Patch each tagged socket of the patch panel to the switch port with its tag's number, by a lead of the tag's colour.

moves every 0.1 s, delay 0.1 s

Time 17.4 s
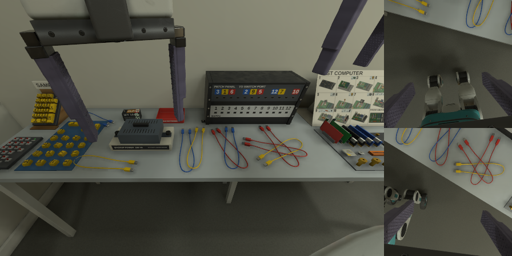C538 R581519332500600500592500539128e611478268 L481534302500600500592500539128e427479251 E477538

hold
R500497500 L500497500
R500490500e500491500 L500490500e500491500
R500482500e500482500 L500482500e500482500
R500478500e500478500 L500478500e500478500
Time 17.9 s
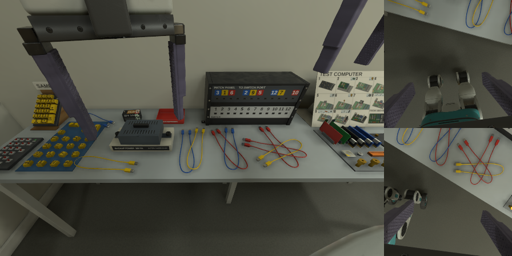C538 R581518332500600500592500539128e611479268 L481533302500600500592500539128e427480251 E477538

R500478500e500479500 L500478500e500479500
R500481500e501480500 L500481500e500480500
R500488500e502485500 L500488500e499485500
hold
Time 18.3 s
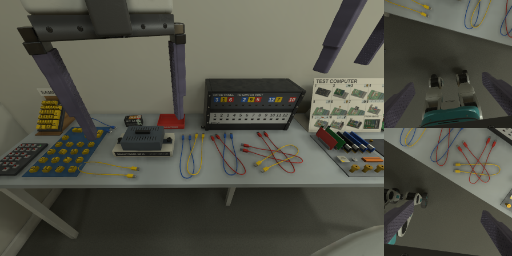C538 R581518332500600500592500539128e611479268 L481533302500600500592500539128e427480251 E477538

hold
hold
hold
hold
hold
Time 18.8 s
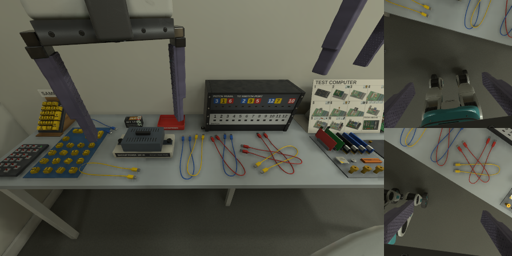C538 R581519332500600500592500539128e611478268 L481534302500600500592500539128e427479251 E477538

R502501500500501500500
R505503499500502501500
R508505499501504503500
R511507498501506504500
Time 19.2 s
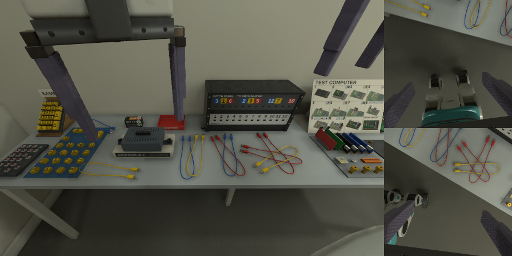C538 R583520332499600500593501537128e612479268 L481534302500600500592500539128e427479251 E477538

R514510498501507504500
R515513498501508505500
R514516498501508507500e522524495
R512520499501509507500e523530497
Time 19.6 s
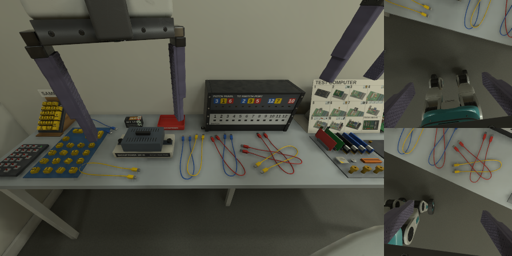C538 R589525331491600502596508526128e619485265 L481534302500600500592500539128e427479251 E477538

R508524500500509508500e521532498
R503526501499508508500e519535501
R497527503500507508500e517538505
R490528505500505508500e514540509
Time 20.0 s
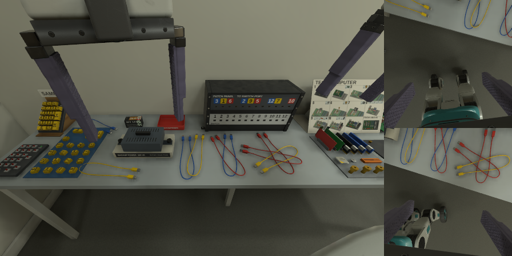C538 R591536331479598505597520513128e629500264 L481534302500600500592500539128e427479251 E477538

R483528507500503508500e510541515
R476526510500501508500e506540519
R468523512501499507500e500537525
R461519512502497505500e496536529
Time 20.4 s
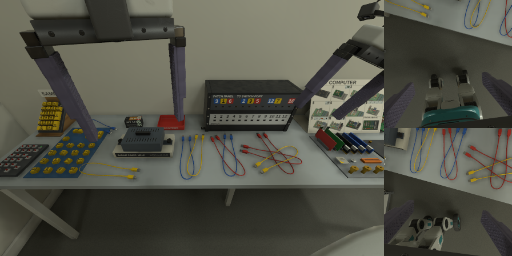C538 R584547334468595506595531509128e633519270 L481534302500600500592500539128e427479251 E477538

R456515512504494503500e490532533
R453509513506492501500e485526536
R451505512507491500500e481519537 Le499499500
R450499511509490499500e478511536
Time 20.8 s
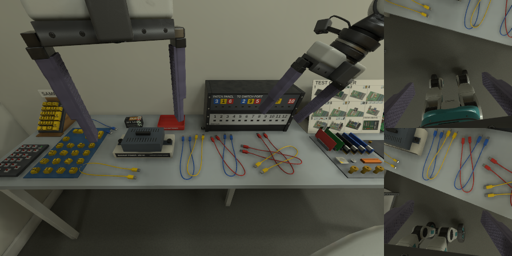C538 R563554340463592509591535521128e629533285 L481534302500600500592500539128e427479251 E477538

R450494510511489497500e476505535
R452491508512489497500e475498532
R454489505513489496500e475494528
R458487503514490496500e475490524 Le499500500
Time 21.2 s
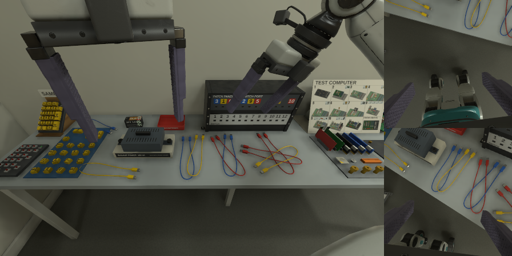C538 R541551345465592519588525541128e618535301 L481534302500600500592500539128e427479251 E477538

R462486501513491496500e476488520
R467486500512492496500e478487517
R472486499511493497500e481487513
R478488498509494498500e484487509
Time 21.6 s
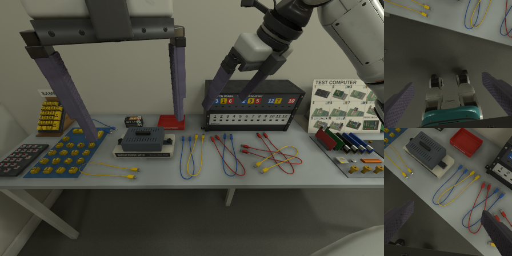C538 R525545345469589532582509556128e606530311 L481534302500600500592500539128e427480251 E477538

R483491498507496498500e487490507
R488493499505497499500e490493505
R493496499503498499500e496495502
Re500498500
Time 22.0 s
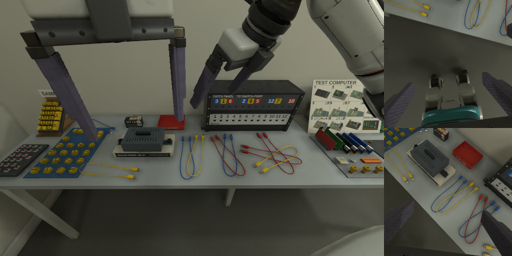C538 R518541344469587539579500561128e600526314 L481534302500600500592500539128e427479251 E477538

hold
hold
hold
hold
L497500500500501499500
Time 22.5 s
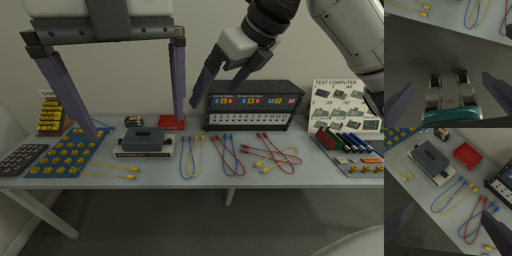C538 R517541344469587539579500562128e600525314 L481534302500600500592500539128e427479251 E477538

L492501500501503499500
L486502500502506498500e479510500
L480502500503508497500e470517501
L473503502504509496500e464521498
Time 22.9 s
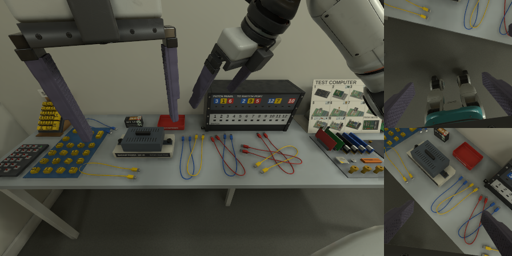C538 R517541344469587539579500562128e600525314 L478534302502600502594498534128e422481251 E477538

L467504503506509496500e460526494
L461505503508509497500e457531491
L456506503510509497500e456534486
L452506503512507498500e456536480
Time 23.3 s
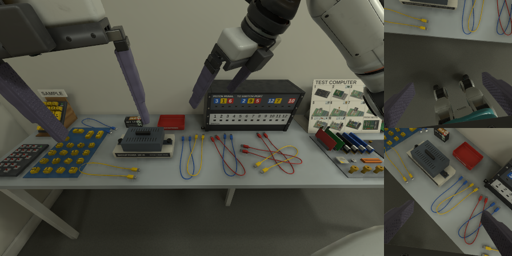C538 R517541344469587539579500562128e600525314 L463536303509599510597489520128e404493249 E477538

L448506502513504501500e460538477
L446507501514502503500e465537473
L445507498513501505500e469534468
L446505495512499506500e475531468
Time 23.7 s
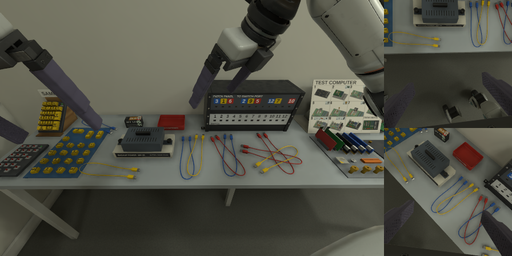C538 R517541344469587539579500562128e600525314 L444538304511596527598486511128e386510238 E477538

L451504493510497507500e481526470
L457504492508496508500e486520473
L465503492507497507500e490515476
L474501493505497506500e493511482
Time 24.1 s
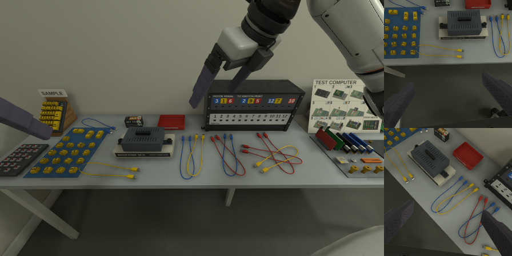C538 R517541344469587539579500562128e600525314 L418540301500589545599495511128e376522224 E477538

L483501495502498504500e497505490
L493500498e499501496
Le500501501
hold
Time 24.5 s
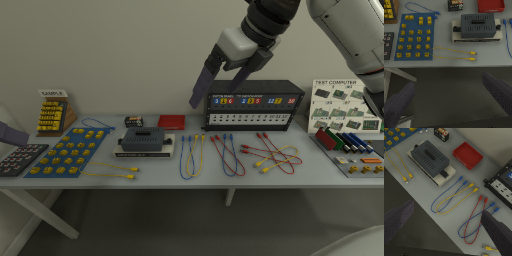C538 R517541344470587539579500562128e600525314 L410541299493587549599500514128e374525218 E477538

hold
hold
E511502
E536507
E569513
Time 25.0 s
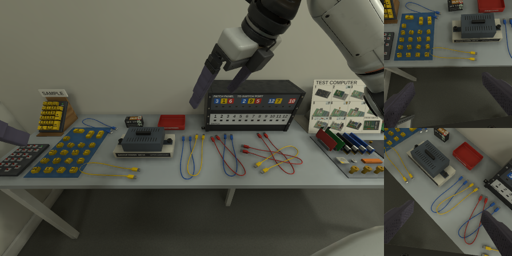C538 R518541344470587539579500561128e601525313 L411541300494587549599500513128e374525220 E477538

E600519
E622523
E631525
E625523
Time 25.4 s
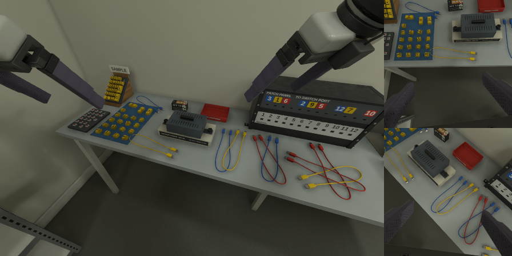C542 R560540331486587548596500527128e625523273 L444539330512587548597500475128e380523269 E499542

E605519
E572513
hold
hold
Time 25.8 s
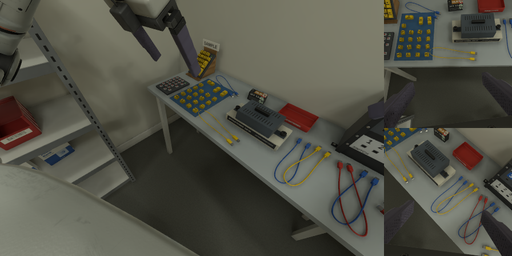C547 R598538298509587549598500483128e631522216 L493538347532587538576500435128e409522320 E525547

hold
hold
hold
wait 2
E494500
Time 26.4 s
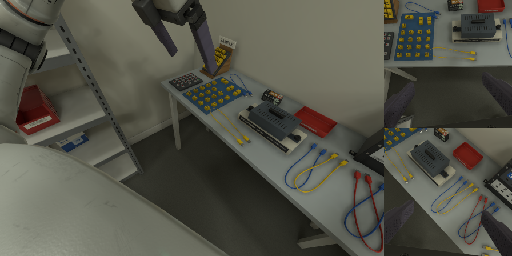C548 R604538289513587548597500474128e629521205 L503538348535587535570500429128e418522329 E530548

E476500
E449500
E418500
E390500
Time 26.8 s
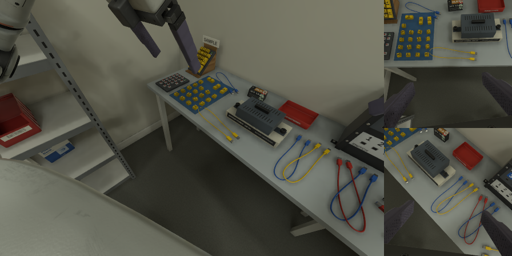C548 R595538302507587549599500487128e632521222 L488538347530587539579500439128e406522317 E522548

E367500
E351500
E343500
E343500
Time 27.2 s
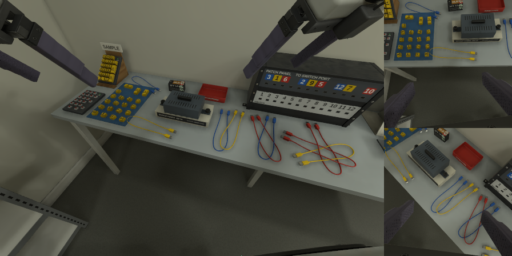C548 R550538338482587546593500536128e621521285 L435538326508587549599500484128e377522260 E494548

E352500
E369500
E393500
E422500
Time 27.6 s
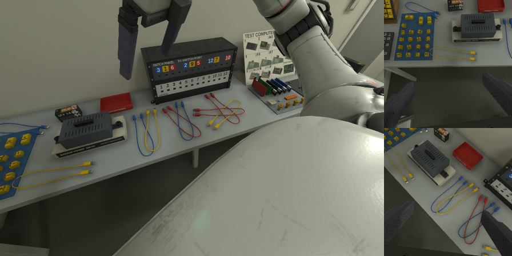C548 R468538342456587523546500589128e556521350 L390538257473587542584500554128e390522169 E452548

E455500
hold
hold
hold
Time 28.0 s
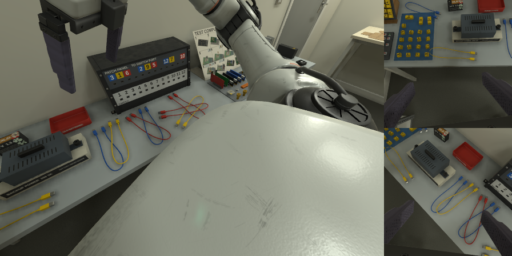C548 R446538333452587513527500596128e530521358 L387538233465587536571500570128e406522147 E440548

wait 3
E502500
E516501
E543502
E577503
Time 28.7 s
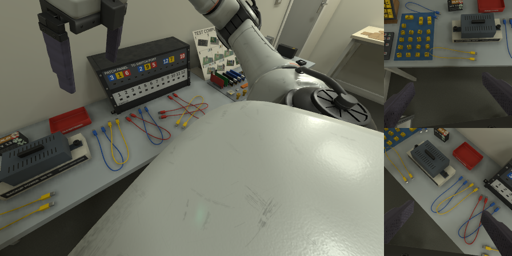C548 R447538334452587514528500596128e532521358 L387538234466587536572500569128e405522148 E441548

E607504
E628504
E638504
E634504
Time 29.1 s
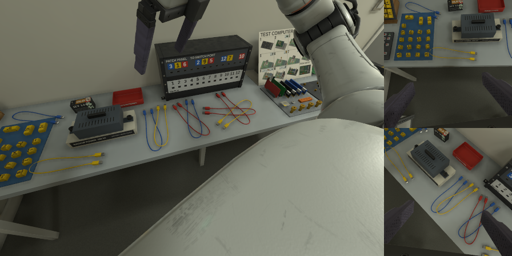C549 R492537348462587532564500577128e580521336 L398537280483587547594500535128e380521195 E464549

E616504
E587503
E552502
hold
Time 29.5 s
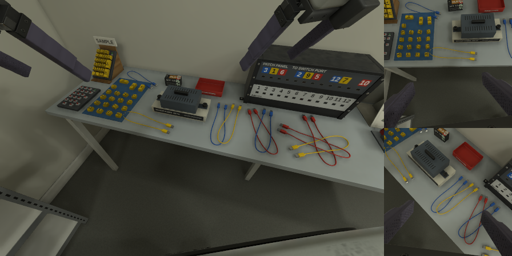C550 R552537337483587547594500534128e622521283 L437537328509587549598500482128e378521263 E495550

hold
hold
hold
hold
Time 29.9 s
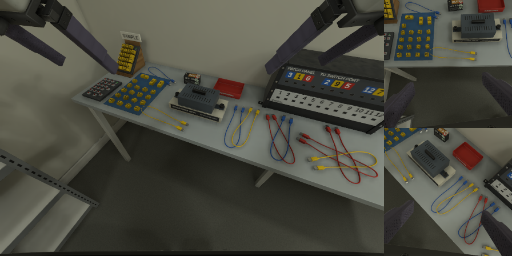C550 R561537333487587548597500526128e626521273 L445537333513587548597500474128e381521274 E500550

hold
B500500499
B503500492
B509500480
B516500466
R502501502 L501501502500500500500 B522499453
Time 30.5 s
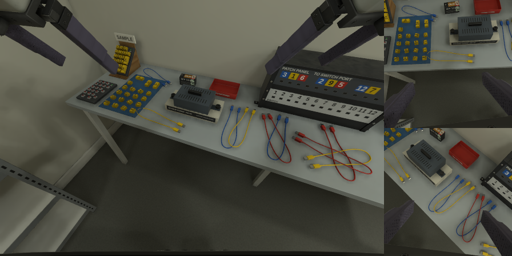C550 R561537333487587548597500526128e625521274 L445537333513587548596500474128e380521271 E500550

B526498442
L502500501 B529498434
B531498430
B532498429
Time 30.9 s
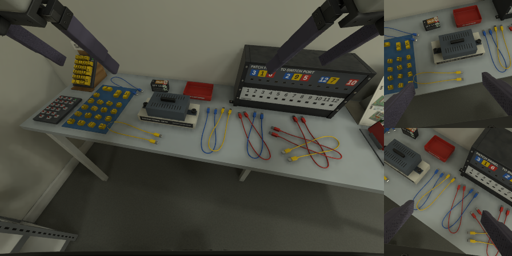C550 R562537333487587548597500526128e624521275 L446537333513587548596500474128e379521269 E500550

R500500499 B531498431
R501500499 B528498436
B524499444
B520499454
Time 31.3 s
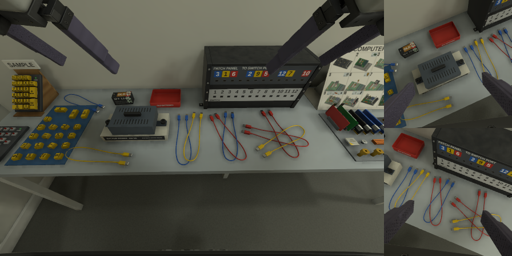C550 R562537333487587548597500526128e625521274 L445537333513587548597500474128e380521270 E500550

L499500499 B515499466
R499500500 L499500499 B509500480
hold
R497499499 L498499498
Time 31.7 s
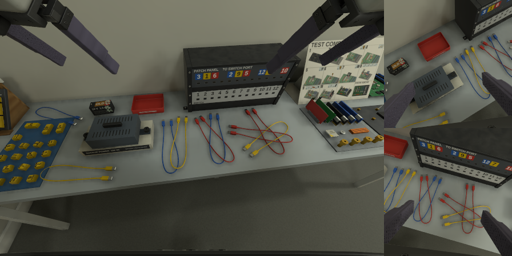C550 R562537333487587548597500526128e626521272 L445537333513587548597500474128e381521273 E500550

hold
hold
hold
hold
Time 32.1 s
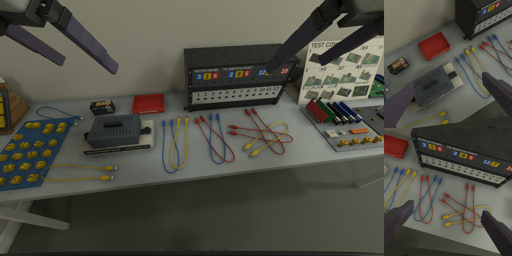C550 R561537333487587548597500526128e626521273 L445537333513587548596500474128e381521273 E500550

hold
R502505504500500500496
R504512508500500500484
R507522515
R510530521500500500468
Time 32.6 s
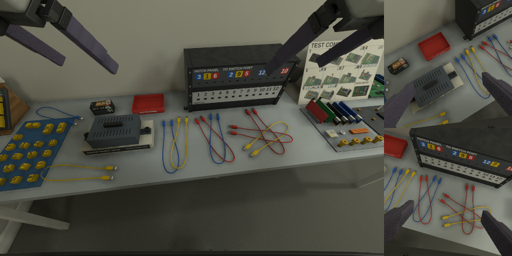C550 R562540335487587548597500526128e626522273 L445537333513587548597500474128e381521273 E500550

R512538527
R514543531501501500483
R515546532
R515546532501501500484
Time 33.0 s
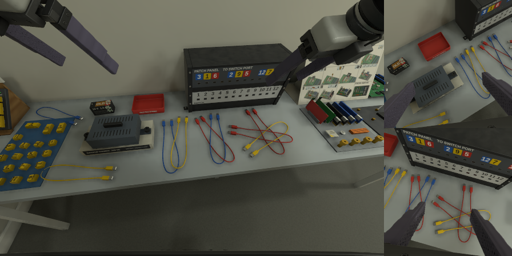C550 R566553344487587548597500526086e628530271 L445537333513587548596500474128e381521273 E500550

R515546532
R514546532500500500484e497512503
R514546532
R514545532501501500488
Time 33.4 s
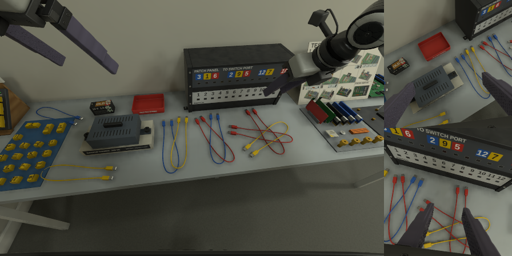C550 R574577360488587548597500525048e627537271 L445537333513587548597500474128e381521273 E500550

R512545531
R509543529501500500496
R505542526
R501540523
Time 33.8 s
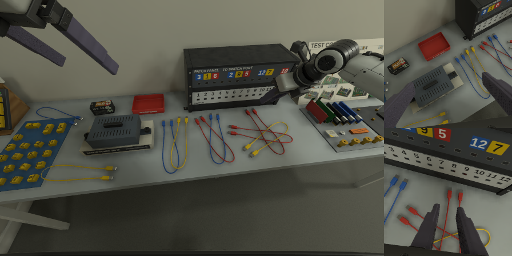C550 R579597374488587548597500525032e623544275 L445537333513587548597500474128e381521273 E500550

R498535519
R496529515
R497520510
R498512506
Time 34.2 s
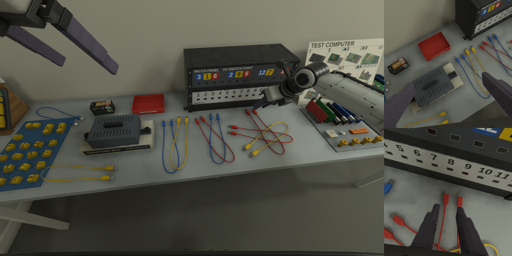C550 R579612381488587548597500525032e616551280 L445537333513587548597500474128e381521273 E500550

R499505503
hold
hold
hold
hold
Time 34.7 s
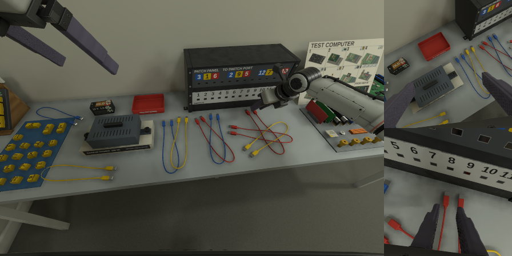C550 R579616384488587548597500525032e615552281 L445537333513587548597500474128e381521273 E500550

R498504502
R497511505500500500497
R495519509500499500500
R494524511e486507509
R495524512
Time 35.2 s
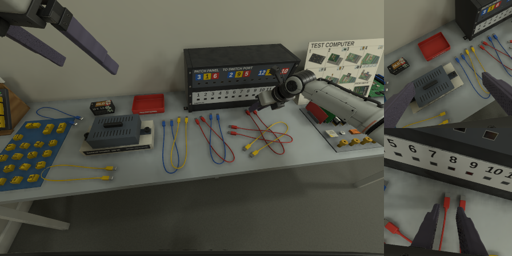C550 R578620385488587548597500525032e612554283 L445537333513587548597500474128e381521273 E500550

R496520511501500500500
R497516508
R499509505
R500504503
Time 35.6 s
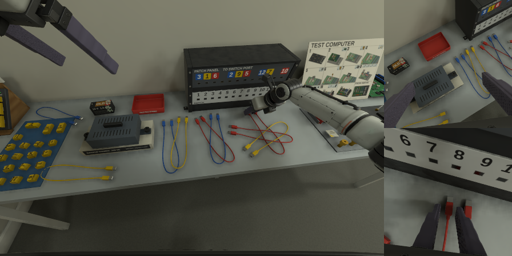C550 R575629390487587548597500526029e605557287 L445537333513587548597500474128e381521273 E500550

hold
hold
R500500499500500500471
hold
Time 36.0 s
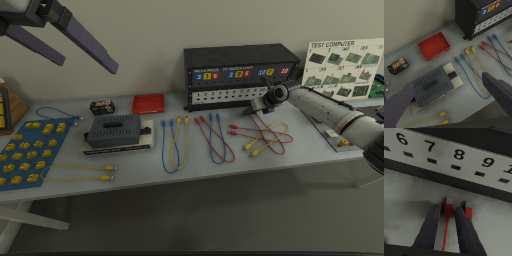C550 R575631391487586549597500526029e604558287 L445537333513587548597500474128e381521273 E500550

hold
hold
hold
hold
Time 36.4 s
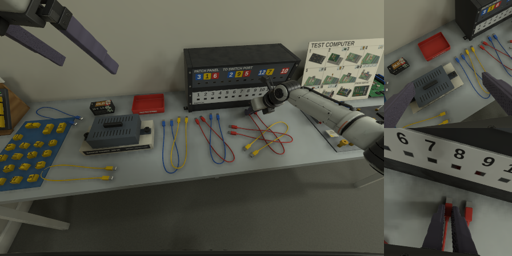C550 R575631391487586549597500526013e604558287 L445537333513587548597500474128e381521273 E500550

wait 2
R500492500
R500483500
R500471501
R500461500
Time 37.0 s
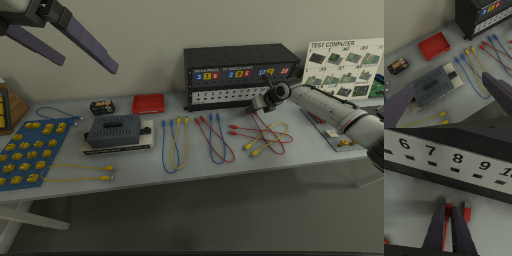C550 R575629391487586549597500525013e605557287 L445537333513587548597500474128e381521273 E500550

R502450498501499500500
R503442495502499501500e518476494
R505441492504499501500e521477490
R506444489505498502500e522481486
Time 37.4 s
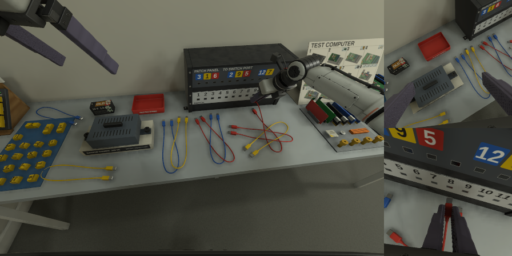C550 R576610390487586550597500526013e612548285 L445537333513587548596500474128e381521273 E500550

R507443487507495503500e524483481
R508440485508492503500
R507439484509490503500
R506439483509488504500
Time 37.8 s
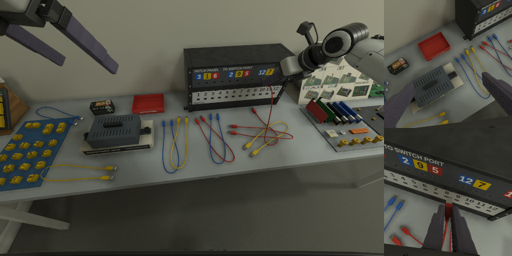C550 R579584385482580557595500531013e622540277 L445537333513587548596500474128e381521273 E500550

R506442483508488504500
R506444484508488504500
R506443484507488505500
R506441483507488505500e507486490
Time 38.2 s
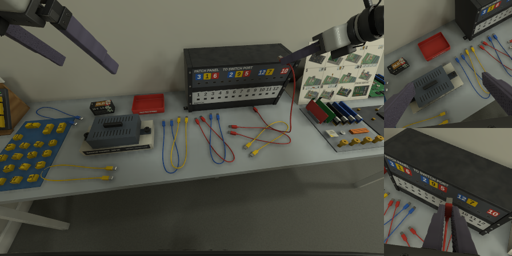C550 R582554377465569563587499549013e629535268 L445537333513587548596500474128e381521273 E500550

R506442483506488505500
R506444484506488505500
R505443484506488505500
R505441484506488505500
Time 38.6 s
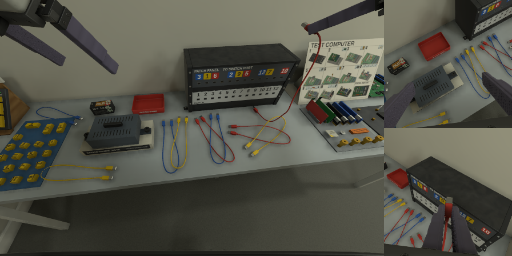C550 R585531370450561562578500563013e631530266 L445537333513587548597500474128e381521274 E500550

R502440486505488506500
R498442488505489506500e487475516
R489448489504491505500e487474513
R478454488503493503500
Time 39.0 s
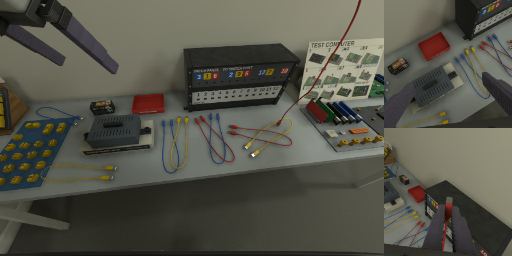C550 R586501362433549555563500578013e626521272 L445537333513587548597500474128e381521273 E500550

R465461485502496502500
R458467482
R472480487
R491494496
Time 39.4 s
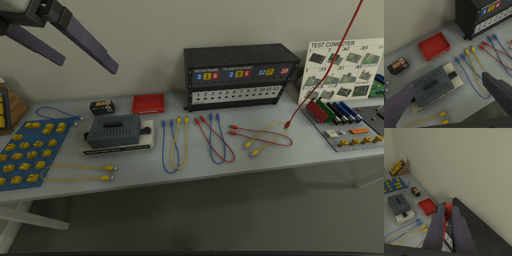C550 R572483356427545552558499582013e622513276 L445537333513587548597500474128e381521273 E500550

R500500501500499501500
R501501501
hold
hold
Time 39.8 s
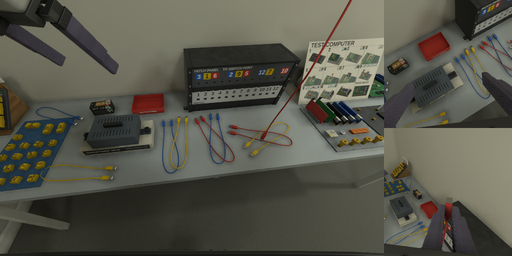C550 R569481355427545551557500582013e621512276 L445537333513587548597500474128e380521273 E500550

hold
hold
hold
hold
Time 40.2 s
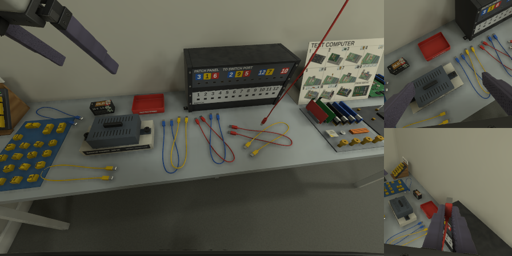C550 R569482355427545551557500582013e621512276 L445537333513587548597500474128e381521273 E500550

hold
hold
hold
hold
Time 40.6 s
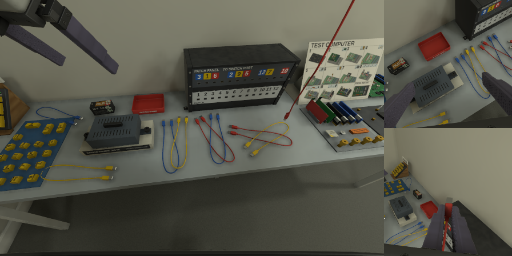C550 R570482355427545551557500582013e621512276 L445537333513587548597500474128e381521273 E500550

hold
hold
hold
hold
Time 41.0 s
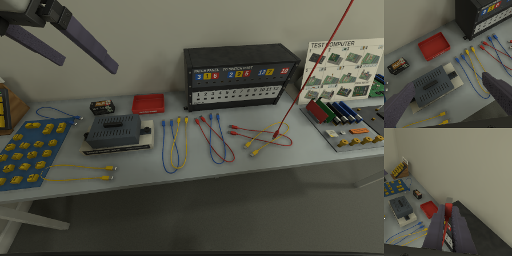C550 R570482355427545551557500582013e621512276 L445537333513587548597500474128e381521273 E500550

hold
hold
hold
hold
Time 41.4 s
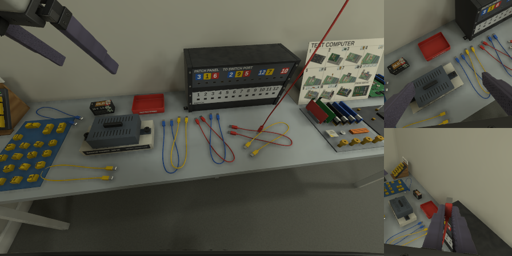C550 R570482355427545551557500582013e621512276 L445537333513587548597500474128e381521273 E500550

hold
hold
hold
hold
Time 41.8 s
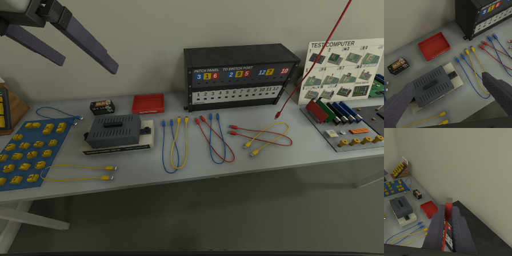C550 R570482355427545551557500582013e621512276 L445537333513587548597500474128e381521273 E500550

hold
hold
hold
hold
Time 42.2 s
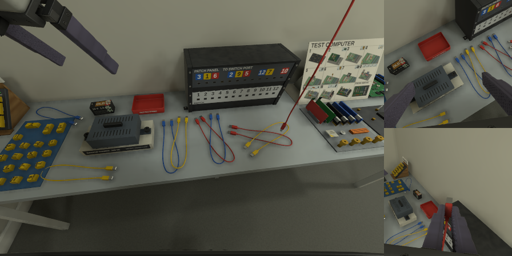C550 R570482355427545551557500582013e621512276 L445537333513587548597500474128e381521273 E500550

hold
hold
hold
hold
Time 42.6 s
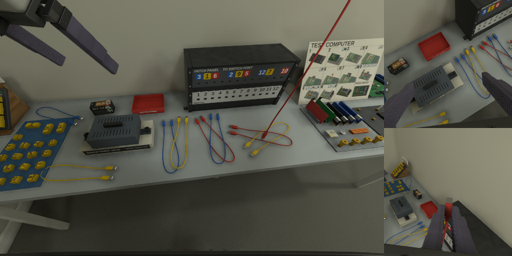C550 R570482355427545551557500582013e621512276 L445537333513587548597500474128e381521273 E500550

hold
hold
hold
hold
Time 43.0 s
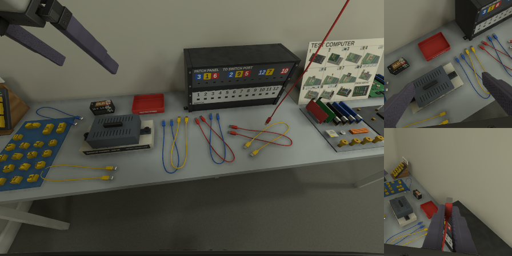C550 R570482355427545551557500582013e621512276 L445537333513587548597500474128e381521273 E500550

hold
hold
hold
hold
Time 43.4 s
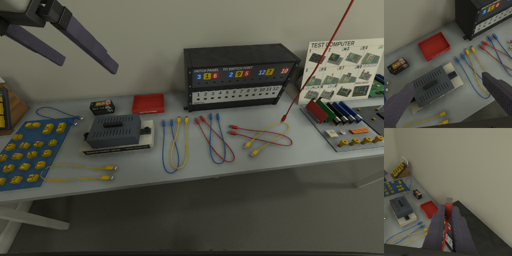C550 R570482355427545551557500582013e621512276 L445537333513587548597500474128e381521273 E500550

hold
hold
hold
hold
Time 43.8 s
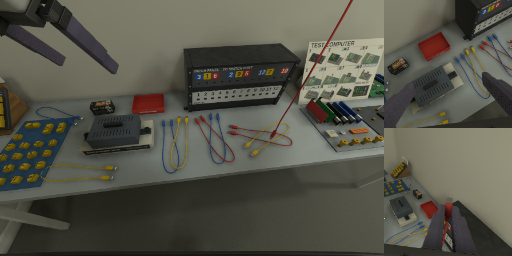C550 R570482355427545551557500582013e621512276 L445537333513587548597500474128e381521273 E500550

hold
hold
hold
hold
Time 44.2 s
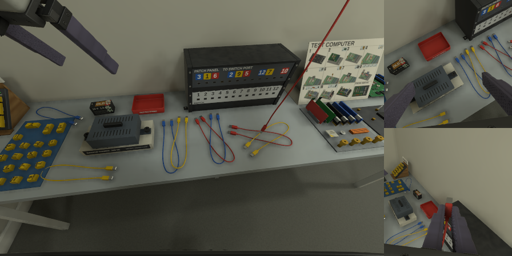C550 R570482355427545551557500582013e621512276 L445537333513587548597500474128e381521273 E500550

hold
hold
hold
hold
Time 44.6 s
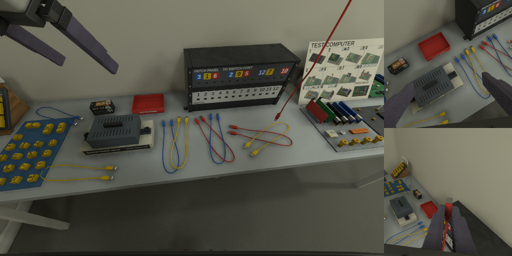C550 R570482355427545551557500582013e621512276 L445537333513587548597500474128e381521273 E500550

hold
hold
hold
hold
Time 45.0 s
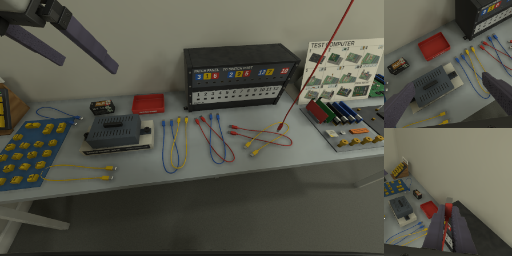C550 R570482355427545551557500582013e621512276 L445537333513587548597500474128e381521273 E500550

hold
hold
hold
hold
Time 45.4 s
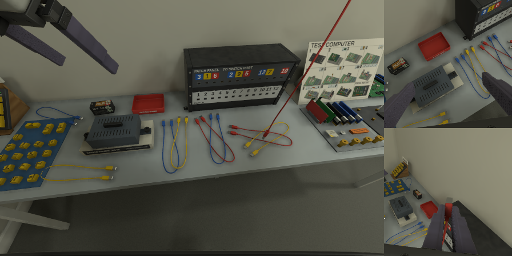C550 R570482355427545551557500582013e621512276 L445537333513587548597500474128e381521273 E500550

hold
hold
hold
hold
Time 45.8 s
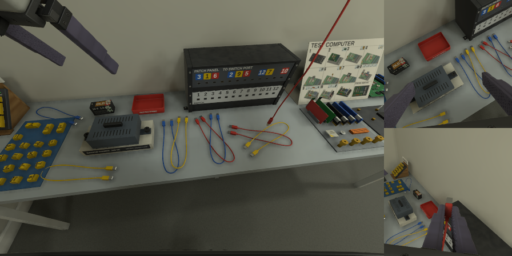C550 R570482355427545551557500582013e621512276 L445537333513587548597500474128e381521273 E500550

hold
hold
hold
hold
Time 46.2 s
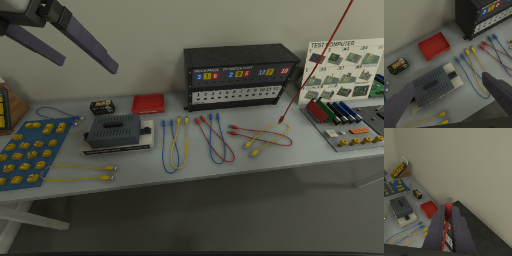C550 R570482355427545551557500582013e621512276 L445537333513587548597500474128e381521273 E500550

hold
hold
hold
hold
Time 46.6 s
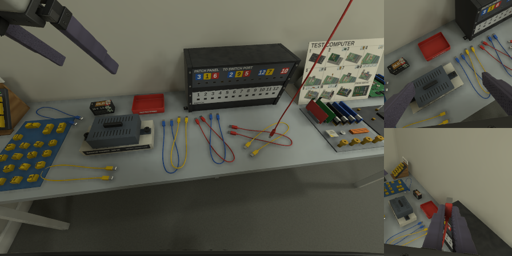C550 R570482355427545551557500582013e621512276 L445537333513587548597500474128e381521273 E500550

hold
hold
hold
hold
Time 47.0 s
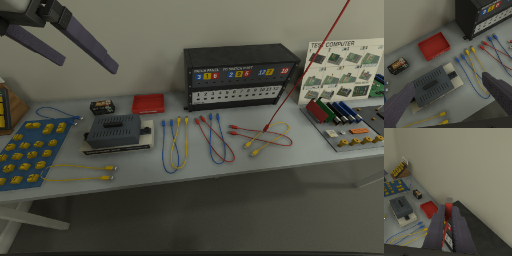C550 R570482355427545551557500582013e621512276 L445537333513587548597500474128e381521273 E500550

hold
hold
hold
hold
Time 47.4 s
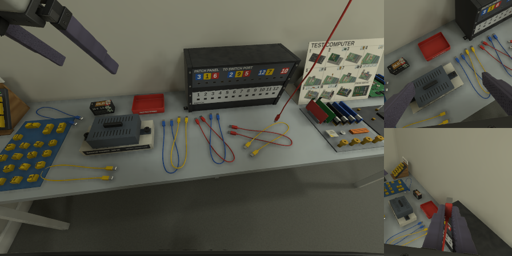C550 R570482355427545551557500582013e621512276 L445537333513587548597500474128e381521273 E500550

hold
hold
hold
hold
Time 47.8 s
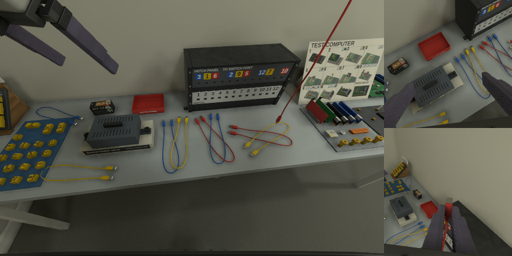C550 R570482355427545551557500582013e621512276 L445537333513587548597500474128e381521273 E500550

hold
hold
hold
hold
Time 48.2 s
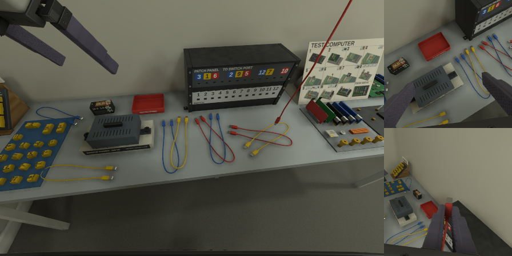C550 R570482355427545551557500582013e621512276 L445537333513587548597500474128e381521273 E500550

hold
hold
hold
hold
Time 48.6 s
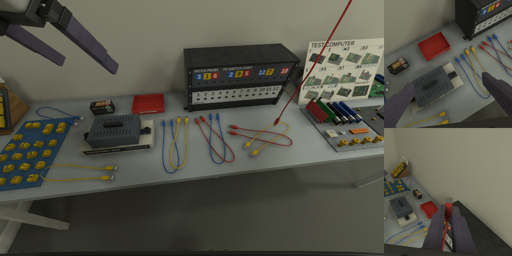C550 R570482355427545551557500582013e621512276 L445537333513587548597500474128e381521273 E500550

hold
hold
hold
hold
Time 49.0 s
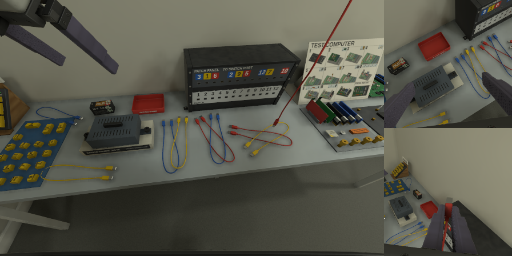C550 R570482355427545551557500582013e621512276 L445537333513587548597500474128e381521273 E500550

hold
hold
hold
hold
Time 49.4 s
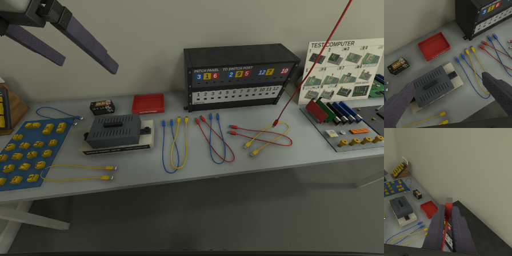C550 R570482355427545551557500582013e621512276 L445537333513587548597500474128e381521273 E500550

hold
hold
hold
hold
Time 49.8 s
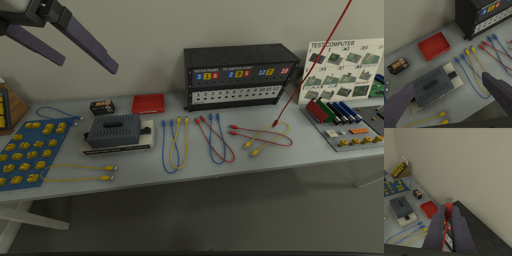C550 R570482355427545551557500582013e621512276 L445537333513587548597500474128e381521273 E500550

hold
hold
hold
hold
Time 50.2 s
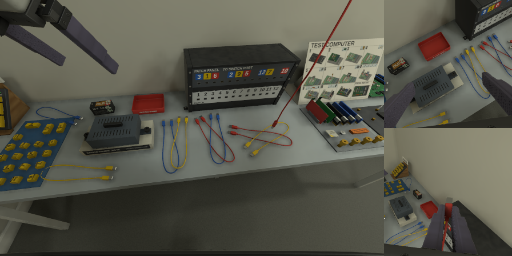C550 R570482355427545551557500582013e621512276 L445537333513587548597500474128e381521273 E500550

hold
hold
hold
hold
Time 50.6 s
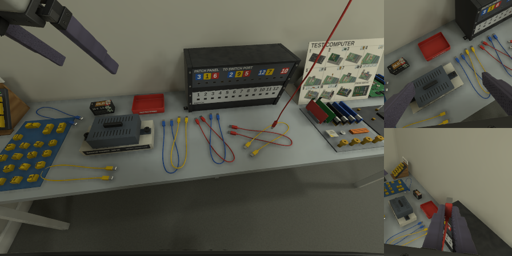C550 R570482355427545551557500582013e621512276 L445537333513587548597500474128e381521273 E500550

hold
hold
hold
hold
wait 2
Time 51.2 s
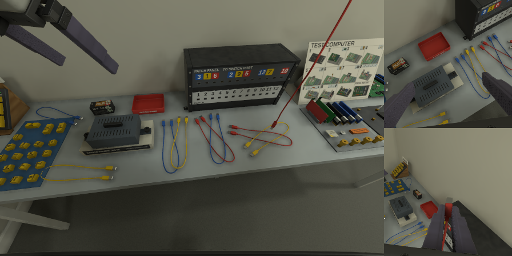C550 R570482355427545551557500582013e621512276 L445537333513587548597500474128e381521273 E500550

R478488490 L502503500497498499500
R456476481500500501500 L505507499494496498490
R445470476e488481506 L508514498489494496500
R443469475e484477507 L512519498484491494481e510495511
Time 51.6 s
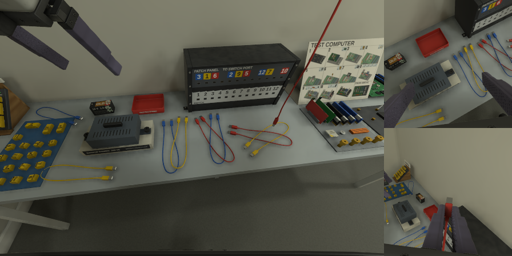C550 R557475349427545552558500582013e619510278 L447539333513589543597496478128e382521275 E500550

R443474475e482478508 L518524498480488493500e513495514
R444480476e481480508 L520526498478486492471e516502518
R446487477e482483507 L520527498477485491500e517508518
R447493478e482486507 L521526497476485491490
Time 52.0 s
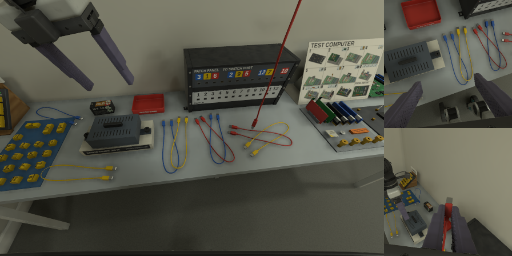C550 R535465339427545552558500582013e611500281 L453549332517597519598483497099e388520282 E500550

R446497476e481486507 L522525497476486491500
R446499476e479485506 L522525498477486491490
R452499479e480486505 L522525498477485492500
R461500483 L522524498477485492490
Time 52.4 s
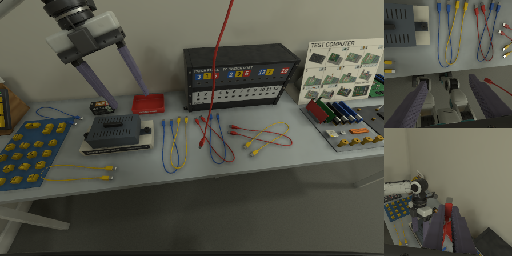C550 R508463328427545552558500582013e603493284 L464561331532594485591474532079e395526289 E500550

R473500488 L523523499477486491500
R483500492 L523523499477486491491
R492500496 L523522500477485491500
L523522500477485491491
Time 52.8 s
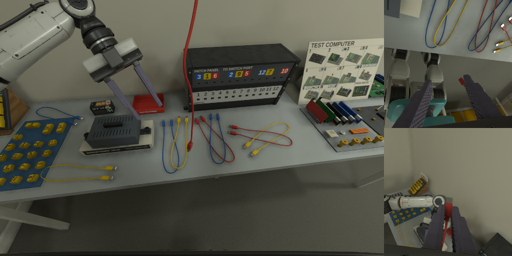C550 R497463323427545551557500582013e596489285 L475572330549578462578480559060e402535293 E500550

L523521500478486492500
L523520499480487493496
L524519495484490494500
L525517491488493495500
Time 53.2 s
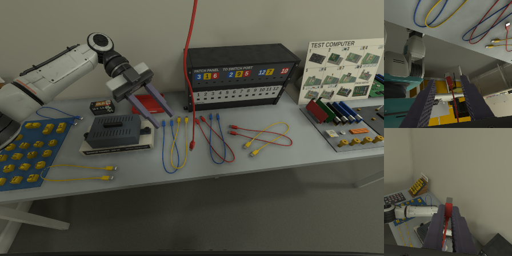C550 R497463323427544551557500582013e596489285 L485581329566557451562495578047e407546295 E500550

L524514489494496497500
L521511488498498499500e499507497
R500500500 L514507490
L508504494
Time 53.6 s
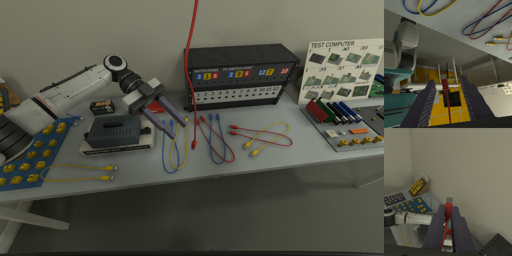C550 R497463323427544551557500582013e596489285 L495587324571550450558500582047e409553294 E500550

L504502497
hold
hold
hold
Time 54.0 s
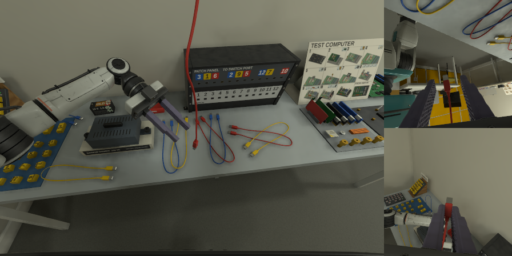C550 R497463323427544551557500582013e596489285 L496588323571550450557500582047e409554293 E500550

hold
hold
hold
hold
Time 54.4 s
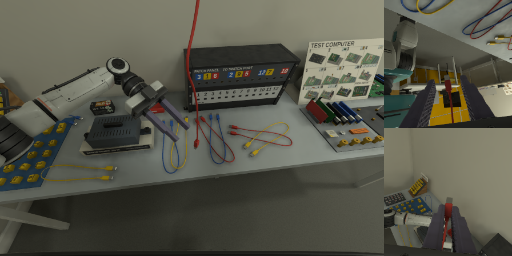C550 R497463323427544551557500582013e596489285 L496588323571550450557500582047e409554293 E500550

hold
hold
hold
hold
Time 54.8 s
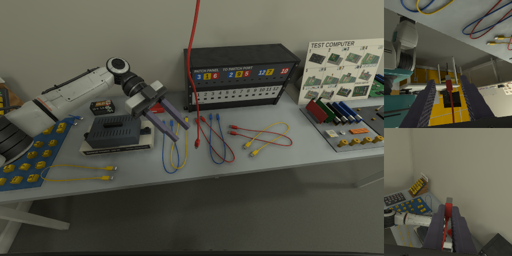C550 R497463323427544551557500582013e596489285 L496588323571550450557500582047e409554293 E500550

hold
hold
hold
hold
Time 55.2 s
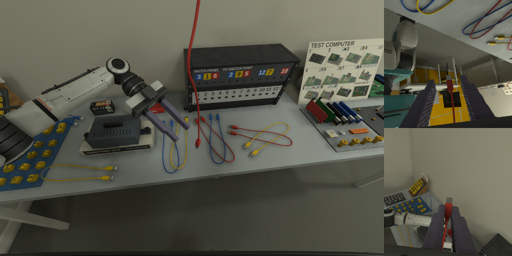C550 R497463323427544551557500582013e596489285 L496588323571550450557500582047e409554293 E500550

hold
hold
hold
hold
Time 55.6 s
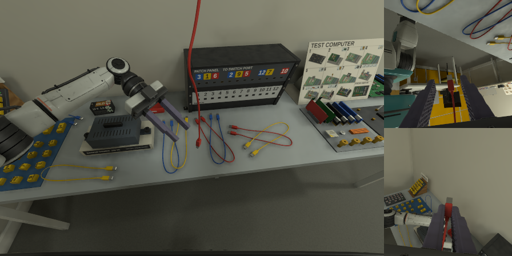C550 R497463323427544551557500582013e596489285 L496588323571550450557500582047e409554293 E500550

hold
hold
hold
L503500498
L508500496500500500496
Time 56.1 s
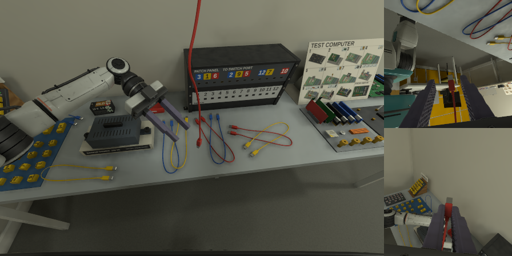C550 R497463323427544551557500582013e596489285 L496588323571550450557500582047e409554293 E500550

L514500493
L519500489500500500490
L520500488
L518500488500500500496
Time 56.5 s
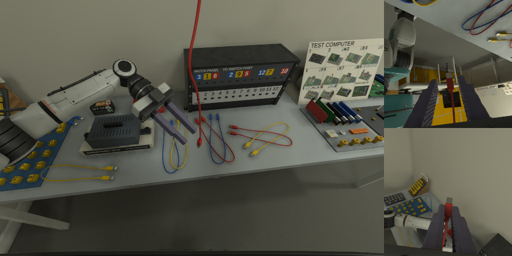C550 R497463323427544551557500582013e596489285 L503588319571550450557500582037e410555293 E500550

L514500491
L509500494
hold
hold
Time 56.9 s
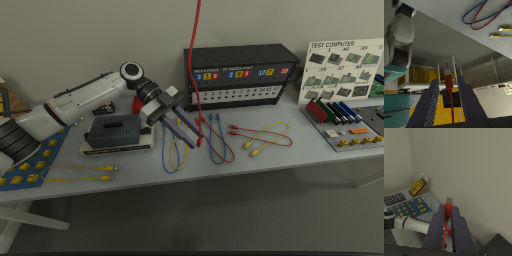C550 R497463323427544551557500582013e596489285 L508588316571550450557500582035e411556293 E500550

L500501500500500500465
hold
L500500500
hold
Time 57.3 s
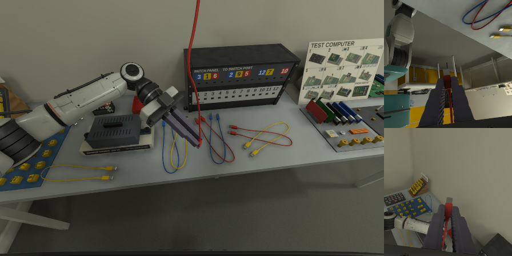C550 R497463323427544551557500582013e596489285 L509588316571550450557500582013e411556293 E500550

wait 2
R503504501499501499500 L497496501503502501500
R507510503498503498500 L494491503507504502500
R512518505496506497500 L489484505512507504500
R517526507494509496500 L485477506516511506500
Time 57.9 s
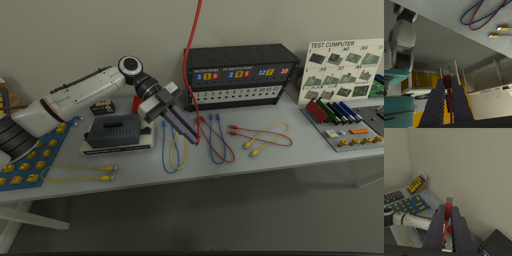C550 R499466324429547553560501580013e597490285 L507585317568555451561495579013e411554294 E500550

R521531509493511495500 L481471508520514508500
R524535510492512495500 L479467509523515509500
R525536510492512494500e513505494 L478465510524515509500e500459506
R525536509492512494500 L478464512524515509500e500459503
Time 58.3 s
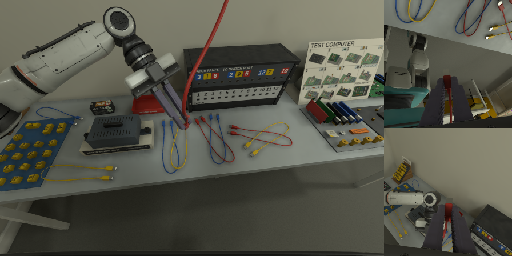C550 R507478328440556558571504570013e602493284 L499574320552574458575482563013e411541298 E500550

R525536509492512494500 L477464512524516509500
R525536509492512494500 L478464512524516509500
R525536509491513494500 L478464513524515509500
R525537509491513494500 L478463513524515509500e495463492
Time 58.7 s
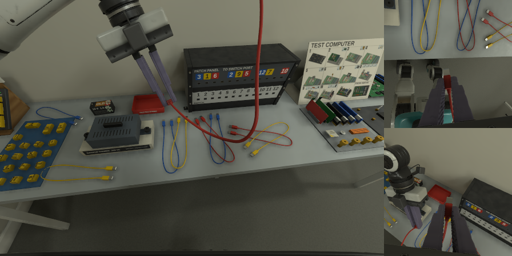C550 R520497332459569560585505553013e606495282 L488555326531594484592475531013e410524298 E500550

R525536508492512494500 L479462514524516509500e493461488
R524535508492512494500 L480461514524516509500e493466487
R522532507493511495500 L480461514524515509500e490467483
R519527506494510495500 L480461514523515509500e488472482
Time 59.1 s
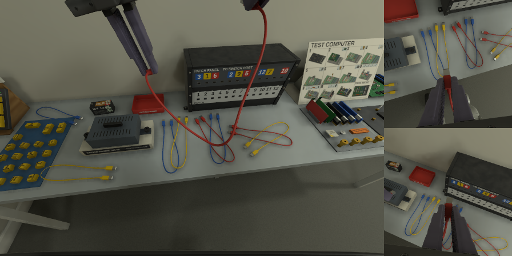C550 R530511336475578557593503537013e608498282 L480540332519598510598481503013e407508293 E500550

R514519504496507496500 L482464512521513508500e489482485
R508512503497504498500 L485469511518511507500e489490488
R504506502 L489478508513508505500e492494491
L494487504508505503500
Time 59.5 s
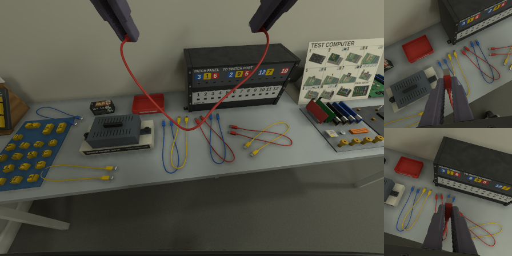C550 R536520338485583553597500526013e609500283 L471523338512591540597497477013e403499287 E500550

L498494502
L500498501501501500500
hold
hold
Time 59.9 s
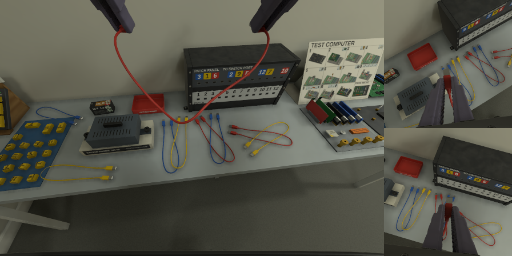C550 R536520338485583553597500526013e609500283 L470520338512589545596500474013e401498285 E500550

hold
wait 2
B496500494
B490500482
B483500469
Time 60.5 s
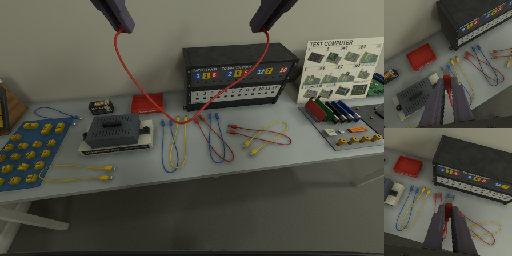C550 R536520338485583553596500526013e609500283 L470521338512589544596500474013e401498284 E500550

R502499497 B477501458
L501499499 B472502448
B468502439
R501500499500501500500 L501499499 B464502433
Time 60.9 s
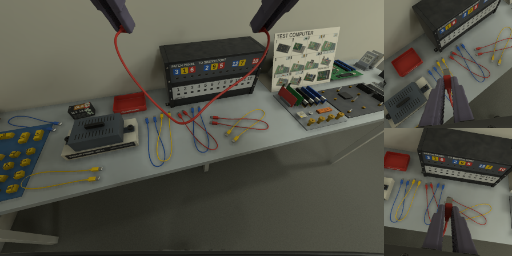C550 R537520338485583553596500526013e608500287 L470521338512589544596500474013e400498284 E500550

B461502429
B460503426
L499500500 B461503426
B462503429
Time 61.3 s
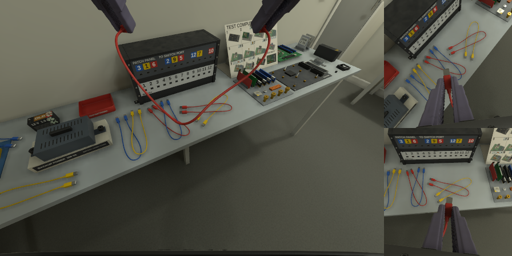C550 R537520338485583554597501526013e607500288 L471520338512589545596500474013e399498285 E500550

B465502434
B468502441
R499500501 B473501449
B478501459
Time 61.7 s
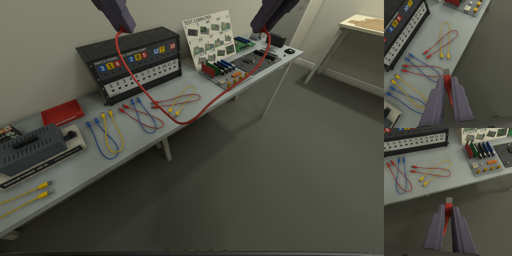C550 R537520338485583554597501526013e609500282 L471520339512589545596500474013e401498285 E500550

B484501470
L498500501 B491500482
R498500501 L498500500
L499501501 B507500497
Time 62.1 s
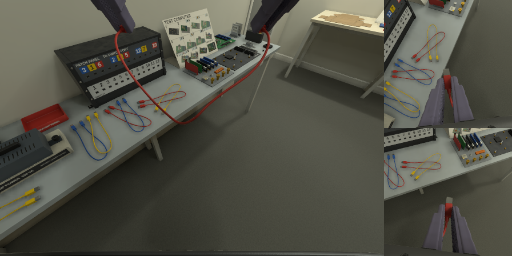C550 R537520338485583554597500526013e609500283 L470520339512589545596500474013e401498285 E500550

B516500492
B526500486
B534499481
B542499477
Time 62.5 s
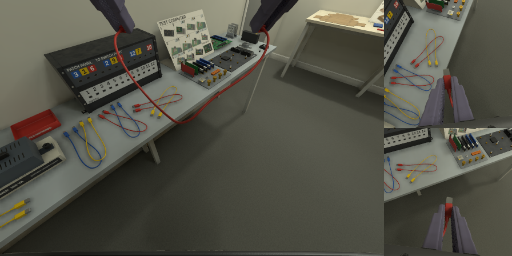C550 R536520338486583554597500525013e609500283 L470520338512589545596500474013e401498285 E500550

B549499473
B555498469
R501501501 B560498466
B564498464
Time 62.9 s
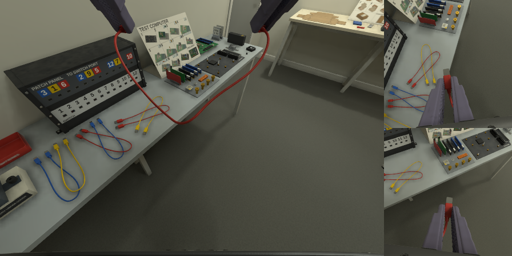C550 R536520338486583554597500525013e610500283 L470520338512589545596500474013e401498285 E500550

L501500500 B566498463
B567498463
B566498464
B564498465
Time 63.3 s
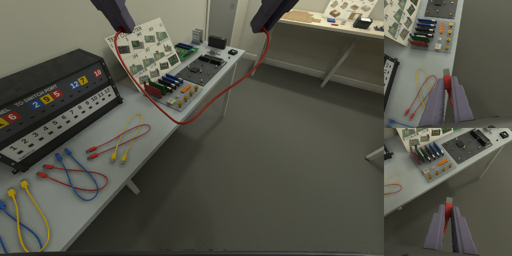C550 R537520338486583553597500525013e609500280 L470520338512589544596500474013e400498280 E500550

B561498466
B556498468
B550498472
B543499476
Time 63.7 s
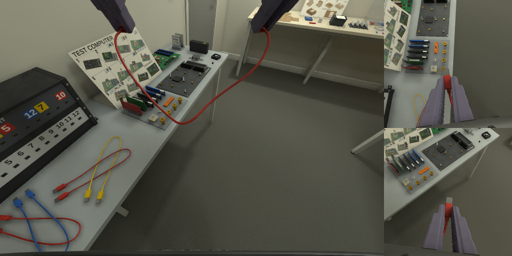C550 R537520338486583553597500525013e609500280 L470521338512589544596500474013e401498281 E500550

B536499480
R499499499 B527500485
L499499499 B518500490
B508500496
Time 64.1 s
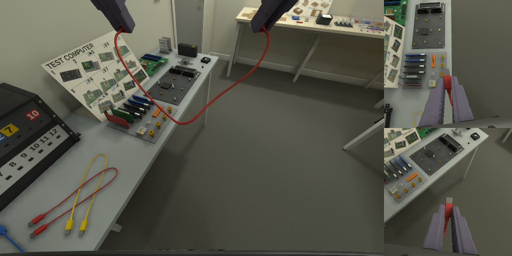C550 R536520338485583553597501525013e609500281 L470521338512589544596500474013e401498283 E500550

R499499498 B502500503
B501500511
B504500521
R499501502500499500500 L499501501 B506500532
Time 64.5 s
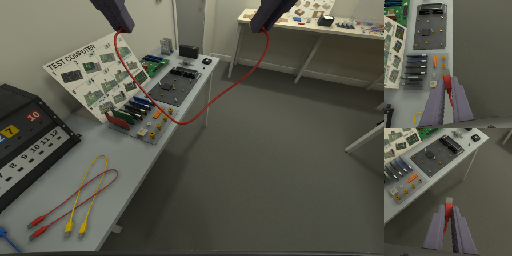C550 R536520338486583554597500526013e609500283 L470520338512589545596500474013e401498285 E500550

B508500541
B510501549
B511501557
R499500500 B512501564
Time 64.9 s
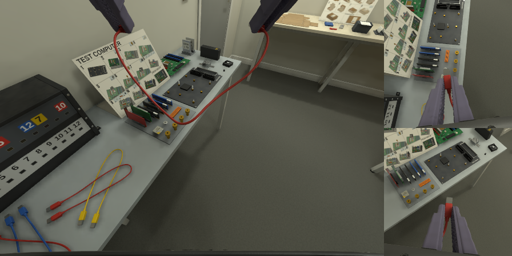C550 R536520338485583553596500526013e609500283 L470520338512589545596500474013e401498285 E500550

R499500500 L499500500 B513500569
B514500573
B514501576
R499500500 B514502577
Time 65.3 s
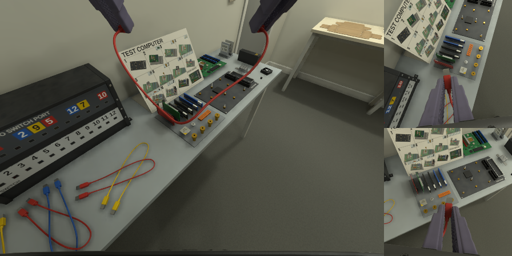C550 R536520338485583553596500526013e611500279 L470520338512589545596500474013e403498287 E500550

B514501577
L499500499 B514501577
B514501574
B513501570
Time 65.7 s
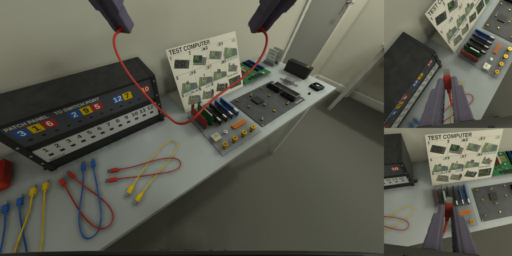C550 R536520338485583553596500526013e611500279 L470520338512589545596500474013e403498287 E500550

B512501565
B510501559
L501500500 B509500552
R501499499 B508500544
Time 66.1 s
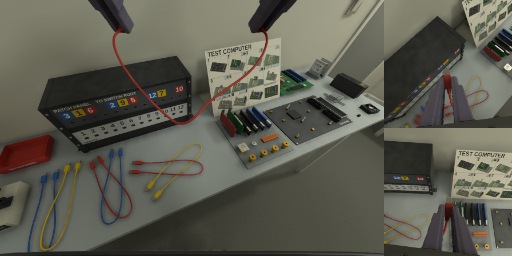C550 R536520338485583553596500526013e610500280 L470520338512589545596500474013e402498286 E500550

B507500535
R501500500 B505500525
L501500500 B503500515
R502500499
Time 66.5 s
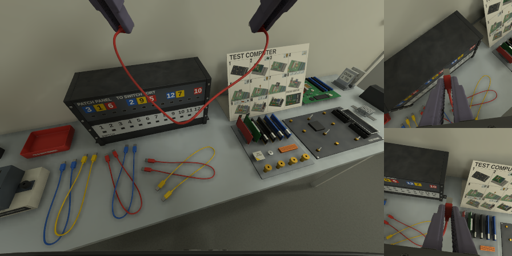C550 R536520338485583553596500526013e610500282 L470521338512589545596500474013e401498285 E500550

hold
hold
hold
hold
hold
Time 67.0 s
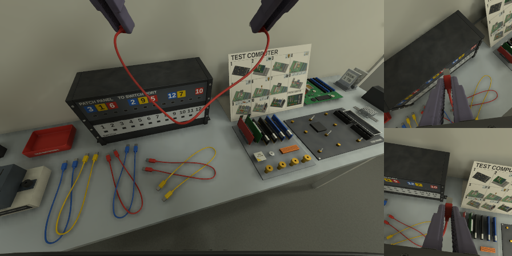C550 R536520338485583554596500526013e610500282 L470521338512589545596500474013e401498285 E500550

R506504501500498500500 L505505499500498500500
R512509503500495500500 L511511497500495500500
R523517506500492500500 L521520494500491500500
R532525508500489500500 L530528492500487500500
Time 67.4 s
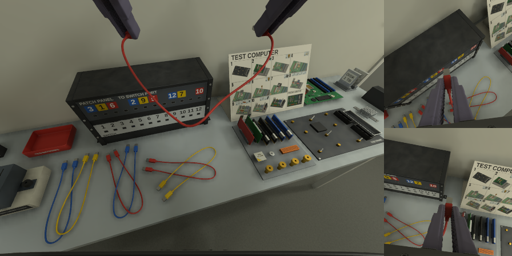C550 R540523339482583553595500532013e613503281 L473524337510589545598500479013e403498286 E500550

R534532510500487500500 L537535490500484500500
R531536510500488500500 L540538488500482500500
R521538510500492499500 L540540488500482499500
R510539510500496499500 L538541490500483499500e546502515
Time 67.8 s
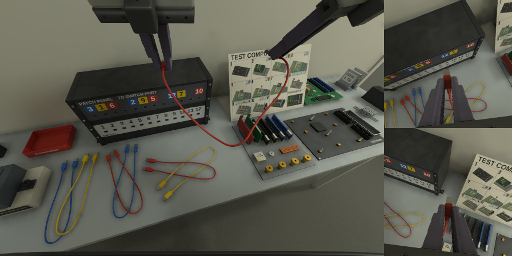C550 R554538343473583549588501548013e625516273 L490540333497588547600501504013e416497293 E500550

R502537509500498500500 L531544495500485499500e540507513
R500532508 L522547501500489499500e529516512
R499523506 L511551508500494499500e515523511
R498513503 L502554514500497499500e504527510
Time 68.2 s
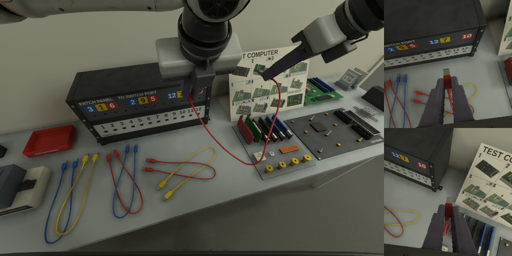C550 R555553347472583548586500550013e628523270 L502560331488588545597501524013e434501299 E500550

R499506501 L496554518499499499500e497528508
L495552520
L494547522498500499500
L493542524496500498500
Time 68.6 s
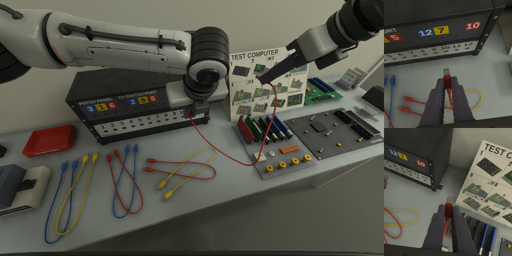C550 R555555347472583548586500550013e628525270 L501584340488589543596500526013e435513303 E500550

L492538525495501498500
L492534525494501498500
L494530524495500498500e500516501
L495525521496500499500
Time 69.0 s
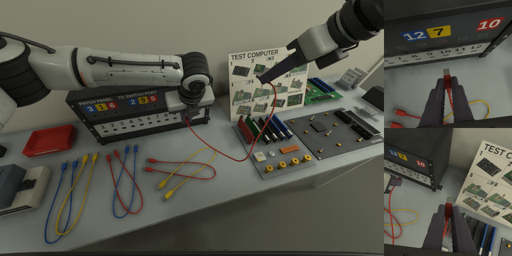C550 R555555347472583548586500550013e628525270 L497601351490593535597500526013e433525305 E500550

L497518514497500499500
L498511509498500499500
L499504504
hold
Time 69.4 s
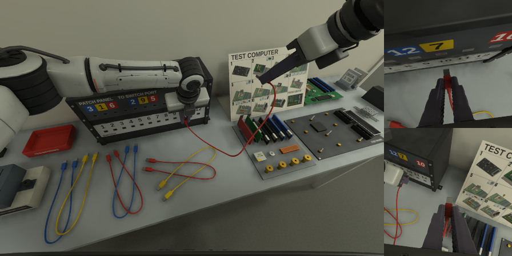C550 R555555347472583548586500550013e628525270 L496608357491595531597500526013e435530305 E500550

hold
L499500500
hold
L499503503
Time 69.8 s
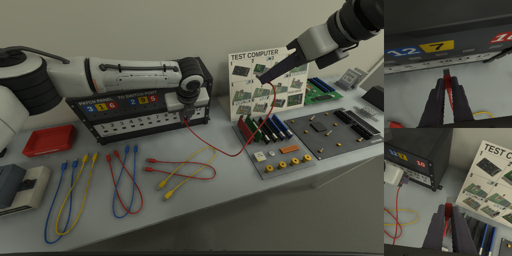C550 R555555347472583548586500550013e628525270 L496608357491595531597500526013e435530305 E500550

L499506506
L499507506501500500500
L499505504502500500500
L499504503502500500500
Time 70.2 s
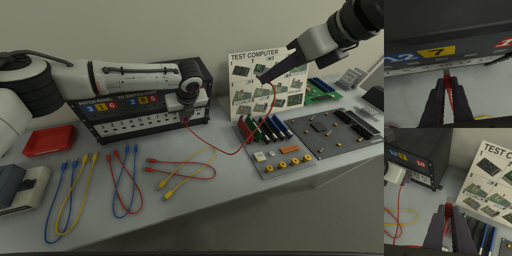C550 R555555347472583548586500550013e628525270 L495610359491594532597500526013e435531305 E500550

L499503503502500501500
L499503503504500501500
L500503502505500501500
L499503502505500502500
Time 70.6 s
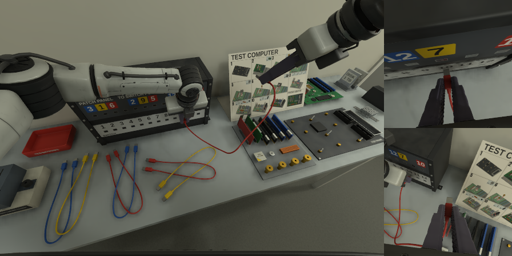C550 R555555347472583548586500550013e628525270 L495612360490592537597500526013e435532305 E500550

L499502503505500502500
L499502504505500501500
L498501504504500501500
L498501505
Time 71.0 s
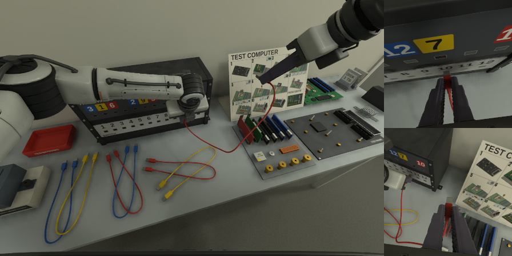C550 R555555347472583548586500550013e628525270 L495612361488589544597500526013e435532305 E500550

L498500505
L498500504
hold
hold
L498500507
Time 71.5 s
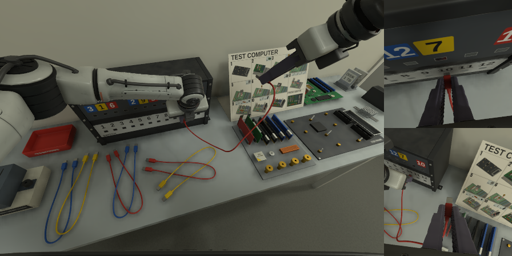C550 R555555347472583548586500550013e628525270 L495612362488589544597500526013e435533305 E500550

L497500509
L496500511
L496500511
hold
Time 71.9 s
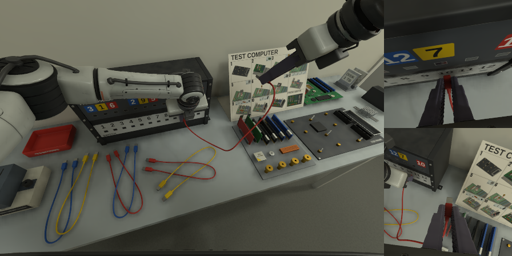C550 R555555347472583548586500550013e628525270 L494612363488589544597500526013e436533305 E500550

hold
hold
L498500504e499497500
Re500497499 L499500499e498496499
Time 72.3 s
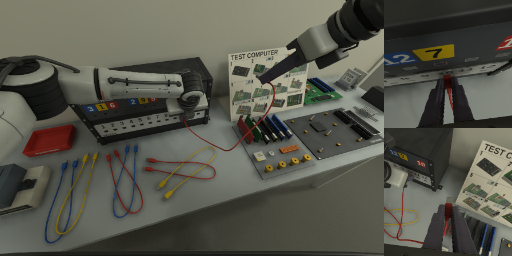C550 R555555347472583548586500550013e628525270 L494612363488589543597500526013e436533306 E500550

L499500498e499497500
hold
hold
hold
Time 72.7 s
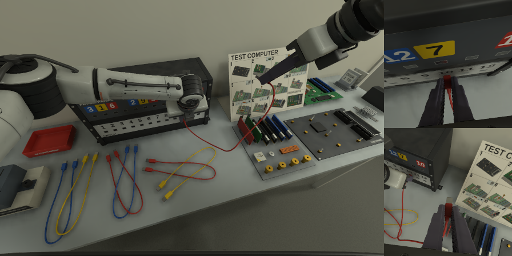C550 R555555347472583548586500550013e628524269 L494613363488589545597500526013e435532305 E500550

hold
hold
L500500500500500500500
hold
hold
hold
L500500500500500500511
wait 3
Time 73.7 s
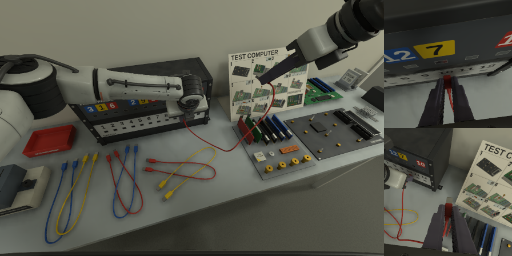C550 R555556347472583548586500550013e628524269 L494613363488588545597500525023e436532305 E500550

L500499499
L500495497
L501490494
L503480489
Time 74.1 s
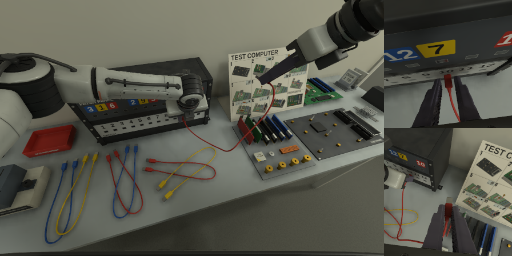C550 R555556347472583548586500550013e628524269 L494611362488588545597500525024e435532305 E500550

L504471485
L504462481
L502457478e493473497
R495503501500501500500 L494456479499502501500e486472495
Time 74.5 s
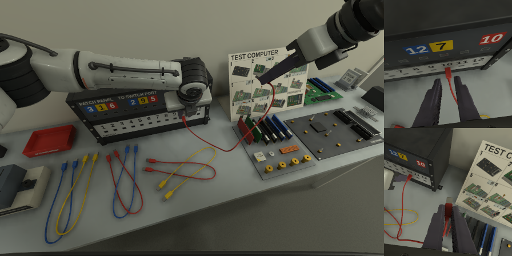C550 R555556347472583548586500550013e628524269 L496597355489588545597499525024e433525305 E500550

R488508501500502500500 L483456481500505501503e472475491
R476516503500504499500 L472459484500508500500e460477486
R465523504500507499500 L464461486500510500504
R459527505501508500500 L460461487500511500500
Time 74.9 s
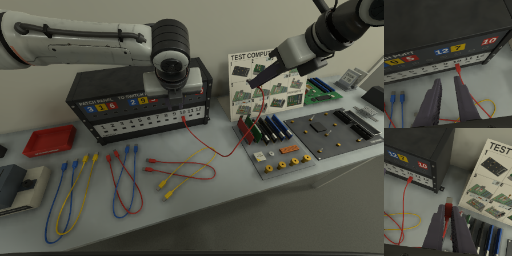C550 R547561348475583549589500546013e626525274 L487578347493588547599499516027e421514301 E500550

R457529505501508500500 L459461487500512501500
R456530505500508500500 L460461487500512501500
R456529506500508500500 L460462487500511500500
R460528508500507501500e463508526 L460462487500511500500e460494463
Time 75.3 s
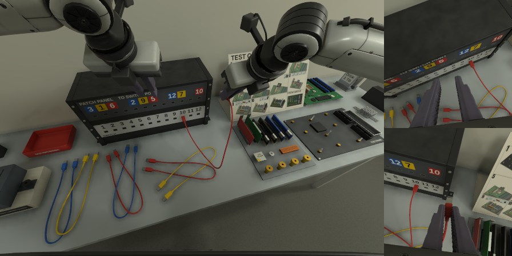C550 R528574351482583552594499534013e612528288 L469560341501587548600499498028e399508288 E500550

R467527509500506501500 L460461487501511501504
R477524512501504500500 L462462488501511501500
R486520516501502500500 L464465488500510501500
R492514515 L472473491500507500500
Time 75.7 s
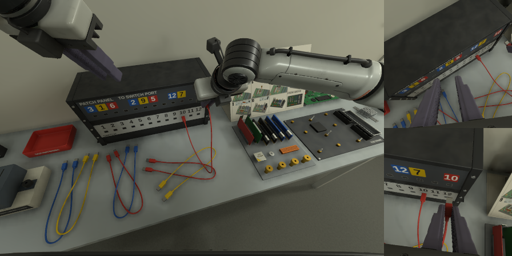C550 R515585356486583554596499526013e597532297 L452544335510587549598500481028e383508272 E500550

R497509510 L482482494500505500500
R500504505 L491491497
hold
R500500500
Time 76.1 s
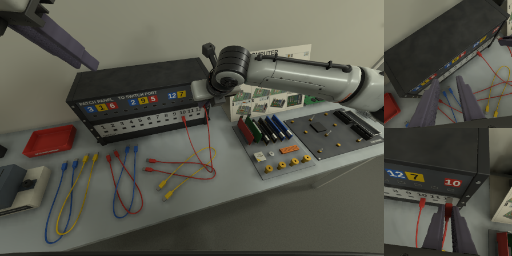C550 R514589359486583554596500526013e594535299 L445537333513587548597500474032e378509265 E500550

hold
hold
hold
R499500504
R498500507499500500500
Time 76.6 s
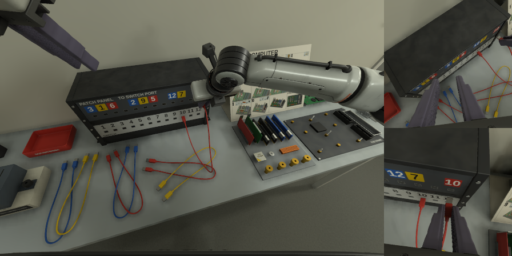C550 R513589360486583554596500526013e594535299 L445537333513587548597500475032e378509265 E500550

R498501508
R499501507
R499502505
R499503504
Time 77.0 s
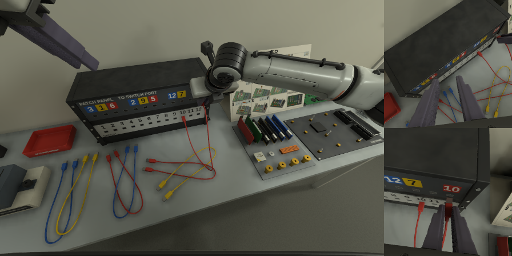C550 R513589363486583553596500526013e592535299 L445537333513587548597500475032e378509265 E500550

R499503503
R499502503
R499501503
R499501503
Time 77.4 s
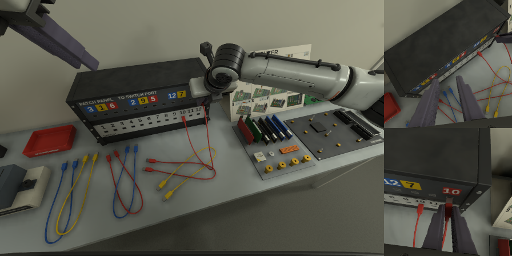C550 R512590364486583553596500526013e592536300 L445537333513587548597500475032e378509265 E500550

R499500503
R499499503
R499499505
R498499506
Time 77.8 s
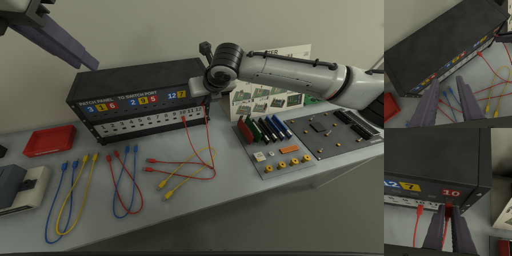C550 R512591365486584553596500526013e591536300 L445537333513587548597500475032e378509265 E500550

hold
hold
R499499503501500501500
hold
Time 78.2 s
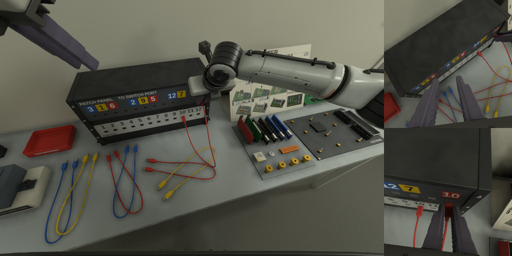C550 R512591366486584553597500526013e590536300 L445537333513587548597500475032e378509265 E500550

hold
R498499506
R498499509
R497499511
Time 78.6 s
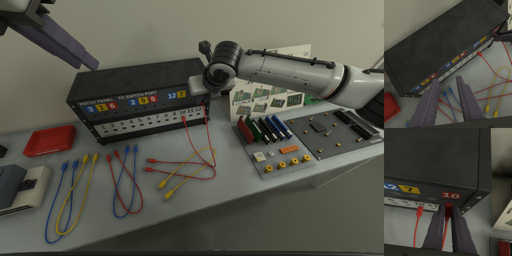C550 R512591367486584552597500526013e590536301 L445537333513587548597500475032e378509265 E500550

R497499513
hold
hold
hold
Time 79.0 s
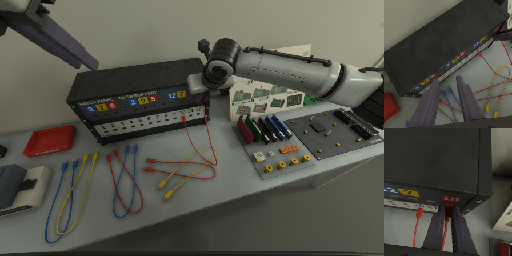C550 R511591368486585551597500526013e588536301 L445537333512587548597500475032e378509265 E500550

hold
R499499503
R500499499e506498498
R500499498e504496499
R500499498e503498499
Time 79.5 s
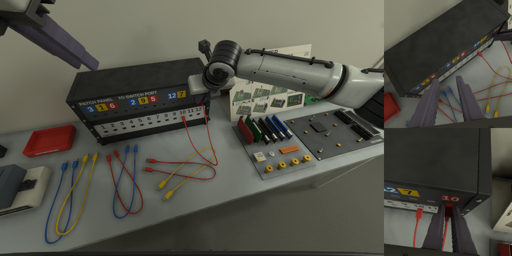C550 R512591367486584553597500526013e590535300 L445537333513587548597500475032e378509265 E500550

hold
hold
R500500500
hold
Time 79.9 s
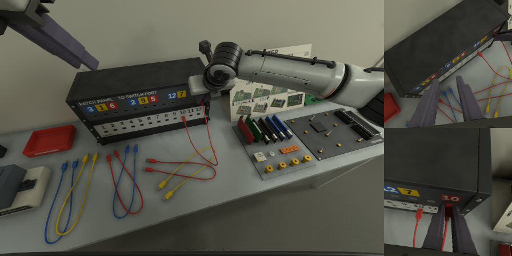C550 R512590367485583553597500526013e590535300 L445537333513587548597500475032e378509265 E500550

hold
hold
R500500499500500500511
hold
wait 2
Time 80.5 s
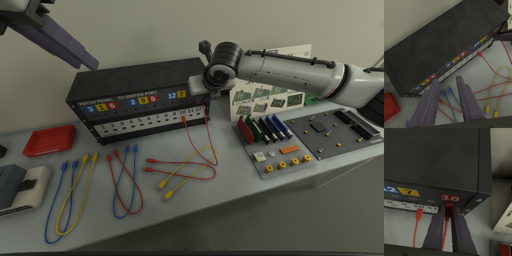C550 R511591367485583554597500526013e590535300 L445537333513587548597500475032e378509265 E500550

R501499500
R501495497
R502488492
R504478486
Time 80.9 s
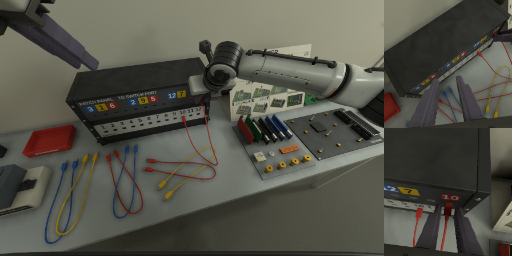C550 R512590367485583553597500526024e590535300 L445537333513587548597500475032e378509265 E500550

R506469481
R509461476
R513457472499500500503e516476492
R523458472
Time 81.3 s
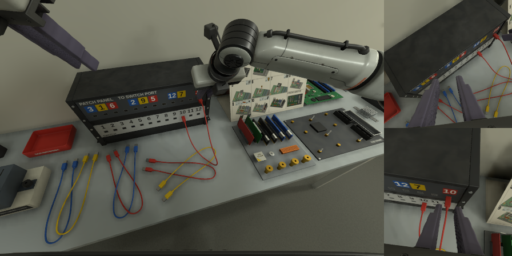C550 R514576358485583554596500526024e595529298 L445537333513587548597500475032e378509265 E500550

R534461474498501499504
R542465477
R547467479498500499503
R549467479497500499500
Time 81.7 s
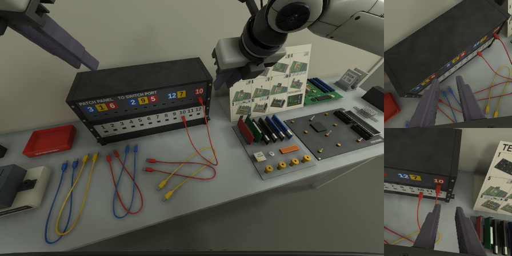C550 R528559347486584553597500526028e608520291 L445537333513587548597500475032e378509265 E500550

R549467479497500499500
R549468480497500499500e529490467
R547470480
R537476484498500499500
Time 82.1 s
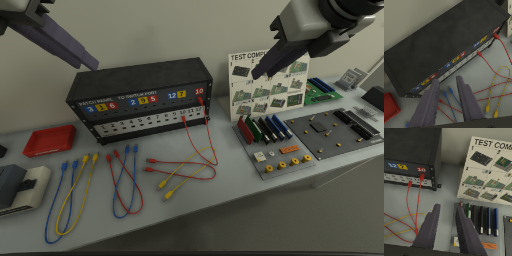C550 R550544337486586550597500526030e622517277 L445537333513587548597500475032e378509265 E500550

R524484490498500499503
R512492496
R504498499
hold
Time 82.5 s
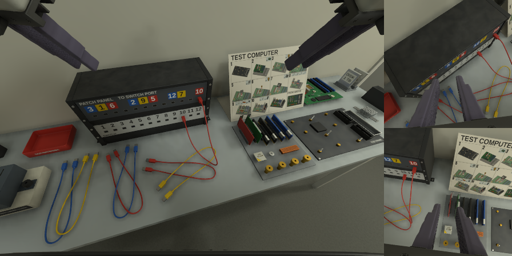C550 R561536332487587548597500526030e627516269 L445537333513587548597500475032e378509265 E500550

R500500500
hold
hold
B500500502
B498500511
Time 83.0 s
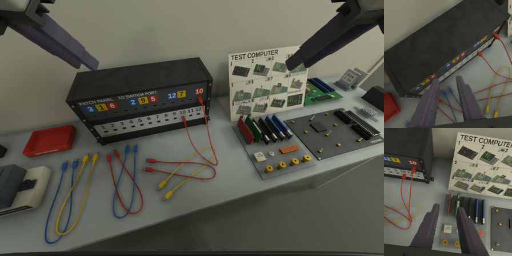C550 R561536332487587548597500526033e627515269 L445537333513587548597500475032e378509265 E500550

B495500525
R498499500 L498500499 B492500539
B489500550
R499500500 B487499560
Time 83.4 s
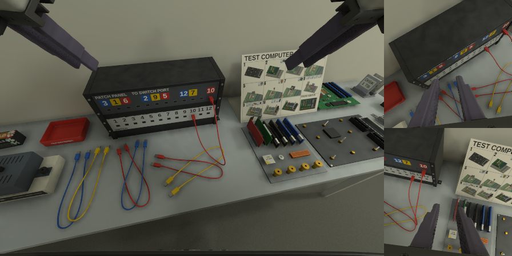C550 R561536332487587548597500526033e628515267 L445537333512587548597500475032e379509268 E500550

B486499567
L500499499 B485499570
R499500500 B485499571
B485499569
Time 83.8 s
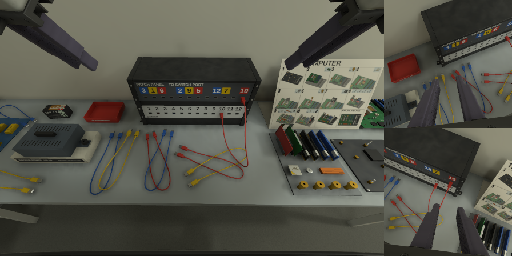C550 R561536333487587548597500526033e627515269 L445537332513587548597500475032e378509265 E500550

L500500500 B487499563
R501500500 B489499554
B491500543
R501500500 B493500531
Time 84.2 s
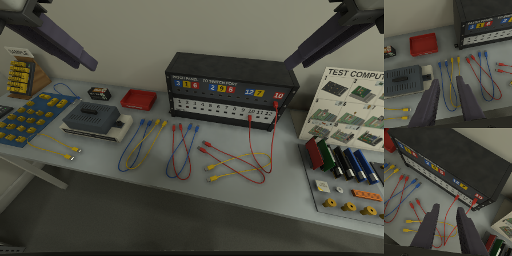C550 R561536333487587548597500526033e628515268 L445536332513587548597500475032e379509267 E500550

R501500500 L501500501 B496500517
R502500500 L502500501
R502501500
hold
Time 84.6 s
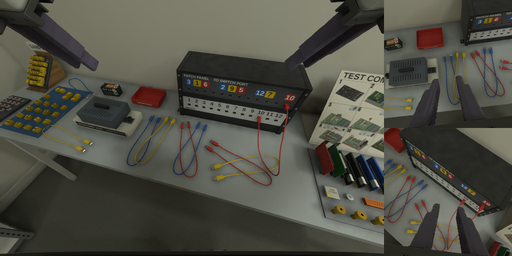C550 R561536333487587548597500526033e627515269 L445536333513587548597500475032e378509265 E500550

hold
hold
hold
R499505500500497500500
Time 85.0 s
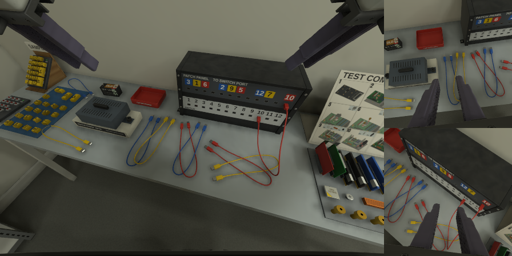C550 R561536332487587548597500526033e627515269 L445537333513587548597500475032e378509265 E500550

R497510499500492500500
R494518498500485500500
R491526497500479500500
R490533497500474500500
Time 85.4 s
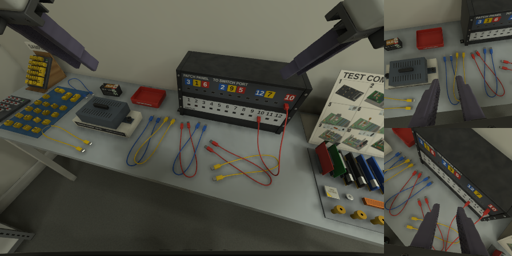C550 R560541332481587546593500538033e629519267 L445536333513587548597500475032e378509265 E500550

R489537496500471500500
R488539495500470500500
R488539495500470500500
R489538495500470500500
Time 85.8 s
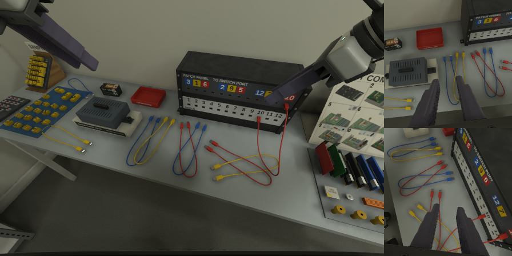C550 R554559330462587531564500577033e633527263 L445536333513587548597500475032e378509265 E500550

R490538494500470500500
R490539494501469500500e496512507
R491539494501469500500e494511510
R491538494500470500500
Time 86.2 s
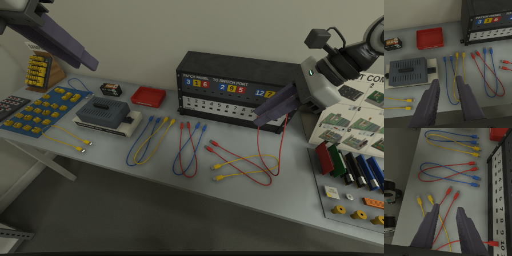C550 R550577327451587511522500598033e632534264 L445536333513587548597500475032e378509265 E500550

R491539493500470500500
R491539493501473500500
R491539493501476500500
R488540494501483499500
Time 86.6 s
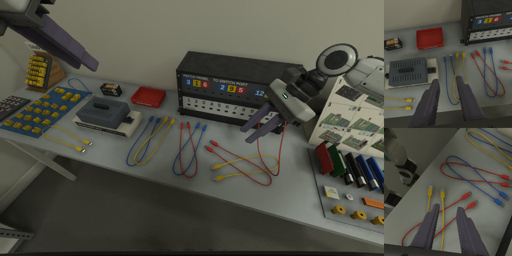C550 R545594324451586489479500598033e626541272 L445537333513587548597500475032e378509265 E500550

R486540494500489499500
R486536494e491512507
R486531495501499500500
R490522496
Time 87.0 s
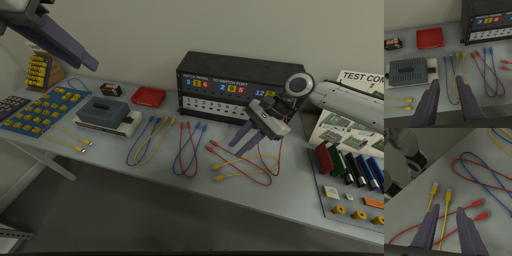C550 R539611321453587482465501594033e620548277 L445537333513587548597500475032e378509265 E500550

R494513497
R497506499
hold
hold
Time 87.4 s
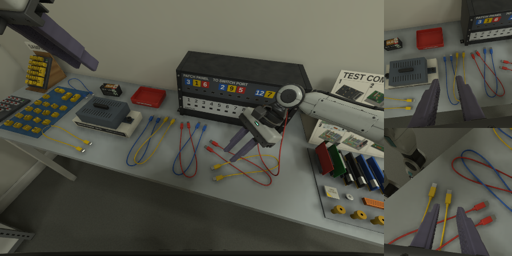C550 R537616320453587482465500594033e619551277 L445537333513587548597500475032e378509265 E500550

hold
hold
hold
R501499501
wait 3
R497505499
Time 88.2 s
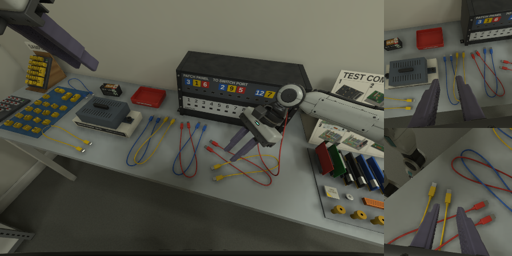C550 R537616321453587483465500594033e619550277 L445537333513587548597500475032e378509265 E500550

R492511497500500500497
R487519495
R484524494
R485525493
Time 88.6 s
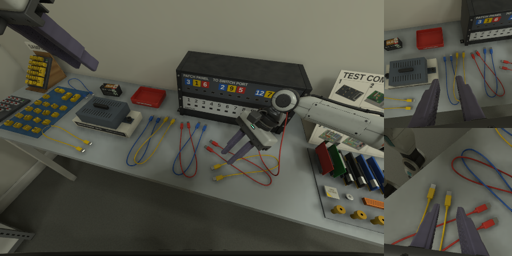C550 R535619320453587483465500594033e618553278 L445537333513587548597500475032e378509265 E500550

R487522495
R491516497
R495509498
R498504499
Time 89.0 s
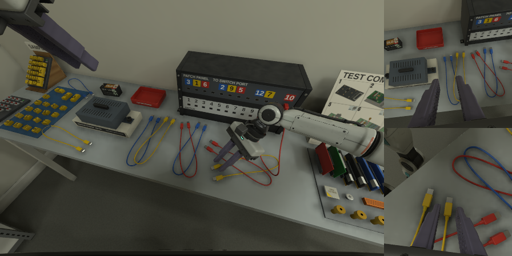C550 R528630317453587482465500594030e614558279 L445537333513587548597500475032e378509265 E500550

hold
R500500500499500500470
hold
hold
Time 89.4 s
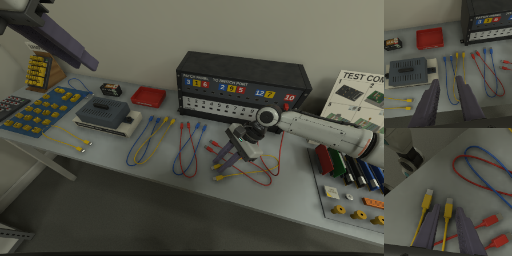C550 R528631317453587482465500594030e614558279 L445537333513587548597500475032e378509265 E500550

hold
hold
hold
hold
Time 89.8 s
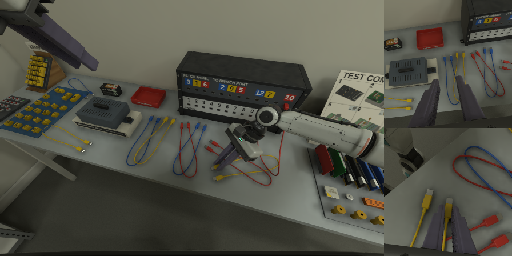C550 R528631317453587482465501594013e614558279 L445537333513587548597500475032e378509265 E500550

hold
R500493500
R500484500e504490501
R500472500
R500461499
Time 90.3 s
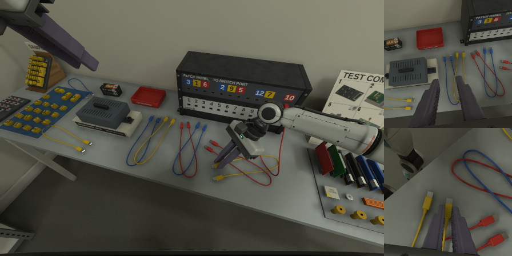C550 R528627317453587482465500594013e614557280 L445537333513587548597500475032e378509265 E500550

R501450499500500501500
R503442498499500502500
R504441497498501504500e511477497
R506443497498503505500
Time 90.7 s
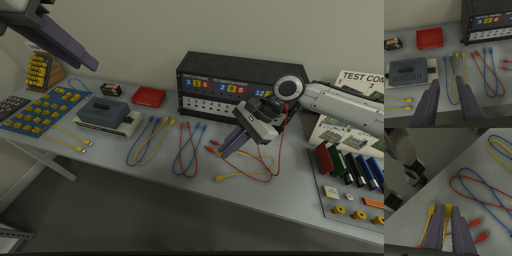C550 R529603316451586482465500594013e618549280 L445537333513587548597500475032e378509265 E500550

R507443498498506507500
R507440499497510508500
R507439500497513509500
R507440501498516509500e517483479
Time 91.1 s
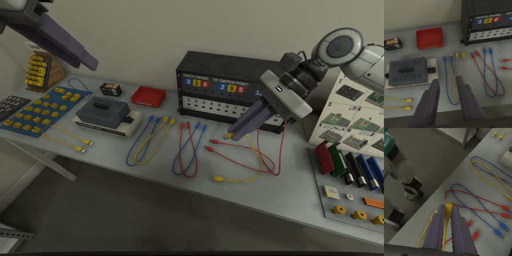C550 R532577316441579487478500597013e624540275 L445536333513587548597500475032e378509265 E500550

R507442502499516509500e515482480
R508444502499516508500e514484480
R508443502500516508500e511486482
R509441502501516509500e509486482
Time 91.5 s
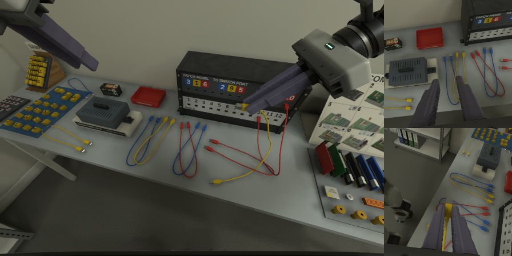C550 R535551316430571503503500600013e631532266 L445536333513587548597500475032e378509265 E500550

R509442502501516509500e508486483
R509444502501516508500
R510443502502516508500
R510440503503516508500
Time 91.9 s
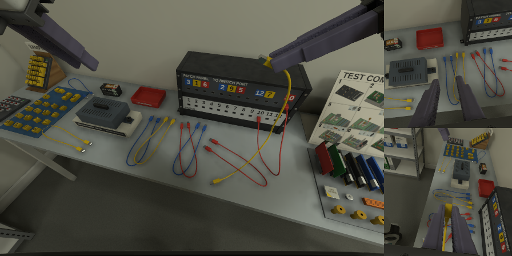C550 R539525317424562523528499596013e634526259 L445537333513587548597500475032e378509265 E500550

R508439504503517507500
R505441505503516507500
R499448505503513506500e493479508
R492455505502510504500e490477512
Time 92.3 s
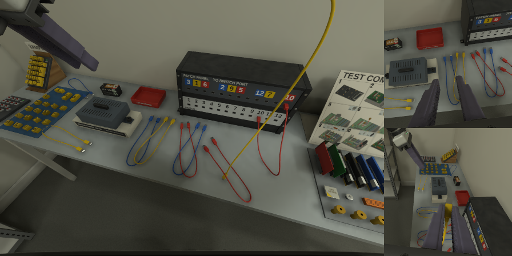C550 R543498319427552544551499586013e634520259 L445537333513587548597500475032e378509265 E500550

R484460504502506503500
R479467503
R485481502501501501500
hold
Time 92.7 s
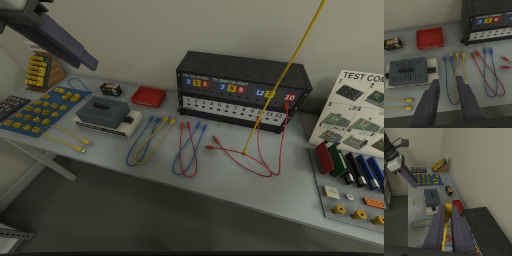C550 R536482320429549550557500582013e627509266 L445536333513587548597500475032e378509265 E500550

hold
R501500500
hold
hold
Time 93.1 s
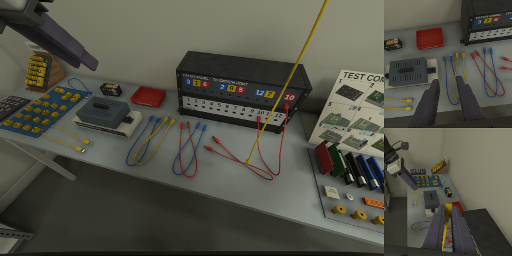C550 R535482320428548551558500582013e626508267 L445536333513587548597500475032e378509265 E500550

hold
hold
hold
hold
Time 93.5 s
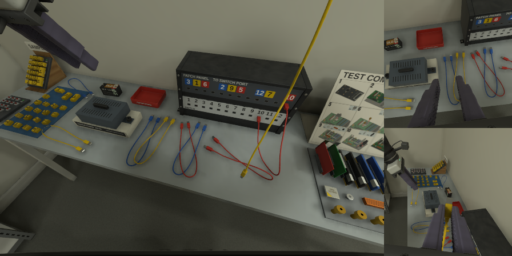C550 R535482320428548551558499582013e626508267 L445536333513587548597500475032e378509265 E500550

hold
hold
hold
hold
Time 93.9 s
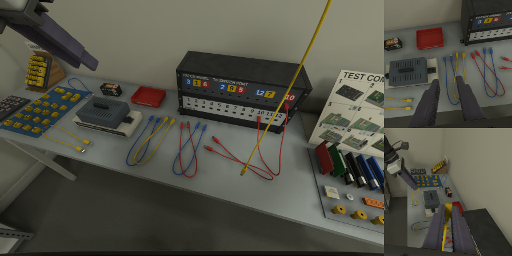C550 R535482320428548551558499582013e626508267 L445536333513587548597500475032e378509265 E500550

hold
hold
hold
hold
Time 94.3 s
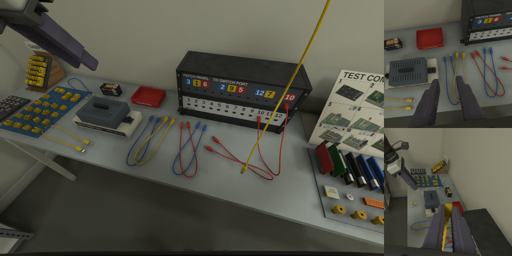C550 R535482320428548551558499582013e626508267 L445536333513587548597500475032e378509265 E500550

hold
hold
hold
hold
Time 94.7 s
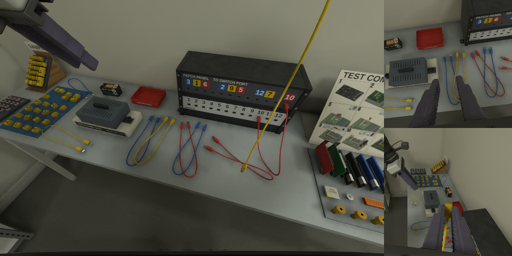C550 R535482320428548551558499582013e626508267 L445536333513587548597500475032e378509265 E500550

hold
hold
hold
hold
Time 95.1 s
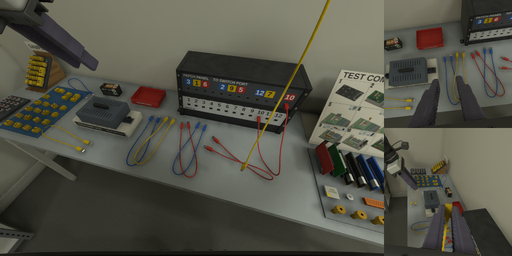C550 R535482320428548551558499582013e626508267 L445536333513587548597500475032e378509265 E500550

hold
hold
hold
hold
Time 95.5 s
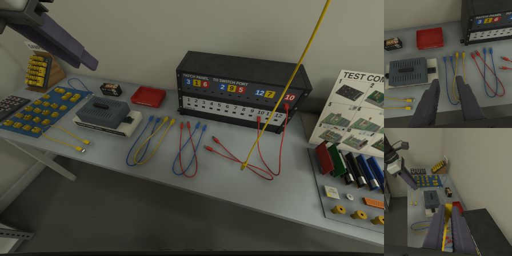C550 R535482320428548551558499582013e626508267 L445536333513587548597500475032e378509265 E500550

hold
hold
hold
hold
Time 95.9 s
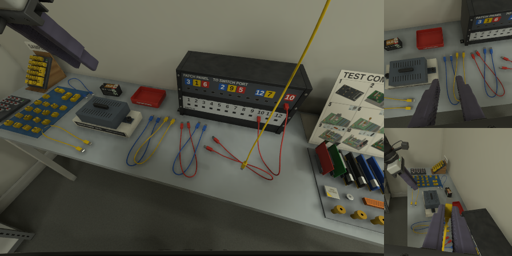C550 R535482320428548551558499582013e626508267 L445536333513587548597500475032e378509265 E500550

hold
hold
hold
hold
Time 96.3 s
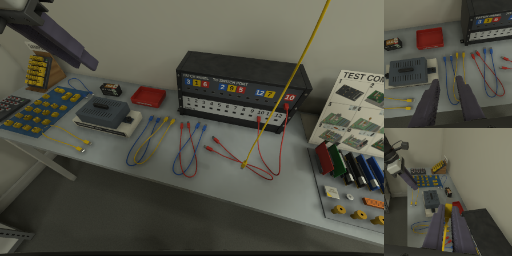C550 R535482320428548551558499582013e626508267 L445536333513587548597500475032e378509265 E500550

hold
hold
hold
hold
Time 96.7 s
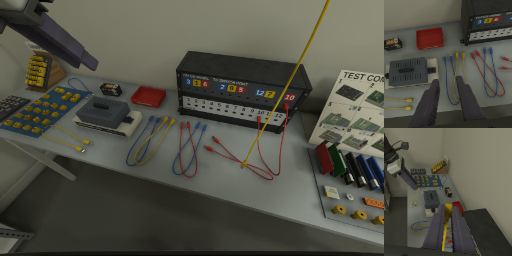C550 R535482320428548551558499582013e626508267 L445536333513587548597500475032e378509265 E500550

hold
R488488501499500500500 L502503500497498499500
R476476501 L505508499494496498500
R470471502 L508515499489494496500
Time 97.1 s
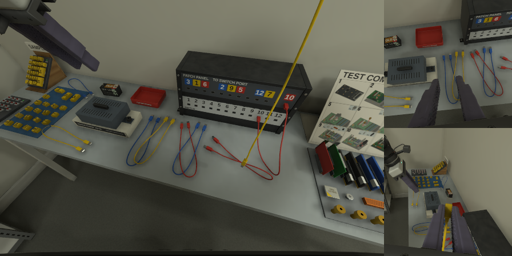C550 R532478321428549550557500582013e624506269 L446537332512588546597498477032e378509266 E500550

R470470502 L513519499484491494503
R471473502 L518523498480488493500
R471479502e476477507 L520526498478486492505
R471486502e480482505 L521528498477485491500
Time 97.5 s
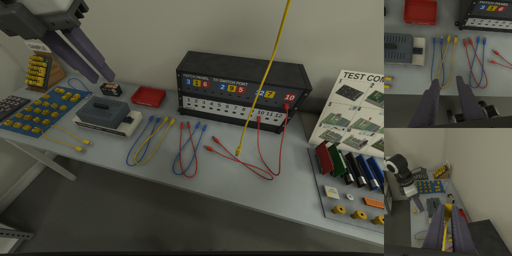C550 R518466322429549550558500582013e612494276 L452546332516596523599485494032e384508273 E500550

R472493502e482487506 L521527497476485491506
R472497502 L521526497476486491500
R472499502 L522526498477486491500
R474500502 L522525499477485491500
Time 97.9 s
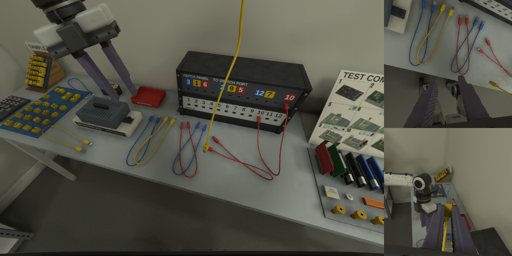C550 R507463322429549550558500582013e603487279 L460557331525597495595476521039e391512283 E500550

R479500501 L522524499477485491503
R486500501 L523523499477486491500e514519514
R491500501 L523523499477486491500e514520513
R496500500 L523523500477485491500
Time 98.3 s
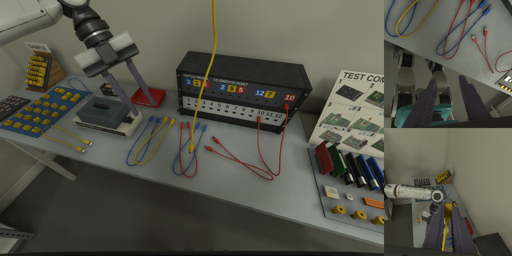C550 R497463323429549550558500582013e597485281 L472569330544583466582478553042e398521291 E500550

L523522500477485491503
L523521500478486492500
L524520499480487492500
L525519496484490494500
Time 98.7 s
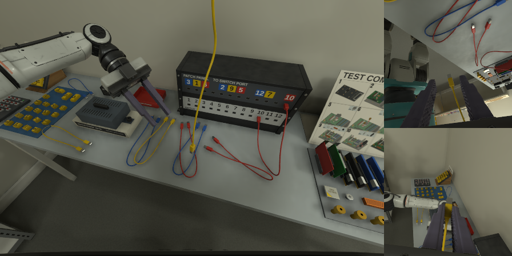C550 R497463323429548550558500582013e597484281 L482579330563561452565492575045e405532295 E500550

L525517491489493496500
L523514489494496497500e501519497
L520511488498498499500
L515507490
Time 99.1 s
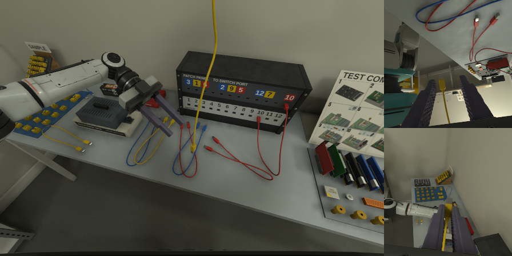C550 R497463323428548550558500582013e597485281 L493586326571550450558500582045e407543296 E500550

L509504494
L503503497
hold
hold
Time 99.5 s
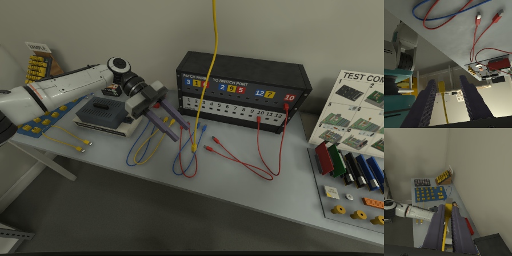C550 R497463323429548550558500582013e597485281 L496588323571550450557500582045e407544295 E500550

hold
hold
hold
hold
L502500496
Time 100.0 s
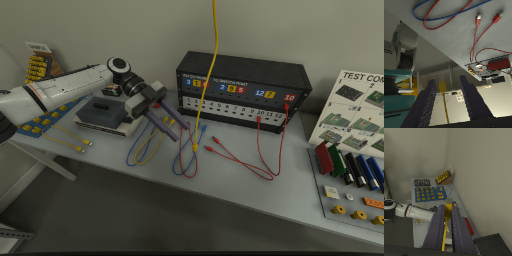C550 R497463323429548550558500582013e597485281 L496588323571550450557500582045e407544295 E500550

L504500490500500499500
L508500484
L512499480500500500492
L515499481
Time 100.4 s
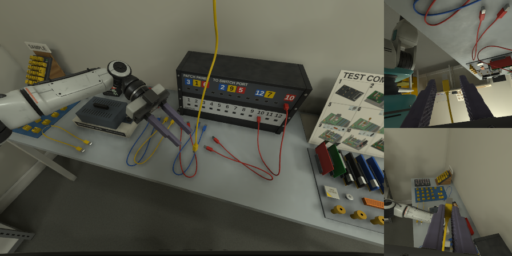C550 R497463323428548550558500582013e597485281 L499588318571550450557500582045e405545294 E500550

L516500484500500500490
L513501489
L508500493
L504500497
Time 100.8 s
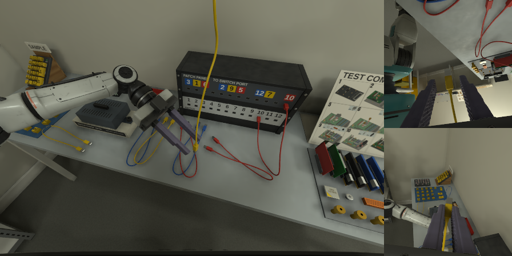C550 R497463323429548550558500582013e597485281 L505588312571550450557500582045e404546293 E500550

hold
hold
L500500500500500500465
hold
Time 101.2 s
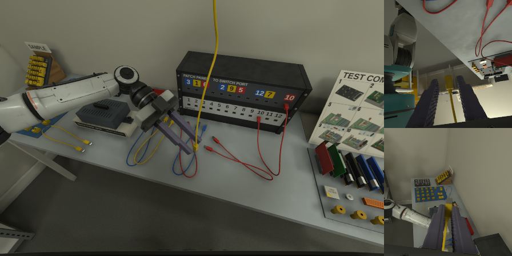C550 R497463323429548550558500582013e597485281 L506588312571550450557500582035e404546293 E500550

hold
hold
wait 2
R503504501499501499500 L497496501502502501500
R507510503498503498500 L494491503506504502500
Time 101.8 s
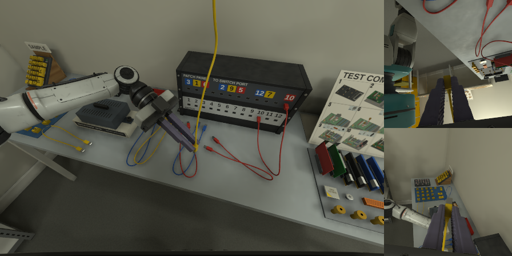C550 R497463323429549550558500582013e597485281 L506588311571550450558500582013e404546293 E500550

R512518506496506497500 L490483506512507504500
R517525507494509496500 L486476508517511506500
R522531509493511495500e512504494 L483471510521514508500e503463506
R524535510492512495500e513504494 L481467512523515509500e503459504
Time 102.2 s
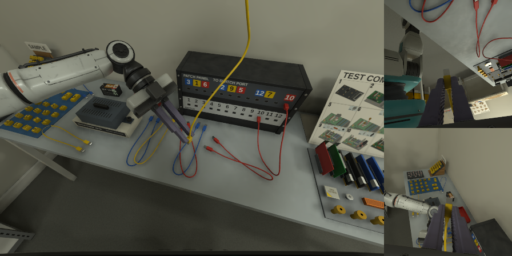C550 R503472326437556554566503575013e599486280 L500579314560565454568488572013e404538295 E500550

R525536509492512494500 L479465513524515509500e503461501
R525537509492512494500 L479465514524515509500e502464498
R525536510492512494500 L480465514524515509500e503466497
R526536510492512494500 L480464515524516509500e503467495
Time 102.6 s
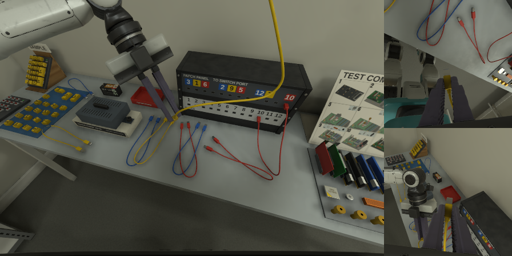C550 R513487330450565557578505563013e605488278 L492566320543584468583477550013e405521295 E500550

R525536509492513494500 L480463515524516509500
R525536508492513494500 L480463515524515509500
R524535508492512494500 L480462516524515509500
R524535509492512494500 L481461516524515509500
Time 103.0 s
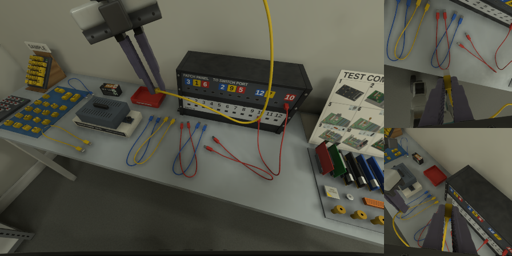C550 R525505334470577556590504544013e607491278 L482547327524597498596476515013e405507292 E500550

R523532508493511495500 L481461517524515509500
R520527506494510496500e503503500 L482461517524515509500e493480485
R514520504495507497500 L484464515522513508500e491483485
R508512502497504498500 L486469512518511507500
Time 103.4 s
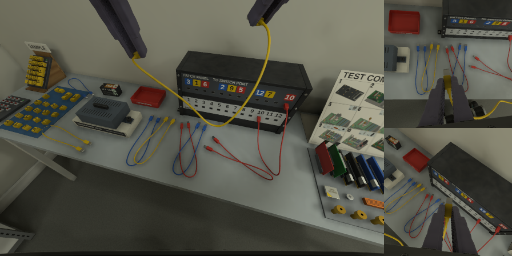C550 R535518337484584551596501528013e609494279 L474529335514594530598490486013e403498286 E500550

L490478509513508505500
L494487505508505503500
R500500500 L498494502504502502500
hold
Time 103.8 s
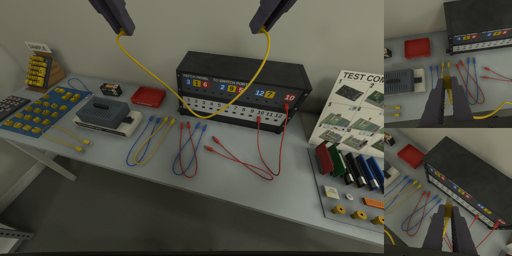C550 R536520338486586550597500526013e609494279 L470521338512589545597500474013e400495282 E500550

L500500500500500500500
hold
L500500500
hold
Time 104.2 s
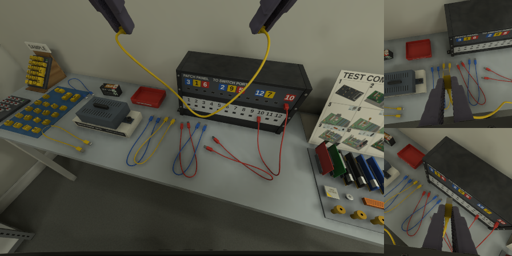C550 R536521338486585550597500526013e609494279 L470521338512588546597501474013e400494282 E500550

B500500496
B499500486
B497500473
B496500459
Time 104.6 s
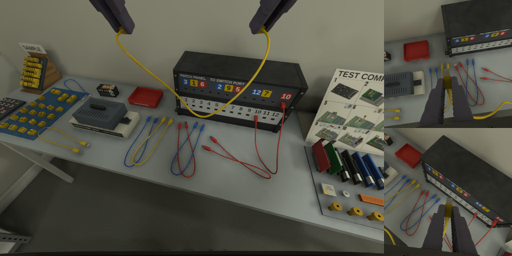C550 R536521338486586550597500526013e609494280 L470521338512588545597500474013e399494281 E500550

R502499499 L502500500 B495500448
B494500439
L501500500 B494501432
B494501429
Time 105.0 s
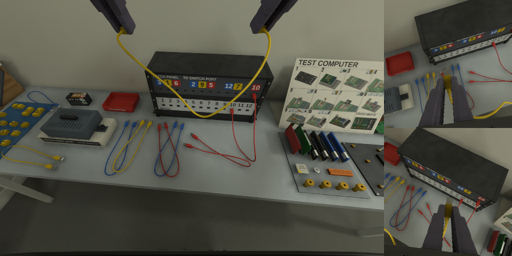C550 R537520338486585550597500526013e610494279 L470521338512588545597500474013e400494282 E500550

B493500430
R500500500500501499500 B493500433
B494500438
R499500500500500500500 B495501447
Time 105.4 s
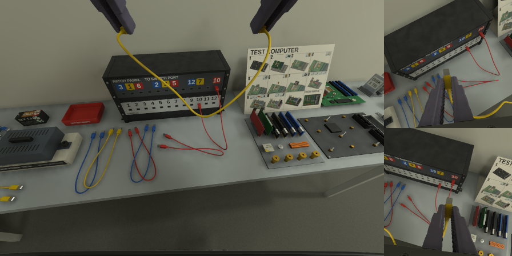C550 R537520338487585550597500526013e607494282 L470521338511588545597501474013e398494280 E500550

B496501459
L499500500 B498500472
B499500486
R499500501 L498500500
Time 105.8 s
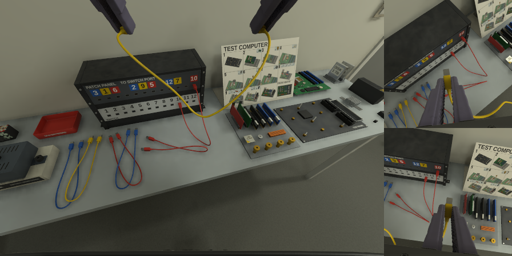C550 R537520338486585550597500526013e609494280 L470521338511588545597501474013e400494282 E500550

R498500500 L498500500
hold
hold
R500501501 L501501500
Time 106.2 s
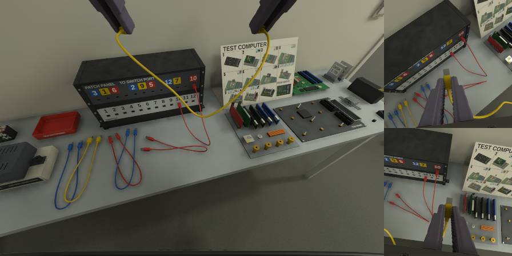C550 R536520338487585550597500526013e609494279 L470521338512588545597500474013e400495282 E500550

R497504505500498500500 L500507501500497500500
R493508512500495500500 L501515503500493500500
R488516522500492500500 L503528506500487500500
R484524531500489500500 L504540507500482500500
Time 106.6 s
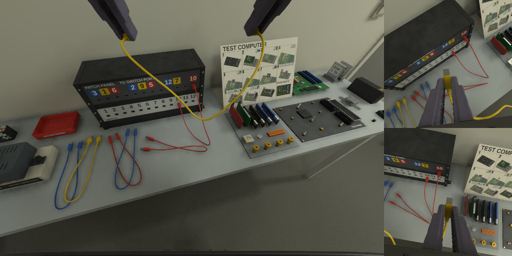C550 R534523342484586549595500531013e608495281 L471526339508588546598500482013e400495283 E500550

R482530535501487500500 L504550509500478500500
R483534534501488500500 L503555510500477500500e515510515
R487538528501492501500 L502557512500481500500e514514515
R491539520501495501500 L501557513501486499500e510520515
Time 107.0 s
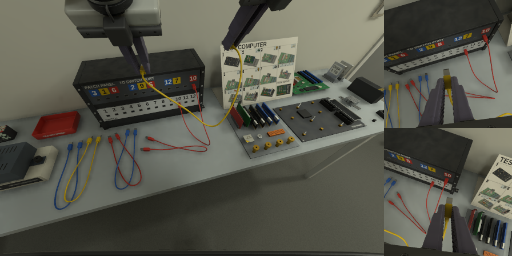C550 R527537356476586545588500547013e604503288 L472548343492588546599501515013e406499289 E500550

R495536514 L498557515501491499500e506524513
R497532509500499500500 L496555517e502526510
R498524505 L495553519499499499500e500527508
R499515503 L494550520498500499500e499525506
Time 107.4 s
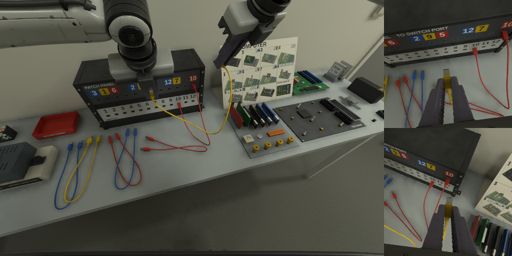C550 R524553362474585545586500550013e603511291 L471574351487588545597500526013e409509294 E500550

R500506502 L494545522497501499500e502523506
R500502500 L494540524496501499500
L493536525495500498500
L493533525495500498500
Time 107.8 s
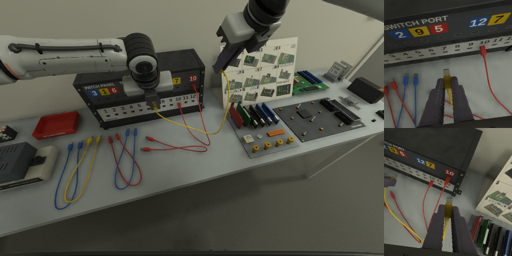C550 R524555362474585545586500550013e604513292 L469592359488591541597501526013e410520298 E500550

L494529523495500498500
L496524520495500498500
L496516514497500499500
L498510508
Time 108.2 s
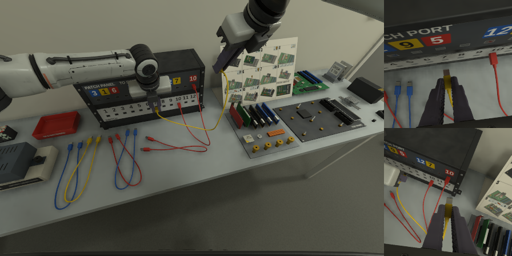C550 R524556362474585545587500550013e604513292 L466606370491594532596500526013e415529300 E500550

L499504504500501500500
hold
L500500500
hold
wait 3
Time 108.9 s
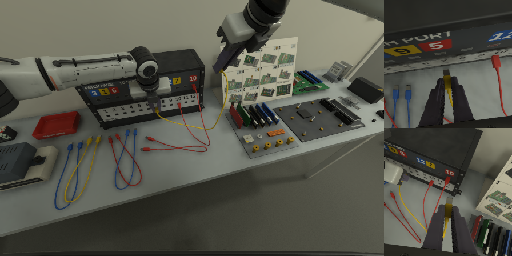C550 R524555362474585545586500550013e604513292 L465608372492594532597500525013e416531301 E500550

R499500500
hold
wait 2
L499504504500499500500
L497507508
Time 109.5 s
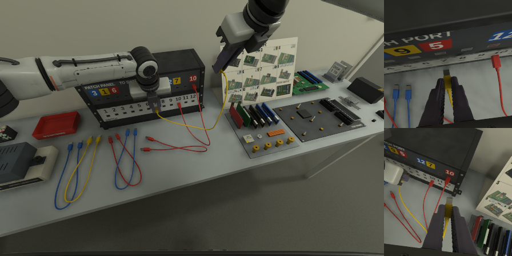C550 R524555362474585545587500550013e603513292 L465608372492594532597500525013e416531301 E500550

L498507507
L499505505502500500500
L499504503
L498504502502500501500e500498500
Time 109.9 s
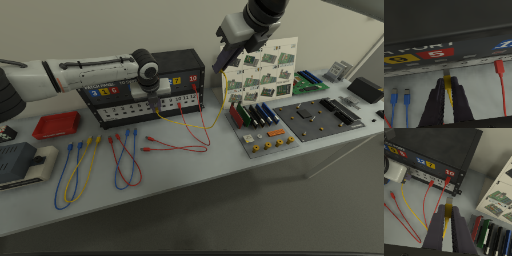C550 R524556362474585545587500550013e603513292 L465611375491594532597500526013e418532301 E500550

L499504503504500501500
L500503503506500501500
L499503502506500502500
L499502502506500502500
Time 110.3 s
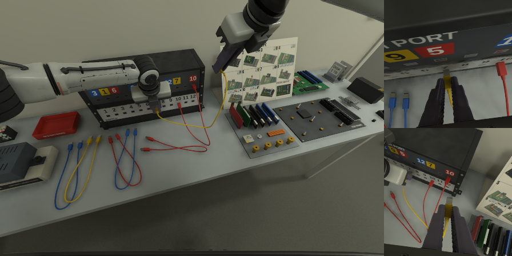C550 R524556362474585545586500550013e603513292 L464612376490592538597500526013e417532301 E500550

L499502504505500501500
L498501505504500500500
L498501506
L498500507
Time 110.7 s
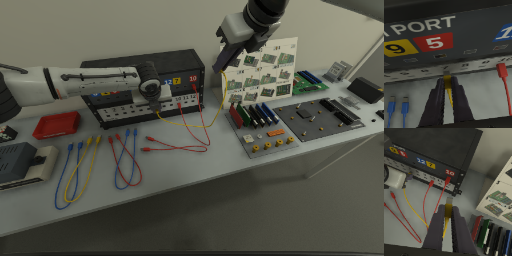C550 R524555362474585545586500550013e603513292 L464613377488589544597500526013e416533301 E500550

L498500506
L498500505501500501500
hold
hold
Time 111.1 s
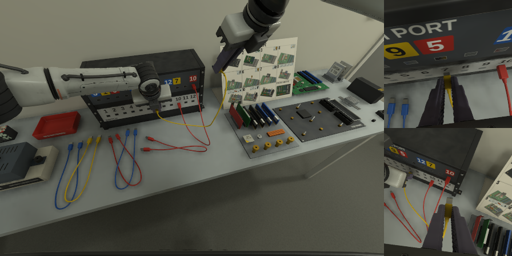C550 R524555362474585545587500550013e603513292 L464613377488589545597500526013e416533301 E500550

L498500507
L497500510
L496500513
L496500514
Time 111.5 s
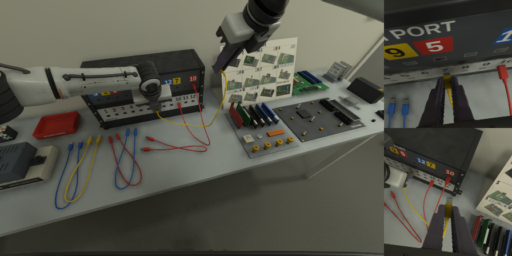C550 R524555362474585545587500550013e603513292 L464613378488589544597500526013e417533301 E500550

L496501514
hold
hold
hold
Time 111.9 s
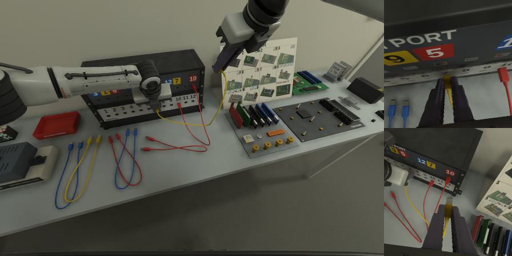C550 R524555362474585545586500550013e603513293 L463613379488589544597500526013e418533302 E500550

L498500504
L500500499
L500500498
hold
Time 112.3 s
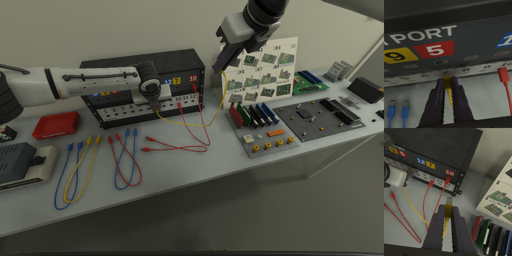C550 R524556362474585545586500550013e603513292 L463613378488588546597500526013e416533300 E500550

hold
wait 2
L500500498499500500511
hold
hold
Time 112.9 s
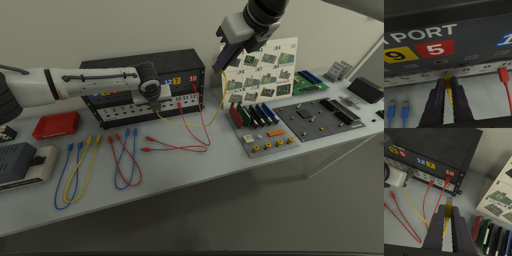C550 R524556362474585545586500550013e603513292 L463613378488588546597500526013e416533300 E500550

hold
L501497499
L502492496
L503482492e495487499
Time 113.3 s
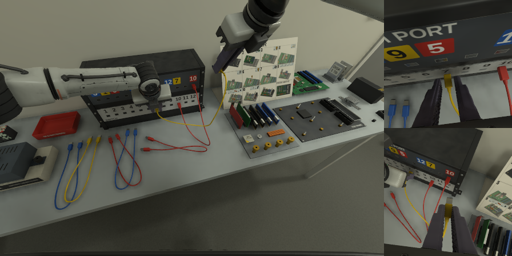C550 R524556362474585545586500550013e603513292 L463612378488588545597500526024e416533301 E500550

Re500501500 L503472487e493481497
L504463481e489480495
L505457477500500500500e488476493
R497503501500501500500 L500454475500503500500
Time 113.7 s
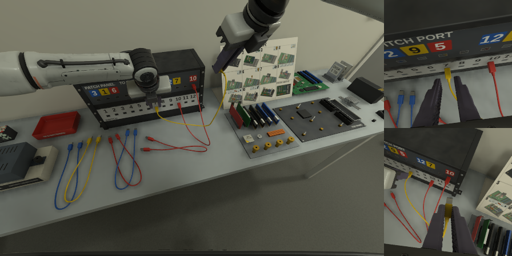C550 R524556362474585545586500550013e603513292 L465598371488588546597500526024e413526299 E500550

R490508502500503500500e492498504 L495453472500506500500
R479517505500505500500 L488452471500509500503
R468527507501507499500 L483453471500512500500
R461534509501509500500 L481454472500513500505
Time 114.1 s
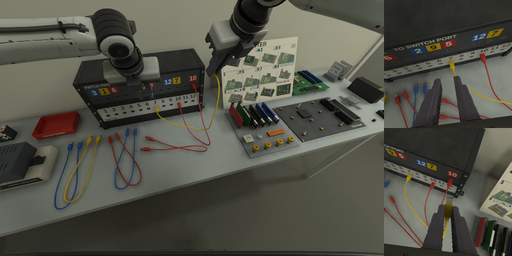C550 R519559363476585546589500546013e599513294 L463579360492588548598499517024e402515292 E500550

R457536510500511500500 L480454471500513500500e469485469
R459536511500510500500 L480454470500514501500e471486467
R462534512501509500500 L481454471500514501500
R470531514501507501500 L481455472500513500503
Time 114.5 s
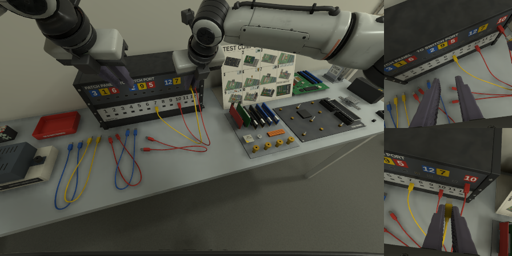C550 R499577369484586549595499531013e580518303 L453557345503587549600500494029e388509278 E500550

R481526518 L482456473500513500500
R490519517501501500500 L485463476500511500500
R495512513 L490474483499508500500
R498506508 L494485491499504501500
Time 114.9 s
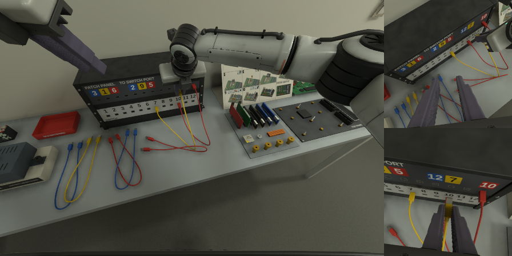C550 R491587375487585550597500526013e566525305 L447540335511586549598500478032e379508266 E500550

hold
R501500501 L500499500500500500500
hold
hold
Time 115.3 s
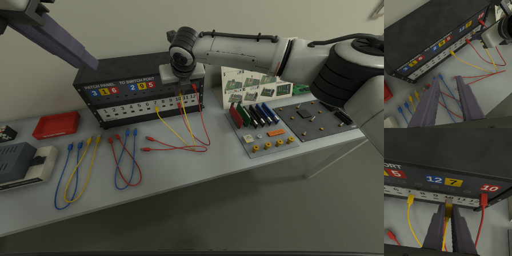C550 R491588377487585551596499526013e565526305 L445536333513587548597500475032e378508264 E500550

R500501505499501500500
R500502510499501501500
R498503509
R498502506
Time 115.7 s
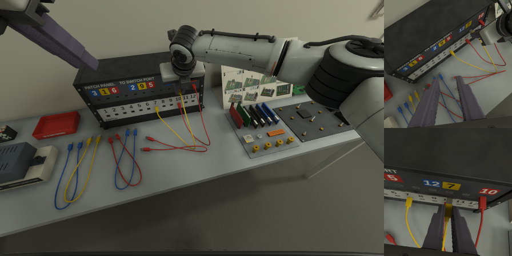C550 R491589379487586550597500525013e563527305 L445537333513587548597500475032e378508264 E500550

R498502505
R499502504
R499502503
R499502503
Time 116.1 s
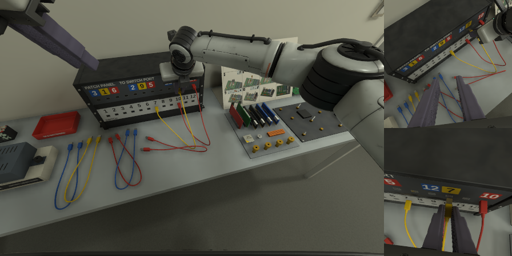C550 R490590381486585550597500525013e561528305 L445537333513587548597500475032e378508264 E500550

R499502503
R499501503
R499500503
R499499504
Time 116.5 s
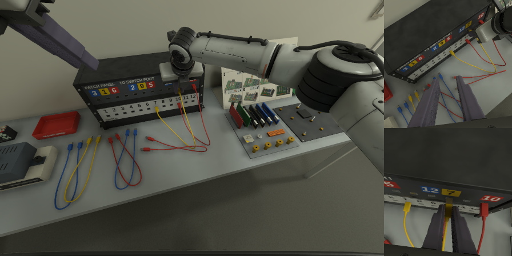C550 R490591383486585550597501525013e560529305 L445537333513587548597500475032e378508264 E500550

R499499505
R499499506e494496500
Re497497500
hold
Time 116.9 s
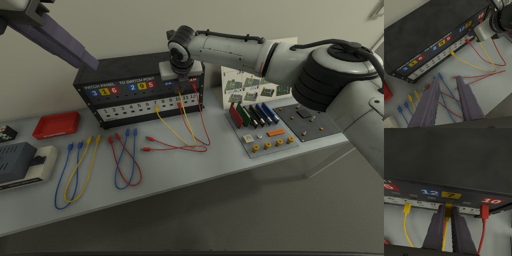C550 R489591384487586549597501525013e558528305 L445536333513587548597500475032e378508264 E500550

hold
hold
R499499505
R499499508
R498499510
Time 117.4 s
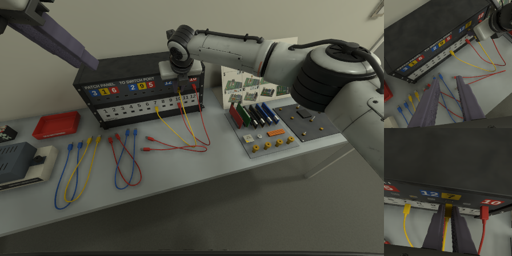C550 R489591384487586549597500525013e557528305 L445536333513587548597500475032e378508264 E500550

R498499512
R498499512
hold
hold
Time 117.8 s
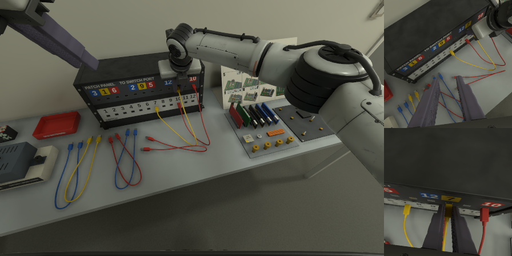C550 R489591386487587548597500525013e554529305 L445536333512587548597500475032e378508265 E500550

hold
hold
R500499503
R501499499
R501499498
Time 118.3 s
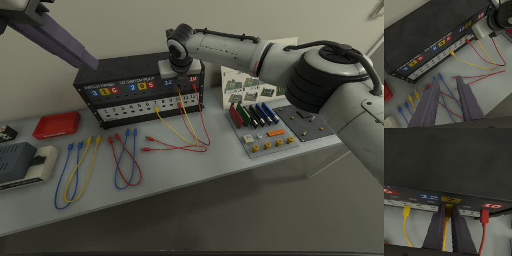C550 R489591386487586549597500525013e555529305 L445536333513587548597500475032e378508264 E500550

hold
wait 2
R500499499
hold
hold
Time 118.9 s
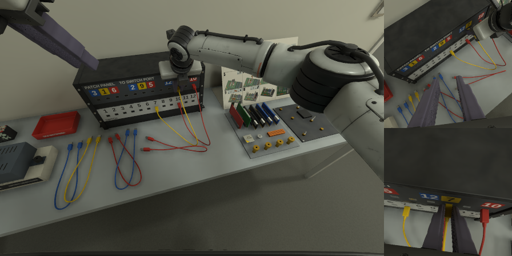C550 R489591385486585550597501525013e557529305 L445536333513587548597500475032e378508264 E500550

hold
R500500500
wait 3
R500500500500500500511
hold
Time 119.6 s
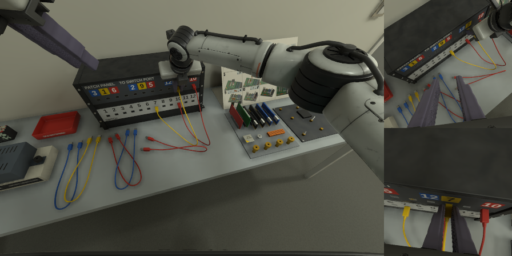C550 R489591385486585550597500525013e557529305 L445536333513587548597500475032e378508264 E500550

hold
hold
hold
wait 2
R501496497
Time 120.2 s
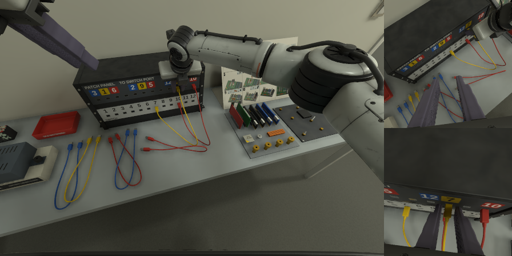C550 R489591385486585550597500525024e557529305 L445536333513587548597500475032e378508264 E500550

R502490493
R504479489
R505470483
R508462478
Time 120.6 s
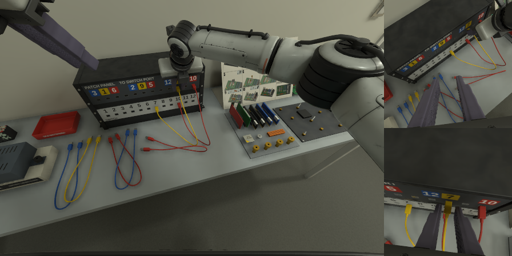C550 R490586382486585550597500525024e560526305 L445536333513587548597500475032e378508264 E500550

R512458473e522473497
R520460471
R532466471499500499503
R542472471
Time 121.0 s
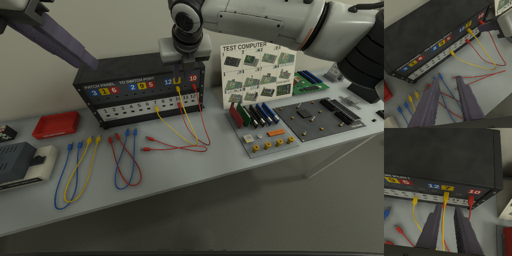C550 R495568371486585551597500525024e572515303 L445536333513587548597500475032e378508264 E500550

R547476471498500500504
R550478472e549489480
R551478472e548489476
R551478472499500499500e545493474
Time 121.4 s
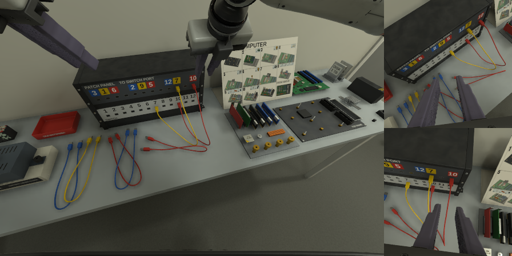C550 R515556358486585550597501526028e593510296 L445536333513587548597500475032e378508264 E500550

R551479472498500499500e543496471
R551479472
R551478472499500499504
R550479473
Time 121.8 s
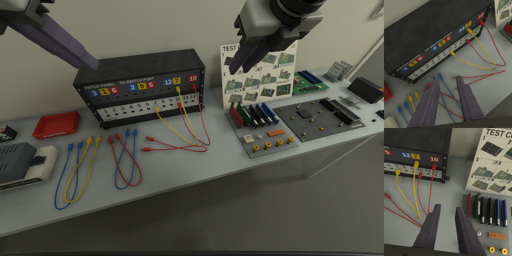C550 R535548347486586549597500526028e613508283 L445537333513587548597500475032e378508264 E500550

R548479474498500499500
R539483478
R527489485
R516494492
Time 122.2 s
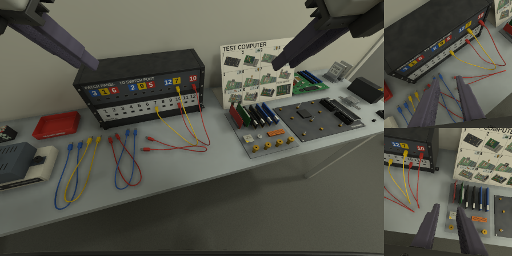C550 R556538336487586549597500526032e626510269 L445536333513587548597500475032e378508264 E500550

hold
R501499500
hold
hold
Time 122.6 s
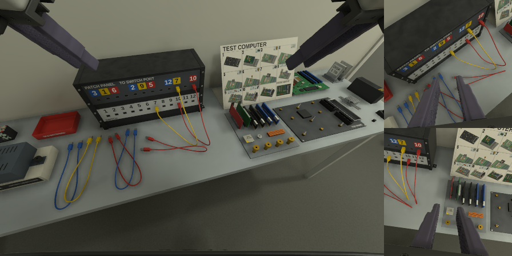C550 R561536332487587548597500526032e628511266 L445536333513587548597500475032e378508264 E500550

L501503501500498500500
L504508502500495500500
L508518504500490500500
L512527506500483500500
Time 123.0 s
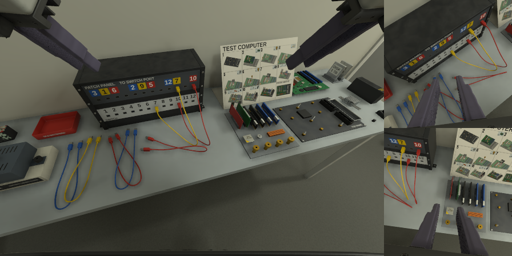C550 R561536332488587548597500526032e628511266 L446538333511587548598500478032e379507265 E500550

L516536507500477500500
L519543508500473500500
L520545508500471500500e536496538
L521545507500471500500e542499539
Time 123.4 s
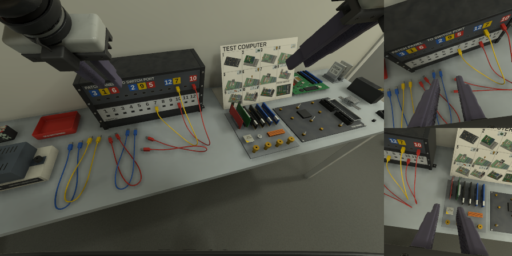C550 R561536332488587548597500526032e628511266 L453554336494587549599500511032e387506277 E500550

L521545507501471499500e545504537
L521546507501470499500
L521546506500470500500
L521546506500471500500
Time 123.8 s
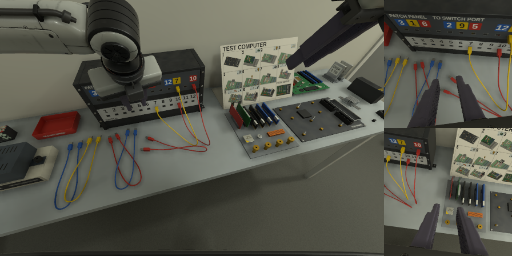C550 R561536332488587548597499526032e628510266 L462574340473587542584500554032e408508294 E500550

L519545506501473499500
L514544506501477499500
L507543506501483499500e524524508
Re501499498 L499542507501489499500
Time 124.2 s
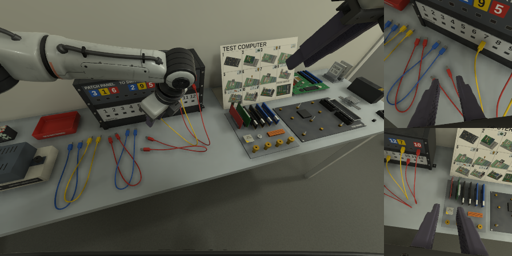C550 R561536332488587548597500526032e628510266 L470594342458587527555501583032e428520303 E500550

R500500500 L492538508500494499500
L488533507
L489525505
L493515504
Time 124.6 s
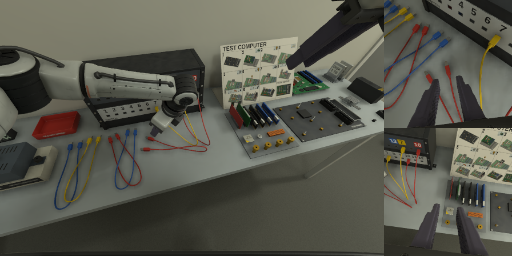C550 R561536332487587548597500526032e628510265 L467612345455587522545500589032e431529304 E500550

L497508502
hold
hold
L500500500
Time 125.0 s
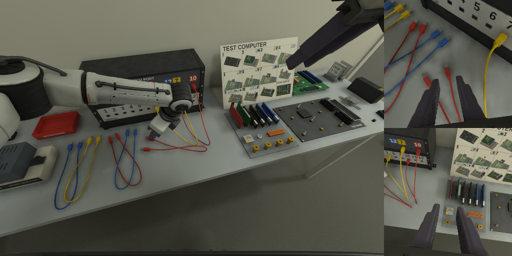C550 R561536332487587548597500526032e628510265 L465616346456587522545500589032e430532304 E500550

L498504501500499500500
L495510503500497501500
L491518505500495501500
L488524506501494500500
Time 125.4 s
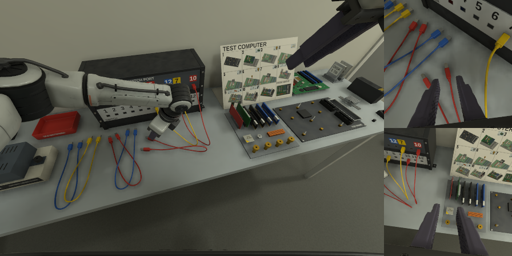C550 R561536332487587548597500526032e628510266 L465617347455587522544500590032e430533304 E500550

L487524507501496500500
L489521506500498500500
L492515503e499505499
L495509502
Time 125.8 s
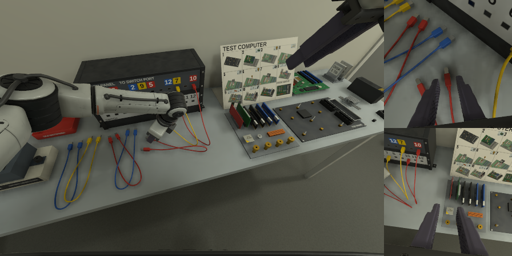C550 R562536332488587548597500526032e628510265 L459628350453586519537500593032e431540304 E500550

L498504501
hold
hold
L500500500500500500468
hold
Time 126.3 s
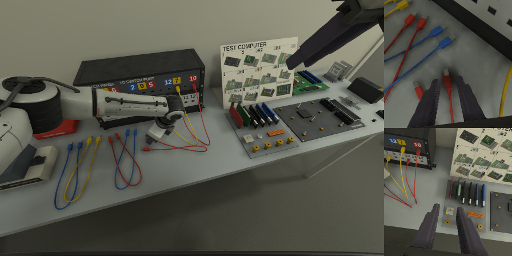C550 R561536332487587548597500526032e628510265 L458631350453586519537500593032e430540304 E500550

hold
hold
hold
hold
hold
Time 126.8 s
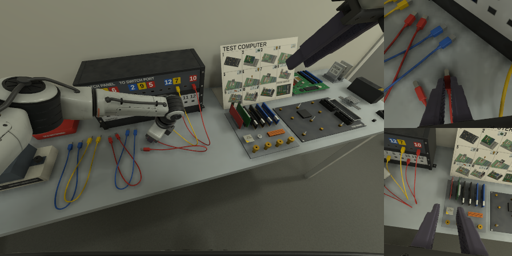C550 R561536332487587548597500526032e628510265 L458631350453586519537500593011e430541304 E500550

hold
L500492500
L500483500
L500472500
L500461500
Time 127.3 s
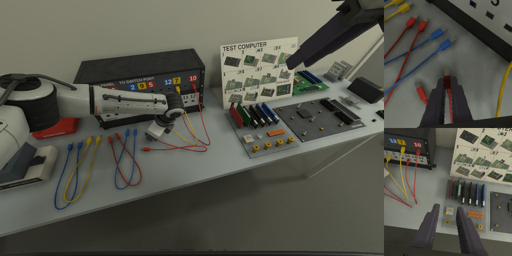C550 R561536332487587548597500526032e628510265 L458627350453586519538500593011e429539304 E500550

L498450499e491471500
L496443498500500502500e492464498
L494441498501501503500
L494443498502503505500
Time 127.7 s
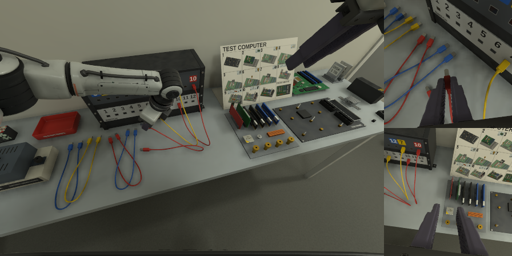C550 R562536332487587548597500526032e628510265 L457606350453586520538500593011e425526303 E500550

L492442499502507506500
L492440500503511507500e493460490
L493440501504515507500e492453485
L494440502504517507500e489459482
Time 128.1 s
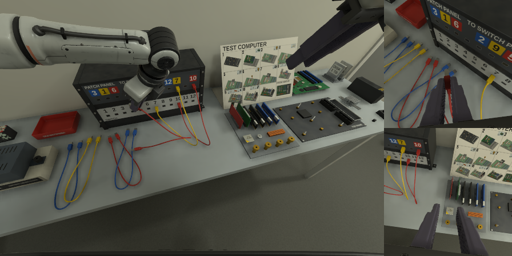C550 R561536332487587548597500526032e628510265 L454580349449581529548499588011e421511300 E500550

L495442502504517507500e485469481
L495444503504517506500e483473480
L496443502505518506500e481475478
L496441501506518505500e479478476
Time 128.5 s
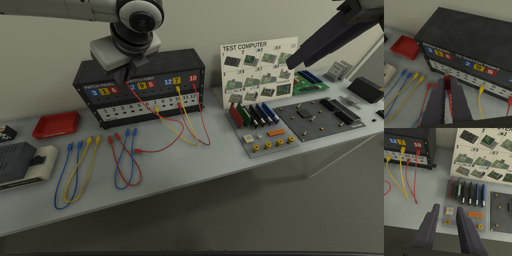C550 R562536332487587548597500526032e628510265 L452553350452574548570499571011e414495291 E500550

R498503500497502501500 L497442501506518505500e478482475
R495508500494504502500 L497444501506517505500e479485475
R490514499489507504500 L498443501507518504500e478489474
R487519498484510506503 L499440500507519503500e477492474
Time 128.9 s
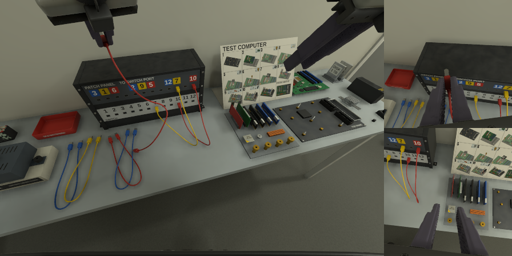C550 R561537333487588546597502524032e627510267 L450531351461566564586500552011e405487280 E500550

R483524498480512507500 L502440500507519503500e480495476
R480527498478513508505 L506442500508518502500e484497480
R479528498476514509500 L511448499507518501500e489498485
R479527498476515509500 L517454496505518501500e493497490
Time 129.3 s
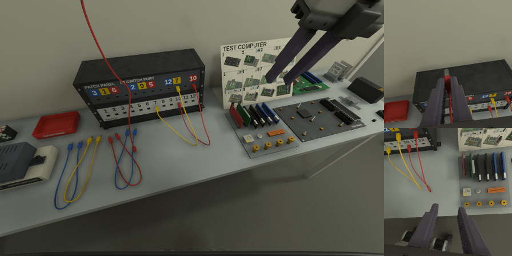C550 R554546332484596523599515506037e621510276 L451504350479557580597500525011e396484270 E500550

R478526497477515509500 L526460493503518501500e499495494
R478525498477515509504 L532465490501519500500
R478525498477514509500 L535468488501519500500
R478525499477514509500 L535471487501518500500
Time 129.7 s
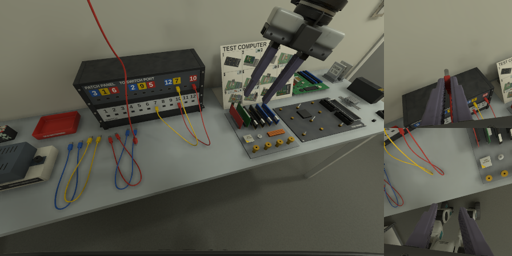C550 R543559330471595489593525472041e613515285 L462483347505551586600500494011e395482267 E500550

R478524499477515509500 L536471485500518500500
R477523499477515509503 L538470484500519499500
R477522500476514509500e486522511 L537474483500519499500e511493503
R477522501477514509500 L536480483500519500500
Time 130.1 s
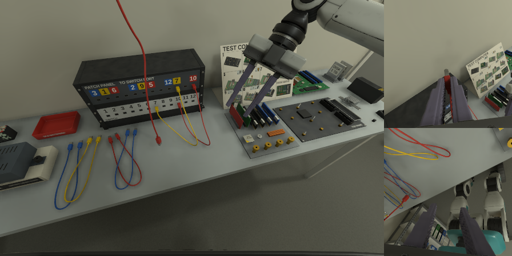C550 R533570330453581464580521443044e606525292 L478469340530551581594500466011e400479269 E500550

R477522500478514508500 L535486483501519500500
R477521498480513507500 L534493483500519499500
R475519496484511506500 L534498482500519499500
R474517492489508505503 L534500481500518500500
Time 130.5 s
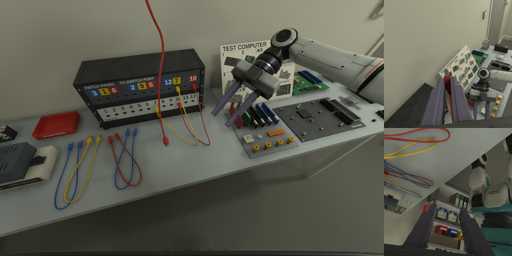C550 R523580330435559452563506423044e600536295 L494463333552551569580500440011e405478272 E500550

R477514489494504503500 L530500482500516500500e508502508
R481511487 L524500485500514500500
R485507490 L516500490500510500500
R491504494500501500500 L510500494500507499500
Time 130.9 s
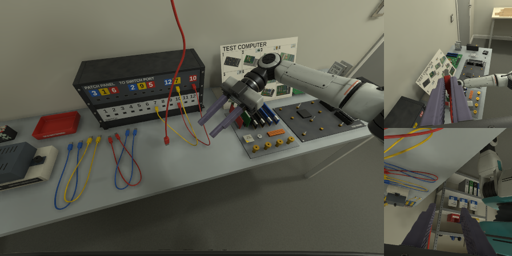C550 R513586325429550450558500418047e599543295 L507463325567551554562500422011e408480276 E500550

R496502497 L506500496
R499501499500500500500
hold
hold
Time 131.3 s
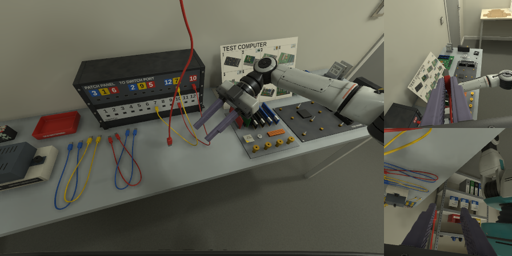C550 R510588323429550451557500418047e599544295 L510462323571550549557500418011e409480277 E500550

hold
hold
hold
hold
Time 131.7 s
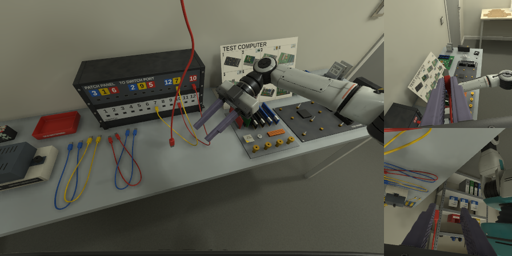C550 R510588323429550451557500418047e599544295 L510463323571550549557500418011e409480277 E500550

hold
hold
hold
hold
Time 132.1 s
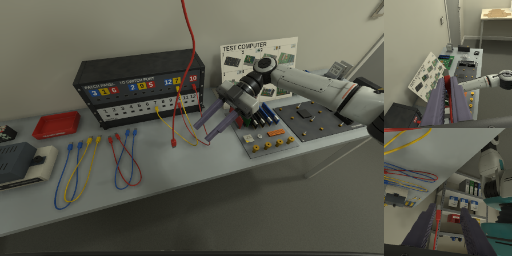C550 R510588323429550451557500418047e599544295 L510463323571551549558500418011e409480277 E500550

hold
hold
hold
hold
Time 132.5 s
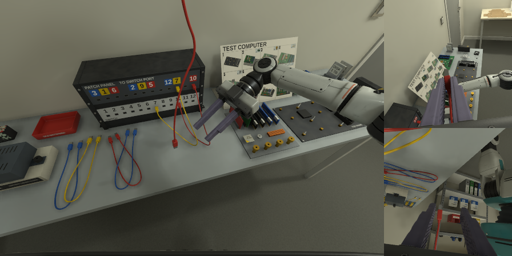C550 R510588323429550451557500418047e599544295 L510463323571551549558500418011e409480277 E500550

hold
hold
hold
hold
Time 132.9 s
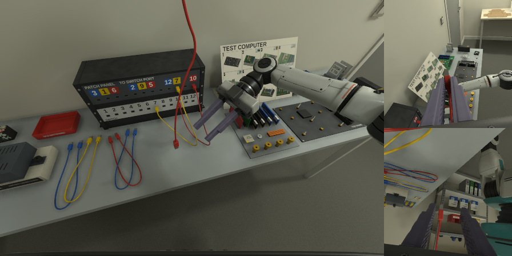C550 R510588323429550451557500418047e599544295 L510463323571551549558500418011e409480277 E500550

hold
hold
hold
hold
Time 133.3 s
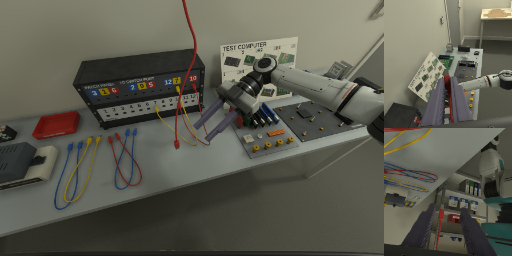C550 R510588323429550451557500418047e599544295 L510463323571551549558500418011e409480277 E500550

hold
hold
hold
hold
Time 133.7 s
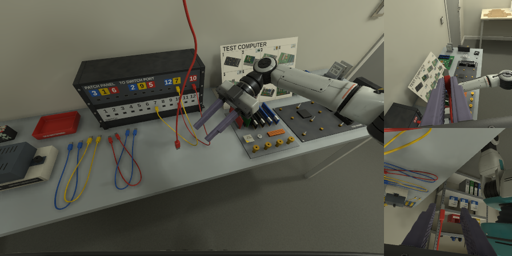C550 R510588323429550451557500418047e599544295 L510463323571551549558500418011e409480277 E500550

hold
hold
hold
hold
hold
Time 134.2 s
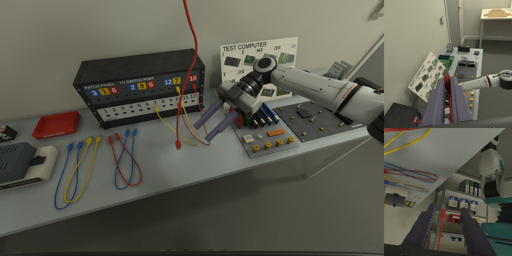C550 R510588323429550451557500418047e599544295 L510463323571551549558500418011e409480277 E500550

R498500498500503500500 L499500502500497500500
R496500496500507500500e514497493 L497500504500493500500
R495500493500512500500e524496486 L495500506500488501500
R495500490500517500500 L493499509500483501500
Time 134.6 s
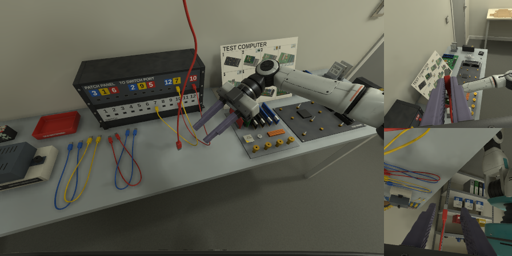C550 R509588322426550456551500414047e602544293 L509463325567551555564499423011e409479276 E500550

R496500489500519500500 L491500510500477500500
R498500490500518500500 L488500511500474500500
R499499493500513500500 L485499511500473500500e516479481
R500499496500508501500 L484500510500472500500
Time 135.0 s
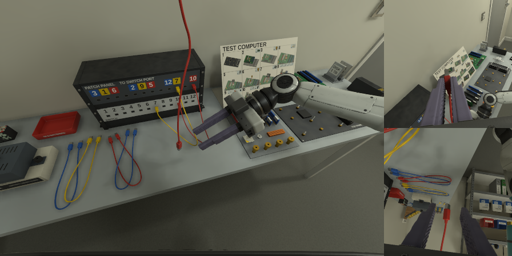C550 R507588318417551478526500403047e616543283 L504463329544551574586500450011e413472271 E500550

R501500498500504501500 L484500508500472500500
L484500507500473500500
R500500500 L483500505500473500500
L482500503500474501500
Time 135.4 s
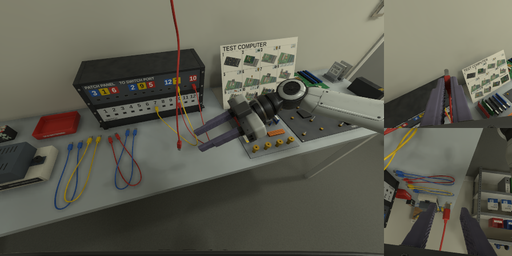C550 R507588317415550482521500402047e620542279 L497463333509551585599499490011e424464264 E500550

L484500501500476501500e530489489
L487500500501480500500
L491500499501486500500
L494500500500492500500
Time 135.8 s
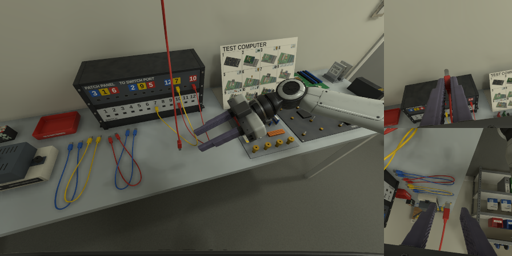C550 R507588317415550482521500402047e620542279 L491463333482551584598500521011e436459260 E500550

L497500500500496500500
hold
hold
hold
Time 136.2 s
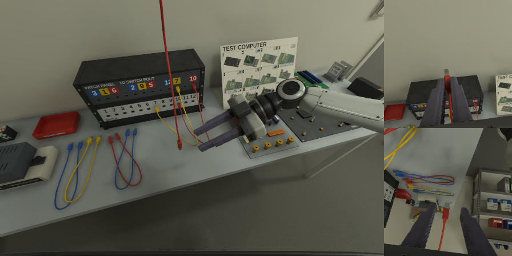C550 R507588317415550482521500402047e620542279 L489463333475550583596500529011e440459259 E500550

hold
hold
R496500499
R490500499500500500496
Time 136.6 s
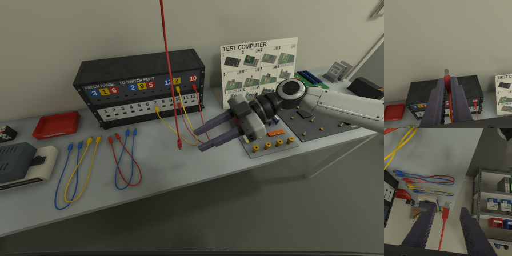C550 R507588317415550482521500402047e620542279 L489463333475550583596500529011e440459259 E500550

R484500498
R479499497499500499490
R478499495
R479500496500501500488
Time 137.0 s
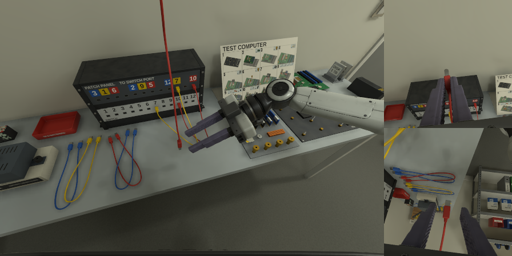C550 R499588316416550481521499402038e616543283 L489463333475550583596500529011e440459259 E500550

R485501497e493497507
R491500498
R496499499
hold
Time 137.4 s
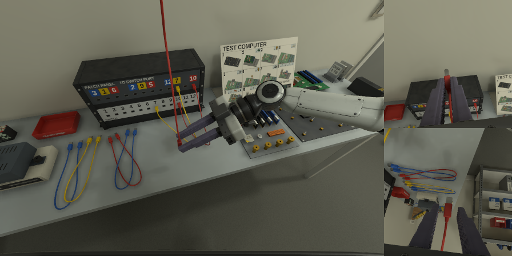C550 R494587314415550482520499402035e613542286 L489462333475550583596500529011e440459259 E500550

hold
R500500500500500500465
hold
hold
hold
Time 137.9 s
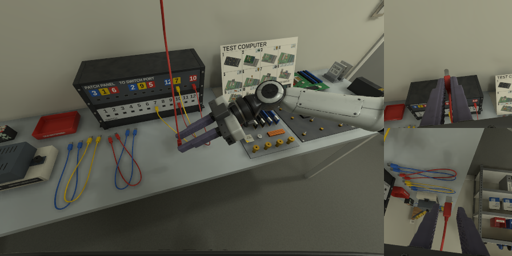C550 R493587314415550482520499402023e613541286 L489462333475550583596500529011e440459259 E500550

hold
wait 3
R503497501503498499500 L499504501498501500500
R506493502506495497500 L497509501497502500500
R510486504510491493500 L495516502496504500500
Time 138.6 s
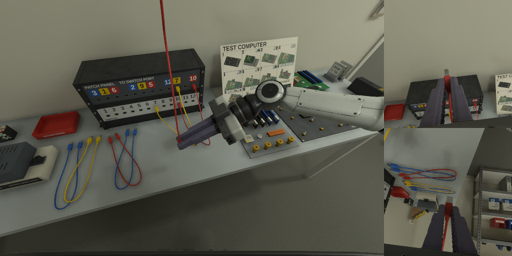C550 R494587314416551482522501402013e613541286 L489463333476551582596500528011e439459260 E500550

R514479506514488491500 L493523502494506500500
R518474508518485489500 L490528503492508499500
R521471509520482487500 L489531504491509499500e471510509
R521469510520482487500 L489532503491509500500
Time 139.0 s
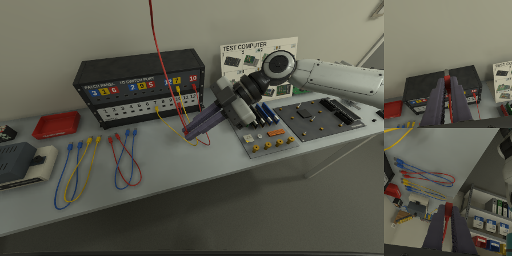C550 R499580316425563480536514408013e612531288 L487471334481557580598502521011e430462264 E500550

R521469510520482487500 L490532502491508500500
R522470510521482487500 L490532503491508500500
R522469511521482487500e492468499 L490532503491509500500
R522468512520482487500e493469497 L489532503491509500500
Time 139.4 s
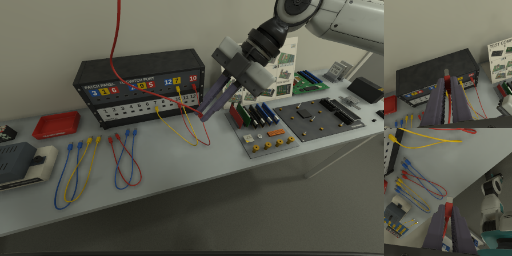C550 R509566321444582485564531429013e608518290 L482485335492567574600503508011e419468268 E500550

R522468512520482487500e493472496 L489531502491508500500
R521468513521482487500 L490531502491508500500
R521467513521483487500 L489532502492508500500
R521466513521483487500 L489532502492509500500e480518505
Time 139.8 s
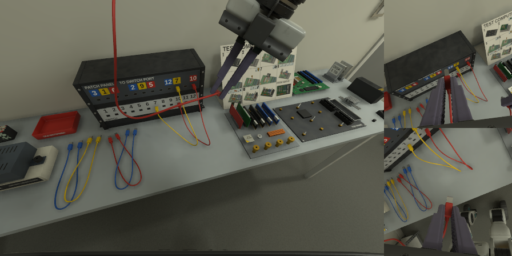C550 R520550327466594503588533466013e605505288 L477501337502578563600503492011e409476272 E500550

R520466513521482487500 L489531502491509500500e483517504
R520466513520482487500 L490528502492507500500
R520466514520483488500 L492524502493506500500
R518469513519485489500 L494517501495505500500
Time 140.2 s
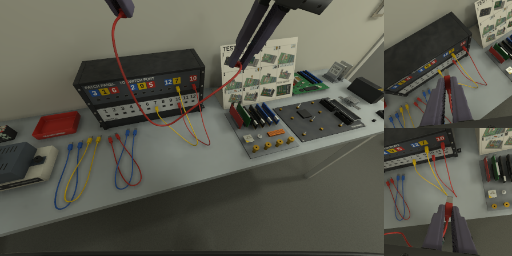C550 R528537332480595524598522497013e605496284 L473514338510584553598501480011e401484275 E500550

R515473510516487490500 L496510500497503500500
R511480507511490493500 L499504500
R507488505507494496500e504495493
R503495503503497498500
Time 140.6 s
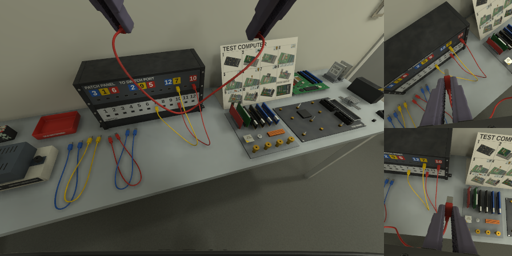C550 R536523338487588546597502524013e608493280 L470520338513587547597500474011e398488276 E500550

L499500500
hold
L500500500
R500500499
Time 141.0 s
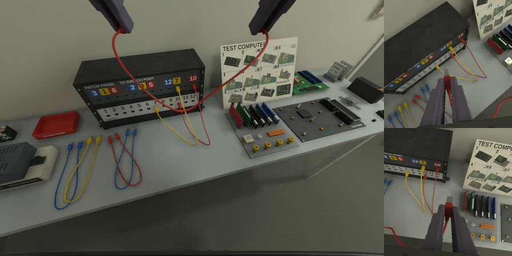C550 R536521338487587548596500526013e608492278 L470520338513587547597500474011e398488276 E500550

B500500501
B501500509
B503500523
B504500539
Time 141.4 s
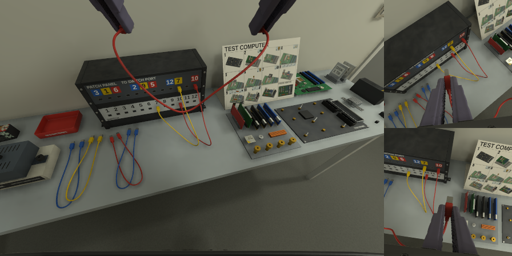C550 R536521338487587548596500526013e609492277 L470520338512587547597500474011e399488277 E500550

R498501501 L498501500 B506500552
R498500501 B507500561
L499500500 B508501566
R499500500 B508501567
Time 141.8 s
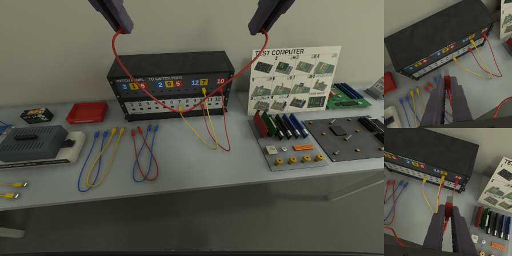C550 R536521338487587548596500526013e608492279 L470520338513587547597500474011e398488276 E500550

B507500563
R500500499501500500500 B506500555
B505500544
B503500530
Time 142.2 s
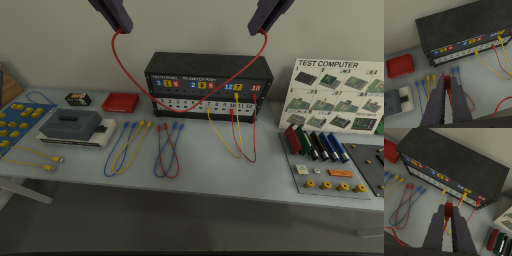C550 R536521338487587548597500526013e609492277 L470520338513587547597500474011e399488277 E500550

R501500500 B501500513
R502499499 L502499500
hold
R501500500
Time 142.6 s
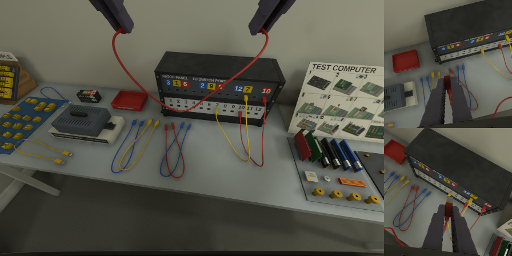C550 R536521338487587548597500526013e608492278 L470520338513587547597500474011e398488276 E500550

hold
hold
hold
hold
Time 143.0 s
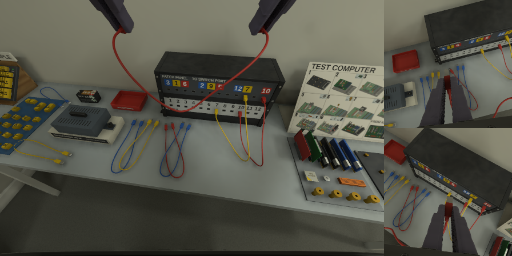C550 R536521338487587548597500526013e609492278 L470520338513587547597500474011e398488276 E500550

R496505501500502500500 L499502501499500497500
R490511501500504500500 L498504502498500493500
R481521502500507500500 L495507504495501486500
R473529504500510500500 L494510505493502481500
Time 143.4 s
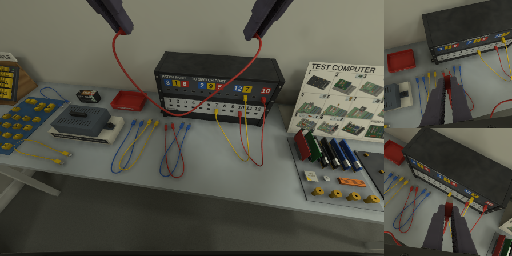C550 R534524338489587548597500523013e607492280 L470521338517587546597495474011e396490275 E500550

R467537505500513500500 L492512506492502476500
R463542504500515500500 L491512507491502473500
R463544505500515501500e458501521 L491511507491502472500
R467544506500514501500e459505519 L491511507490502472500
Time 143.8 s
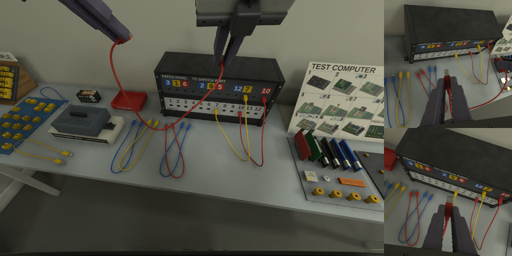C550 R518542340500587550600499501013e593492288 L466526341553579533585454475011e385504272 E500550

R476546509500511501500e467512517 L491510507490502472500
R484549512500507501500 L490510508491502472500
R492552515500504501500 L490509508491502472500
R499554518 L489508507490502472500
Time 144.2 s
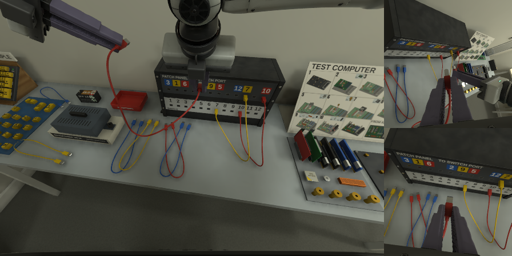C550 R509560344507587549599500486013e578497296 L462531344579557522560423481011e377520267 E500550

R502552519e497526510 L488508508490502472500
R504548521499499500500e497524508 L488509509491502472500e502535503
R504543522497500500500e496525508 L489512509492502476500e506539506
R503540524495500501500e495526507 L491518508493502481500e509537507
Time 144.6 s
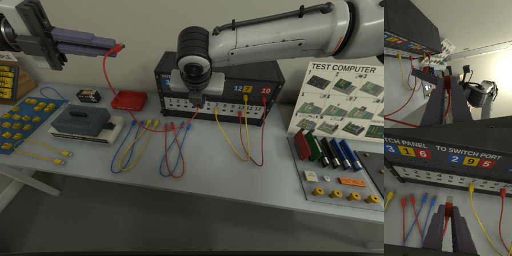C550 R510586354508588547599499485013e576509301 L456535349598516513517402494011e376534267 E500550

R504536525494500502500e494525506 L495526509496501488500e511533507
R504532525493500502500e492524505 L499533509498500493500e512530508
R503527523494499501500 L501533508e513528507
R503523520495499501500 L501530507e513524508
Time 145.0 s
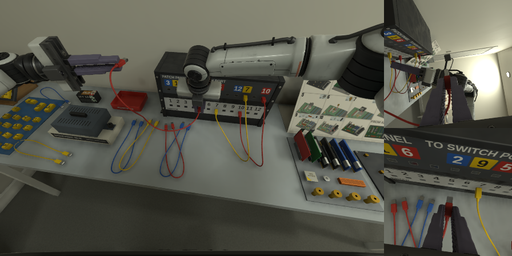C550 R511602365506592538599500485013e572521304 L454547352599500511500400500011e380549270 E500550

R502516514497500501500 L501522505e510516506
R501510508498500500500 L501514503
R501504504
R500501501 L500501500
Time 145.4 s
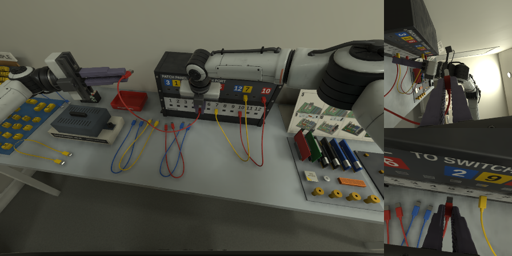C550 R512609370505594533599500486013e568527305 L454556355599500511500400500011e385557272 E500550

hold
hold
hold
R501503503 L500500500
R502506506501501501500
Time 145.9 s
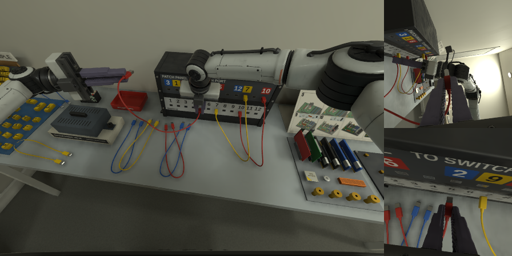C550 R512609370505594533599500486013e568527305 L455556355599500511500400500011e385557272 E500550

R501507505
R501506504502500500500
R500505503502500499500
R500503503503500499500
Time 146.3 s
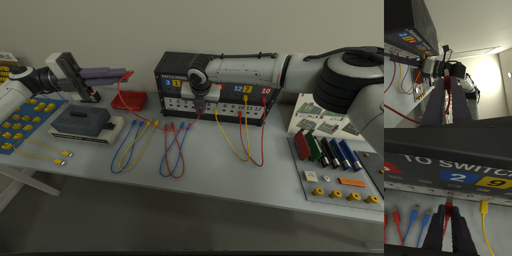C550 R513612373505593535599501485013e567529305 L454556355599500511500400500011e385557272 E500550

R501503503504500499500
R501503503506500499500
R501503503507500499500
R500503503506500500500
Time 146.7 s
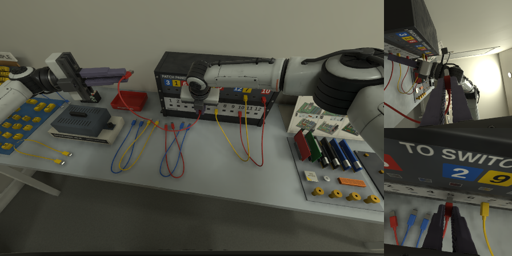C550 R513613374506591541599500485013e568530305 L455556355599500511500400500011e385557272 E500550

R500502503505500500500
R501502504504500499500
R501501506
R501500506501500500500
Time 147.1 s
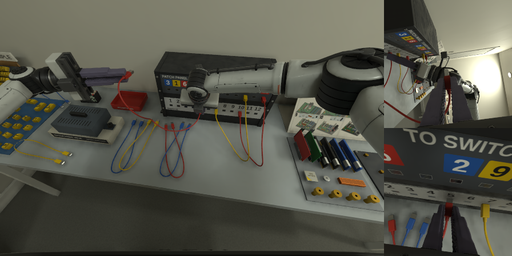C550 R513613375507587549599500485013e568530305 L455556355599500511500400500011e385557272 E500550

R501500505
hold
hold
R501500508
R502500511
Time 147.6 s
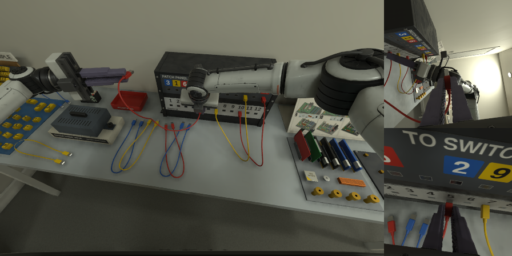C550 R513613376507587548599500485013e568530305 L455556355599500511500400500011e385557272 E500550

R502500513
R502500514
R502500512
hold
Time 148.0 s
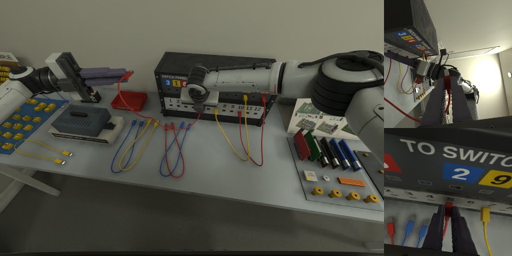C550 R513614377507588548599500485013e567531306 L455556355599500511500400499011e385557273 E500550

hold
R501500505e501495500
R500500499
R500500498
hold
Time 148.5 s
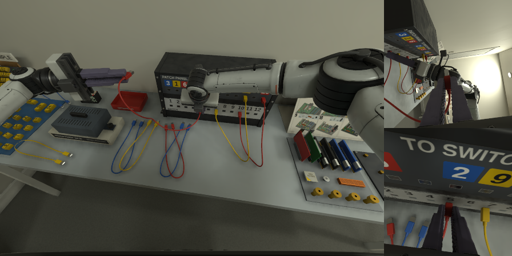C550 R513614376507587549599500485013e568530305 L454556355599500511500400500011e385557272 E500550

hold
R500500498500500500511
hold
hold
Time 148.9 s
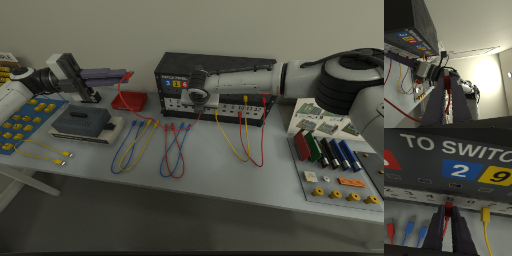C550 R513614376507586550599501485014e568530305 L455556355599500511500400500011e385557272 E500550

hold
R499497498
R499492496
R499482491 L504502500e502506501
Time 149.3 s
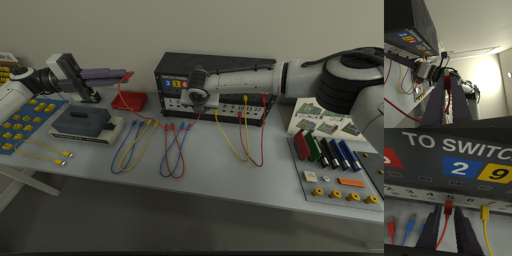C550 R513614376507587550599500485024e568529305 L455556355599500511500400500011e385557272 E500550

R498472485 L512504501500499500500e504511500
R498464480 L524509502499498500500e508518499
R499458476 L537515502500496500500e513527497
R506456474499498500500 L547519503500495499500e515529496
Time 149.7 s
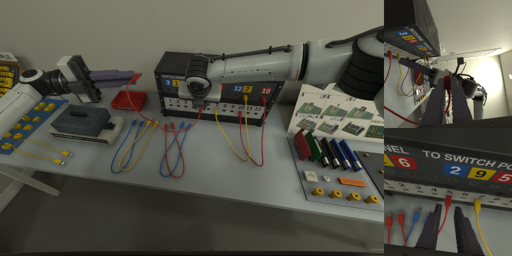C550 R512599368507586550599501485024e572521304 L462559355599501513501400500011e387561272 E500550

R516457474499496500500 L550520504500494499500
R526458476499494500503e538473484 L552521504500494500500
R533459477499492499500e544475479 L553521503500494500500
R537461478499492499504e547481475 L552521503500494500500
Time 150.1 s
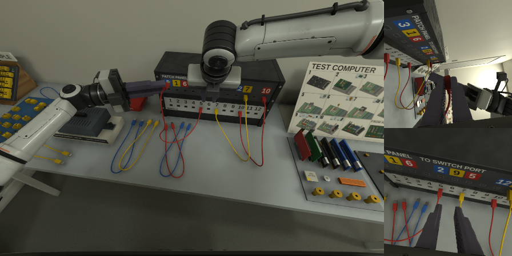C550 R518582358504587550600501491024e585509299 L482567356598500520500400500011e394572271 E500550

R538462478499492500500e548485470 L552522503500494500500
R538461478500491500500 L552522504500494500500
R538461478500491499500 L552522503499494501500
R538461478499491499500 L549521505499495501500
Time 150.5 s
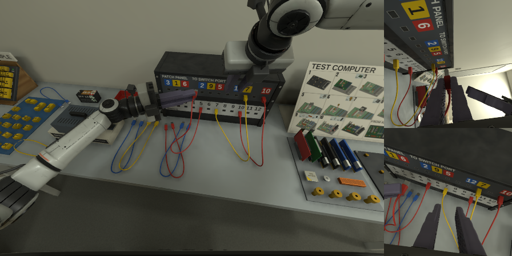C550 R537562347496586551600501506028e606502286 L509578358595499530499400500011e404580273 E500550

R537461478499491499500 L542521507500496500500
R537462479499492499504 L531521511500496500500
R536463479499492500500 L518519516
R530470482499493500500 L509516516
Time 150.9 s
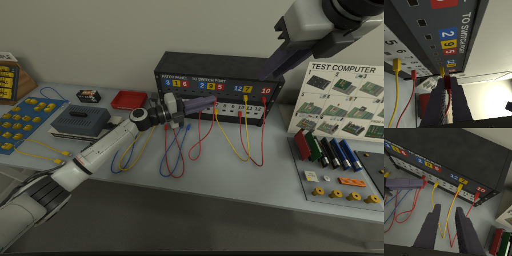C550 R553545337490586549598500519028e622502270 L525587362594499535499400500011e418586276 E500550

R521479488499495499500e512501481 L504511511
R512488494499497499500e505498489 L501506507
hold
hold
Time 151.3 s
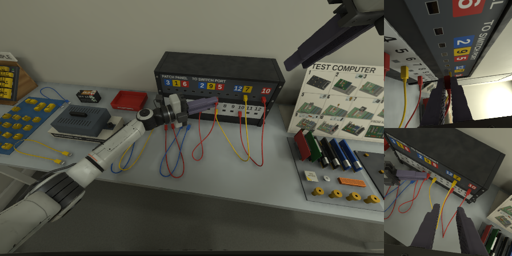C550 R561537332487587548597500526032e628503261 L527591366593500535499400500011e425586278 E500550

R500500500
hold
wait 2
L501500504
L503499508
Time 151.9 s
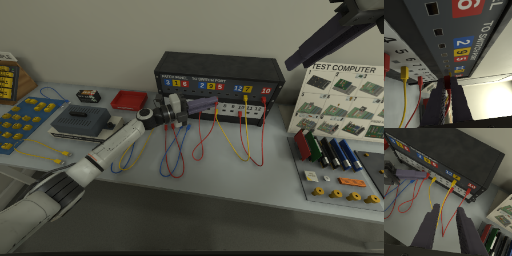C550 R561536332487587548597500526032e628503261 L527591367593500536500400500011e425586278 E500550

L504499509501500501500
L504500507
L503500504
L502500504
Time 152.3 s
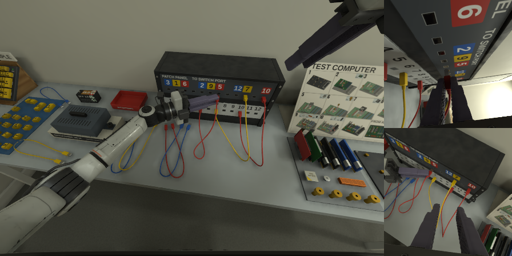C550 R561536332487587548597500526032e628503261 L528590370594500535500400499011e428585281 E500550

L503500503
L503500503
L502501503
L501500503
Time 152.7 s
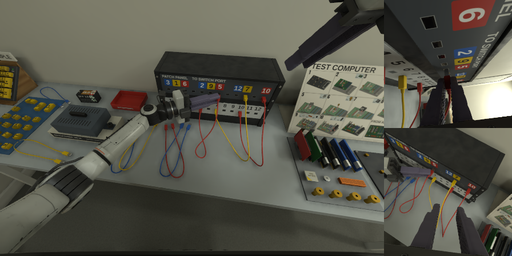C550 R561537332487587548597500526032e628503261 L530590371593500535500400499011e430584282 E500550

L501500503
L500500504
L500500506
L500500507
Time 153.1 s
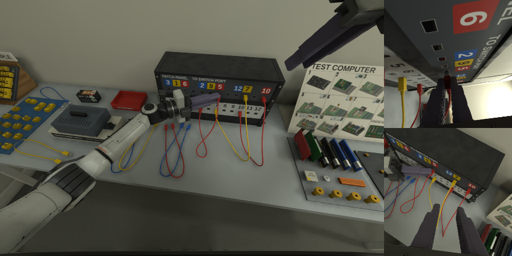C550 R561536332487587548597500526032e628503261 L530590372594500535500400499011e432584283 E500550

L500500506
hold
hold
L500500506
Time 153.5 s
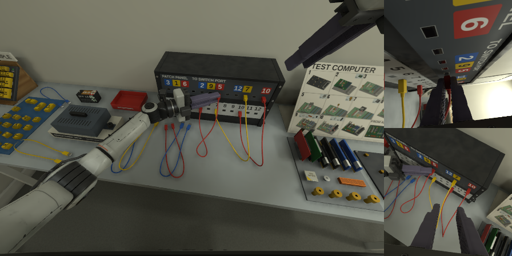C550 R561536332487587548597500526032e628503261 L530590373594500535500400499011e433583284 E500550

L501500509
L501500512499498500500
R501501502 L501500514
hold
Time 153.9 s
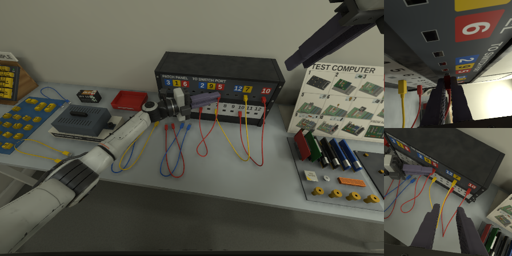C550 R561536332488587548597500526032e629503261 L530591374594500533500400500011e434582285 E500550

hold
L501500511
hold
hold
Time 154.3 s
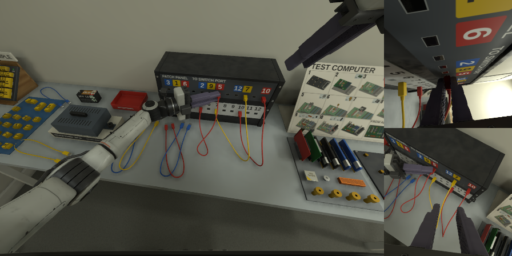C550 R561536333488587548597500526032e629503261 L530590375594500533500400500011e435582286 E500550

hold
L500500504e496500499
L499500500e492502496
L499500498e495503496
Le498502498
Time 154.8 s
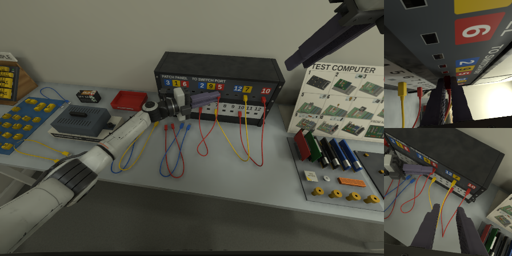C550 R561537332487587548597500526032e628503261 L530591374594501535500400500011e433582284 E500550

hold
hold
hold
L500500500
hold
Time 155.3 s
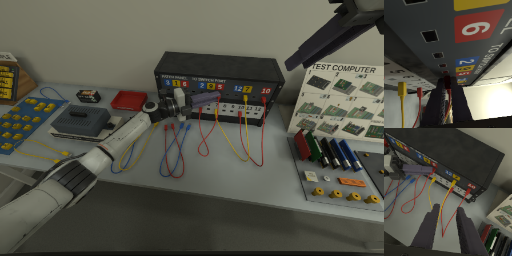C550 R561537332487587548597500526032e628503261 L530591374593500536500400500011e432583284 E500550

hold
hold
L499500499500500500513
hold
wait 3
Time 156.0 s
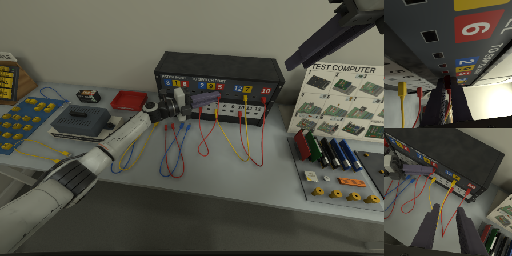C550 R561537332487587548597500526032e628503261 L530591374593500536500400500017e433582284 E500550

L500500500
hold
L495500498
L489500495
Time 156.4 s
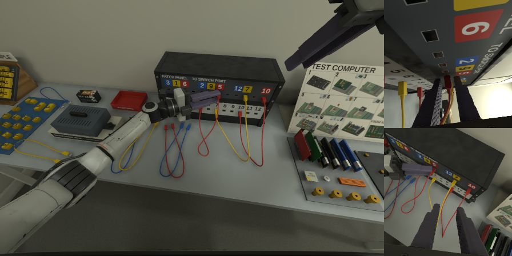C550 R561537332487587548597500526032e628503261 L530590374593500536500400500024e432583284 E500550

L478500491
L468500487
L460499484
L455498482501501501500
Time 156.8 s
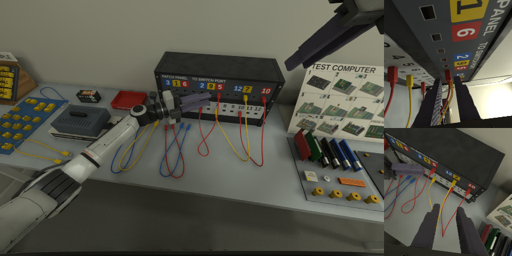C550 R561537332487587548597500526032e628503261 L521591370593501536501400500024e424585279 E500550

L455491481502501507500e451487484
L459483479503501514503
L462475479505502521500
L464471479506503526500
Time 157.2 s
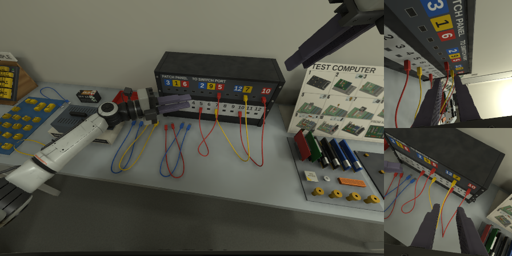C550 R561537332487587548597500526032e628503261 L499585361592514536516401497024e402579272 E500550

L464468479506502528500
L464467479505502528503
L463467480505502528500
L462467480506502529500
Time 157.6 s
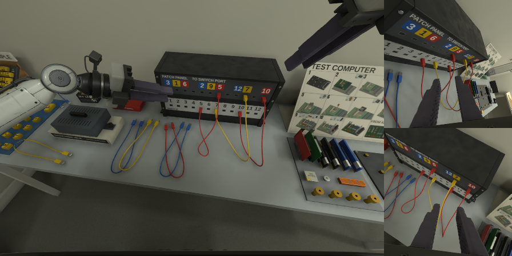C550 R561537332487587548597500526032e628503261 L483571351580548536555418487028e382553271 E500550

L462466480506503529500
L461465480505503529503
L461464480505502529500
L461464481506502529500
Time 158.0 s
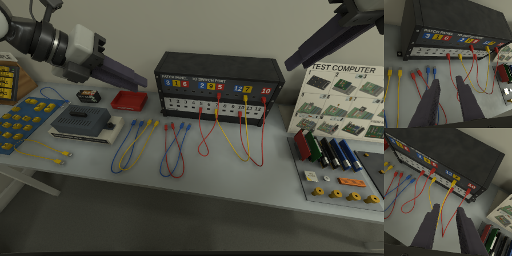C550 R561537332487587548597500526032e628503261 L465556342553574541584451479031e377536269 E500550

L462464481505502528500e504470506
L464465482505502527500e505469505
L471472486504502521500
L482481490502502514500
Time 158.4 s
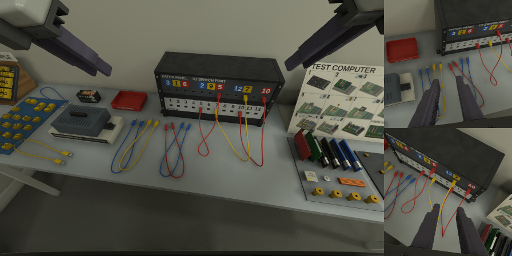C550 R561537332487587548597500526032e628503261 L450542335524585547596486475031e378523270 E500550

L491491495500501508500
L497497499
hold
L501500500
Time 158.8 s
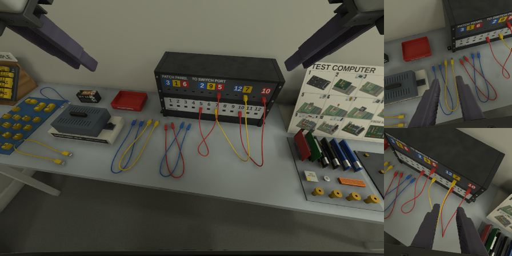C550 R561537332487587548597500526032e628503261 L444537333513587548597500474031e379519271 E500550

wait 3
L501500500
hold
hold
L505506502
L510512504
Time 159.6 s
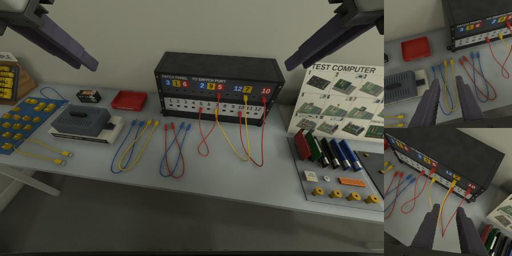C550 R561537332487587548597500526032e628503261 L445537333513587548597500474031e380519271 E500550

L518522507
L525531509
L532539511
L536543513
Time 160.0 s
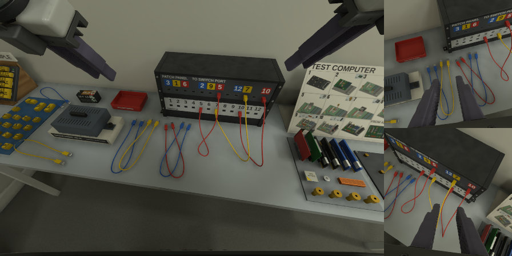C550 R561537332487587548597500526032e628503261 L451544335513587548597500474031e383521276 E500550

L537544514501499500500
L537545514
L537545513e524516521
L537544513
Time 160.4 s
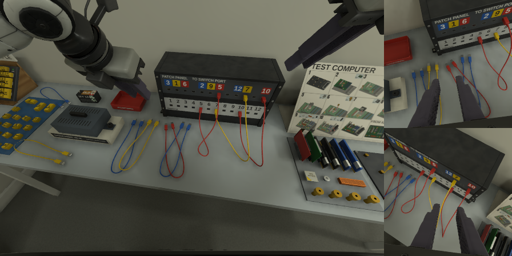C550 R561537332488587548597500526032e628503261 L467563341512587548597500475031e392529287 E500550

L537544514
L536545514500499499500
L534545514
L530544515
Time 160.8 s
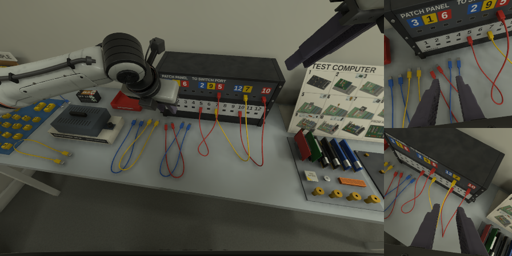C550 R561536332488587548597500526032e628503261 L484583347512587548597500475031e405537295 E500550

L522543517e524519507
L515541518501500500500e519517504
L509537517e514517501
L504531515e510513500
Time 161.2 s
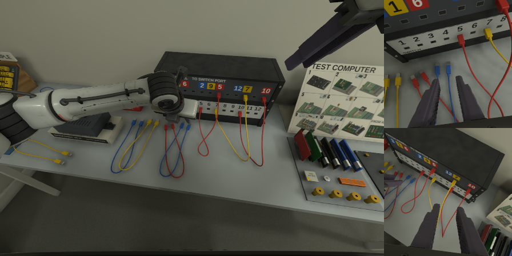C550 R561536332488587548597500526032e628503261 L496605354512587548597500476031e417546299 E500550

L501522512e505509499
L500513507
L500506503
hold
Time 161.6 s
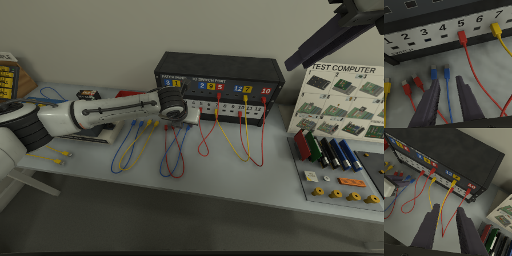C550 R561537332487587548597500526032e628503261 L498616359512587549597500476031e420551299 E500550

hold
L499500500
hold
hold
L500505503500502500500
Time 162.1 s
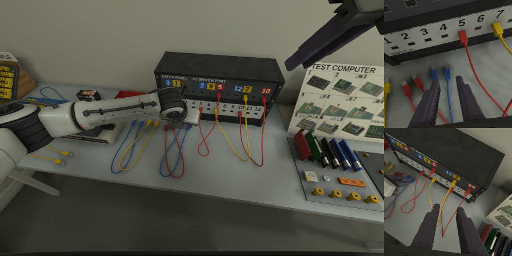C550 R561537332487587548597500526032e628503261 L498616359512586549597500476031e420552299 E500550

L500511506500504500496
L501518509500505500500
L502523511500507500495
L503524512500505500500
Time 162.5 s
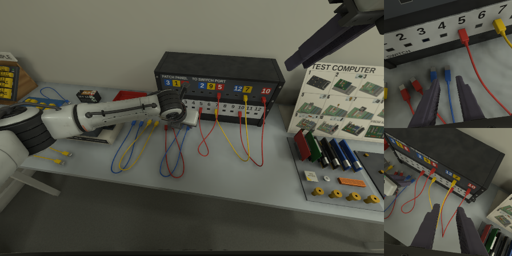C550 R561537332487587548597500526032e628503261 L498621362515587548596500471031e420553298 E500550

L504521511500503500500
L503515508
L501509505
L501504502
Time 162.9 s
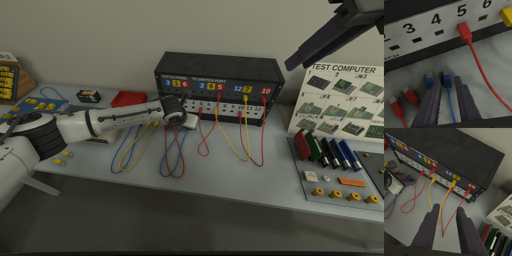C550 R561537332487587548597500526032e628503261 L499630366517587547594500465026e424557298 E500550

hold
L500500500
L500500500500500500474
hold
hold
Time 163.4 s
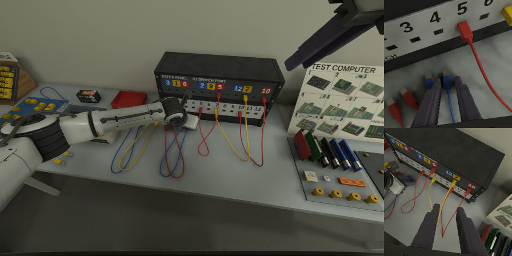C550 R561537332487587548597500526032e628503261 L499631367517587547594500465026e425558298 E500550

hold
hold
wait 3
L500493500
L500484500
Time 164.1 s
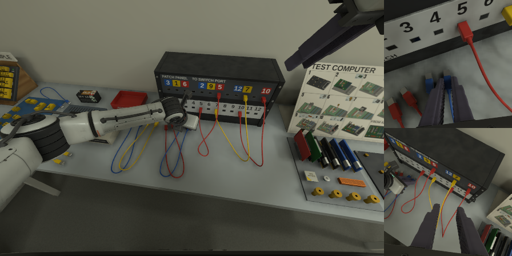C550 R561537332487587548597500526032e628503261 L499631367517587547594500465013e425558298 E500550

L500472500e496484505
L500461499
L499449498500500500500
L498442495501500499500
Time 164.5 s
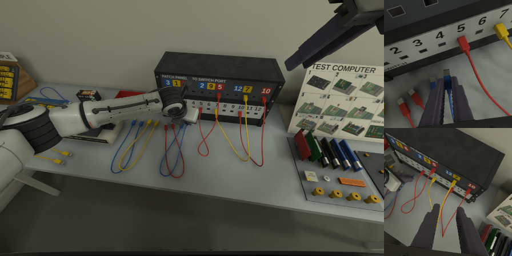C550 R561537332487587548597500526032e628503261 L499619367517586547594500465013e422552299 E500550

L498442492503501499500e488474502
L498444489504502499500e486474500
L498442486505504498500e482474497
L498440484507506497500
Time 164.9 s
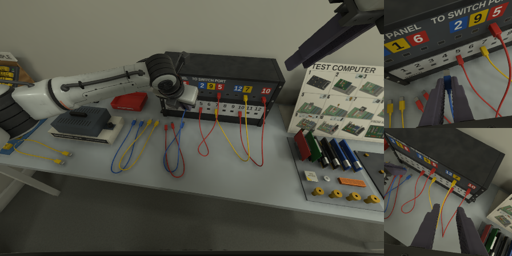C550 R561537332487587548597500526032e628503261 L498594363519584551593500464013e416541300 E500550

L498440483507509496500
L499440483507510496500
L500442484506510497500
L500444484506510497500e485478491
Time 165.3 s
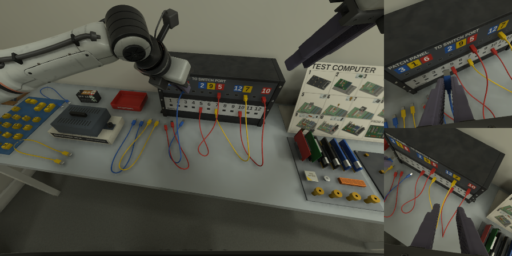C550 R561536332487587548597500526032e628503261 L498567356530577556588500453013e407531297 E500550

L500442483506511496500e483479489
L500440482506511495500e485481489
L499442483506510495500
L499444484506510495500
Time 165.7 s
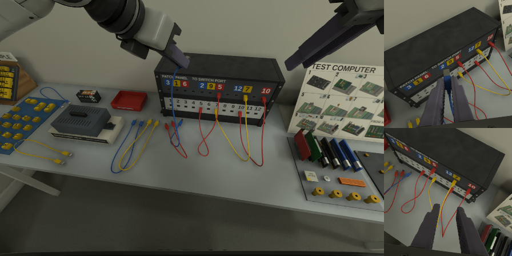C550 R561537332487587548597500526032e628503261 L497541348544569557579500439013e400522292 E500550

L500443484506511494500
L500440484506511494500
L500439486505510494500
L502441489505510494500e502483497
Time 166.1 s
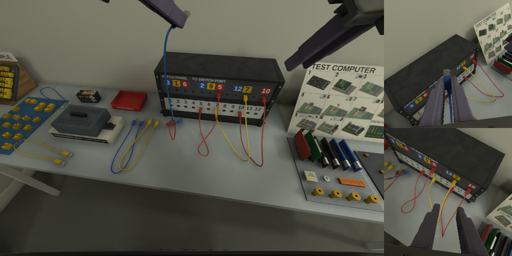C550 R561537332487587548597500526032e628503261 L497515341559559555568500427013e397516289 E500550

L504448492504508495500
L504455494503506496500
L505461494502504498500
L506467493
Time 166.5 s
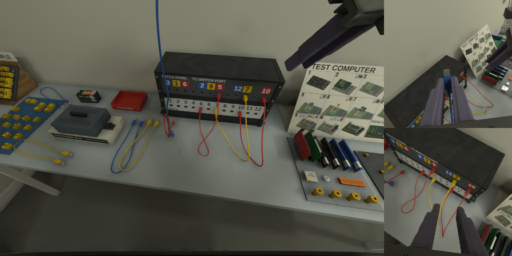C550 R561537332487587548597500526032e628503261 L498493337569552551560500420013e399509289 E500550

L505480495500500499500
hold
hold
hold
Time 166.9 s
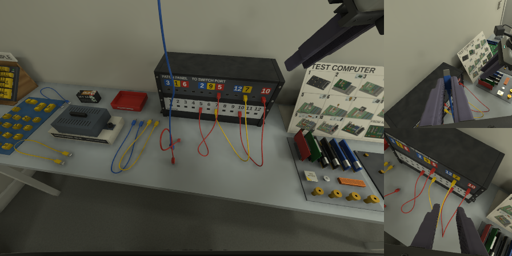C550 R561537332487587548597500526032e628503261 L500482334571551549557500418013e403503289 E500550

L500500500
hold
hold
hold
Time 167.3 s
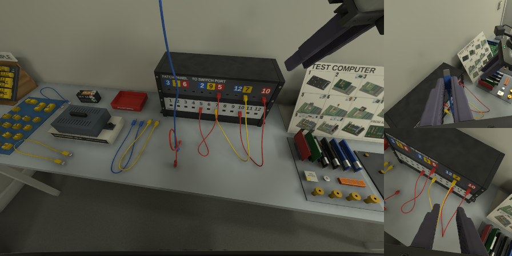C550 R561537332487587548597500526032e628503261 L500482334571551549557500418013e403503289 E500550

hold
hold
hold
hold
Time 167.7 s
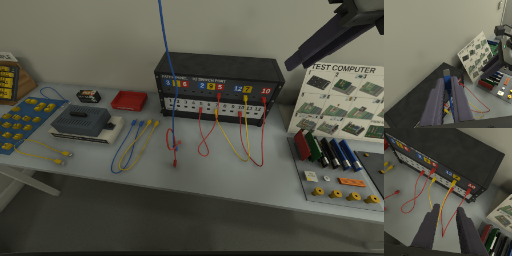C550 R561537332487587548597500526032e628503261 L500482335571551549557500418013e403503289 E500550

hold
hold
L500502502
L500505504
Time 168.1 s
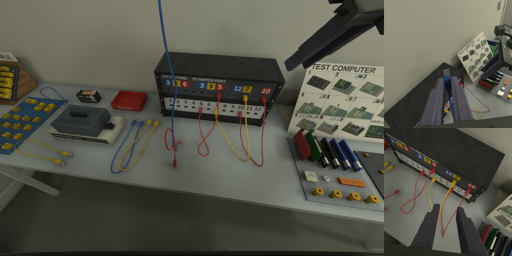C550 R561537332487587548597500526032e628503261 L500482335571551549557500418013e403503289 E500550

L500509507
L500513509
L501516511
L501517512
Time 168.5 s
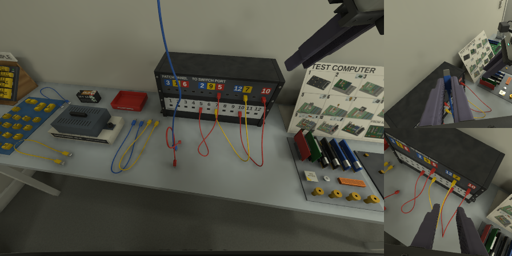C550 R561537332487587548597500526032e628503261 L500485337571551549557500418013e403506290 E500550

L501517513
L501518513
L501518513
L501517513
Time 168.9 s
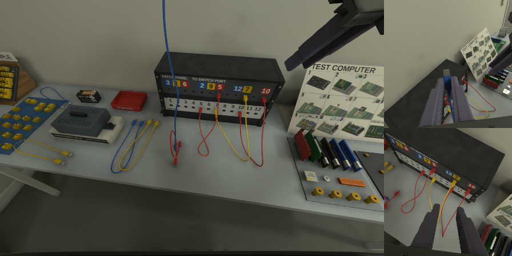C550 R561537332487587548597500526032e628503261 L500492342571551549557500418013e402511291 E500550

L500516512e497508500
L500514510e498506500
L500510507e498505500
L500506505
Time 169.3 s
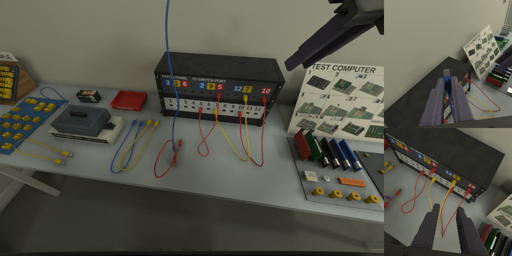C550 R561537332487587548597500526032e628503261 L501501348571551549557499418013e401515292 E500550

L500503502
hold
hold
hold
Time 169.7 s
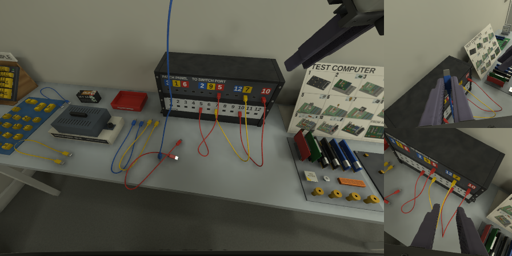C550 R561537332487587548597500526032e628503261 L501503350571551549557500418013e401516292 E500550

hold
hold
L500499500
hold
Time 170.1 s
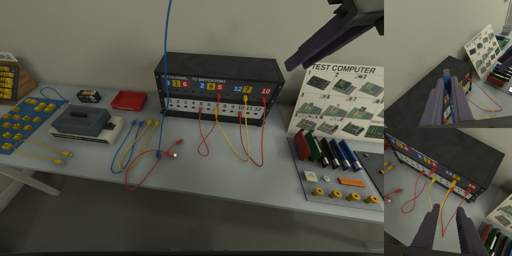C550 R561537332487587548597500526032e628503261 L501503350571551549557500418013e401516292 E500550

hold
hold
L497500498
L493499495
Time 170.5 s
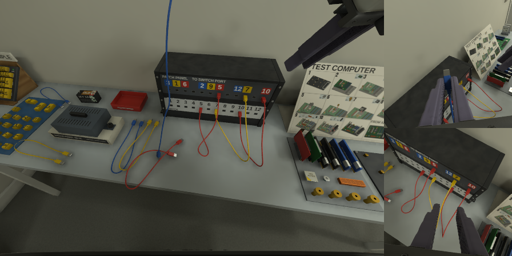C550 R561537332487587548597500526032e628503261 L501502350571551549557500418013e401516292 E500550

L488498491
L483497487
L479497484
L477496483
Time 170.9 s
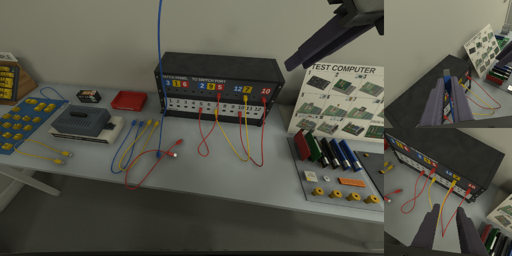C550 R561537332487587548597500526032e628503261 L496501346571550550558500418013e397517289 E500550

L479492484
L481488486
L485482489
L489477492
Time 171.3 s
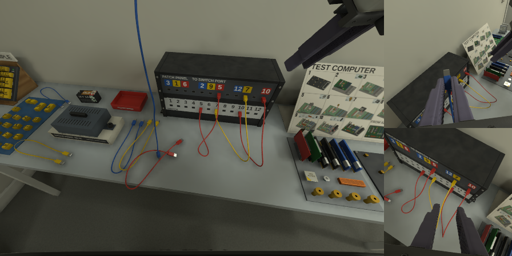C550 R561537332487587548597500526032e628503261 L486498339571550550558500418013e390517283 E500550

L492473495
L493472496
L494474496
L495477497
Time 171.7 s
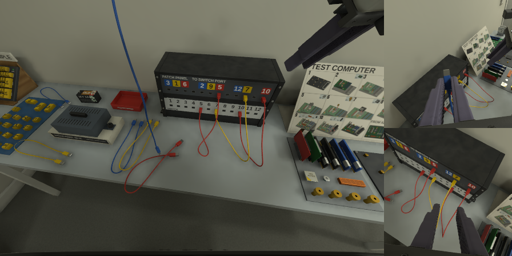C550 R561537332487587548597500526032e628503261 L482487336571551549557500418013e392511283 E500550

L497483498
L498489499
L499495500
hold
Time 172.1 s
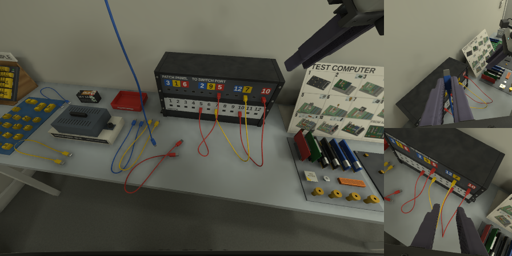C550 R561537332487587548597500526032e628503261 L480479335571551549557499418013e394507284 E500550

hold
hold
hold
hold
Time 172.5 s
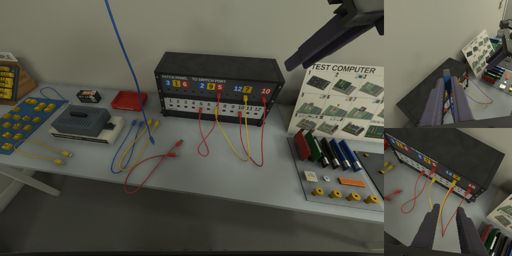C550 R561537332487587548597500526032e628503261 L480479335571551549557500418013e394507284 E500550

hold
hold
hold
hold
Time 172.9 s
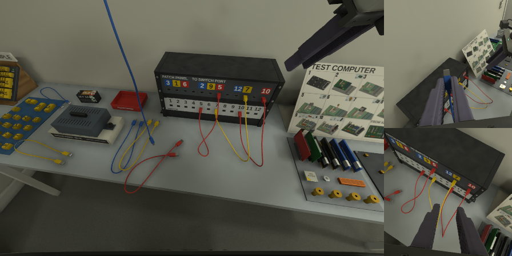C550 R561537332487587548597500526032e628503261 L480479335571551549557500418013e394507284 E500550

hold
hold
hold
R498503499498502501500 L508494497501500500500e503493499
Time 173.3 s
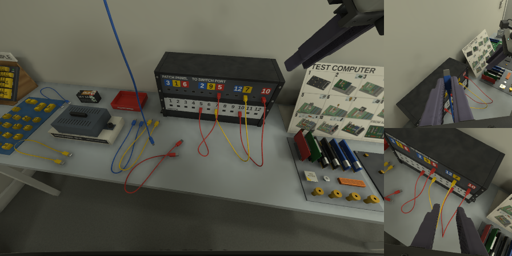C550 R561537332487587548597500526032e628503261 L480479335571551549557500418013e394507284 E500550

R495507499494504502500 L517487493
R491514499489507504500 L521478491
R487520499485510506503 L520473492
R483524498480512508500 L519474492
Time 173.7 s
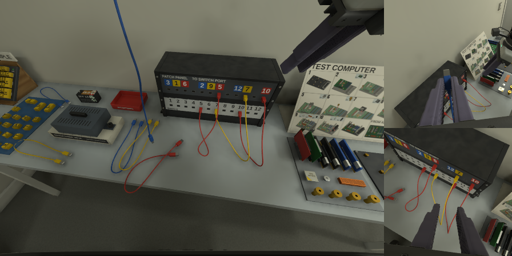C550 R559540332487591540598505519032e626502264 L486473332571550550557500418013e398501284 E500550

R480526497477513509505 L520479491
R479527498476514508500 L520487491
R479527498477515508500e482505524 L520493492
R479526497477515509500e484508521 L520497492
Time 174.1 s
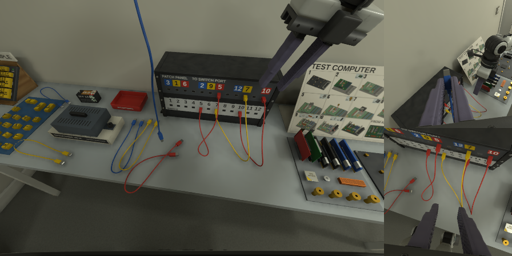C550 R551551331481597511598520495037e618503275 L495464328570550550558500418013e407492285 E500550

R478525497477515509504e484514522 L520500491
R478525498477514509500e485518521 L519500492
R478525499477514509500e485518519 L517499494
R478524499477515509500 L516500495
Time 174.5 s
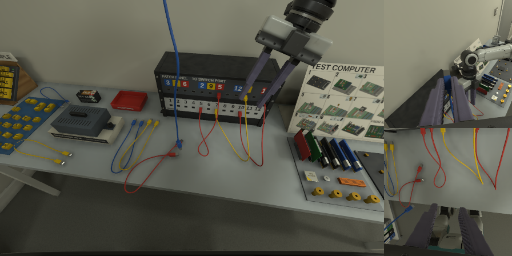C550 R541563330467593482590525464041e611508285 L504463325571550550558500418013e411489286 E500550

R478523499477515509503 L514500497
R477522500476515509500 L509500499
R477522501477514509500
R477522500478514508500
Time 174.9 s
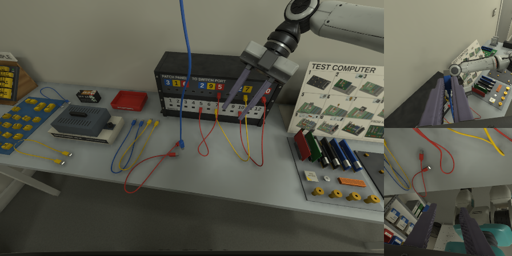C550 R531573330448576460575518437044e604519293 L510463323571550550558500418013e415487286 E500550

R476521499480513508500e491539506 Le500499500
R475519495484510506500e493541503
R476517491489507504503e496535500
R477513489494505503500e500525497
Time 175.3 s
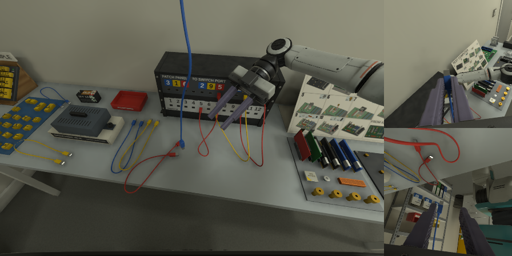C550 R520583329433555450561503421044e599536296 L510463323571550550557500418013e415487286 E500550

R480511488e501515497
R486507491500501500500
R491504494
R496502497
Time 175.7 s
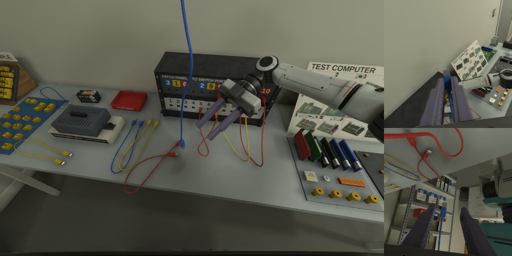C550 R512587324429550450557500418047e599544295 L510463323571550550557500418013e415488286 E500550

R499501499
hold
hold
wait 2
R496500498
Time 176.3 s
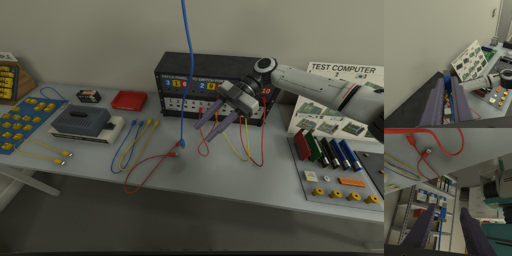C550 R510588323429550451557500418047e600544295 L510463323571550550557500418013e415488286 E500550

R490500496500500500497
R483500492
R478500489500500501500
R477501487
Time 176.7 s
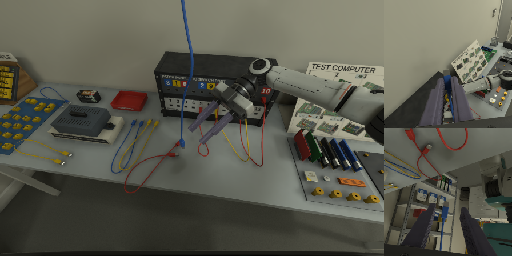C550 R506588321429550451557500418047e599544295 L510463323571550550557500418013e415488286 E500550

R479501488
R485500491500500500491
R491499494
R495500497
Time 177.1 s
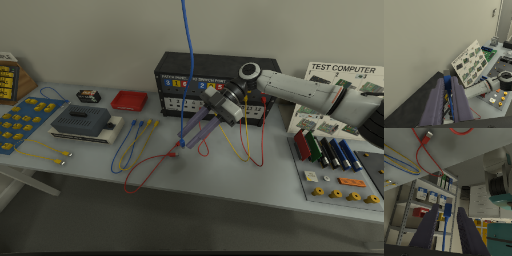C550 R497588316429550450557500418035e597546296 L510463323571550550557500418013e415487286 E500550

hold
R500500500
R501500500500500500465
hold
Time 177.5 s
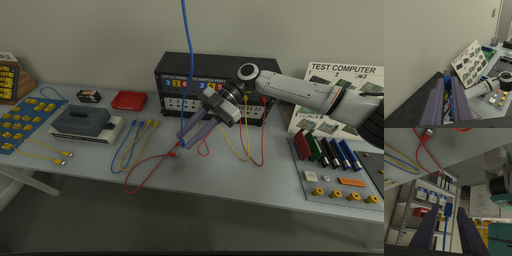C550 R496588316429550451557500418025e596546296 L510463323571550550557500418013e415488286 E500550

hold
hold
hold
hold
R502496501503498499500 L497504501499499501500
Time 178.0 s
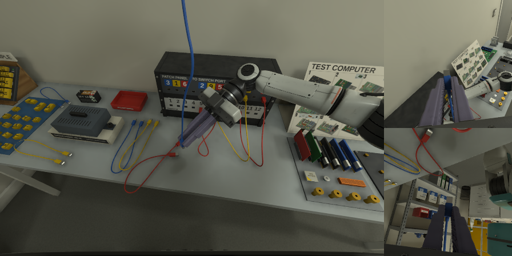C550 R496588316429550451557500418013e596546296 L510463323571550550557500418013e415488286 E500550

R506491502506496498500e501484503 L493510503498497502500
R511483504512493495500e500475505 L487519505496494503500
R516476507517490493500e500471504 L482526507494491504500
R520471509521487492500e501465502 L479531508493489505500
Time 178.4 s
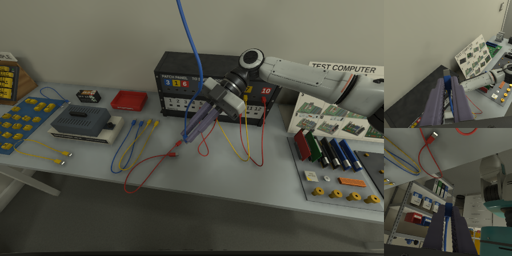C550 R499583317436560453564508424013e597540297 L505469325566555552563499422013e413489286 E500550

R523468509523485492500e500461501 L476535510492488505500
R524466511524484491500 L475536510492488506500e487506496
R523465512525485490500 L475536510492488506500
R523464512525485491500 L475536509492488506500
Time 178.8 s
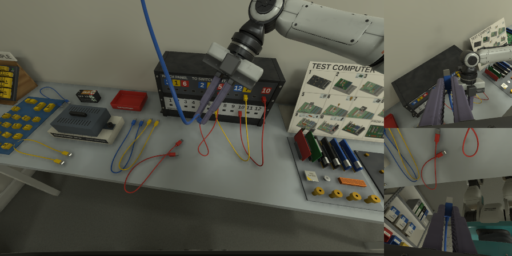C550 R508570321452580464579521443013e598522297 L496482329553564556575496434013e407491285 E500550

R523464512524485491500 L475537509491488506500
R523463513524485491500 L475537509491487506500
R522463513524484490500 L475536508492487506500
R522462514524485490500 L475536508492488506500
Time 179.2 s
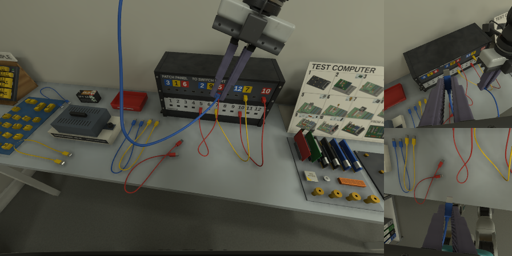C550 R519554327470595489592526472013e599508293 L485499333536575555586495450013e403495285 E500550

R522462514525485491500 L475535508492488506500
R522461514525485491500 L478532507493489505500e495505499
R521461514524485491500 L482527506494491504500
R518464513521487492500e511485483 L486519504495493503500
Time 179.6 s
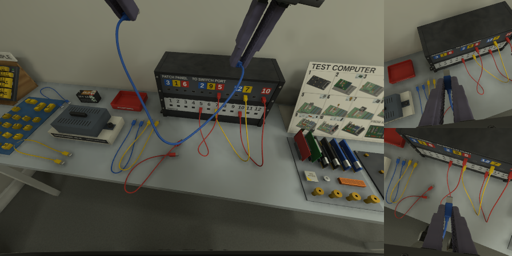C550 R530534334484596525599514507013e602498287 L473516337518584550595498468013e400499285 E500550

R515469511518489493500 L491512503497495502500
R511478507514492495500 L496505502
R507486504509495497500 L499501500500500501500
R503493502
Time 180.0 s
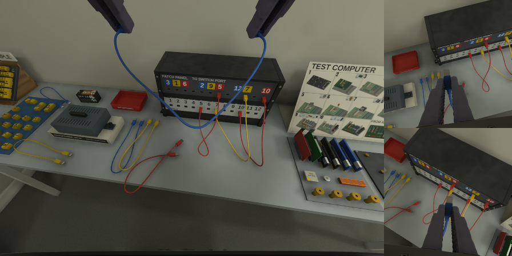C550 R536522338487588546597501524013e607494281 L470520338513587548597500474013e400500285 E500550

L500500500
hold
R500501500500500500500
hold
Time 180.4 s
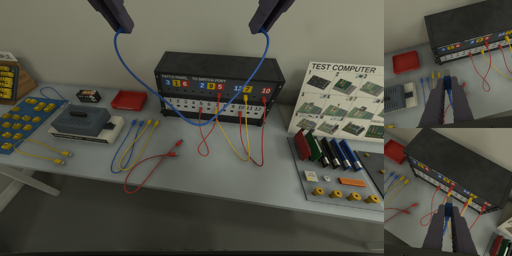C550 R536521338488587548597500525013e608493280 L470520338513587548596500474013e400500285 E500550

hold
B501500499
B505500489
B513500472
L502501502 B521499456
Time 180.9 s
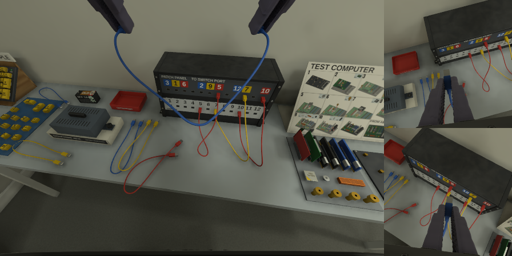C550 R536521338488587548597500525013e608494280 L470520338513587548596500474013e400500285 E500550

R502501502 B525499447
B524499448
B520499457
B512499473
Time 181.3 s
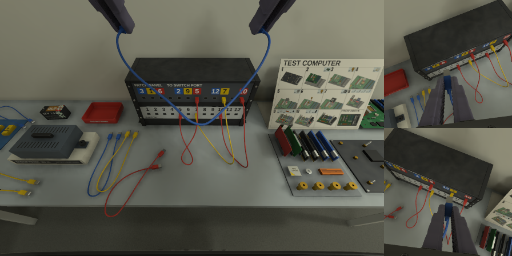C550 R536521338487587547597500525013e608494279 L470521338513587548596500474013e400500285 E500550

hold
R498499499 L498499498
R498499499
hold
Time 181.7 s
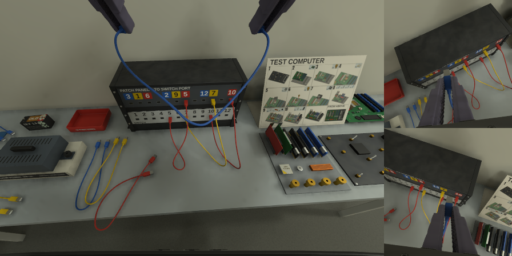C550 R536521338487587547597500525013e608494280 L470520338513587548596500474013e400500285 E500550

hold
hold
hold
hold
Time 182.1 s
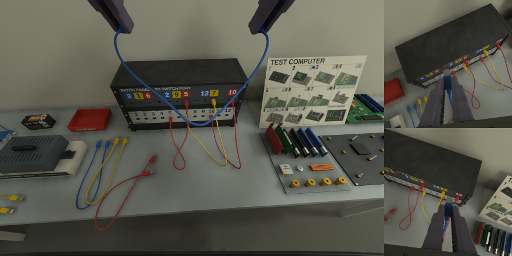C550 R536521338488587548597500525013e608494280 L470520338513587548596500474013e400500285 E500550

hold
hold
hold
R501507498500501500500 L505504497
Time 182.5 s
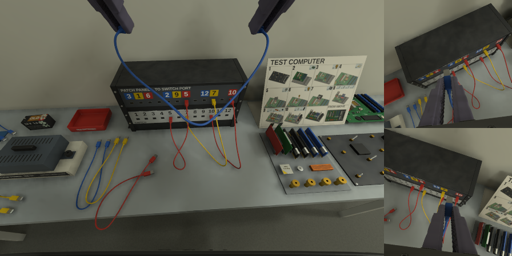C550 R536521338488587548597500525013e608494280 L470520338513587548596500474013e400500285 E500550

R504515496500503500500 L512509493500499500500
R507528493500505500500 L522517487500498500500
R509539490500506500500 L531524482500497500500
R512549488500508500500 L534530482500497500500
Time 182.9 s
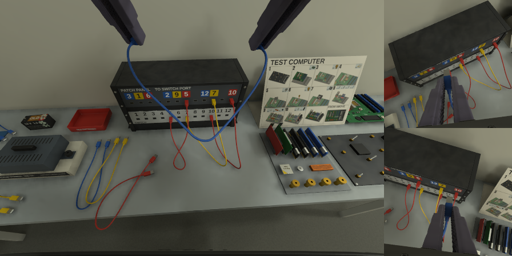C550 R538530336491587549598500520013e610496279 L477526334512587549597500476013e402500287 E500550

R513555489499508500500e515519496 L531534484499497500500
R510557494499507500500e512519498 L522538491
R506557500499505500500e508521502 L513539500500499499500
R502556508500503500500e503523507 L505537505
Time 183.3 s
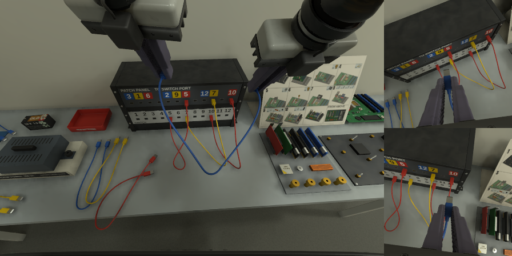C550 R543555332496587549600500508013e617505278 L489542329509587549598501480013e410502293 E500550

R501555515e500524509 L500532507
R499554519499500500500e497524511 L499523506
R499552521498500500500e493522512 L500514504
R499546523497500500500 L500507502
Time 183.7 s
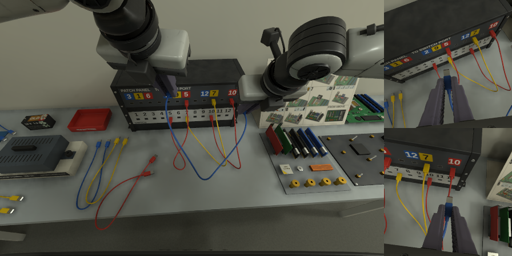C550 R543580339497588548600500506013e617516282 L489554331510587549598500480013e409509295 E500550

R498540525496500500500
R498536526494500500500
R498534526493500500500
R498530525494500500500
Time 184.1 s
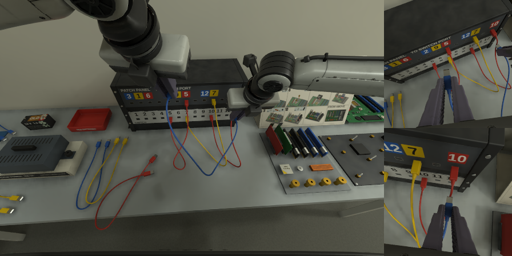C550 R543596349498591542600500506013e611524288 L489555331510587549598500480013e409510295 E500550

R499524521495500500500
R499517515497500500500
R499510509498500500500
R500504504
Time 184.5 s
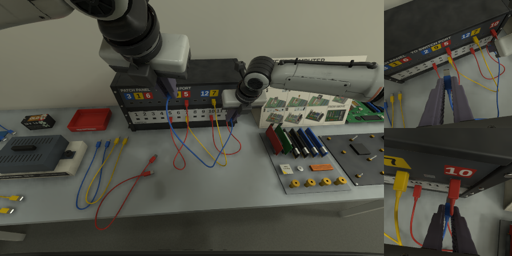C550 R542608358498594533600500506013e605529293 L489555331510587549598500480013e409510295 E500550

hold
R500500500
hold
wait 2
R500504504e498499502
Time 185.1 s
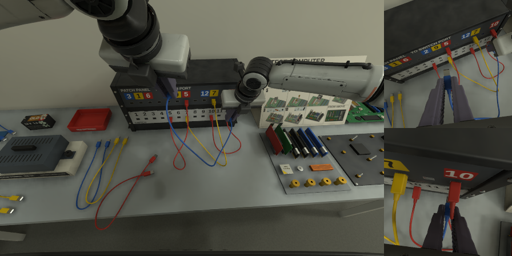C550 R542608359498594533600500506013e604530294 L489555331510587549598500480013e409510295 E500550

R500508507501500499500e495500503
R500507507502500499500
R499506505502500500500
R500504504503500501500
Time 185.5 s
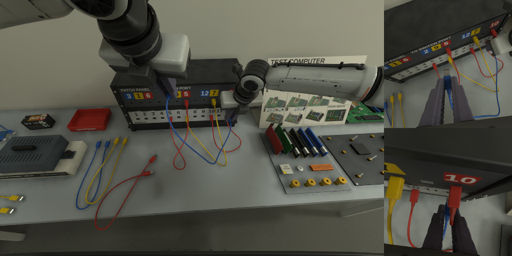C550 R542610361499594534600499506013e602530295 L489555331510587549598500480013e409510295 E500550

R501503505504500500500 L500500500
R501503505505500500500
R501503506507501500500
R501503508508501501500
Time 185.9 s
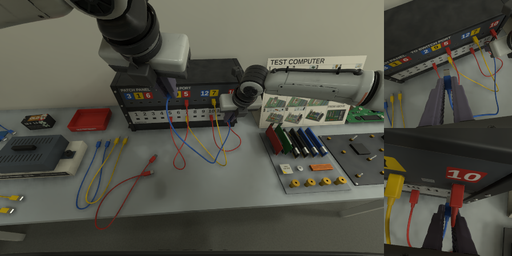C550 R542612361498593537600500507013e603531295 L489555331510587549598500480013e409510295 E500550

R502503509508500501500
R502502508507500500500
R501501510506501500500
R501500512504501500500
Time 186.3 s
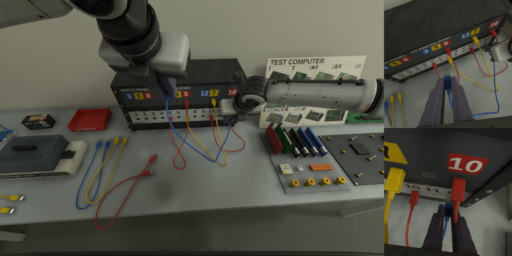C550 R541613362497588546600500507013e605533294 L489555331510587549598500480013e409510295 E500550

R502500513
R502500514
hold
hold
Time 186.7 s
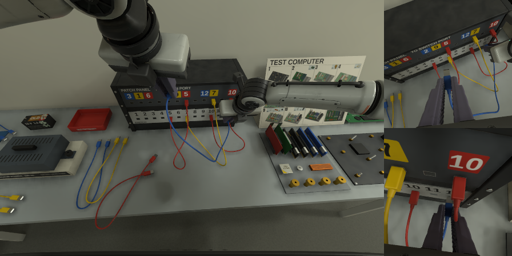C550 R541613363497588547600500507013e605533294 L489555331510586549598500480013e409510296 E500550

R501500515503501503500
R501500516503501506500
R501500516503501505500
R501500517503501501500
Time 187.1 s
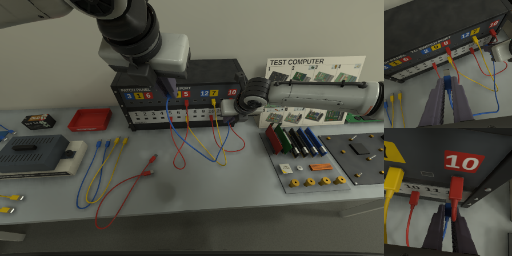C549 R541613363493588547600504507013e607534293 L489555331510586549598500480013e409510296 E500550

R501500517504501494500
R502500517505501488500
hold
R501499517504500498500
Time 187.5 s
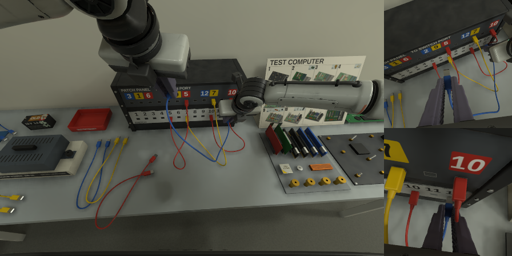C550 R541614363501588547600496507013e603533295 L489555331510586549598500480013e409510296 E500550

R501499517504500503500e502498499
R501499517504501506500
R501499517504501505500
hold
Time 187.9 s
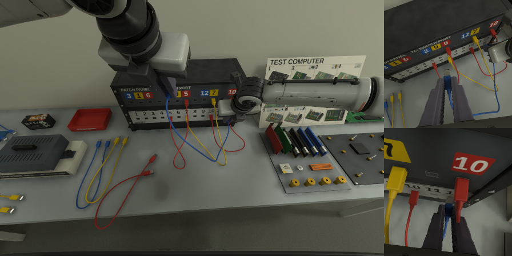C550 R541613363499588547600498507013e604532295 L489554331510586549598500480013e409510296 E500550

hold
R502499509
R503498502502500500500
R503495499493501500500
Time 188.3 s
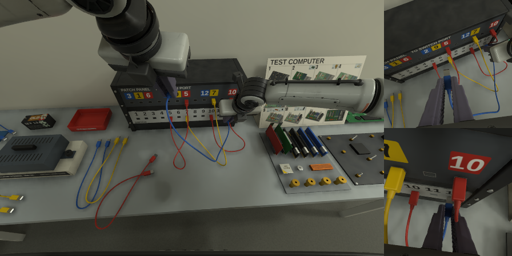C550 R541613363497588547600499507013e605533294 L489555331510587549598500480013e409510295 E500550

R502491497485501499500
R499488493488500499500
R499486492
R500490495
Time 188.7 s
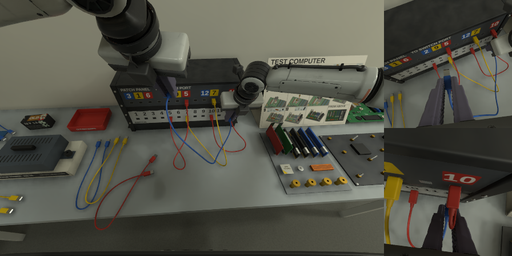C550 R542611361498594535600500506013e603530294 L489555331510587549598500480013e409510295 E500550

R500495498
hold
hold
hold
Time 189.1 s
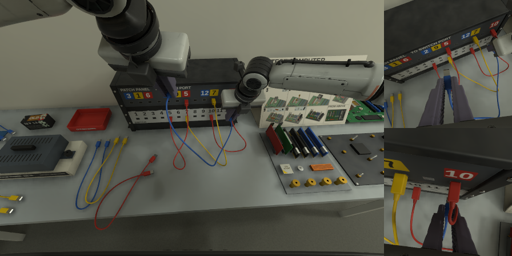C550 R542608359498594534600500506013e604529294 L489555331510587549598500480013e409510295 E500550

hold
hold
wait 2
R499504503499500500500
R499508506498500500500
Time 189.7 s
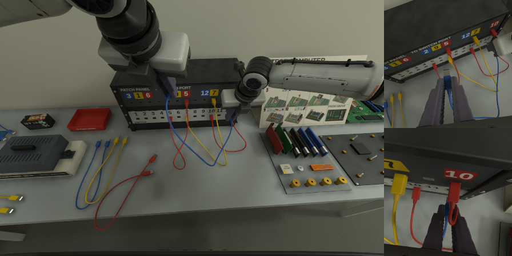C550 R542608359498594534600500506013e604529294 L489555331510587549598500480013e409510295 E500550

R499508506499499500500
R499506504501499500500
R500505503502500500500
R500504503503500500500
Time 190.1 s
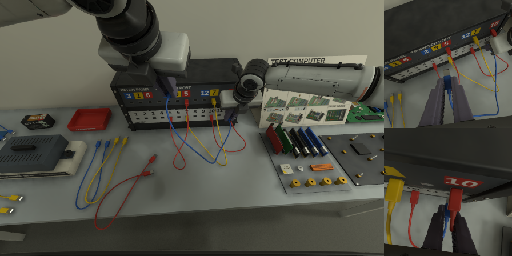C550 R542611362498594534600500507013e602530295 L489555331510587549598500480013e409510295 E500550

R500504503504500500500
R501504503505500500500e502499499
R501503504506501501500
R500502506506501501500
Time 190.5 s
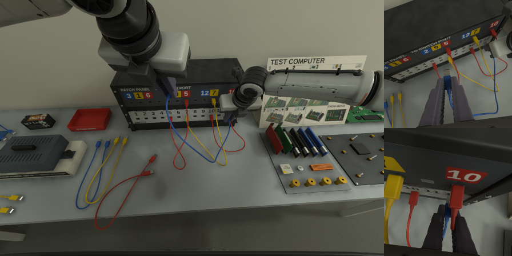C550 R542612362498592540600500507013e603531295 L489555331510587549598500480013e409510295 E500550

R500502507505500500500
R500501509504500500500
R500501511
R500500512
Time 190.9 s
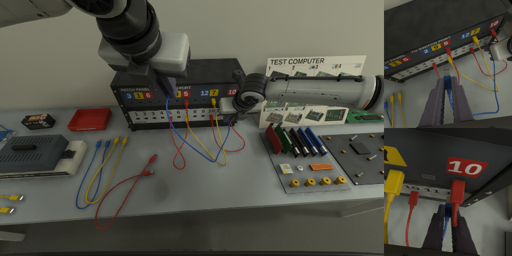C550 R541613363498590544600499506013e604532294 L489555331510587549598500480013e409510295 E500550

R500500513503500501500
hold
hold
R500501514502500503500
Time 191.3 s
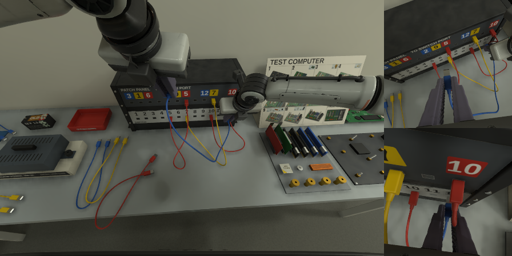C550 R541613363497590544600500507013e604532294 L489555331510586549598500480013e409510296 E500550

R500500515502500506500
R500500515503501505500
R500500516504501501500
R500500516504501494500
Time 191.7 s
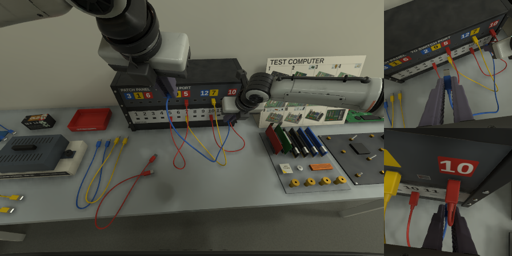C550 R541613363492590543600505507013e606533293 L489554331510586549598500480013e409510296 E500550

R500500516504500489500
R500499516504500492500
hold
R500500516504500504500
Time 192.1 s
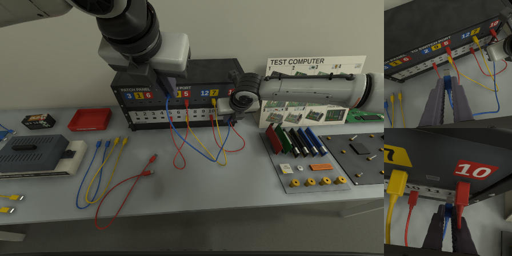C550 R542613363503590544600494507013e601532296 L489555331510586549598500480013e409510296 E500550

R500500517504500507500
hold
hold
hold
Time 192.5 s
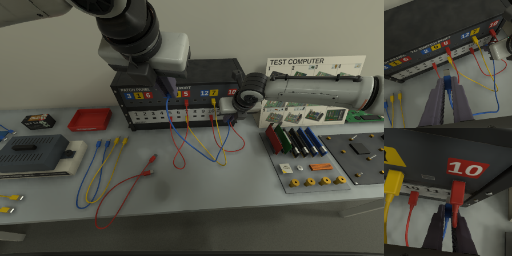C549 R541613363497590543600499507013e603532295 L489554331510586549598500480013e409510296 E500550

R500499508
R501499501
R501499500
R500499500
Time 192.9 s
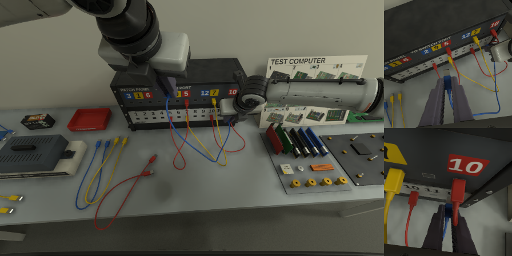C550 R542613362497589546600499507013e605532293 L489555331510587549598500480013e409510294 E500550

hold
hold
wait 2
R501500499
hold
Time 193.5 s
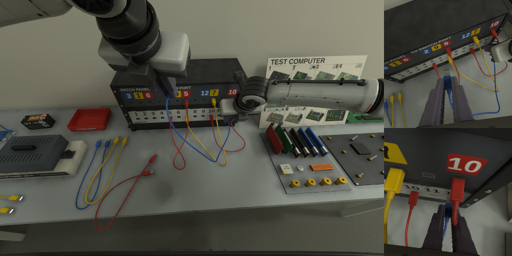C550 R542613362497588547600499507013e605533293 L489555331510587549598500480013e409510295 E500550

hold
R500501500
Re500496500
hold
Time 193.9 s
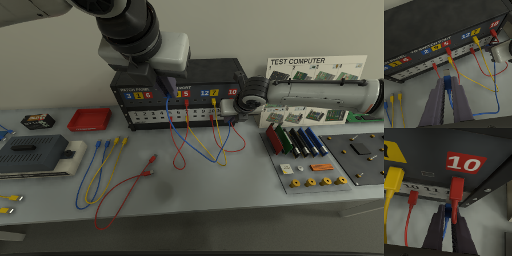C550 R542613362497588547600499507013e605533293 L489555331510587549598500480013e409510295 E500550

hold
hold
hold
R500500501
R500500502
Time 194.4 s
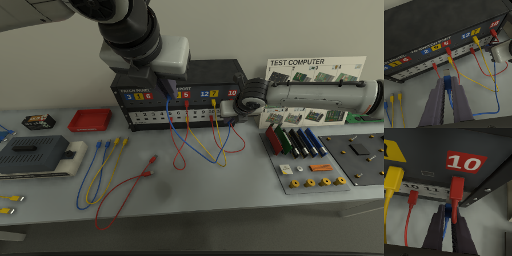C550 R542614362497588547600500507013e605533293 L489556331510587549598500480013e409511295 E500550

R500500503
R499500504
R499500503
R499499503
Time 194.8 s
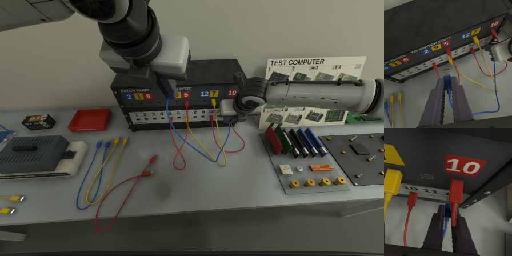C550 R542614363498589546600499506013e605533293 L489556331510587549598500480013e409511295 E500550

R499499503500500501500
R499499504
hold
hold
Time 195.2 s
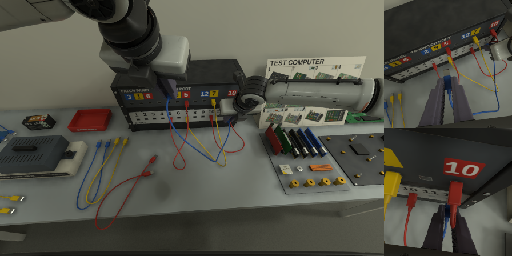C550 R542614363498589545600500506013e604533294 L489556331510587549598500480013e409511295 E500550

hold
R499500504
R500499505501500499500
hold
R500499505
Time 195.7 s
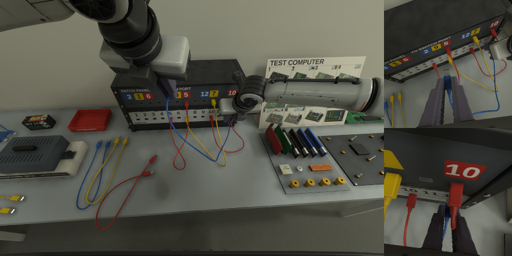C550 R542614364498589545600499506013e604533294 L489556331510587549598500480013e409511295 E500550

R500500505
R500500505
R500499506500500499500
hold
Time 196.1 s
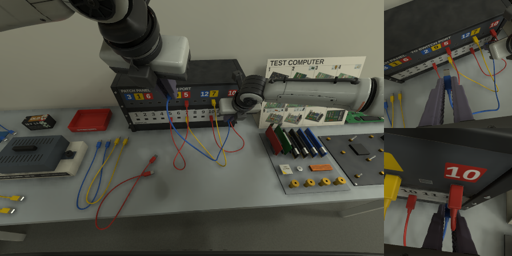C550 R542614364498589545600499506013e603533294 L489556331510587549598500480013e409511295 E500550

R500500506
R500500507
R500499507
R500499507500500500500
hold
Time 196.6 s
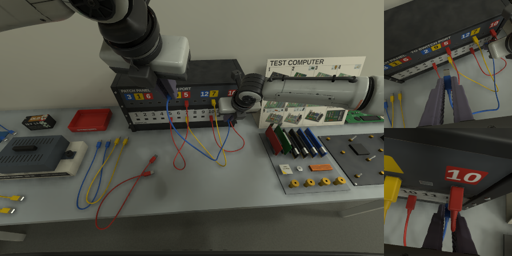C550 R542614365499590544600498506013e602533295 L489556331510587549598500480013e409511295 E500550

hold
hold
R500501501500500500500
hold
hold
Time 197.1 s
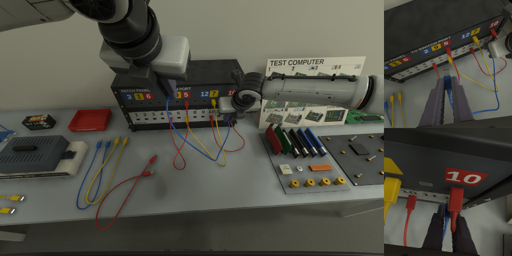C550 R542614364499590544600498506013e602533295 L489556331510587549598500480013e409511295 E500550

hold
hold
R499501506
R499501511
R499501514
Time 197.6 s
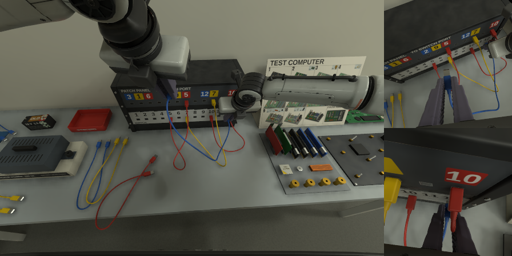C550 R542614364499590544600498506013e602533295 L489556331510587549598500480013e409511295 E500550

R499501515
R499501513
hold
hold
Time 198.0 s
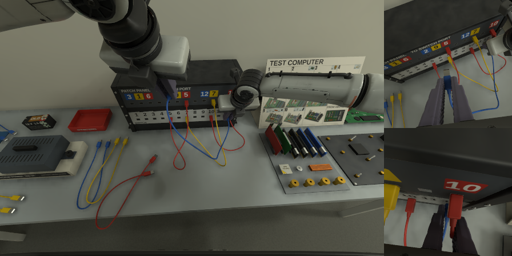C550 R542614366500591542600498506013e601533296 L489556331510586549598500480013e409511296 E500550

R500501505
R500501500
R500501499
hold
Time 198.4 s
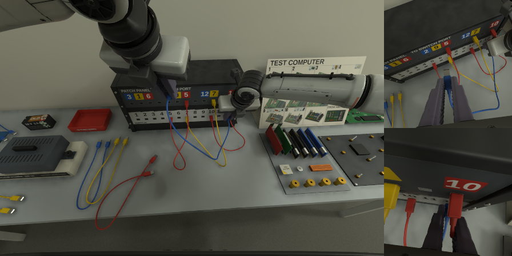C550 R542614365500590543600498506013e602533295 L489556331510587549598500480013e409511295 E500550

hold
R500501499500500500511
hold
hold
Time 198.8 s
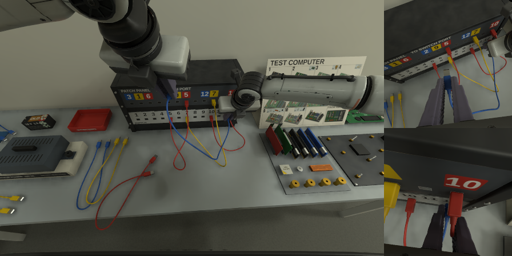C550 R542614365500590544600498505013e602533295 L489556331510587549598500480013e409511295 E500550

hold
hold
hold
R500497500
R500492497
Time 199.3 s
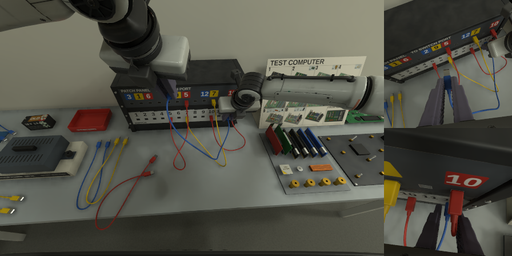C550 R542614365499590544600498506024e602533295 L489556331510587549598500480013e409511295 E500550

R500484493
R500475489e507485496 Le500500500
R500466485e509479494
R501460481
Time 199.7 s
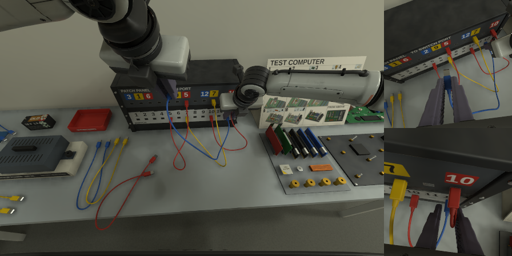C550 R542609363499590544600498506024e604529293 L489556331510587549598500480013e409511295 E500550

R503455479500499500500
R507453478500498500500
R511451478500496501503 L503503502500499500500
R515451479501495501500e521479477 L509509505500498500500
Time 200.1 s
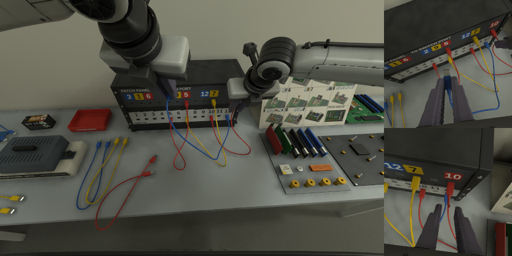C550 R543588353499590544600498507024e611520288 L489556331510587549598500480013e409511295 E500550

R518452481501495500505 L518518511500495500500
R518452481501495500500 L528527517500492500500
R518452481501494501500 L534533521501491500500
R519452481501494501500 L537536523501490500500
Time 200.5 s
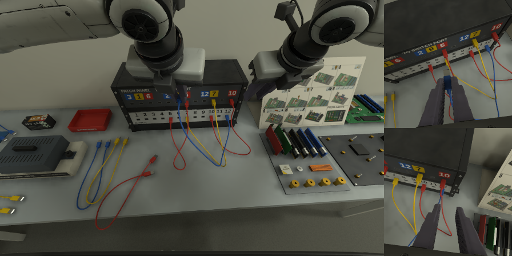C550 R551566344494588546599499515029e621513277 L497564336506587549599500488013e418513300 E500550

R518452482502495501503 L536536524501490500500
R517454483502495501500 L532535524501491499500
R514463485501496500500e508492482 L524531523501494499500e532515505
R510475490500497500500e504492488 L513526523500497499500e520512502
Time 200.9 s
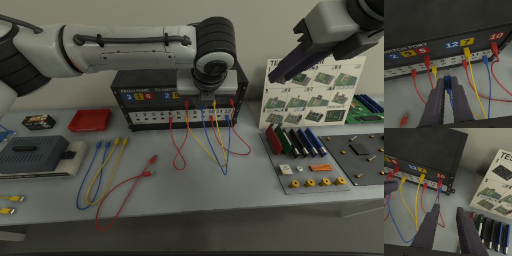C550 R558545336488587548597500523032e627510266 L512580346498587550600501503013e439521305 E500550

R505486495 L505519520500498499500
R501495499 L501512515
R500499500 L499507508
hold
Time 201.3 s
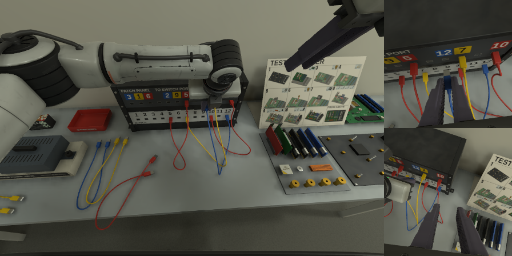C550 R561537333487587548597500526032e629508263 L516588355497587549600500507013e445525305 E500550

hold
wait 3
L500499500
hold
hold
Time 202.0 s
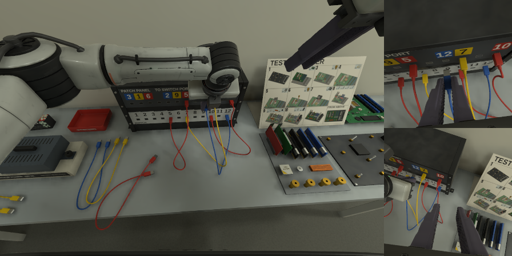C550 R561537333487587548597500526032e629508263 L516589355497587550600500507013e445526305 E500550

hold
L500500504500501500500
L500501508
L500502509
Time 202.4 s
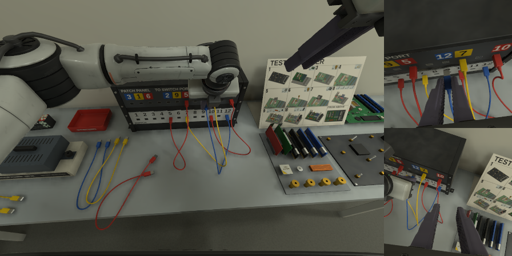C550 R561537333487587548597500526032e629508263 L516589357497587550600500506013e445526305 E500550

L500502507
L500502505
L500503504
L500503504
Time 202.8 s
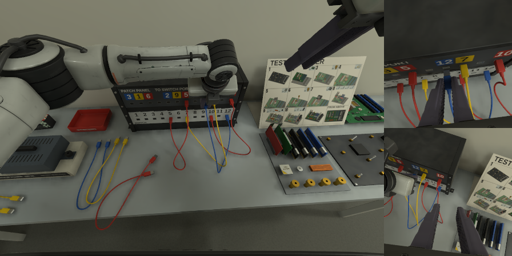C550 R561537333487587548597500526032e629508263 L516590360497587550600500506013e445527305 E500550

L500502503
L500501503
L499501503
L499501503
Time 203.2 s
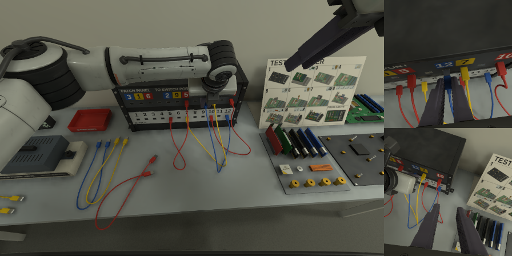C550 R561537333487587548597500526032e629508263 L516591361497587550600500506013e446527305 E500550

L500500504
L500499505
L500498505501500500500
hold
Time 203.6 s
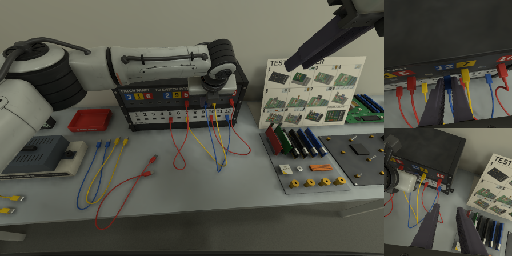C550 R561537333487587548597500526032e629508263 L516591362497587549600500506013e446528305 E500550

L500499504
hold
hold
L500498506
L499498509
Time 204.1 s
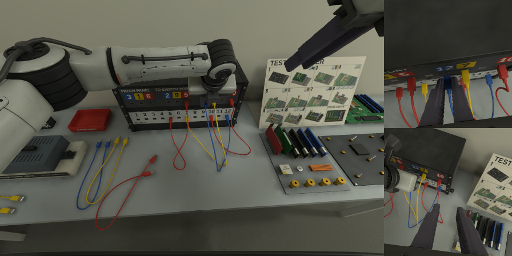C550 R561537333487587548597500526032e629508263 L516591363497587549600500506013e447528305 E500550

L499499511
L499499512
L499499512
hold
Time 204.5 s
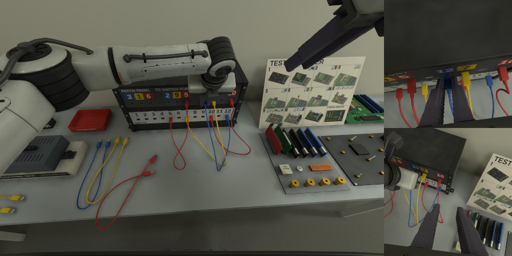C550 R561537333487587548597500526032e629508264 L516591364497588548600500506013e447528306 E500550

hold
L500499503
L500499499
L500498498
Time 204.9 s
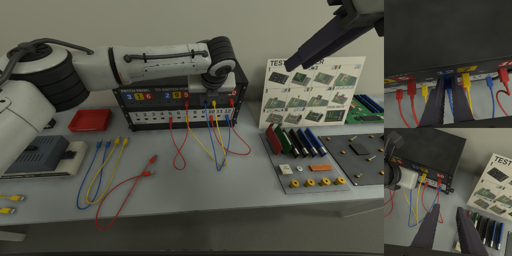C550 R561537333487587548597500526032e629508263 L516591364497587549600500506013e447528305 E500550

L500498498
hold
hold
L500499499
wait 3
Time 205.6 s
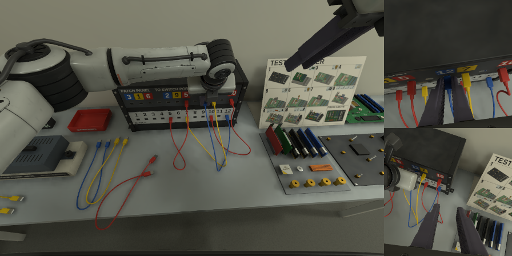C550 R561537333487587548597500526032e629508263 L516591364497587550600500506013e447528305 E500550

L500500500
hold
hold
hold
L500500500500500500511
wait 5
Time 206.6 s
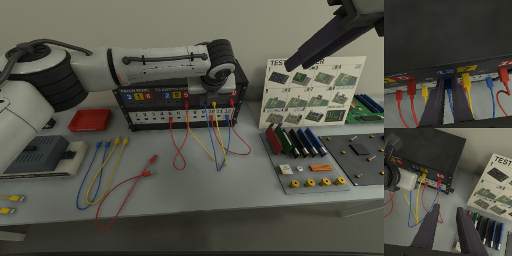C550 R561537333487587548597500526032e629508263 L516591364497587550600500506015e447528305 E500550

hold
hold
L500498499
L500493495
L500486491
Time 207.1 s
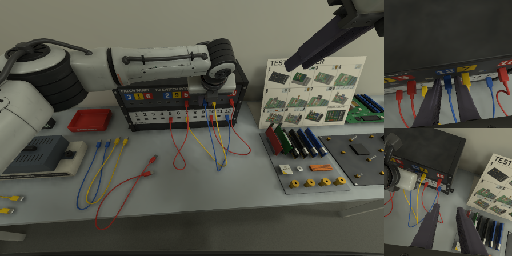C550 R561537333487587548597500526032e629508263 L516590364497587550600500506024e447528305 E500550

L501476486
L501467481
L499460477
L494459475500501501500e490476497
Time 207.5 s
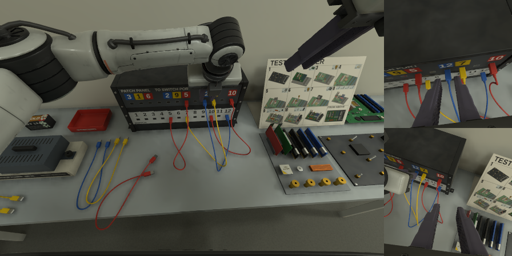C550 R561537333487587548597500526032e629508263 L516580358497586550600500506024e445523305 E500550

L481463478499502501500e477478496
L468468481499504500503e462482494
L456473485499506500500
L449476487499506500504
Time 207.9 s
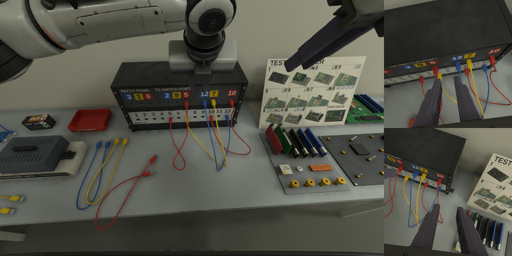C550 R561537333487587548597500526032e629508263 L506562347500586550600500500024e434514303 E500550

L447478488500506500500
L446479487500507501500
L446479487499507501500
L446479488499506501500e452498470
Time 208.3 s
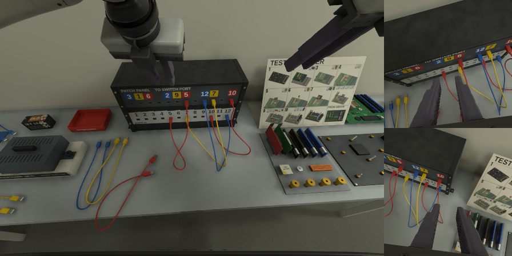C550 R561537333487587548597500526032e629508263 L482552341505586551599500490028e410512296 E500550

L446479488499506501500e454499466
L447478487499507500504
L449479488499507500500
L454481489499506501500
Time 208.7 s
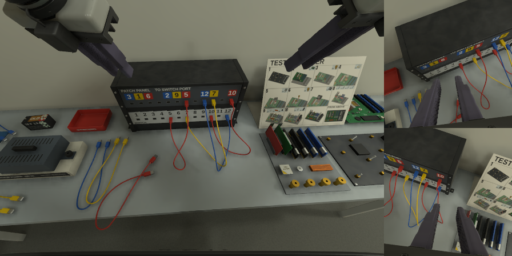C550 R561537333487587548597500526032e629508263 L459542336511586549598500480028e389513281 E500550

L466486492500504501500
L478491495500502500500
L490496498
hold
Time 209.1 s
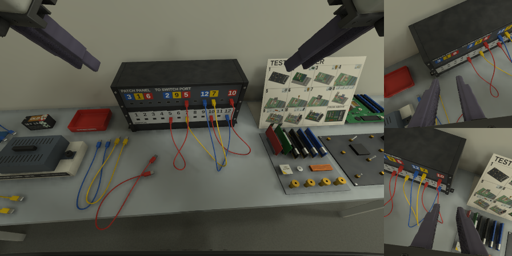C550 R561537333487587548597500526032e629508263 L446537333513586549597500474032e379515269 E500550

hold
hold
hold
B499500499
B491500494
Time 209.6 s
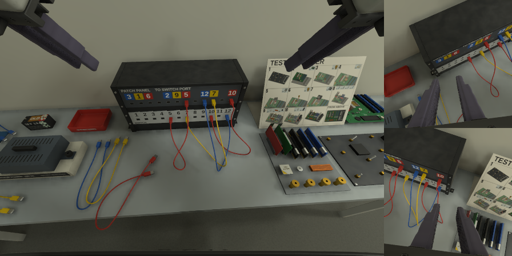C550 R561537333487587548597500526032e629508263 L445537333513587548597500474032e379515269 E500550

L500500500 B477500486
B462501478
R501498496 B451501472
B445501468
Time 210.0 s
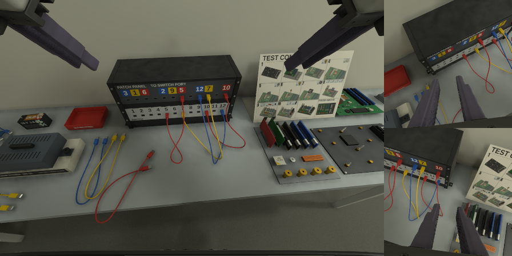C550 R561538333487587547597500526032e629507258 L445537333513587548597500474032e379515267 E500550

B445502467
B449502469
B457501474
B468501481
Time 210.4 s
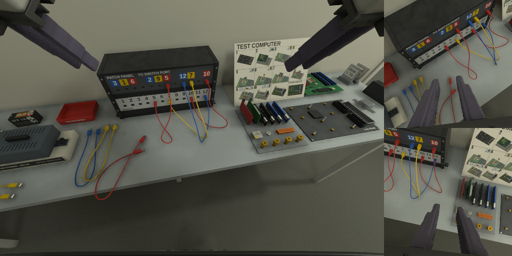C550 R561537333487587548597500526032e629508263 L445536333513587548597500474032e379515270 E500550

B483500490
hold
hold
hold
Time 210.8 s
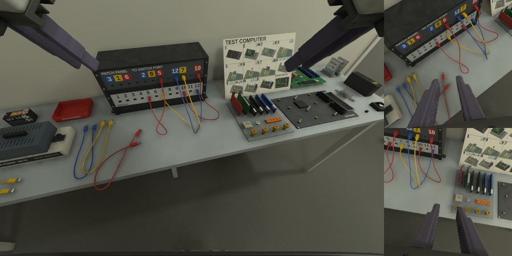C550 R561537333487587548597500526032e629508263 L445536333513586549597500474032e379515270 E500550

hold
hold
hold
hold
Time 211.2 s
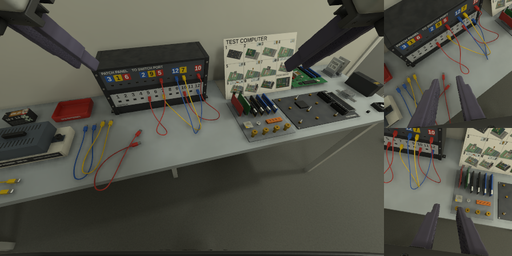C550 R561537333487587548597500526032e629508263 L445537333513587548597500474032e379515269 E500550

L499506501
L498514502
L495526504500501500500
L494537506500502500500
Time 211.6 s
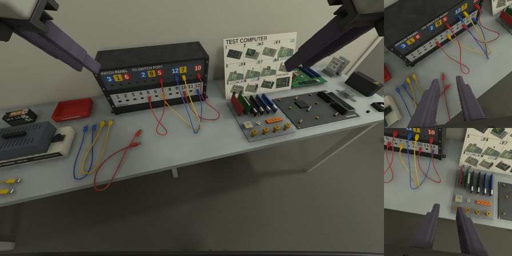C550 R561537333487587548597500526032e629508263 L445540333513587548597500474032e378517269 E500550

L492547507500502500500
L491553508500502500500
L491556508500502500500
L491556508500502500500
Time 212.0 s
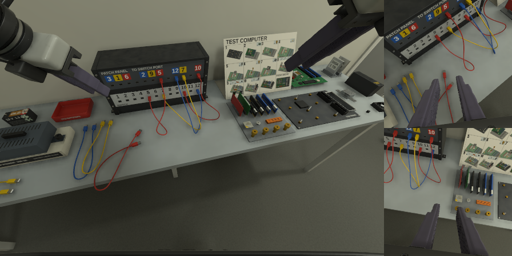C550 R561537333487587548597500526032e629508263 L442560336514587548596500471032e374525263 E500550

L491556508500502500500e494512488
L491555508500502500500
L493553510
L495551511500501500500
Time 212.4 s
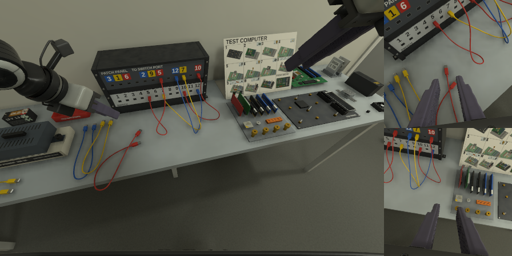C550 R561537333487587548597500526032e629508263 L438585340516587547595500468032e371532258 E500550

L498548513
L502543515501501500500
L504536515
L504530512
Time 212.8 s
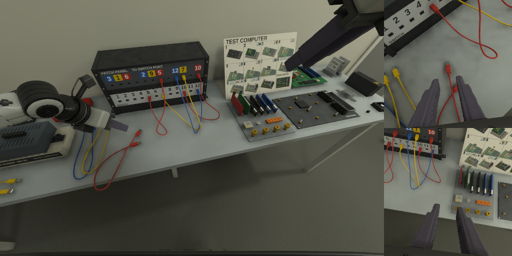C550 R561537333487587548597500526032e629508263 L437604345516587547594500467032e373539261 E500550

L503520509
L502512506
hold
hold
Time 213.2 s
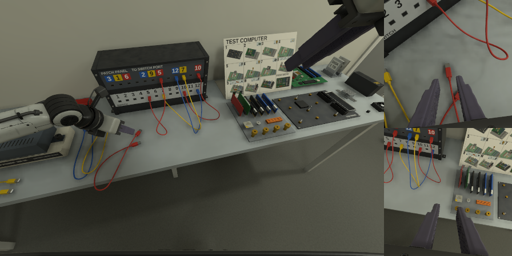C550 R561537333487587548597500526032e629508263 L438616350517587547594500467032e376543265 E500550

L500500500
hold
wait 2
L501504503
L503510506
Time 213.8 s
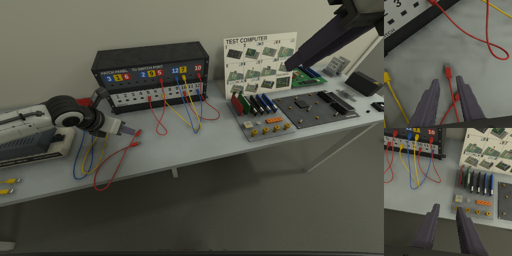C550 R561537333487587548597500526032e629508263 L438617350517587547594500467032e376543265 E500550

L504519509
L505524512500499500500e510508513
L505524512
L504520512
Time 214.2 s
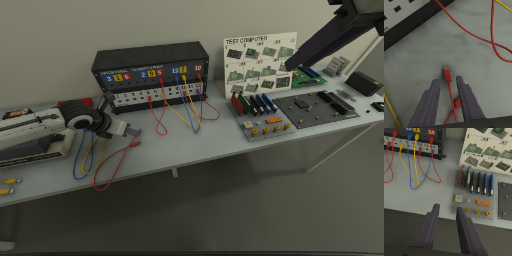C550 R561537333487587548597500526032e629508263 L440624354516587547594500467032e379546269 E500550

L503515508
L502509505
L500504502
hold
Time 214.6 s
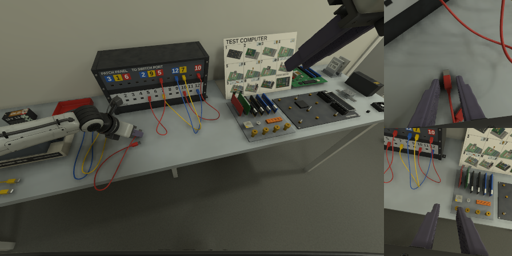C550 R561537333487587548597500526032e629508263 L441631358516587547594500467032e383550273 E500550

L500500500
L501500500500500500468
hold
hold
hold
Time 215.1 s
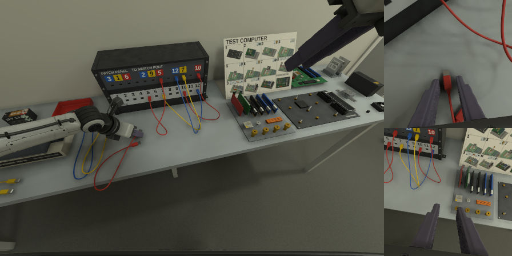C550 R561537333487587548597500526032e629508263 L442632358516587547595500467029e383550273 E500550

hold
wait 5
L499500501
hold
hold
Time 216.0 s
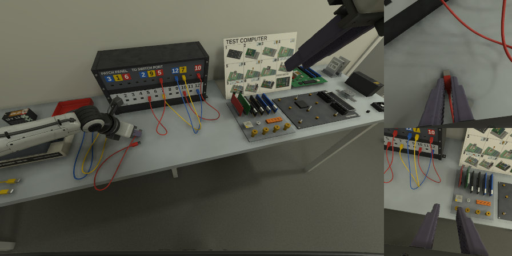C550 R561537333487587548597500526032e629508263 L441632358516587547594500467013e383550273 E500550

hold
L500493500
L500483500
L500471500
L500462500
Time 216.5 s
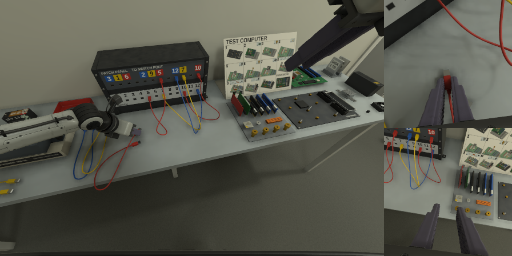C550 R561537333487587548597500526032e629508263 L441628358516586547595500467013e382549272 E500550

L501451500500500499500
L501442500502500499500e492478495
L502442499504500499500e492477494
L503444499506500498500
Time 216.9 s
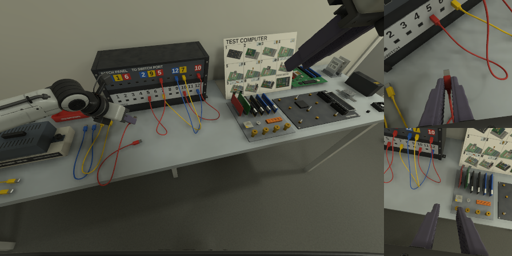C550 R561537333487587548597500526032e629508263 L442607358517586549595500467013e379541271 E500550

L504443500508500497500
L503441501509500497500
L504440500509500496500
L504440500510500496500
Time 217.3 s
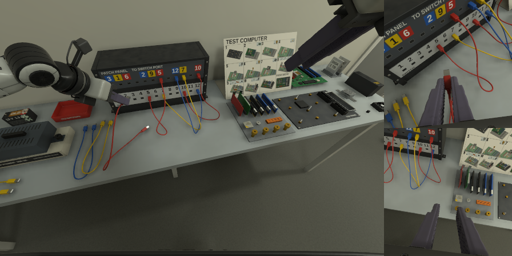C550 R561537333487587548597500526032e629508263 L443584358520580557595500468013e376534267 E500550

L503442500509500497500
L503444500508500497500e498486496
L504443500509500497500e499485497
R500501500 L504441500509500497500e500486499
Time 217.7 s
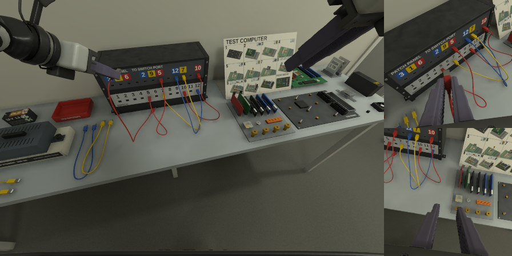C550 R561538333487587548597500526032e629508263 L445555358524569569595499468013e374529264 E500550

R498503500497502501500 L504442500508500497500
R495507500494504502500 L504443500507500498500
R491514499489506504500 L504443500507500498500
R487519498484509506503 L504441500508500497500
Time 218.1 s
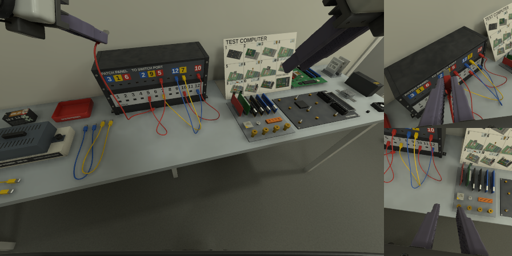C550 R561538333487588546597502524032e628507265 L446532358526559576595500468013e375522265 E500550

R483524498480512507500 L503440501508501497500e507482506
R480527497477514508505 L503441500507501497500e508480506
R479527497477515509500 L509447497506502498500
R479526498477515509500 L515455493505504499500
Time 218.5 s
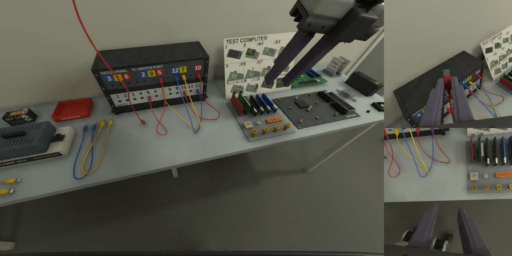C550 R553549332483597519599517502037e621507274 L448502357530549582594499467013e378514268 E500550

R478526498476514509500 L524460488504507499500
R478525498476514509504e484510519 L531464484502509499500
R478525498477515509500e485514518 L536468482501510499500
R478524498477515509500e486519517 L537471481500510500500
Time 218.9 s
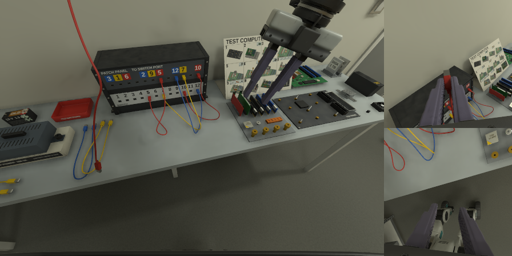C550 R543560330470595488593525472041e613511284 L458483352538544581591500457013e384506273 E500550

R478523498477514509500 L538471480500511500500
R477522499477514509503 L539471479500512500500
R477523500477515509500 L540474478500511500500
R477522501477515508500 L540479478500511500500
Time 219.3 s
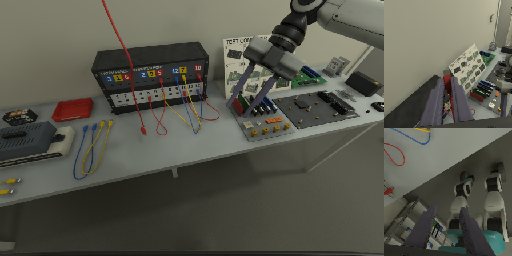C550 R533571330453580464580521443044e606521292 L475470343551544574582500443013e393498278 E500550

R477521500478514508500 L538486479500511499500e516488505
R476520499480513508500 L536493480501511499500
R475519495484510506500 L536497479501511500500
R475517491489507504503e496525499 L537499479500511500500
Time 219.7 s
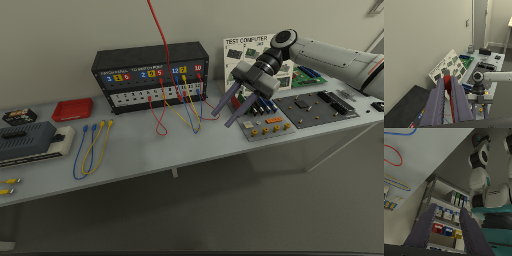C550 R523581330435559452563507423044e601534296 L492464334563544564571500430013e402492281 E500550

R477514489494504503500e499518498 L533500481500510500500
R480511488498502501500e500510499 L527501484500508500500
R486507490e501505499 L519500488500506499500
R492504494e501502499 L512499492500504499500
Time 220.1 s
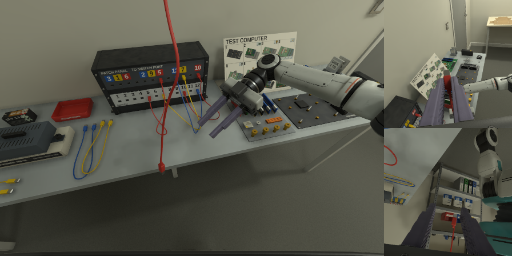C550 R512587325429550450557500418047e599542295 L506463325571544554561500420013e408490284 E500550

R496502497
L501500500500501500500
L500500500
hold
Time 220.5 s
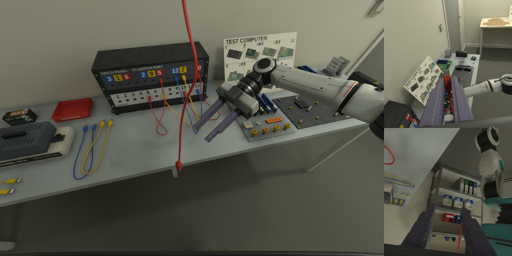C550 R510588323429550451557500418047e599543295 L510463323574543552557500418013e409490285 E500550

hold
hold
R500500501
hold
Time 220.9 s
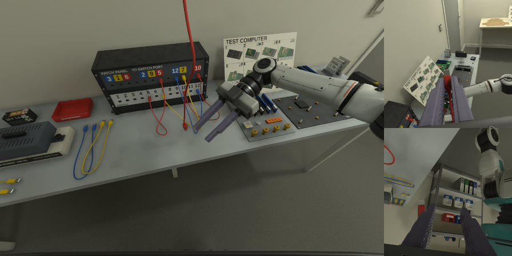C550 R510588323429550451557500418047e600543295 L510463323574543551557500418013e409490285 E500550

hold
hold
hold
hold
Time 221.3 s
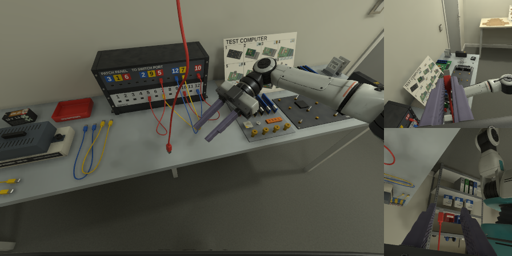C550 R510588324429550451557500418047e599543295 L510463323574543551557500418013e409490285 E500550

hold
hold
hold
hold
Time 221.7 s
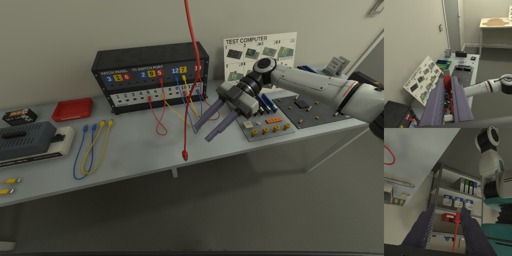C550 R510588324429550451557500418047e599543295 L510463323574543551557500418013e409490285 E500550

hold
hold
hold
hold
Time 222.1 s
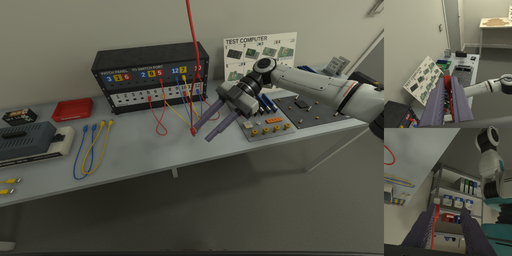C550 R510588324429550451557500418047e599543295 L510463323574543551557500418013e409490285 E500550

hold
hold
hold
hold
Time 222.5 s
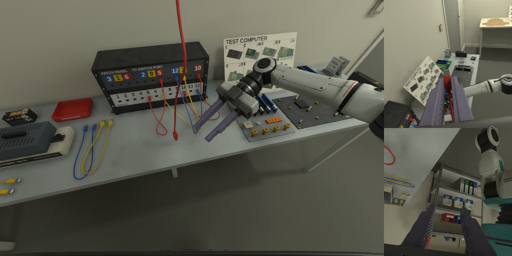C550 R510588324429550451557500418047e599543295 L510463323574543551557500418013e409490285 E500550

hold
hold
hold
hold
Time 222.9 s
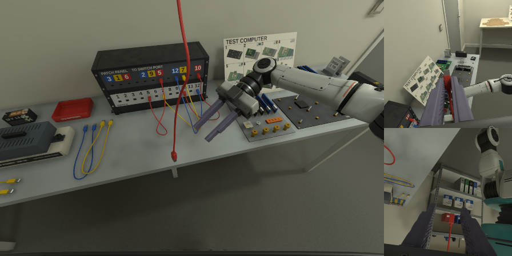C550 R510588324429550451557500418047e599543295 L510463323574543551557500418013e409490285 E500550

hold
hold
hold
hold
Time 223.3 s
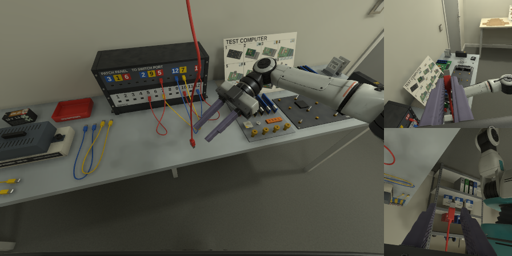C550 R510588324429550451557500418047e599543295 L510463323574543551557500418013e409490285 E500550

hold
hold
hold
hold
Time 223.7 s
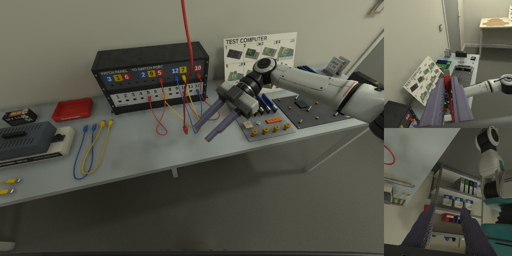C550 R510588324429550451557500418047e599543295 L510463323574543551557500418013e409490285 E500550

hold
hold
hold
hold
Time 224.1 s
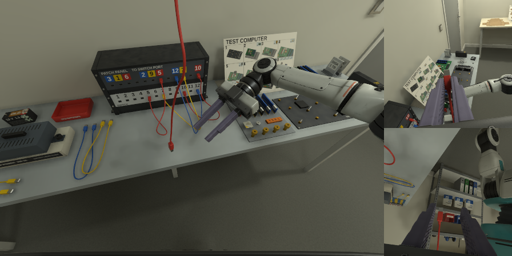C550 R510588324429550451557500418047e599543295 L510463323574543551557500418013e409490285 E500550

hold
hold
hold
hold
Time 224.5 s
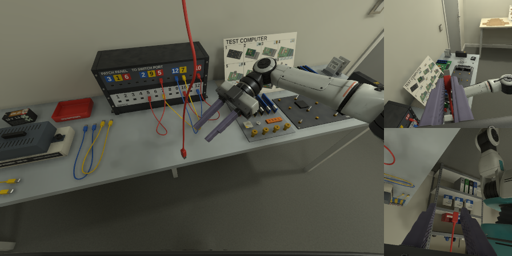C550 R510588324429550451557500418047e599543295 L510463323574543551557500418013e409490285 E500550

hold
hold
hold
hold
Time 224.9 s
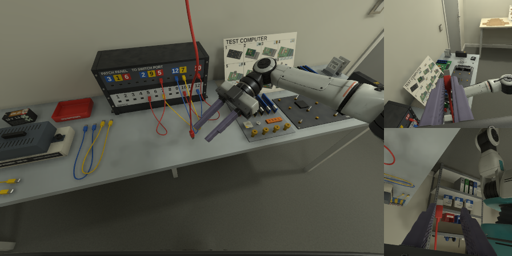C550 R510588324429550451557500418047e599543295 L510463323574543551557500418013e409490285 E500550

hold
hold
hold
hold
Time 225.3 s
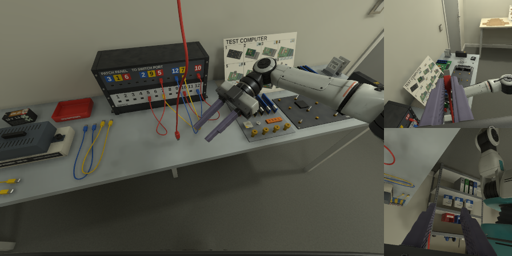C550 R510588324429550451557500418047e599543295 L510463323574543551557500418013e409490285 E500550

hold
hold
hold
hold
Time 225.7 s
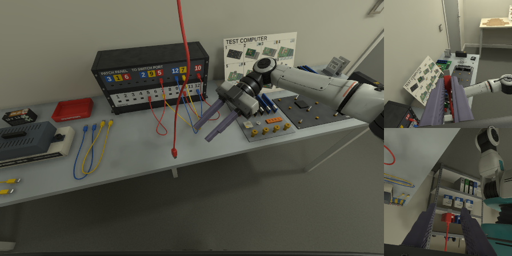C550 R510588324429550451557500418047e599543295 L510463323574543551557500418013e409490285 E500550

hold
hold
hold
hold
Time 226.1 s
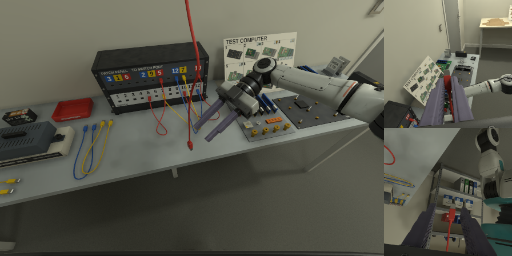C550 R510588324429550451557500418047e599543295 L510463323574543551557500418013e409490285 E500550

hold
hold
hold
hold
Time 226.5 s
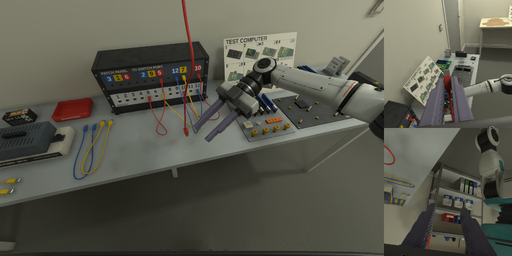C550 R510588324429550451557500418047e599543295 L510463323574543551557500418013e409490285 E500550

hold
hold
hold
hold
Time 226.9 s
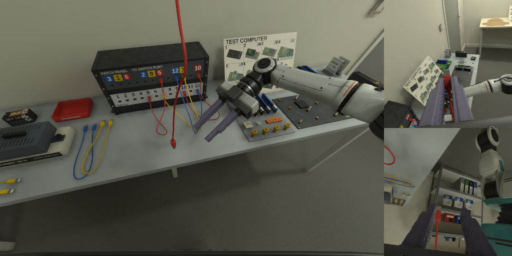C550 R510588324429550451557500418047e599543295 L510463323574543551557500418013e409490285 E500550

hold
hold
hold
hold
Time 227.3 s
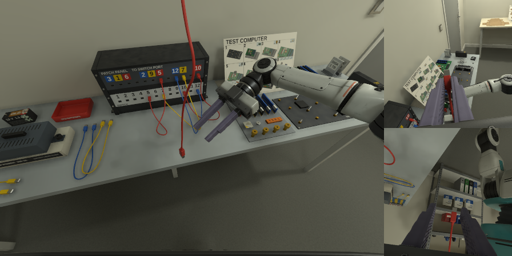C550 R510588324429550451557500418047e599543295 L510463323574543551557500418013e409490285 E500550

hold
hold
hold
hold
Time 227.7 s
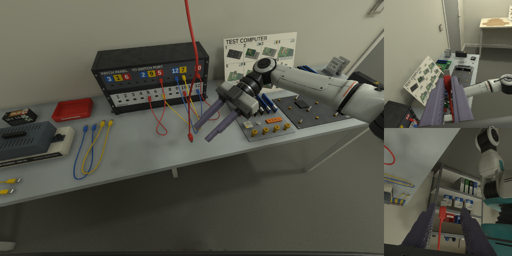C550 R510588324429550451557500418047e599543295 L510463323574543551557500418013e409490285 E500550

hold
hold
hold
hold
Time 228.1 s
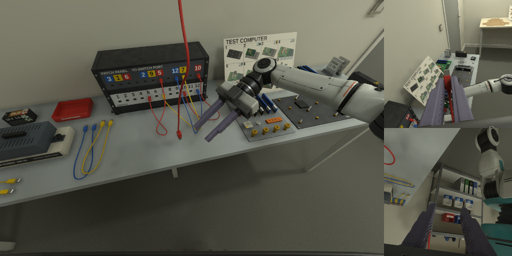C550 R510588324429550451557500418047e599543295 L510463323574543551557500418013e409490285 E500550

hold
hold
hold
hold
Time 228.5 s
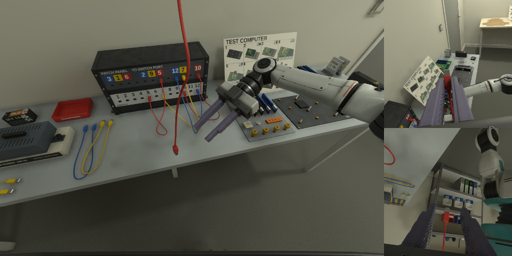C550 R510588324429550451557500418047e599543295 L510463323574543551557500418013e409490285 E500550

hold
hold
hold
hold
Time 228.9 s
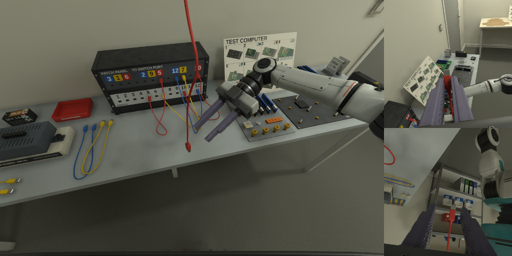C550 R510588324429550451557500418047e599543295 L510463323574543551557500418013e409490285 E500550

hold
hold
hold
hold
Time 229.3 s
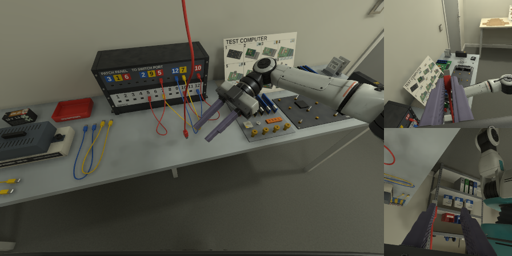C550 R510588324429550451557500418047e599543295 L510463323574543551557500418013e409490285 E500550

hold
hold
hold
hold
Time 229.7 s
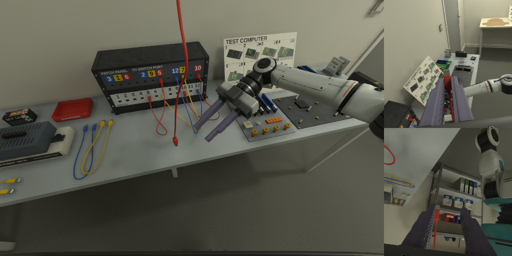C550 R510588324429550451557500418047e599543295 L510463323574543551557500418013e409490285 E500550

hold
hold
hold
hold
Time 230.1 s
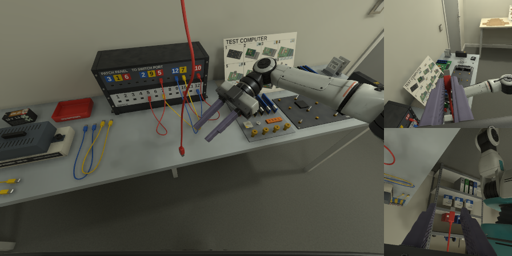C550 R510588324429550451557500418047e599543295 L510463323574543551557500418013e409490285 E500550

hold
hold
hold
hold
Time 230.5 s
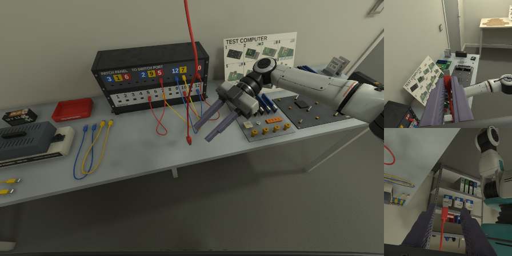C550 R510588324429550451557500418047e599543295 L510463323574543551557500418013e409490285 E500550

hold
hold
hold
hold
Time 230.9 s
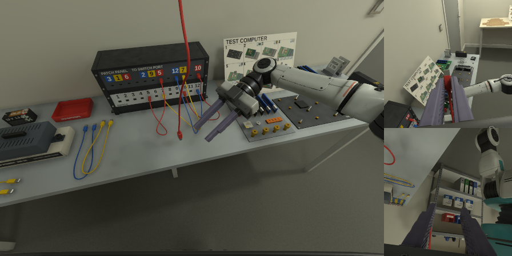C550 R510588324429550451557500418047e599543295 L510463323574543551557500418013e409490285 E500550

hold
hold
hold
hold
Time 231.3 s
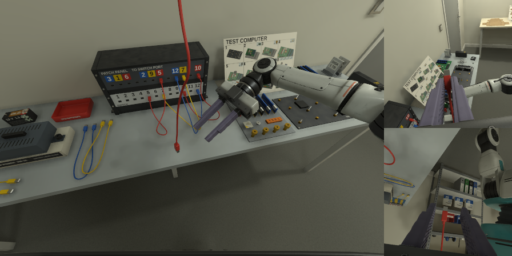C550 R510588324429550451557500418047e599543295 L510463323574543551557500418013e409490285 E500550

hold
hold
hold
hold
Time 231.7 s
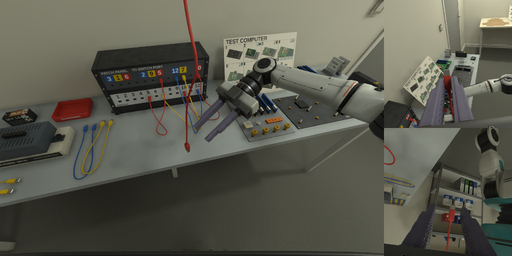C550 R510588324429550451557500418047e599543295 L510463323574543551557500418013e409490285 E500550

hold
hold
hold
hold
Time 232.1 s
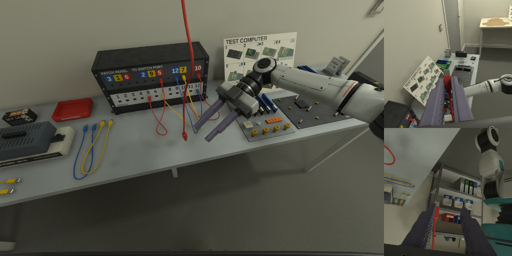C550 R510588324429550451557500418047e599543295 L510463323574543551557500418013e409490285 E500550

hold
hold
hold
hold
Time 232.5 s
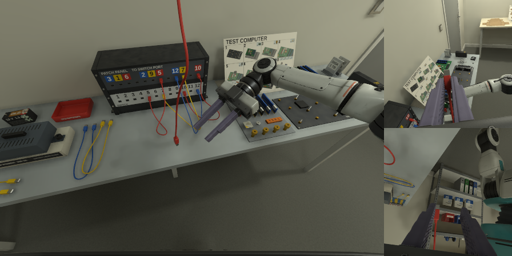C550 R510588324429550451557500418047e599543295 L510463323574543551557500418013e409490285 E500550

hold
hold
hold
hold
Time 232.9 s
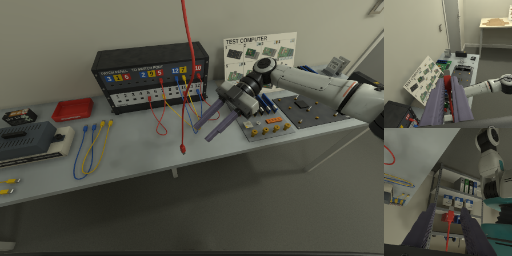C550 R510588324429550451557500418047e599543295 L510463323574543551557500418013e409490285 E500550

hold
hold
hold
hold
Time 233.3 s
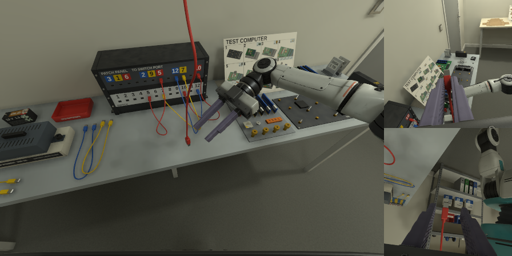C550 R510588324429550451557500418047e599543295 L510463323574543551557500418013e409490285 E500550

hold
hold
hold
hold
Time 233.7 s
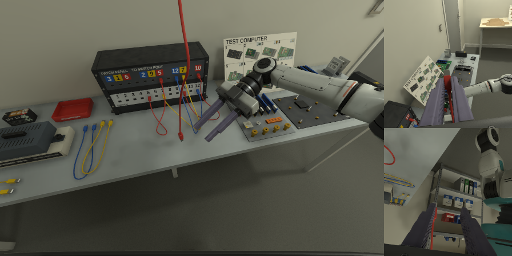C550 R510588324429550451557500418047e599543295 L510463323574543551557500418013e409490285 E500550

hold
hold
hold
hold
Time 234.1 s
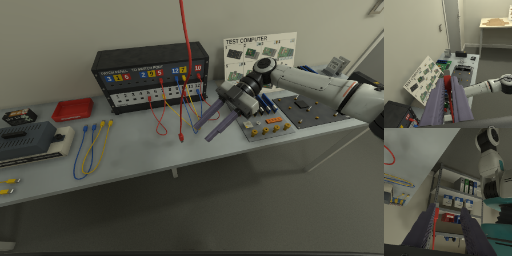C550 R510588324429550451557500418047e599543295 L510463323574543551557500418013e409490285 E500550

hold
hold
hold
hold
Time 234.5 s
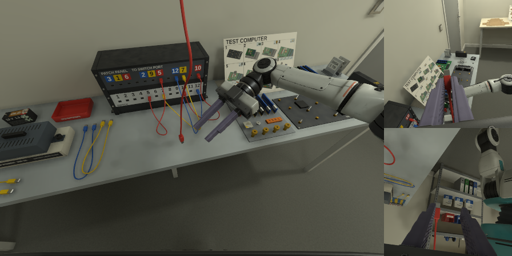C550 R510588324429550451557500418047e599543295 L510463323574543551557500418013e409490285 E500550

hold
hold
hold
hold
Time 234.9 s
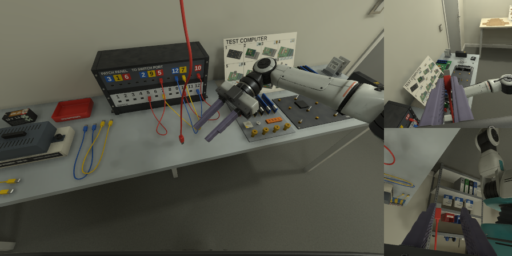C550 R510588324429550451557500418047e599543295 L510463323574543551557500418013e409490285 E500550

hold
hold
hold
hold
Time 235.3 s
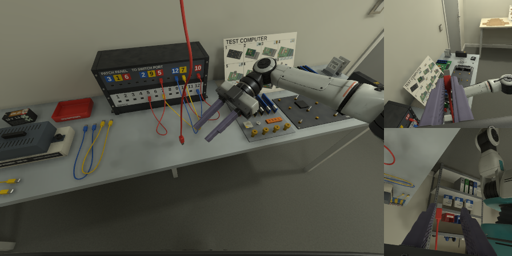C550 R510588324429550451557500418047e599543295 L510463323574543551557500418013e409490285 E500550

hold
R495500500
R489500499500500500497
R481500497
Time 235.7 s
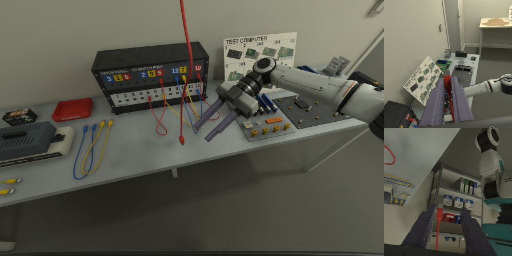C550 R510588324429550451557500418047e599543295 L510463323574543551557500418013e409490285 E500550

R475500495
R475500492500500501493
R478500490500500501491
R485500492
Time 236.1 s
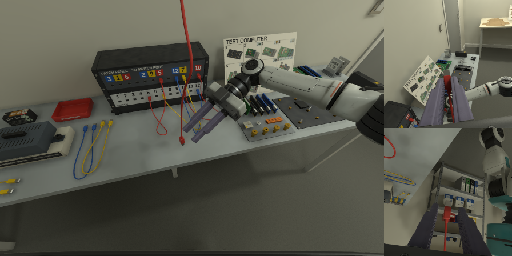C550 R501588322429550450557500418037e595544297 L510463323574543552557500418013e409490285 E500550

R490499494e499496501
R495500497
R499500499
hold
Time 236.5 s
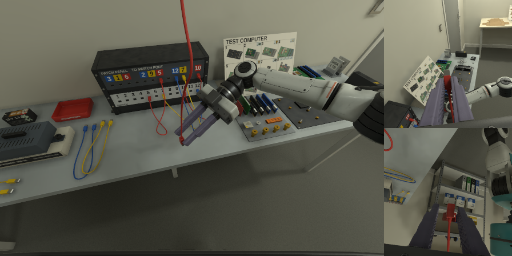C550 R495588319429550451557501418035e594543298 L510463323574543551557500418013e409490285 E500550

hold
R500500500499500500465
hold
R500500500500500500500
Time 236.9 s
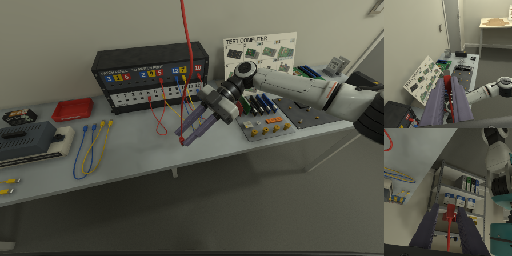C550 R495588319429550450557500418035e594543298 L510463323574543551557500418013e409490285 E500550

hold
hold
hold
hold
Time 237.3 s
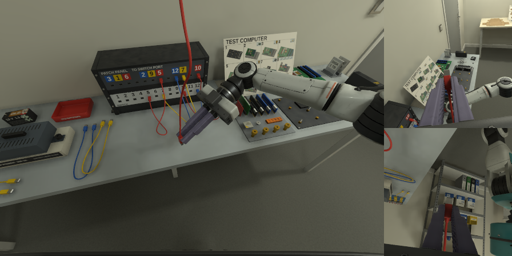C550 R495588318429549450557500418013e594543298 L510463323574543551557500418013e409490285 E500550

hold
hold
R503496501503498499500 L497505501499498501500
R506491502507496497500 L493510503498496502500
R511484504512493495500 L487518505496494503500
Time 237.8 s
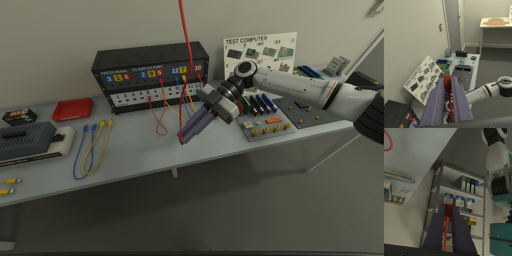C550 R495588318429550450557500418013e594543298 L510464323574543552557500418013e409490285 E500550

R516477505516489494500 L482526507494492504500
R520471507520487493500 L479532509493490505500
R523467508523485491500 L477535510492488505500
R524465509524484491500 L475536510492487506500e488504494
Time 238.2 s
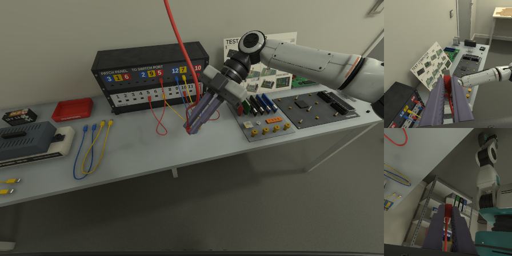C550 R502578321442568455570514430013e595531298 L502475326564552557568497426013e405492284 E500550

R524464510524484491500 L474537509492487506500e489503494
R524464510524485491500 L475536509492488506500e491504496
R524464511524485491500 L475536509492488506500
R524464512523484491500e503467489 L475536509492488506500
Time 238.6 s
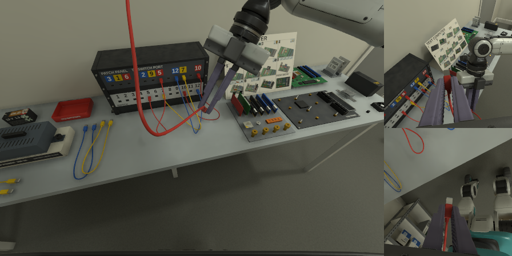C550 R513562325462589474587525457013e596514296 L491491331548564561581495442013e400494282 E500550

R523463512523484491500e504468487 L475536509492488506500
R522462512524485491500 L475536508492487506500
R523461512524485491500 L475536508492487506500
R523461512524485491500 L477532507493489505500
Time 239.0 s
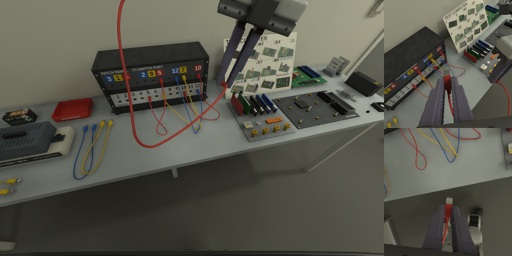C550 R523545331478597501597522488013e599501290 L480508335530575560591497459013e397497282 E500550

R521461513524485491500 L481527506494491504500
R518464511521486492500 L486520504495493503500
R516469510518489493500e511489485 L491512503497495502500
R511478507513492495500e509492488 L496505501
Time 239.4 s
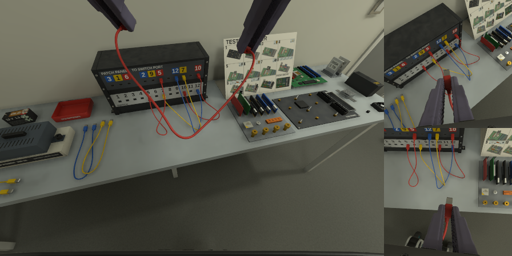C550 R533528336487594532598508517013e604494283 L471520337517581556596499472013e396500282 E500550

R507487504508495497500 L499501500
R503494502
hold
R500500500500500500500
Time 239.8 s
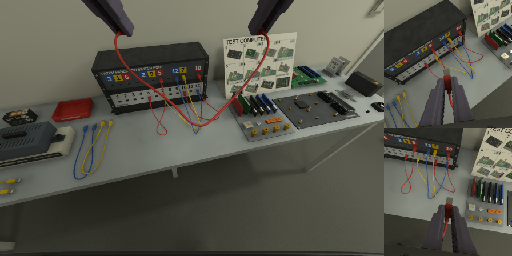C550 R536521338488589544597500525013e606492280 L470521338515582555597500474013e396501282 E500550

hold
hold
hold
B502500501
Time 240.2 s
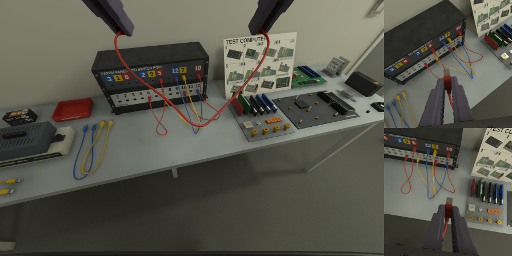C550 R536521338488589544597500526013e606492280 L470521338515582555597500474013e396501282 E500550

B510500504
B524500510
B539501517
B548501521
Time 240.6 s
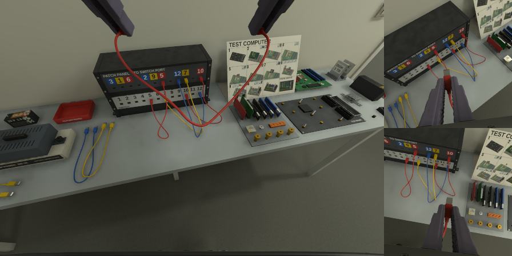C549 R536521338488589545597500526013e607492278 L470521338515582556597500474013e396501282 E500550

B549501521
R499500500 B541501518
R500499498 B528500513
B511500507
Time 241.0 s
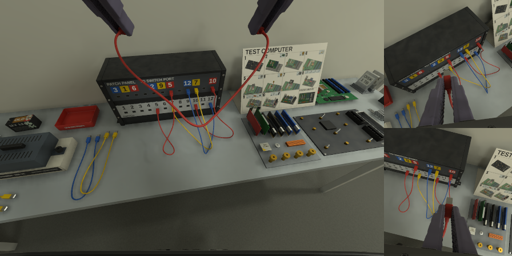C550 R536522338488589543597500525013e606492279 L470522338515582555597500474013e396501282 E500550

B500500511
B497500526
R498499499 B499500543
L497501502 B500500554
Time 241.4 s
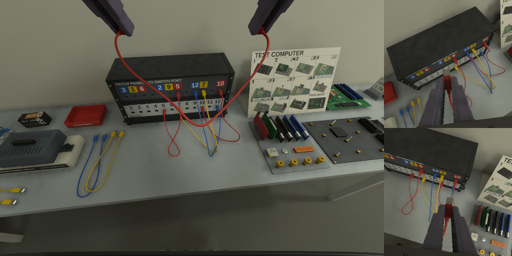C550 R536521338488589544597500526013e607492279 L470521338515582555597500474013e397501285 E500550

L498501501 B500500558
B500500554
B501500542
B501500525
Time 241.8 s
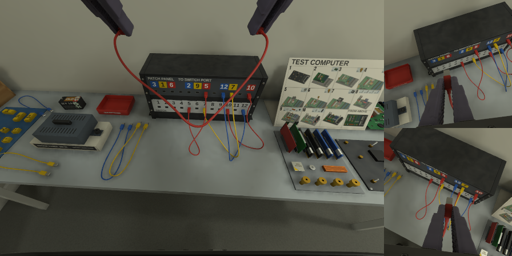C550 R536521338488589544597500525013e607492279 L470521338515582555597500474013e397501284 E500550

hold
R502500500 L502500500
L502500499500500501500
hold
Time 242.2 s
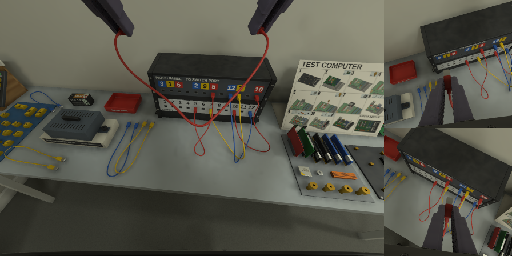C550 R536521338488589544597500525013e606492280 L470521338515582555597500474013e396501282 E500550

hold
hold
hold
R496505500500502500500 L497504503500501500500
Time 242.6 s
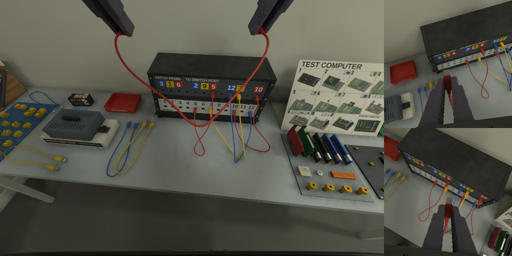C550 R536521338488589544597500526013e606492280 L470521338514582555597500474013e396501283 E500550

R491512501500504500500 L492510506500502500500
R483522503500507500500 L484519511500503500500
R476530503500509500500 L479526515500505500500
R471539503500512500500 L478533517500506500500
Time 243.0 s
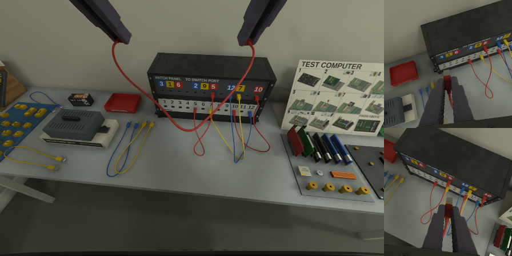C550 R531529339492589545598500517013e603492282 L465527341517582555596500470013e392505281 E500550

R468544504500514500500e469502519 L481537517500505500500
R469546505500513500500e467504519 L487539515500503500500
R472546506500512501500e468509519 L494538512
R480549509500509501500e475515517 L499534509
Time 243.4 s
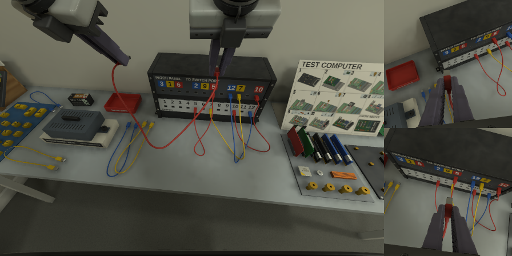C550 R517548341502589545600499497013e591494291 L458544348520582553593500464013e385516278 E500550

R487551513500505501500 L501529507
R495552516500502501500 L501521505
R500553518 L500512503
R502551519500500500500e495526510 L500505501
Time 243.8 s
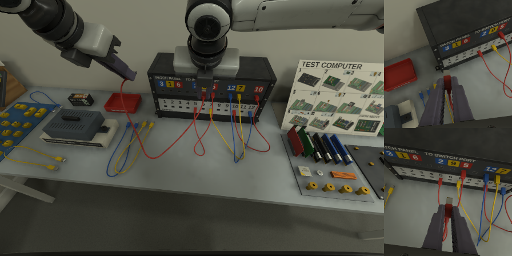C550 R512568346505589545599500490013e582503298 L458555351520582553593500464013e384521277 E500550

R502547520499500500500e494523508
R502541522497500501500e494523507 L500500500
R503536524496500501500
R503533525495500501500
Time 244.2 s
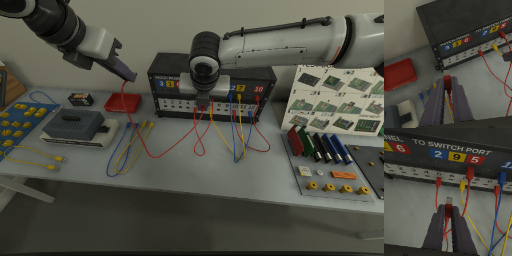C550 R513590355505591542599500489013e579514302 L458556351520582553593500464013e384522277 E500550

R502531524495500501500
R502527522496500501500
R502522519497500500500
R501515513498500500500 L500500500
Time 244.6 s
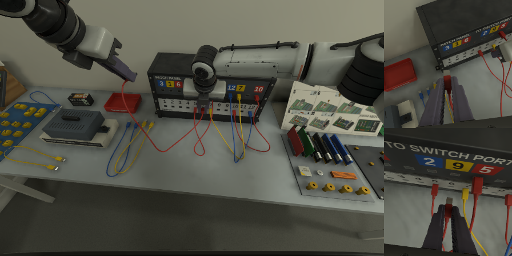C550 R515605367504594534599500489013e575524304 L458556351520582553593500464013e384522277 E500550

R501509508499500500500
R501504504
R500501501
hold
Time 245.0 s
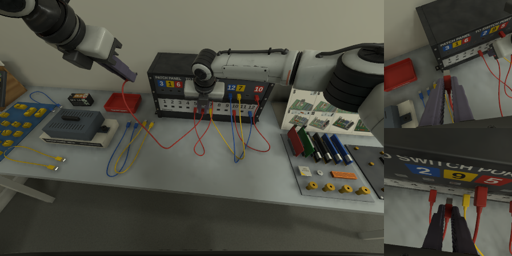C550 R515608370504594533599500489013e572528305 L458556351520582553593500464013e384522277 E500550

hold
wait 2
R501504503499499501500
R502507506
R501508506
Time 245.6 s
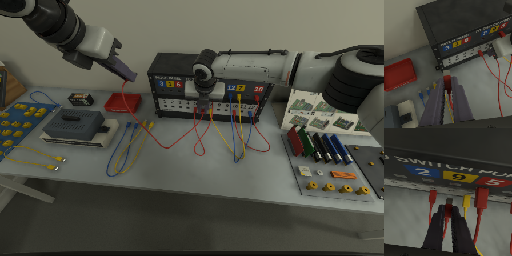C550 R515610371503595532599500490013e572529305 L458556351520582553593500464013e384522277 E500550

R500506504502500500500
R500504503
R500503503502500499500e499497500
R500503503504500499500
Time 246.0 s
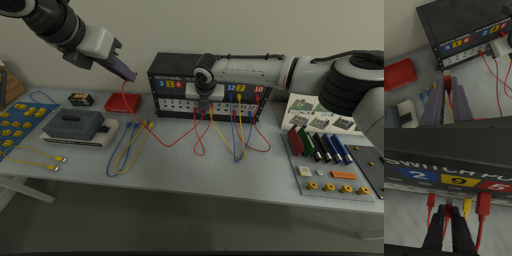C550 R515612373503594534599501490013e571531305 L458556351520582553593500464013e383522277 E500550

R500502503505500499500
R501502503505500500500
R501502503505500500500
R500501504505500500500
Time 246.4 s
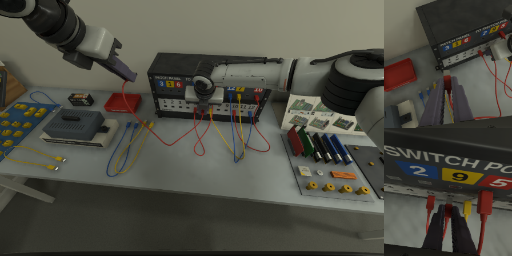C550 R516613374504591541599500490013e571530305 L458556351520582553593500464013e383522277 E500550

R500501504504500500500
R500500505
R500500506
hold
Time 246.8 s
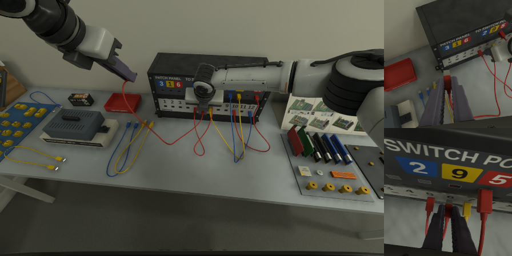C550 R516614375504590544599500490013e572530305 L458556351520582553593500464013e383522277 E500550

R500500504
hold
hold
R500500507
R501500510
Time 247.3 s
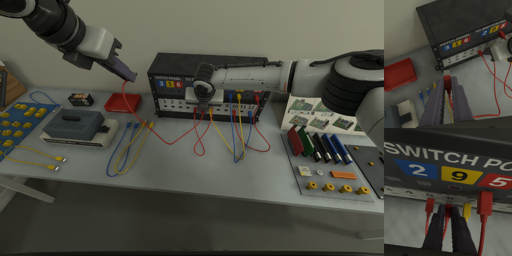C550 R516614376504590544599500490013e572530305 L458556351520582553593500464013e383522278 E500550

R501500512
R501500513
hold
R501500510
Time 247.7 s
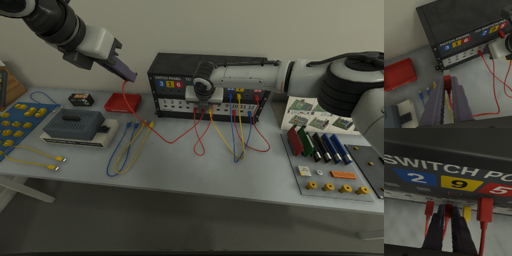C550 R516614377504590543599500490013e570531305 L458556352520582553593500464013e383522278 E500550

hold
hold
R500500504
R500500499
R500499498
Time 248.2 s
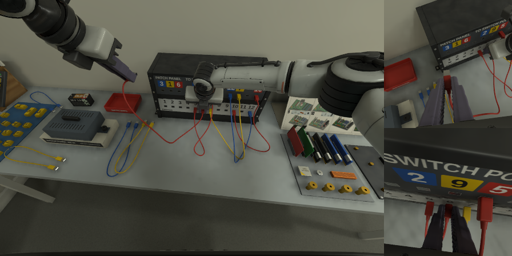C550 R516614377504590544599500490013e571531305 L458556351520582553593500464013e384522277 E500550

hold
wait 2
R500500500
hold
hold
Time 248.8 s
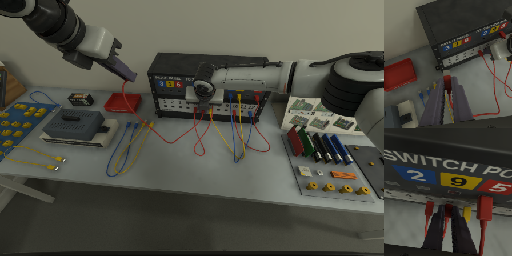C550 R516614377504589545599501490013e572531305 L458556351520582553593500464013e384522277 E500550

hold
R500500499500500500511
hold
hold
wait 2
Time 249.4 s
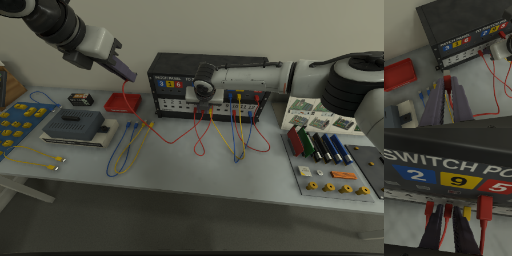C550 R516614377504589545599501490024e572531305 L458556351520582553593500464013e384522277 E500550

hold
R500497499
R500492496
R500485492
R499475487
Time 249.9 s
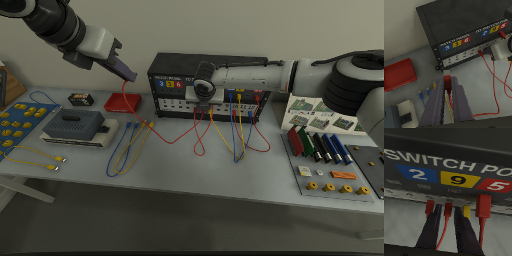C550 R516613376504589545599501490024e573530305 L458556351520582553593500464013e384522277 E500550

R498466483
R500459479e512474496
R504455477500499499500e516470493
R512456476500497499500e525471489
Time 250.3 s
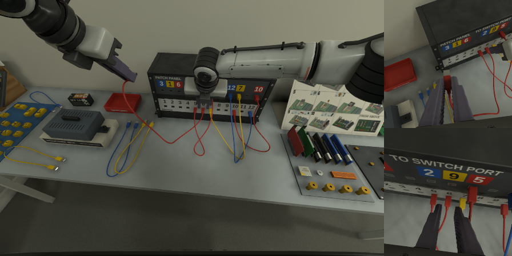C550 R515600370504589545599501490024e578521303 L458556351520582553593500464013e383522277 E500550

R521458475500495500503e534475485 L502502501
R529459476500493500500e541477480 L509507503500498500500
R535461477500492500504 L518515507500496500500
R536461477500492500500 L528525512501493500500
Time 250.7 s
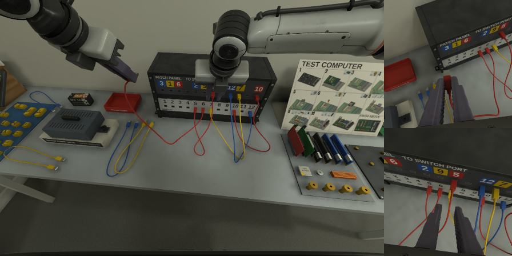C550 R522580359501589546600501496024e592509297 L459557352520582553594500465013e385522279 E500550

R536462477500493499505 L536533515501491500500
R535462477501493499500 L540537516500490500500
R536461477501492500506 L539536517500490500500
R536461477500492500500 L537534517501491500500
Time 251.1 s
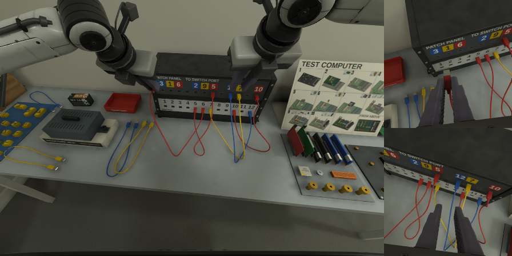C550 R538563348496588548600500508024e611504283 L472569357514582555597500476013e398526291 E500550

R535462477500492499508e529496464 L530532518501493500500e535511518
R533464478501493499500 L518527520501496499500
R529468480500494500500 L509520519
R521477486500495500500 L504513515500499500500
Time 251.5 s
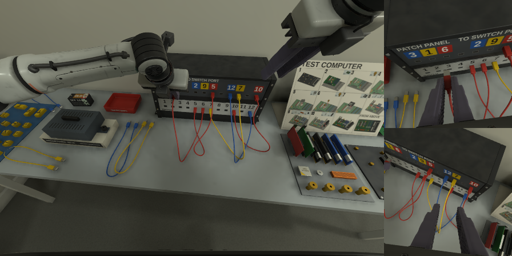C550 R555544337490587549598500521032e625504267 L487585366506582557599500489013e413532300 E500550

R513486492500497499500 L501507509
R506494497 L500503504
L499501501
hold
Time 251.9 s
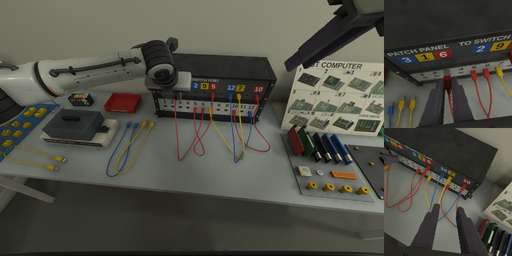C550 R561537332488587548597499526032e629505261 L489589371506582557599500490013e416534301 E500550

hold
L501500504
L501501508500500499500
L501502508
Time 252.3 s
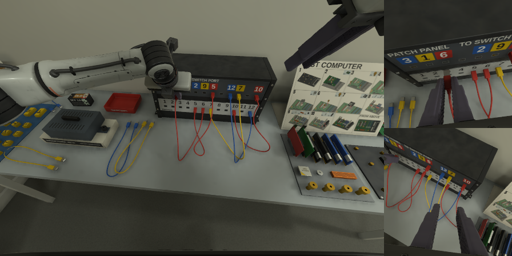C550 R561537333488587548597499526032e628505262 L489589372506582557599500489013e417534301 E500550

L500502507
L500502506
L500502504
L500502503
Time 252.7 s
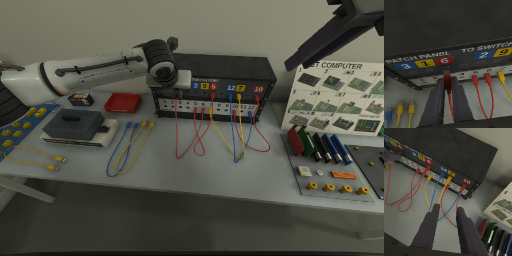C550 R561537333488587548597499526032e628505262 L489590374507582557599499489013e418535301 E500550

L500502503
L501502503
L501501503
L501500504
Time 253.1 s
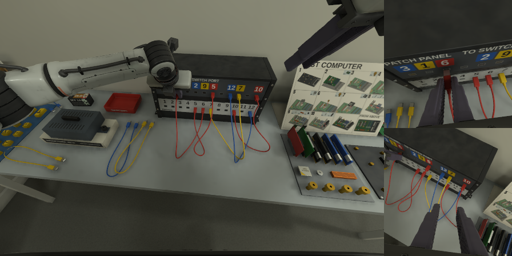C550 R561537333488587548597499526032e628505262 L489591376507582557599499489013e419535301 E500550

L500499504
L500499504
L500499506
hold
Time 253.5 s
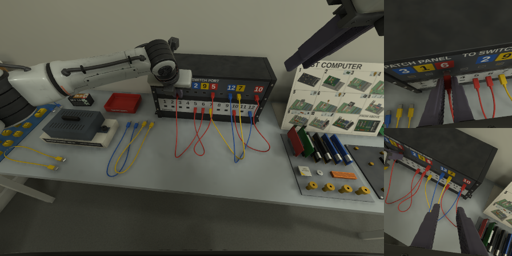C550 R561537333488587548597499526032e628505262 L489591377507582557599499489013e420535302 E500550

L500499504501500500500
hold
hold
L500499505
L500499508
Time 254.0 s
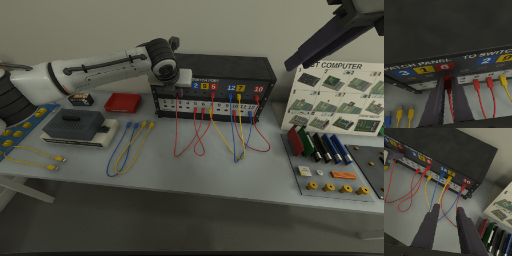C550 R561537333488587548597499526032e628505262 L489591378506582556599500489013e420535302 E500550

L501499511
L501499512
L501499512
hold
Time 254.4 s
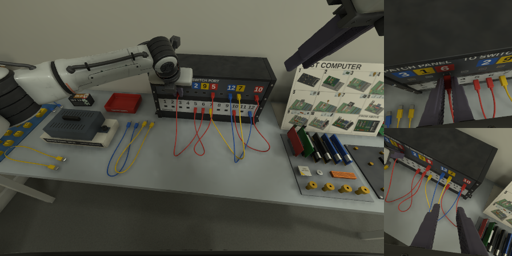C550 R561537333488587548597499526032e629505262 L490591379506583555599500489013e422535303 E500550

hold
hold
L500499510503500502500
L500499510503500503500
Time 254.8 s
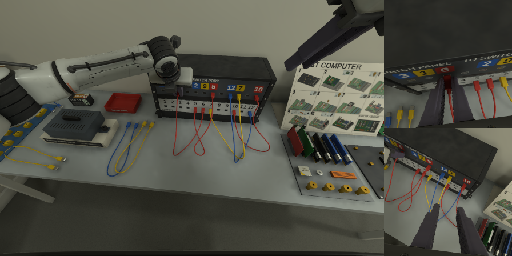C550 R561537333488587548597499526032e629505262 L490591380506583555599500489013e422535303 E500550

L500499509502500498500
L500499509501501493500
L500499511502501496500
L501499512503500501500
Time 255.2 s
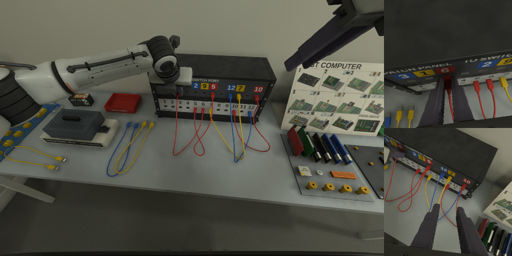C550 R561537333488587548597499526032e629505262 L490591380508583555599498489013e421536303 E500550

L501499512503499502500
Le503497501
hold
hold
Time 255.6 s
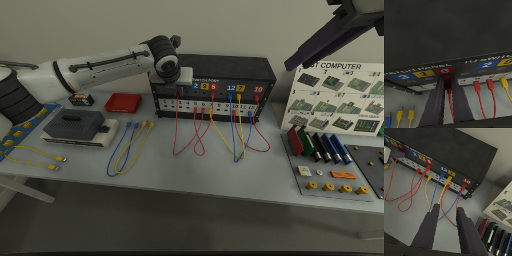C550 R561537333488587548597499526032e629505262 L490591380506583555599500489013e423535303 E500550

L500499505
L499499499
L499499498
hold
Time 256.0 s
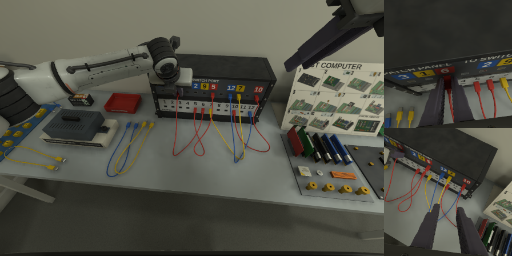C550 R561537333488587548597499526032e629505262 L490592380506583556599500489013e421535302 E500550

hold
L500499499
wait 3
L500500500
hold
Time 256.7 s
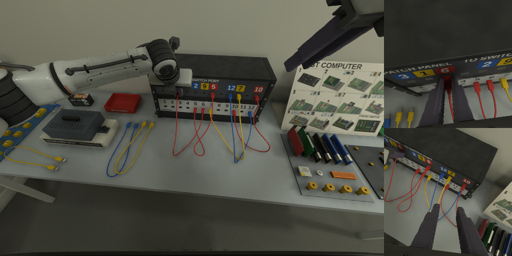C550 R561537333488587548597499526032e629505262 L490592379507582557599500489013e421536302 E500550

hold
hold
L500500499500500500511
hold
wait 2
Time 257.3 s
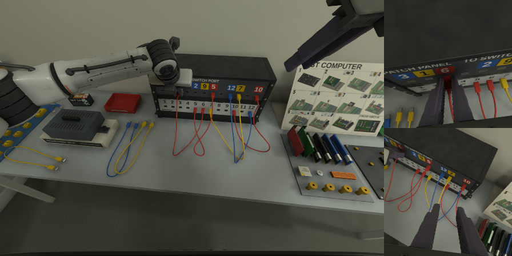C550 R561537333488587548597499526032e629505262 L490592379507582557599500489014e421536302 E500550

hold
hold
L499499500
L499494496
L499487492
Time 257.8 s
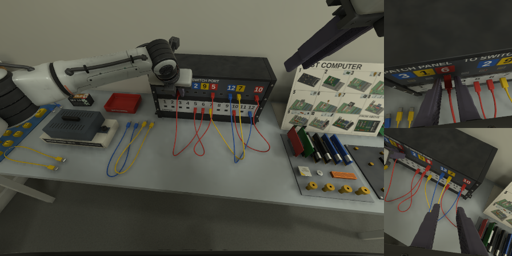C550 R561537333488587548597499526032e629505262 L489591379506582557599500489024e421536302 E500550

L498479486
L497471481
L496465476
L493461472e485479494
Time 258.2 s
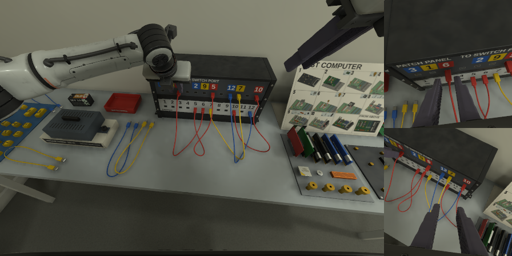C550 R561537333488587548597499526032e629505262 L488580372507582557599500489024e417532301 E500550

L487462470499501500500e481477491
L478464470498503501503
L469467471497503501500
L463470471497504500505
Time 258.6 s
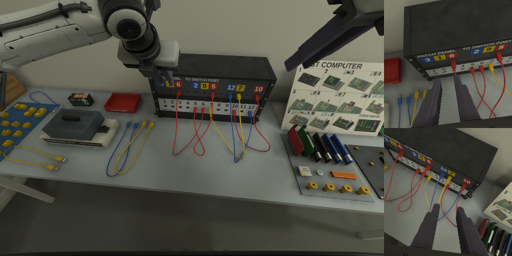C550 R561537333488587548597499526032e628505262 L481563359508582556599500486024e408523297 E500550

L460471471497504500500
L460471472497504501500
L461471472497504501500
L461472472497504501500
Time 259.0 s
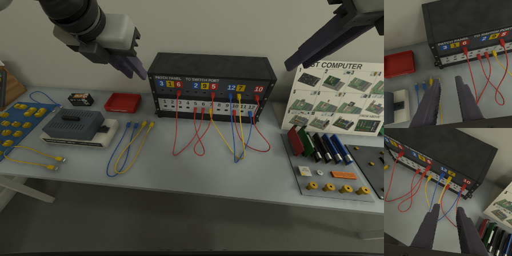C550 R561537333488587548597499526032e629505262 L464550346511584553598500480029e392519286 E500550

L462472473497504501500
L465475476497504501503e479493472
L474482482
L484489489498501500500
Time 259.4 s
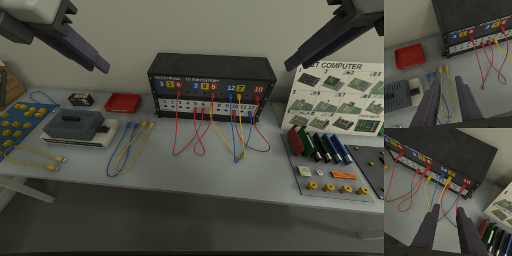C550 R561537333488587548597499526032e629505262 L449540336513586550597500475029e381516272 E500550

L493495495
hold
hold
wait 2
L501506503
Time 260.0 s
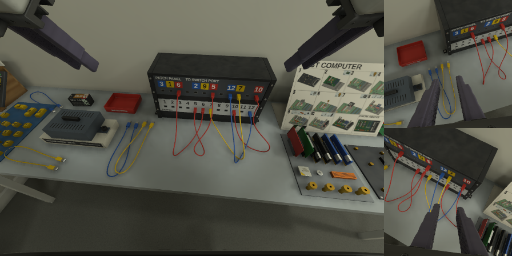C550 R561537333488587548597499526032e629505262 L445537333513587548597500474032e379516269 E500550

L501514506
L502526510
L503537513
L503547516
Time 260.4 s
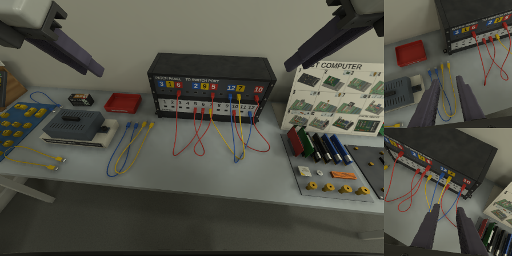C550 R561537333488587548597499526032e629505262 L445543335513587548597500474032e378519269 E500550

L504553518
L504555519e501518503
L504555519501499500500e503516505
L504555520
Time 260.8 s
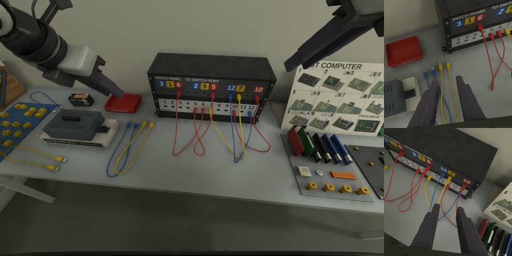C550 R561537333488587548597499526032e629505262 L447563342513587548597500474032e378527271 E500550

L505554520
L505553519500500500500
L504551519
L504548520
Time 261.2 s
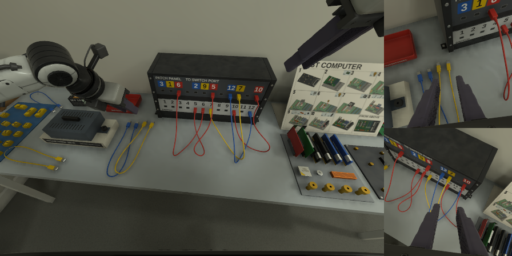C550 R561537333488587548597499526032e629505262 L449591352513587548597500475032e381536274 E500550

L504544519e512516511
L504537517e512512511
L504529515
L502520511
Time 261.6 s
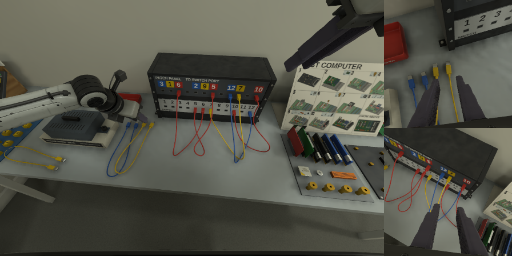C550 R561537333488587548597499526032e629505262 L451610360513587548597500475032e386543279 E500550

L501513506
L501505503
hold
L500500500
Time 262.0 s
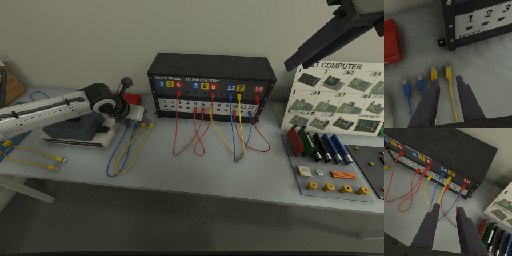C550 R561537333488587548597499526032e629505262 L452617363513587548597500475032e388546281 E500550

hold
L500501500
L501505502
L502511505500500500496
L503518509
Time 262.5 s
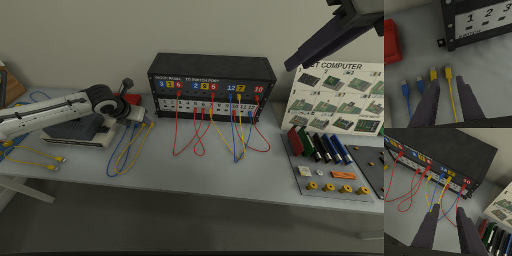C550 R561537333488587548597499526032e629505262 L452618363513587548597500475032e389547281 E500550

L505523513
L504524513
L504521511501501500500
L503516508
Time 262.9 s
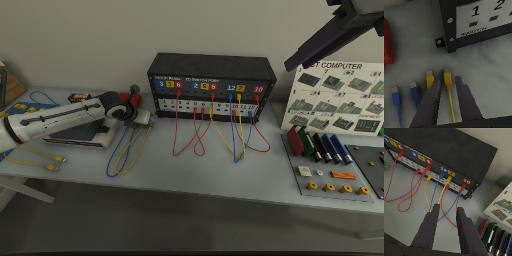C550 R561537333488587548597499526032e628505262 L454627368512587548597500475028e394551284 E500550

L501510505
hold
hold
L500500500500500500472
hold
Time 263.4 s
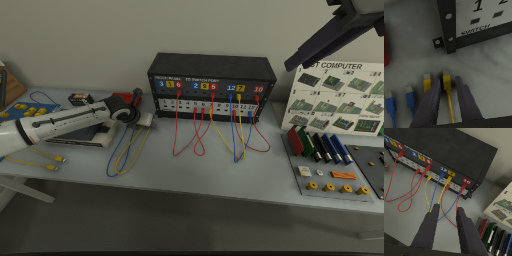C550 R561537333488587548597499526032e629505262 L455632371513586549597500474028e396554285 E500550

hold
hold
hold
hold
hold
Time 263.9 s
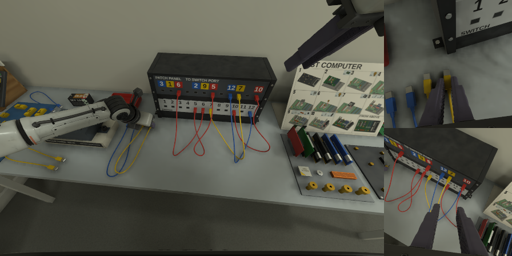C550 R561537333488587548597499526032e628505262 L455632371513586549597500474013e396554285 E500550

hold
L499493500
L499484500
L500471501e496483503
L501460501e495479503
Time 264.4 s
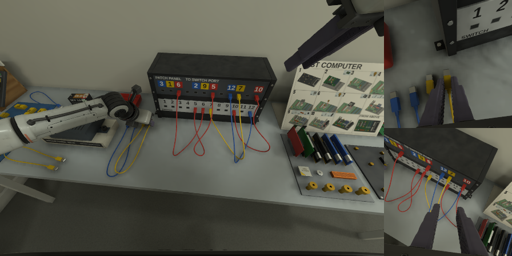C550 R561537333488587548597499526032e629505262 L454627371513586549597500474013e395553285 E500550

L500450502
L499443503501500500500
L499441505503501499500
L499443507504502499500
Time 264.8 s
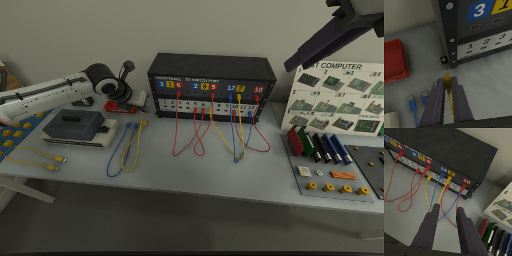C550 R561537333488587548597499526032e629505262 L455604372513586550596500474013e393543285 E500550

L499443509506505498500e493478497
L500441510507507498500
L501439510507510497500
L502439509507512497500
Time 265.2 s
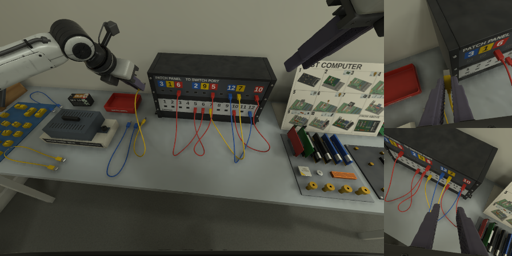C550 R561537333488587548597499526032e629505262 L454581375519581556595500467013e389534284 E500550

L501442509507512497500
L502444508507511497500
L502443508507511496500e500485499
L502441508507512495500e503483502
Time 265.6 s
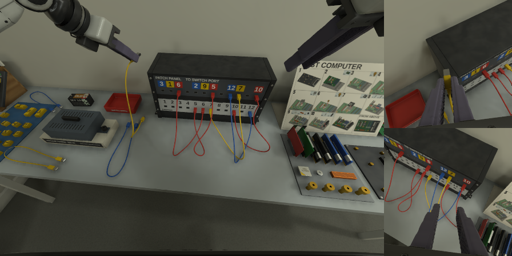C550 R561537333488587548597499526032e629505262 L455551379535573559586500449013e388528283 E500550

R498503500497501501500 L502441507507512495500
R495508500494504503500 L502444507506511496500
R491514499489507504500 L501443507506511495500
R487519498484509506503 L501441506506512494500
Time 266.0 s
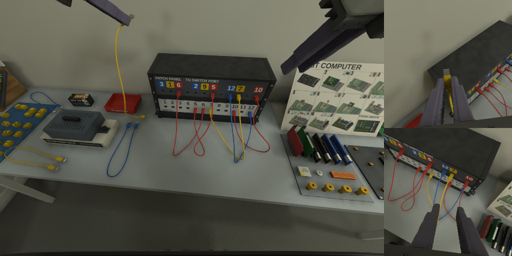C550 R560540332487589543598504521032e628505263 L456526383551564558575500434013e391521285 E500550

R483524498480512507500 L502441503506512495500
R480527498478514508505 L505442500506511495500e522473509
R479527498477515509500 L509447493505509495500e518473505
R479526497476515509500 L513454485503506496500e513478501
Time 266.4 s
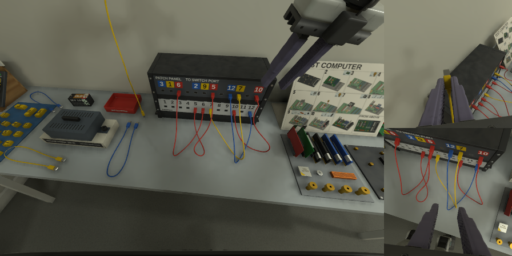C550 R552551331482597516598518499037e621504273 L457499383566554552562500422013e400511290 E500550

R479526497476514509500 L520460477502504498500e506483497
R478525498477514509503 L527465470501502499500e501486495
R478525498477515509500 L530469466e499487494
R478524498477515509500 L530471465e501486494
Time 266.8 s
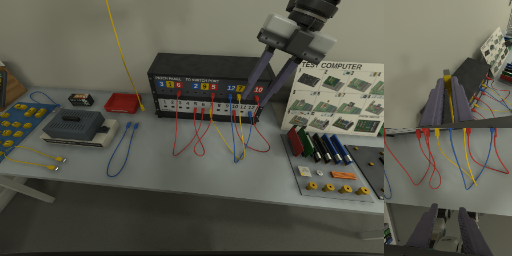C550 R543561330471595489593525472040e613509283 L466484374570551550558500418013e404503289 E500550

R478523499477514509500 L532470464e505484494
R478523500477514509504 L533470462e508482495
R478523500477515509500 L534474462e508483495
R477522500477515509500 L534480462e507484494
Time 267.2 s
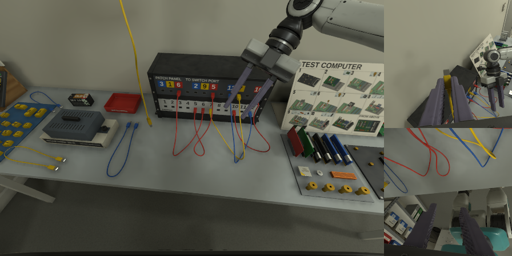C550 R532572330451578462578520440044e606519291 L482469355570551550558500419013e405495286 E500550

R477522500478514508500 L532487464
R477521499480513508500e491535505 L531493465
R476519496484510506500e493536502 L531497464
R475517491489507504503e495534500 L532499463
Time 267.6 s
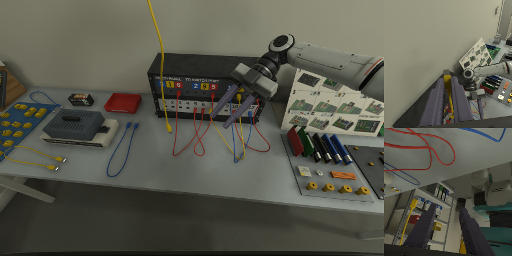C550 R522582330433557451562505421044e601533296 L496464339570551550558500419013e408489284 E500550

R476514489494505503500e499527497 L528500467
R479511488 L523500473
R485507490500501500500 L516500482
R491504494500500500503 L510500489
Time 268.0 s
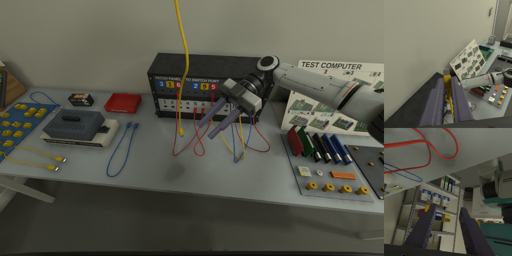C550 R512587325429550451557500418044e599544295 L507464326570551550558500419013e410485283 E500550

R496503497 L505500494
R499501499500500500500
hold
hold
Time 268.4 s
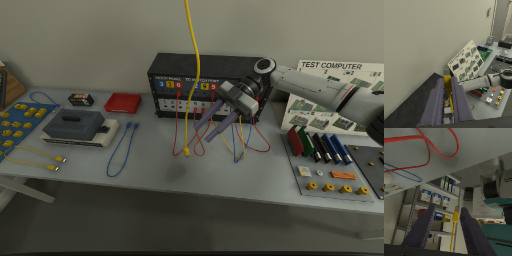C550 R510589324429550451557500418047e599545295 L510464323570551550558500418013e411484282 E500550

hold
hold
hold
hold
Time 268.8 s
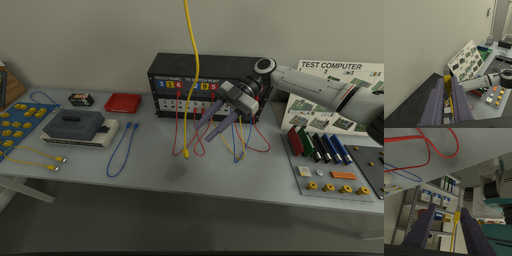C550 R510589324429550451557500418047e599545295 L510464323570551550558500418013e411484282 E500550

hold
hold
hold
hold
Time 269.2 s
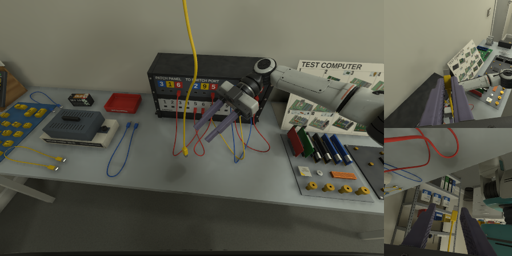C550 R510589324429550451557500418047e599545295 L510464323570551550558500418013e411484282 E500550

hold
hold
hold
hold
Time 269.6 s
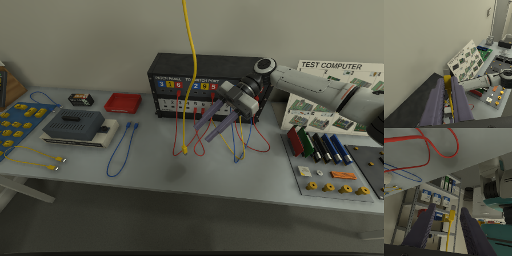C550 R510589324429550451557500418047e599545295 L510464323570551550558500418013e411484282 E500550

hold
hold
hold
hold
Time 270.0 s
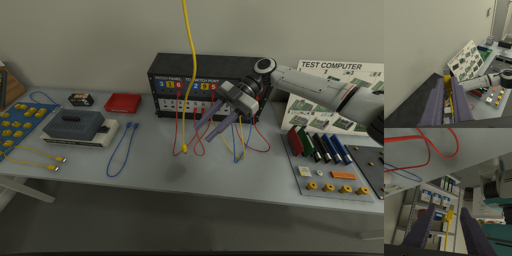C550 R510589324429550451557500418047e599545295 L509464323570551550558500418013e411484282 E500550

hold
hold
hold
hold
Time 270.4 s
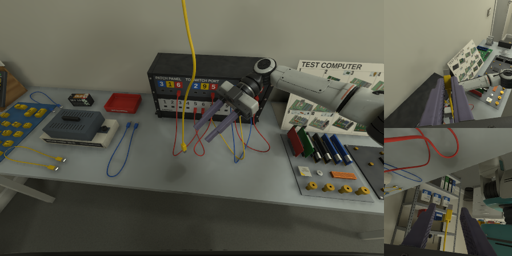C550 R510589324429550451557500418047e599545295 L509464323570551550558500418013e411484282 E500550

hold
hold
hold
hold
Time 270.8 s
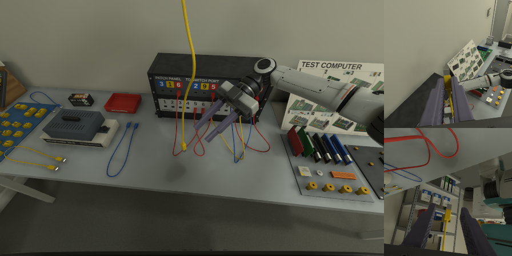C550 R510589324429550451557500418047e599545295 L510464323570551550558500418013e411484282 E500550

hold
hold
hold
hold
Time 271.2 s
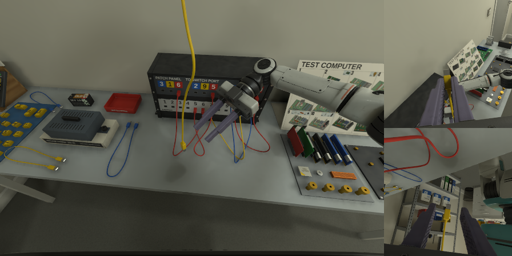C550 R510589324429550451557500418047e599545295 L510464323570551550558500418013e411484282 E500550

hold
hold
hold
hold
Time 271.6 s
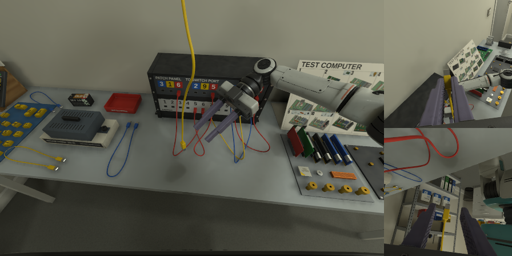C550 R510589324429550451557500418047e599545295 L510464323570551550558500418013e411484282 E500550

hold
hold
hold
hold
R496500497
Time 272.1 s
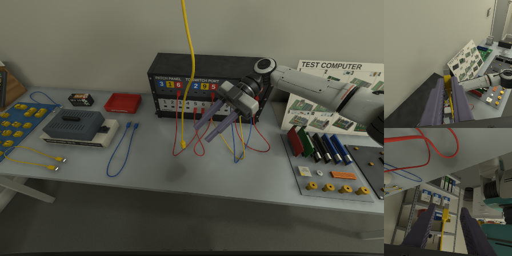C550 R510589324429550451557500418047e599545295 L510464323570551550558500418013e411484282 E500550

R491500494500500500497
R484500490
R479500487
R477500485
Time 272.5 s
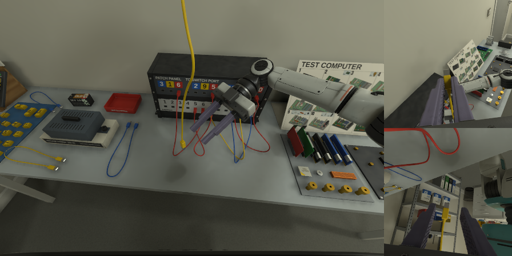C550 R506589321429550451557500418047e599545295 L510464323570551550558500418013e411484282 E500550

R479500486500500500491
R485500490
R491500493
hold
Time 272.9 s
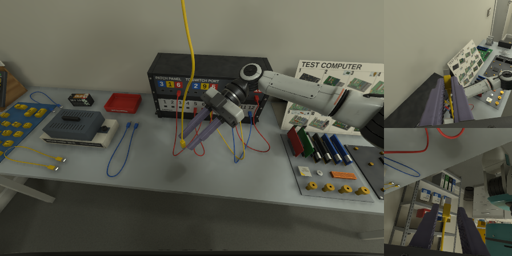C550 R498589316429550450557500418035e598546295 L510464323570551550558500418013e412484282 E500550

hold
hold
R500500500500500500465
hold
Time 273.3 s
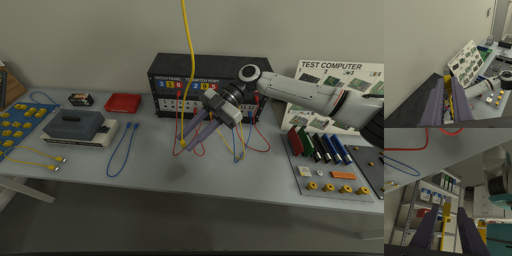C550 R496589314429550451557500418035e598546295 L510464323570551550558500418013e411484282 E500550

hold
hold
hold
hold
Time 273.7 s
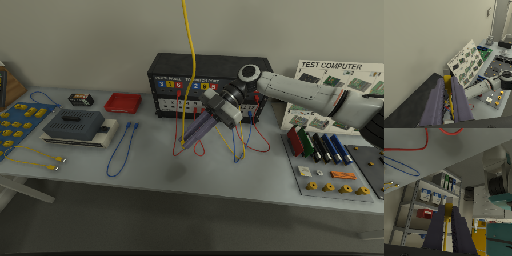C550 R496589314429550451557500418013e598546295 L510464323570551550558500418013e411484282 E500550

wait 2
R503496501502499499500 L497504501499499500500
R506491503506496498500 L493510503498497501500
R511484505512492496500 L488518506496494503500
R515477507517489494500e501468504 L483525507494491504500
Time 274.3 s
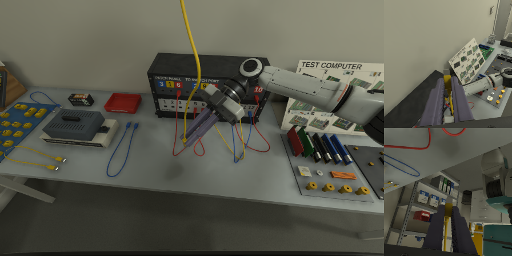C550 R498586315432555451561504421013e598544296 L507467324568553551561499420013e410485282 E500550

R520471509521487492500 L478531508493490505500
R522467510523485491500 L475535509492489506500
R522465512524485491500 L475537510492488506500e488504495
R523465512524485491500 L475537510492487506500
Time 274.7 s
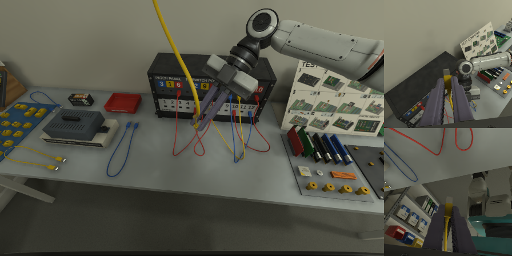C550 R507572319450577461577520439013e598529297 L498481328555563555573496432013e406488282 E500550

R523465513524485491500 L475536509492487506500
R523465513524484491500 L475536509492488506500
R523464514524484491500 L475536509492488506500
R522463514524485491500e504468488 L475535509492488505500
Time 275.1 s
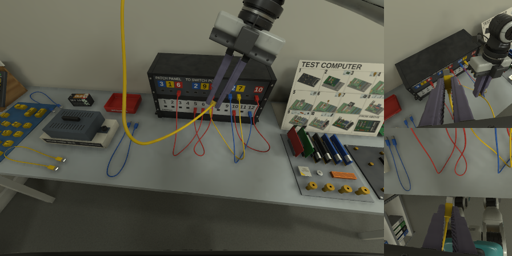C550 R518557325468593484591526468013e599514295 L486497332538574556585496447013e401490280 E500550

R521462514524485491500 L476536508492488506500
R522462515524485491500 L475535508492488506500
R522462515524485491500 L477532508492488505500
R520462514524485491500 L481528506493490504500e497503500
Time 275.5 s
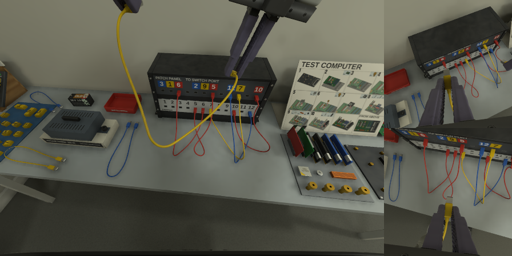C550 R528540332482597515598519500013e601501289 L475513336522583552594498465013e399494281 E500550

R518464513522487492500 L487519504496493503500
R515469511518489493500 L492511502498496502500
R511478508513492495500 L496506501
R507486506508495497500
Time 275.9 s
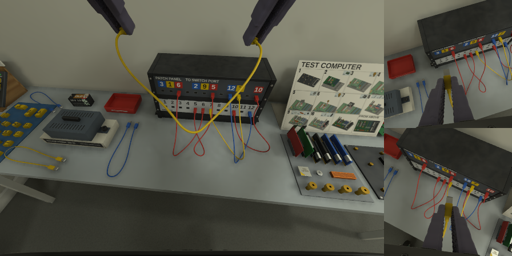C550 R534526337487591539598505521013e606496283 L470521338514587548596499473013e398496281 E500550

R503494503504498498500
hold
R500500500500500500500
R500500500
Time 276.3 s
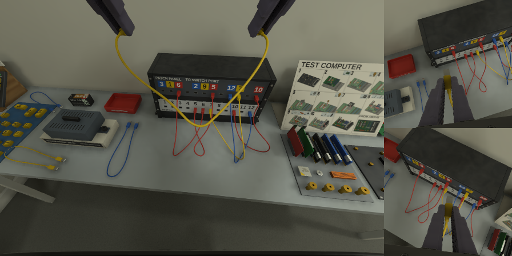C550 R536522338488588546597500525013e607495282 L470521338513587548596500474013e398496281 E500550

hold
hold
R499501499
hold
hold
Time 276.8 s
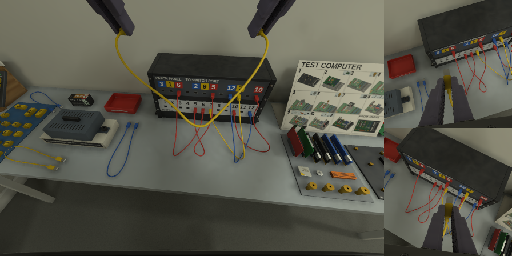C550 R536522338488588546597500525013e607495282 L470521338513587548596500474013e398496281 E500550

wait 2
R501507500500502500500 L504504502
R501516500500505500500 L509510504500502500500
R502529501500509500500e503505500 L517519507500504501500
R503541501500513500500 L523527510499505500500
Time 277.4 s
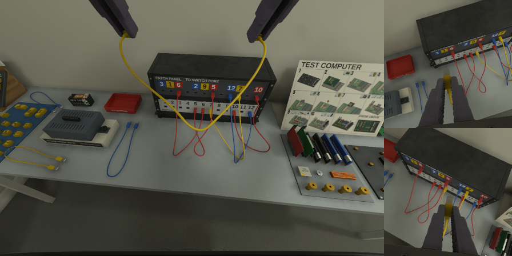C550 R536526338490588546598500522013e608496282 L472523339514587548596500472013e399496282 E500550

R504550501500515500500 L524533512500505500500
R503556502500516501500 L522538513500504500500
R503558506500514500500e499517510 L515539512500503500500
R503558509500510500500e497519511 L508538510
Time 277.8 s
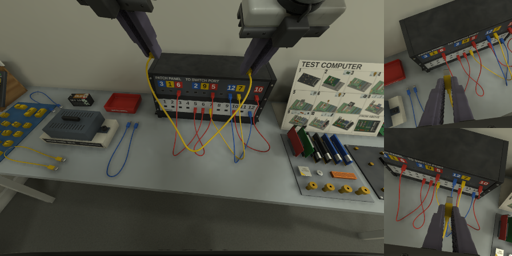C550 R538547339500588548600500500013e608502284 L482537344516587546594500466013e403502289 E500550

R502557513e498523510 L503534508
R502555517500501500500 L501529507
R502552519499500500500 L501520505
R502549521498500501500 L500512503e499502500
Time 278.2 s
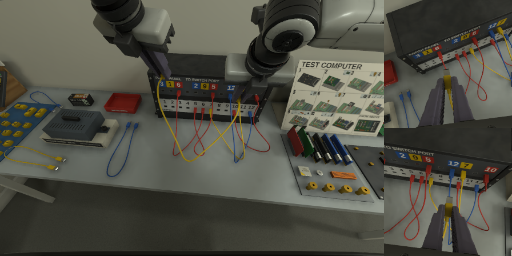C550 R539573344505588547600500490013e607512289 L484553348517587546594500465013e404509291 E500550

R502545523497500501500 L500505501
R502540524496500501500
R502535525495500501500e488514509
R503532526494500500500
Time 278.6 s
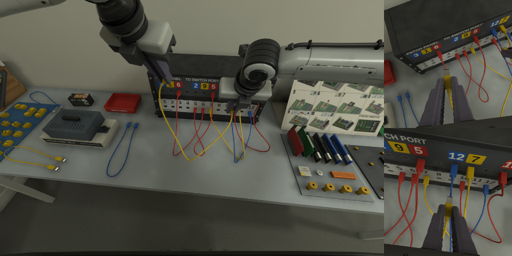C550 R540593354504590542599500490013e604522293 L484556348517587546594500465013e403509291 E500550

R503528524494500501500
R502524520495500501500
R502516514 L500500500
R501510509499500500500
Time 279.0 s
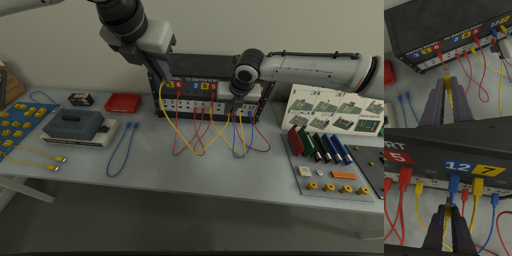C550 R541606365503594534599500490013e597528297 L484556348517587546594500465013e403509291 E500550

R500505504
hold
hold
hold
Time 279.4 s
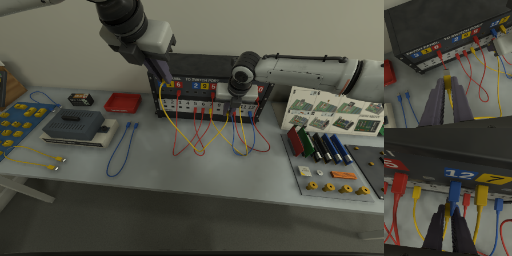C550 R541609367503594533599500490013e596530298 L484556348517587546594500465013e403509291 E500550

hold
hold
R501500501
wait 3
R500504503
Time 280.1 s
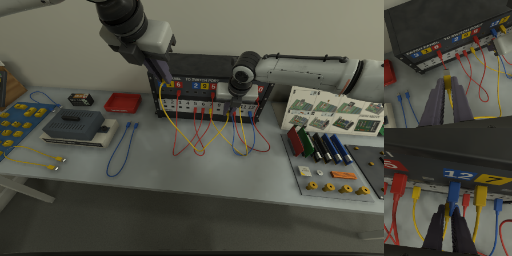C550 R541609367503594533599500490013e596530298 L484556348517587546594500465013e403509291 E500550

R501508506
R501509506
R500508504501500500500
R500505503502500500500
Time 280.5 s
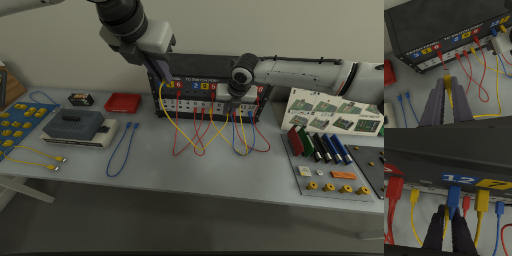C550 R542611369503594533599500490013e595531299 L484556348517587546594500465013e403509291 E500550

R500504503503500500500
R501504504504500499500
R501505503505500499500
R501504503506500500500
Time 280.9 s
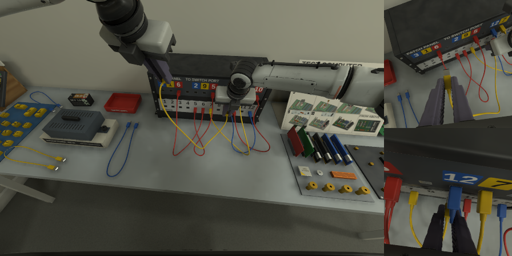C550 R542613371504593537599500490013e595532299 L484556348517587546594500465013e403509291 E500550

R501503503506500500500
R500502504505500500500
R500501505504500500500
R500501506503500500500
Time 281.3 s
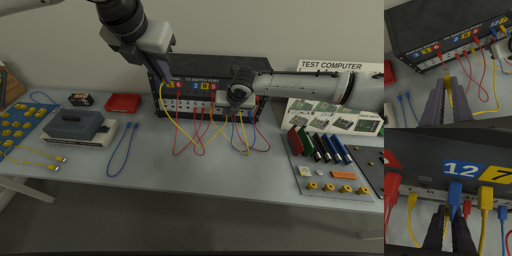C550 R542614372505589545599500490013e596534298 L484556348517587546594500465013e403509292 E500550

R500500507
R500500505e498497501
hold
hold
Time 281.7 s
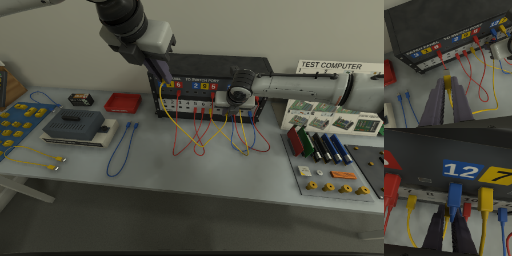C550 R542614373505588547599500489013e596533298 L484556349517587546594500465013e403509292 E500550

hold
R501500507
R501500510
R501500512
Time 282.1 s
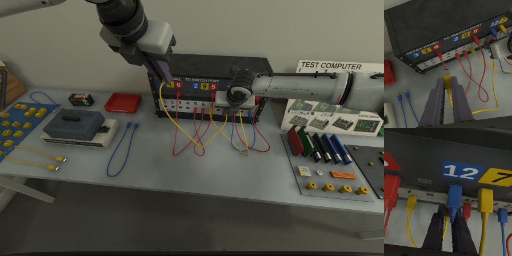C550 R542614373505588546599500490013e596533298 L484556349517587546594500465013e403509292 E500550

R501500514
hold
hold
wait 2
R500500505
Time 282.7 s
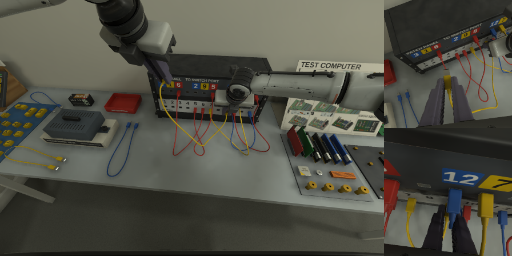C550 R542614374505589546599500489013e595534299 L484556349517587546594500465013e403510292 E500550

R500500499
R500500498
hold
hold
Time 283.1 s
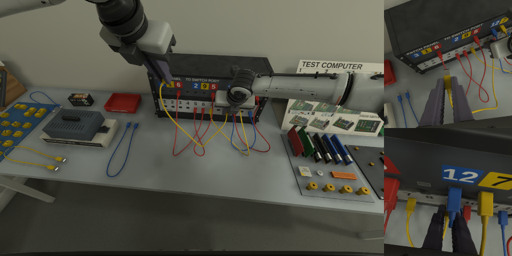C550 R542614373505588548599500489013e596534298 L484556348517587546594500465013e403509291 E500550

hold
R499500498499500500511
hold
hold
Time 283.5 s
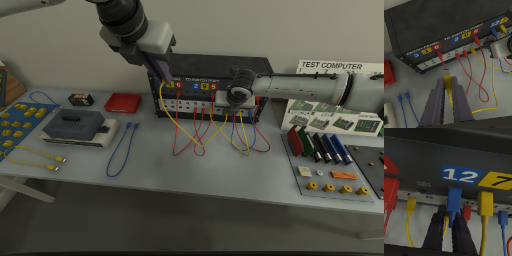C550 R542614374505588548599500490013e596534298 L484556348517587546594500465013e403509291 E500550

hold
R500497499
R500492497
R500483492
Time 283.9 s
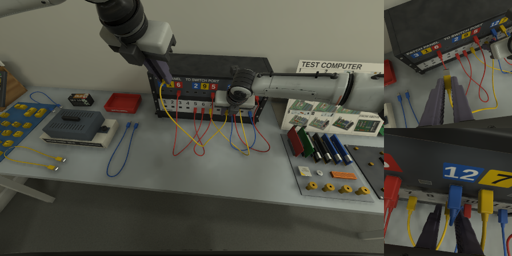C550 R542614373505588547599500490024e596533298 L484556348517587546594500465013e403509291 E500550

R499473486e508483496 Le500500500
R499464482
R499459477
R502455475500498499500 L503503501500499500500
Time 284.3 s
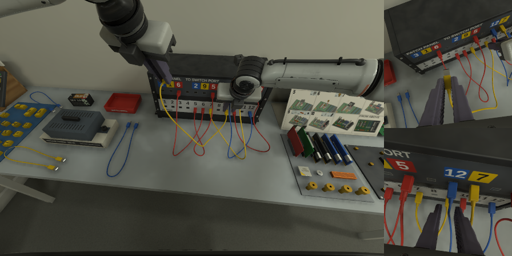C550 R541600366504588547599501490024e600527296 L484556348517587546594500465013e403509291 E500550

R506452474500495499500e519475485 L510509504500498500500
R511452474500493500503e525476479 L520517508500495500500
R516452475500492500500e527479475 L530527512500492500500
R519452475500491500505 L537534515501491500500
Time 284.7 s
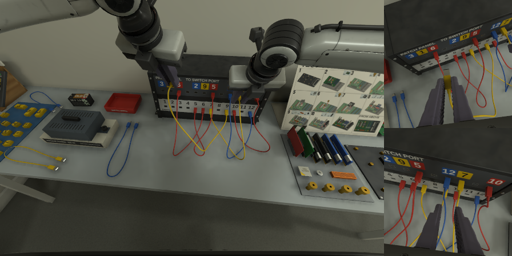C550 R545579354501587549600500498024e609517289 L491562351515587547595500470013e408510295 E500550

R519452475499491500500 L541536517501490500500
R519452475499491500500 L540536517501490499500
R519452476500490500500 L536535518501492499500
R519453476500490499500 L527531519501494499500
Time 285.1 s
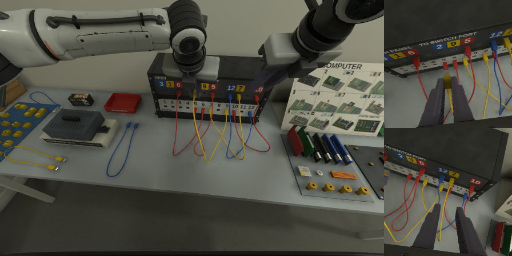C550 R552560345495587549600500510029e621511276 L506576357508587548599500483013e429516303 E500550

R518455476500491499500e515491474 L517526521501496500500
R514462480500492500503 L508519519
R510474487500495500500 L503512514
R505485493500497500500 L500507508
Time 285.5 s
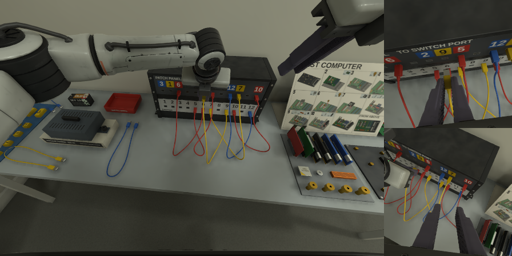C550 R560541334488587548597500524029e628508265 L515587366505587549599501489013e442523305 E500550

hold
R501499500 L500500501
hold
hold
R500500500
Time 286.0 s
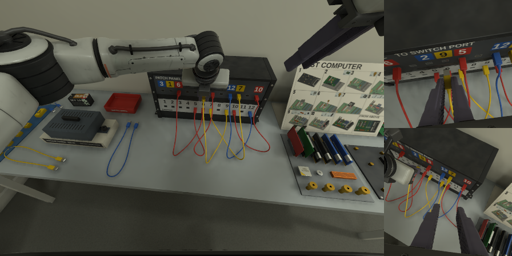C550 R561537333487587548596500526032e629507263 L515589368505587550599500489013e442525305 E500550

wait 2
L500501504500499499500
L501501509e504500500
L501502509e505499500
L501502507
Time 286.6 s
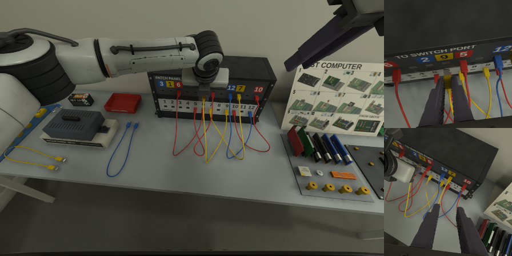C550 R561537333487587548597500526032e629507263 L515589369505587549600500490013e443525305 E500550

L500503505
L500503504
L500502503
L500502503
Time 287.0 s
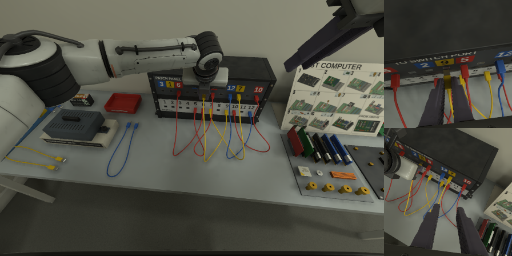C550 R561537333487587548597500526032e629508263 L515591372505587549600499490013e445526305 E500550

L501502503
L501501503
L500500503
L500499504
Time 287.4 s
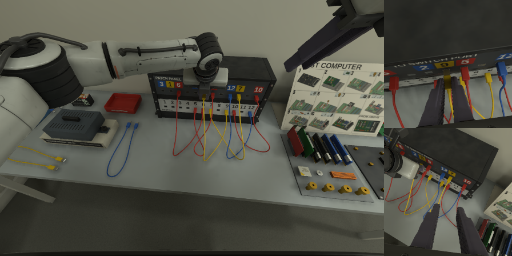C550 R561537333487587548597500526032e629508263 L515591374505587549600500490013e446526305 E500550

L500499505
L500499506
L500499506
hold
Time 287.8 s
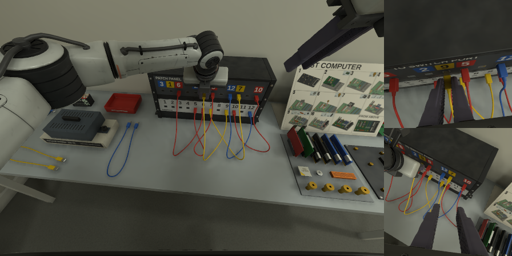C550 R561537333487587548597500526032e629508263 L516591375505587549599500490013e447527305 E500550

hold
L500499503
hold
L500499506
L501499509
L501499511
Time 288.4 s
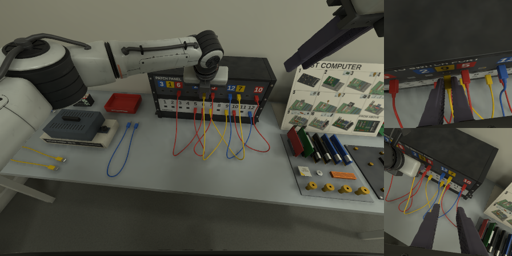C550 R561537333487587548597500526032e629508263 L516591375505587548600500490013e447527305 E500550

L501499513
hold
hold
hold
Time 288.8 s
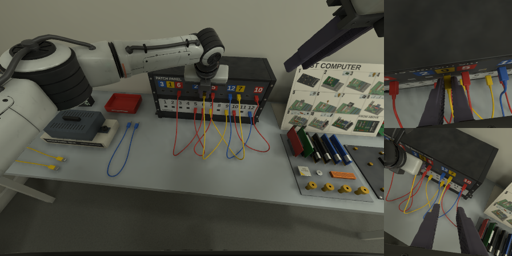C550 R561537333487587548597500526032e629508264 L516591377505588547600500490013e449527306 E500550

L500499509
L500499508
L500499503
L499499499
L499499498
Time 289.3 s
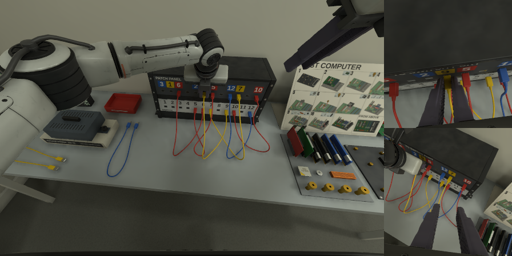C550 R561537333487587548597500526032e629508263 L516591377505587548600500490013e448527305 E500550

hold
hold
L500499499
hold
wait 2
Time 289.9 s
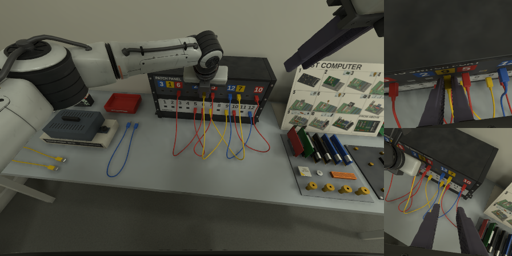C550 R561537333487587548597500526032e629508263 L516591376506587550599499490013e447527305 E500550

L500500500
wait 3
L500500500500500500511
hold
hold
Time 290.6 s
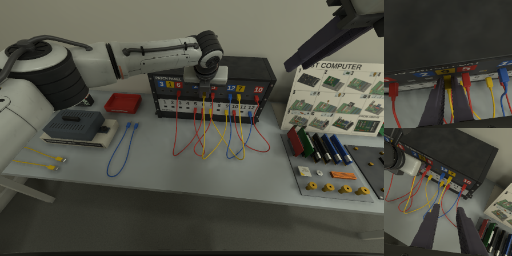C550 R561537333487587548597500526032e629508263 L516591377505587550600499490013e447527305 E500550

hold
L500498499
L499493495
L499486491
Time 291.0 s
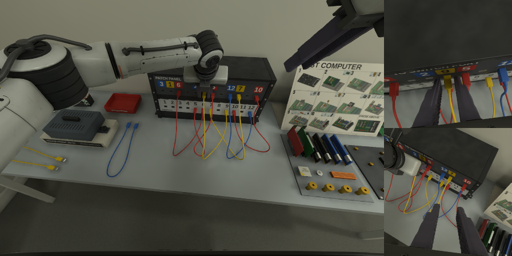C550 R561537333487587548597500526032e629508263 L516591376505587550600500490024e447527305 E500550

L498476486
L497466481
L495460477
L490458474e481473495
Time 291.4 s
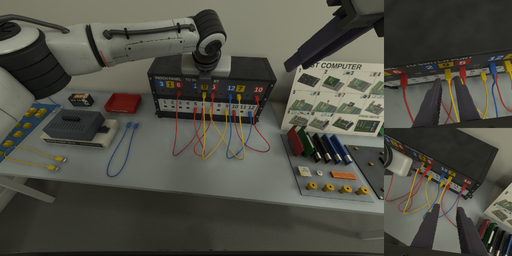C550 R561537333487587548597500526032e629508263 L515578369506586550599499490024e443521305 E500550

L478462474499501500500
L466468475499503501503
L456474477499503500500
L451478478499503500504
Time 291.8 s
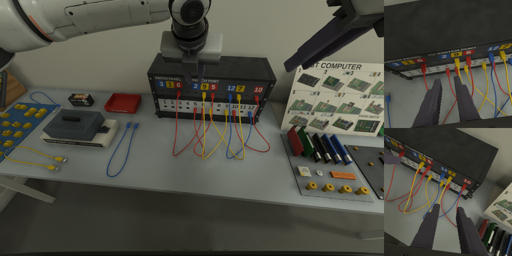C550 R561537333487587548597500526032e629508263 L503562358507586550599500487024e430512302 E500550

L449478478499503501500e450492480
L448478478499503501500e451491475
L448478478499504501500
L448479478499504501500
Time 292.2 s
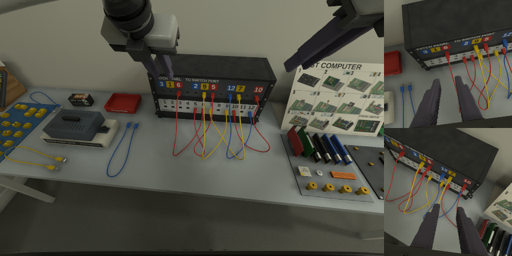C550 R561537333487587548596500526032e629508263 L481552348509586549598500482028e407508293 E500550

L449479478499503500500
L449478479499503500504
L450479479499503501500
L455481481499503501500
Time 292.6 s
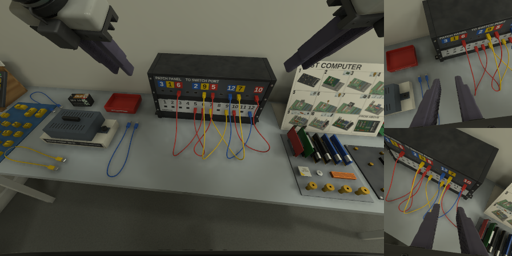C550 R561537333487587548596500526032e629508263 L461544340512586549597499477028e388510279 E500550

L466486486
L478492491500501500500e489500482
L490497496
hold
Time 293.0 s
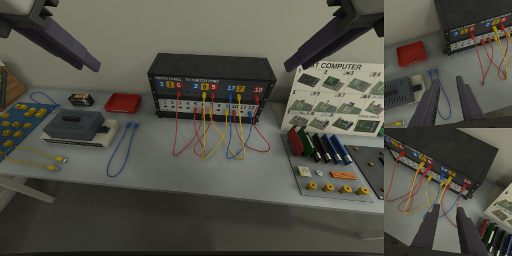C550 R561537333487587548597500526032e629508263 L445537333513586549597500474032e378512267 E500550

L500500501499500501500
hold
L500500500
hold
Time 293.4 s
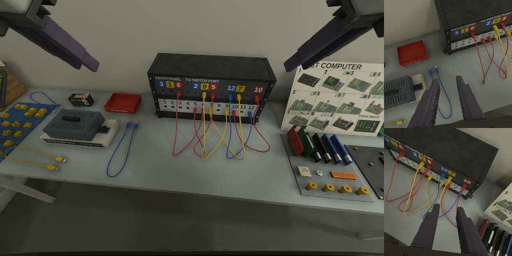C550 R561538333487587548597500526032e629508263 L445537333513587548597500474032e378511266 E500550

hold
L500501501
L499506502
L497514504500499500500
L495526508500498500500
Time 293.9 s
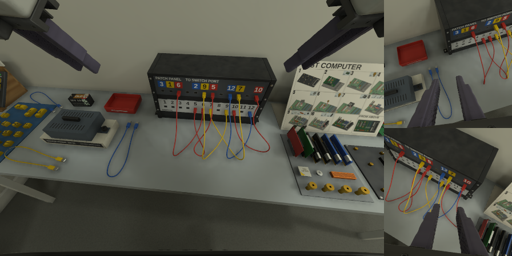C550 R561537333487587548597500526032e629508263 L445539333512587548597500474032e378512266 E500550

L493537512500497500500
L492547515500496500500
L491552517501496499500
L491554518501496499500
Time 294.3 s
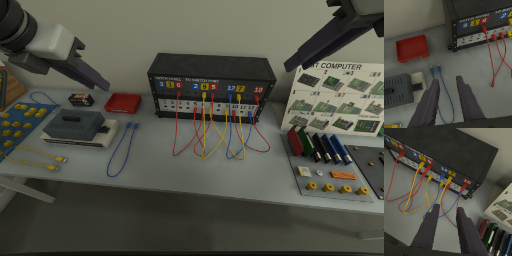C550 R561537333487587548597500526032e629508263 L442557339510587548598500479032e376518266 E500550

L490555517500496500500e498515499
L490555517500496500500
L490554518501496500500
L492553518501496500500
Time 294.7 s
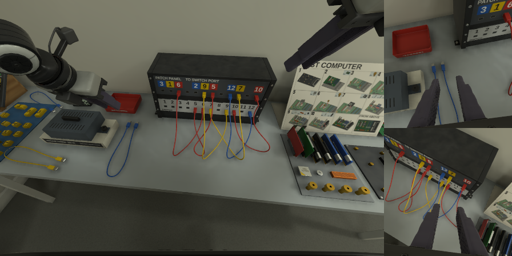C550 R561537333487587548597500526032e629507263 L437581347508587549599500485032e375526265 E500550

L493551518501497500500
L496548519501498500500
L498544519e510513514
L500537517500499500500e510509514
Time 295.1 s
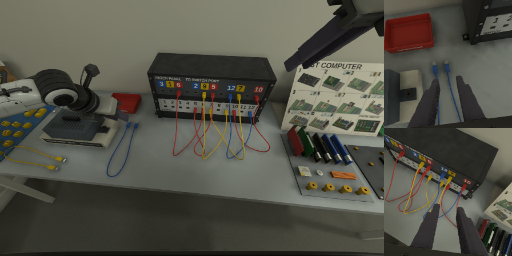C550 R561537333487587548597500526032e629507263 L435602354506587550599500489032e377534269 E500550

L501529515
L501520511
L501512506
L501506503
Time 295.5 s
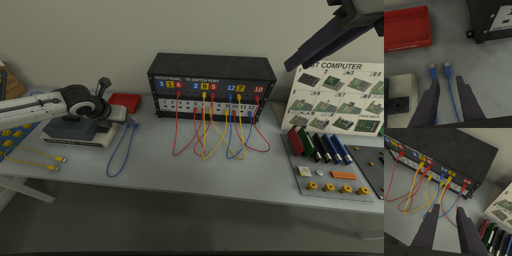C550 R561537333487587548597500526032e629507263 L435616360505587549599500490032e381538274 E500550

hold
hold
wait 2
L500504503
L500511507500501500497
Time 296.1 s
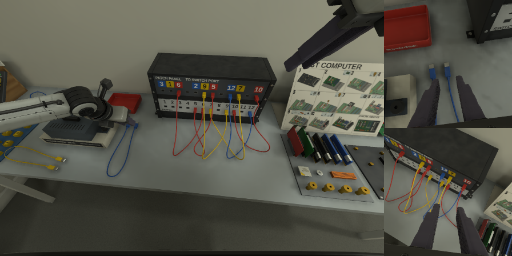C550 R561537333487587548597500526032e629507263 L435617361505587550599500490032e382539275 E500550

L501519511
L501524514500501500500
L502524514
L502521512501501500500
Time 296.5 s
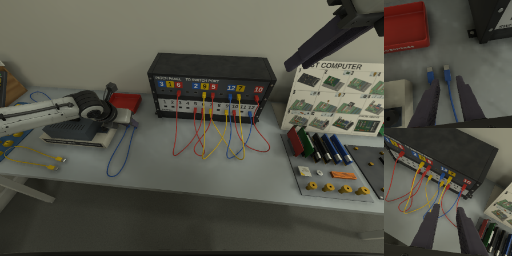C550 R561537333487587548597500526032e629507263 L436624366506587549599500489032e385542278 E500550

L501515509
L500509506
hold
hold
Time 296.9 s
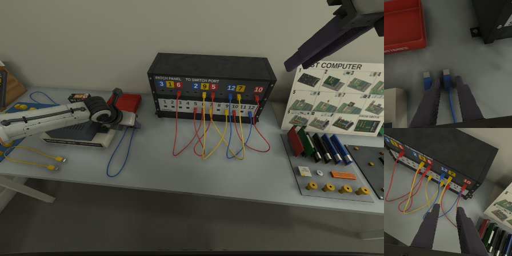C550 R561537333487587548597500526032e629507263 L436632370506587550599500488029e389546281 E500550

L500499500500500500471
hold
L500500500
hold
hold
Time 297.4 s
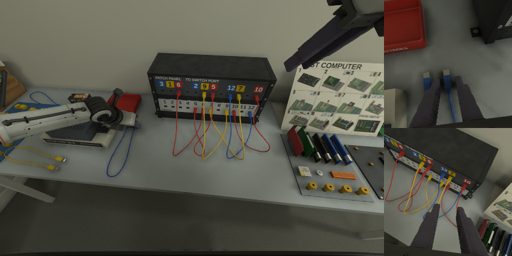C550 R561537333487587548597500526032e629507263 L436632370506586550599500488026e389546281 E500550

hold
hold
hold
L500493500
L500484500
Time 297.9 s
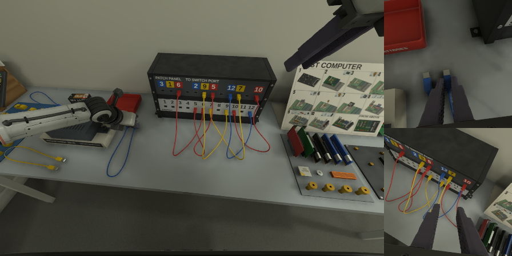C550 R561537333487587548597500526032e629507263 L436632370506587550599500488013e389546281 E500550

L500471500e496485500
L500461500e493480497
L499450502500500500500e493478497
L498443504501500500500e493477496
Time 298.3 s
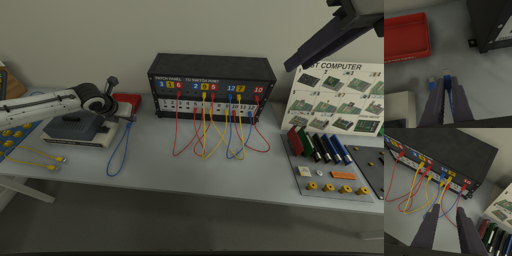C550 R561537333487587548597500526032e629508263 L436617370506586550599500488013e386541280 E500550

L498442505503500500500
L497443507505500499500
L496442509506500499500
L495440511508500499500
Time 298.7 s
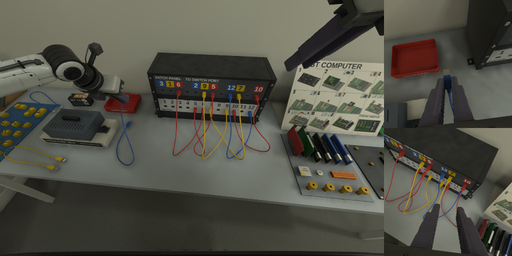C550 R561537333487587548597500526032e629507263 L435594372507584554599500488013e383531278 E500550

L495439512508500499500e496481494
L495440511508500499500
L495442510508500499500
L496444510508499499500
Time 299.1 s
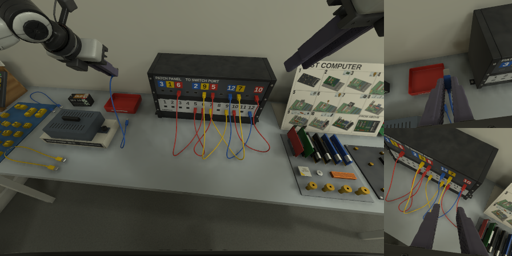C550 R561537333487587548597500526032e629507263 L433564377508576565599500487013e382524275 E500550

L496442511508500499500
R500500500499500500500 L496441511508500499500e503483500
R498503500497502501500 L495442511508500499500e505482502
R495507499494504502500 L495444510508500500500e505485502
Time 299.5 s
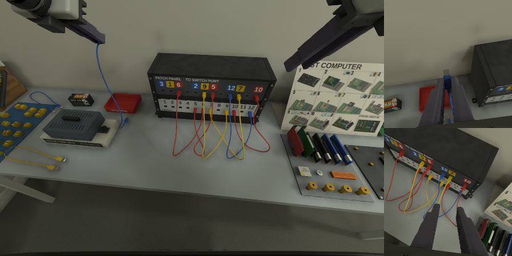C550 R561537333487587547597500526032e628507263 L431538382509567573599500488013e382518275 E500550

R491514499489507504500 L496443510508500499500e507483503
R486520499484510506503 L496440510508500499500
R483524498480512507500 L498440507508500499500
R481526498478513508505 L500442503508500499500
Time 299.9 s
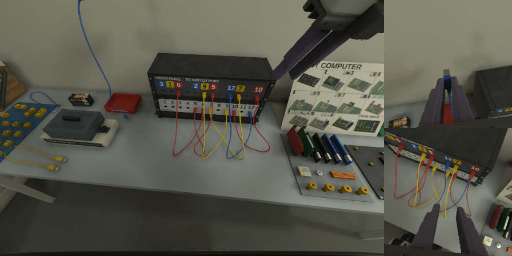C550 R556544332486594531599511512032e625506269 L429512386511558581599500487013e386510276 E500550

R479527497477514509500 L508448496507502499500
R479527497476515509500 L518454488505505500500e507483499
R479526497476515509500 L532460478503509500500e506483497
R478525498477514509503 L542464470502513499500e506484497
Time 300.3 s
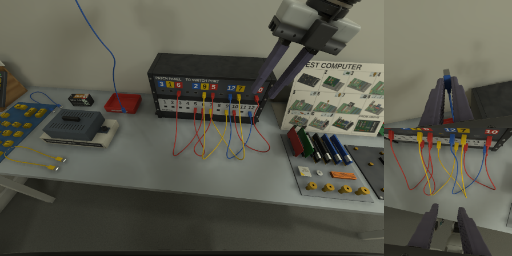C550 R547557331476597499596523483037e617509280 L435489383516551585598500482013e390503277 E500550

R478524498477514508500 L547468466501514500500
R478524498477515508500 L548470464500514500500
R478524499477515509500 L550471462500515500500
R478523499477515509504e487521513 L552471460500515500500
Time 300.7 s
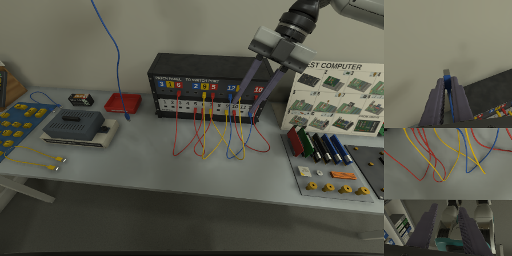C550 R537567330461588472585524454040e609516289 L455475367533549580592500461013e393496277 E500550

R477522500477514509500 L552474460499515500500
R477522500477514509500 L551479460499515500500
R477522500478514508500 L549487461500515499500e512489501
R477520499480513507500 L548494462500515499500e509492501
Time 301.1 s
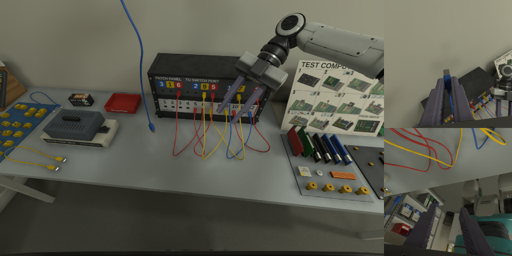C550 R528576330444570456572514432044e603527294 L476465351549550572583500444013e401489278 E500550

R475518496484511506500e493528502 L548498460500515500500
R475517492488508505503e496528499 L549499460500515500500
R477514489493504503500e498518498 L543499464500513500500
R480511488498502501500 L535500470500511500500
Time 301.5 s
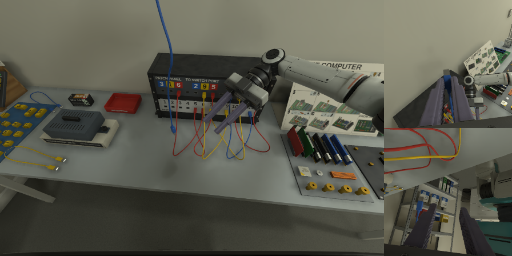C550 R516586327430550450558500419044e599540296 L500464332565550557566500425013e406485279 E500550

R485508490 L524500478500508499500
R491505493500500500503 L515500487500505499500
R496502497500500500500 L507500494500503500500
hold
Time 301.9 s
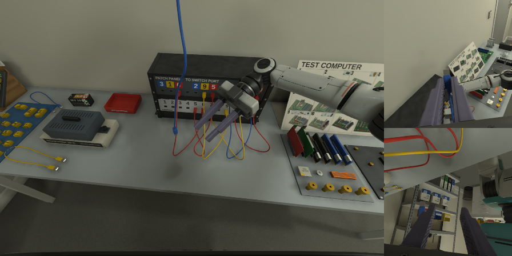C550 R510588323429549450558499418047e599543295 L509463323571549550558500418013e410484281 E500550

R500500500
hold
hold
hold
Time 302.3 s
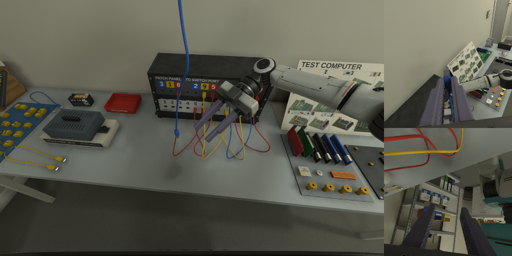C550 R510588323429550450557500418047e599543295 L509463323571549550557500418013e410484281 E500550

hold
L500500500
hold
hold
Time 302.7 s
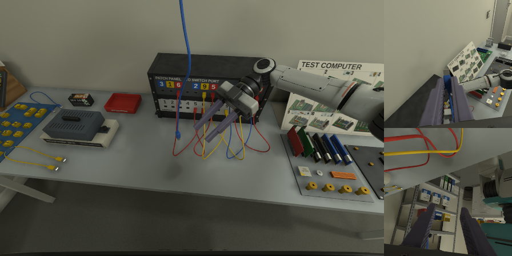C550 R510588323429550450557500418047e599543295 L509463323571549550558500418013e410484281 E500550

hold
hold
hold
hold
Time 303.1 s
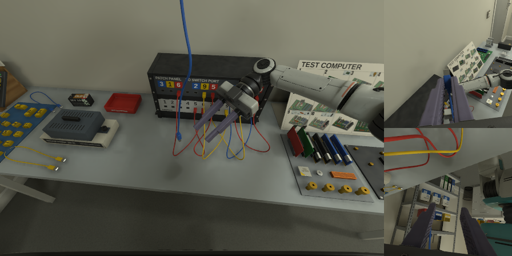C550 R510588323429550450557500418047e599543295 L509463323571549550558500418013e410484281 E500550

hold
hold
hold
hold
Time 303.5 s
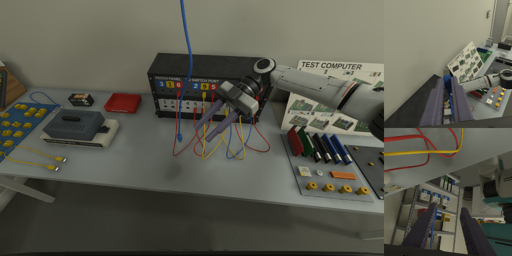C550 R510588323429550450557500418047e599543295 L509463323571549550558500418013e410484281 E500550

hold
hold
hold
hold
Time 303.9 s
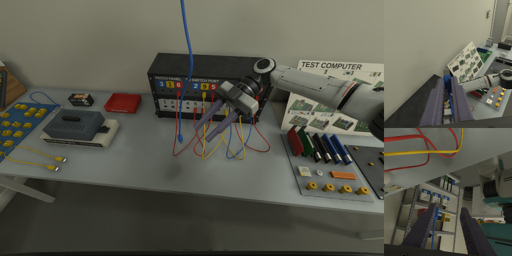C550 R510588323429550450557500418047e599543295 L509463323571549550558500418013e410484281 E500550

hold
hold
hold
hold
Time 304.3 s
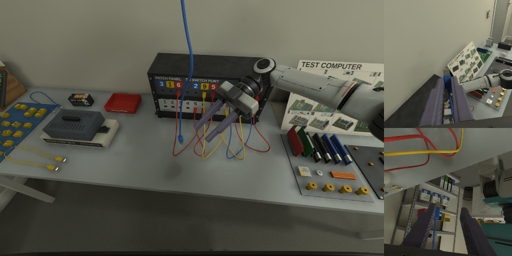C550 R510588323429550450557500418047e599543295 L509463323571549550558500418013e410484281 E500550

hold
hold
hold
hold
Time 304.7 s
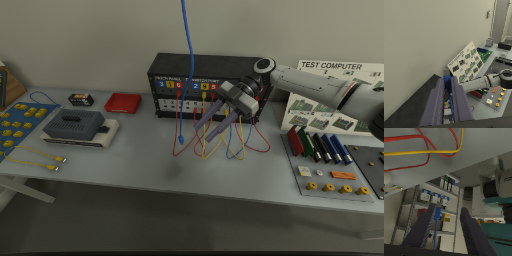C550 R510588323429550450557500418047e599543295 L509463323571549550558500418013e410484281 E500550

hold
hold
hold
hold
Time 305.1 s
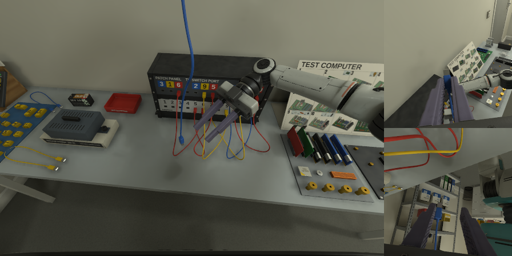C550 R510588323429550450557500418047e599543295 L509463323571549550558500418013e410484281 E500550

hold
hold
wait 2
R495500500
R490500499500500500497
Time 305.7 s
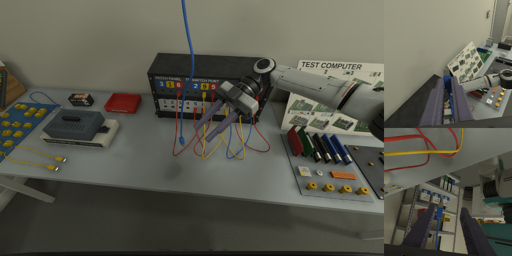C550 R510588323429550450557500418047e599543295 L509463323571549550558500418013e410484281 E500550

R482500497
R476499495501500500500
R476499491501500500494
R479499490500500500491
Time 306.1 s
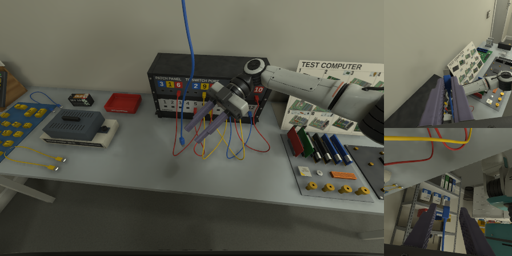C550 R501588322429550450558500418038e596543297 L509463323571549550558500418013e410484281 E500550

R485500492
R490500494
hold
R499500499
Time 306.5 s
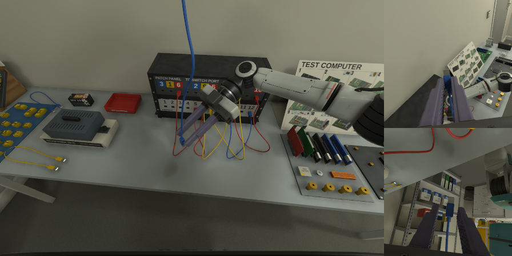C550 R495588318429550450558500418035e594544298 L509463323571549550558500418013e410484281 E500550

hold
R500500500500500500465
hold
hold
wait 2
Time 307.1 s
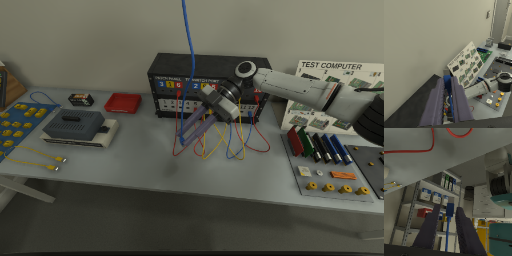C550 R495588318429550450558500418029e594544298 L509463323571549550558500418013e410484281 E500550

hold
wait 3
R503496501503498499500 L497505501499499501500
R507491502507496498500 L494510503497497502500
R512484504512493496500e502476503 L488518505496494502500
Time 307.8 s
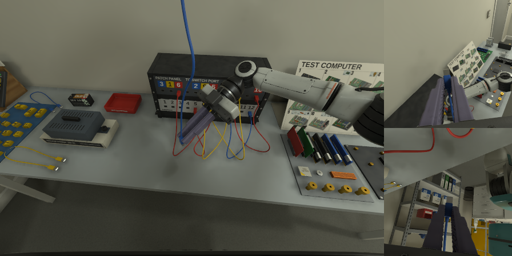C550 R496588318430551450559501419013e594543298 L509464323570550550558500419013e410484281 E500550

R516477505517489494500 L483525507495491504500
R520471507521487492500 L478531509493489505500
R523468508523486491500 L476535510492488506500
R524466510524485491500 L476537510492488506500
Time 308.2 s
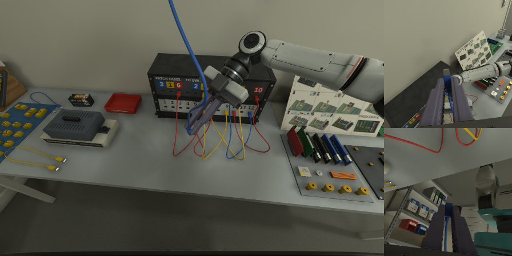C550 R502578321442569456571514431013e595531298 L502475326561558554568497427013e406486280 E500550

R524465510524484491500 L475537509492488506500e490505495
R523465510524484491500e502462492 L474536509491488506500e491504495
R523464511524485491500 L475535509491488506500
R524464512524485491500 L475536509492487506500
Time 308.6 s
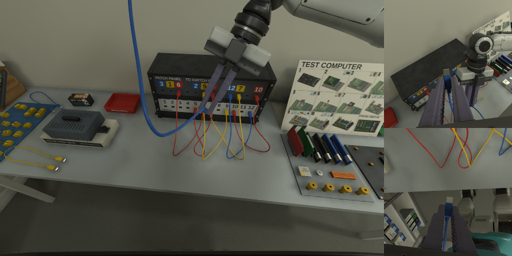C550 R513562325462589474587525457013e597514296 L491491331545569556581495441013e401489279 E500550

R523463512524485491500 L475537509492487506500
R522462512524485491500 L475536509492488506500
R522462512524485491500 L476535508492488505500
R522462513524485491500e511478482 L478532507493489505500e497504500
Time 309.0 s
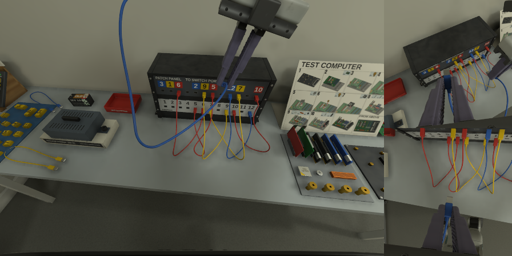C550 R522548330476597499596524484013e600502290 L481505334530578554590496456013e399492279 E500550

R521461513524485491500 L481527506494490505500
R519464511522487492500 L486519504495493503500
R516469509519489493500 L492512503497496502500
R511478507513492495500 L496506501
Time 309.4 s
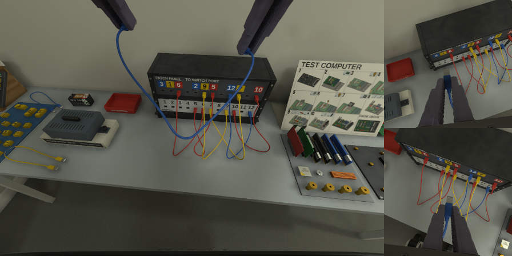C550 R533529336486593534598509517013e605494282 L471519338515586549596499472013e398494280 E500550

R507486505508495497500
hold
R500499501501499499500
R500500500
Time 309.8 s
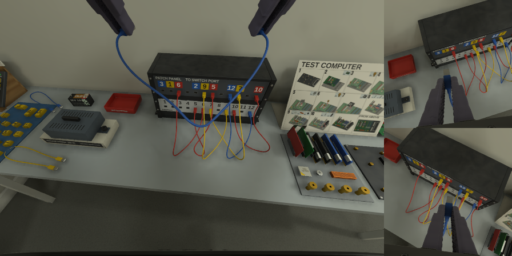C550 R536522338487588546597500526013e608493279 L470521338513586549597500474013e398494280 E500550

hold
hold
hold
R498505500500501501500 L501506502500499500500
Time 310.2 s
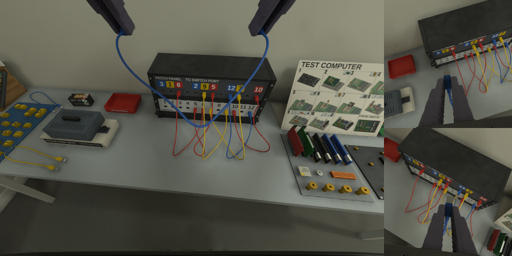C550 R536522338488588546596500526013e608493279 L470521338513586549597500474013e398494280 E500550

R496512501500503501500 L503515503500498500500
R494521502500504500500 L506528506500496500500
R491530503499505500500e497504506 L509540508500494500500
R491536504499505500500 L510549510500493500500
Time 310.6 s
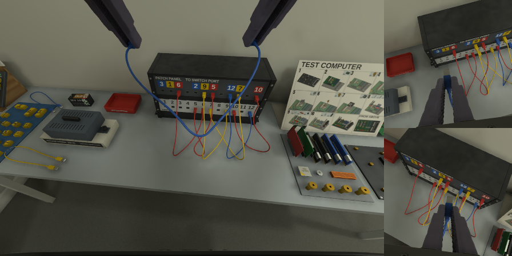C550 R535527339489588547597500523013e607494281 L472528339512586549597500477013e398497282 E500550

R493540505500504500500 L511554511500493500500e507515513
R496540507500503501500 L510556512500494500500e507517513
R498537508 L508556514500496500500e507521514
R500531507 L505557516500498500500e505525513
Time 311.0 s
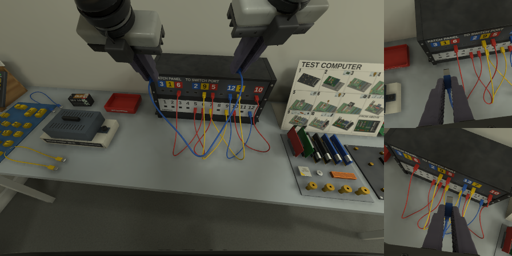C550 R532546341492588547599501516013e607499284 L477554345506586550599500488013e401503288 E500550

R500526506 L503556518e506526512
R500518504 L502554520e505525510
R501511503 L502551521499500499500
L502546523497500500500
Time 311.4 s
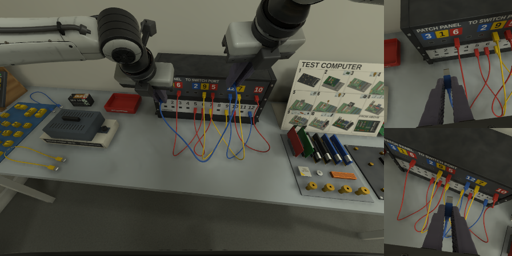C550 R532556344492588547599501516013e607504286 L478579353505587549599500490013e404515293 E500550

R500501500 L502541525496500501500
L502536526494500501500
L503532527493500500500
L503528525494500500500e521513509
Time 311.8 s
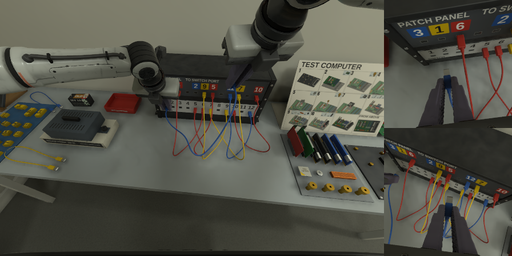C550 R532557344492588547599501516013e608505286 L479597364504591542599500490013e411525298 E500550

L502524521495500500500e522511509
L501517515497500500500
L501510509498500500500
L501504504
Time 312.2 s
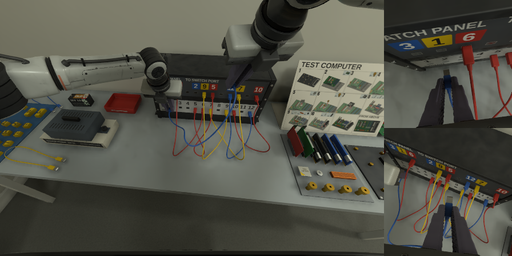C550 R532557344492588547599501516013e608504286 L480607372504594535599500490013e420530302 E500550

L500501502
hold
hold
L500504502
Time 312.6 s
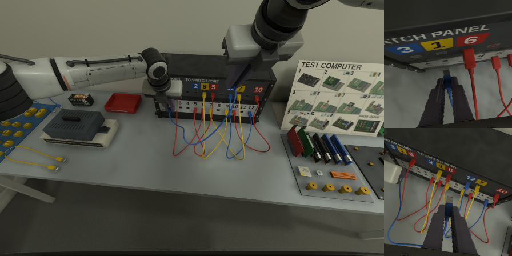C550 R532557344491588547599501516013e608505286 L480608373504594535599500490013e421531302 E500550

L500508505501500501500
L501508505
L501506504502500500500
L500504503
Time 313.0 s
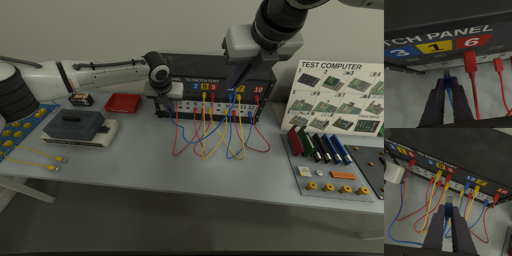C550 R532557344492588547599501516013e608505286 L480611375503594535599501490013e423533303 E500550

L500503503503500500500
L500503503505500500500
L500504503506500499500
L500503503507500499500
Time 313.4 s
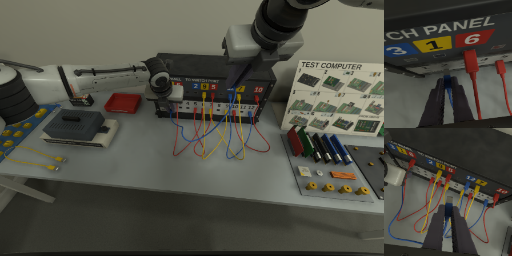C550 R532557344491588547599501516013e608505286 L481613376503591541599501490013e422534302 E500550

L500502503507500499500
L500502503505500499500
L501501503504500499500
L501500504
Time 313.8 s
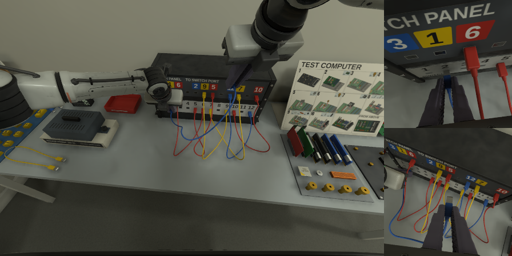C550 R532557344491588547599501516013e608505286 L481613378505587549599500490013e419535302 E500550

L501500505
hold
L500500503
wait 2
L500500505
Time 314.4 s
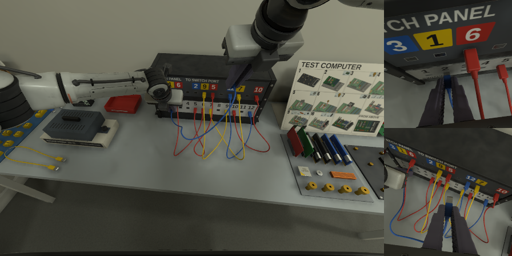C550 R532557344492588547599501516013e608505286 L481613379505586550599500490013e419536302 E500550

L501500508
L501500510501500500500
L501500511
hold
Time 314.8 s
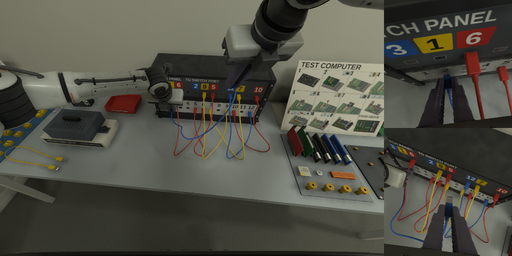C550 R532557344492588547599501516013e608505287 L481613380505587550599500490013e421536302 E500550

hold
hold
L500500503e499497500
L500500499e498495500
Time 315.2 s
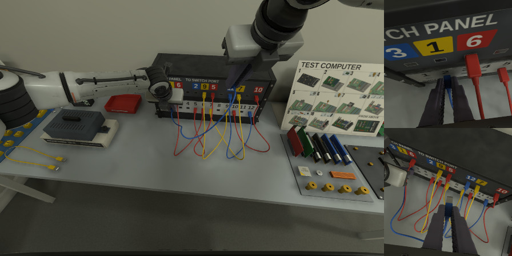C550 R532557344492588547599501516013e608505287 L481613380505587550599500490013e421536302 E500550

L500500498e497499499
Le498500499
L500499498
hold
L500500500500500500500
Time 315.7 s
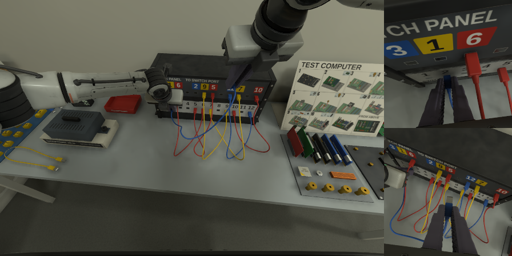C550 R532557344491588547599501516013e608505286 L481614380505586551599500490013e420535302 E500550

hold
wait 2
L500500499500500500511
hold
hold
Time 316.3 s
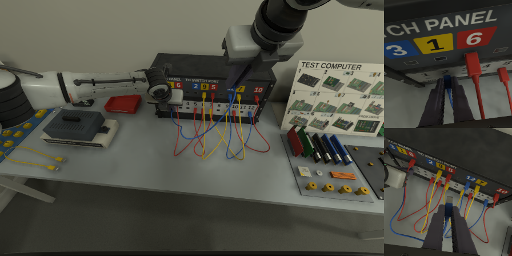C550 R532557344491588547599501516013e608505286 L481614380505586551599500490013e420535302 E500550

hold
L499499500
L499495497
L499489493
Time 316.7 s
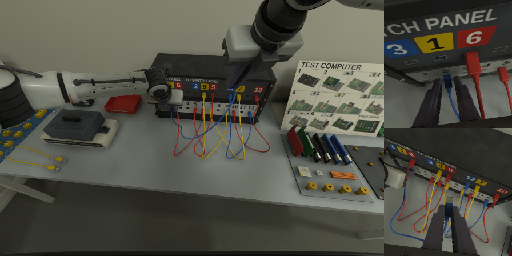C550 R532557344491588547599501516013e608505286 L481614380505586551599500490024e420535302 E500550

L499478487
L499468482
L497460477
L494455473499500501500e482471491
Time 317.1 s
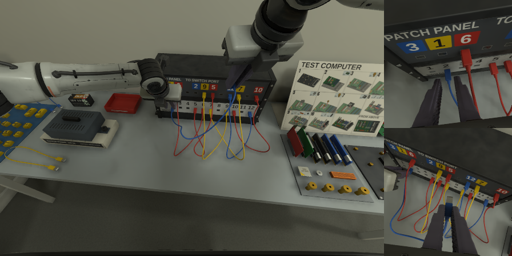C550 R532557344491588547599501516013e608505286 L480602373505586551599500490024e415530300 E500550

R495504503500502499500 L488453470499501501500
R489511507500504499500 L481453470499502500503
R479521514501506500500 L474454471499503500500
R470529520501508500500 L471454471499504500505
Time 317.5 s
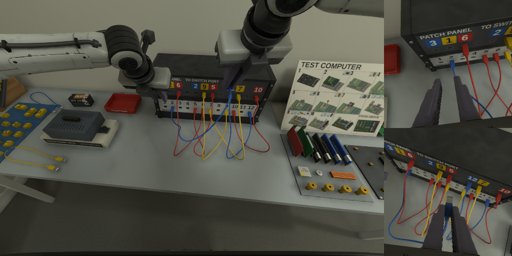C550 R528561346494588547599500512013e604505289 L473581360506586551599500488024e404519294 E500550

R466535523500509500500 L471455471498504500500e468481470
R464537524500510500500 L470455472498504500500
R466536525501510500500 L470454472499504500500
R470534525501508500500e456516514 L470455471499504501503
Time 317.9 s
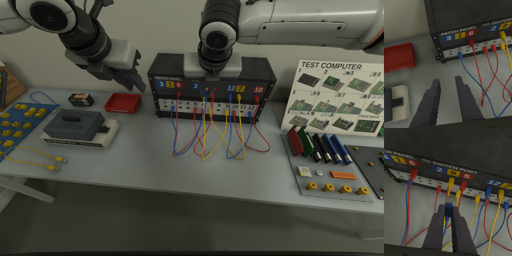C550 R515574355501588547600500499013e586510299 L462563349509586550598500482029e389511281 E500550

R480529524501506500500 L471456471499504501500
R491523523 L472457473499504500500
R497517518501501501500 L478466479499503500500
R500510513 L486478486499502500500
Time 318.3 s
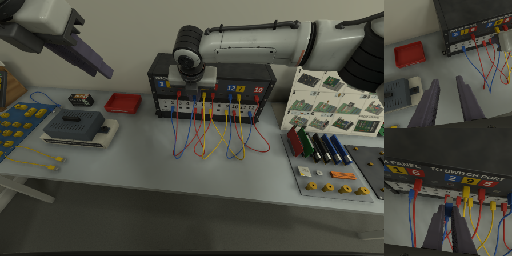C550 R506588367506588547599499489013e570517304 L448542335512586549597500476032e379509267 E500550

R502505507 L493489493
L497496498
R500500500
hold
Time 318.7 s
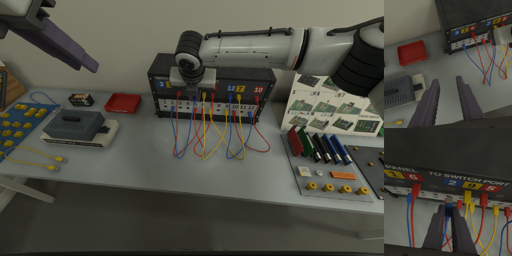C550 R506590369505588548599500489013e569520304 L445537332513587548597500474032e377508264 E500550

hold
hold
R501501505
R502501509
R501502509
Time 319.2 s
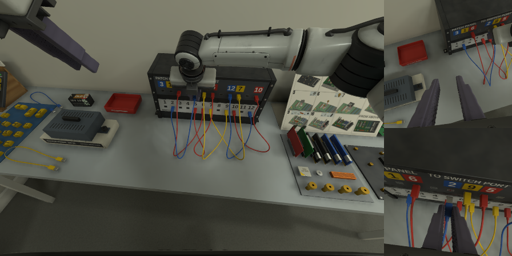C550 R506591371506588548599500489013e569520304 L445537332513587548597500475032e377508264 E500550

R500503506500499500500
R500503505
R501502504
R501502504
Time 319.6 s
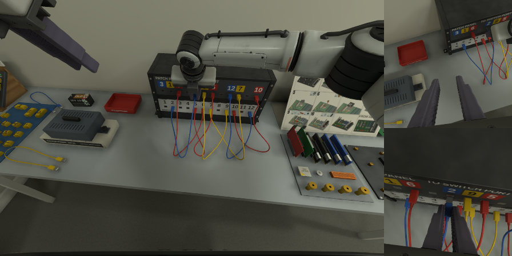C550 R507592373505588548600500490013e568521305 L445537332513587548597500475032e377508264 E500550

R500502503
R500502503
R500501503
R501501504
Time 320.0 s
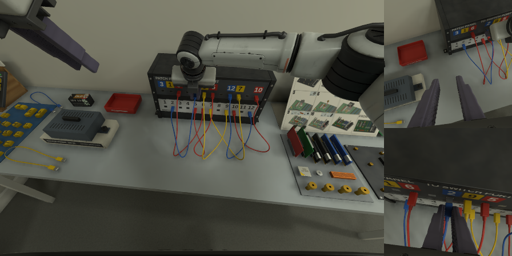C550 R507592375505588548600500490013e567522305 L445537332513587548597500475032e377508264 E500550

R501501506
R501500507
R501500507
R501500506
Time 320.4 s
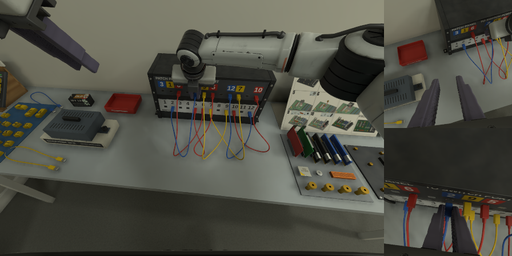C550 R507592376505588547600499490013e567522305 L445537332513587548597500475032e377508264 E500550

hold
hold
R501500508
R501500511
R501501513
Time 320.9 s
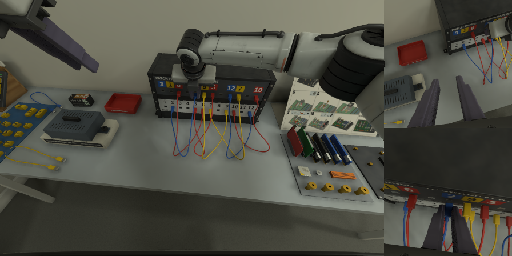C550 R507592376505588547600499490013e566523305 L445537332513587548597500475032e377508264 E500550

R502501515
R502501515
hold
hold
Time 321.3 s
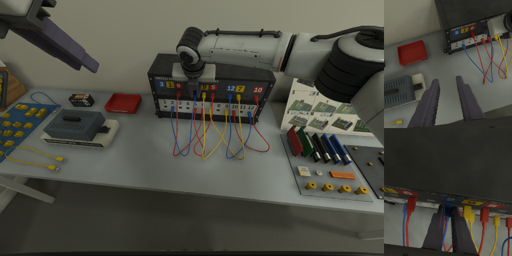C550 R507592378505589546599499490013e565523306 L445537333513587548597500475032e377508264 E500550

R501501505e502496500
R500501499
R500500498 L500501502
hold
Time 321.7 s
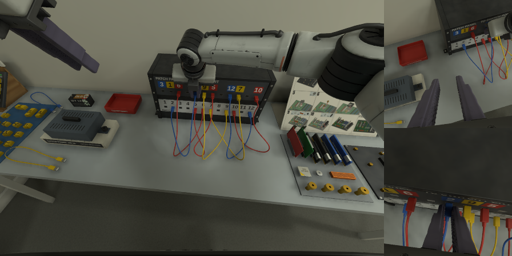C550 R507592377505588547599500490013e566522305 L445538332513587548597500475032e377508264 E500550

hold
R500500498499500500511
hold
hold
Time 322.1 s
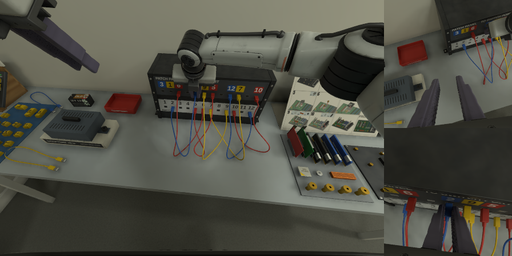C550 R507592377505588548600500490013e566522305 L445538333513587548597500475032e377508264 E500550

hold
R500499500
R500494498
R499487493
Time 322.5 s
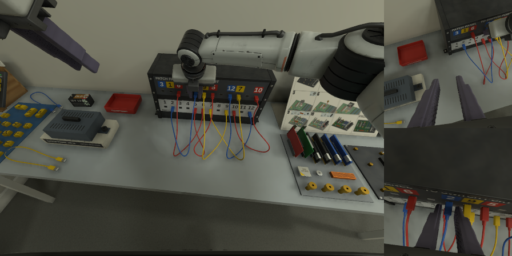C550 R507592376505588547600500490024e566522305 L445538333513587548597500475032e377508264 E500550

R499475487
R499466482
R500458477e511474494
R505456473500499500500e516472492
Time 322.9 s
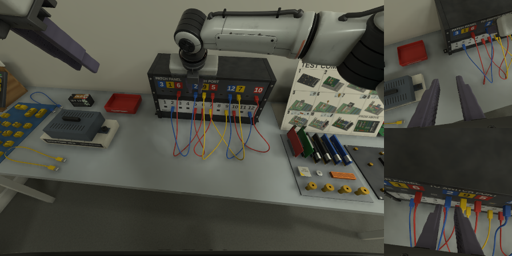C550 R507582371505588547600500490024e569516304 L445538333513587548597500474032e377508264 E500550

R518460472500496500500e531476489
R531466473500494500503e544481485
R542470473500493500500
R547473473500492500505
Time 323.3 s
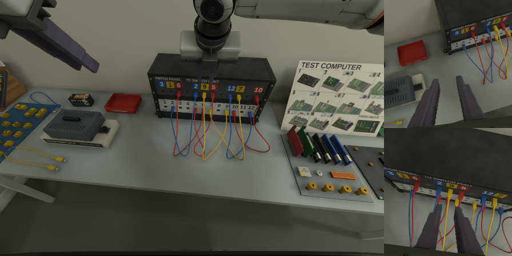C550 R516562358501587549600500497024e583505299 L445538333513587548597500474032e377508264 E500550

R549474473499491500500
R549474474499491500506
R549475474500491499500e548500463
R548475473500491499500e544502460
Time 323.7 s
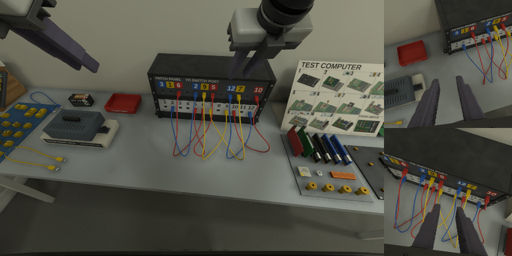C550 R535552347495587549600501509030e607504286 L445538333513587548597500474032e377508264 E500550

R547475474499492500500e540507460
R544477476499492500500e533508462
R534483482500494499500
R522489488500496499500
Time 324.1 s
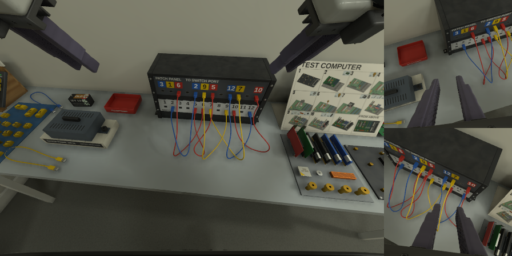C550 R555541336488587549598501522030e625506268 L445537333513587548597500474032e377508264 E500550

R511495495
hold
R500500500
R500500500
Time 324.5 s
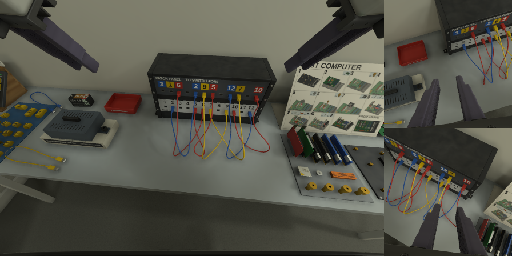C550 R561538333487587548597500526030e629508263 L445538333513587548597500475032e377508264 E500550

hold
B493500503
B479500508
B465500513
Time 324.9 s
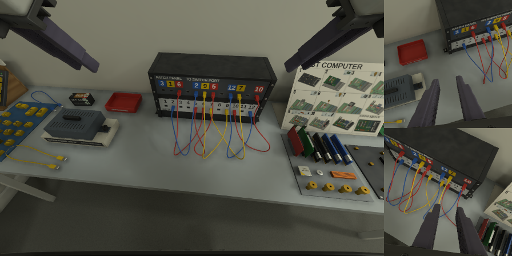C550 R561538332487587548597500525030e629508263 L445538332513587548597500475032e377508263 E500550

B454499517
B446499521
R500500500 B442499522
B442499522
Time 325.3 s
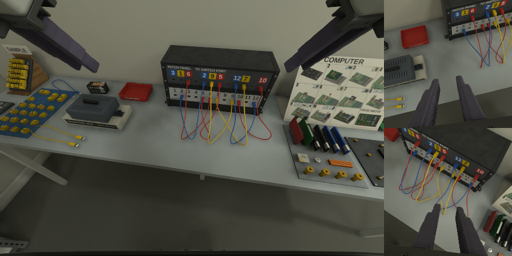C550 R561538333488587548597500525030e629508265 L445538332513587548597500474032e378508268 E500550

B446499521
L500500500 B454499518
B466499513
L501501502 B479499508
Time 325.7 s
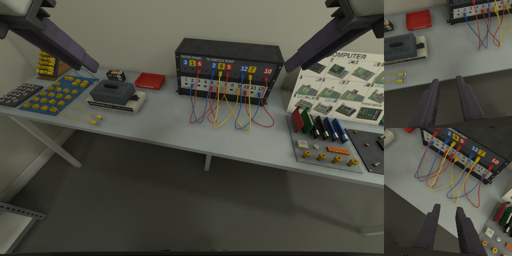C550 R561537333488587548597500525030e629508265 L445537332513586549597500475032e378508267 E500550

B493500504
B502500509
B507500521
L498501501 B510501536
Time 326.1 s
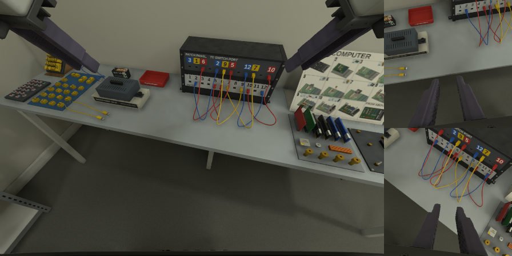C550 R561538333487587548597500525030e629508262 L445537332513587548597500475032e378508264 E500550

B512501548
R498500501 B514501558
L499500500 B516501566
B517501570
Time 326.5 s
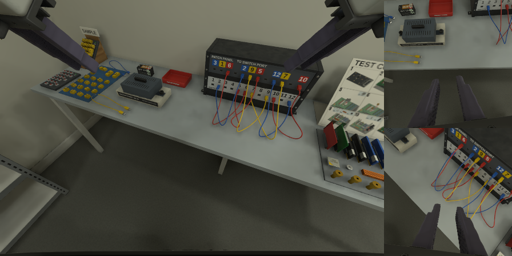C550 R561538333487587548597500525030e628508264 L445538333513587548597500475032e377508264 E500550

B517501571
B516501568
B515501563
B514501556
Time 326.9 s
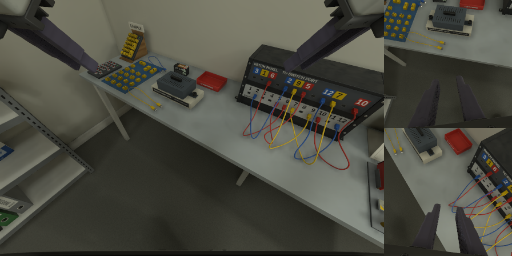C550 R561538333488587548597500525030e630508260 L445537332513587548597500474032e378508265 E500550

B511501545
L501500500 B508500532
B505500518
R502500499 B504500506
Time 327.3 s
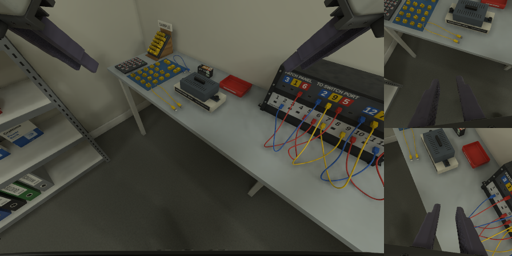C550 R561538333488587548597500525030e629508263 L445538332513587548597500474032e377508263 E500550

R502500499 L502500500 B510500497
B523500493
B536500491
B547499488
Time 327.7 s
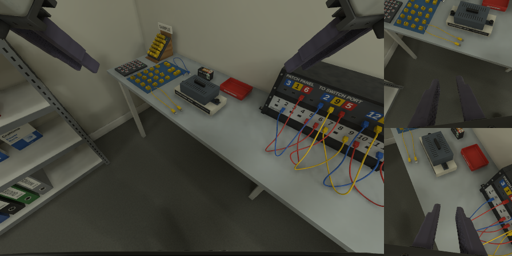C549 R561537333488587549597500525030e629508262 L445537333513586549597500475032e377508262 E500550

B555499486
B560499485
B561499485
B558499486
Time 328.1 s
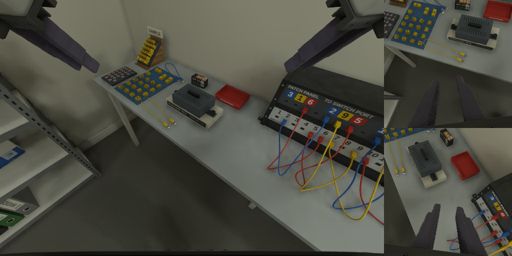C550 R561538333488587548597500525030e628508261 L445537332513587548597500475032e377508260 E500550

B551500487
B542500489
B531500492
B519500495
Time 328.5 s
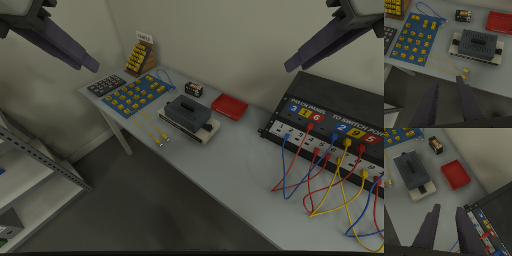C550 R561538333488587548597500525030e629508261 L445538332513587548597500474032e377508261 E500550

hold
hold
L501502499500503500500 B500500500
L502508503500507500500
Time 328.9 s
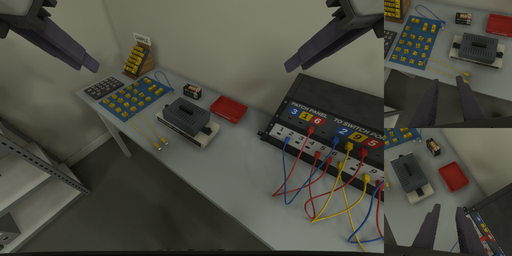C550 R561538333488587548597500525030e629508264 L445538333513587548597500474032e378508264 E500550

L503516507499513501500
L505521507499520501500
L506524508499525501500
L506528509499527501500
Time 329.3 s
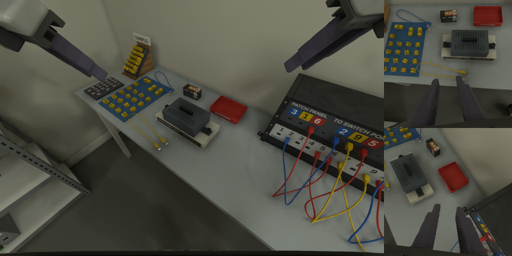C550 R561538333488587548597500525030e629508263 L447545335523588542587501451032e376512264 E500550

L506531510499528501500
L506530509499529502500
L506530509499530502500e506509513
L506530509499529501500e509507516
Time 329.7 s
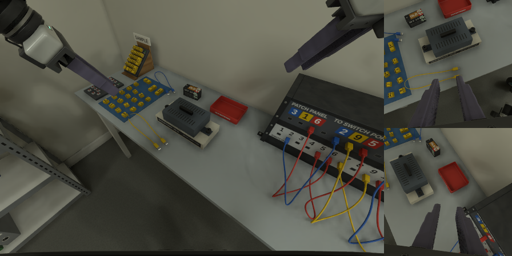C550 R561538333488587548597500525030e629508263 L450558339537589527558501419032e376519267 E500550

L505530509499529502500
L505530508500529502500
L505530508501529502500
L504530509501529502500
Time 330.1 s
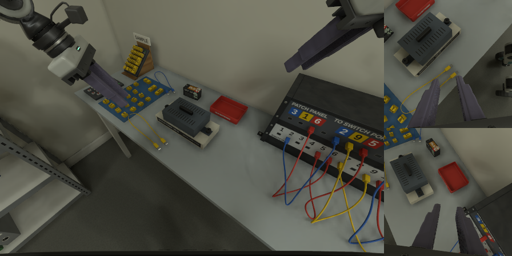C550 R561538333488587548597500525030e629508263 L452570343542590509522500403032e382523275 E500550

L503530509501529502500
L502530509501529502500
L502530510501529502500e529509524
L503530510502528502500e531507525
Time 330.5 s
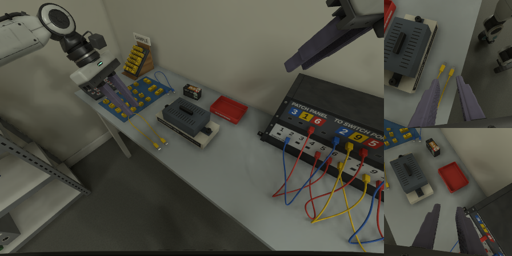C550 R561538333488587548597500525030e629508263 L453584346540591491477500403032e392529286 E500550

L503531508502526502500
L503532506502524502500
L505534502501518502500
L507535498501512502500
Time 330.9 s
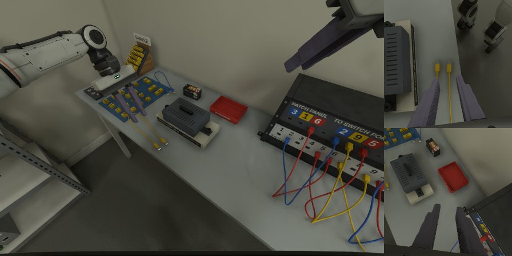C550 R561538333488587548597500525030e629508263 L455598350532592477440500420032e405533296 E500550

L508534495501506501500
L508530494
L506521494e499507499
L504512496
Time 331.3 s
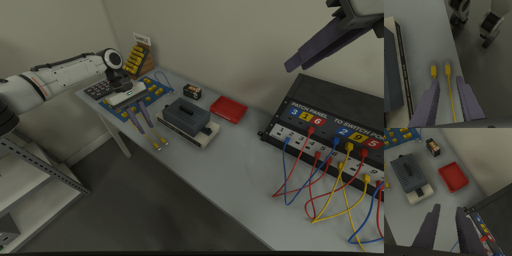C550 R561538333488587548597500525030e629508263 L459614348527593474432500427032e410540297 E500550

L502505499
L500502500
hold
hold
L502505499500501500500
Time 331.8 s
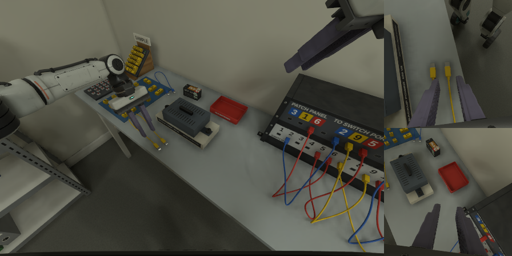C550 R561538333488587548597500525030e629508263 L459616347527593474432500427032e410541297 E500550

L504512497500502500497
L506521494500503500500
L507526492500503500500
L507526493500502500500
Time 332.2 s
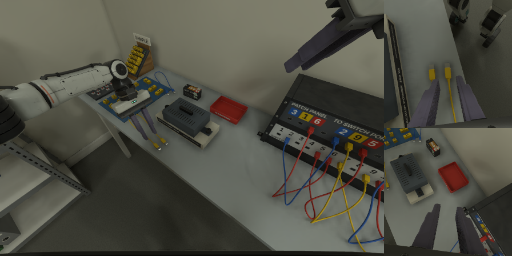C550 R561538333488587548597500525030e629508263 L460620346527593474430500428032e411544297 E500550

L506523494
L505517495
L503510497
L501504498
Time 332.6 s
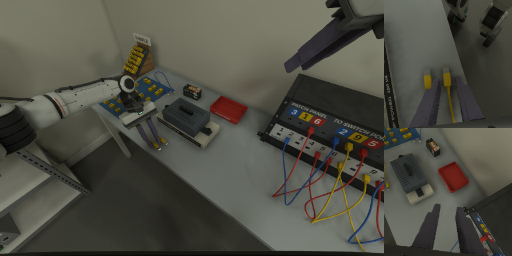C550 R561538333488587548597500525030e629508263 L464632343526593473429500430029e413549297 E500550

hold
L500500501
L500500501
L500500500500500500471
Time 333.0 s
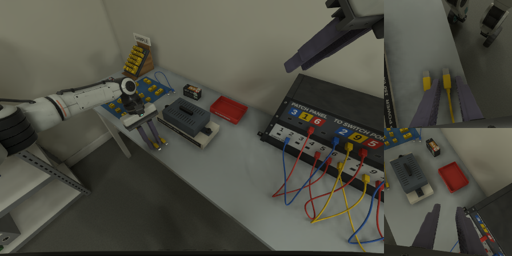C550 R561538333488587548597500525030e629508263 L464633343526593473429500430029e413550296 E500550

hold
hold
hold
hold
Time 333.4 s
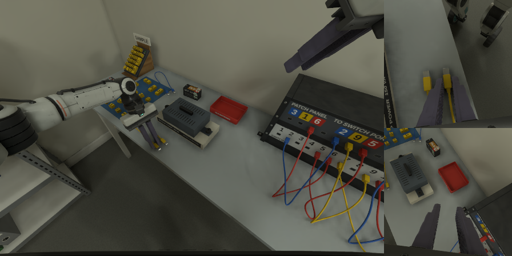C550 R561538333488587548597500525030e629508263 L464633342526593473429500430014e413550296 E500550

hold
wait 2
L500493500e497494500
L500484500e495489501
L500472500e493484501
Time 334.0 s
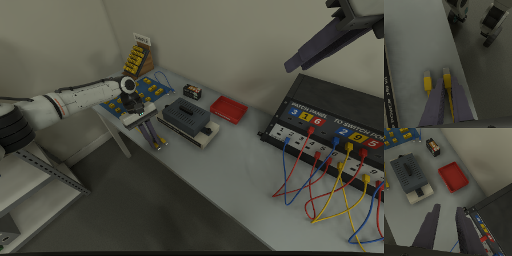C550 R561538333488587548597500525030e629508263 L464632342526593473429500430013e412549296 E500550

L501461500
L502449499499500499500
L504442499498500498500
L506441499497499498500e499475502
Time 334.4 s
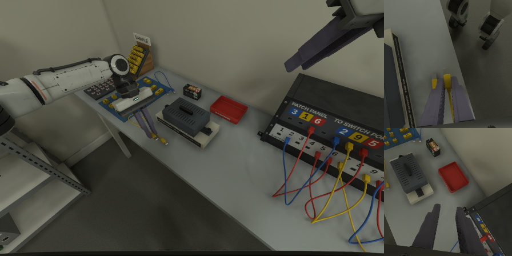C550 R561538333488587548597500525030e629508263 L464611342527592473429501430013e408541296 E500550

L510443499496496497500e501475502
L514442500496490495500e499478502
L516441502495485494500e499481500
L516440505495480493500e496481498
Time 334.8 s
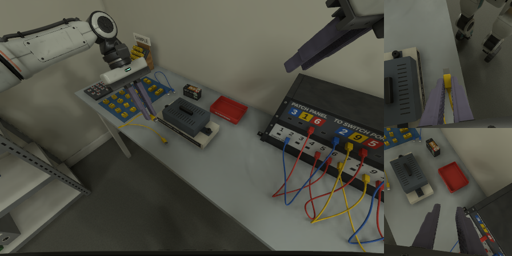C550 R561538333488587548597500525030e629508263 L469585343535589472437501422013e407530297 E500550

L517440507496477493500e492480494
L516442507497477492500e491481494
L515444507497477492500e490483492
L514442508497476492500e491481492
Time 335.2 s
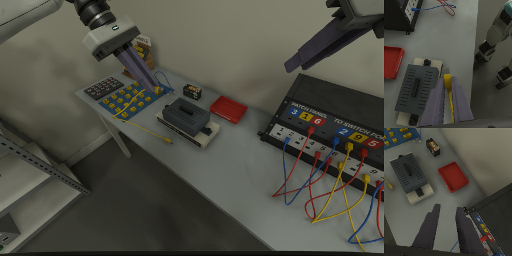C550 R561538333488587548597500525030e629508263 L476559345553583482467501406013e404521295 E500550

R500501500499500500503 L513440508498476492500e490479489
R498504500497502501500 L512442508499476492500
R495507499494504502504 L511444509500477492500
R491513499489506504500 L509443509501476492500
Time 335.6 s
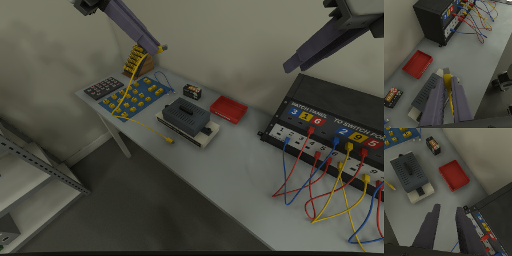C550 R561539333488588545597502523030e628508264 L482532349565576503504500400013e400512290 E500550

R486519499485509506500 L507441509502475492500e493476486
R483524498481512507500 L505440509502476492500e496473485
R481527497477514508503 L503441508503477492500e500473487
R479527497476515509500 L502448505503481494500e502476488
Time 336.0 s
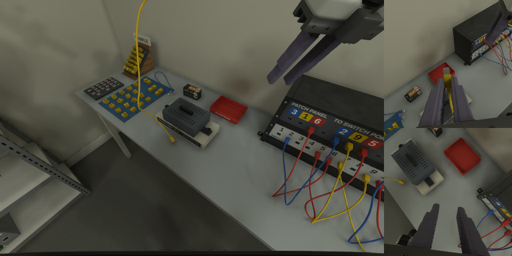C550 R554548332484596524599515506037e623507272 L485506353568567530540501408013e398502285 E500550

R478526498477515509500 L503455499502486496500e505478491
R478526498477514509500 L508461492501491497500e509479493
R479526498477514509504 L512465486501496499500e512479494
R479525498476515509500 L514468483
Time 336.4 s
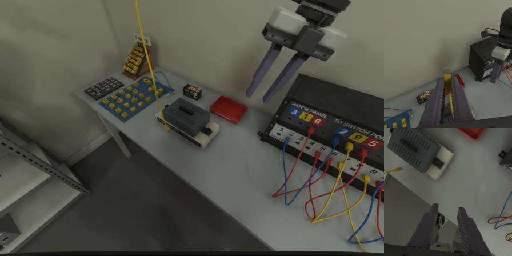C550 R545560331473596492594525476041e615510282 L488486351564562545557500418013e401491280 E500550

R478523498476515509500 L515470481
R477523499477514509500 L516471480500500499500
R477523499477514509503 L517470480
R477523499477515509500 L516474480500500500500
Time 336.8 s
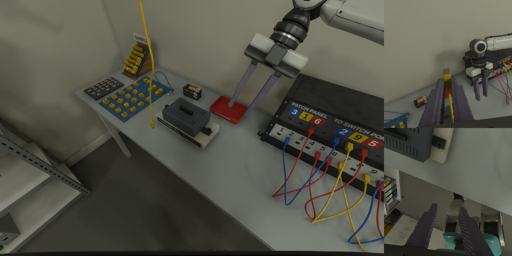C550 R534570330456583466582522447044e608519290 L494472342564562545557500418013e407483278 E500550

R478522500477515509500 L516480480
R477521500478514508500e487525508 L516487480e509487492
R476521499480513507500 L515493481
R475519496484510506500e491529503 L515497481
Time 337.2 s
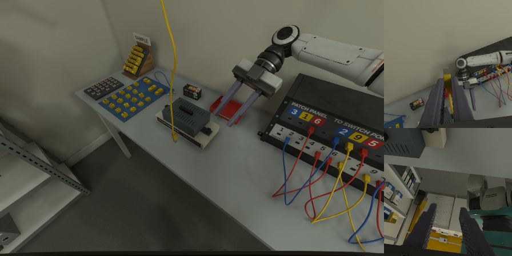C550 R524580330437561452565508425044e602531295 L501465334564562545557501418013e413476276 E500550

R475517492489507505503e495527500 L516499481
R477514489494504503500 L514500482
R480510487498502501500 L511500485
R485507490 L508500490
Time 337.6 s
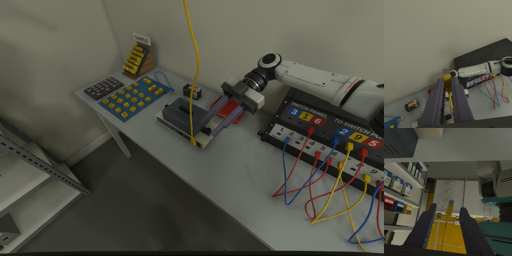C550 R515586327429550450558500418044e599542296 L507464326564562545557501418013e414474273 E500550

R491505494500500500503 L505500494
R496502497500500500500 L502500497
hold
L500500500
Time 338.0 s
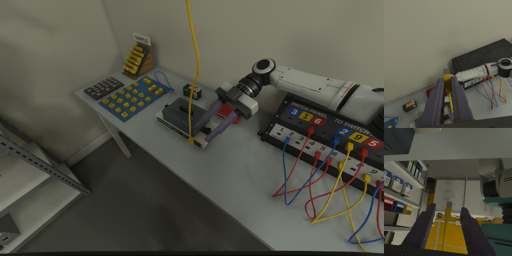C550 R510589323429550450557500418047e599543295 L510464323564562545557501418013e415473273 E500550

hold
hold
hold
hold
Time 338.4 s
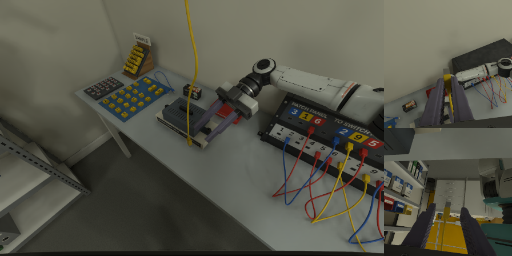C550 R510589323429550450557500418047e599543295 L510464323564562545557500418013e415473273 E500550

hold
hold
hold
hold
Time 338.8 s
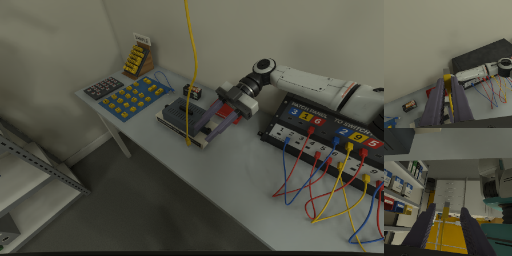C550 R510589323429550450557500418047e599543295 L510464323564562545557500418013e415473273 E500550

hold
hold
hold
hold
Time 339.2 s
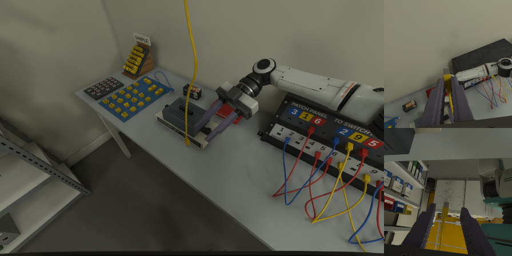C550 R510589323429550450557500418047e599543295 L510464323564562545557500418013e415473273 E500550

hold
hold
hold
hold
hold
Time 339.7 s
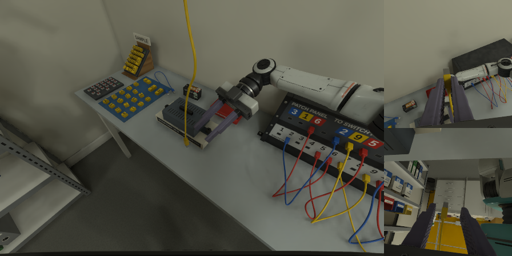C550 R510589323429550450557500418047e599543295 L510464323564562545557500418013e415473273 E500550

hold
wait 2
R494500498500500500497
R487500495
R480500490
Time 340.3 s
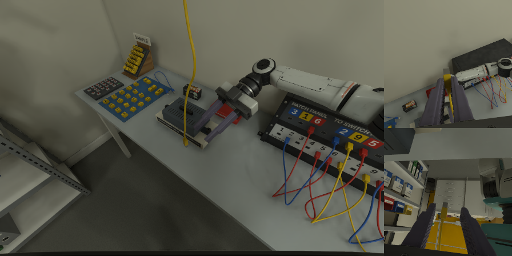C550 R509589323429550450557500418047e599543295 L510464323564562545557500418013e415473273 E500550

R476499487501500500491
R480499488
R488500492
R495500496
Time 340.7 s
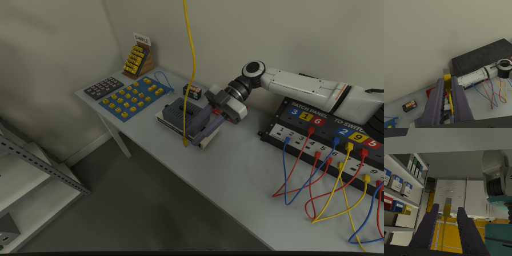C550 R500588318429550451557500418035e597544296 L510464323564562545557500418013e415473273 E500550

hold
hold
R500500500500500500465
hold
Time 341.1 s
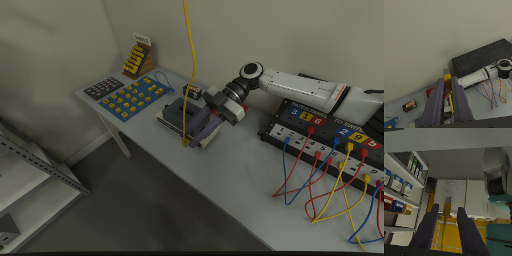C550 R499588317429550451557500418035e597544296 L510464323564562545557500418013e415473273 E500550

hold
hold
hold
hold
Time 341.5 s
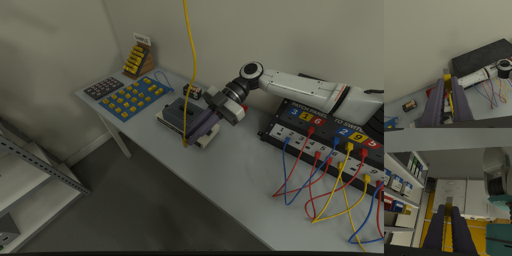C550 R499588317429550451557500418013e597544296 L510464323564562545557500418013e415473273 E500550

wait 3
R502496501503498499500 L497504501499498501500
R506491502506496498500 L493510503498496502500
R511483504512493496500 L487518505496494502500
R515477506517490494500e501468503 L482526507494492503500e489503497
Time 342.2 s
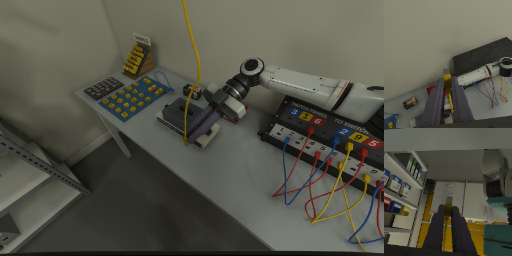C550 R500586318431554451560503420013e597542296 L508466324562564546560500420013e414473273 E500550

R518471508521487492500 L478532508493490505500
R521467509523485491500 L476534508492488506500
R522465510524484490500 L475536510492487506500
R522465511524484490500 L475537510492488506500
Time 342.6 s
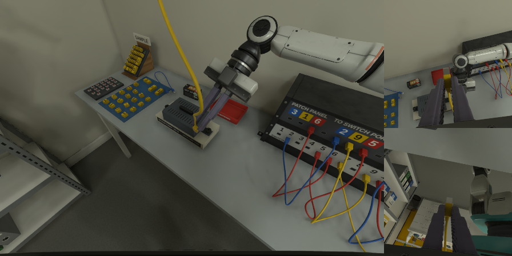C550 R508574321447574460575518436013e598527297 L499480327551572548571496430013e409476272 E500550

R521464511524485491500 L475537509492488506500e493504499
R521464512524485491500 L475536508492487506500e494503499
R522463512524485491500 L475535508492487506500e495504501
R521462512524485491500 L475536509492488506500e496505502
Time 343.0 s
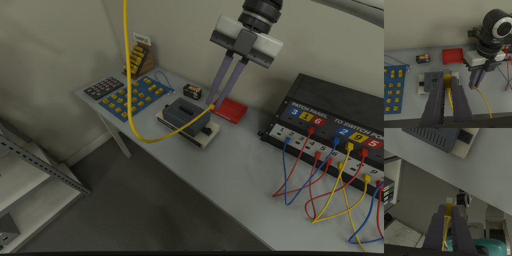C550 R518558326467592481590525465013e599511294 L488496332535581547584496446013e405478272 E500550

R521462513524485491500 L475536509492488506500e496506503
R520462514524485491500 L475535508492488505500e497506504
R520461513524485491500 L478532507492489505500
R519461513524485491500e510481483 L481527506494490505500
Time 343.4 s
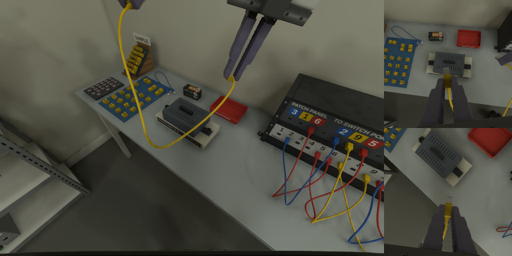C550 R526543331479598508597521492013e601500288 L478510335521588542592497461013e403481273 E500550

R517464512521486492500e510484483 L486519504496493504500
R514468510518489493500 L492512502497496502500
R510477507513492495500 L496505501
R506486504508495497500 L499501501500499500500
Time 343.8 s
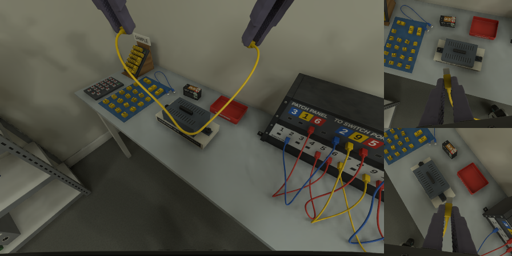C550 R534526337487592537598507519013e606493281 L470521337510593536596500473013e403482275 E500550

R503494502504498498500 L500500500
hold
hold
R500501500
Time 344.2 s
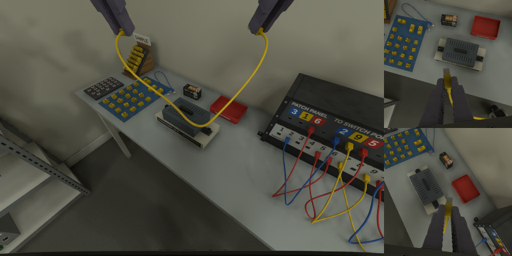C550 R536521338488588546597500526013e607492280 L470522337509593536597500474013e403482275 E500550

hold
R500501500
hold
R500501500
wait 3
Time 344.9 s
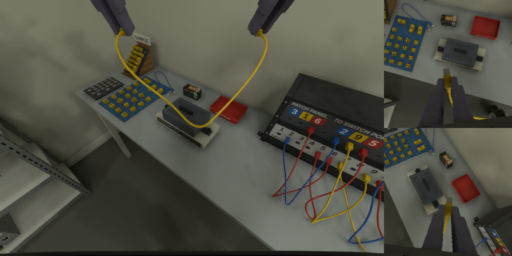C550 R536521338488588546597500525013e607492280 L470522337510593536597500474013e403482275 E500550

B500500497
B501500489
B502500477
R501500500 L502500501 B503500465
B503500454
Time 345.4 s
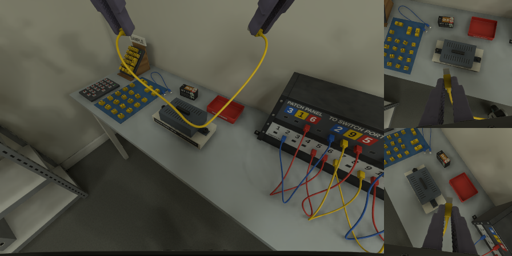C550 R536521338488588546597499525013e607492280 L470521338510593536597500474013e403482275 E500550

B504500445
R501500499 B504500438
R501500500 L501500500 B505499432
R501500500 B505499427
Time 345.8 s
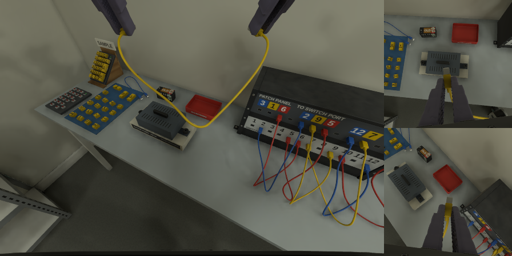C550 R536521338488588546597500525013e607492279 L470522338510593536597500474013e404482275 E500550

B505500425
B505500425
B505500427
B505500431
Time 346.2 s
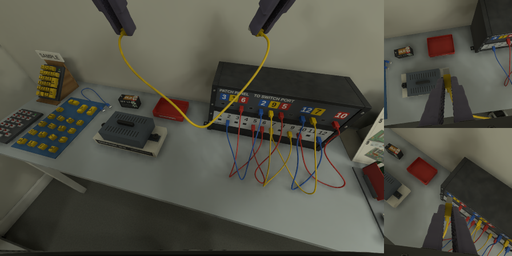C550 R537521338488588546597500525013e607493279 L470522338509593536597500474013e404482275 E500550

B505500437
B504499445
B503499454
B502500464
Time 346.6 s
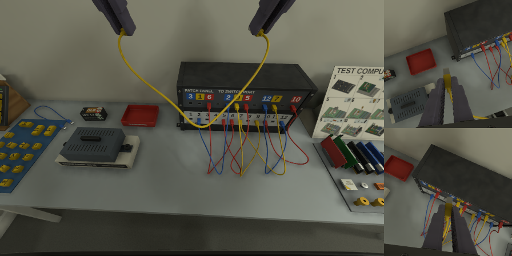C550 R537521338488588546597500525013e609493278 L470522338509593536597500474013e405482277 E500550

R499500500 L499500499 B502500475
L498500500 B501500487
R498500501 L498500500
hold
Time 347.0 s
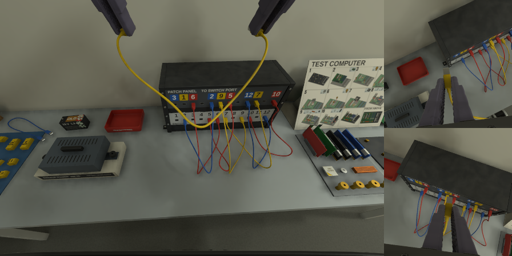C550 R536521338488588546597500525013e607493280 L470522338509593536597500474013e403482275 E500550

hold
hold
hold
R502504496 L503505498500499500500
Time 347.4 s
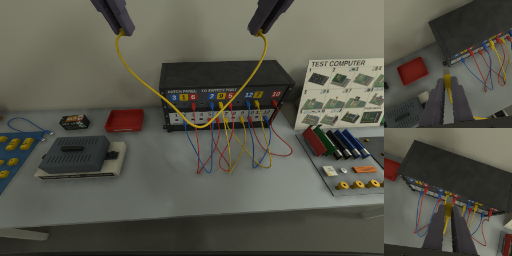C550 R536521338488588546597500525013e607492280 L470522337510593536597500474013e403482275 E500550

R505510492500499500500 L507512495500497500500
R509519486500498500500 L513522490500494500500
R512527482500497501500 L518531486500491500500
R512534482500497501500 L523539483500489500500
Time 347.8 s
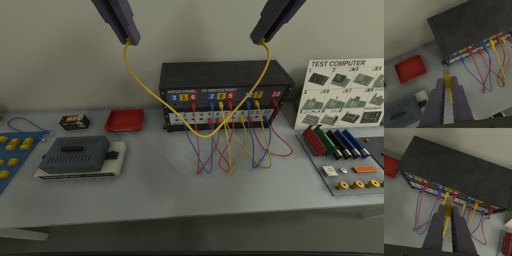C550 R538524336488588546596499526013e611495278 L472525336508593537597500478013e404483276 E500550

R511538486499497500500 L526544481499488500500e518495508
R508539494 L525546482499489500500
R504538501499499500500e510516497 L522547486500490499500
R500534505e506511499 L516549494500492499500
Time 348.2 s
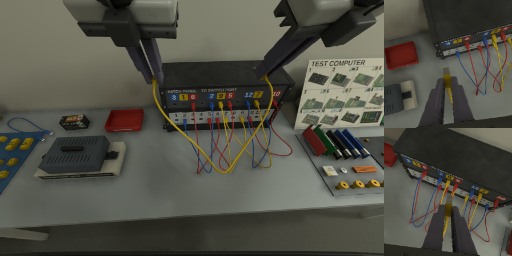C550 R543542329485588546595500530013e620504274 L484546327500593537600501496013e412481280 E500550

R499528506 L510551503500495499500
R499520505 L504553511
R500513503 L500553517499499500500e509521519
L499551519e510522518
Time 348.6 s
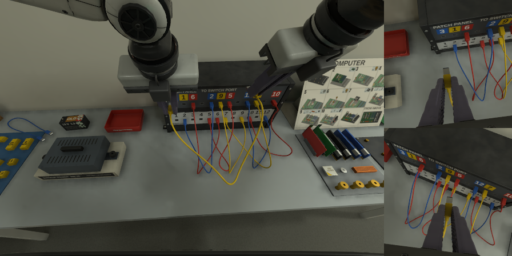C550 R543555331485588545595500531013e622509274 L489569328498593537600500505013e419487288 E500550

R500501500 L499547521e508524517
L499541523500500499500e506525515
L498536524499500499500e506524513
L498534525499501500500e507524512
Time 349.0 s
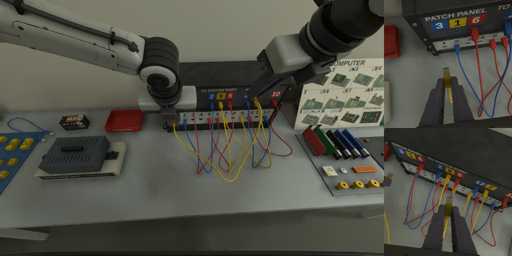C550 R543556332485588545595500531013e622510274 L488590337498593536600500506013e423497296 E500550

L499532525498500500500e508523511
L499528522
L499523519499500500500
L499516514
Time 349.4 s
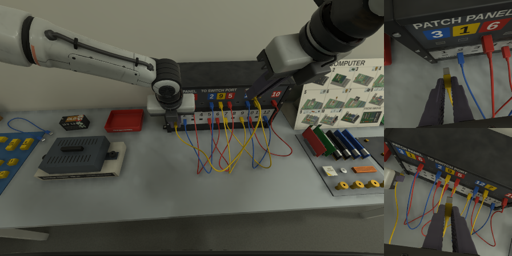C550 R543556332485588545595500531013e622510274 L488603347498594533600500506013e427508300 E500550

L499510508
L500504503
hold
hold
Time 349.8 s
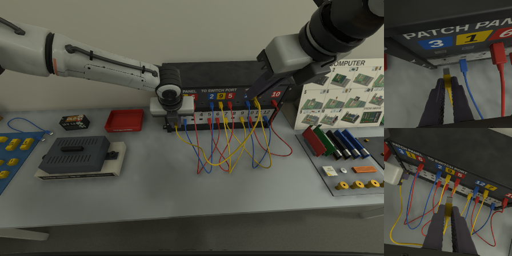C550 R543556332485588545595500531013e622510274 L488610352498595532600500506013e428512302 E500550

hold
hold
hold
R500499500
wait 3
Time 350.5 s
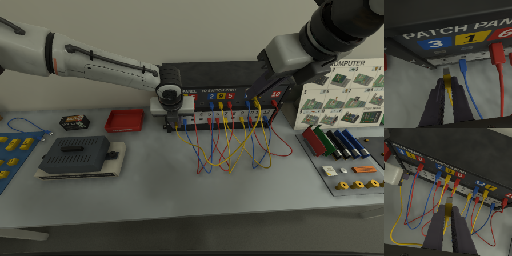C550 R543556332485588545595500531013e622510274 L488610352498595533600500506013e428512302 E500550

L499504504
L499508507500500499500
L499508506
L499505505
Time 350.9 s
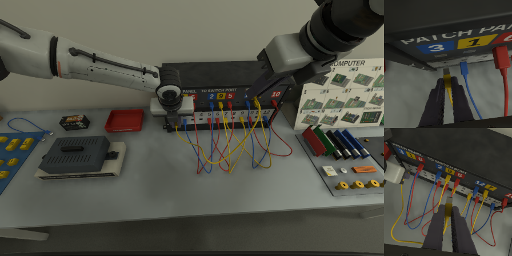C550 R543556332485588545595500531013e622510274 L487612353498595532600500506013e428514302 E500550

L500503504501500500500
L501503503
L500503502501501500500
L499503502502500500500
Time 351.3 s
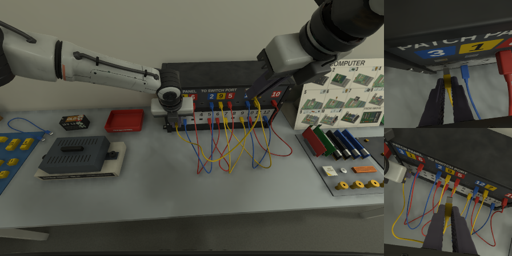C550 R543556332485588545595500531013e622510274 L487613355499594533600499505013e429515303 E500550

L499502503502500500500
L500502503502500501500
L500502504
L500501505501500500500
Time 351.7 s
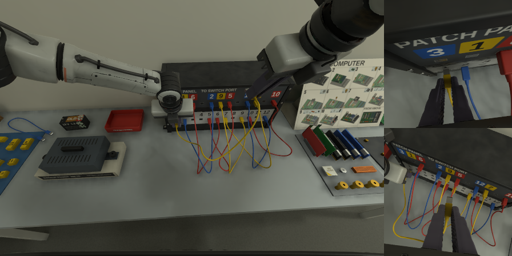C550 R543556332485588545595500531013e622510275 L487614356498593536600500505013e429516303 E500550

L499501507
L499501508
hold
hold
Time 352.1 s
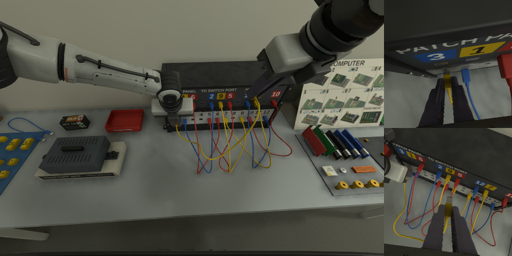C550 R543556332485588545595500531013e622510275 L487614358498593536600500505013e429516303 E500550

L499501508e503499500
L499501511
L499501513
L499501515
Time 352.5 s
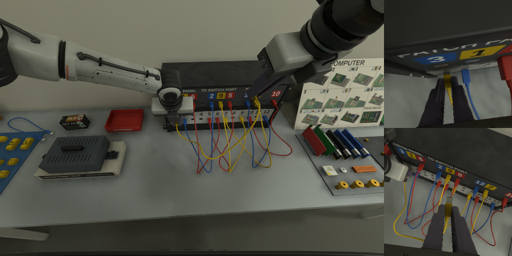C550 R543556332485588545595500531013e622510275 L487614358498594535600500505013e430515304 E500550

L499501515
hold
L499501511
hold
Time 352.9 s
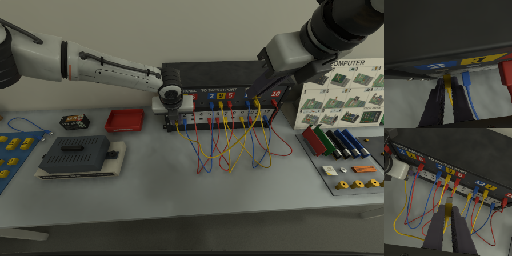C550 R543556332485588545595500531013e622510275 L487614359498594535600500505013e430516304 E500550

L499501510
L499501505
L499501500
L500501498
hold
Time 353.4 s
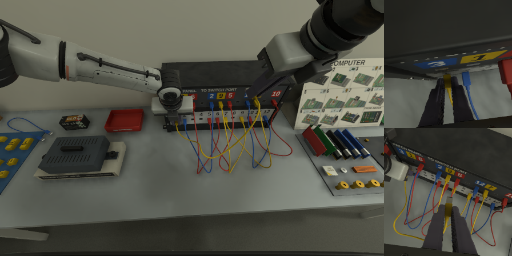C550 R543556332485588545595500531013e622510274 L487614359498593537600500505013e430515303 E500550

hold
L500501499500500500511
hold
hold
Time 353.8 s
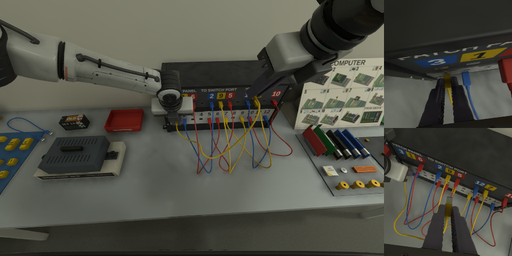C550 R543556332485588545595500531013e622510274 L487614359498593538600500505013e429515303 E500550

hold
hold
hold
L500498499
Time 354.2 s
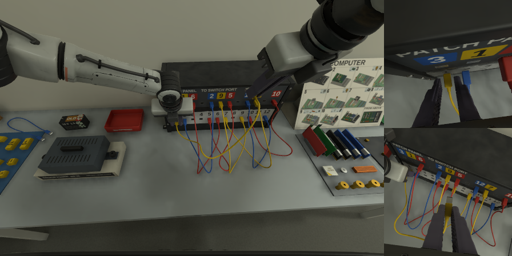C550 R543556332485588545595500531013e622510274 L487614358498593537600500505024e429515303 E500550

L500493498
L500487496
L501476491e495482495
L501465487e493475492
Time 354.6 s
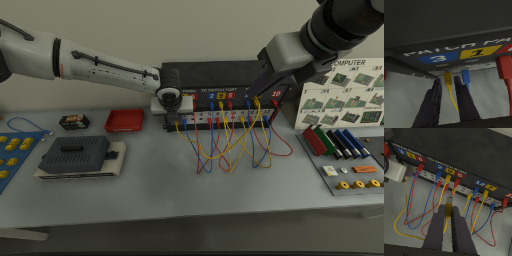C550 R543556332485588545595500531013e622510274 L487611357498593537600500505024e428514302 E500550

L499457483e489472489
R499501500 L496453480500501500500e484471486
R492504502501501500500 L487451481501503500500e475472481
R483510505501503500500 L477452483501505500503e466475476
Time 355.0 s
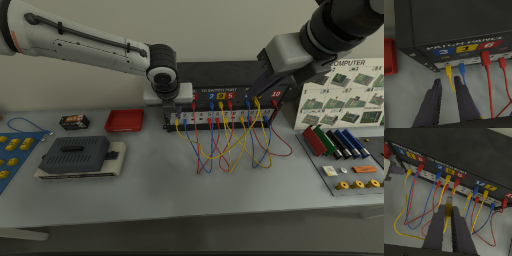C550 R543556332485588545595500531013e622510274 L486593350499593538600499504024e423502297 E500550

R469517509500505500500 L468454485502506500500e459480471
R458523511500506500500 L464456487503507500505e455485467
R453527512500507500500 L462456487503508500500e455491463
R452528513501508500500 L462456487503508500500e456497461
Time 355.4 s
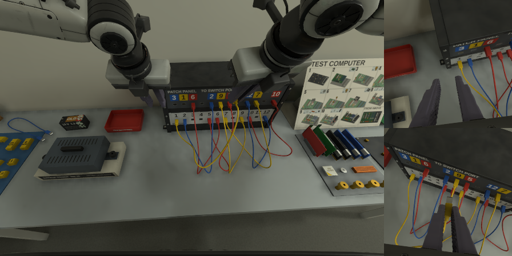C550 R530564335489588546597500524013e610509285 L474572343503591542600499495029e406492285 E500550

R451529513501508500500 L462456487503508500500e459502461
R451528514501507501500 L462456487503508500503e463506461
R455527515501507501500 L463457487503508500500e468510463
R462526516500506500500 L466460488503507501500e475510468
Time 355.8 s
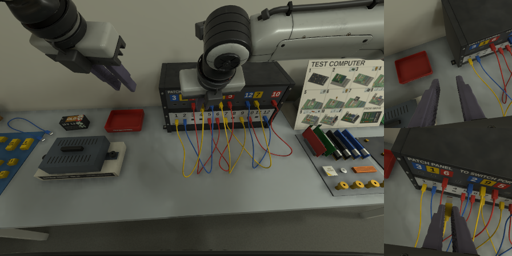C550 R509576341495588548599499512013e586511299 L457552337509588546598499483032e387493267 E500550

R475524518500504500500 L474470491502505501500
R487521520 L483481495501503500500
R495515517 L492491498
R499509511
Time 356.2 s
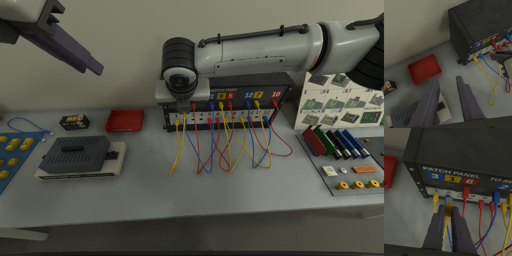C550 R497586348498588548600499506013e571517304 L446539333513587548597500475032e379497256 E500550

R500504505 L500500500500500501500
hold
hold
hold
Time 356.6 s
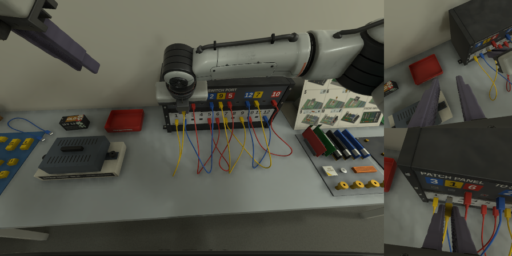C550 R496590352498588548600499506013e570519304 L445538333513587548597500474032e378497256 E500550

hold
hold
R501500504500501501500
R501500509
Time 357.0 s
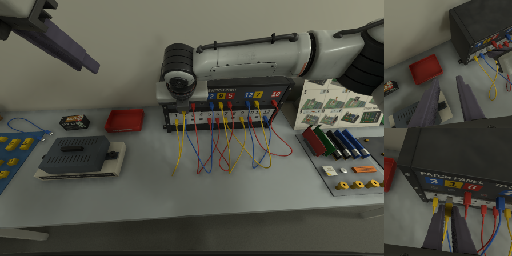C550 R496590352498588548600500506013e570519304 L445538333513587548597500474032e378497256 E500550

R501501509
R500502507
R499502505
R499502504
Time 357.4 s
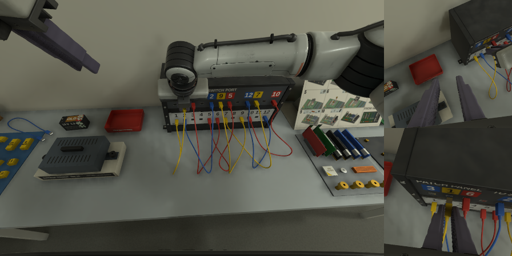C550 R496590356497588548600500505013e570520304 L445538333513587548597500474032e378497256 E500550

R500503503
R500503503
R500501503
R500502504
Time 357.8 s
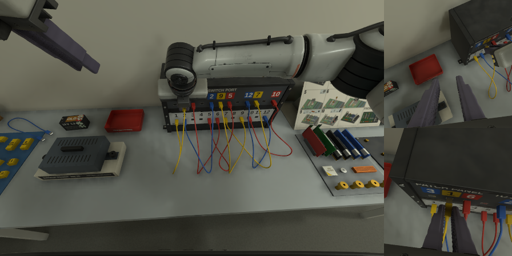C550 R496591357497588548600500505013e570521305 L445538333513587548597500474032e378497256 E500550

R500502505
R500501506
R500501507
R500501507
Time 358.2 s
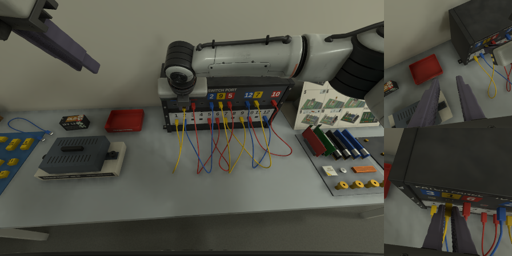C550 R496591358497588548600500505013e569521305 L445538333513587548597500474032e378497256 E500550

hold
hold
hold
R500500508
R500499510
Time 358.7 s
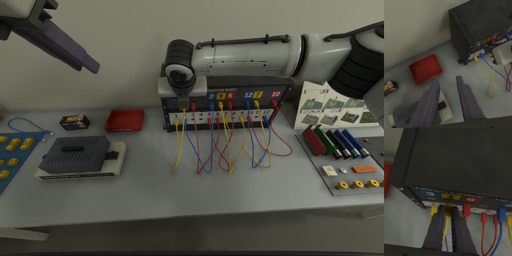C550 R496591358497588547600500505013e569521305 L445538333513587548597500474032e378497256 E500550

R500499512
R500500514
hold
hold
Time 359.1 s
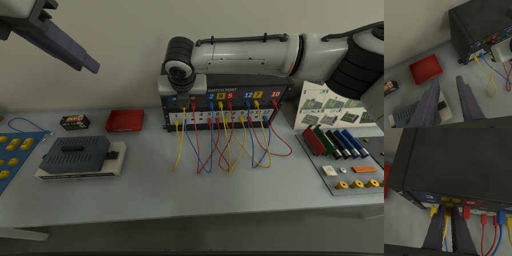C550 R496591360497589546600500505013e568522305 L445538333513587548597500474032e378497256 E500550

R500499504
R501499499
R501499498
hold
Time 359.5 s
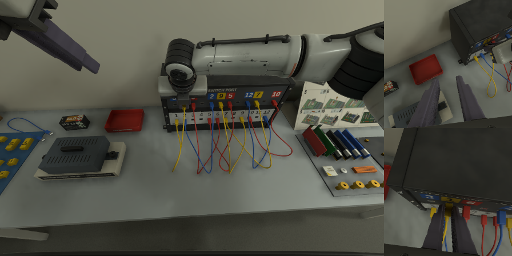C550 R496591359497588548600500505013e569521304 L445538333513587548597500474032e378497256 E500550

hold
R500499499
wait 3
R500500500
hold
hold
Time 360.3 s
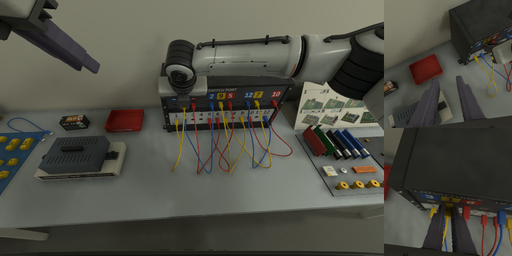C550 R496591359497588548600500505013e569522305 L445538333513587548597500474032e378497256 E500550

hold
R500500500500500500512
hold
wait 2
R500498499
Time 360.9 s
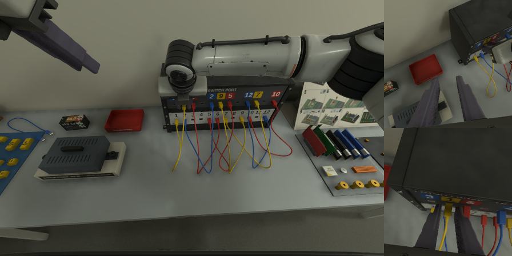C550 R496591359497588548600500505025e569522305 L445538333513587548597500474032e378497256 E500550

R501493495
R501485491
R501474486
R502465481
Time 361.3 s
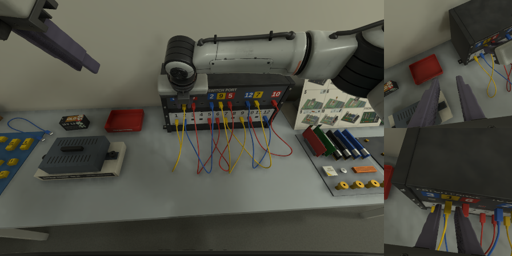C550 R496589358497588548600500505025e570520304 L445538333513587548597500474032e378497256 E500550

R505458477e509475494
R511456476500499500500e515473492
R525461479500498500500e529478489
R539468483500497499503
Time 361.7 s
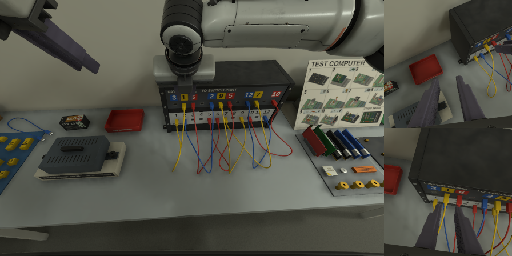C550 R499570348497587549600501506025e575510302 L445538333513587548597500474032e378497256 E500550

R550472486499496499500
R554474488499495500504
R556476489500495500500
R557476490500495499500e552500467
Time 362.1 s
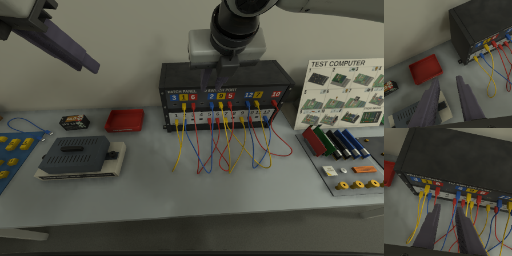C550 R516558342494587549599500511029e597505293 L445538333513587548597500474032e378497256 E500550

R557476490500495499500e548501463
R556476489500495500503e543506462
R555476489500495499500e538508462
R550478491500496499500e530507465
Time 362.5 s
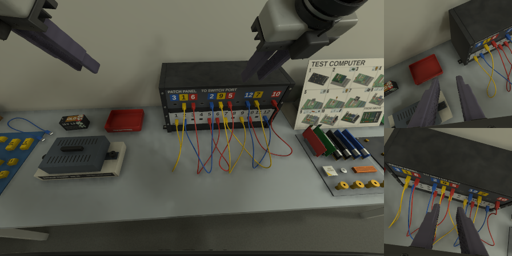C550 R544545336490587549598500520032e618507277 L445538333513587548597500474032e378497256 E500550

R537484493500497500500
R524491496500498500500
R511495499
hold
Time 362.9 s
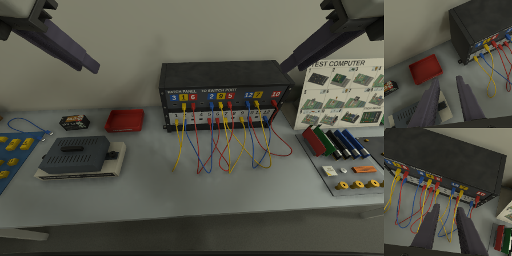C550 R560538333487586549597500526032e628510265 L445538333513587548597500474032e378497256 E500550

R500500500
hold
hold
Le499508506
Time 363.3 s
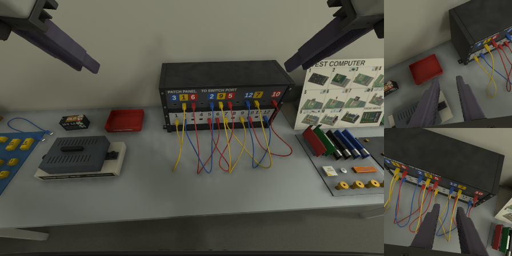C550 R561538332487586549597500525032e629510265 L445538333513587548597500474032e378497256 E500550

Le498514510
Le498516511
Le498517511
Le499517511
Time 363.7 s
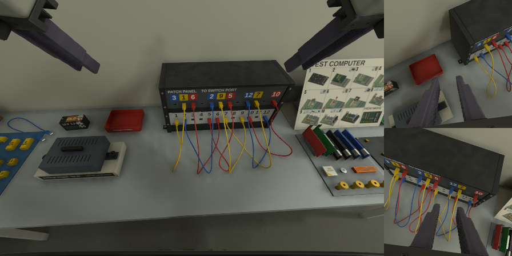C550 R561538332487586549597500525032e629510265 L445538333513587548597500474032e378502259 E500550

Le500516511
Le501516512
Le501517512
Le502515511
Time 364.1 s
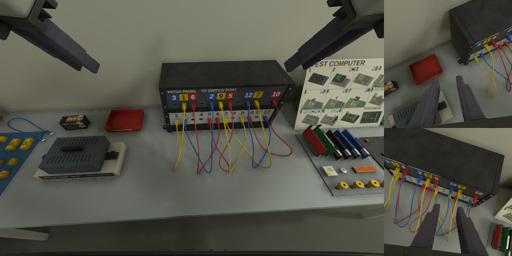C550 R561538332487586549597500525032e629510265 L445538333513587548597500474032e377509264 E500550

Le503515511
Le503514510
hold
hold
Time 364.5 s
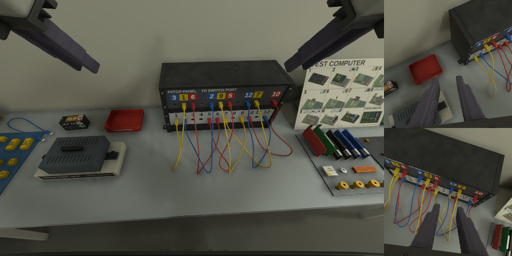C550 R561538332487586549597500525032e629510265 L445538333513587548597500474032e378516269 E500550

hold
B500500499
B499500496
B498500491
B497500485
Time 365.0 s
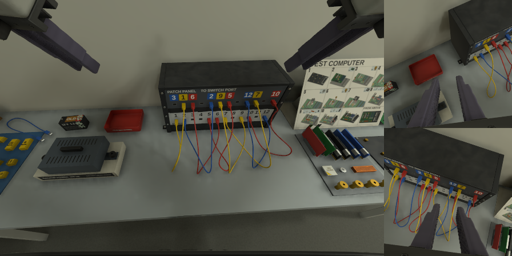C550 R561537332487586549597500525032e629510264 L445538333513587548597500474032e379516269 E500550

B496500480
B495500474
B494500469
R501500499 L501500500 B492500464
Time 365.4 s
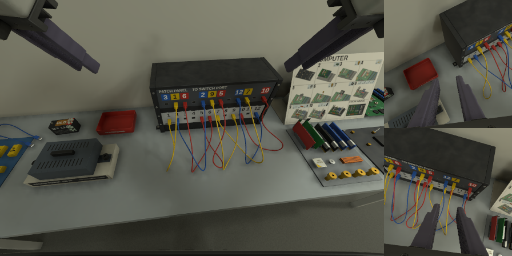C550 R561537332487586549597500525032e629510265 L445538333513587548597500474032e379516269 E500550

B491500460
B491501455
R500500500 B490501450
L500500501 B489501445
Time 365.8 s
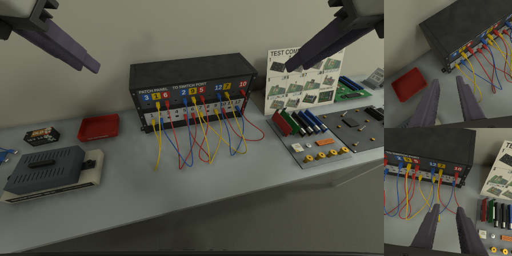C550 R562537332487586549597500525032e629510265 L445538333513587548597500474032e379516270 E500550

B488500442
B487500438
B486501435
B486501431
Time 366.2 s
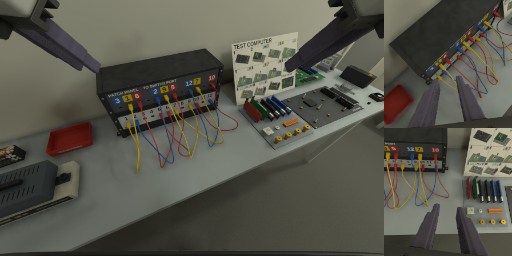C550 R562538332487586549597500525032e630510260 L445538333513587548597500474032e380516272 E500550

R500500499 B485501428
R501500500 B485501426
B484501423
B484501421
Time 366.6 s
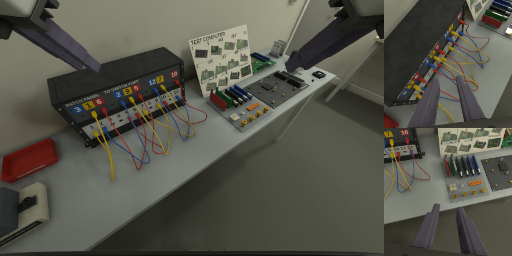C550 R562538332487586549597500525032e629510264 L445538333513587548597500474032e379516270 E500550

B483502420
B483502419
L500500500 B483501417
B483501416
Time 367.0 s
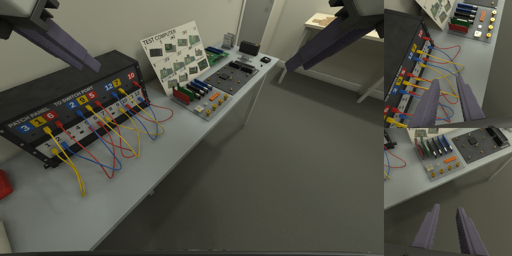C550 R562538332487586549597500525032e630510259 L445538333513587548597500474032e381516273 E500550

B483501417
B483501417
B483501417
B483502418
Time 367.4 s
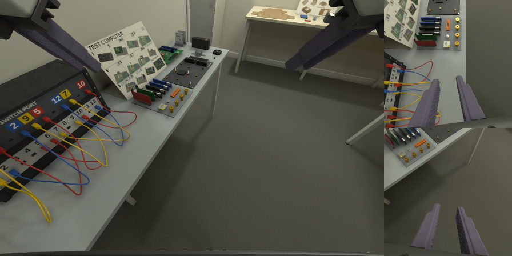C550 R562537332487586549597500525032e629510264 L446538333513587548597500474032e379516270 E500550

B483502419
B484501421
B484501423
B485501425
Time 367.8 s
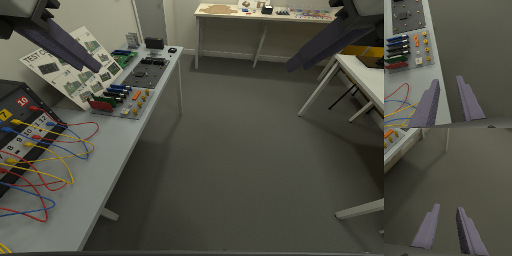C550 R562537332487586549597500525032e630510260 L446538333513587548597500474032e381516273 E500550

B485501427
B486501430
B486501433
B487501437
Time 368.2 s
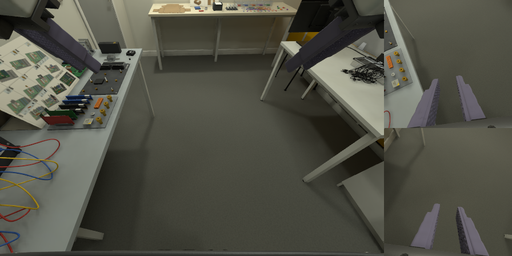C550 R562537332487586549597500525032e630510260 L446538333513587548597500474032e380516272 E500550

B488501441
B489500445
L499500500 B489500449
B490500453
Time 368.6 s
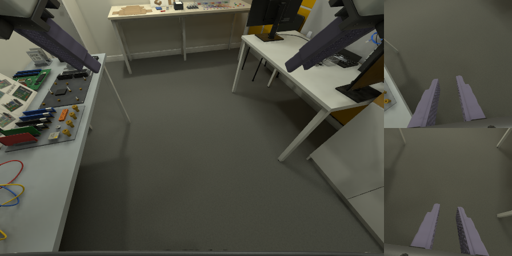C550 R562537332487586549597500525032e630511261 L446538333513587548597500474032e380516272 E500550

R499500500 B491501457
L499500500 B492501463
B494500468
B495500473
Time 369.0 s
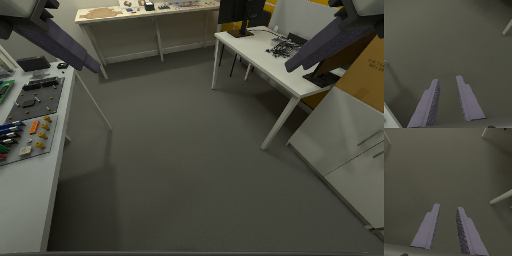C550 R562537332487586549597500525032e629510264 L445538333513587548597500474032e379516270 E500550

B495500478
B496500483
R499500500 L499500499 B498500488
R499500501 B499500494
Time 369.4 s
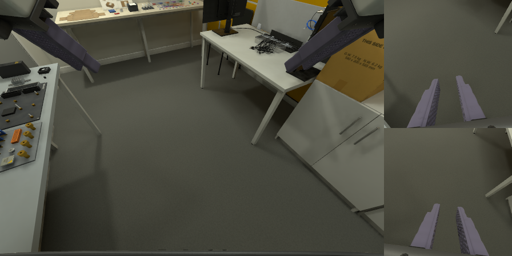C550 R562538332487586549597500525032e629510264 L445538333513587548597500474032e379516270 E500550

B498500501
B492500507
B483500514
B473499522
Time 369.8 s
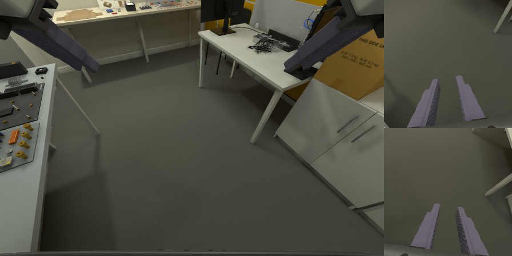C550 R561538333487587548597500525032e628510264 L445538333513587548597500474032e378516268 E500550

R499499498 L499499497 B464499529
L499499498 B457499535
B451498541
B445497546
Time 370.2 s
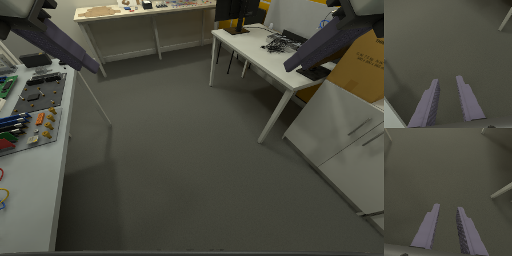C550 R561538333487587548597500525032e629510265 L445538333513587548597500474032e378516269 E500550

L500499499 B440497549
R500499499 B437497552
B434497555
B433497556
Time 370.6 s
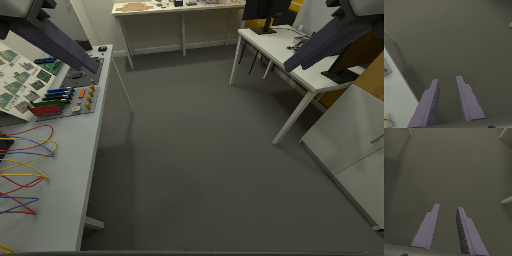C550 R561538333487587548597500525032e629510265 L445538333513587548597500474032e378516269 E500550

B433497556
B434496555
B437496552
B441497549
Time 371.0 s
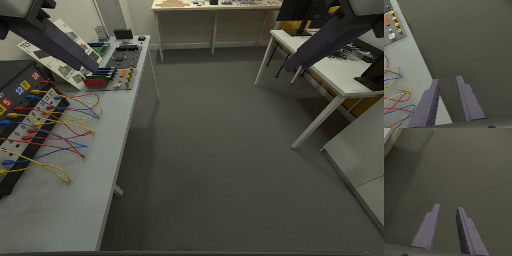C550 R561537333487587549597500525032e629510265 L445538333513587548597500474032e379516269 E500550

B446498546
B451498541
B458499535
B465499529
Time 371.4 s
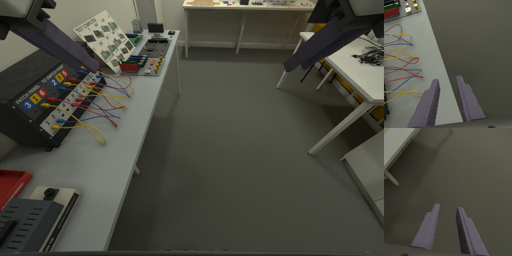C550 R561537333487586549597500525032e629510265 L445538333513587548597500474032e379516269 E500550

R501501501 L501501502 B474499522
B482500515
R502501501 L502501502 B491500507
B498500504
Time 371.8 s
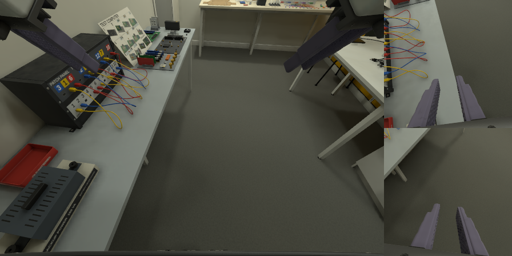C550 R561537333487586549597500525032e628510265 L445538333513586549597500474032e378516268 E500550

B502500510
B503500521
R498500500 L498500500 B502500532
R498500500 L498500499 B502501542
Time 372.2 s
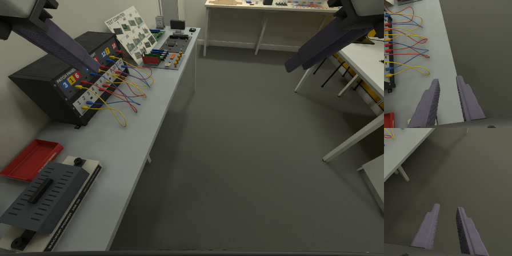C550 R561538332487586549597500525032e628510266 L445538333513587548597500474032e378516268 E500550

B503501551
R499500501 L499500500 B504500558
B505500565
B506500570
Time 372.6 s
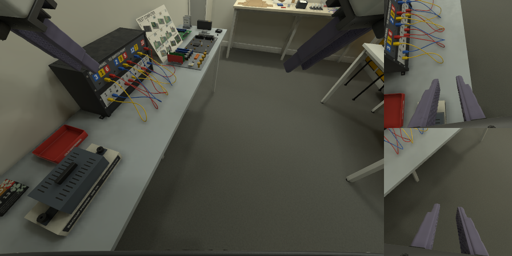C550 R561538333487586549597500525032e629510265 L445538333513587548597500474032e379516269 E500550

B506500573
R499500500 L499500500 B505500576
R499499500500499500500 B505501577
B506501576
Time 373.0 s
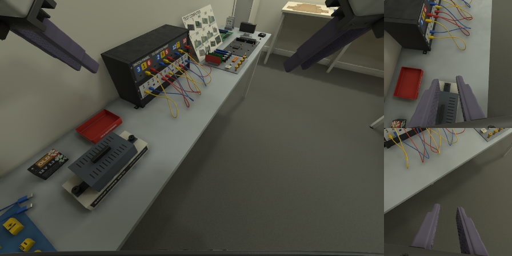C550 R561538333487587548597500525032e628510265 L445538333513587548597500474032e378516269 E500550

R500500500 B506500574
B506500570
B505500565
B504501559
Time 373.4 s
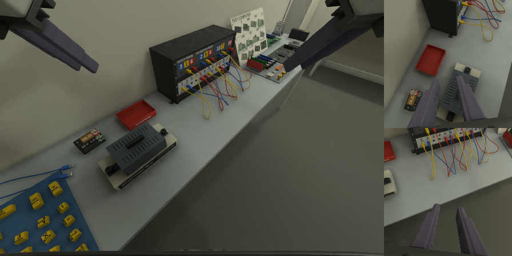C550 R561538333487587548596500526032e628510265 L445538333513587548597500474032e378516269 E500550

B504501551
B503500542
R501500500 L501500500 B502500533
R502500499500501500500 L502500500 B502500523
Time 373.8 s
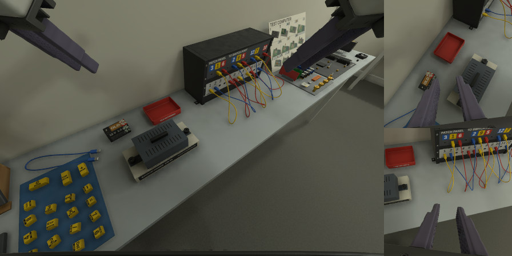C550 R561538333487587548597500526032e629510265 L445538333513587548597500474032e379516269 E500550

B501500513
R501500500 L501500501
hold
hold
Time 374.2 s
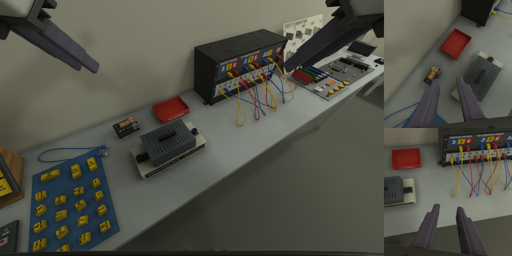C550 R561538333488587548597500525032e629510265 L445538333513587548597500474032e379516269 E500550

hold
hold
L496502501500504500500
L490504502500508500500
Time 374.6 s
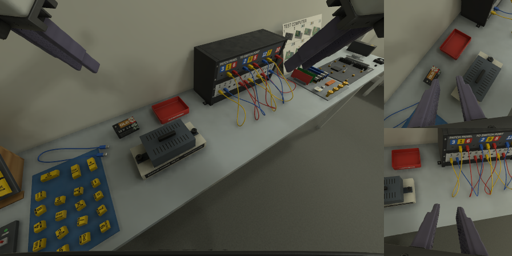C550 R561538333487587548597500525032e629510265 L445538333513587548597500474032e379516269 E500550

L481507503500514500500
L473510503500521500500
L466512504500527500500
L463513505500530500500
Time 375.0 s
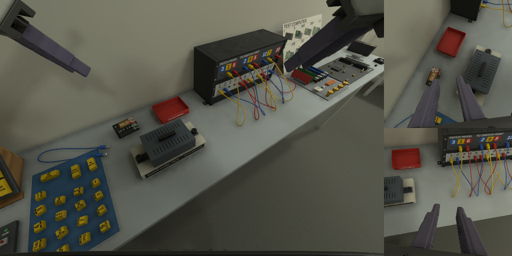C550 R561538333487587548597500525032e628510265 L437541334523587544589500454032e373521262 E500550

L462514505500530500500
L461515504500531500500
L460514504501531501500
L461514504501530501500
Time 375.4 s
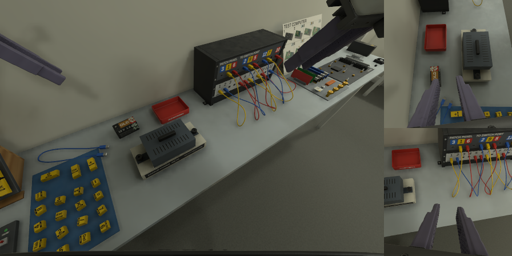C550 R561538333487587548597500525032e629510265 L420547336541587529559499419032e370526256 E500550

L463517503501528501500
L467521503500526501500e510499519
L476528502500519501500
L485535501501512501500
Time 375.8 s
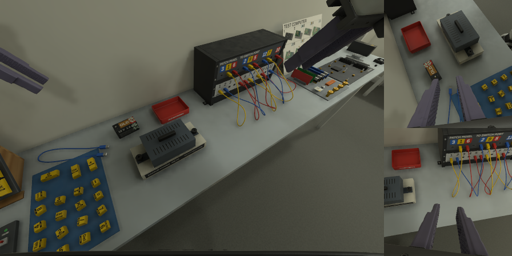C550 R561538333487587548597500525032e629510265 L405553337550586512524500403032e373527263 E500550

L492542500501506502500
L497546500
L499547501500500501500
L500547501
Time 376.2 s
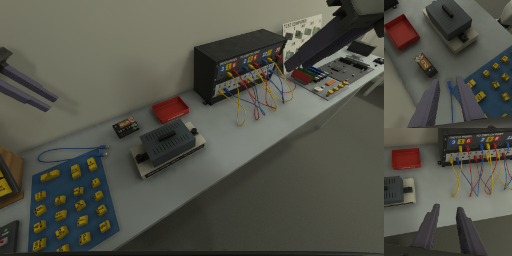C550 R561537333487587548597500525032e628510265 L399572338550586504508500400032e373532262 E500550

L500548500
L500548500e499510496
L500547500
L500546500
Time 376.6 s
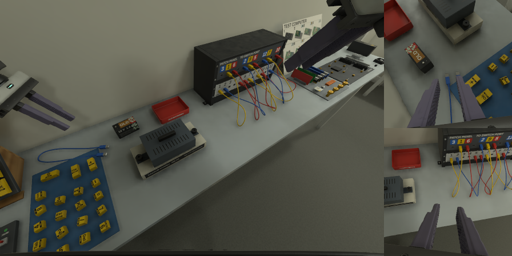C550 R561537333487587548597500525032e629510265 L399594338550587504507500400032e373538261 E500550

L499543500
L499537500
L500526500
L500515500
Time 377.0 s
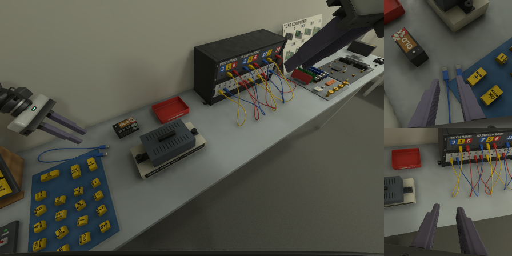C550 R561537333487587548597500525032e629510265 L399611338550587504507500400032e374544261 E500550

L500507500
hold
hold
hold
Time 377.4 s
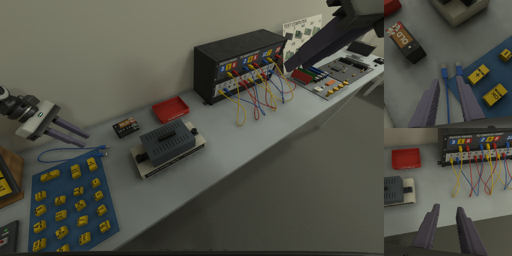C550 R561537333487587548597500525032e628510265 L399617338550587504508500400032e375545262 E500550

L503504502
L506510504500499500496
L510518505500498500500
L512524506500498500500
L513525505
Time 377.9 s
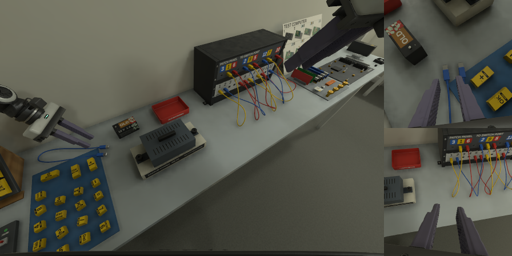C550 R561537333487587548597500525032e628510265 L402622339550587505509500400028e376547263 E500550

L512521504500499500500e505505506
L508515502
L504508501
L503504500
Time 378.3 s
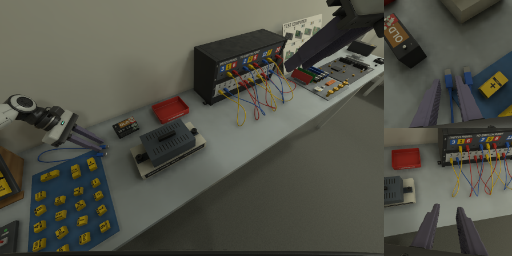C550 R561537333487587548597500525032e628510265 L407631341550587505511500401028e378550266 E500550

hold
L500500500
L500500500500500500472
hold
L500500500
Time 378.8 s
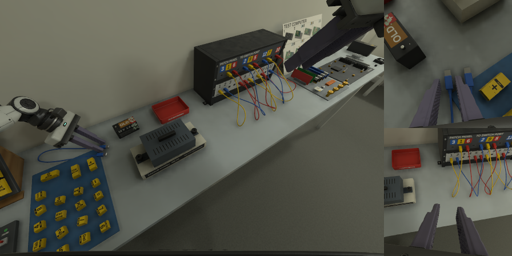C550 R561537333487587548597500525032e628510265 L407632341550587505511500401028e378551266 E500550

hold
hold
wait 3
L500493500
L500484500
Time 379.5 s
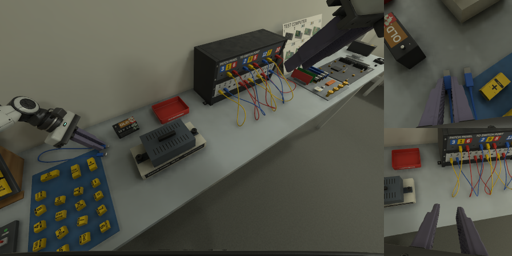C550 R561537333487587548597500525032e628510265 L407632341550587505511500401013e378551266 E500550

L500471500
L500461499
L501450499
L503442499500500498500
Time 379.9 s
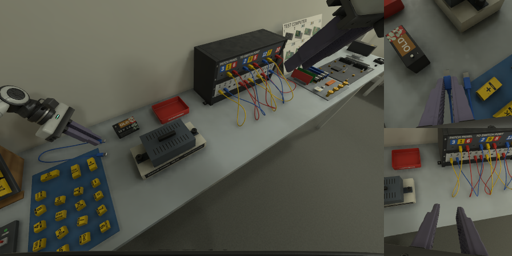C550 R561537333487587548597500525032e628510265 L407620341550587505511500401013e376546263 E500550

L506441497500500496500
L508443496500499495500e495484495
L509442497500497494500e495483494
L509440498501495493500e495485493
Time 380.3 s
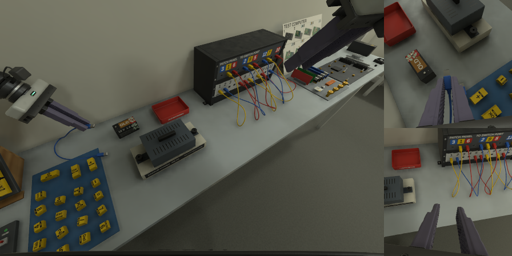C550 R561537333487587548597500525032e628510265 L409598340552585506511500401013e373539260 E500550

L510440498501493492500e495487491
L510439499501492492500
L509441499501492493500
L509444499502492493500
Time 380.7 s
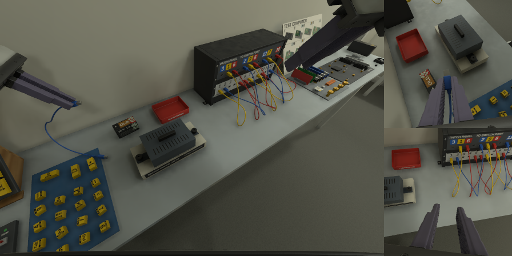C550 R561537333487587548597500525032e628510265 L414567339561578514522500402013e371532257 E500550

L509443499502492492500
L509441499503491492500
R498503500497502501500 L509442499503491492500
R495508499494504502503 L508444499503492493500e501488502
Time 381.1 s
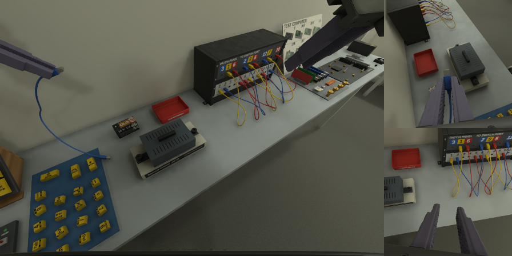C550 R561537333487587548597500525032e628510265 L418541338566570525535500406013e370528255 E500550

R491514499489506504500 L508443500503492493500e502486504
R487519498484509506500 L508440500504492492500e503486506
R483524498480512507500 L506440500504492492500e504486507
R480527498478514508500 L505442501504492493500e506485510
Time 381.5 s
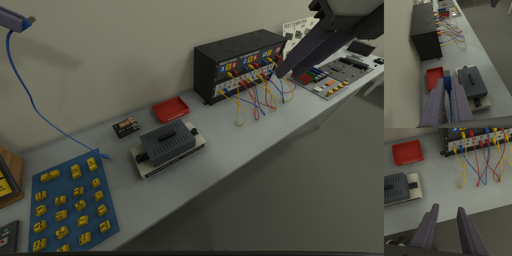C550 R558542332486592538598507517035e625510271 L421519338569563535546500411013e371523256 E500550

R479528497476515509500 L511448501503493495500e507484509
R479527497476515509504 L520455499503495496500
R479526498477514509500 L533460496502497497500
R478526498477514509500 L544464493
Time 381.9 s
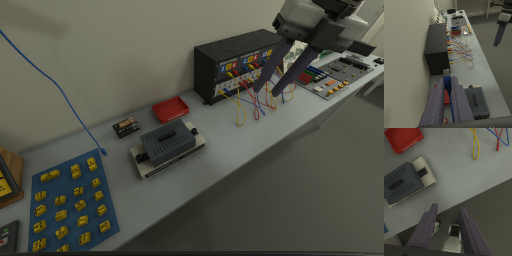C550 R548555331478597503597522487039e617512281 L427492338570554547556500417013e374516261 E500550

R478525498477515509500 L550468492
R478524498477515509503 L551470491
R478523499477514509500 L553470490e520475515
R478523500477514509500 L555470490e523472514
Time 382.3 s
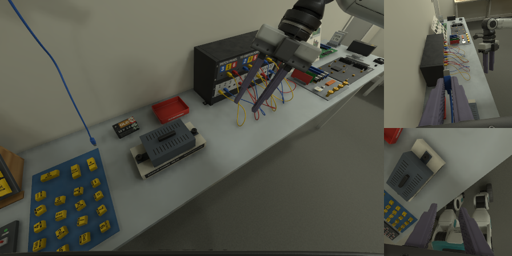C550 R538566330462589475587525457042e610520289 L447477334570553548557500418013e381506269 E500550

R477523500476515509500 L556474491e525474514
R477523500477515509504 L556480491e526476512
R477522500478514508500 L554487491
R477520499480513508500 L551492491
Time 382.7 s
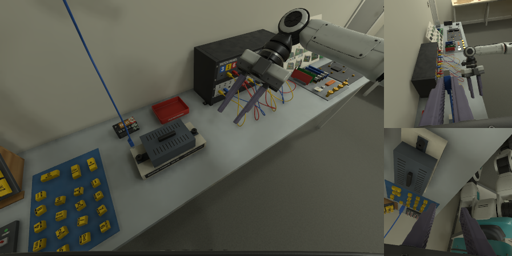C550 R528577330444570456571514431046e603531294 L472466330570553548557500418013e393494275 E500550

R475518495484510506500e492521502 L552497491501500499500
R475517491489507504500e495515501 L553499490
R477514489494504503500 L547500491
R480511488 L539500493500500500500
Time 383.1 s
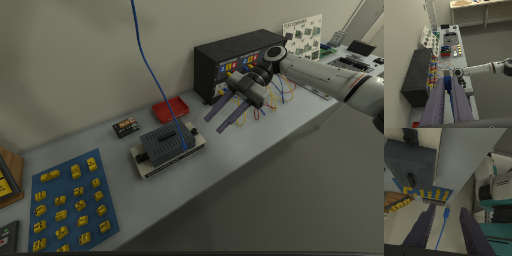C550 R517585328431552450559501419046e599541296 L496464326570552549557500418013e404487279 E500550

R485507490500501500500 L527500495
R491504493 L516500497
R496502497 L507500499
L502500500
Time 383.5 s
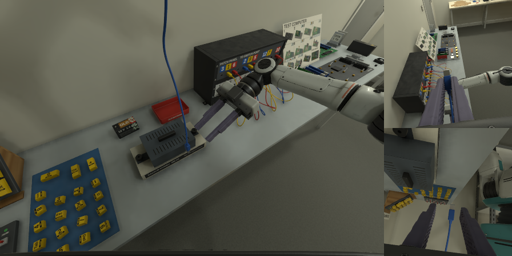C550 R510589323429550450557500418046e599544295 L509464323570553549557500418013e411483281 E500550

L500500500
hold
hold
hold
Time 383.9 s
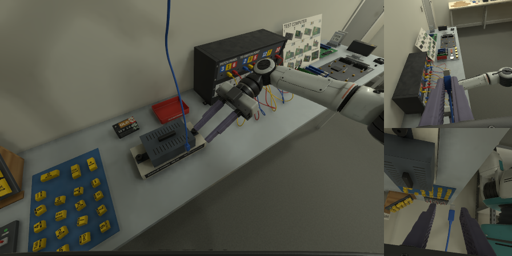C550 R510589323429550451557500418046e599544295 L510464323570552549557500418013e412483282 E500550

hold
hold
hold
R497500496
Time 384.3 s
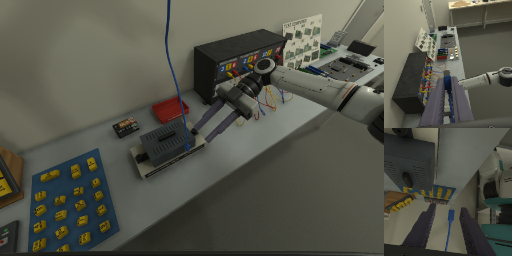C550 R510589323429550451557500418046e599544295 L510464323570552549557500418013e412483282 E500550

R494500491500500500497
R490499486
R485499482
R482500481500500501494
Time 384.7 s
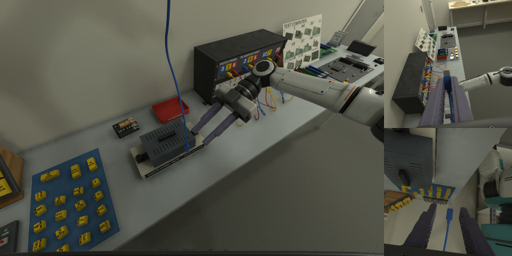C550 R508589320429550451557500418043e601544294 L510464323570552549557500418013e412483282 E500550

R483500484500500500492
R487500489
R492499494
R496500497
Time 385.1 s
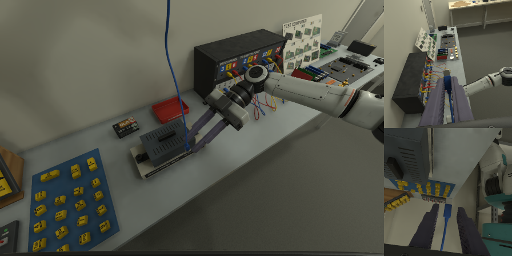C550 R500589313429550451557500418035e601545294 L510464323570552549557500418013e412483282 E500550

hold
R500500500
R500500500500500501465
hold
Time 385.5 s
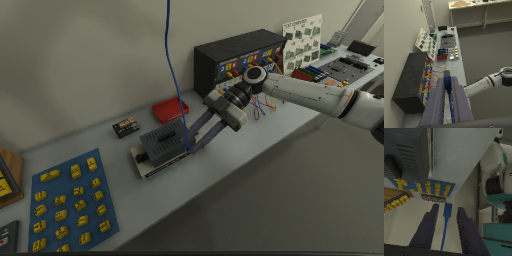C550 R499589312429550451557500418035e601545294 L510464323570552549557500418013e412483282 E500550

hold
hold
hold
hold
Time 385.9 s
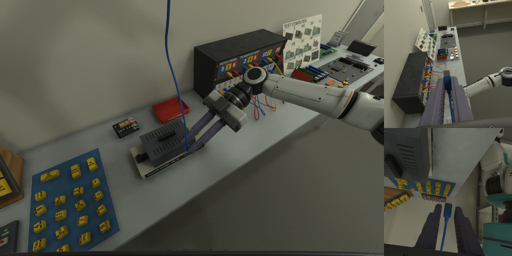C550 R499589312429550451557501418014e601545294 L510464323570552549557500418013e412483282 E500550

hold
hold
R503496502502498499500 L497504501499499501500
R506491503506496497500e499484504 L493510503498497501500
R509483505512493495500 L488518505496494502500e490502496
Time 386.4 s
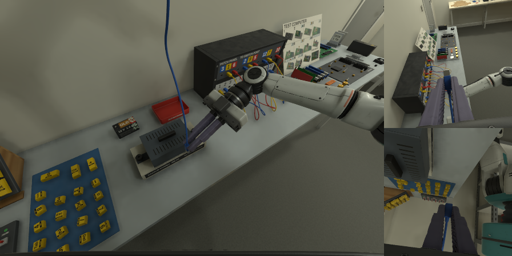C550 R500588312429551450558501419013e601545294 L509464323569553549558500418013e412483281 E500550

R514477507517489494500 L482525507495491504500
R519471510521486492500 L478531508493489505500
R521467512523485491500 L476535510492488506500
R521466513524485491500 L475537510492488506500
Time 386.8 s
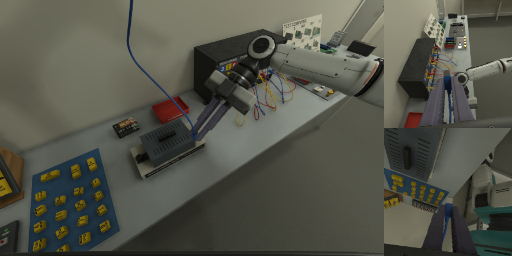C550 R506578316442568455570514430013e601532296 L502475326560560553568497426013e407485280 E500550

R521466513524485491500 L475537510492487506500
R521464514524485491500 L475536509492487506500
R521464515524485490500e498464493 L475536509492488506500e492504497
R521464515525485490500 L475536509492488506500e492504497
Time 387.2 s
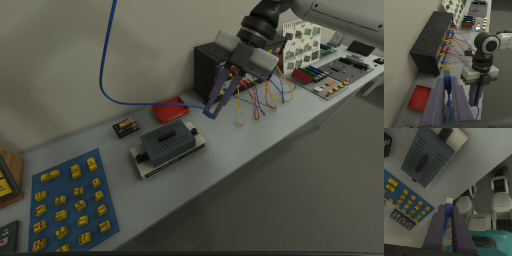C550 R514565321459587471585524453013e601516294 L492489330546570555579496439013e403488280 E500550

R520463515525484491500 L475536508492487505500
R520462516524484491500 L475536508492487506500
R520462517524485491500 L476535509492488506500
R520462516524485491500 L478532508493489505500
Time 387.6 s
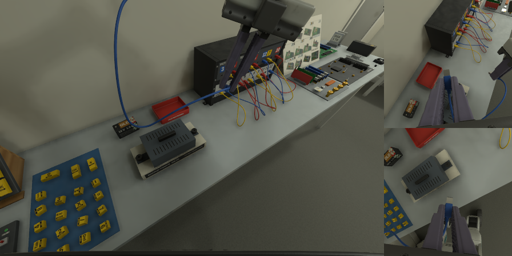C550 R524548328476597500596523484013e601503290 L481506334529579553590496457013e400491279 E500550

R519461516524486491500 L481528506494491504500
R517464514522487492500e510485484 L486519504496493503500
R514469512518489493500 L491511502497495502500
R510478509513492495500 L496506501
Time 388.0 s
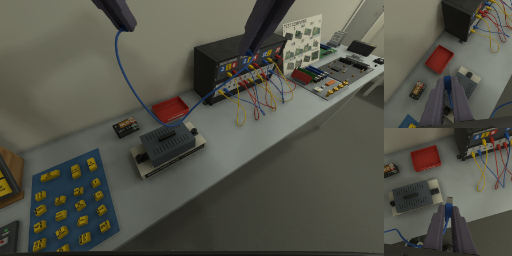C550 R532531335486594531599510513013e605495283 L472519337515586548596499471013e398494280 E500550

R506486506508495497500
R502494503504498498500 L500500500
hold
R500500499500500500500
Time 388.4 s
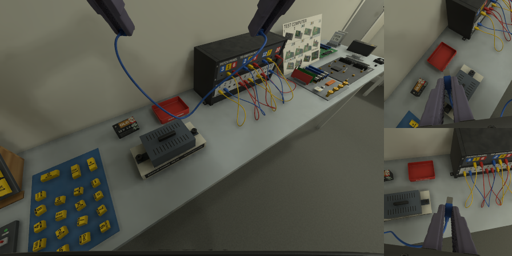C550 R536522338489588546597499525013e607494281 L470521338513587547597500474013e398494281 E500550

hold
hold
hold
hold
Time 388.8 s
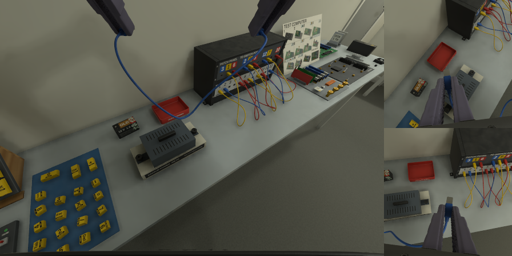C550 R536522338489588547597499525013e607494280 L470521338513587547597500474013e398494281 E500550

hold
L501500500
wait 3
B499500497
B498500489
R500500500 B496500478
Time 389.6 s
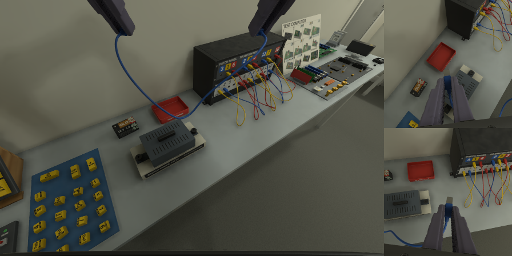C550 R536522338489588546597499525013e607494280 L470521338513587547597500474013e399494281 E500550

R501500500 B494500467
B492500457
R502500499 B490501448
L501500500 B489501440
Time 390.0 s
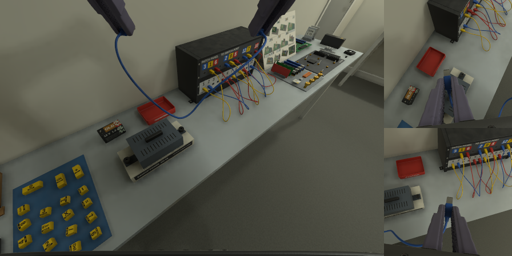C550 R536522338489588546597499525013e607494280 L470521338513587547597500474013e399494281 E500550

B488501433
L501500500 B487501428
B486501425
L501499499 B486501424
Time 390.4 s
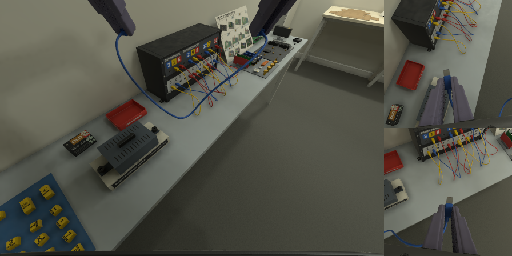C550 R537522338488588546597500525013e608494280 L471521338513587547597500474013e399494281 E500550

B486501425
B487501427
B488501430
L499500500 B489500436
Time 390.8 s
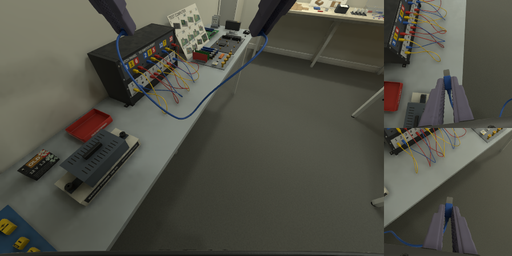C550 R537522338488588547597500525013e606494284 L471521338513587547597500474013e397494279 E500550

B489500443
B491500451
B493501460
R499500501 B495501471
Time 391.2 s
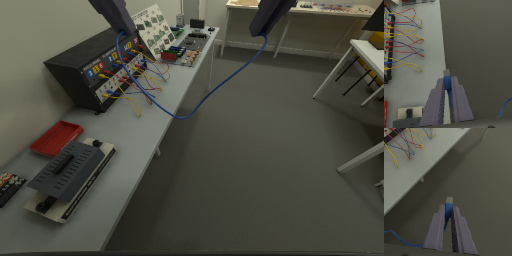C550 R537522338488588547597500525013e606494283 L471521338513587547597500474013e398494280 E500550

L498501500 B497500482
R499500500 B499500493
R499500500 L499500500 B505500495
B515500490
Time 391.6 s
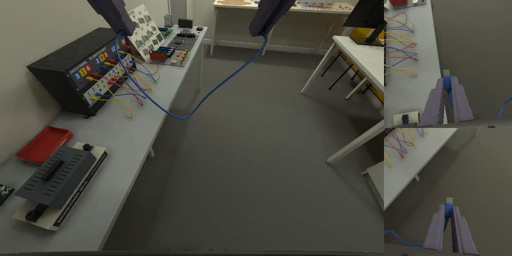C550 R536522338488588547597500525013e607494281 L470521338513587547597500474013e398494281 E500550

B527499481
B537499474
L502501503 B546499467
B553498462
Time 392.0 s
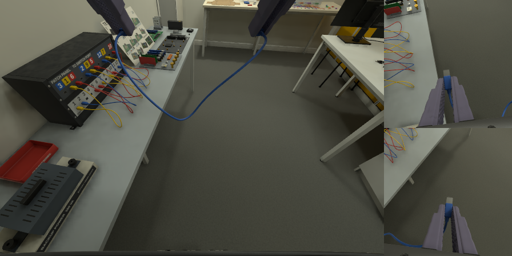C550 R536522338489588547597499525013e607494281 L470521338513587547597500474013e398495281 E500550

R501500501 B558497458
B562497455
B564498454
B564498454
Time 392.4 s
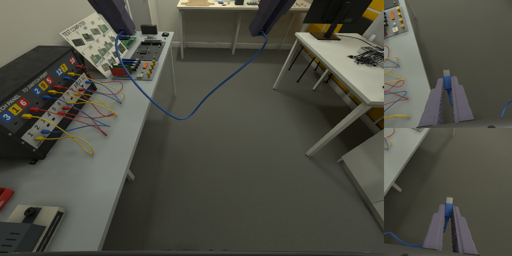C550 R537522338489588547597499525013e606494279 L470521338513587547597500474013e397494275 E500550

B562497455
B559497458
B553498462
B546499467
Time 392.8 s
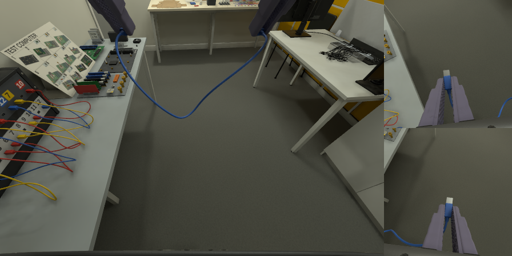C550 R537522338488588546597500525013e606494279 L470521338513587547597500474013e398494276 E500550

B537499473
B527499480
L500499498 B517500488
R499499498
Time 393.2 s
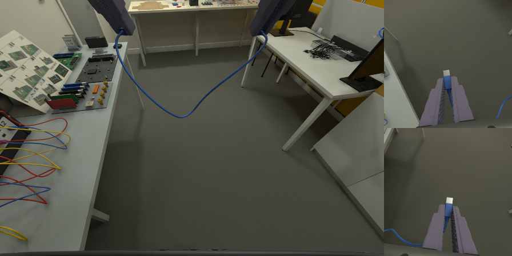C550 R537522338488588546597500525013e607494279 L470521338513588547597500474013e398494279 E500550

L498499498 B501500503
B500500511
R500500500 B501500519
B502500526
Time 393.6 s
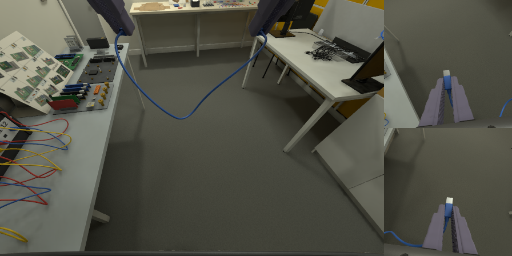C550 R536522338488588547597499525013e608494280 L470521338513587547597500474013e399494282 E500550

B503500533
R499500500 L499500499 B503500540
B503500547
R499500500 L499500500 B504500553
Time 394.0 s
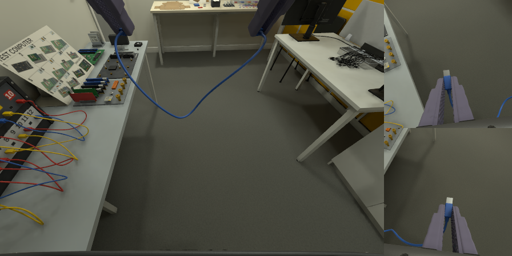C550 R536522338488588546597500525013e607494281 L470521338513587547597500474013e398494281 E500550

Le500497498 B504500559
B504500564
R499500500 B505500568
B505501572
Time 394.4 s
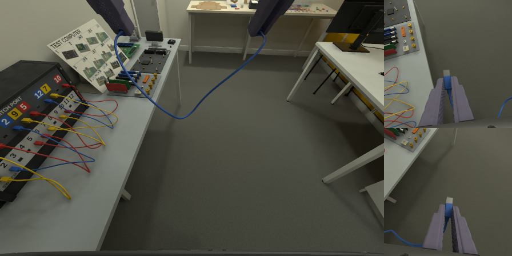C550 R536522338489588546597499525013e609494278 L470521338513587547597500474013e400494283 E500550

R500500501500499500500 L499500500 B505501575
B505500578
R499499499 B505500579
B505500580
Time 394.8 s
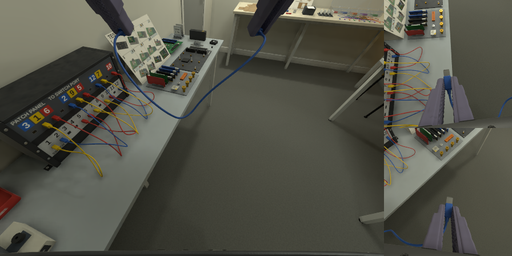C550 R536522339488588546597499526013e609494277 L470521338513587547597500474013e400494283 E500550

B505501581
R500500500 B506501581
B506500580
B505500577
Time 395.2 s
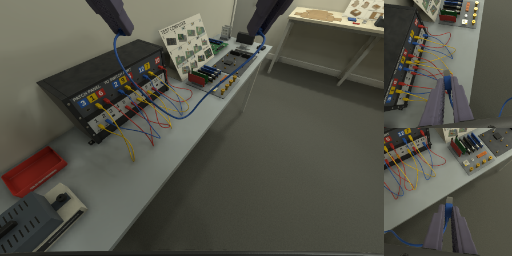C550 R536522338488588546597499526013e607494281 L470521337513587547597500474013e398494280 E500550

L501500500500500501500 B504500575
B505501572
B505501568
B504500563
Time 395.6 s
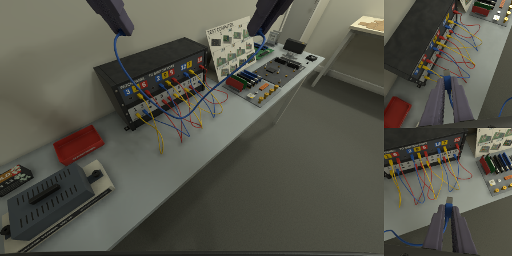C550 R536522339488588546597499526013e609494278 L470521338512587547597500474013e400494283 E500550

B503500558
B503500552
R501500499 B503500546
B503500540
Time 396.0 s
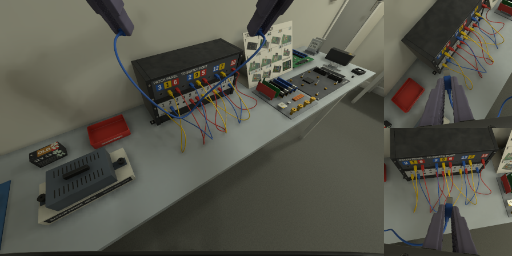C550 R536522338488588546597499526013e608494279 L470521338513587547597500474013e399494282 E500550

L501500500 B503500533
B502500525
R501500500 L501500500 B501500518
B500500511
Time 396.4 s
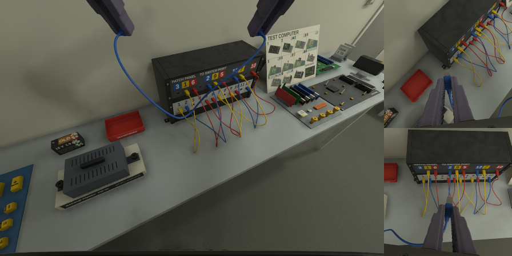C550 R536522338488588546597499526013e608494280 L470521338512587547597500474013e399494281 E500550

L501500500
hold
R501500500
hold
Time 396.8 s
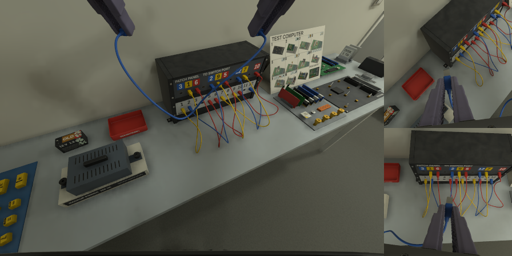C550 R536522338488588546597499526013e607494281 L470521338512587547597500474013e398494280 E500550

R500500500500501500500
hold
hold
hold
R498506503500499500500 L501504498500497500500
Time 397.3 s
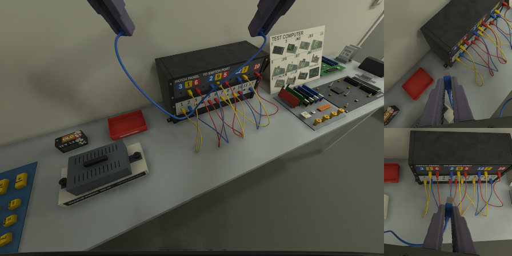C550 R536522338489588546597499525013e607494281 L470521338512587547597500474013e399494280 E500550

R494515506500498500500 L503510495500492500500
R490528511500496500500 L505518491500486500500
R486538516500494500500 L507525487500481500500
R483547519500493501500 L507531488500480500500
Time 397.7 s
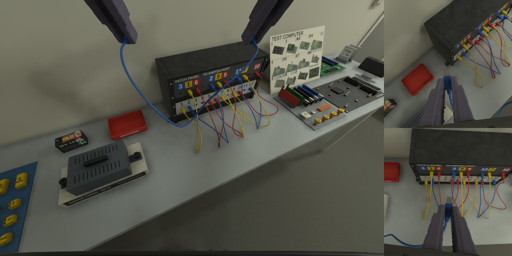C550 R534529341487588546596499528013e607497283 L471526335507587548599500486013e400493281 E500550

R481552521500492501500e496523514 L506536490499482500500
R482555522500493500500e495523513 L503539495499487499500
R484555521500495500500e493524513 L499539501500492499500
R487556520501497501500e493526512 L497536505
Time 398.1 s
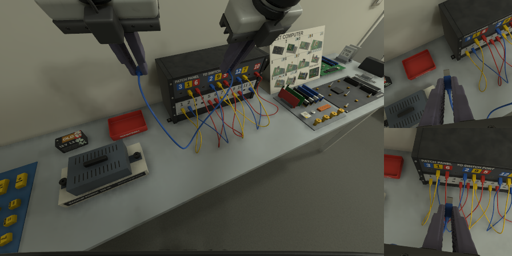C550 R527549349483588544593500537013e604507289 L474539331494587548599501511013e405494285 E500550

R490556520e493526511 L497531506
R491555519500499500500e489526512 L498522505
R491553520499500499500e485524512 L499513503
R490548521498500499500e481521512 L500507501
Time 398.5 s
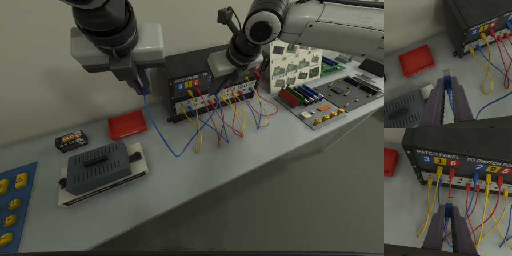C550 R521574358480588543591500541013e600519295 L473554333493587548599500516013e404499288 E500550

R490543523496500499500
R490538524495500498500
R489534525495501497500
R490530523495501497500
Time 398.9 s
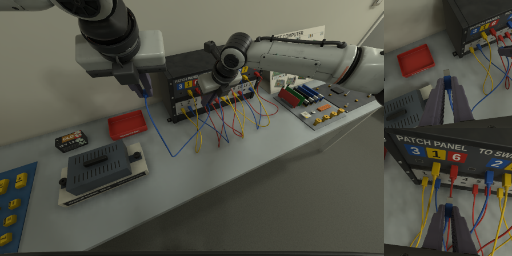C550 R516597369483591537591500542013e589528301 L473557334493587548599500515013e404500288 E500550

R491526520495500498500
R494518515497500499500
R496510509499500499500 L500499500500499500500
R498504505
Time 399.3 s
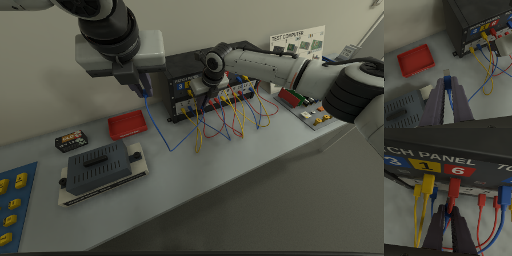C550 R513608377486594530591501541013e575535304 L473557334493587548599500515013e404500288 E500550

hold
hold
R501500500
hold
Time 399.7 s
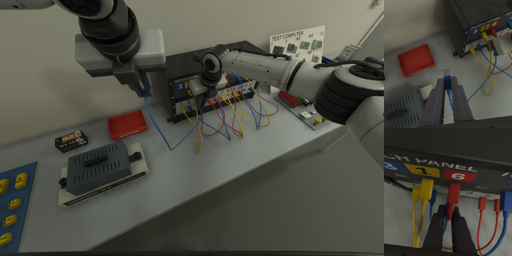C550 R512609379486594530591500541013e572536304 L473556334492587548599500516013e404500288 E500550

R500500500
hold
R499502501
R498506504
R497508505
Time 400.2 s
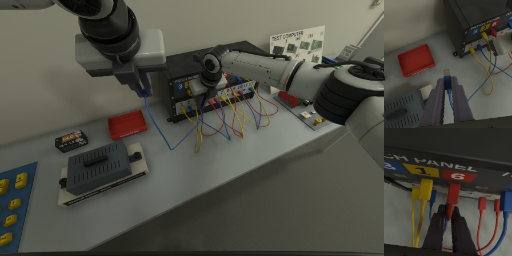C550 R512610379486594530591500541013e572536305 L473556334492587548599500516013e404500288 E500550

R498507505501501500500
R499506504502500501500
R499504503502500501500
R499503504504500501500
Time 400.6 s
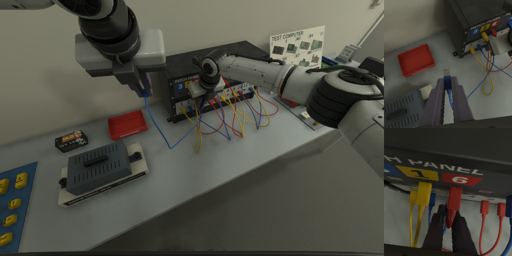C550 R511613381486594531591500541013e570538305 L473556334492587548599500516013e404500288 E500550

R499503505506500502500
R500503505506501503500
R499503503506500503500e509499500
R499503503505500502500
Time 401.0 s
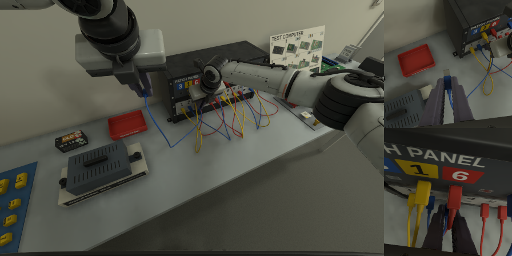C550 R510614382483591538591500541013e573539304 L473556334492587548599500516013e404500288 E500550

R499502504504500502500
R498502505503500502500
R498501506
R498501505
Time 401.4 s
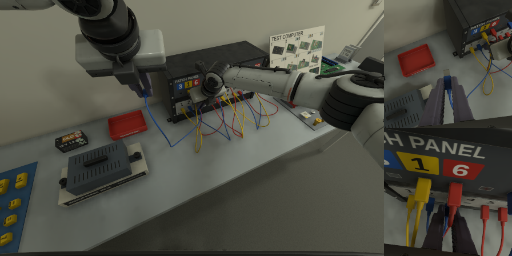C550 R510615383481588543591500541013e576539304 L473556334492587548599500516013e404500288 E500550

R498501505
hold
hold
R497501507
R496501510
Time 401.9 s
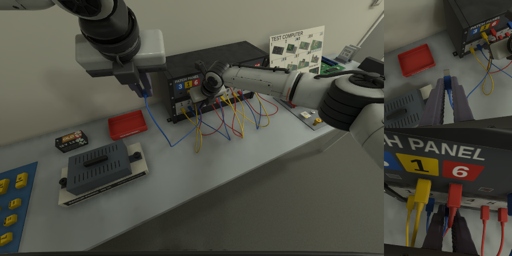C550 R510615383481588543591500541013e576539304 L473556334492587548599500516013e404500288 E500550

R495501512
R494501513
R495501512
hold
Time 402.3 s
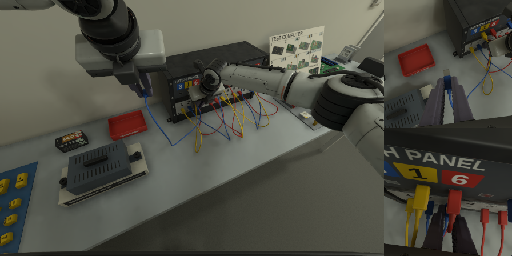C550 R509615385482589541591500541013e573540305 L473556334492587548599500516013e404500289 E500550

hold
R498501504
R501501499
R501501498
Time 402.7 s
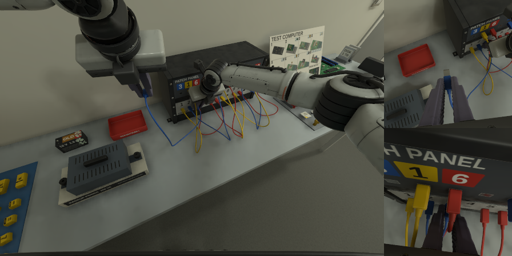C550 R510615384481589542591500541013e574540304 L473556334492587548599500516013e404500288 E500550

hold
hold
hold
R500500500
hold
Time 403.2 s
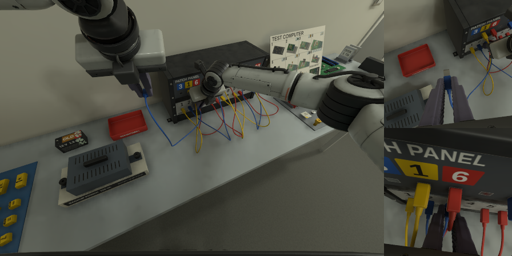C550 R510615384481588543591500541013e575539304 L473556334492587548599500516013e404500288 E500550

hold
hold
R500500500
hold
hold
hold
R500500500500500500511
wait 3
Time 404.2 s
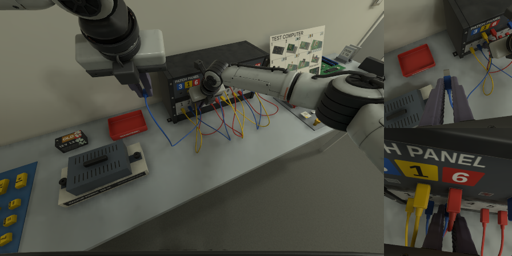C550 R509615384481588543591500541013e575539304 L473556334492587548599500516013e404500288 E500550

hold
hold
hold
R501497498
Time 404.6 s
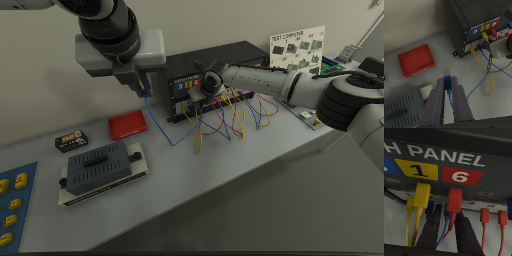C550 R510615384481588543591500541024e575539304 L473556334492587548599500516013e404500288 E500550

R503492495
R505482491
R506471486
R508462481
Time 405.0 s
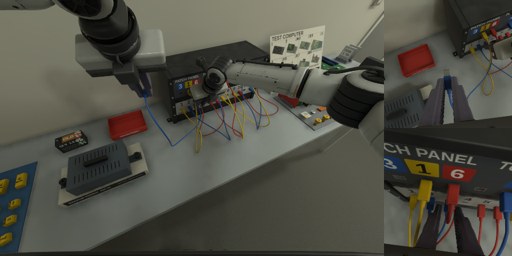C550 R511610382481588543591500541024e579537303 L473556334492587548599500516013e404500288 E500550

R511457478e527474493 Le500500500
R517455475500501500500e530474490
R523456472500502500503e533474486
R528458471500502501500 L503503503
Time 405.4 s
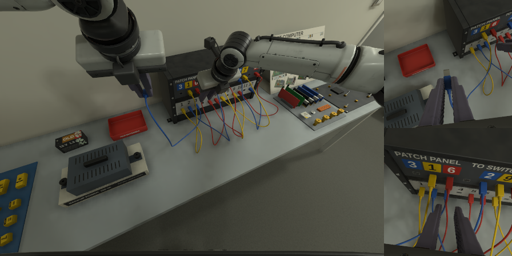C550 R517590371481588544592500540024e591527300 L473557334492587548599500516013e404500288 E500550

R533461471499503500504 L507507508500498501500
R535461471499504500500 L514514515500496501500
R535462471500504500505 L522522523500494500500
R535462471500503500500 L528527529500493499500
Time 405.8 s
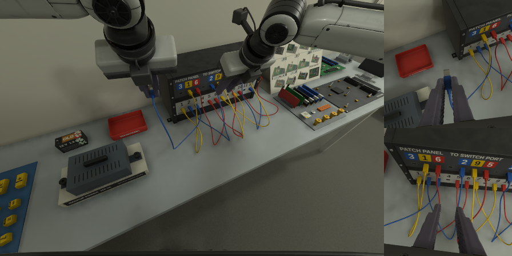C550 R532571358483587546594500535029e607518291 L477561339489587547598501521013e409501291 E500550

R535461471499503500500e528484471 L530530532501492500500
R535461471499503500500 L531530532501492500500
R534461471500504500503 L531530532501492499500
R534462471500504500500 L528529532501493499500
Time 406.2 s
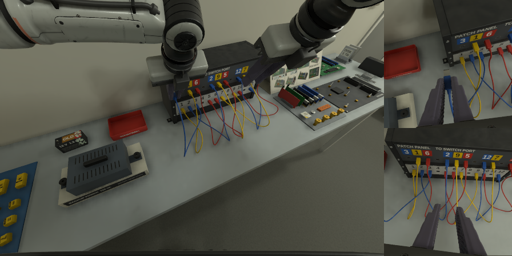C550 R545556346484587547595500531029e620512278 L489573351484588546595501531013e427507300 E500550

R533464472499503500500 L522528530501494500500e538518507
R526470477499502500500 L512524527501496500500e527515504
R518479484499502500500 L503521523e514514503
R510489492 L497516518
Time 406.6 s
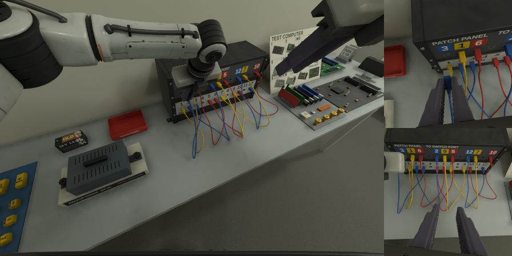C550 R559541335486586549596501527032e628510266 L498585364479587544591501540013e444516304 E500550

L496510512500500499500
R501499500 L498505506
hold
hold
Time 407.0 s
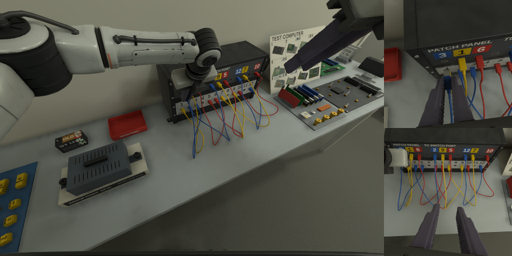C550 R562538332487587548597501526032e629510264 L497590370480588544591500541013e445519305 E500550

R499500500 L499500500
L497500504501500500500
L496500508
L496501508
L498502506
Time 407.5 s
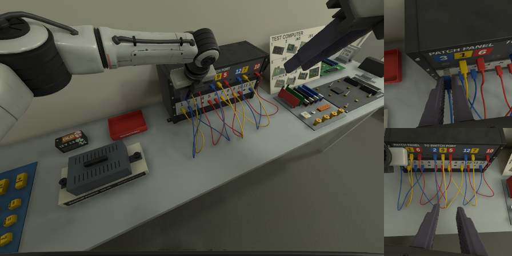C550 R561538333487587548597501526032e629510264 L496590371480587545591500541013e445520305 E500550

L498502505
L498502504
L498502503
L499502503
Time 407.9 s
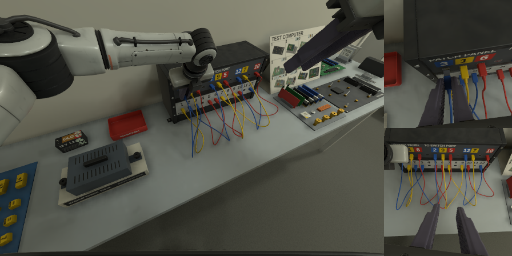C550 R561538333487587548597501526032e629510264 L495591374480587545591500541013e445521305 E500550

L499502503
L499502502
L499500503
L498500504
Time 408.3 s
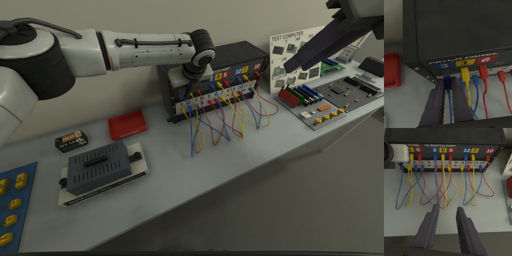C550 R561538333487587548597501526032e629510264 L495592375480587545591500541013e445521305 E500550

L498500506
L497499507
hold
hold
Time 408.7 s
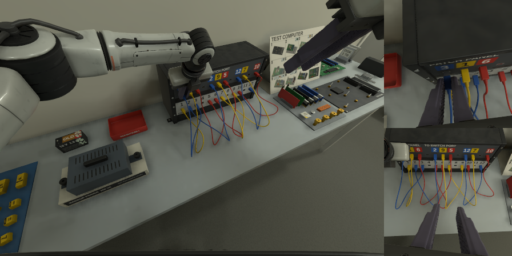C550 R561538333487587548597501526032e629510264 L494592376480588544591500541013e446522305 E500550

hold
hold
L497500507
L496500509
L495500511
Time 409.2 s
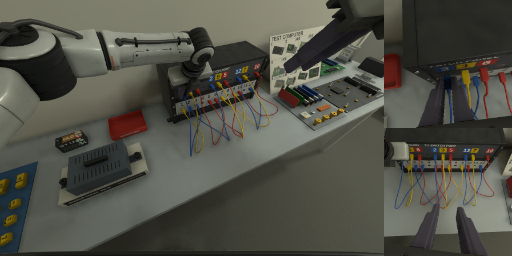C550 R561538333487587548597501526032e629510264 L494592376480588544591500541013e446522305 E500550

L494500513
L494500513
R500501502500500500500
hold
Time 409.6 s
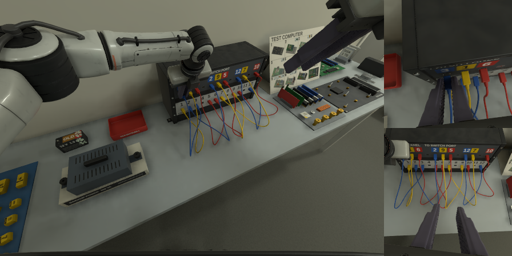C550 R561538333487587548597501526032e629510265 L494592377480588542591501541013e446522306 E500550

hold
hold
hold
L496500510502500502500
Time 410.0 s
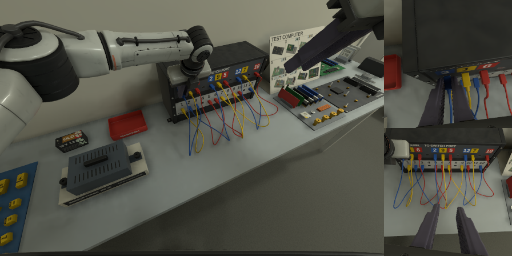C550 R561538333487587548597501526032e629510264 L493592378480588543591501541013e446522305 E500550

L496500509501500503500
L496500509503500499500
L496499509505500495500
L495499511503500497500
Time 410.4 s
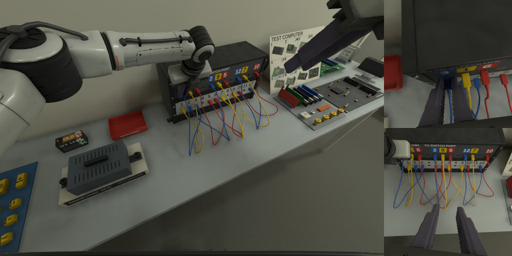C550 R561538333487587548597501526032e629510264 L493592378480588543591501541013e447523305 E500550

L495499512501500502500
hold
hold
hold
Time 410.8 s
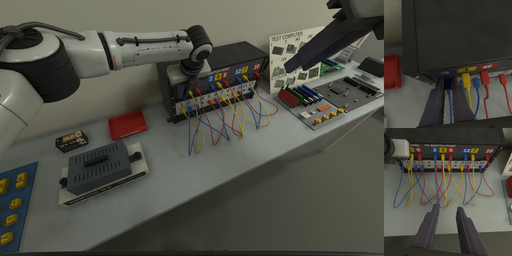C550 R561538333487586548597500526032e629510264 L493592378481588542591500541013e446523306 E500550

hold
L498499505
L500499499e496495500
L501499498e499494500
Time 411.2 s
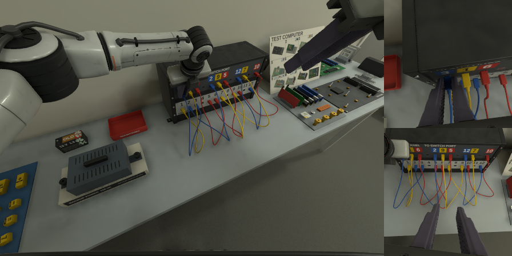C550 R561538332487587548597501526032e629510264 L493592377480588544591500541013e446523305 E500550

L501499498
hold
hold
L501499498500500500511
hold
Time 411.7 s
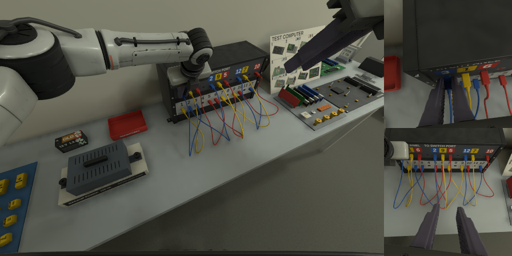C550 R561538332487587548597501526032e629510264 L493592377480587545591500541013e445521305 E500550

hold
hold
L500499499
L501494497
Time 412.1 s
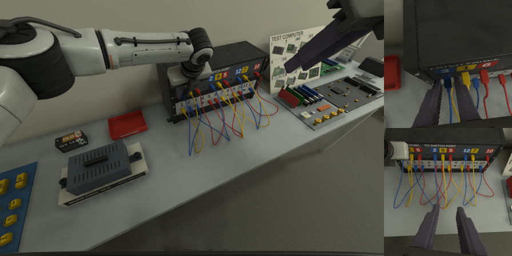C550 R561538332487587548597501526032e629510264 L494591377480587545591500541024e445521305 E500550

L503487494
L505476488
L507466483
L506459478
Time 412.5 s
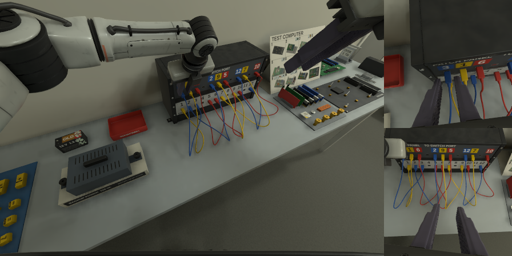C550 R561538332487587548597501526032e629510264 L495583373480587545591499541024e444518304 E500550

L502456475500502500500e489472493
L488460473499507500500
L473466473499511500503
L461471473500514500500
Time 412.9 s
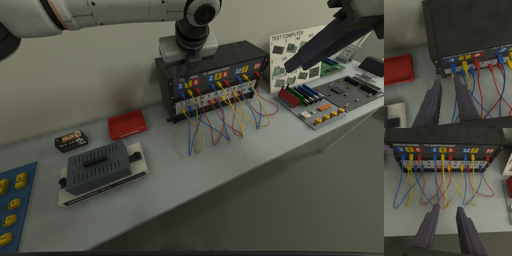C550 R561538332487587548597501526032e629510264 L493565361484587547594499534024e437506302 E500550

L455474473500516501505
L453475473499517501500e436494472
L453475473499517500500e439496466
L453475472499517500500
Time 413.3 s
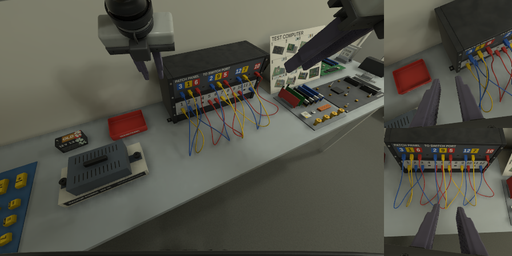C550 R561538332487587548597501526032e629510264 L473553349496587550600499510029e410502292 E500550

L453476472499517501500
L454476473499516501500
L458478475499515501503
L468483481500512501500
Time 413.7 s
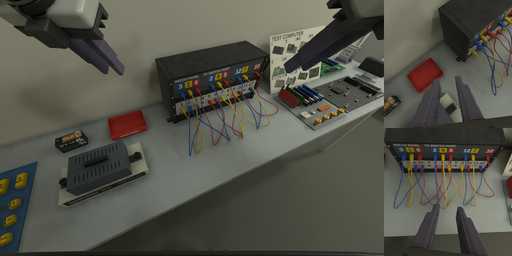C550 R561538332487587548597501526032e629510264 L453542337508587549599500485029e386505274 E500550

L479489488500508500500
L489495494499504500500
hold
hold
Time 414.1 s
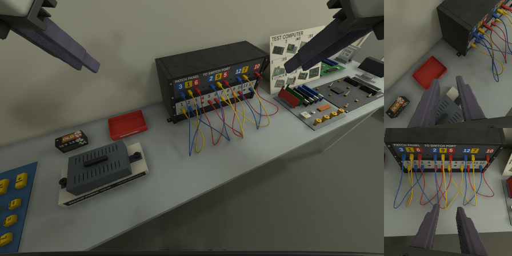C550 R561538332487587548597501526032e629510264 L445538332513586549597500474032e377509264 E500550

hold
hold
hold
hold
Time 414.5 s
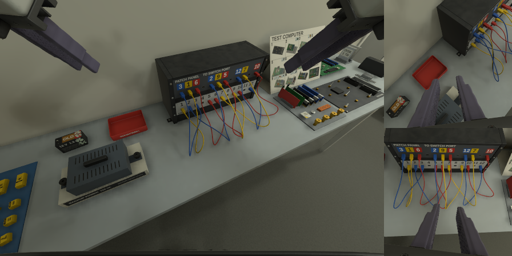C550 R561538332487587548597501526032e629510264 L445538332513587548597500474032e378509264 E500550

hold
hold
hold
hold
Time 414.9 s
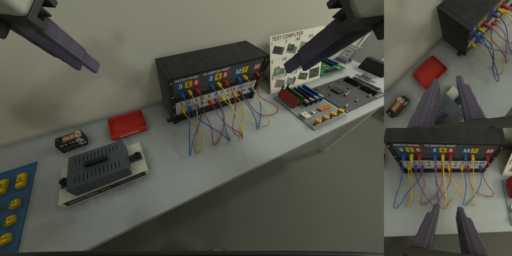C550 R561538332487587548597500526032e629510264 L445538333513587548597500474032e378509264 E500550

done
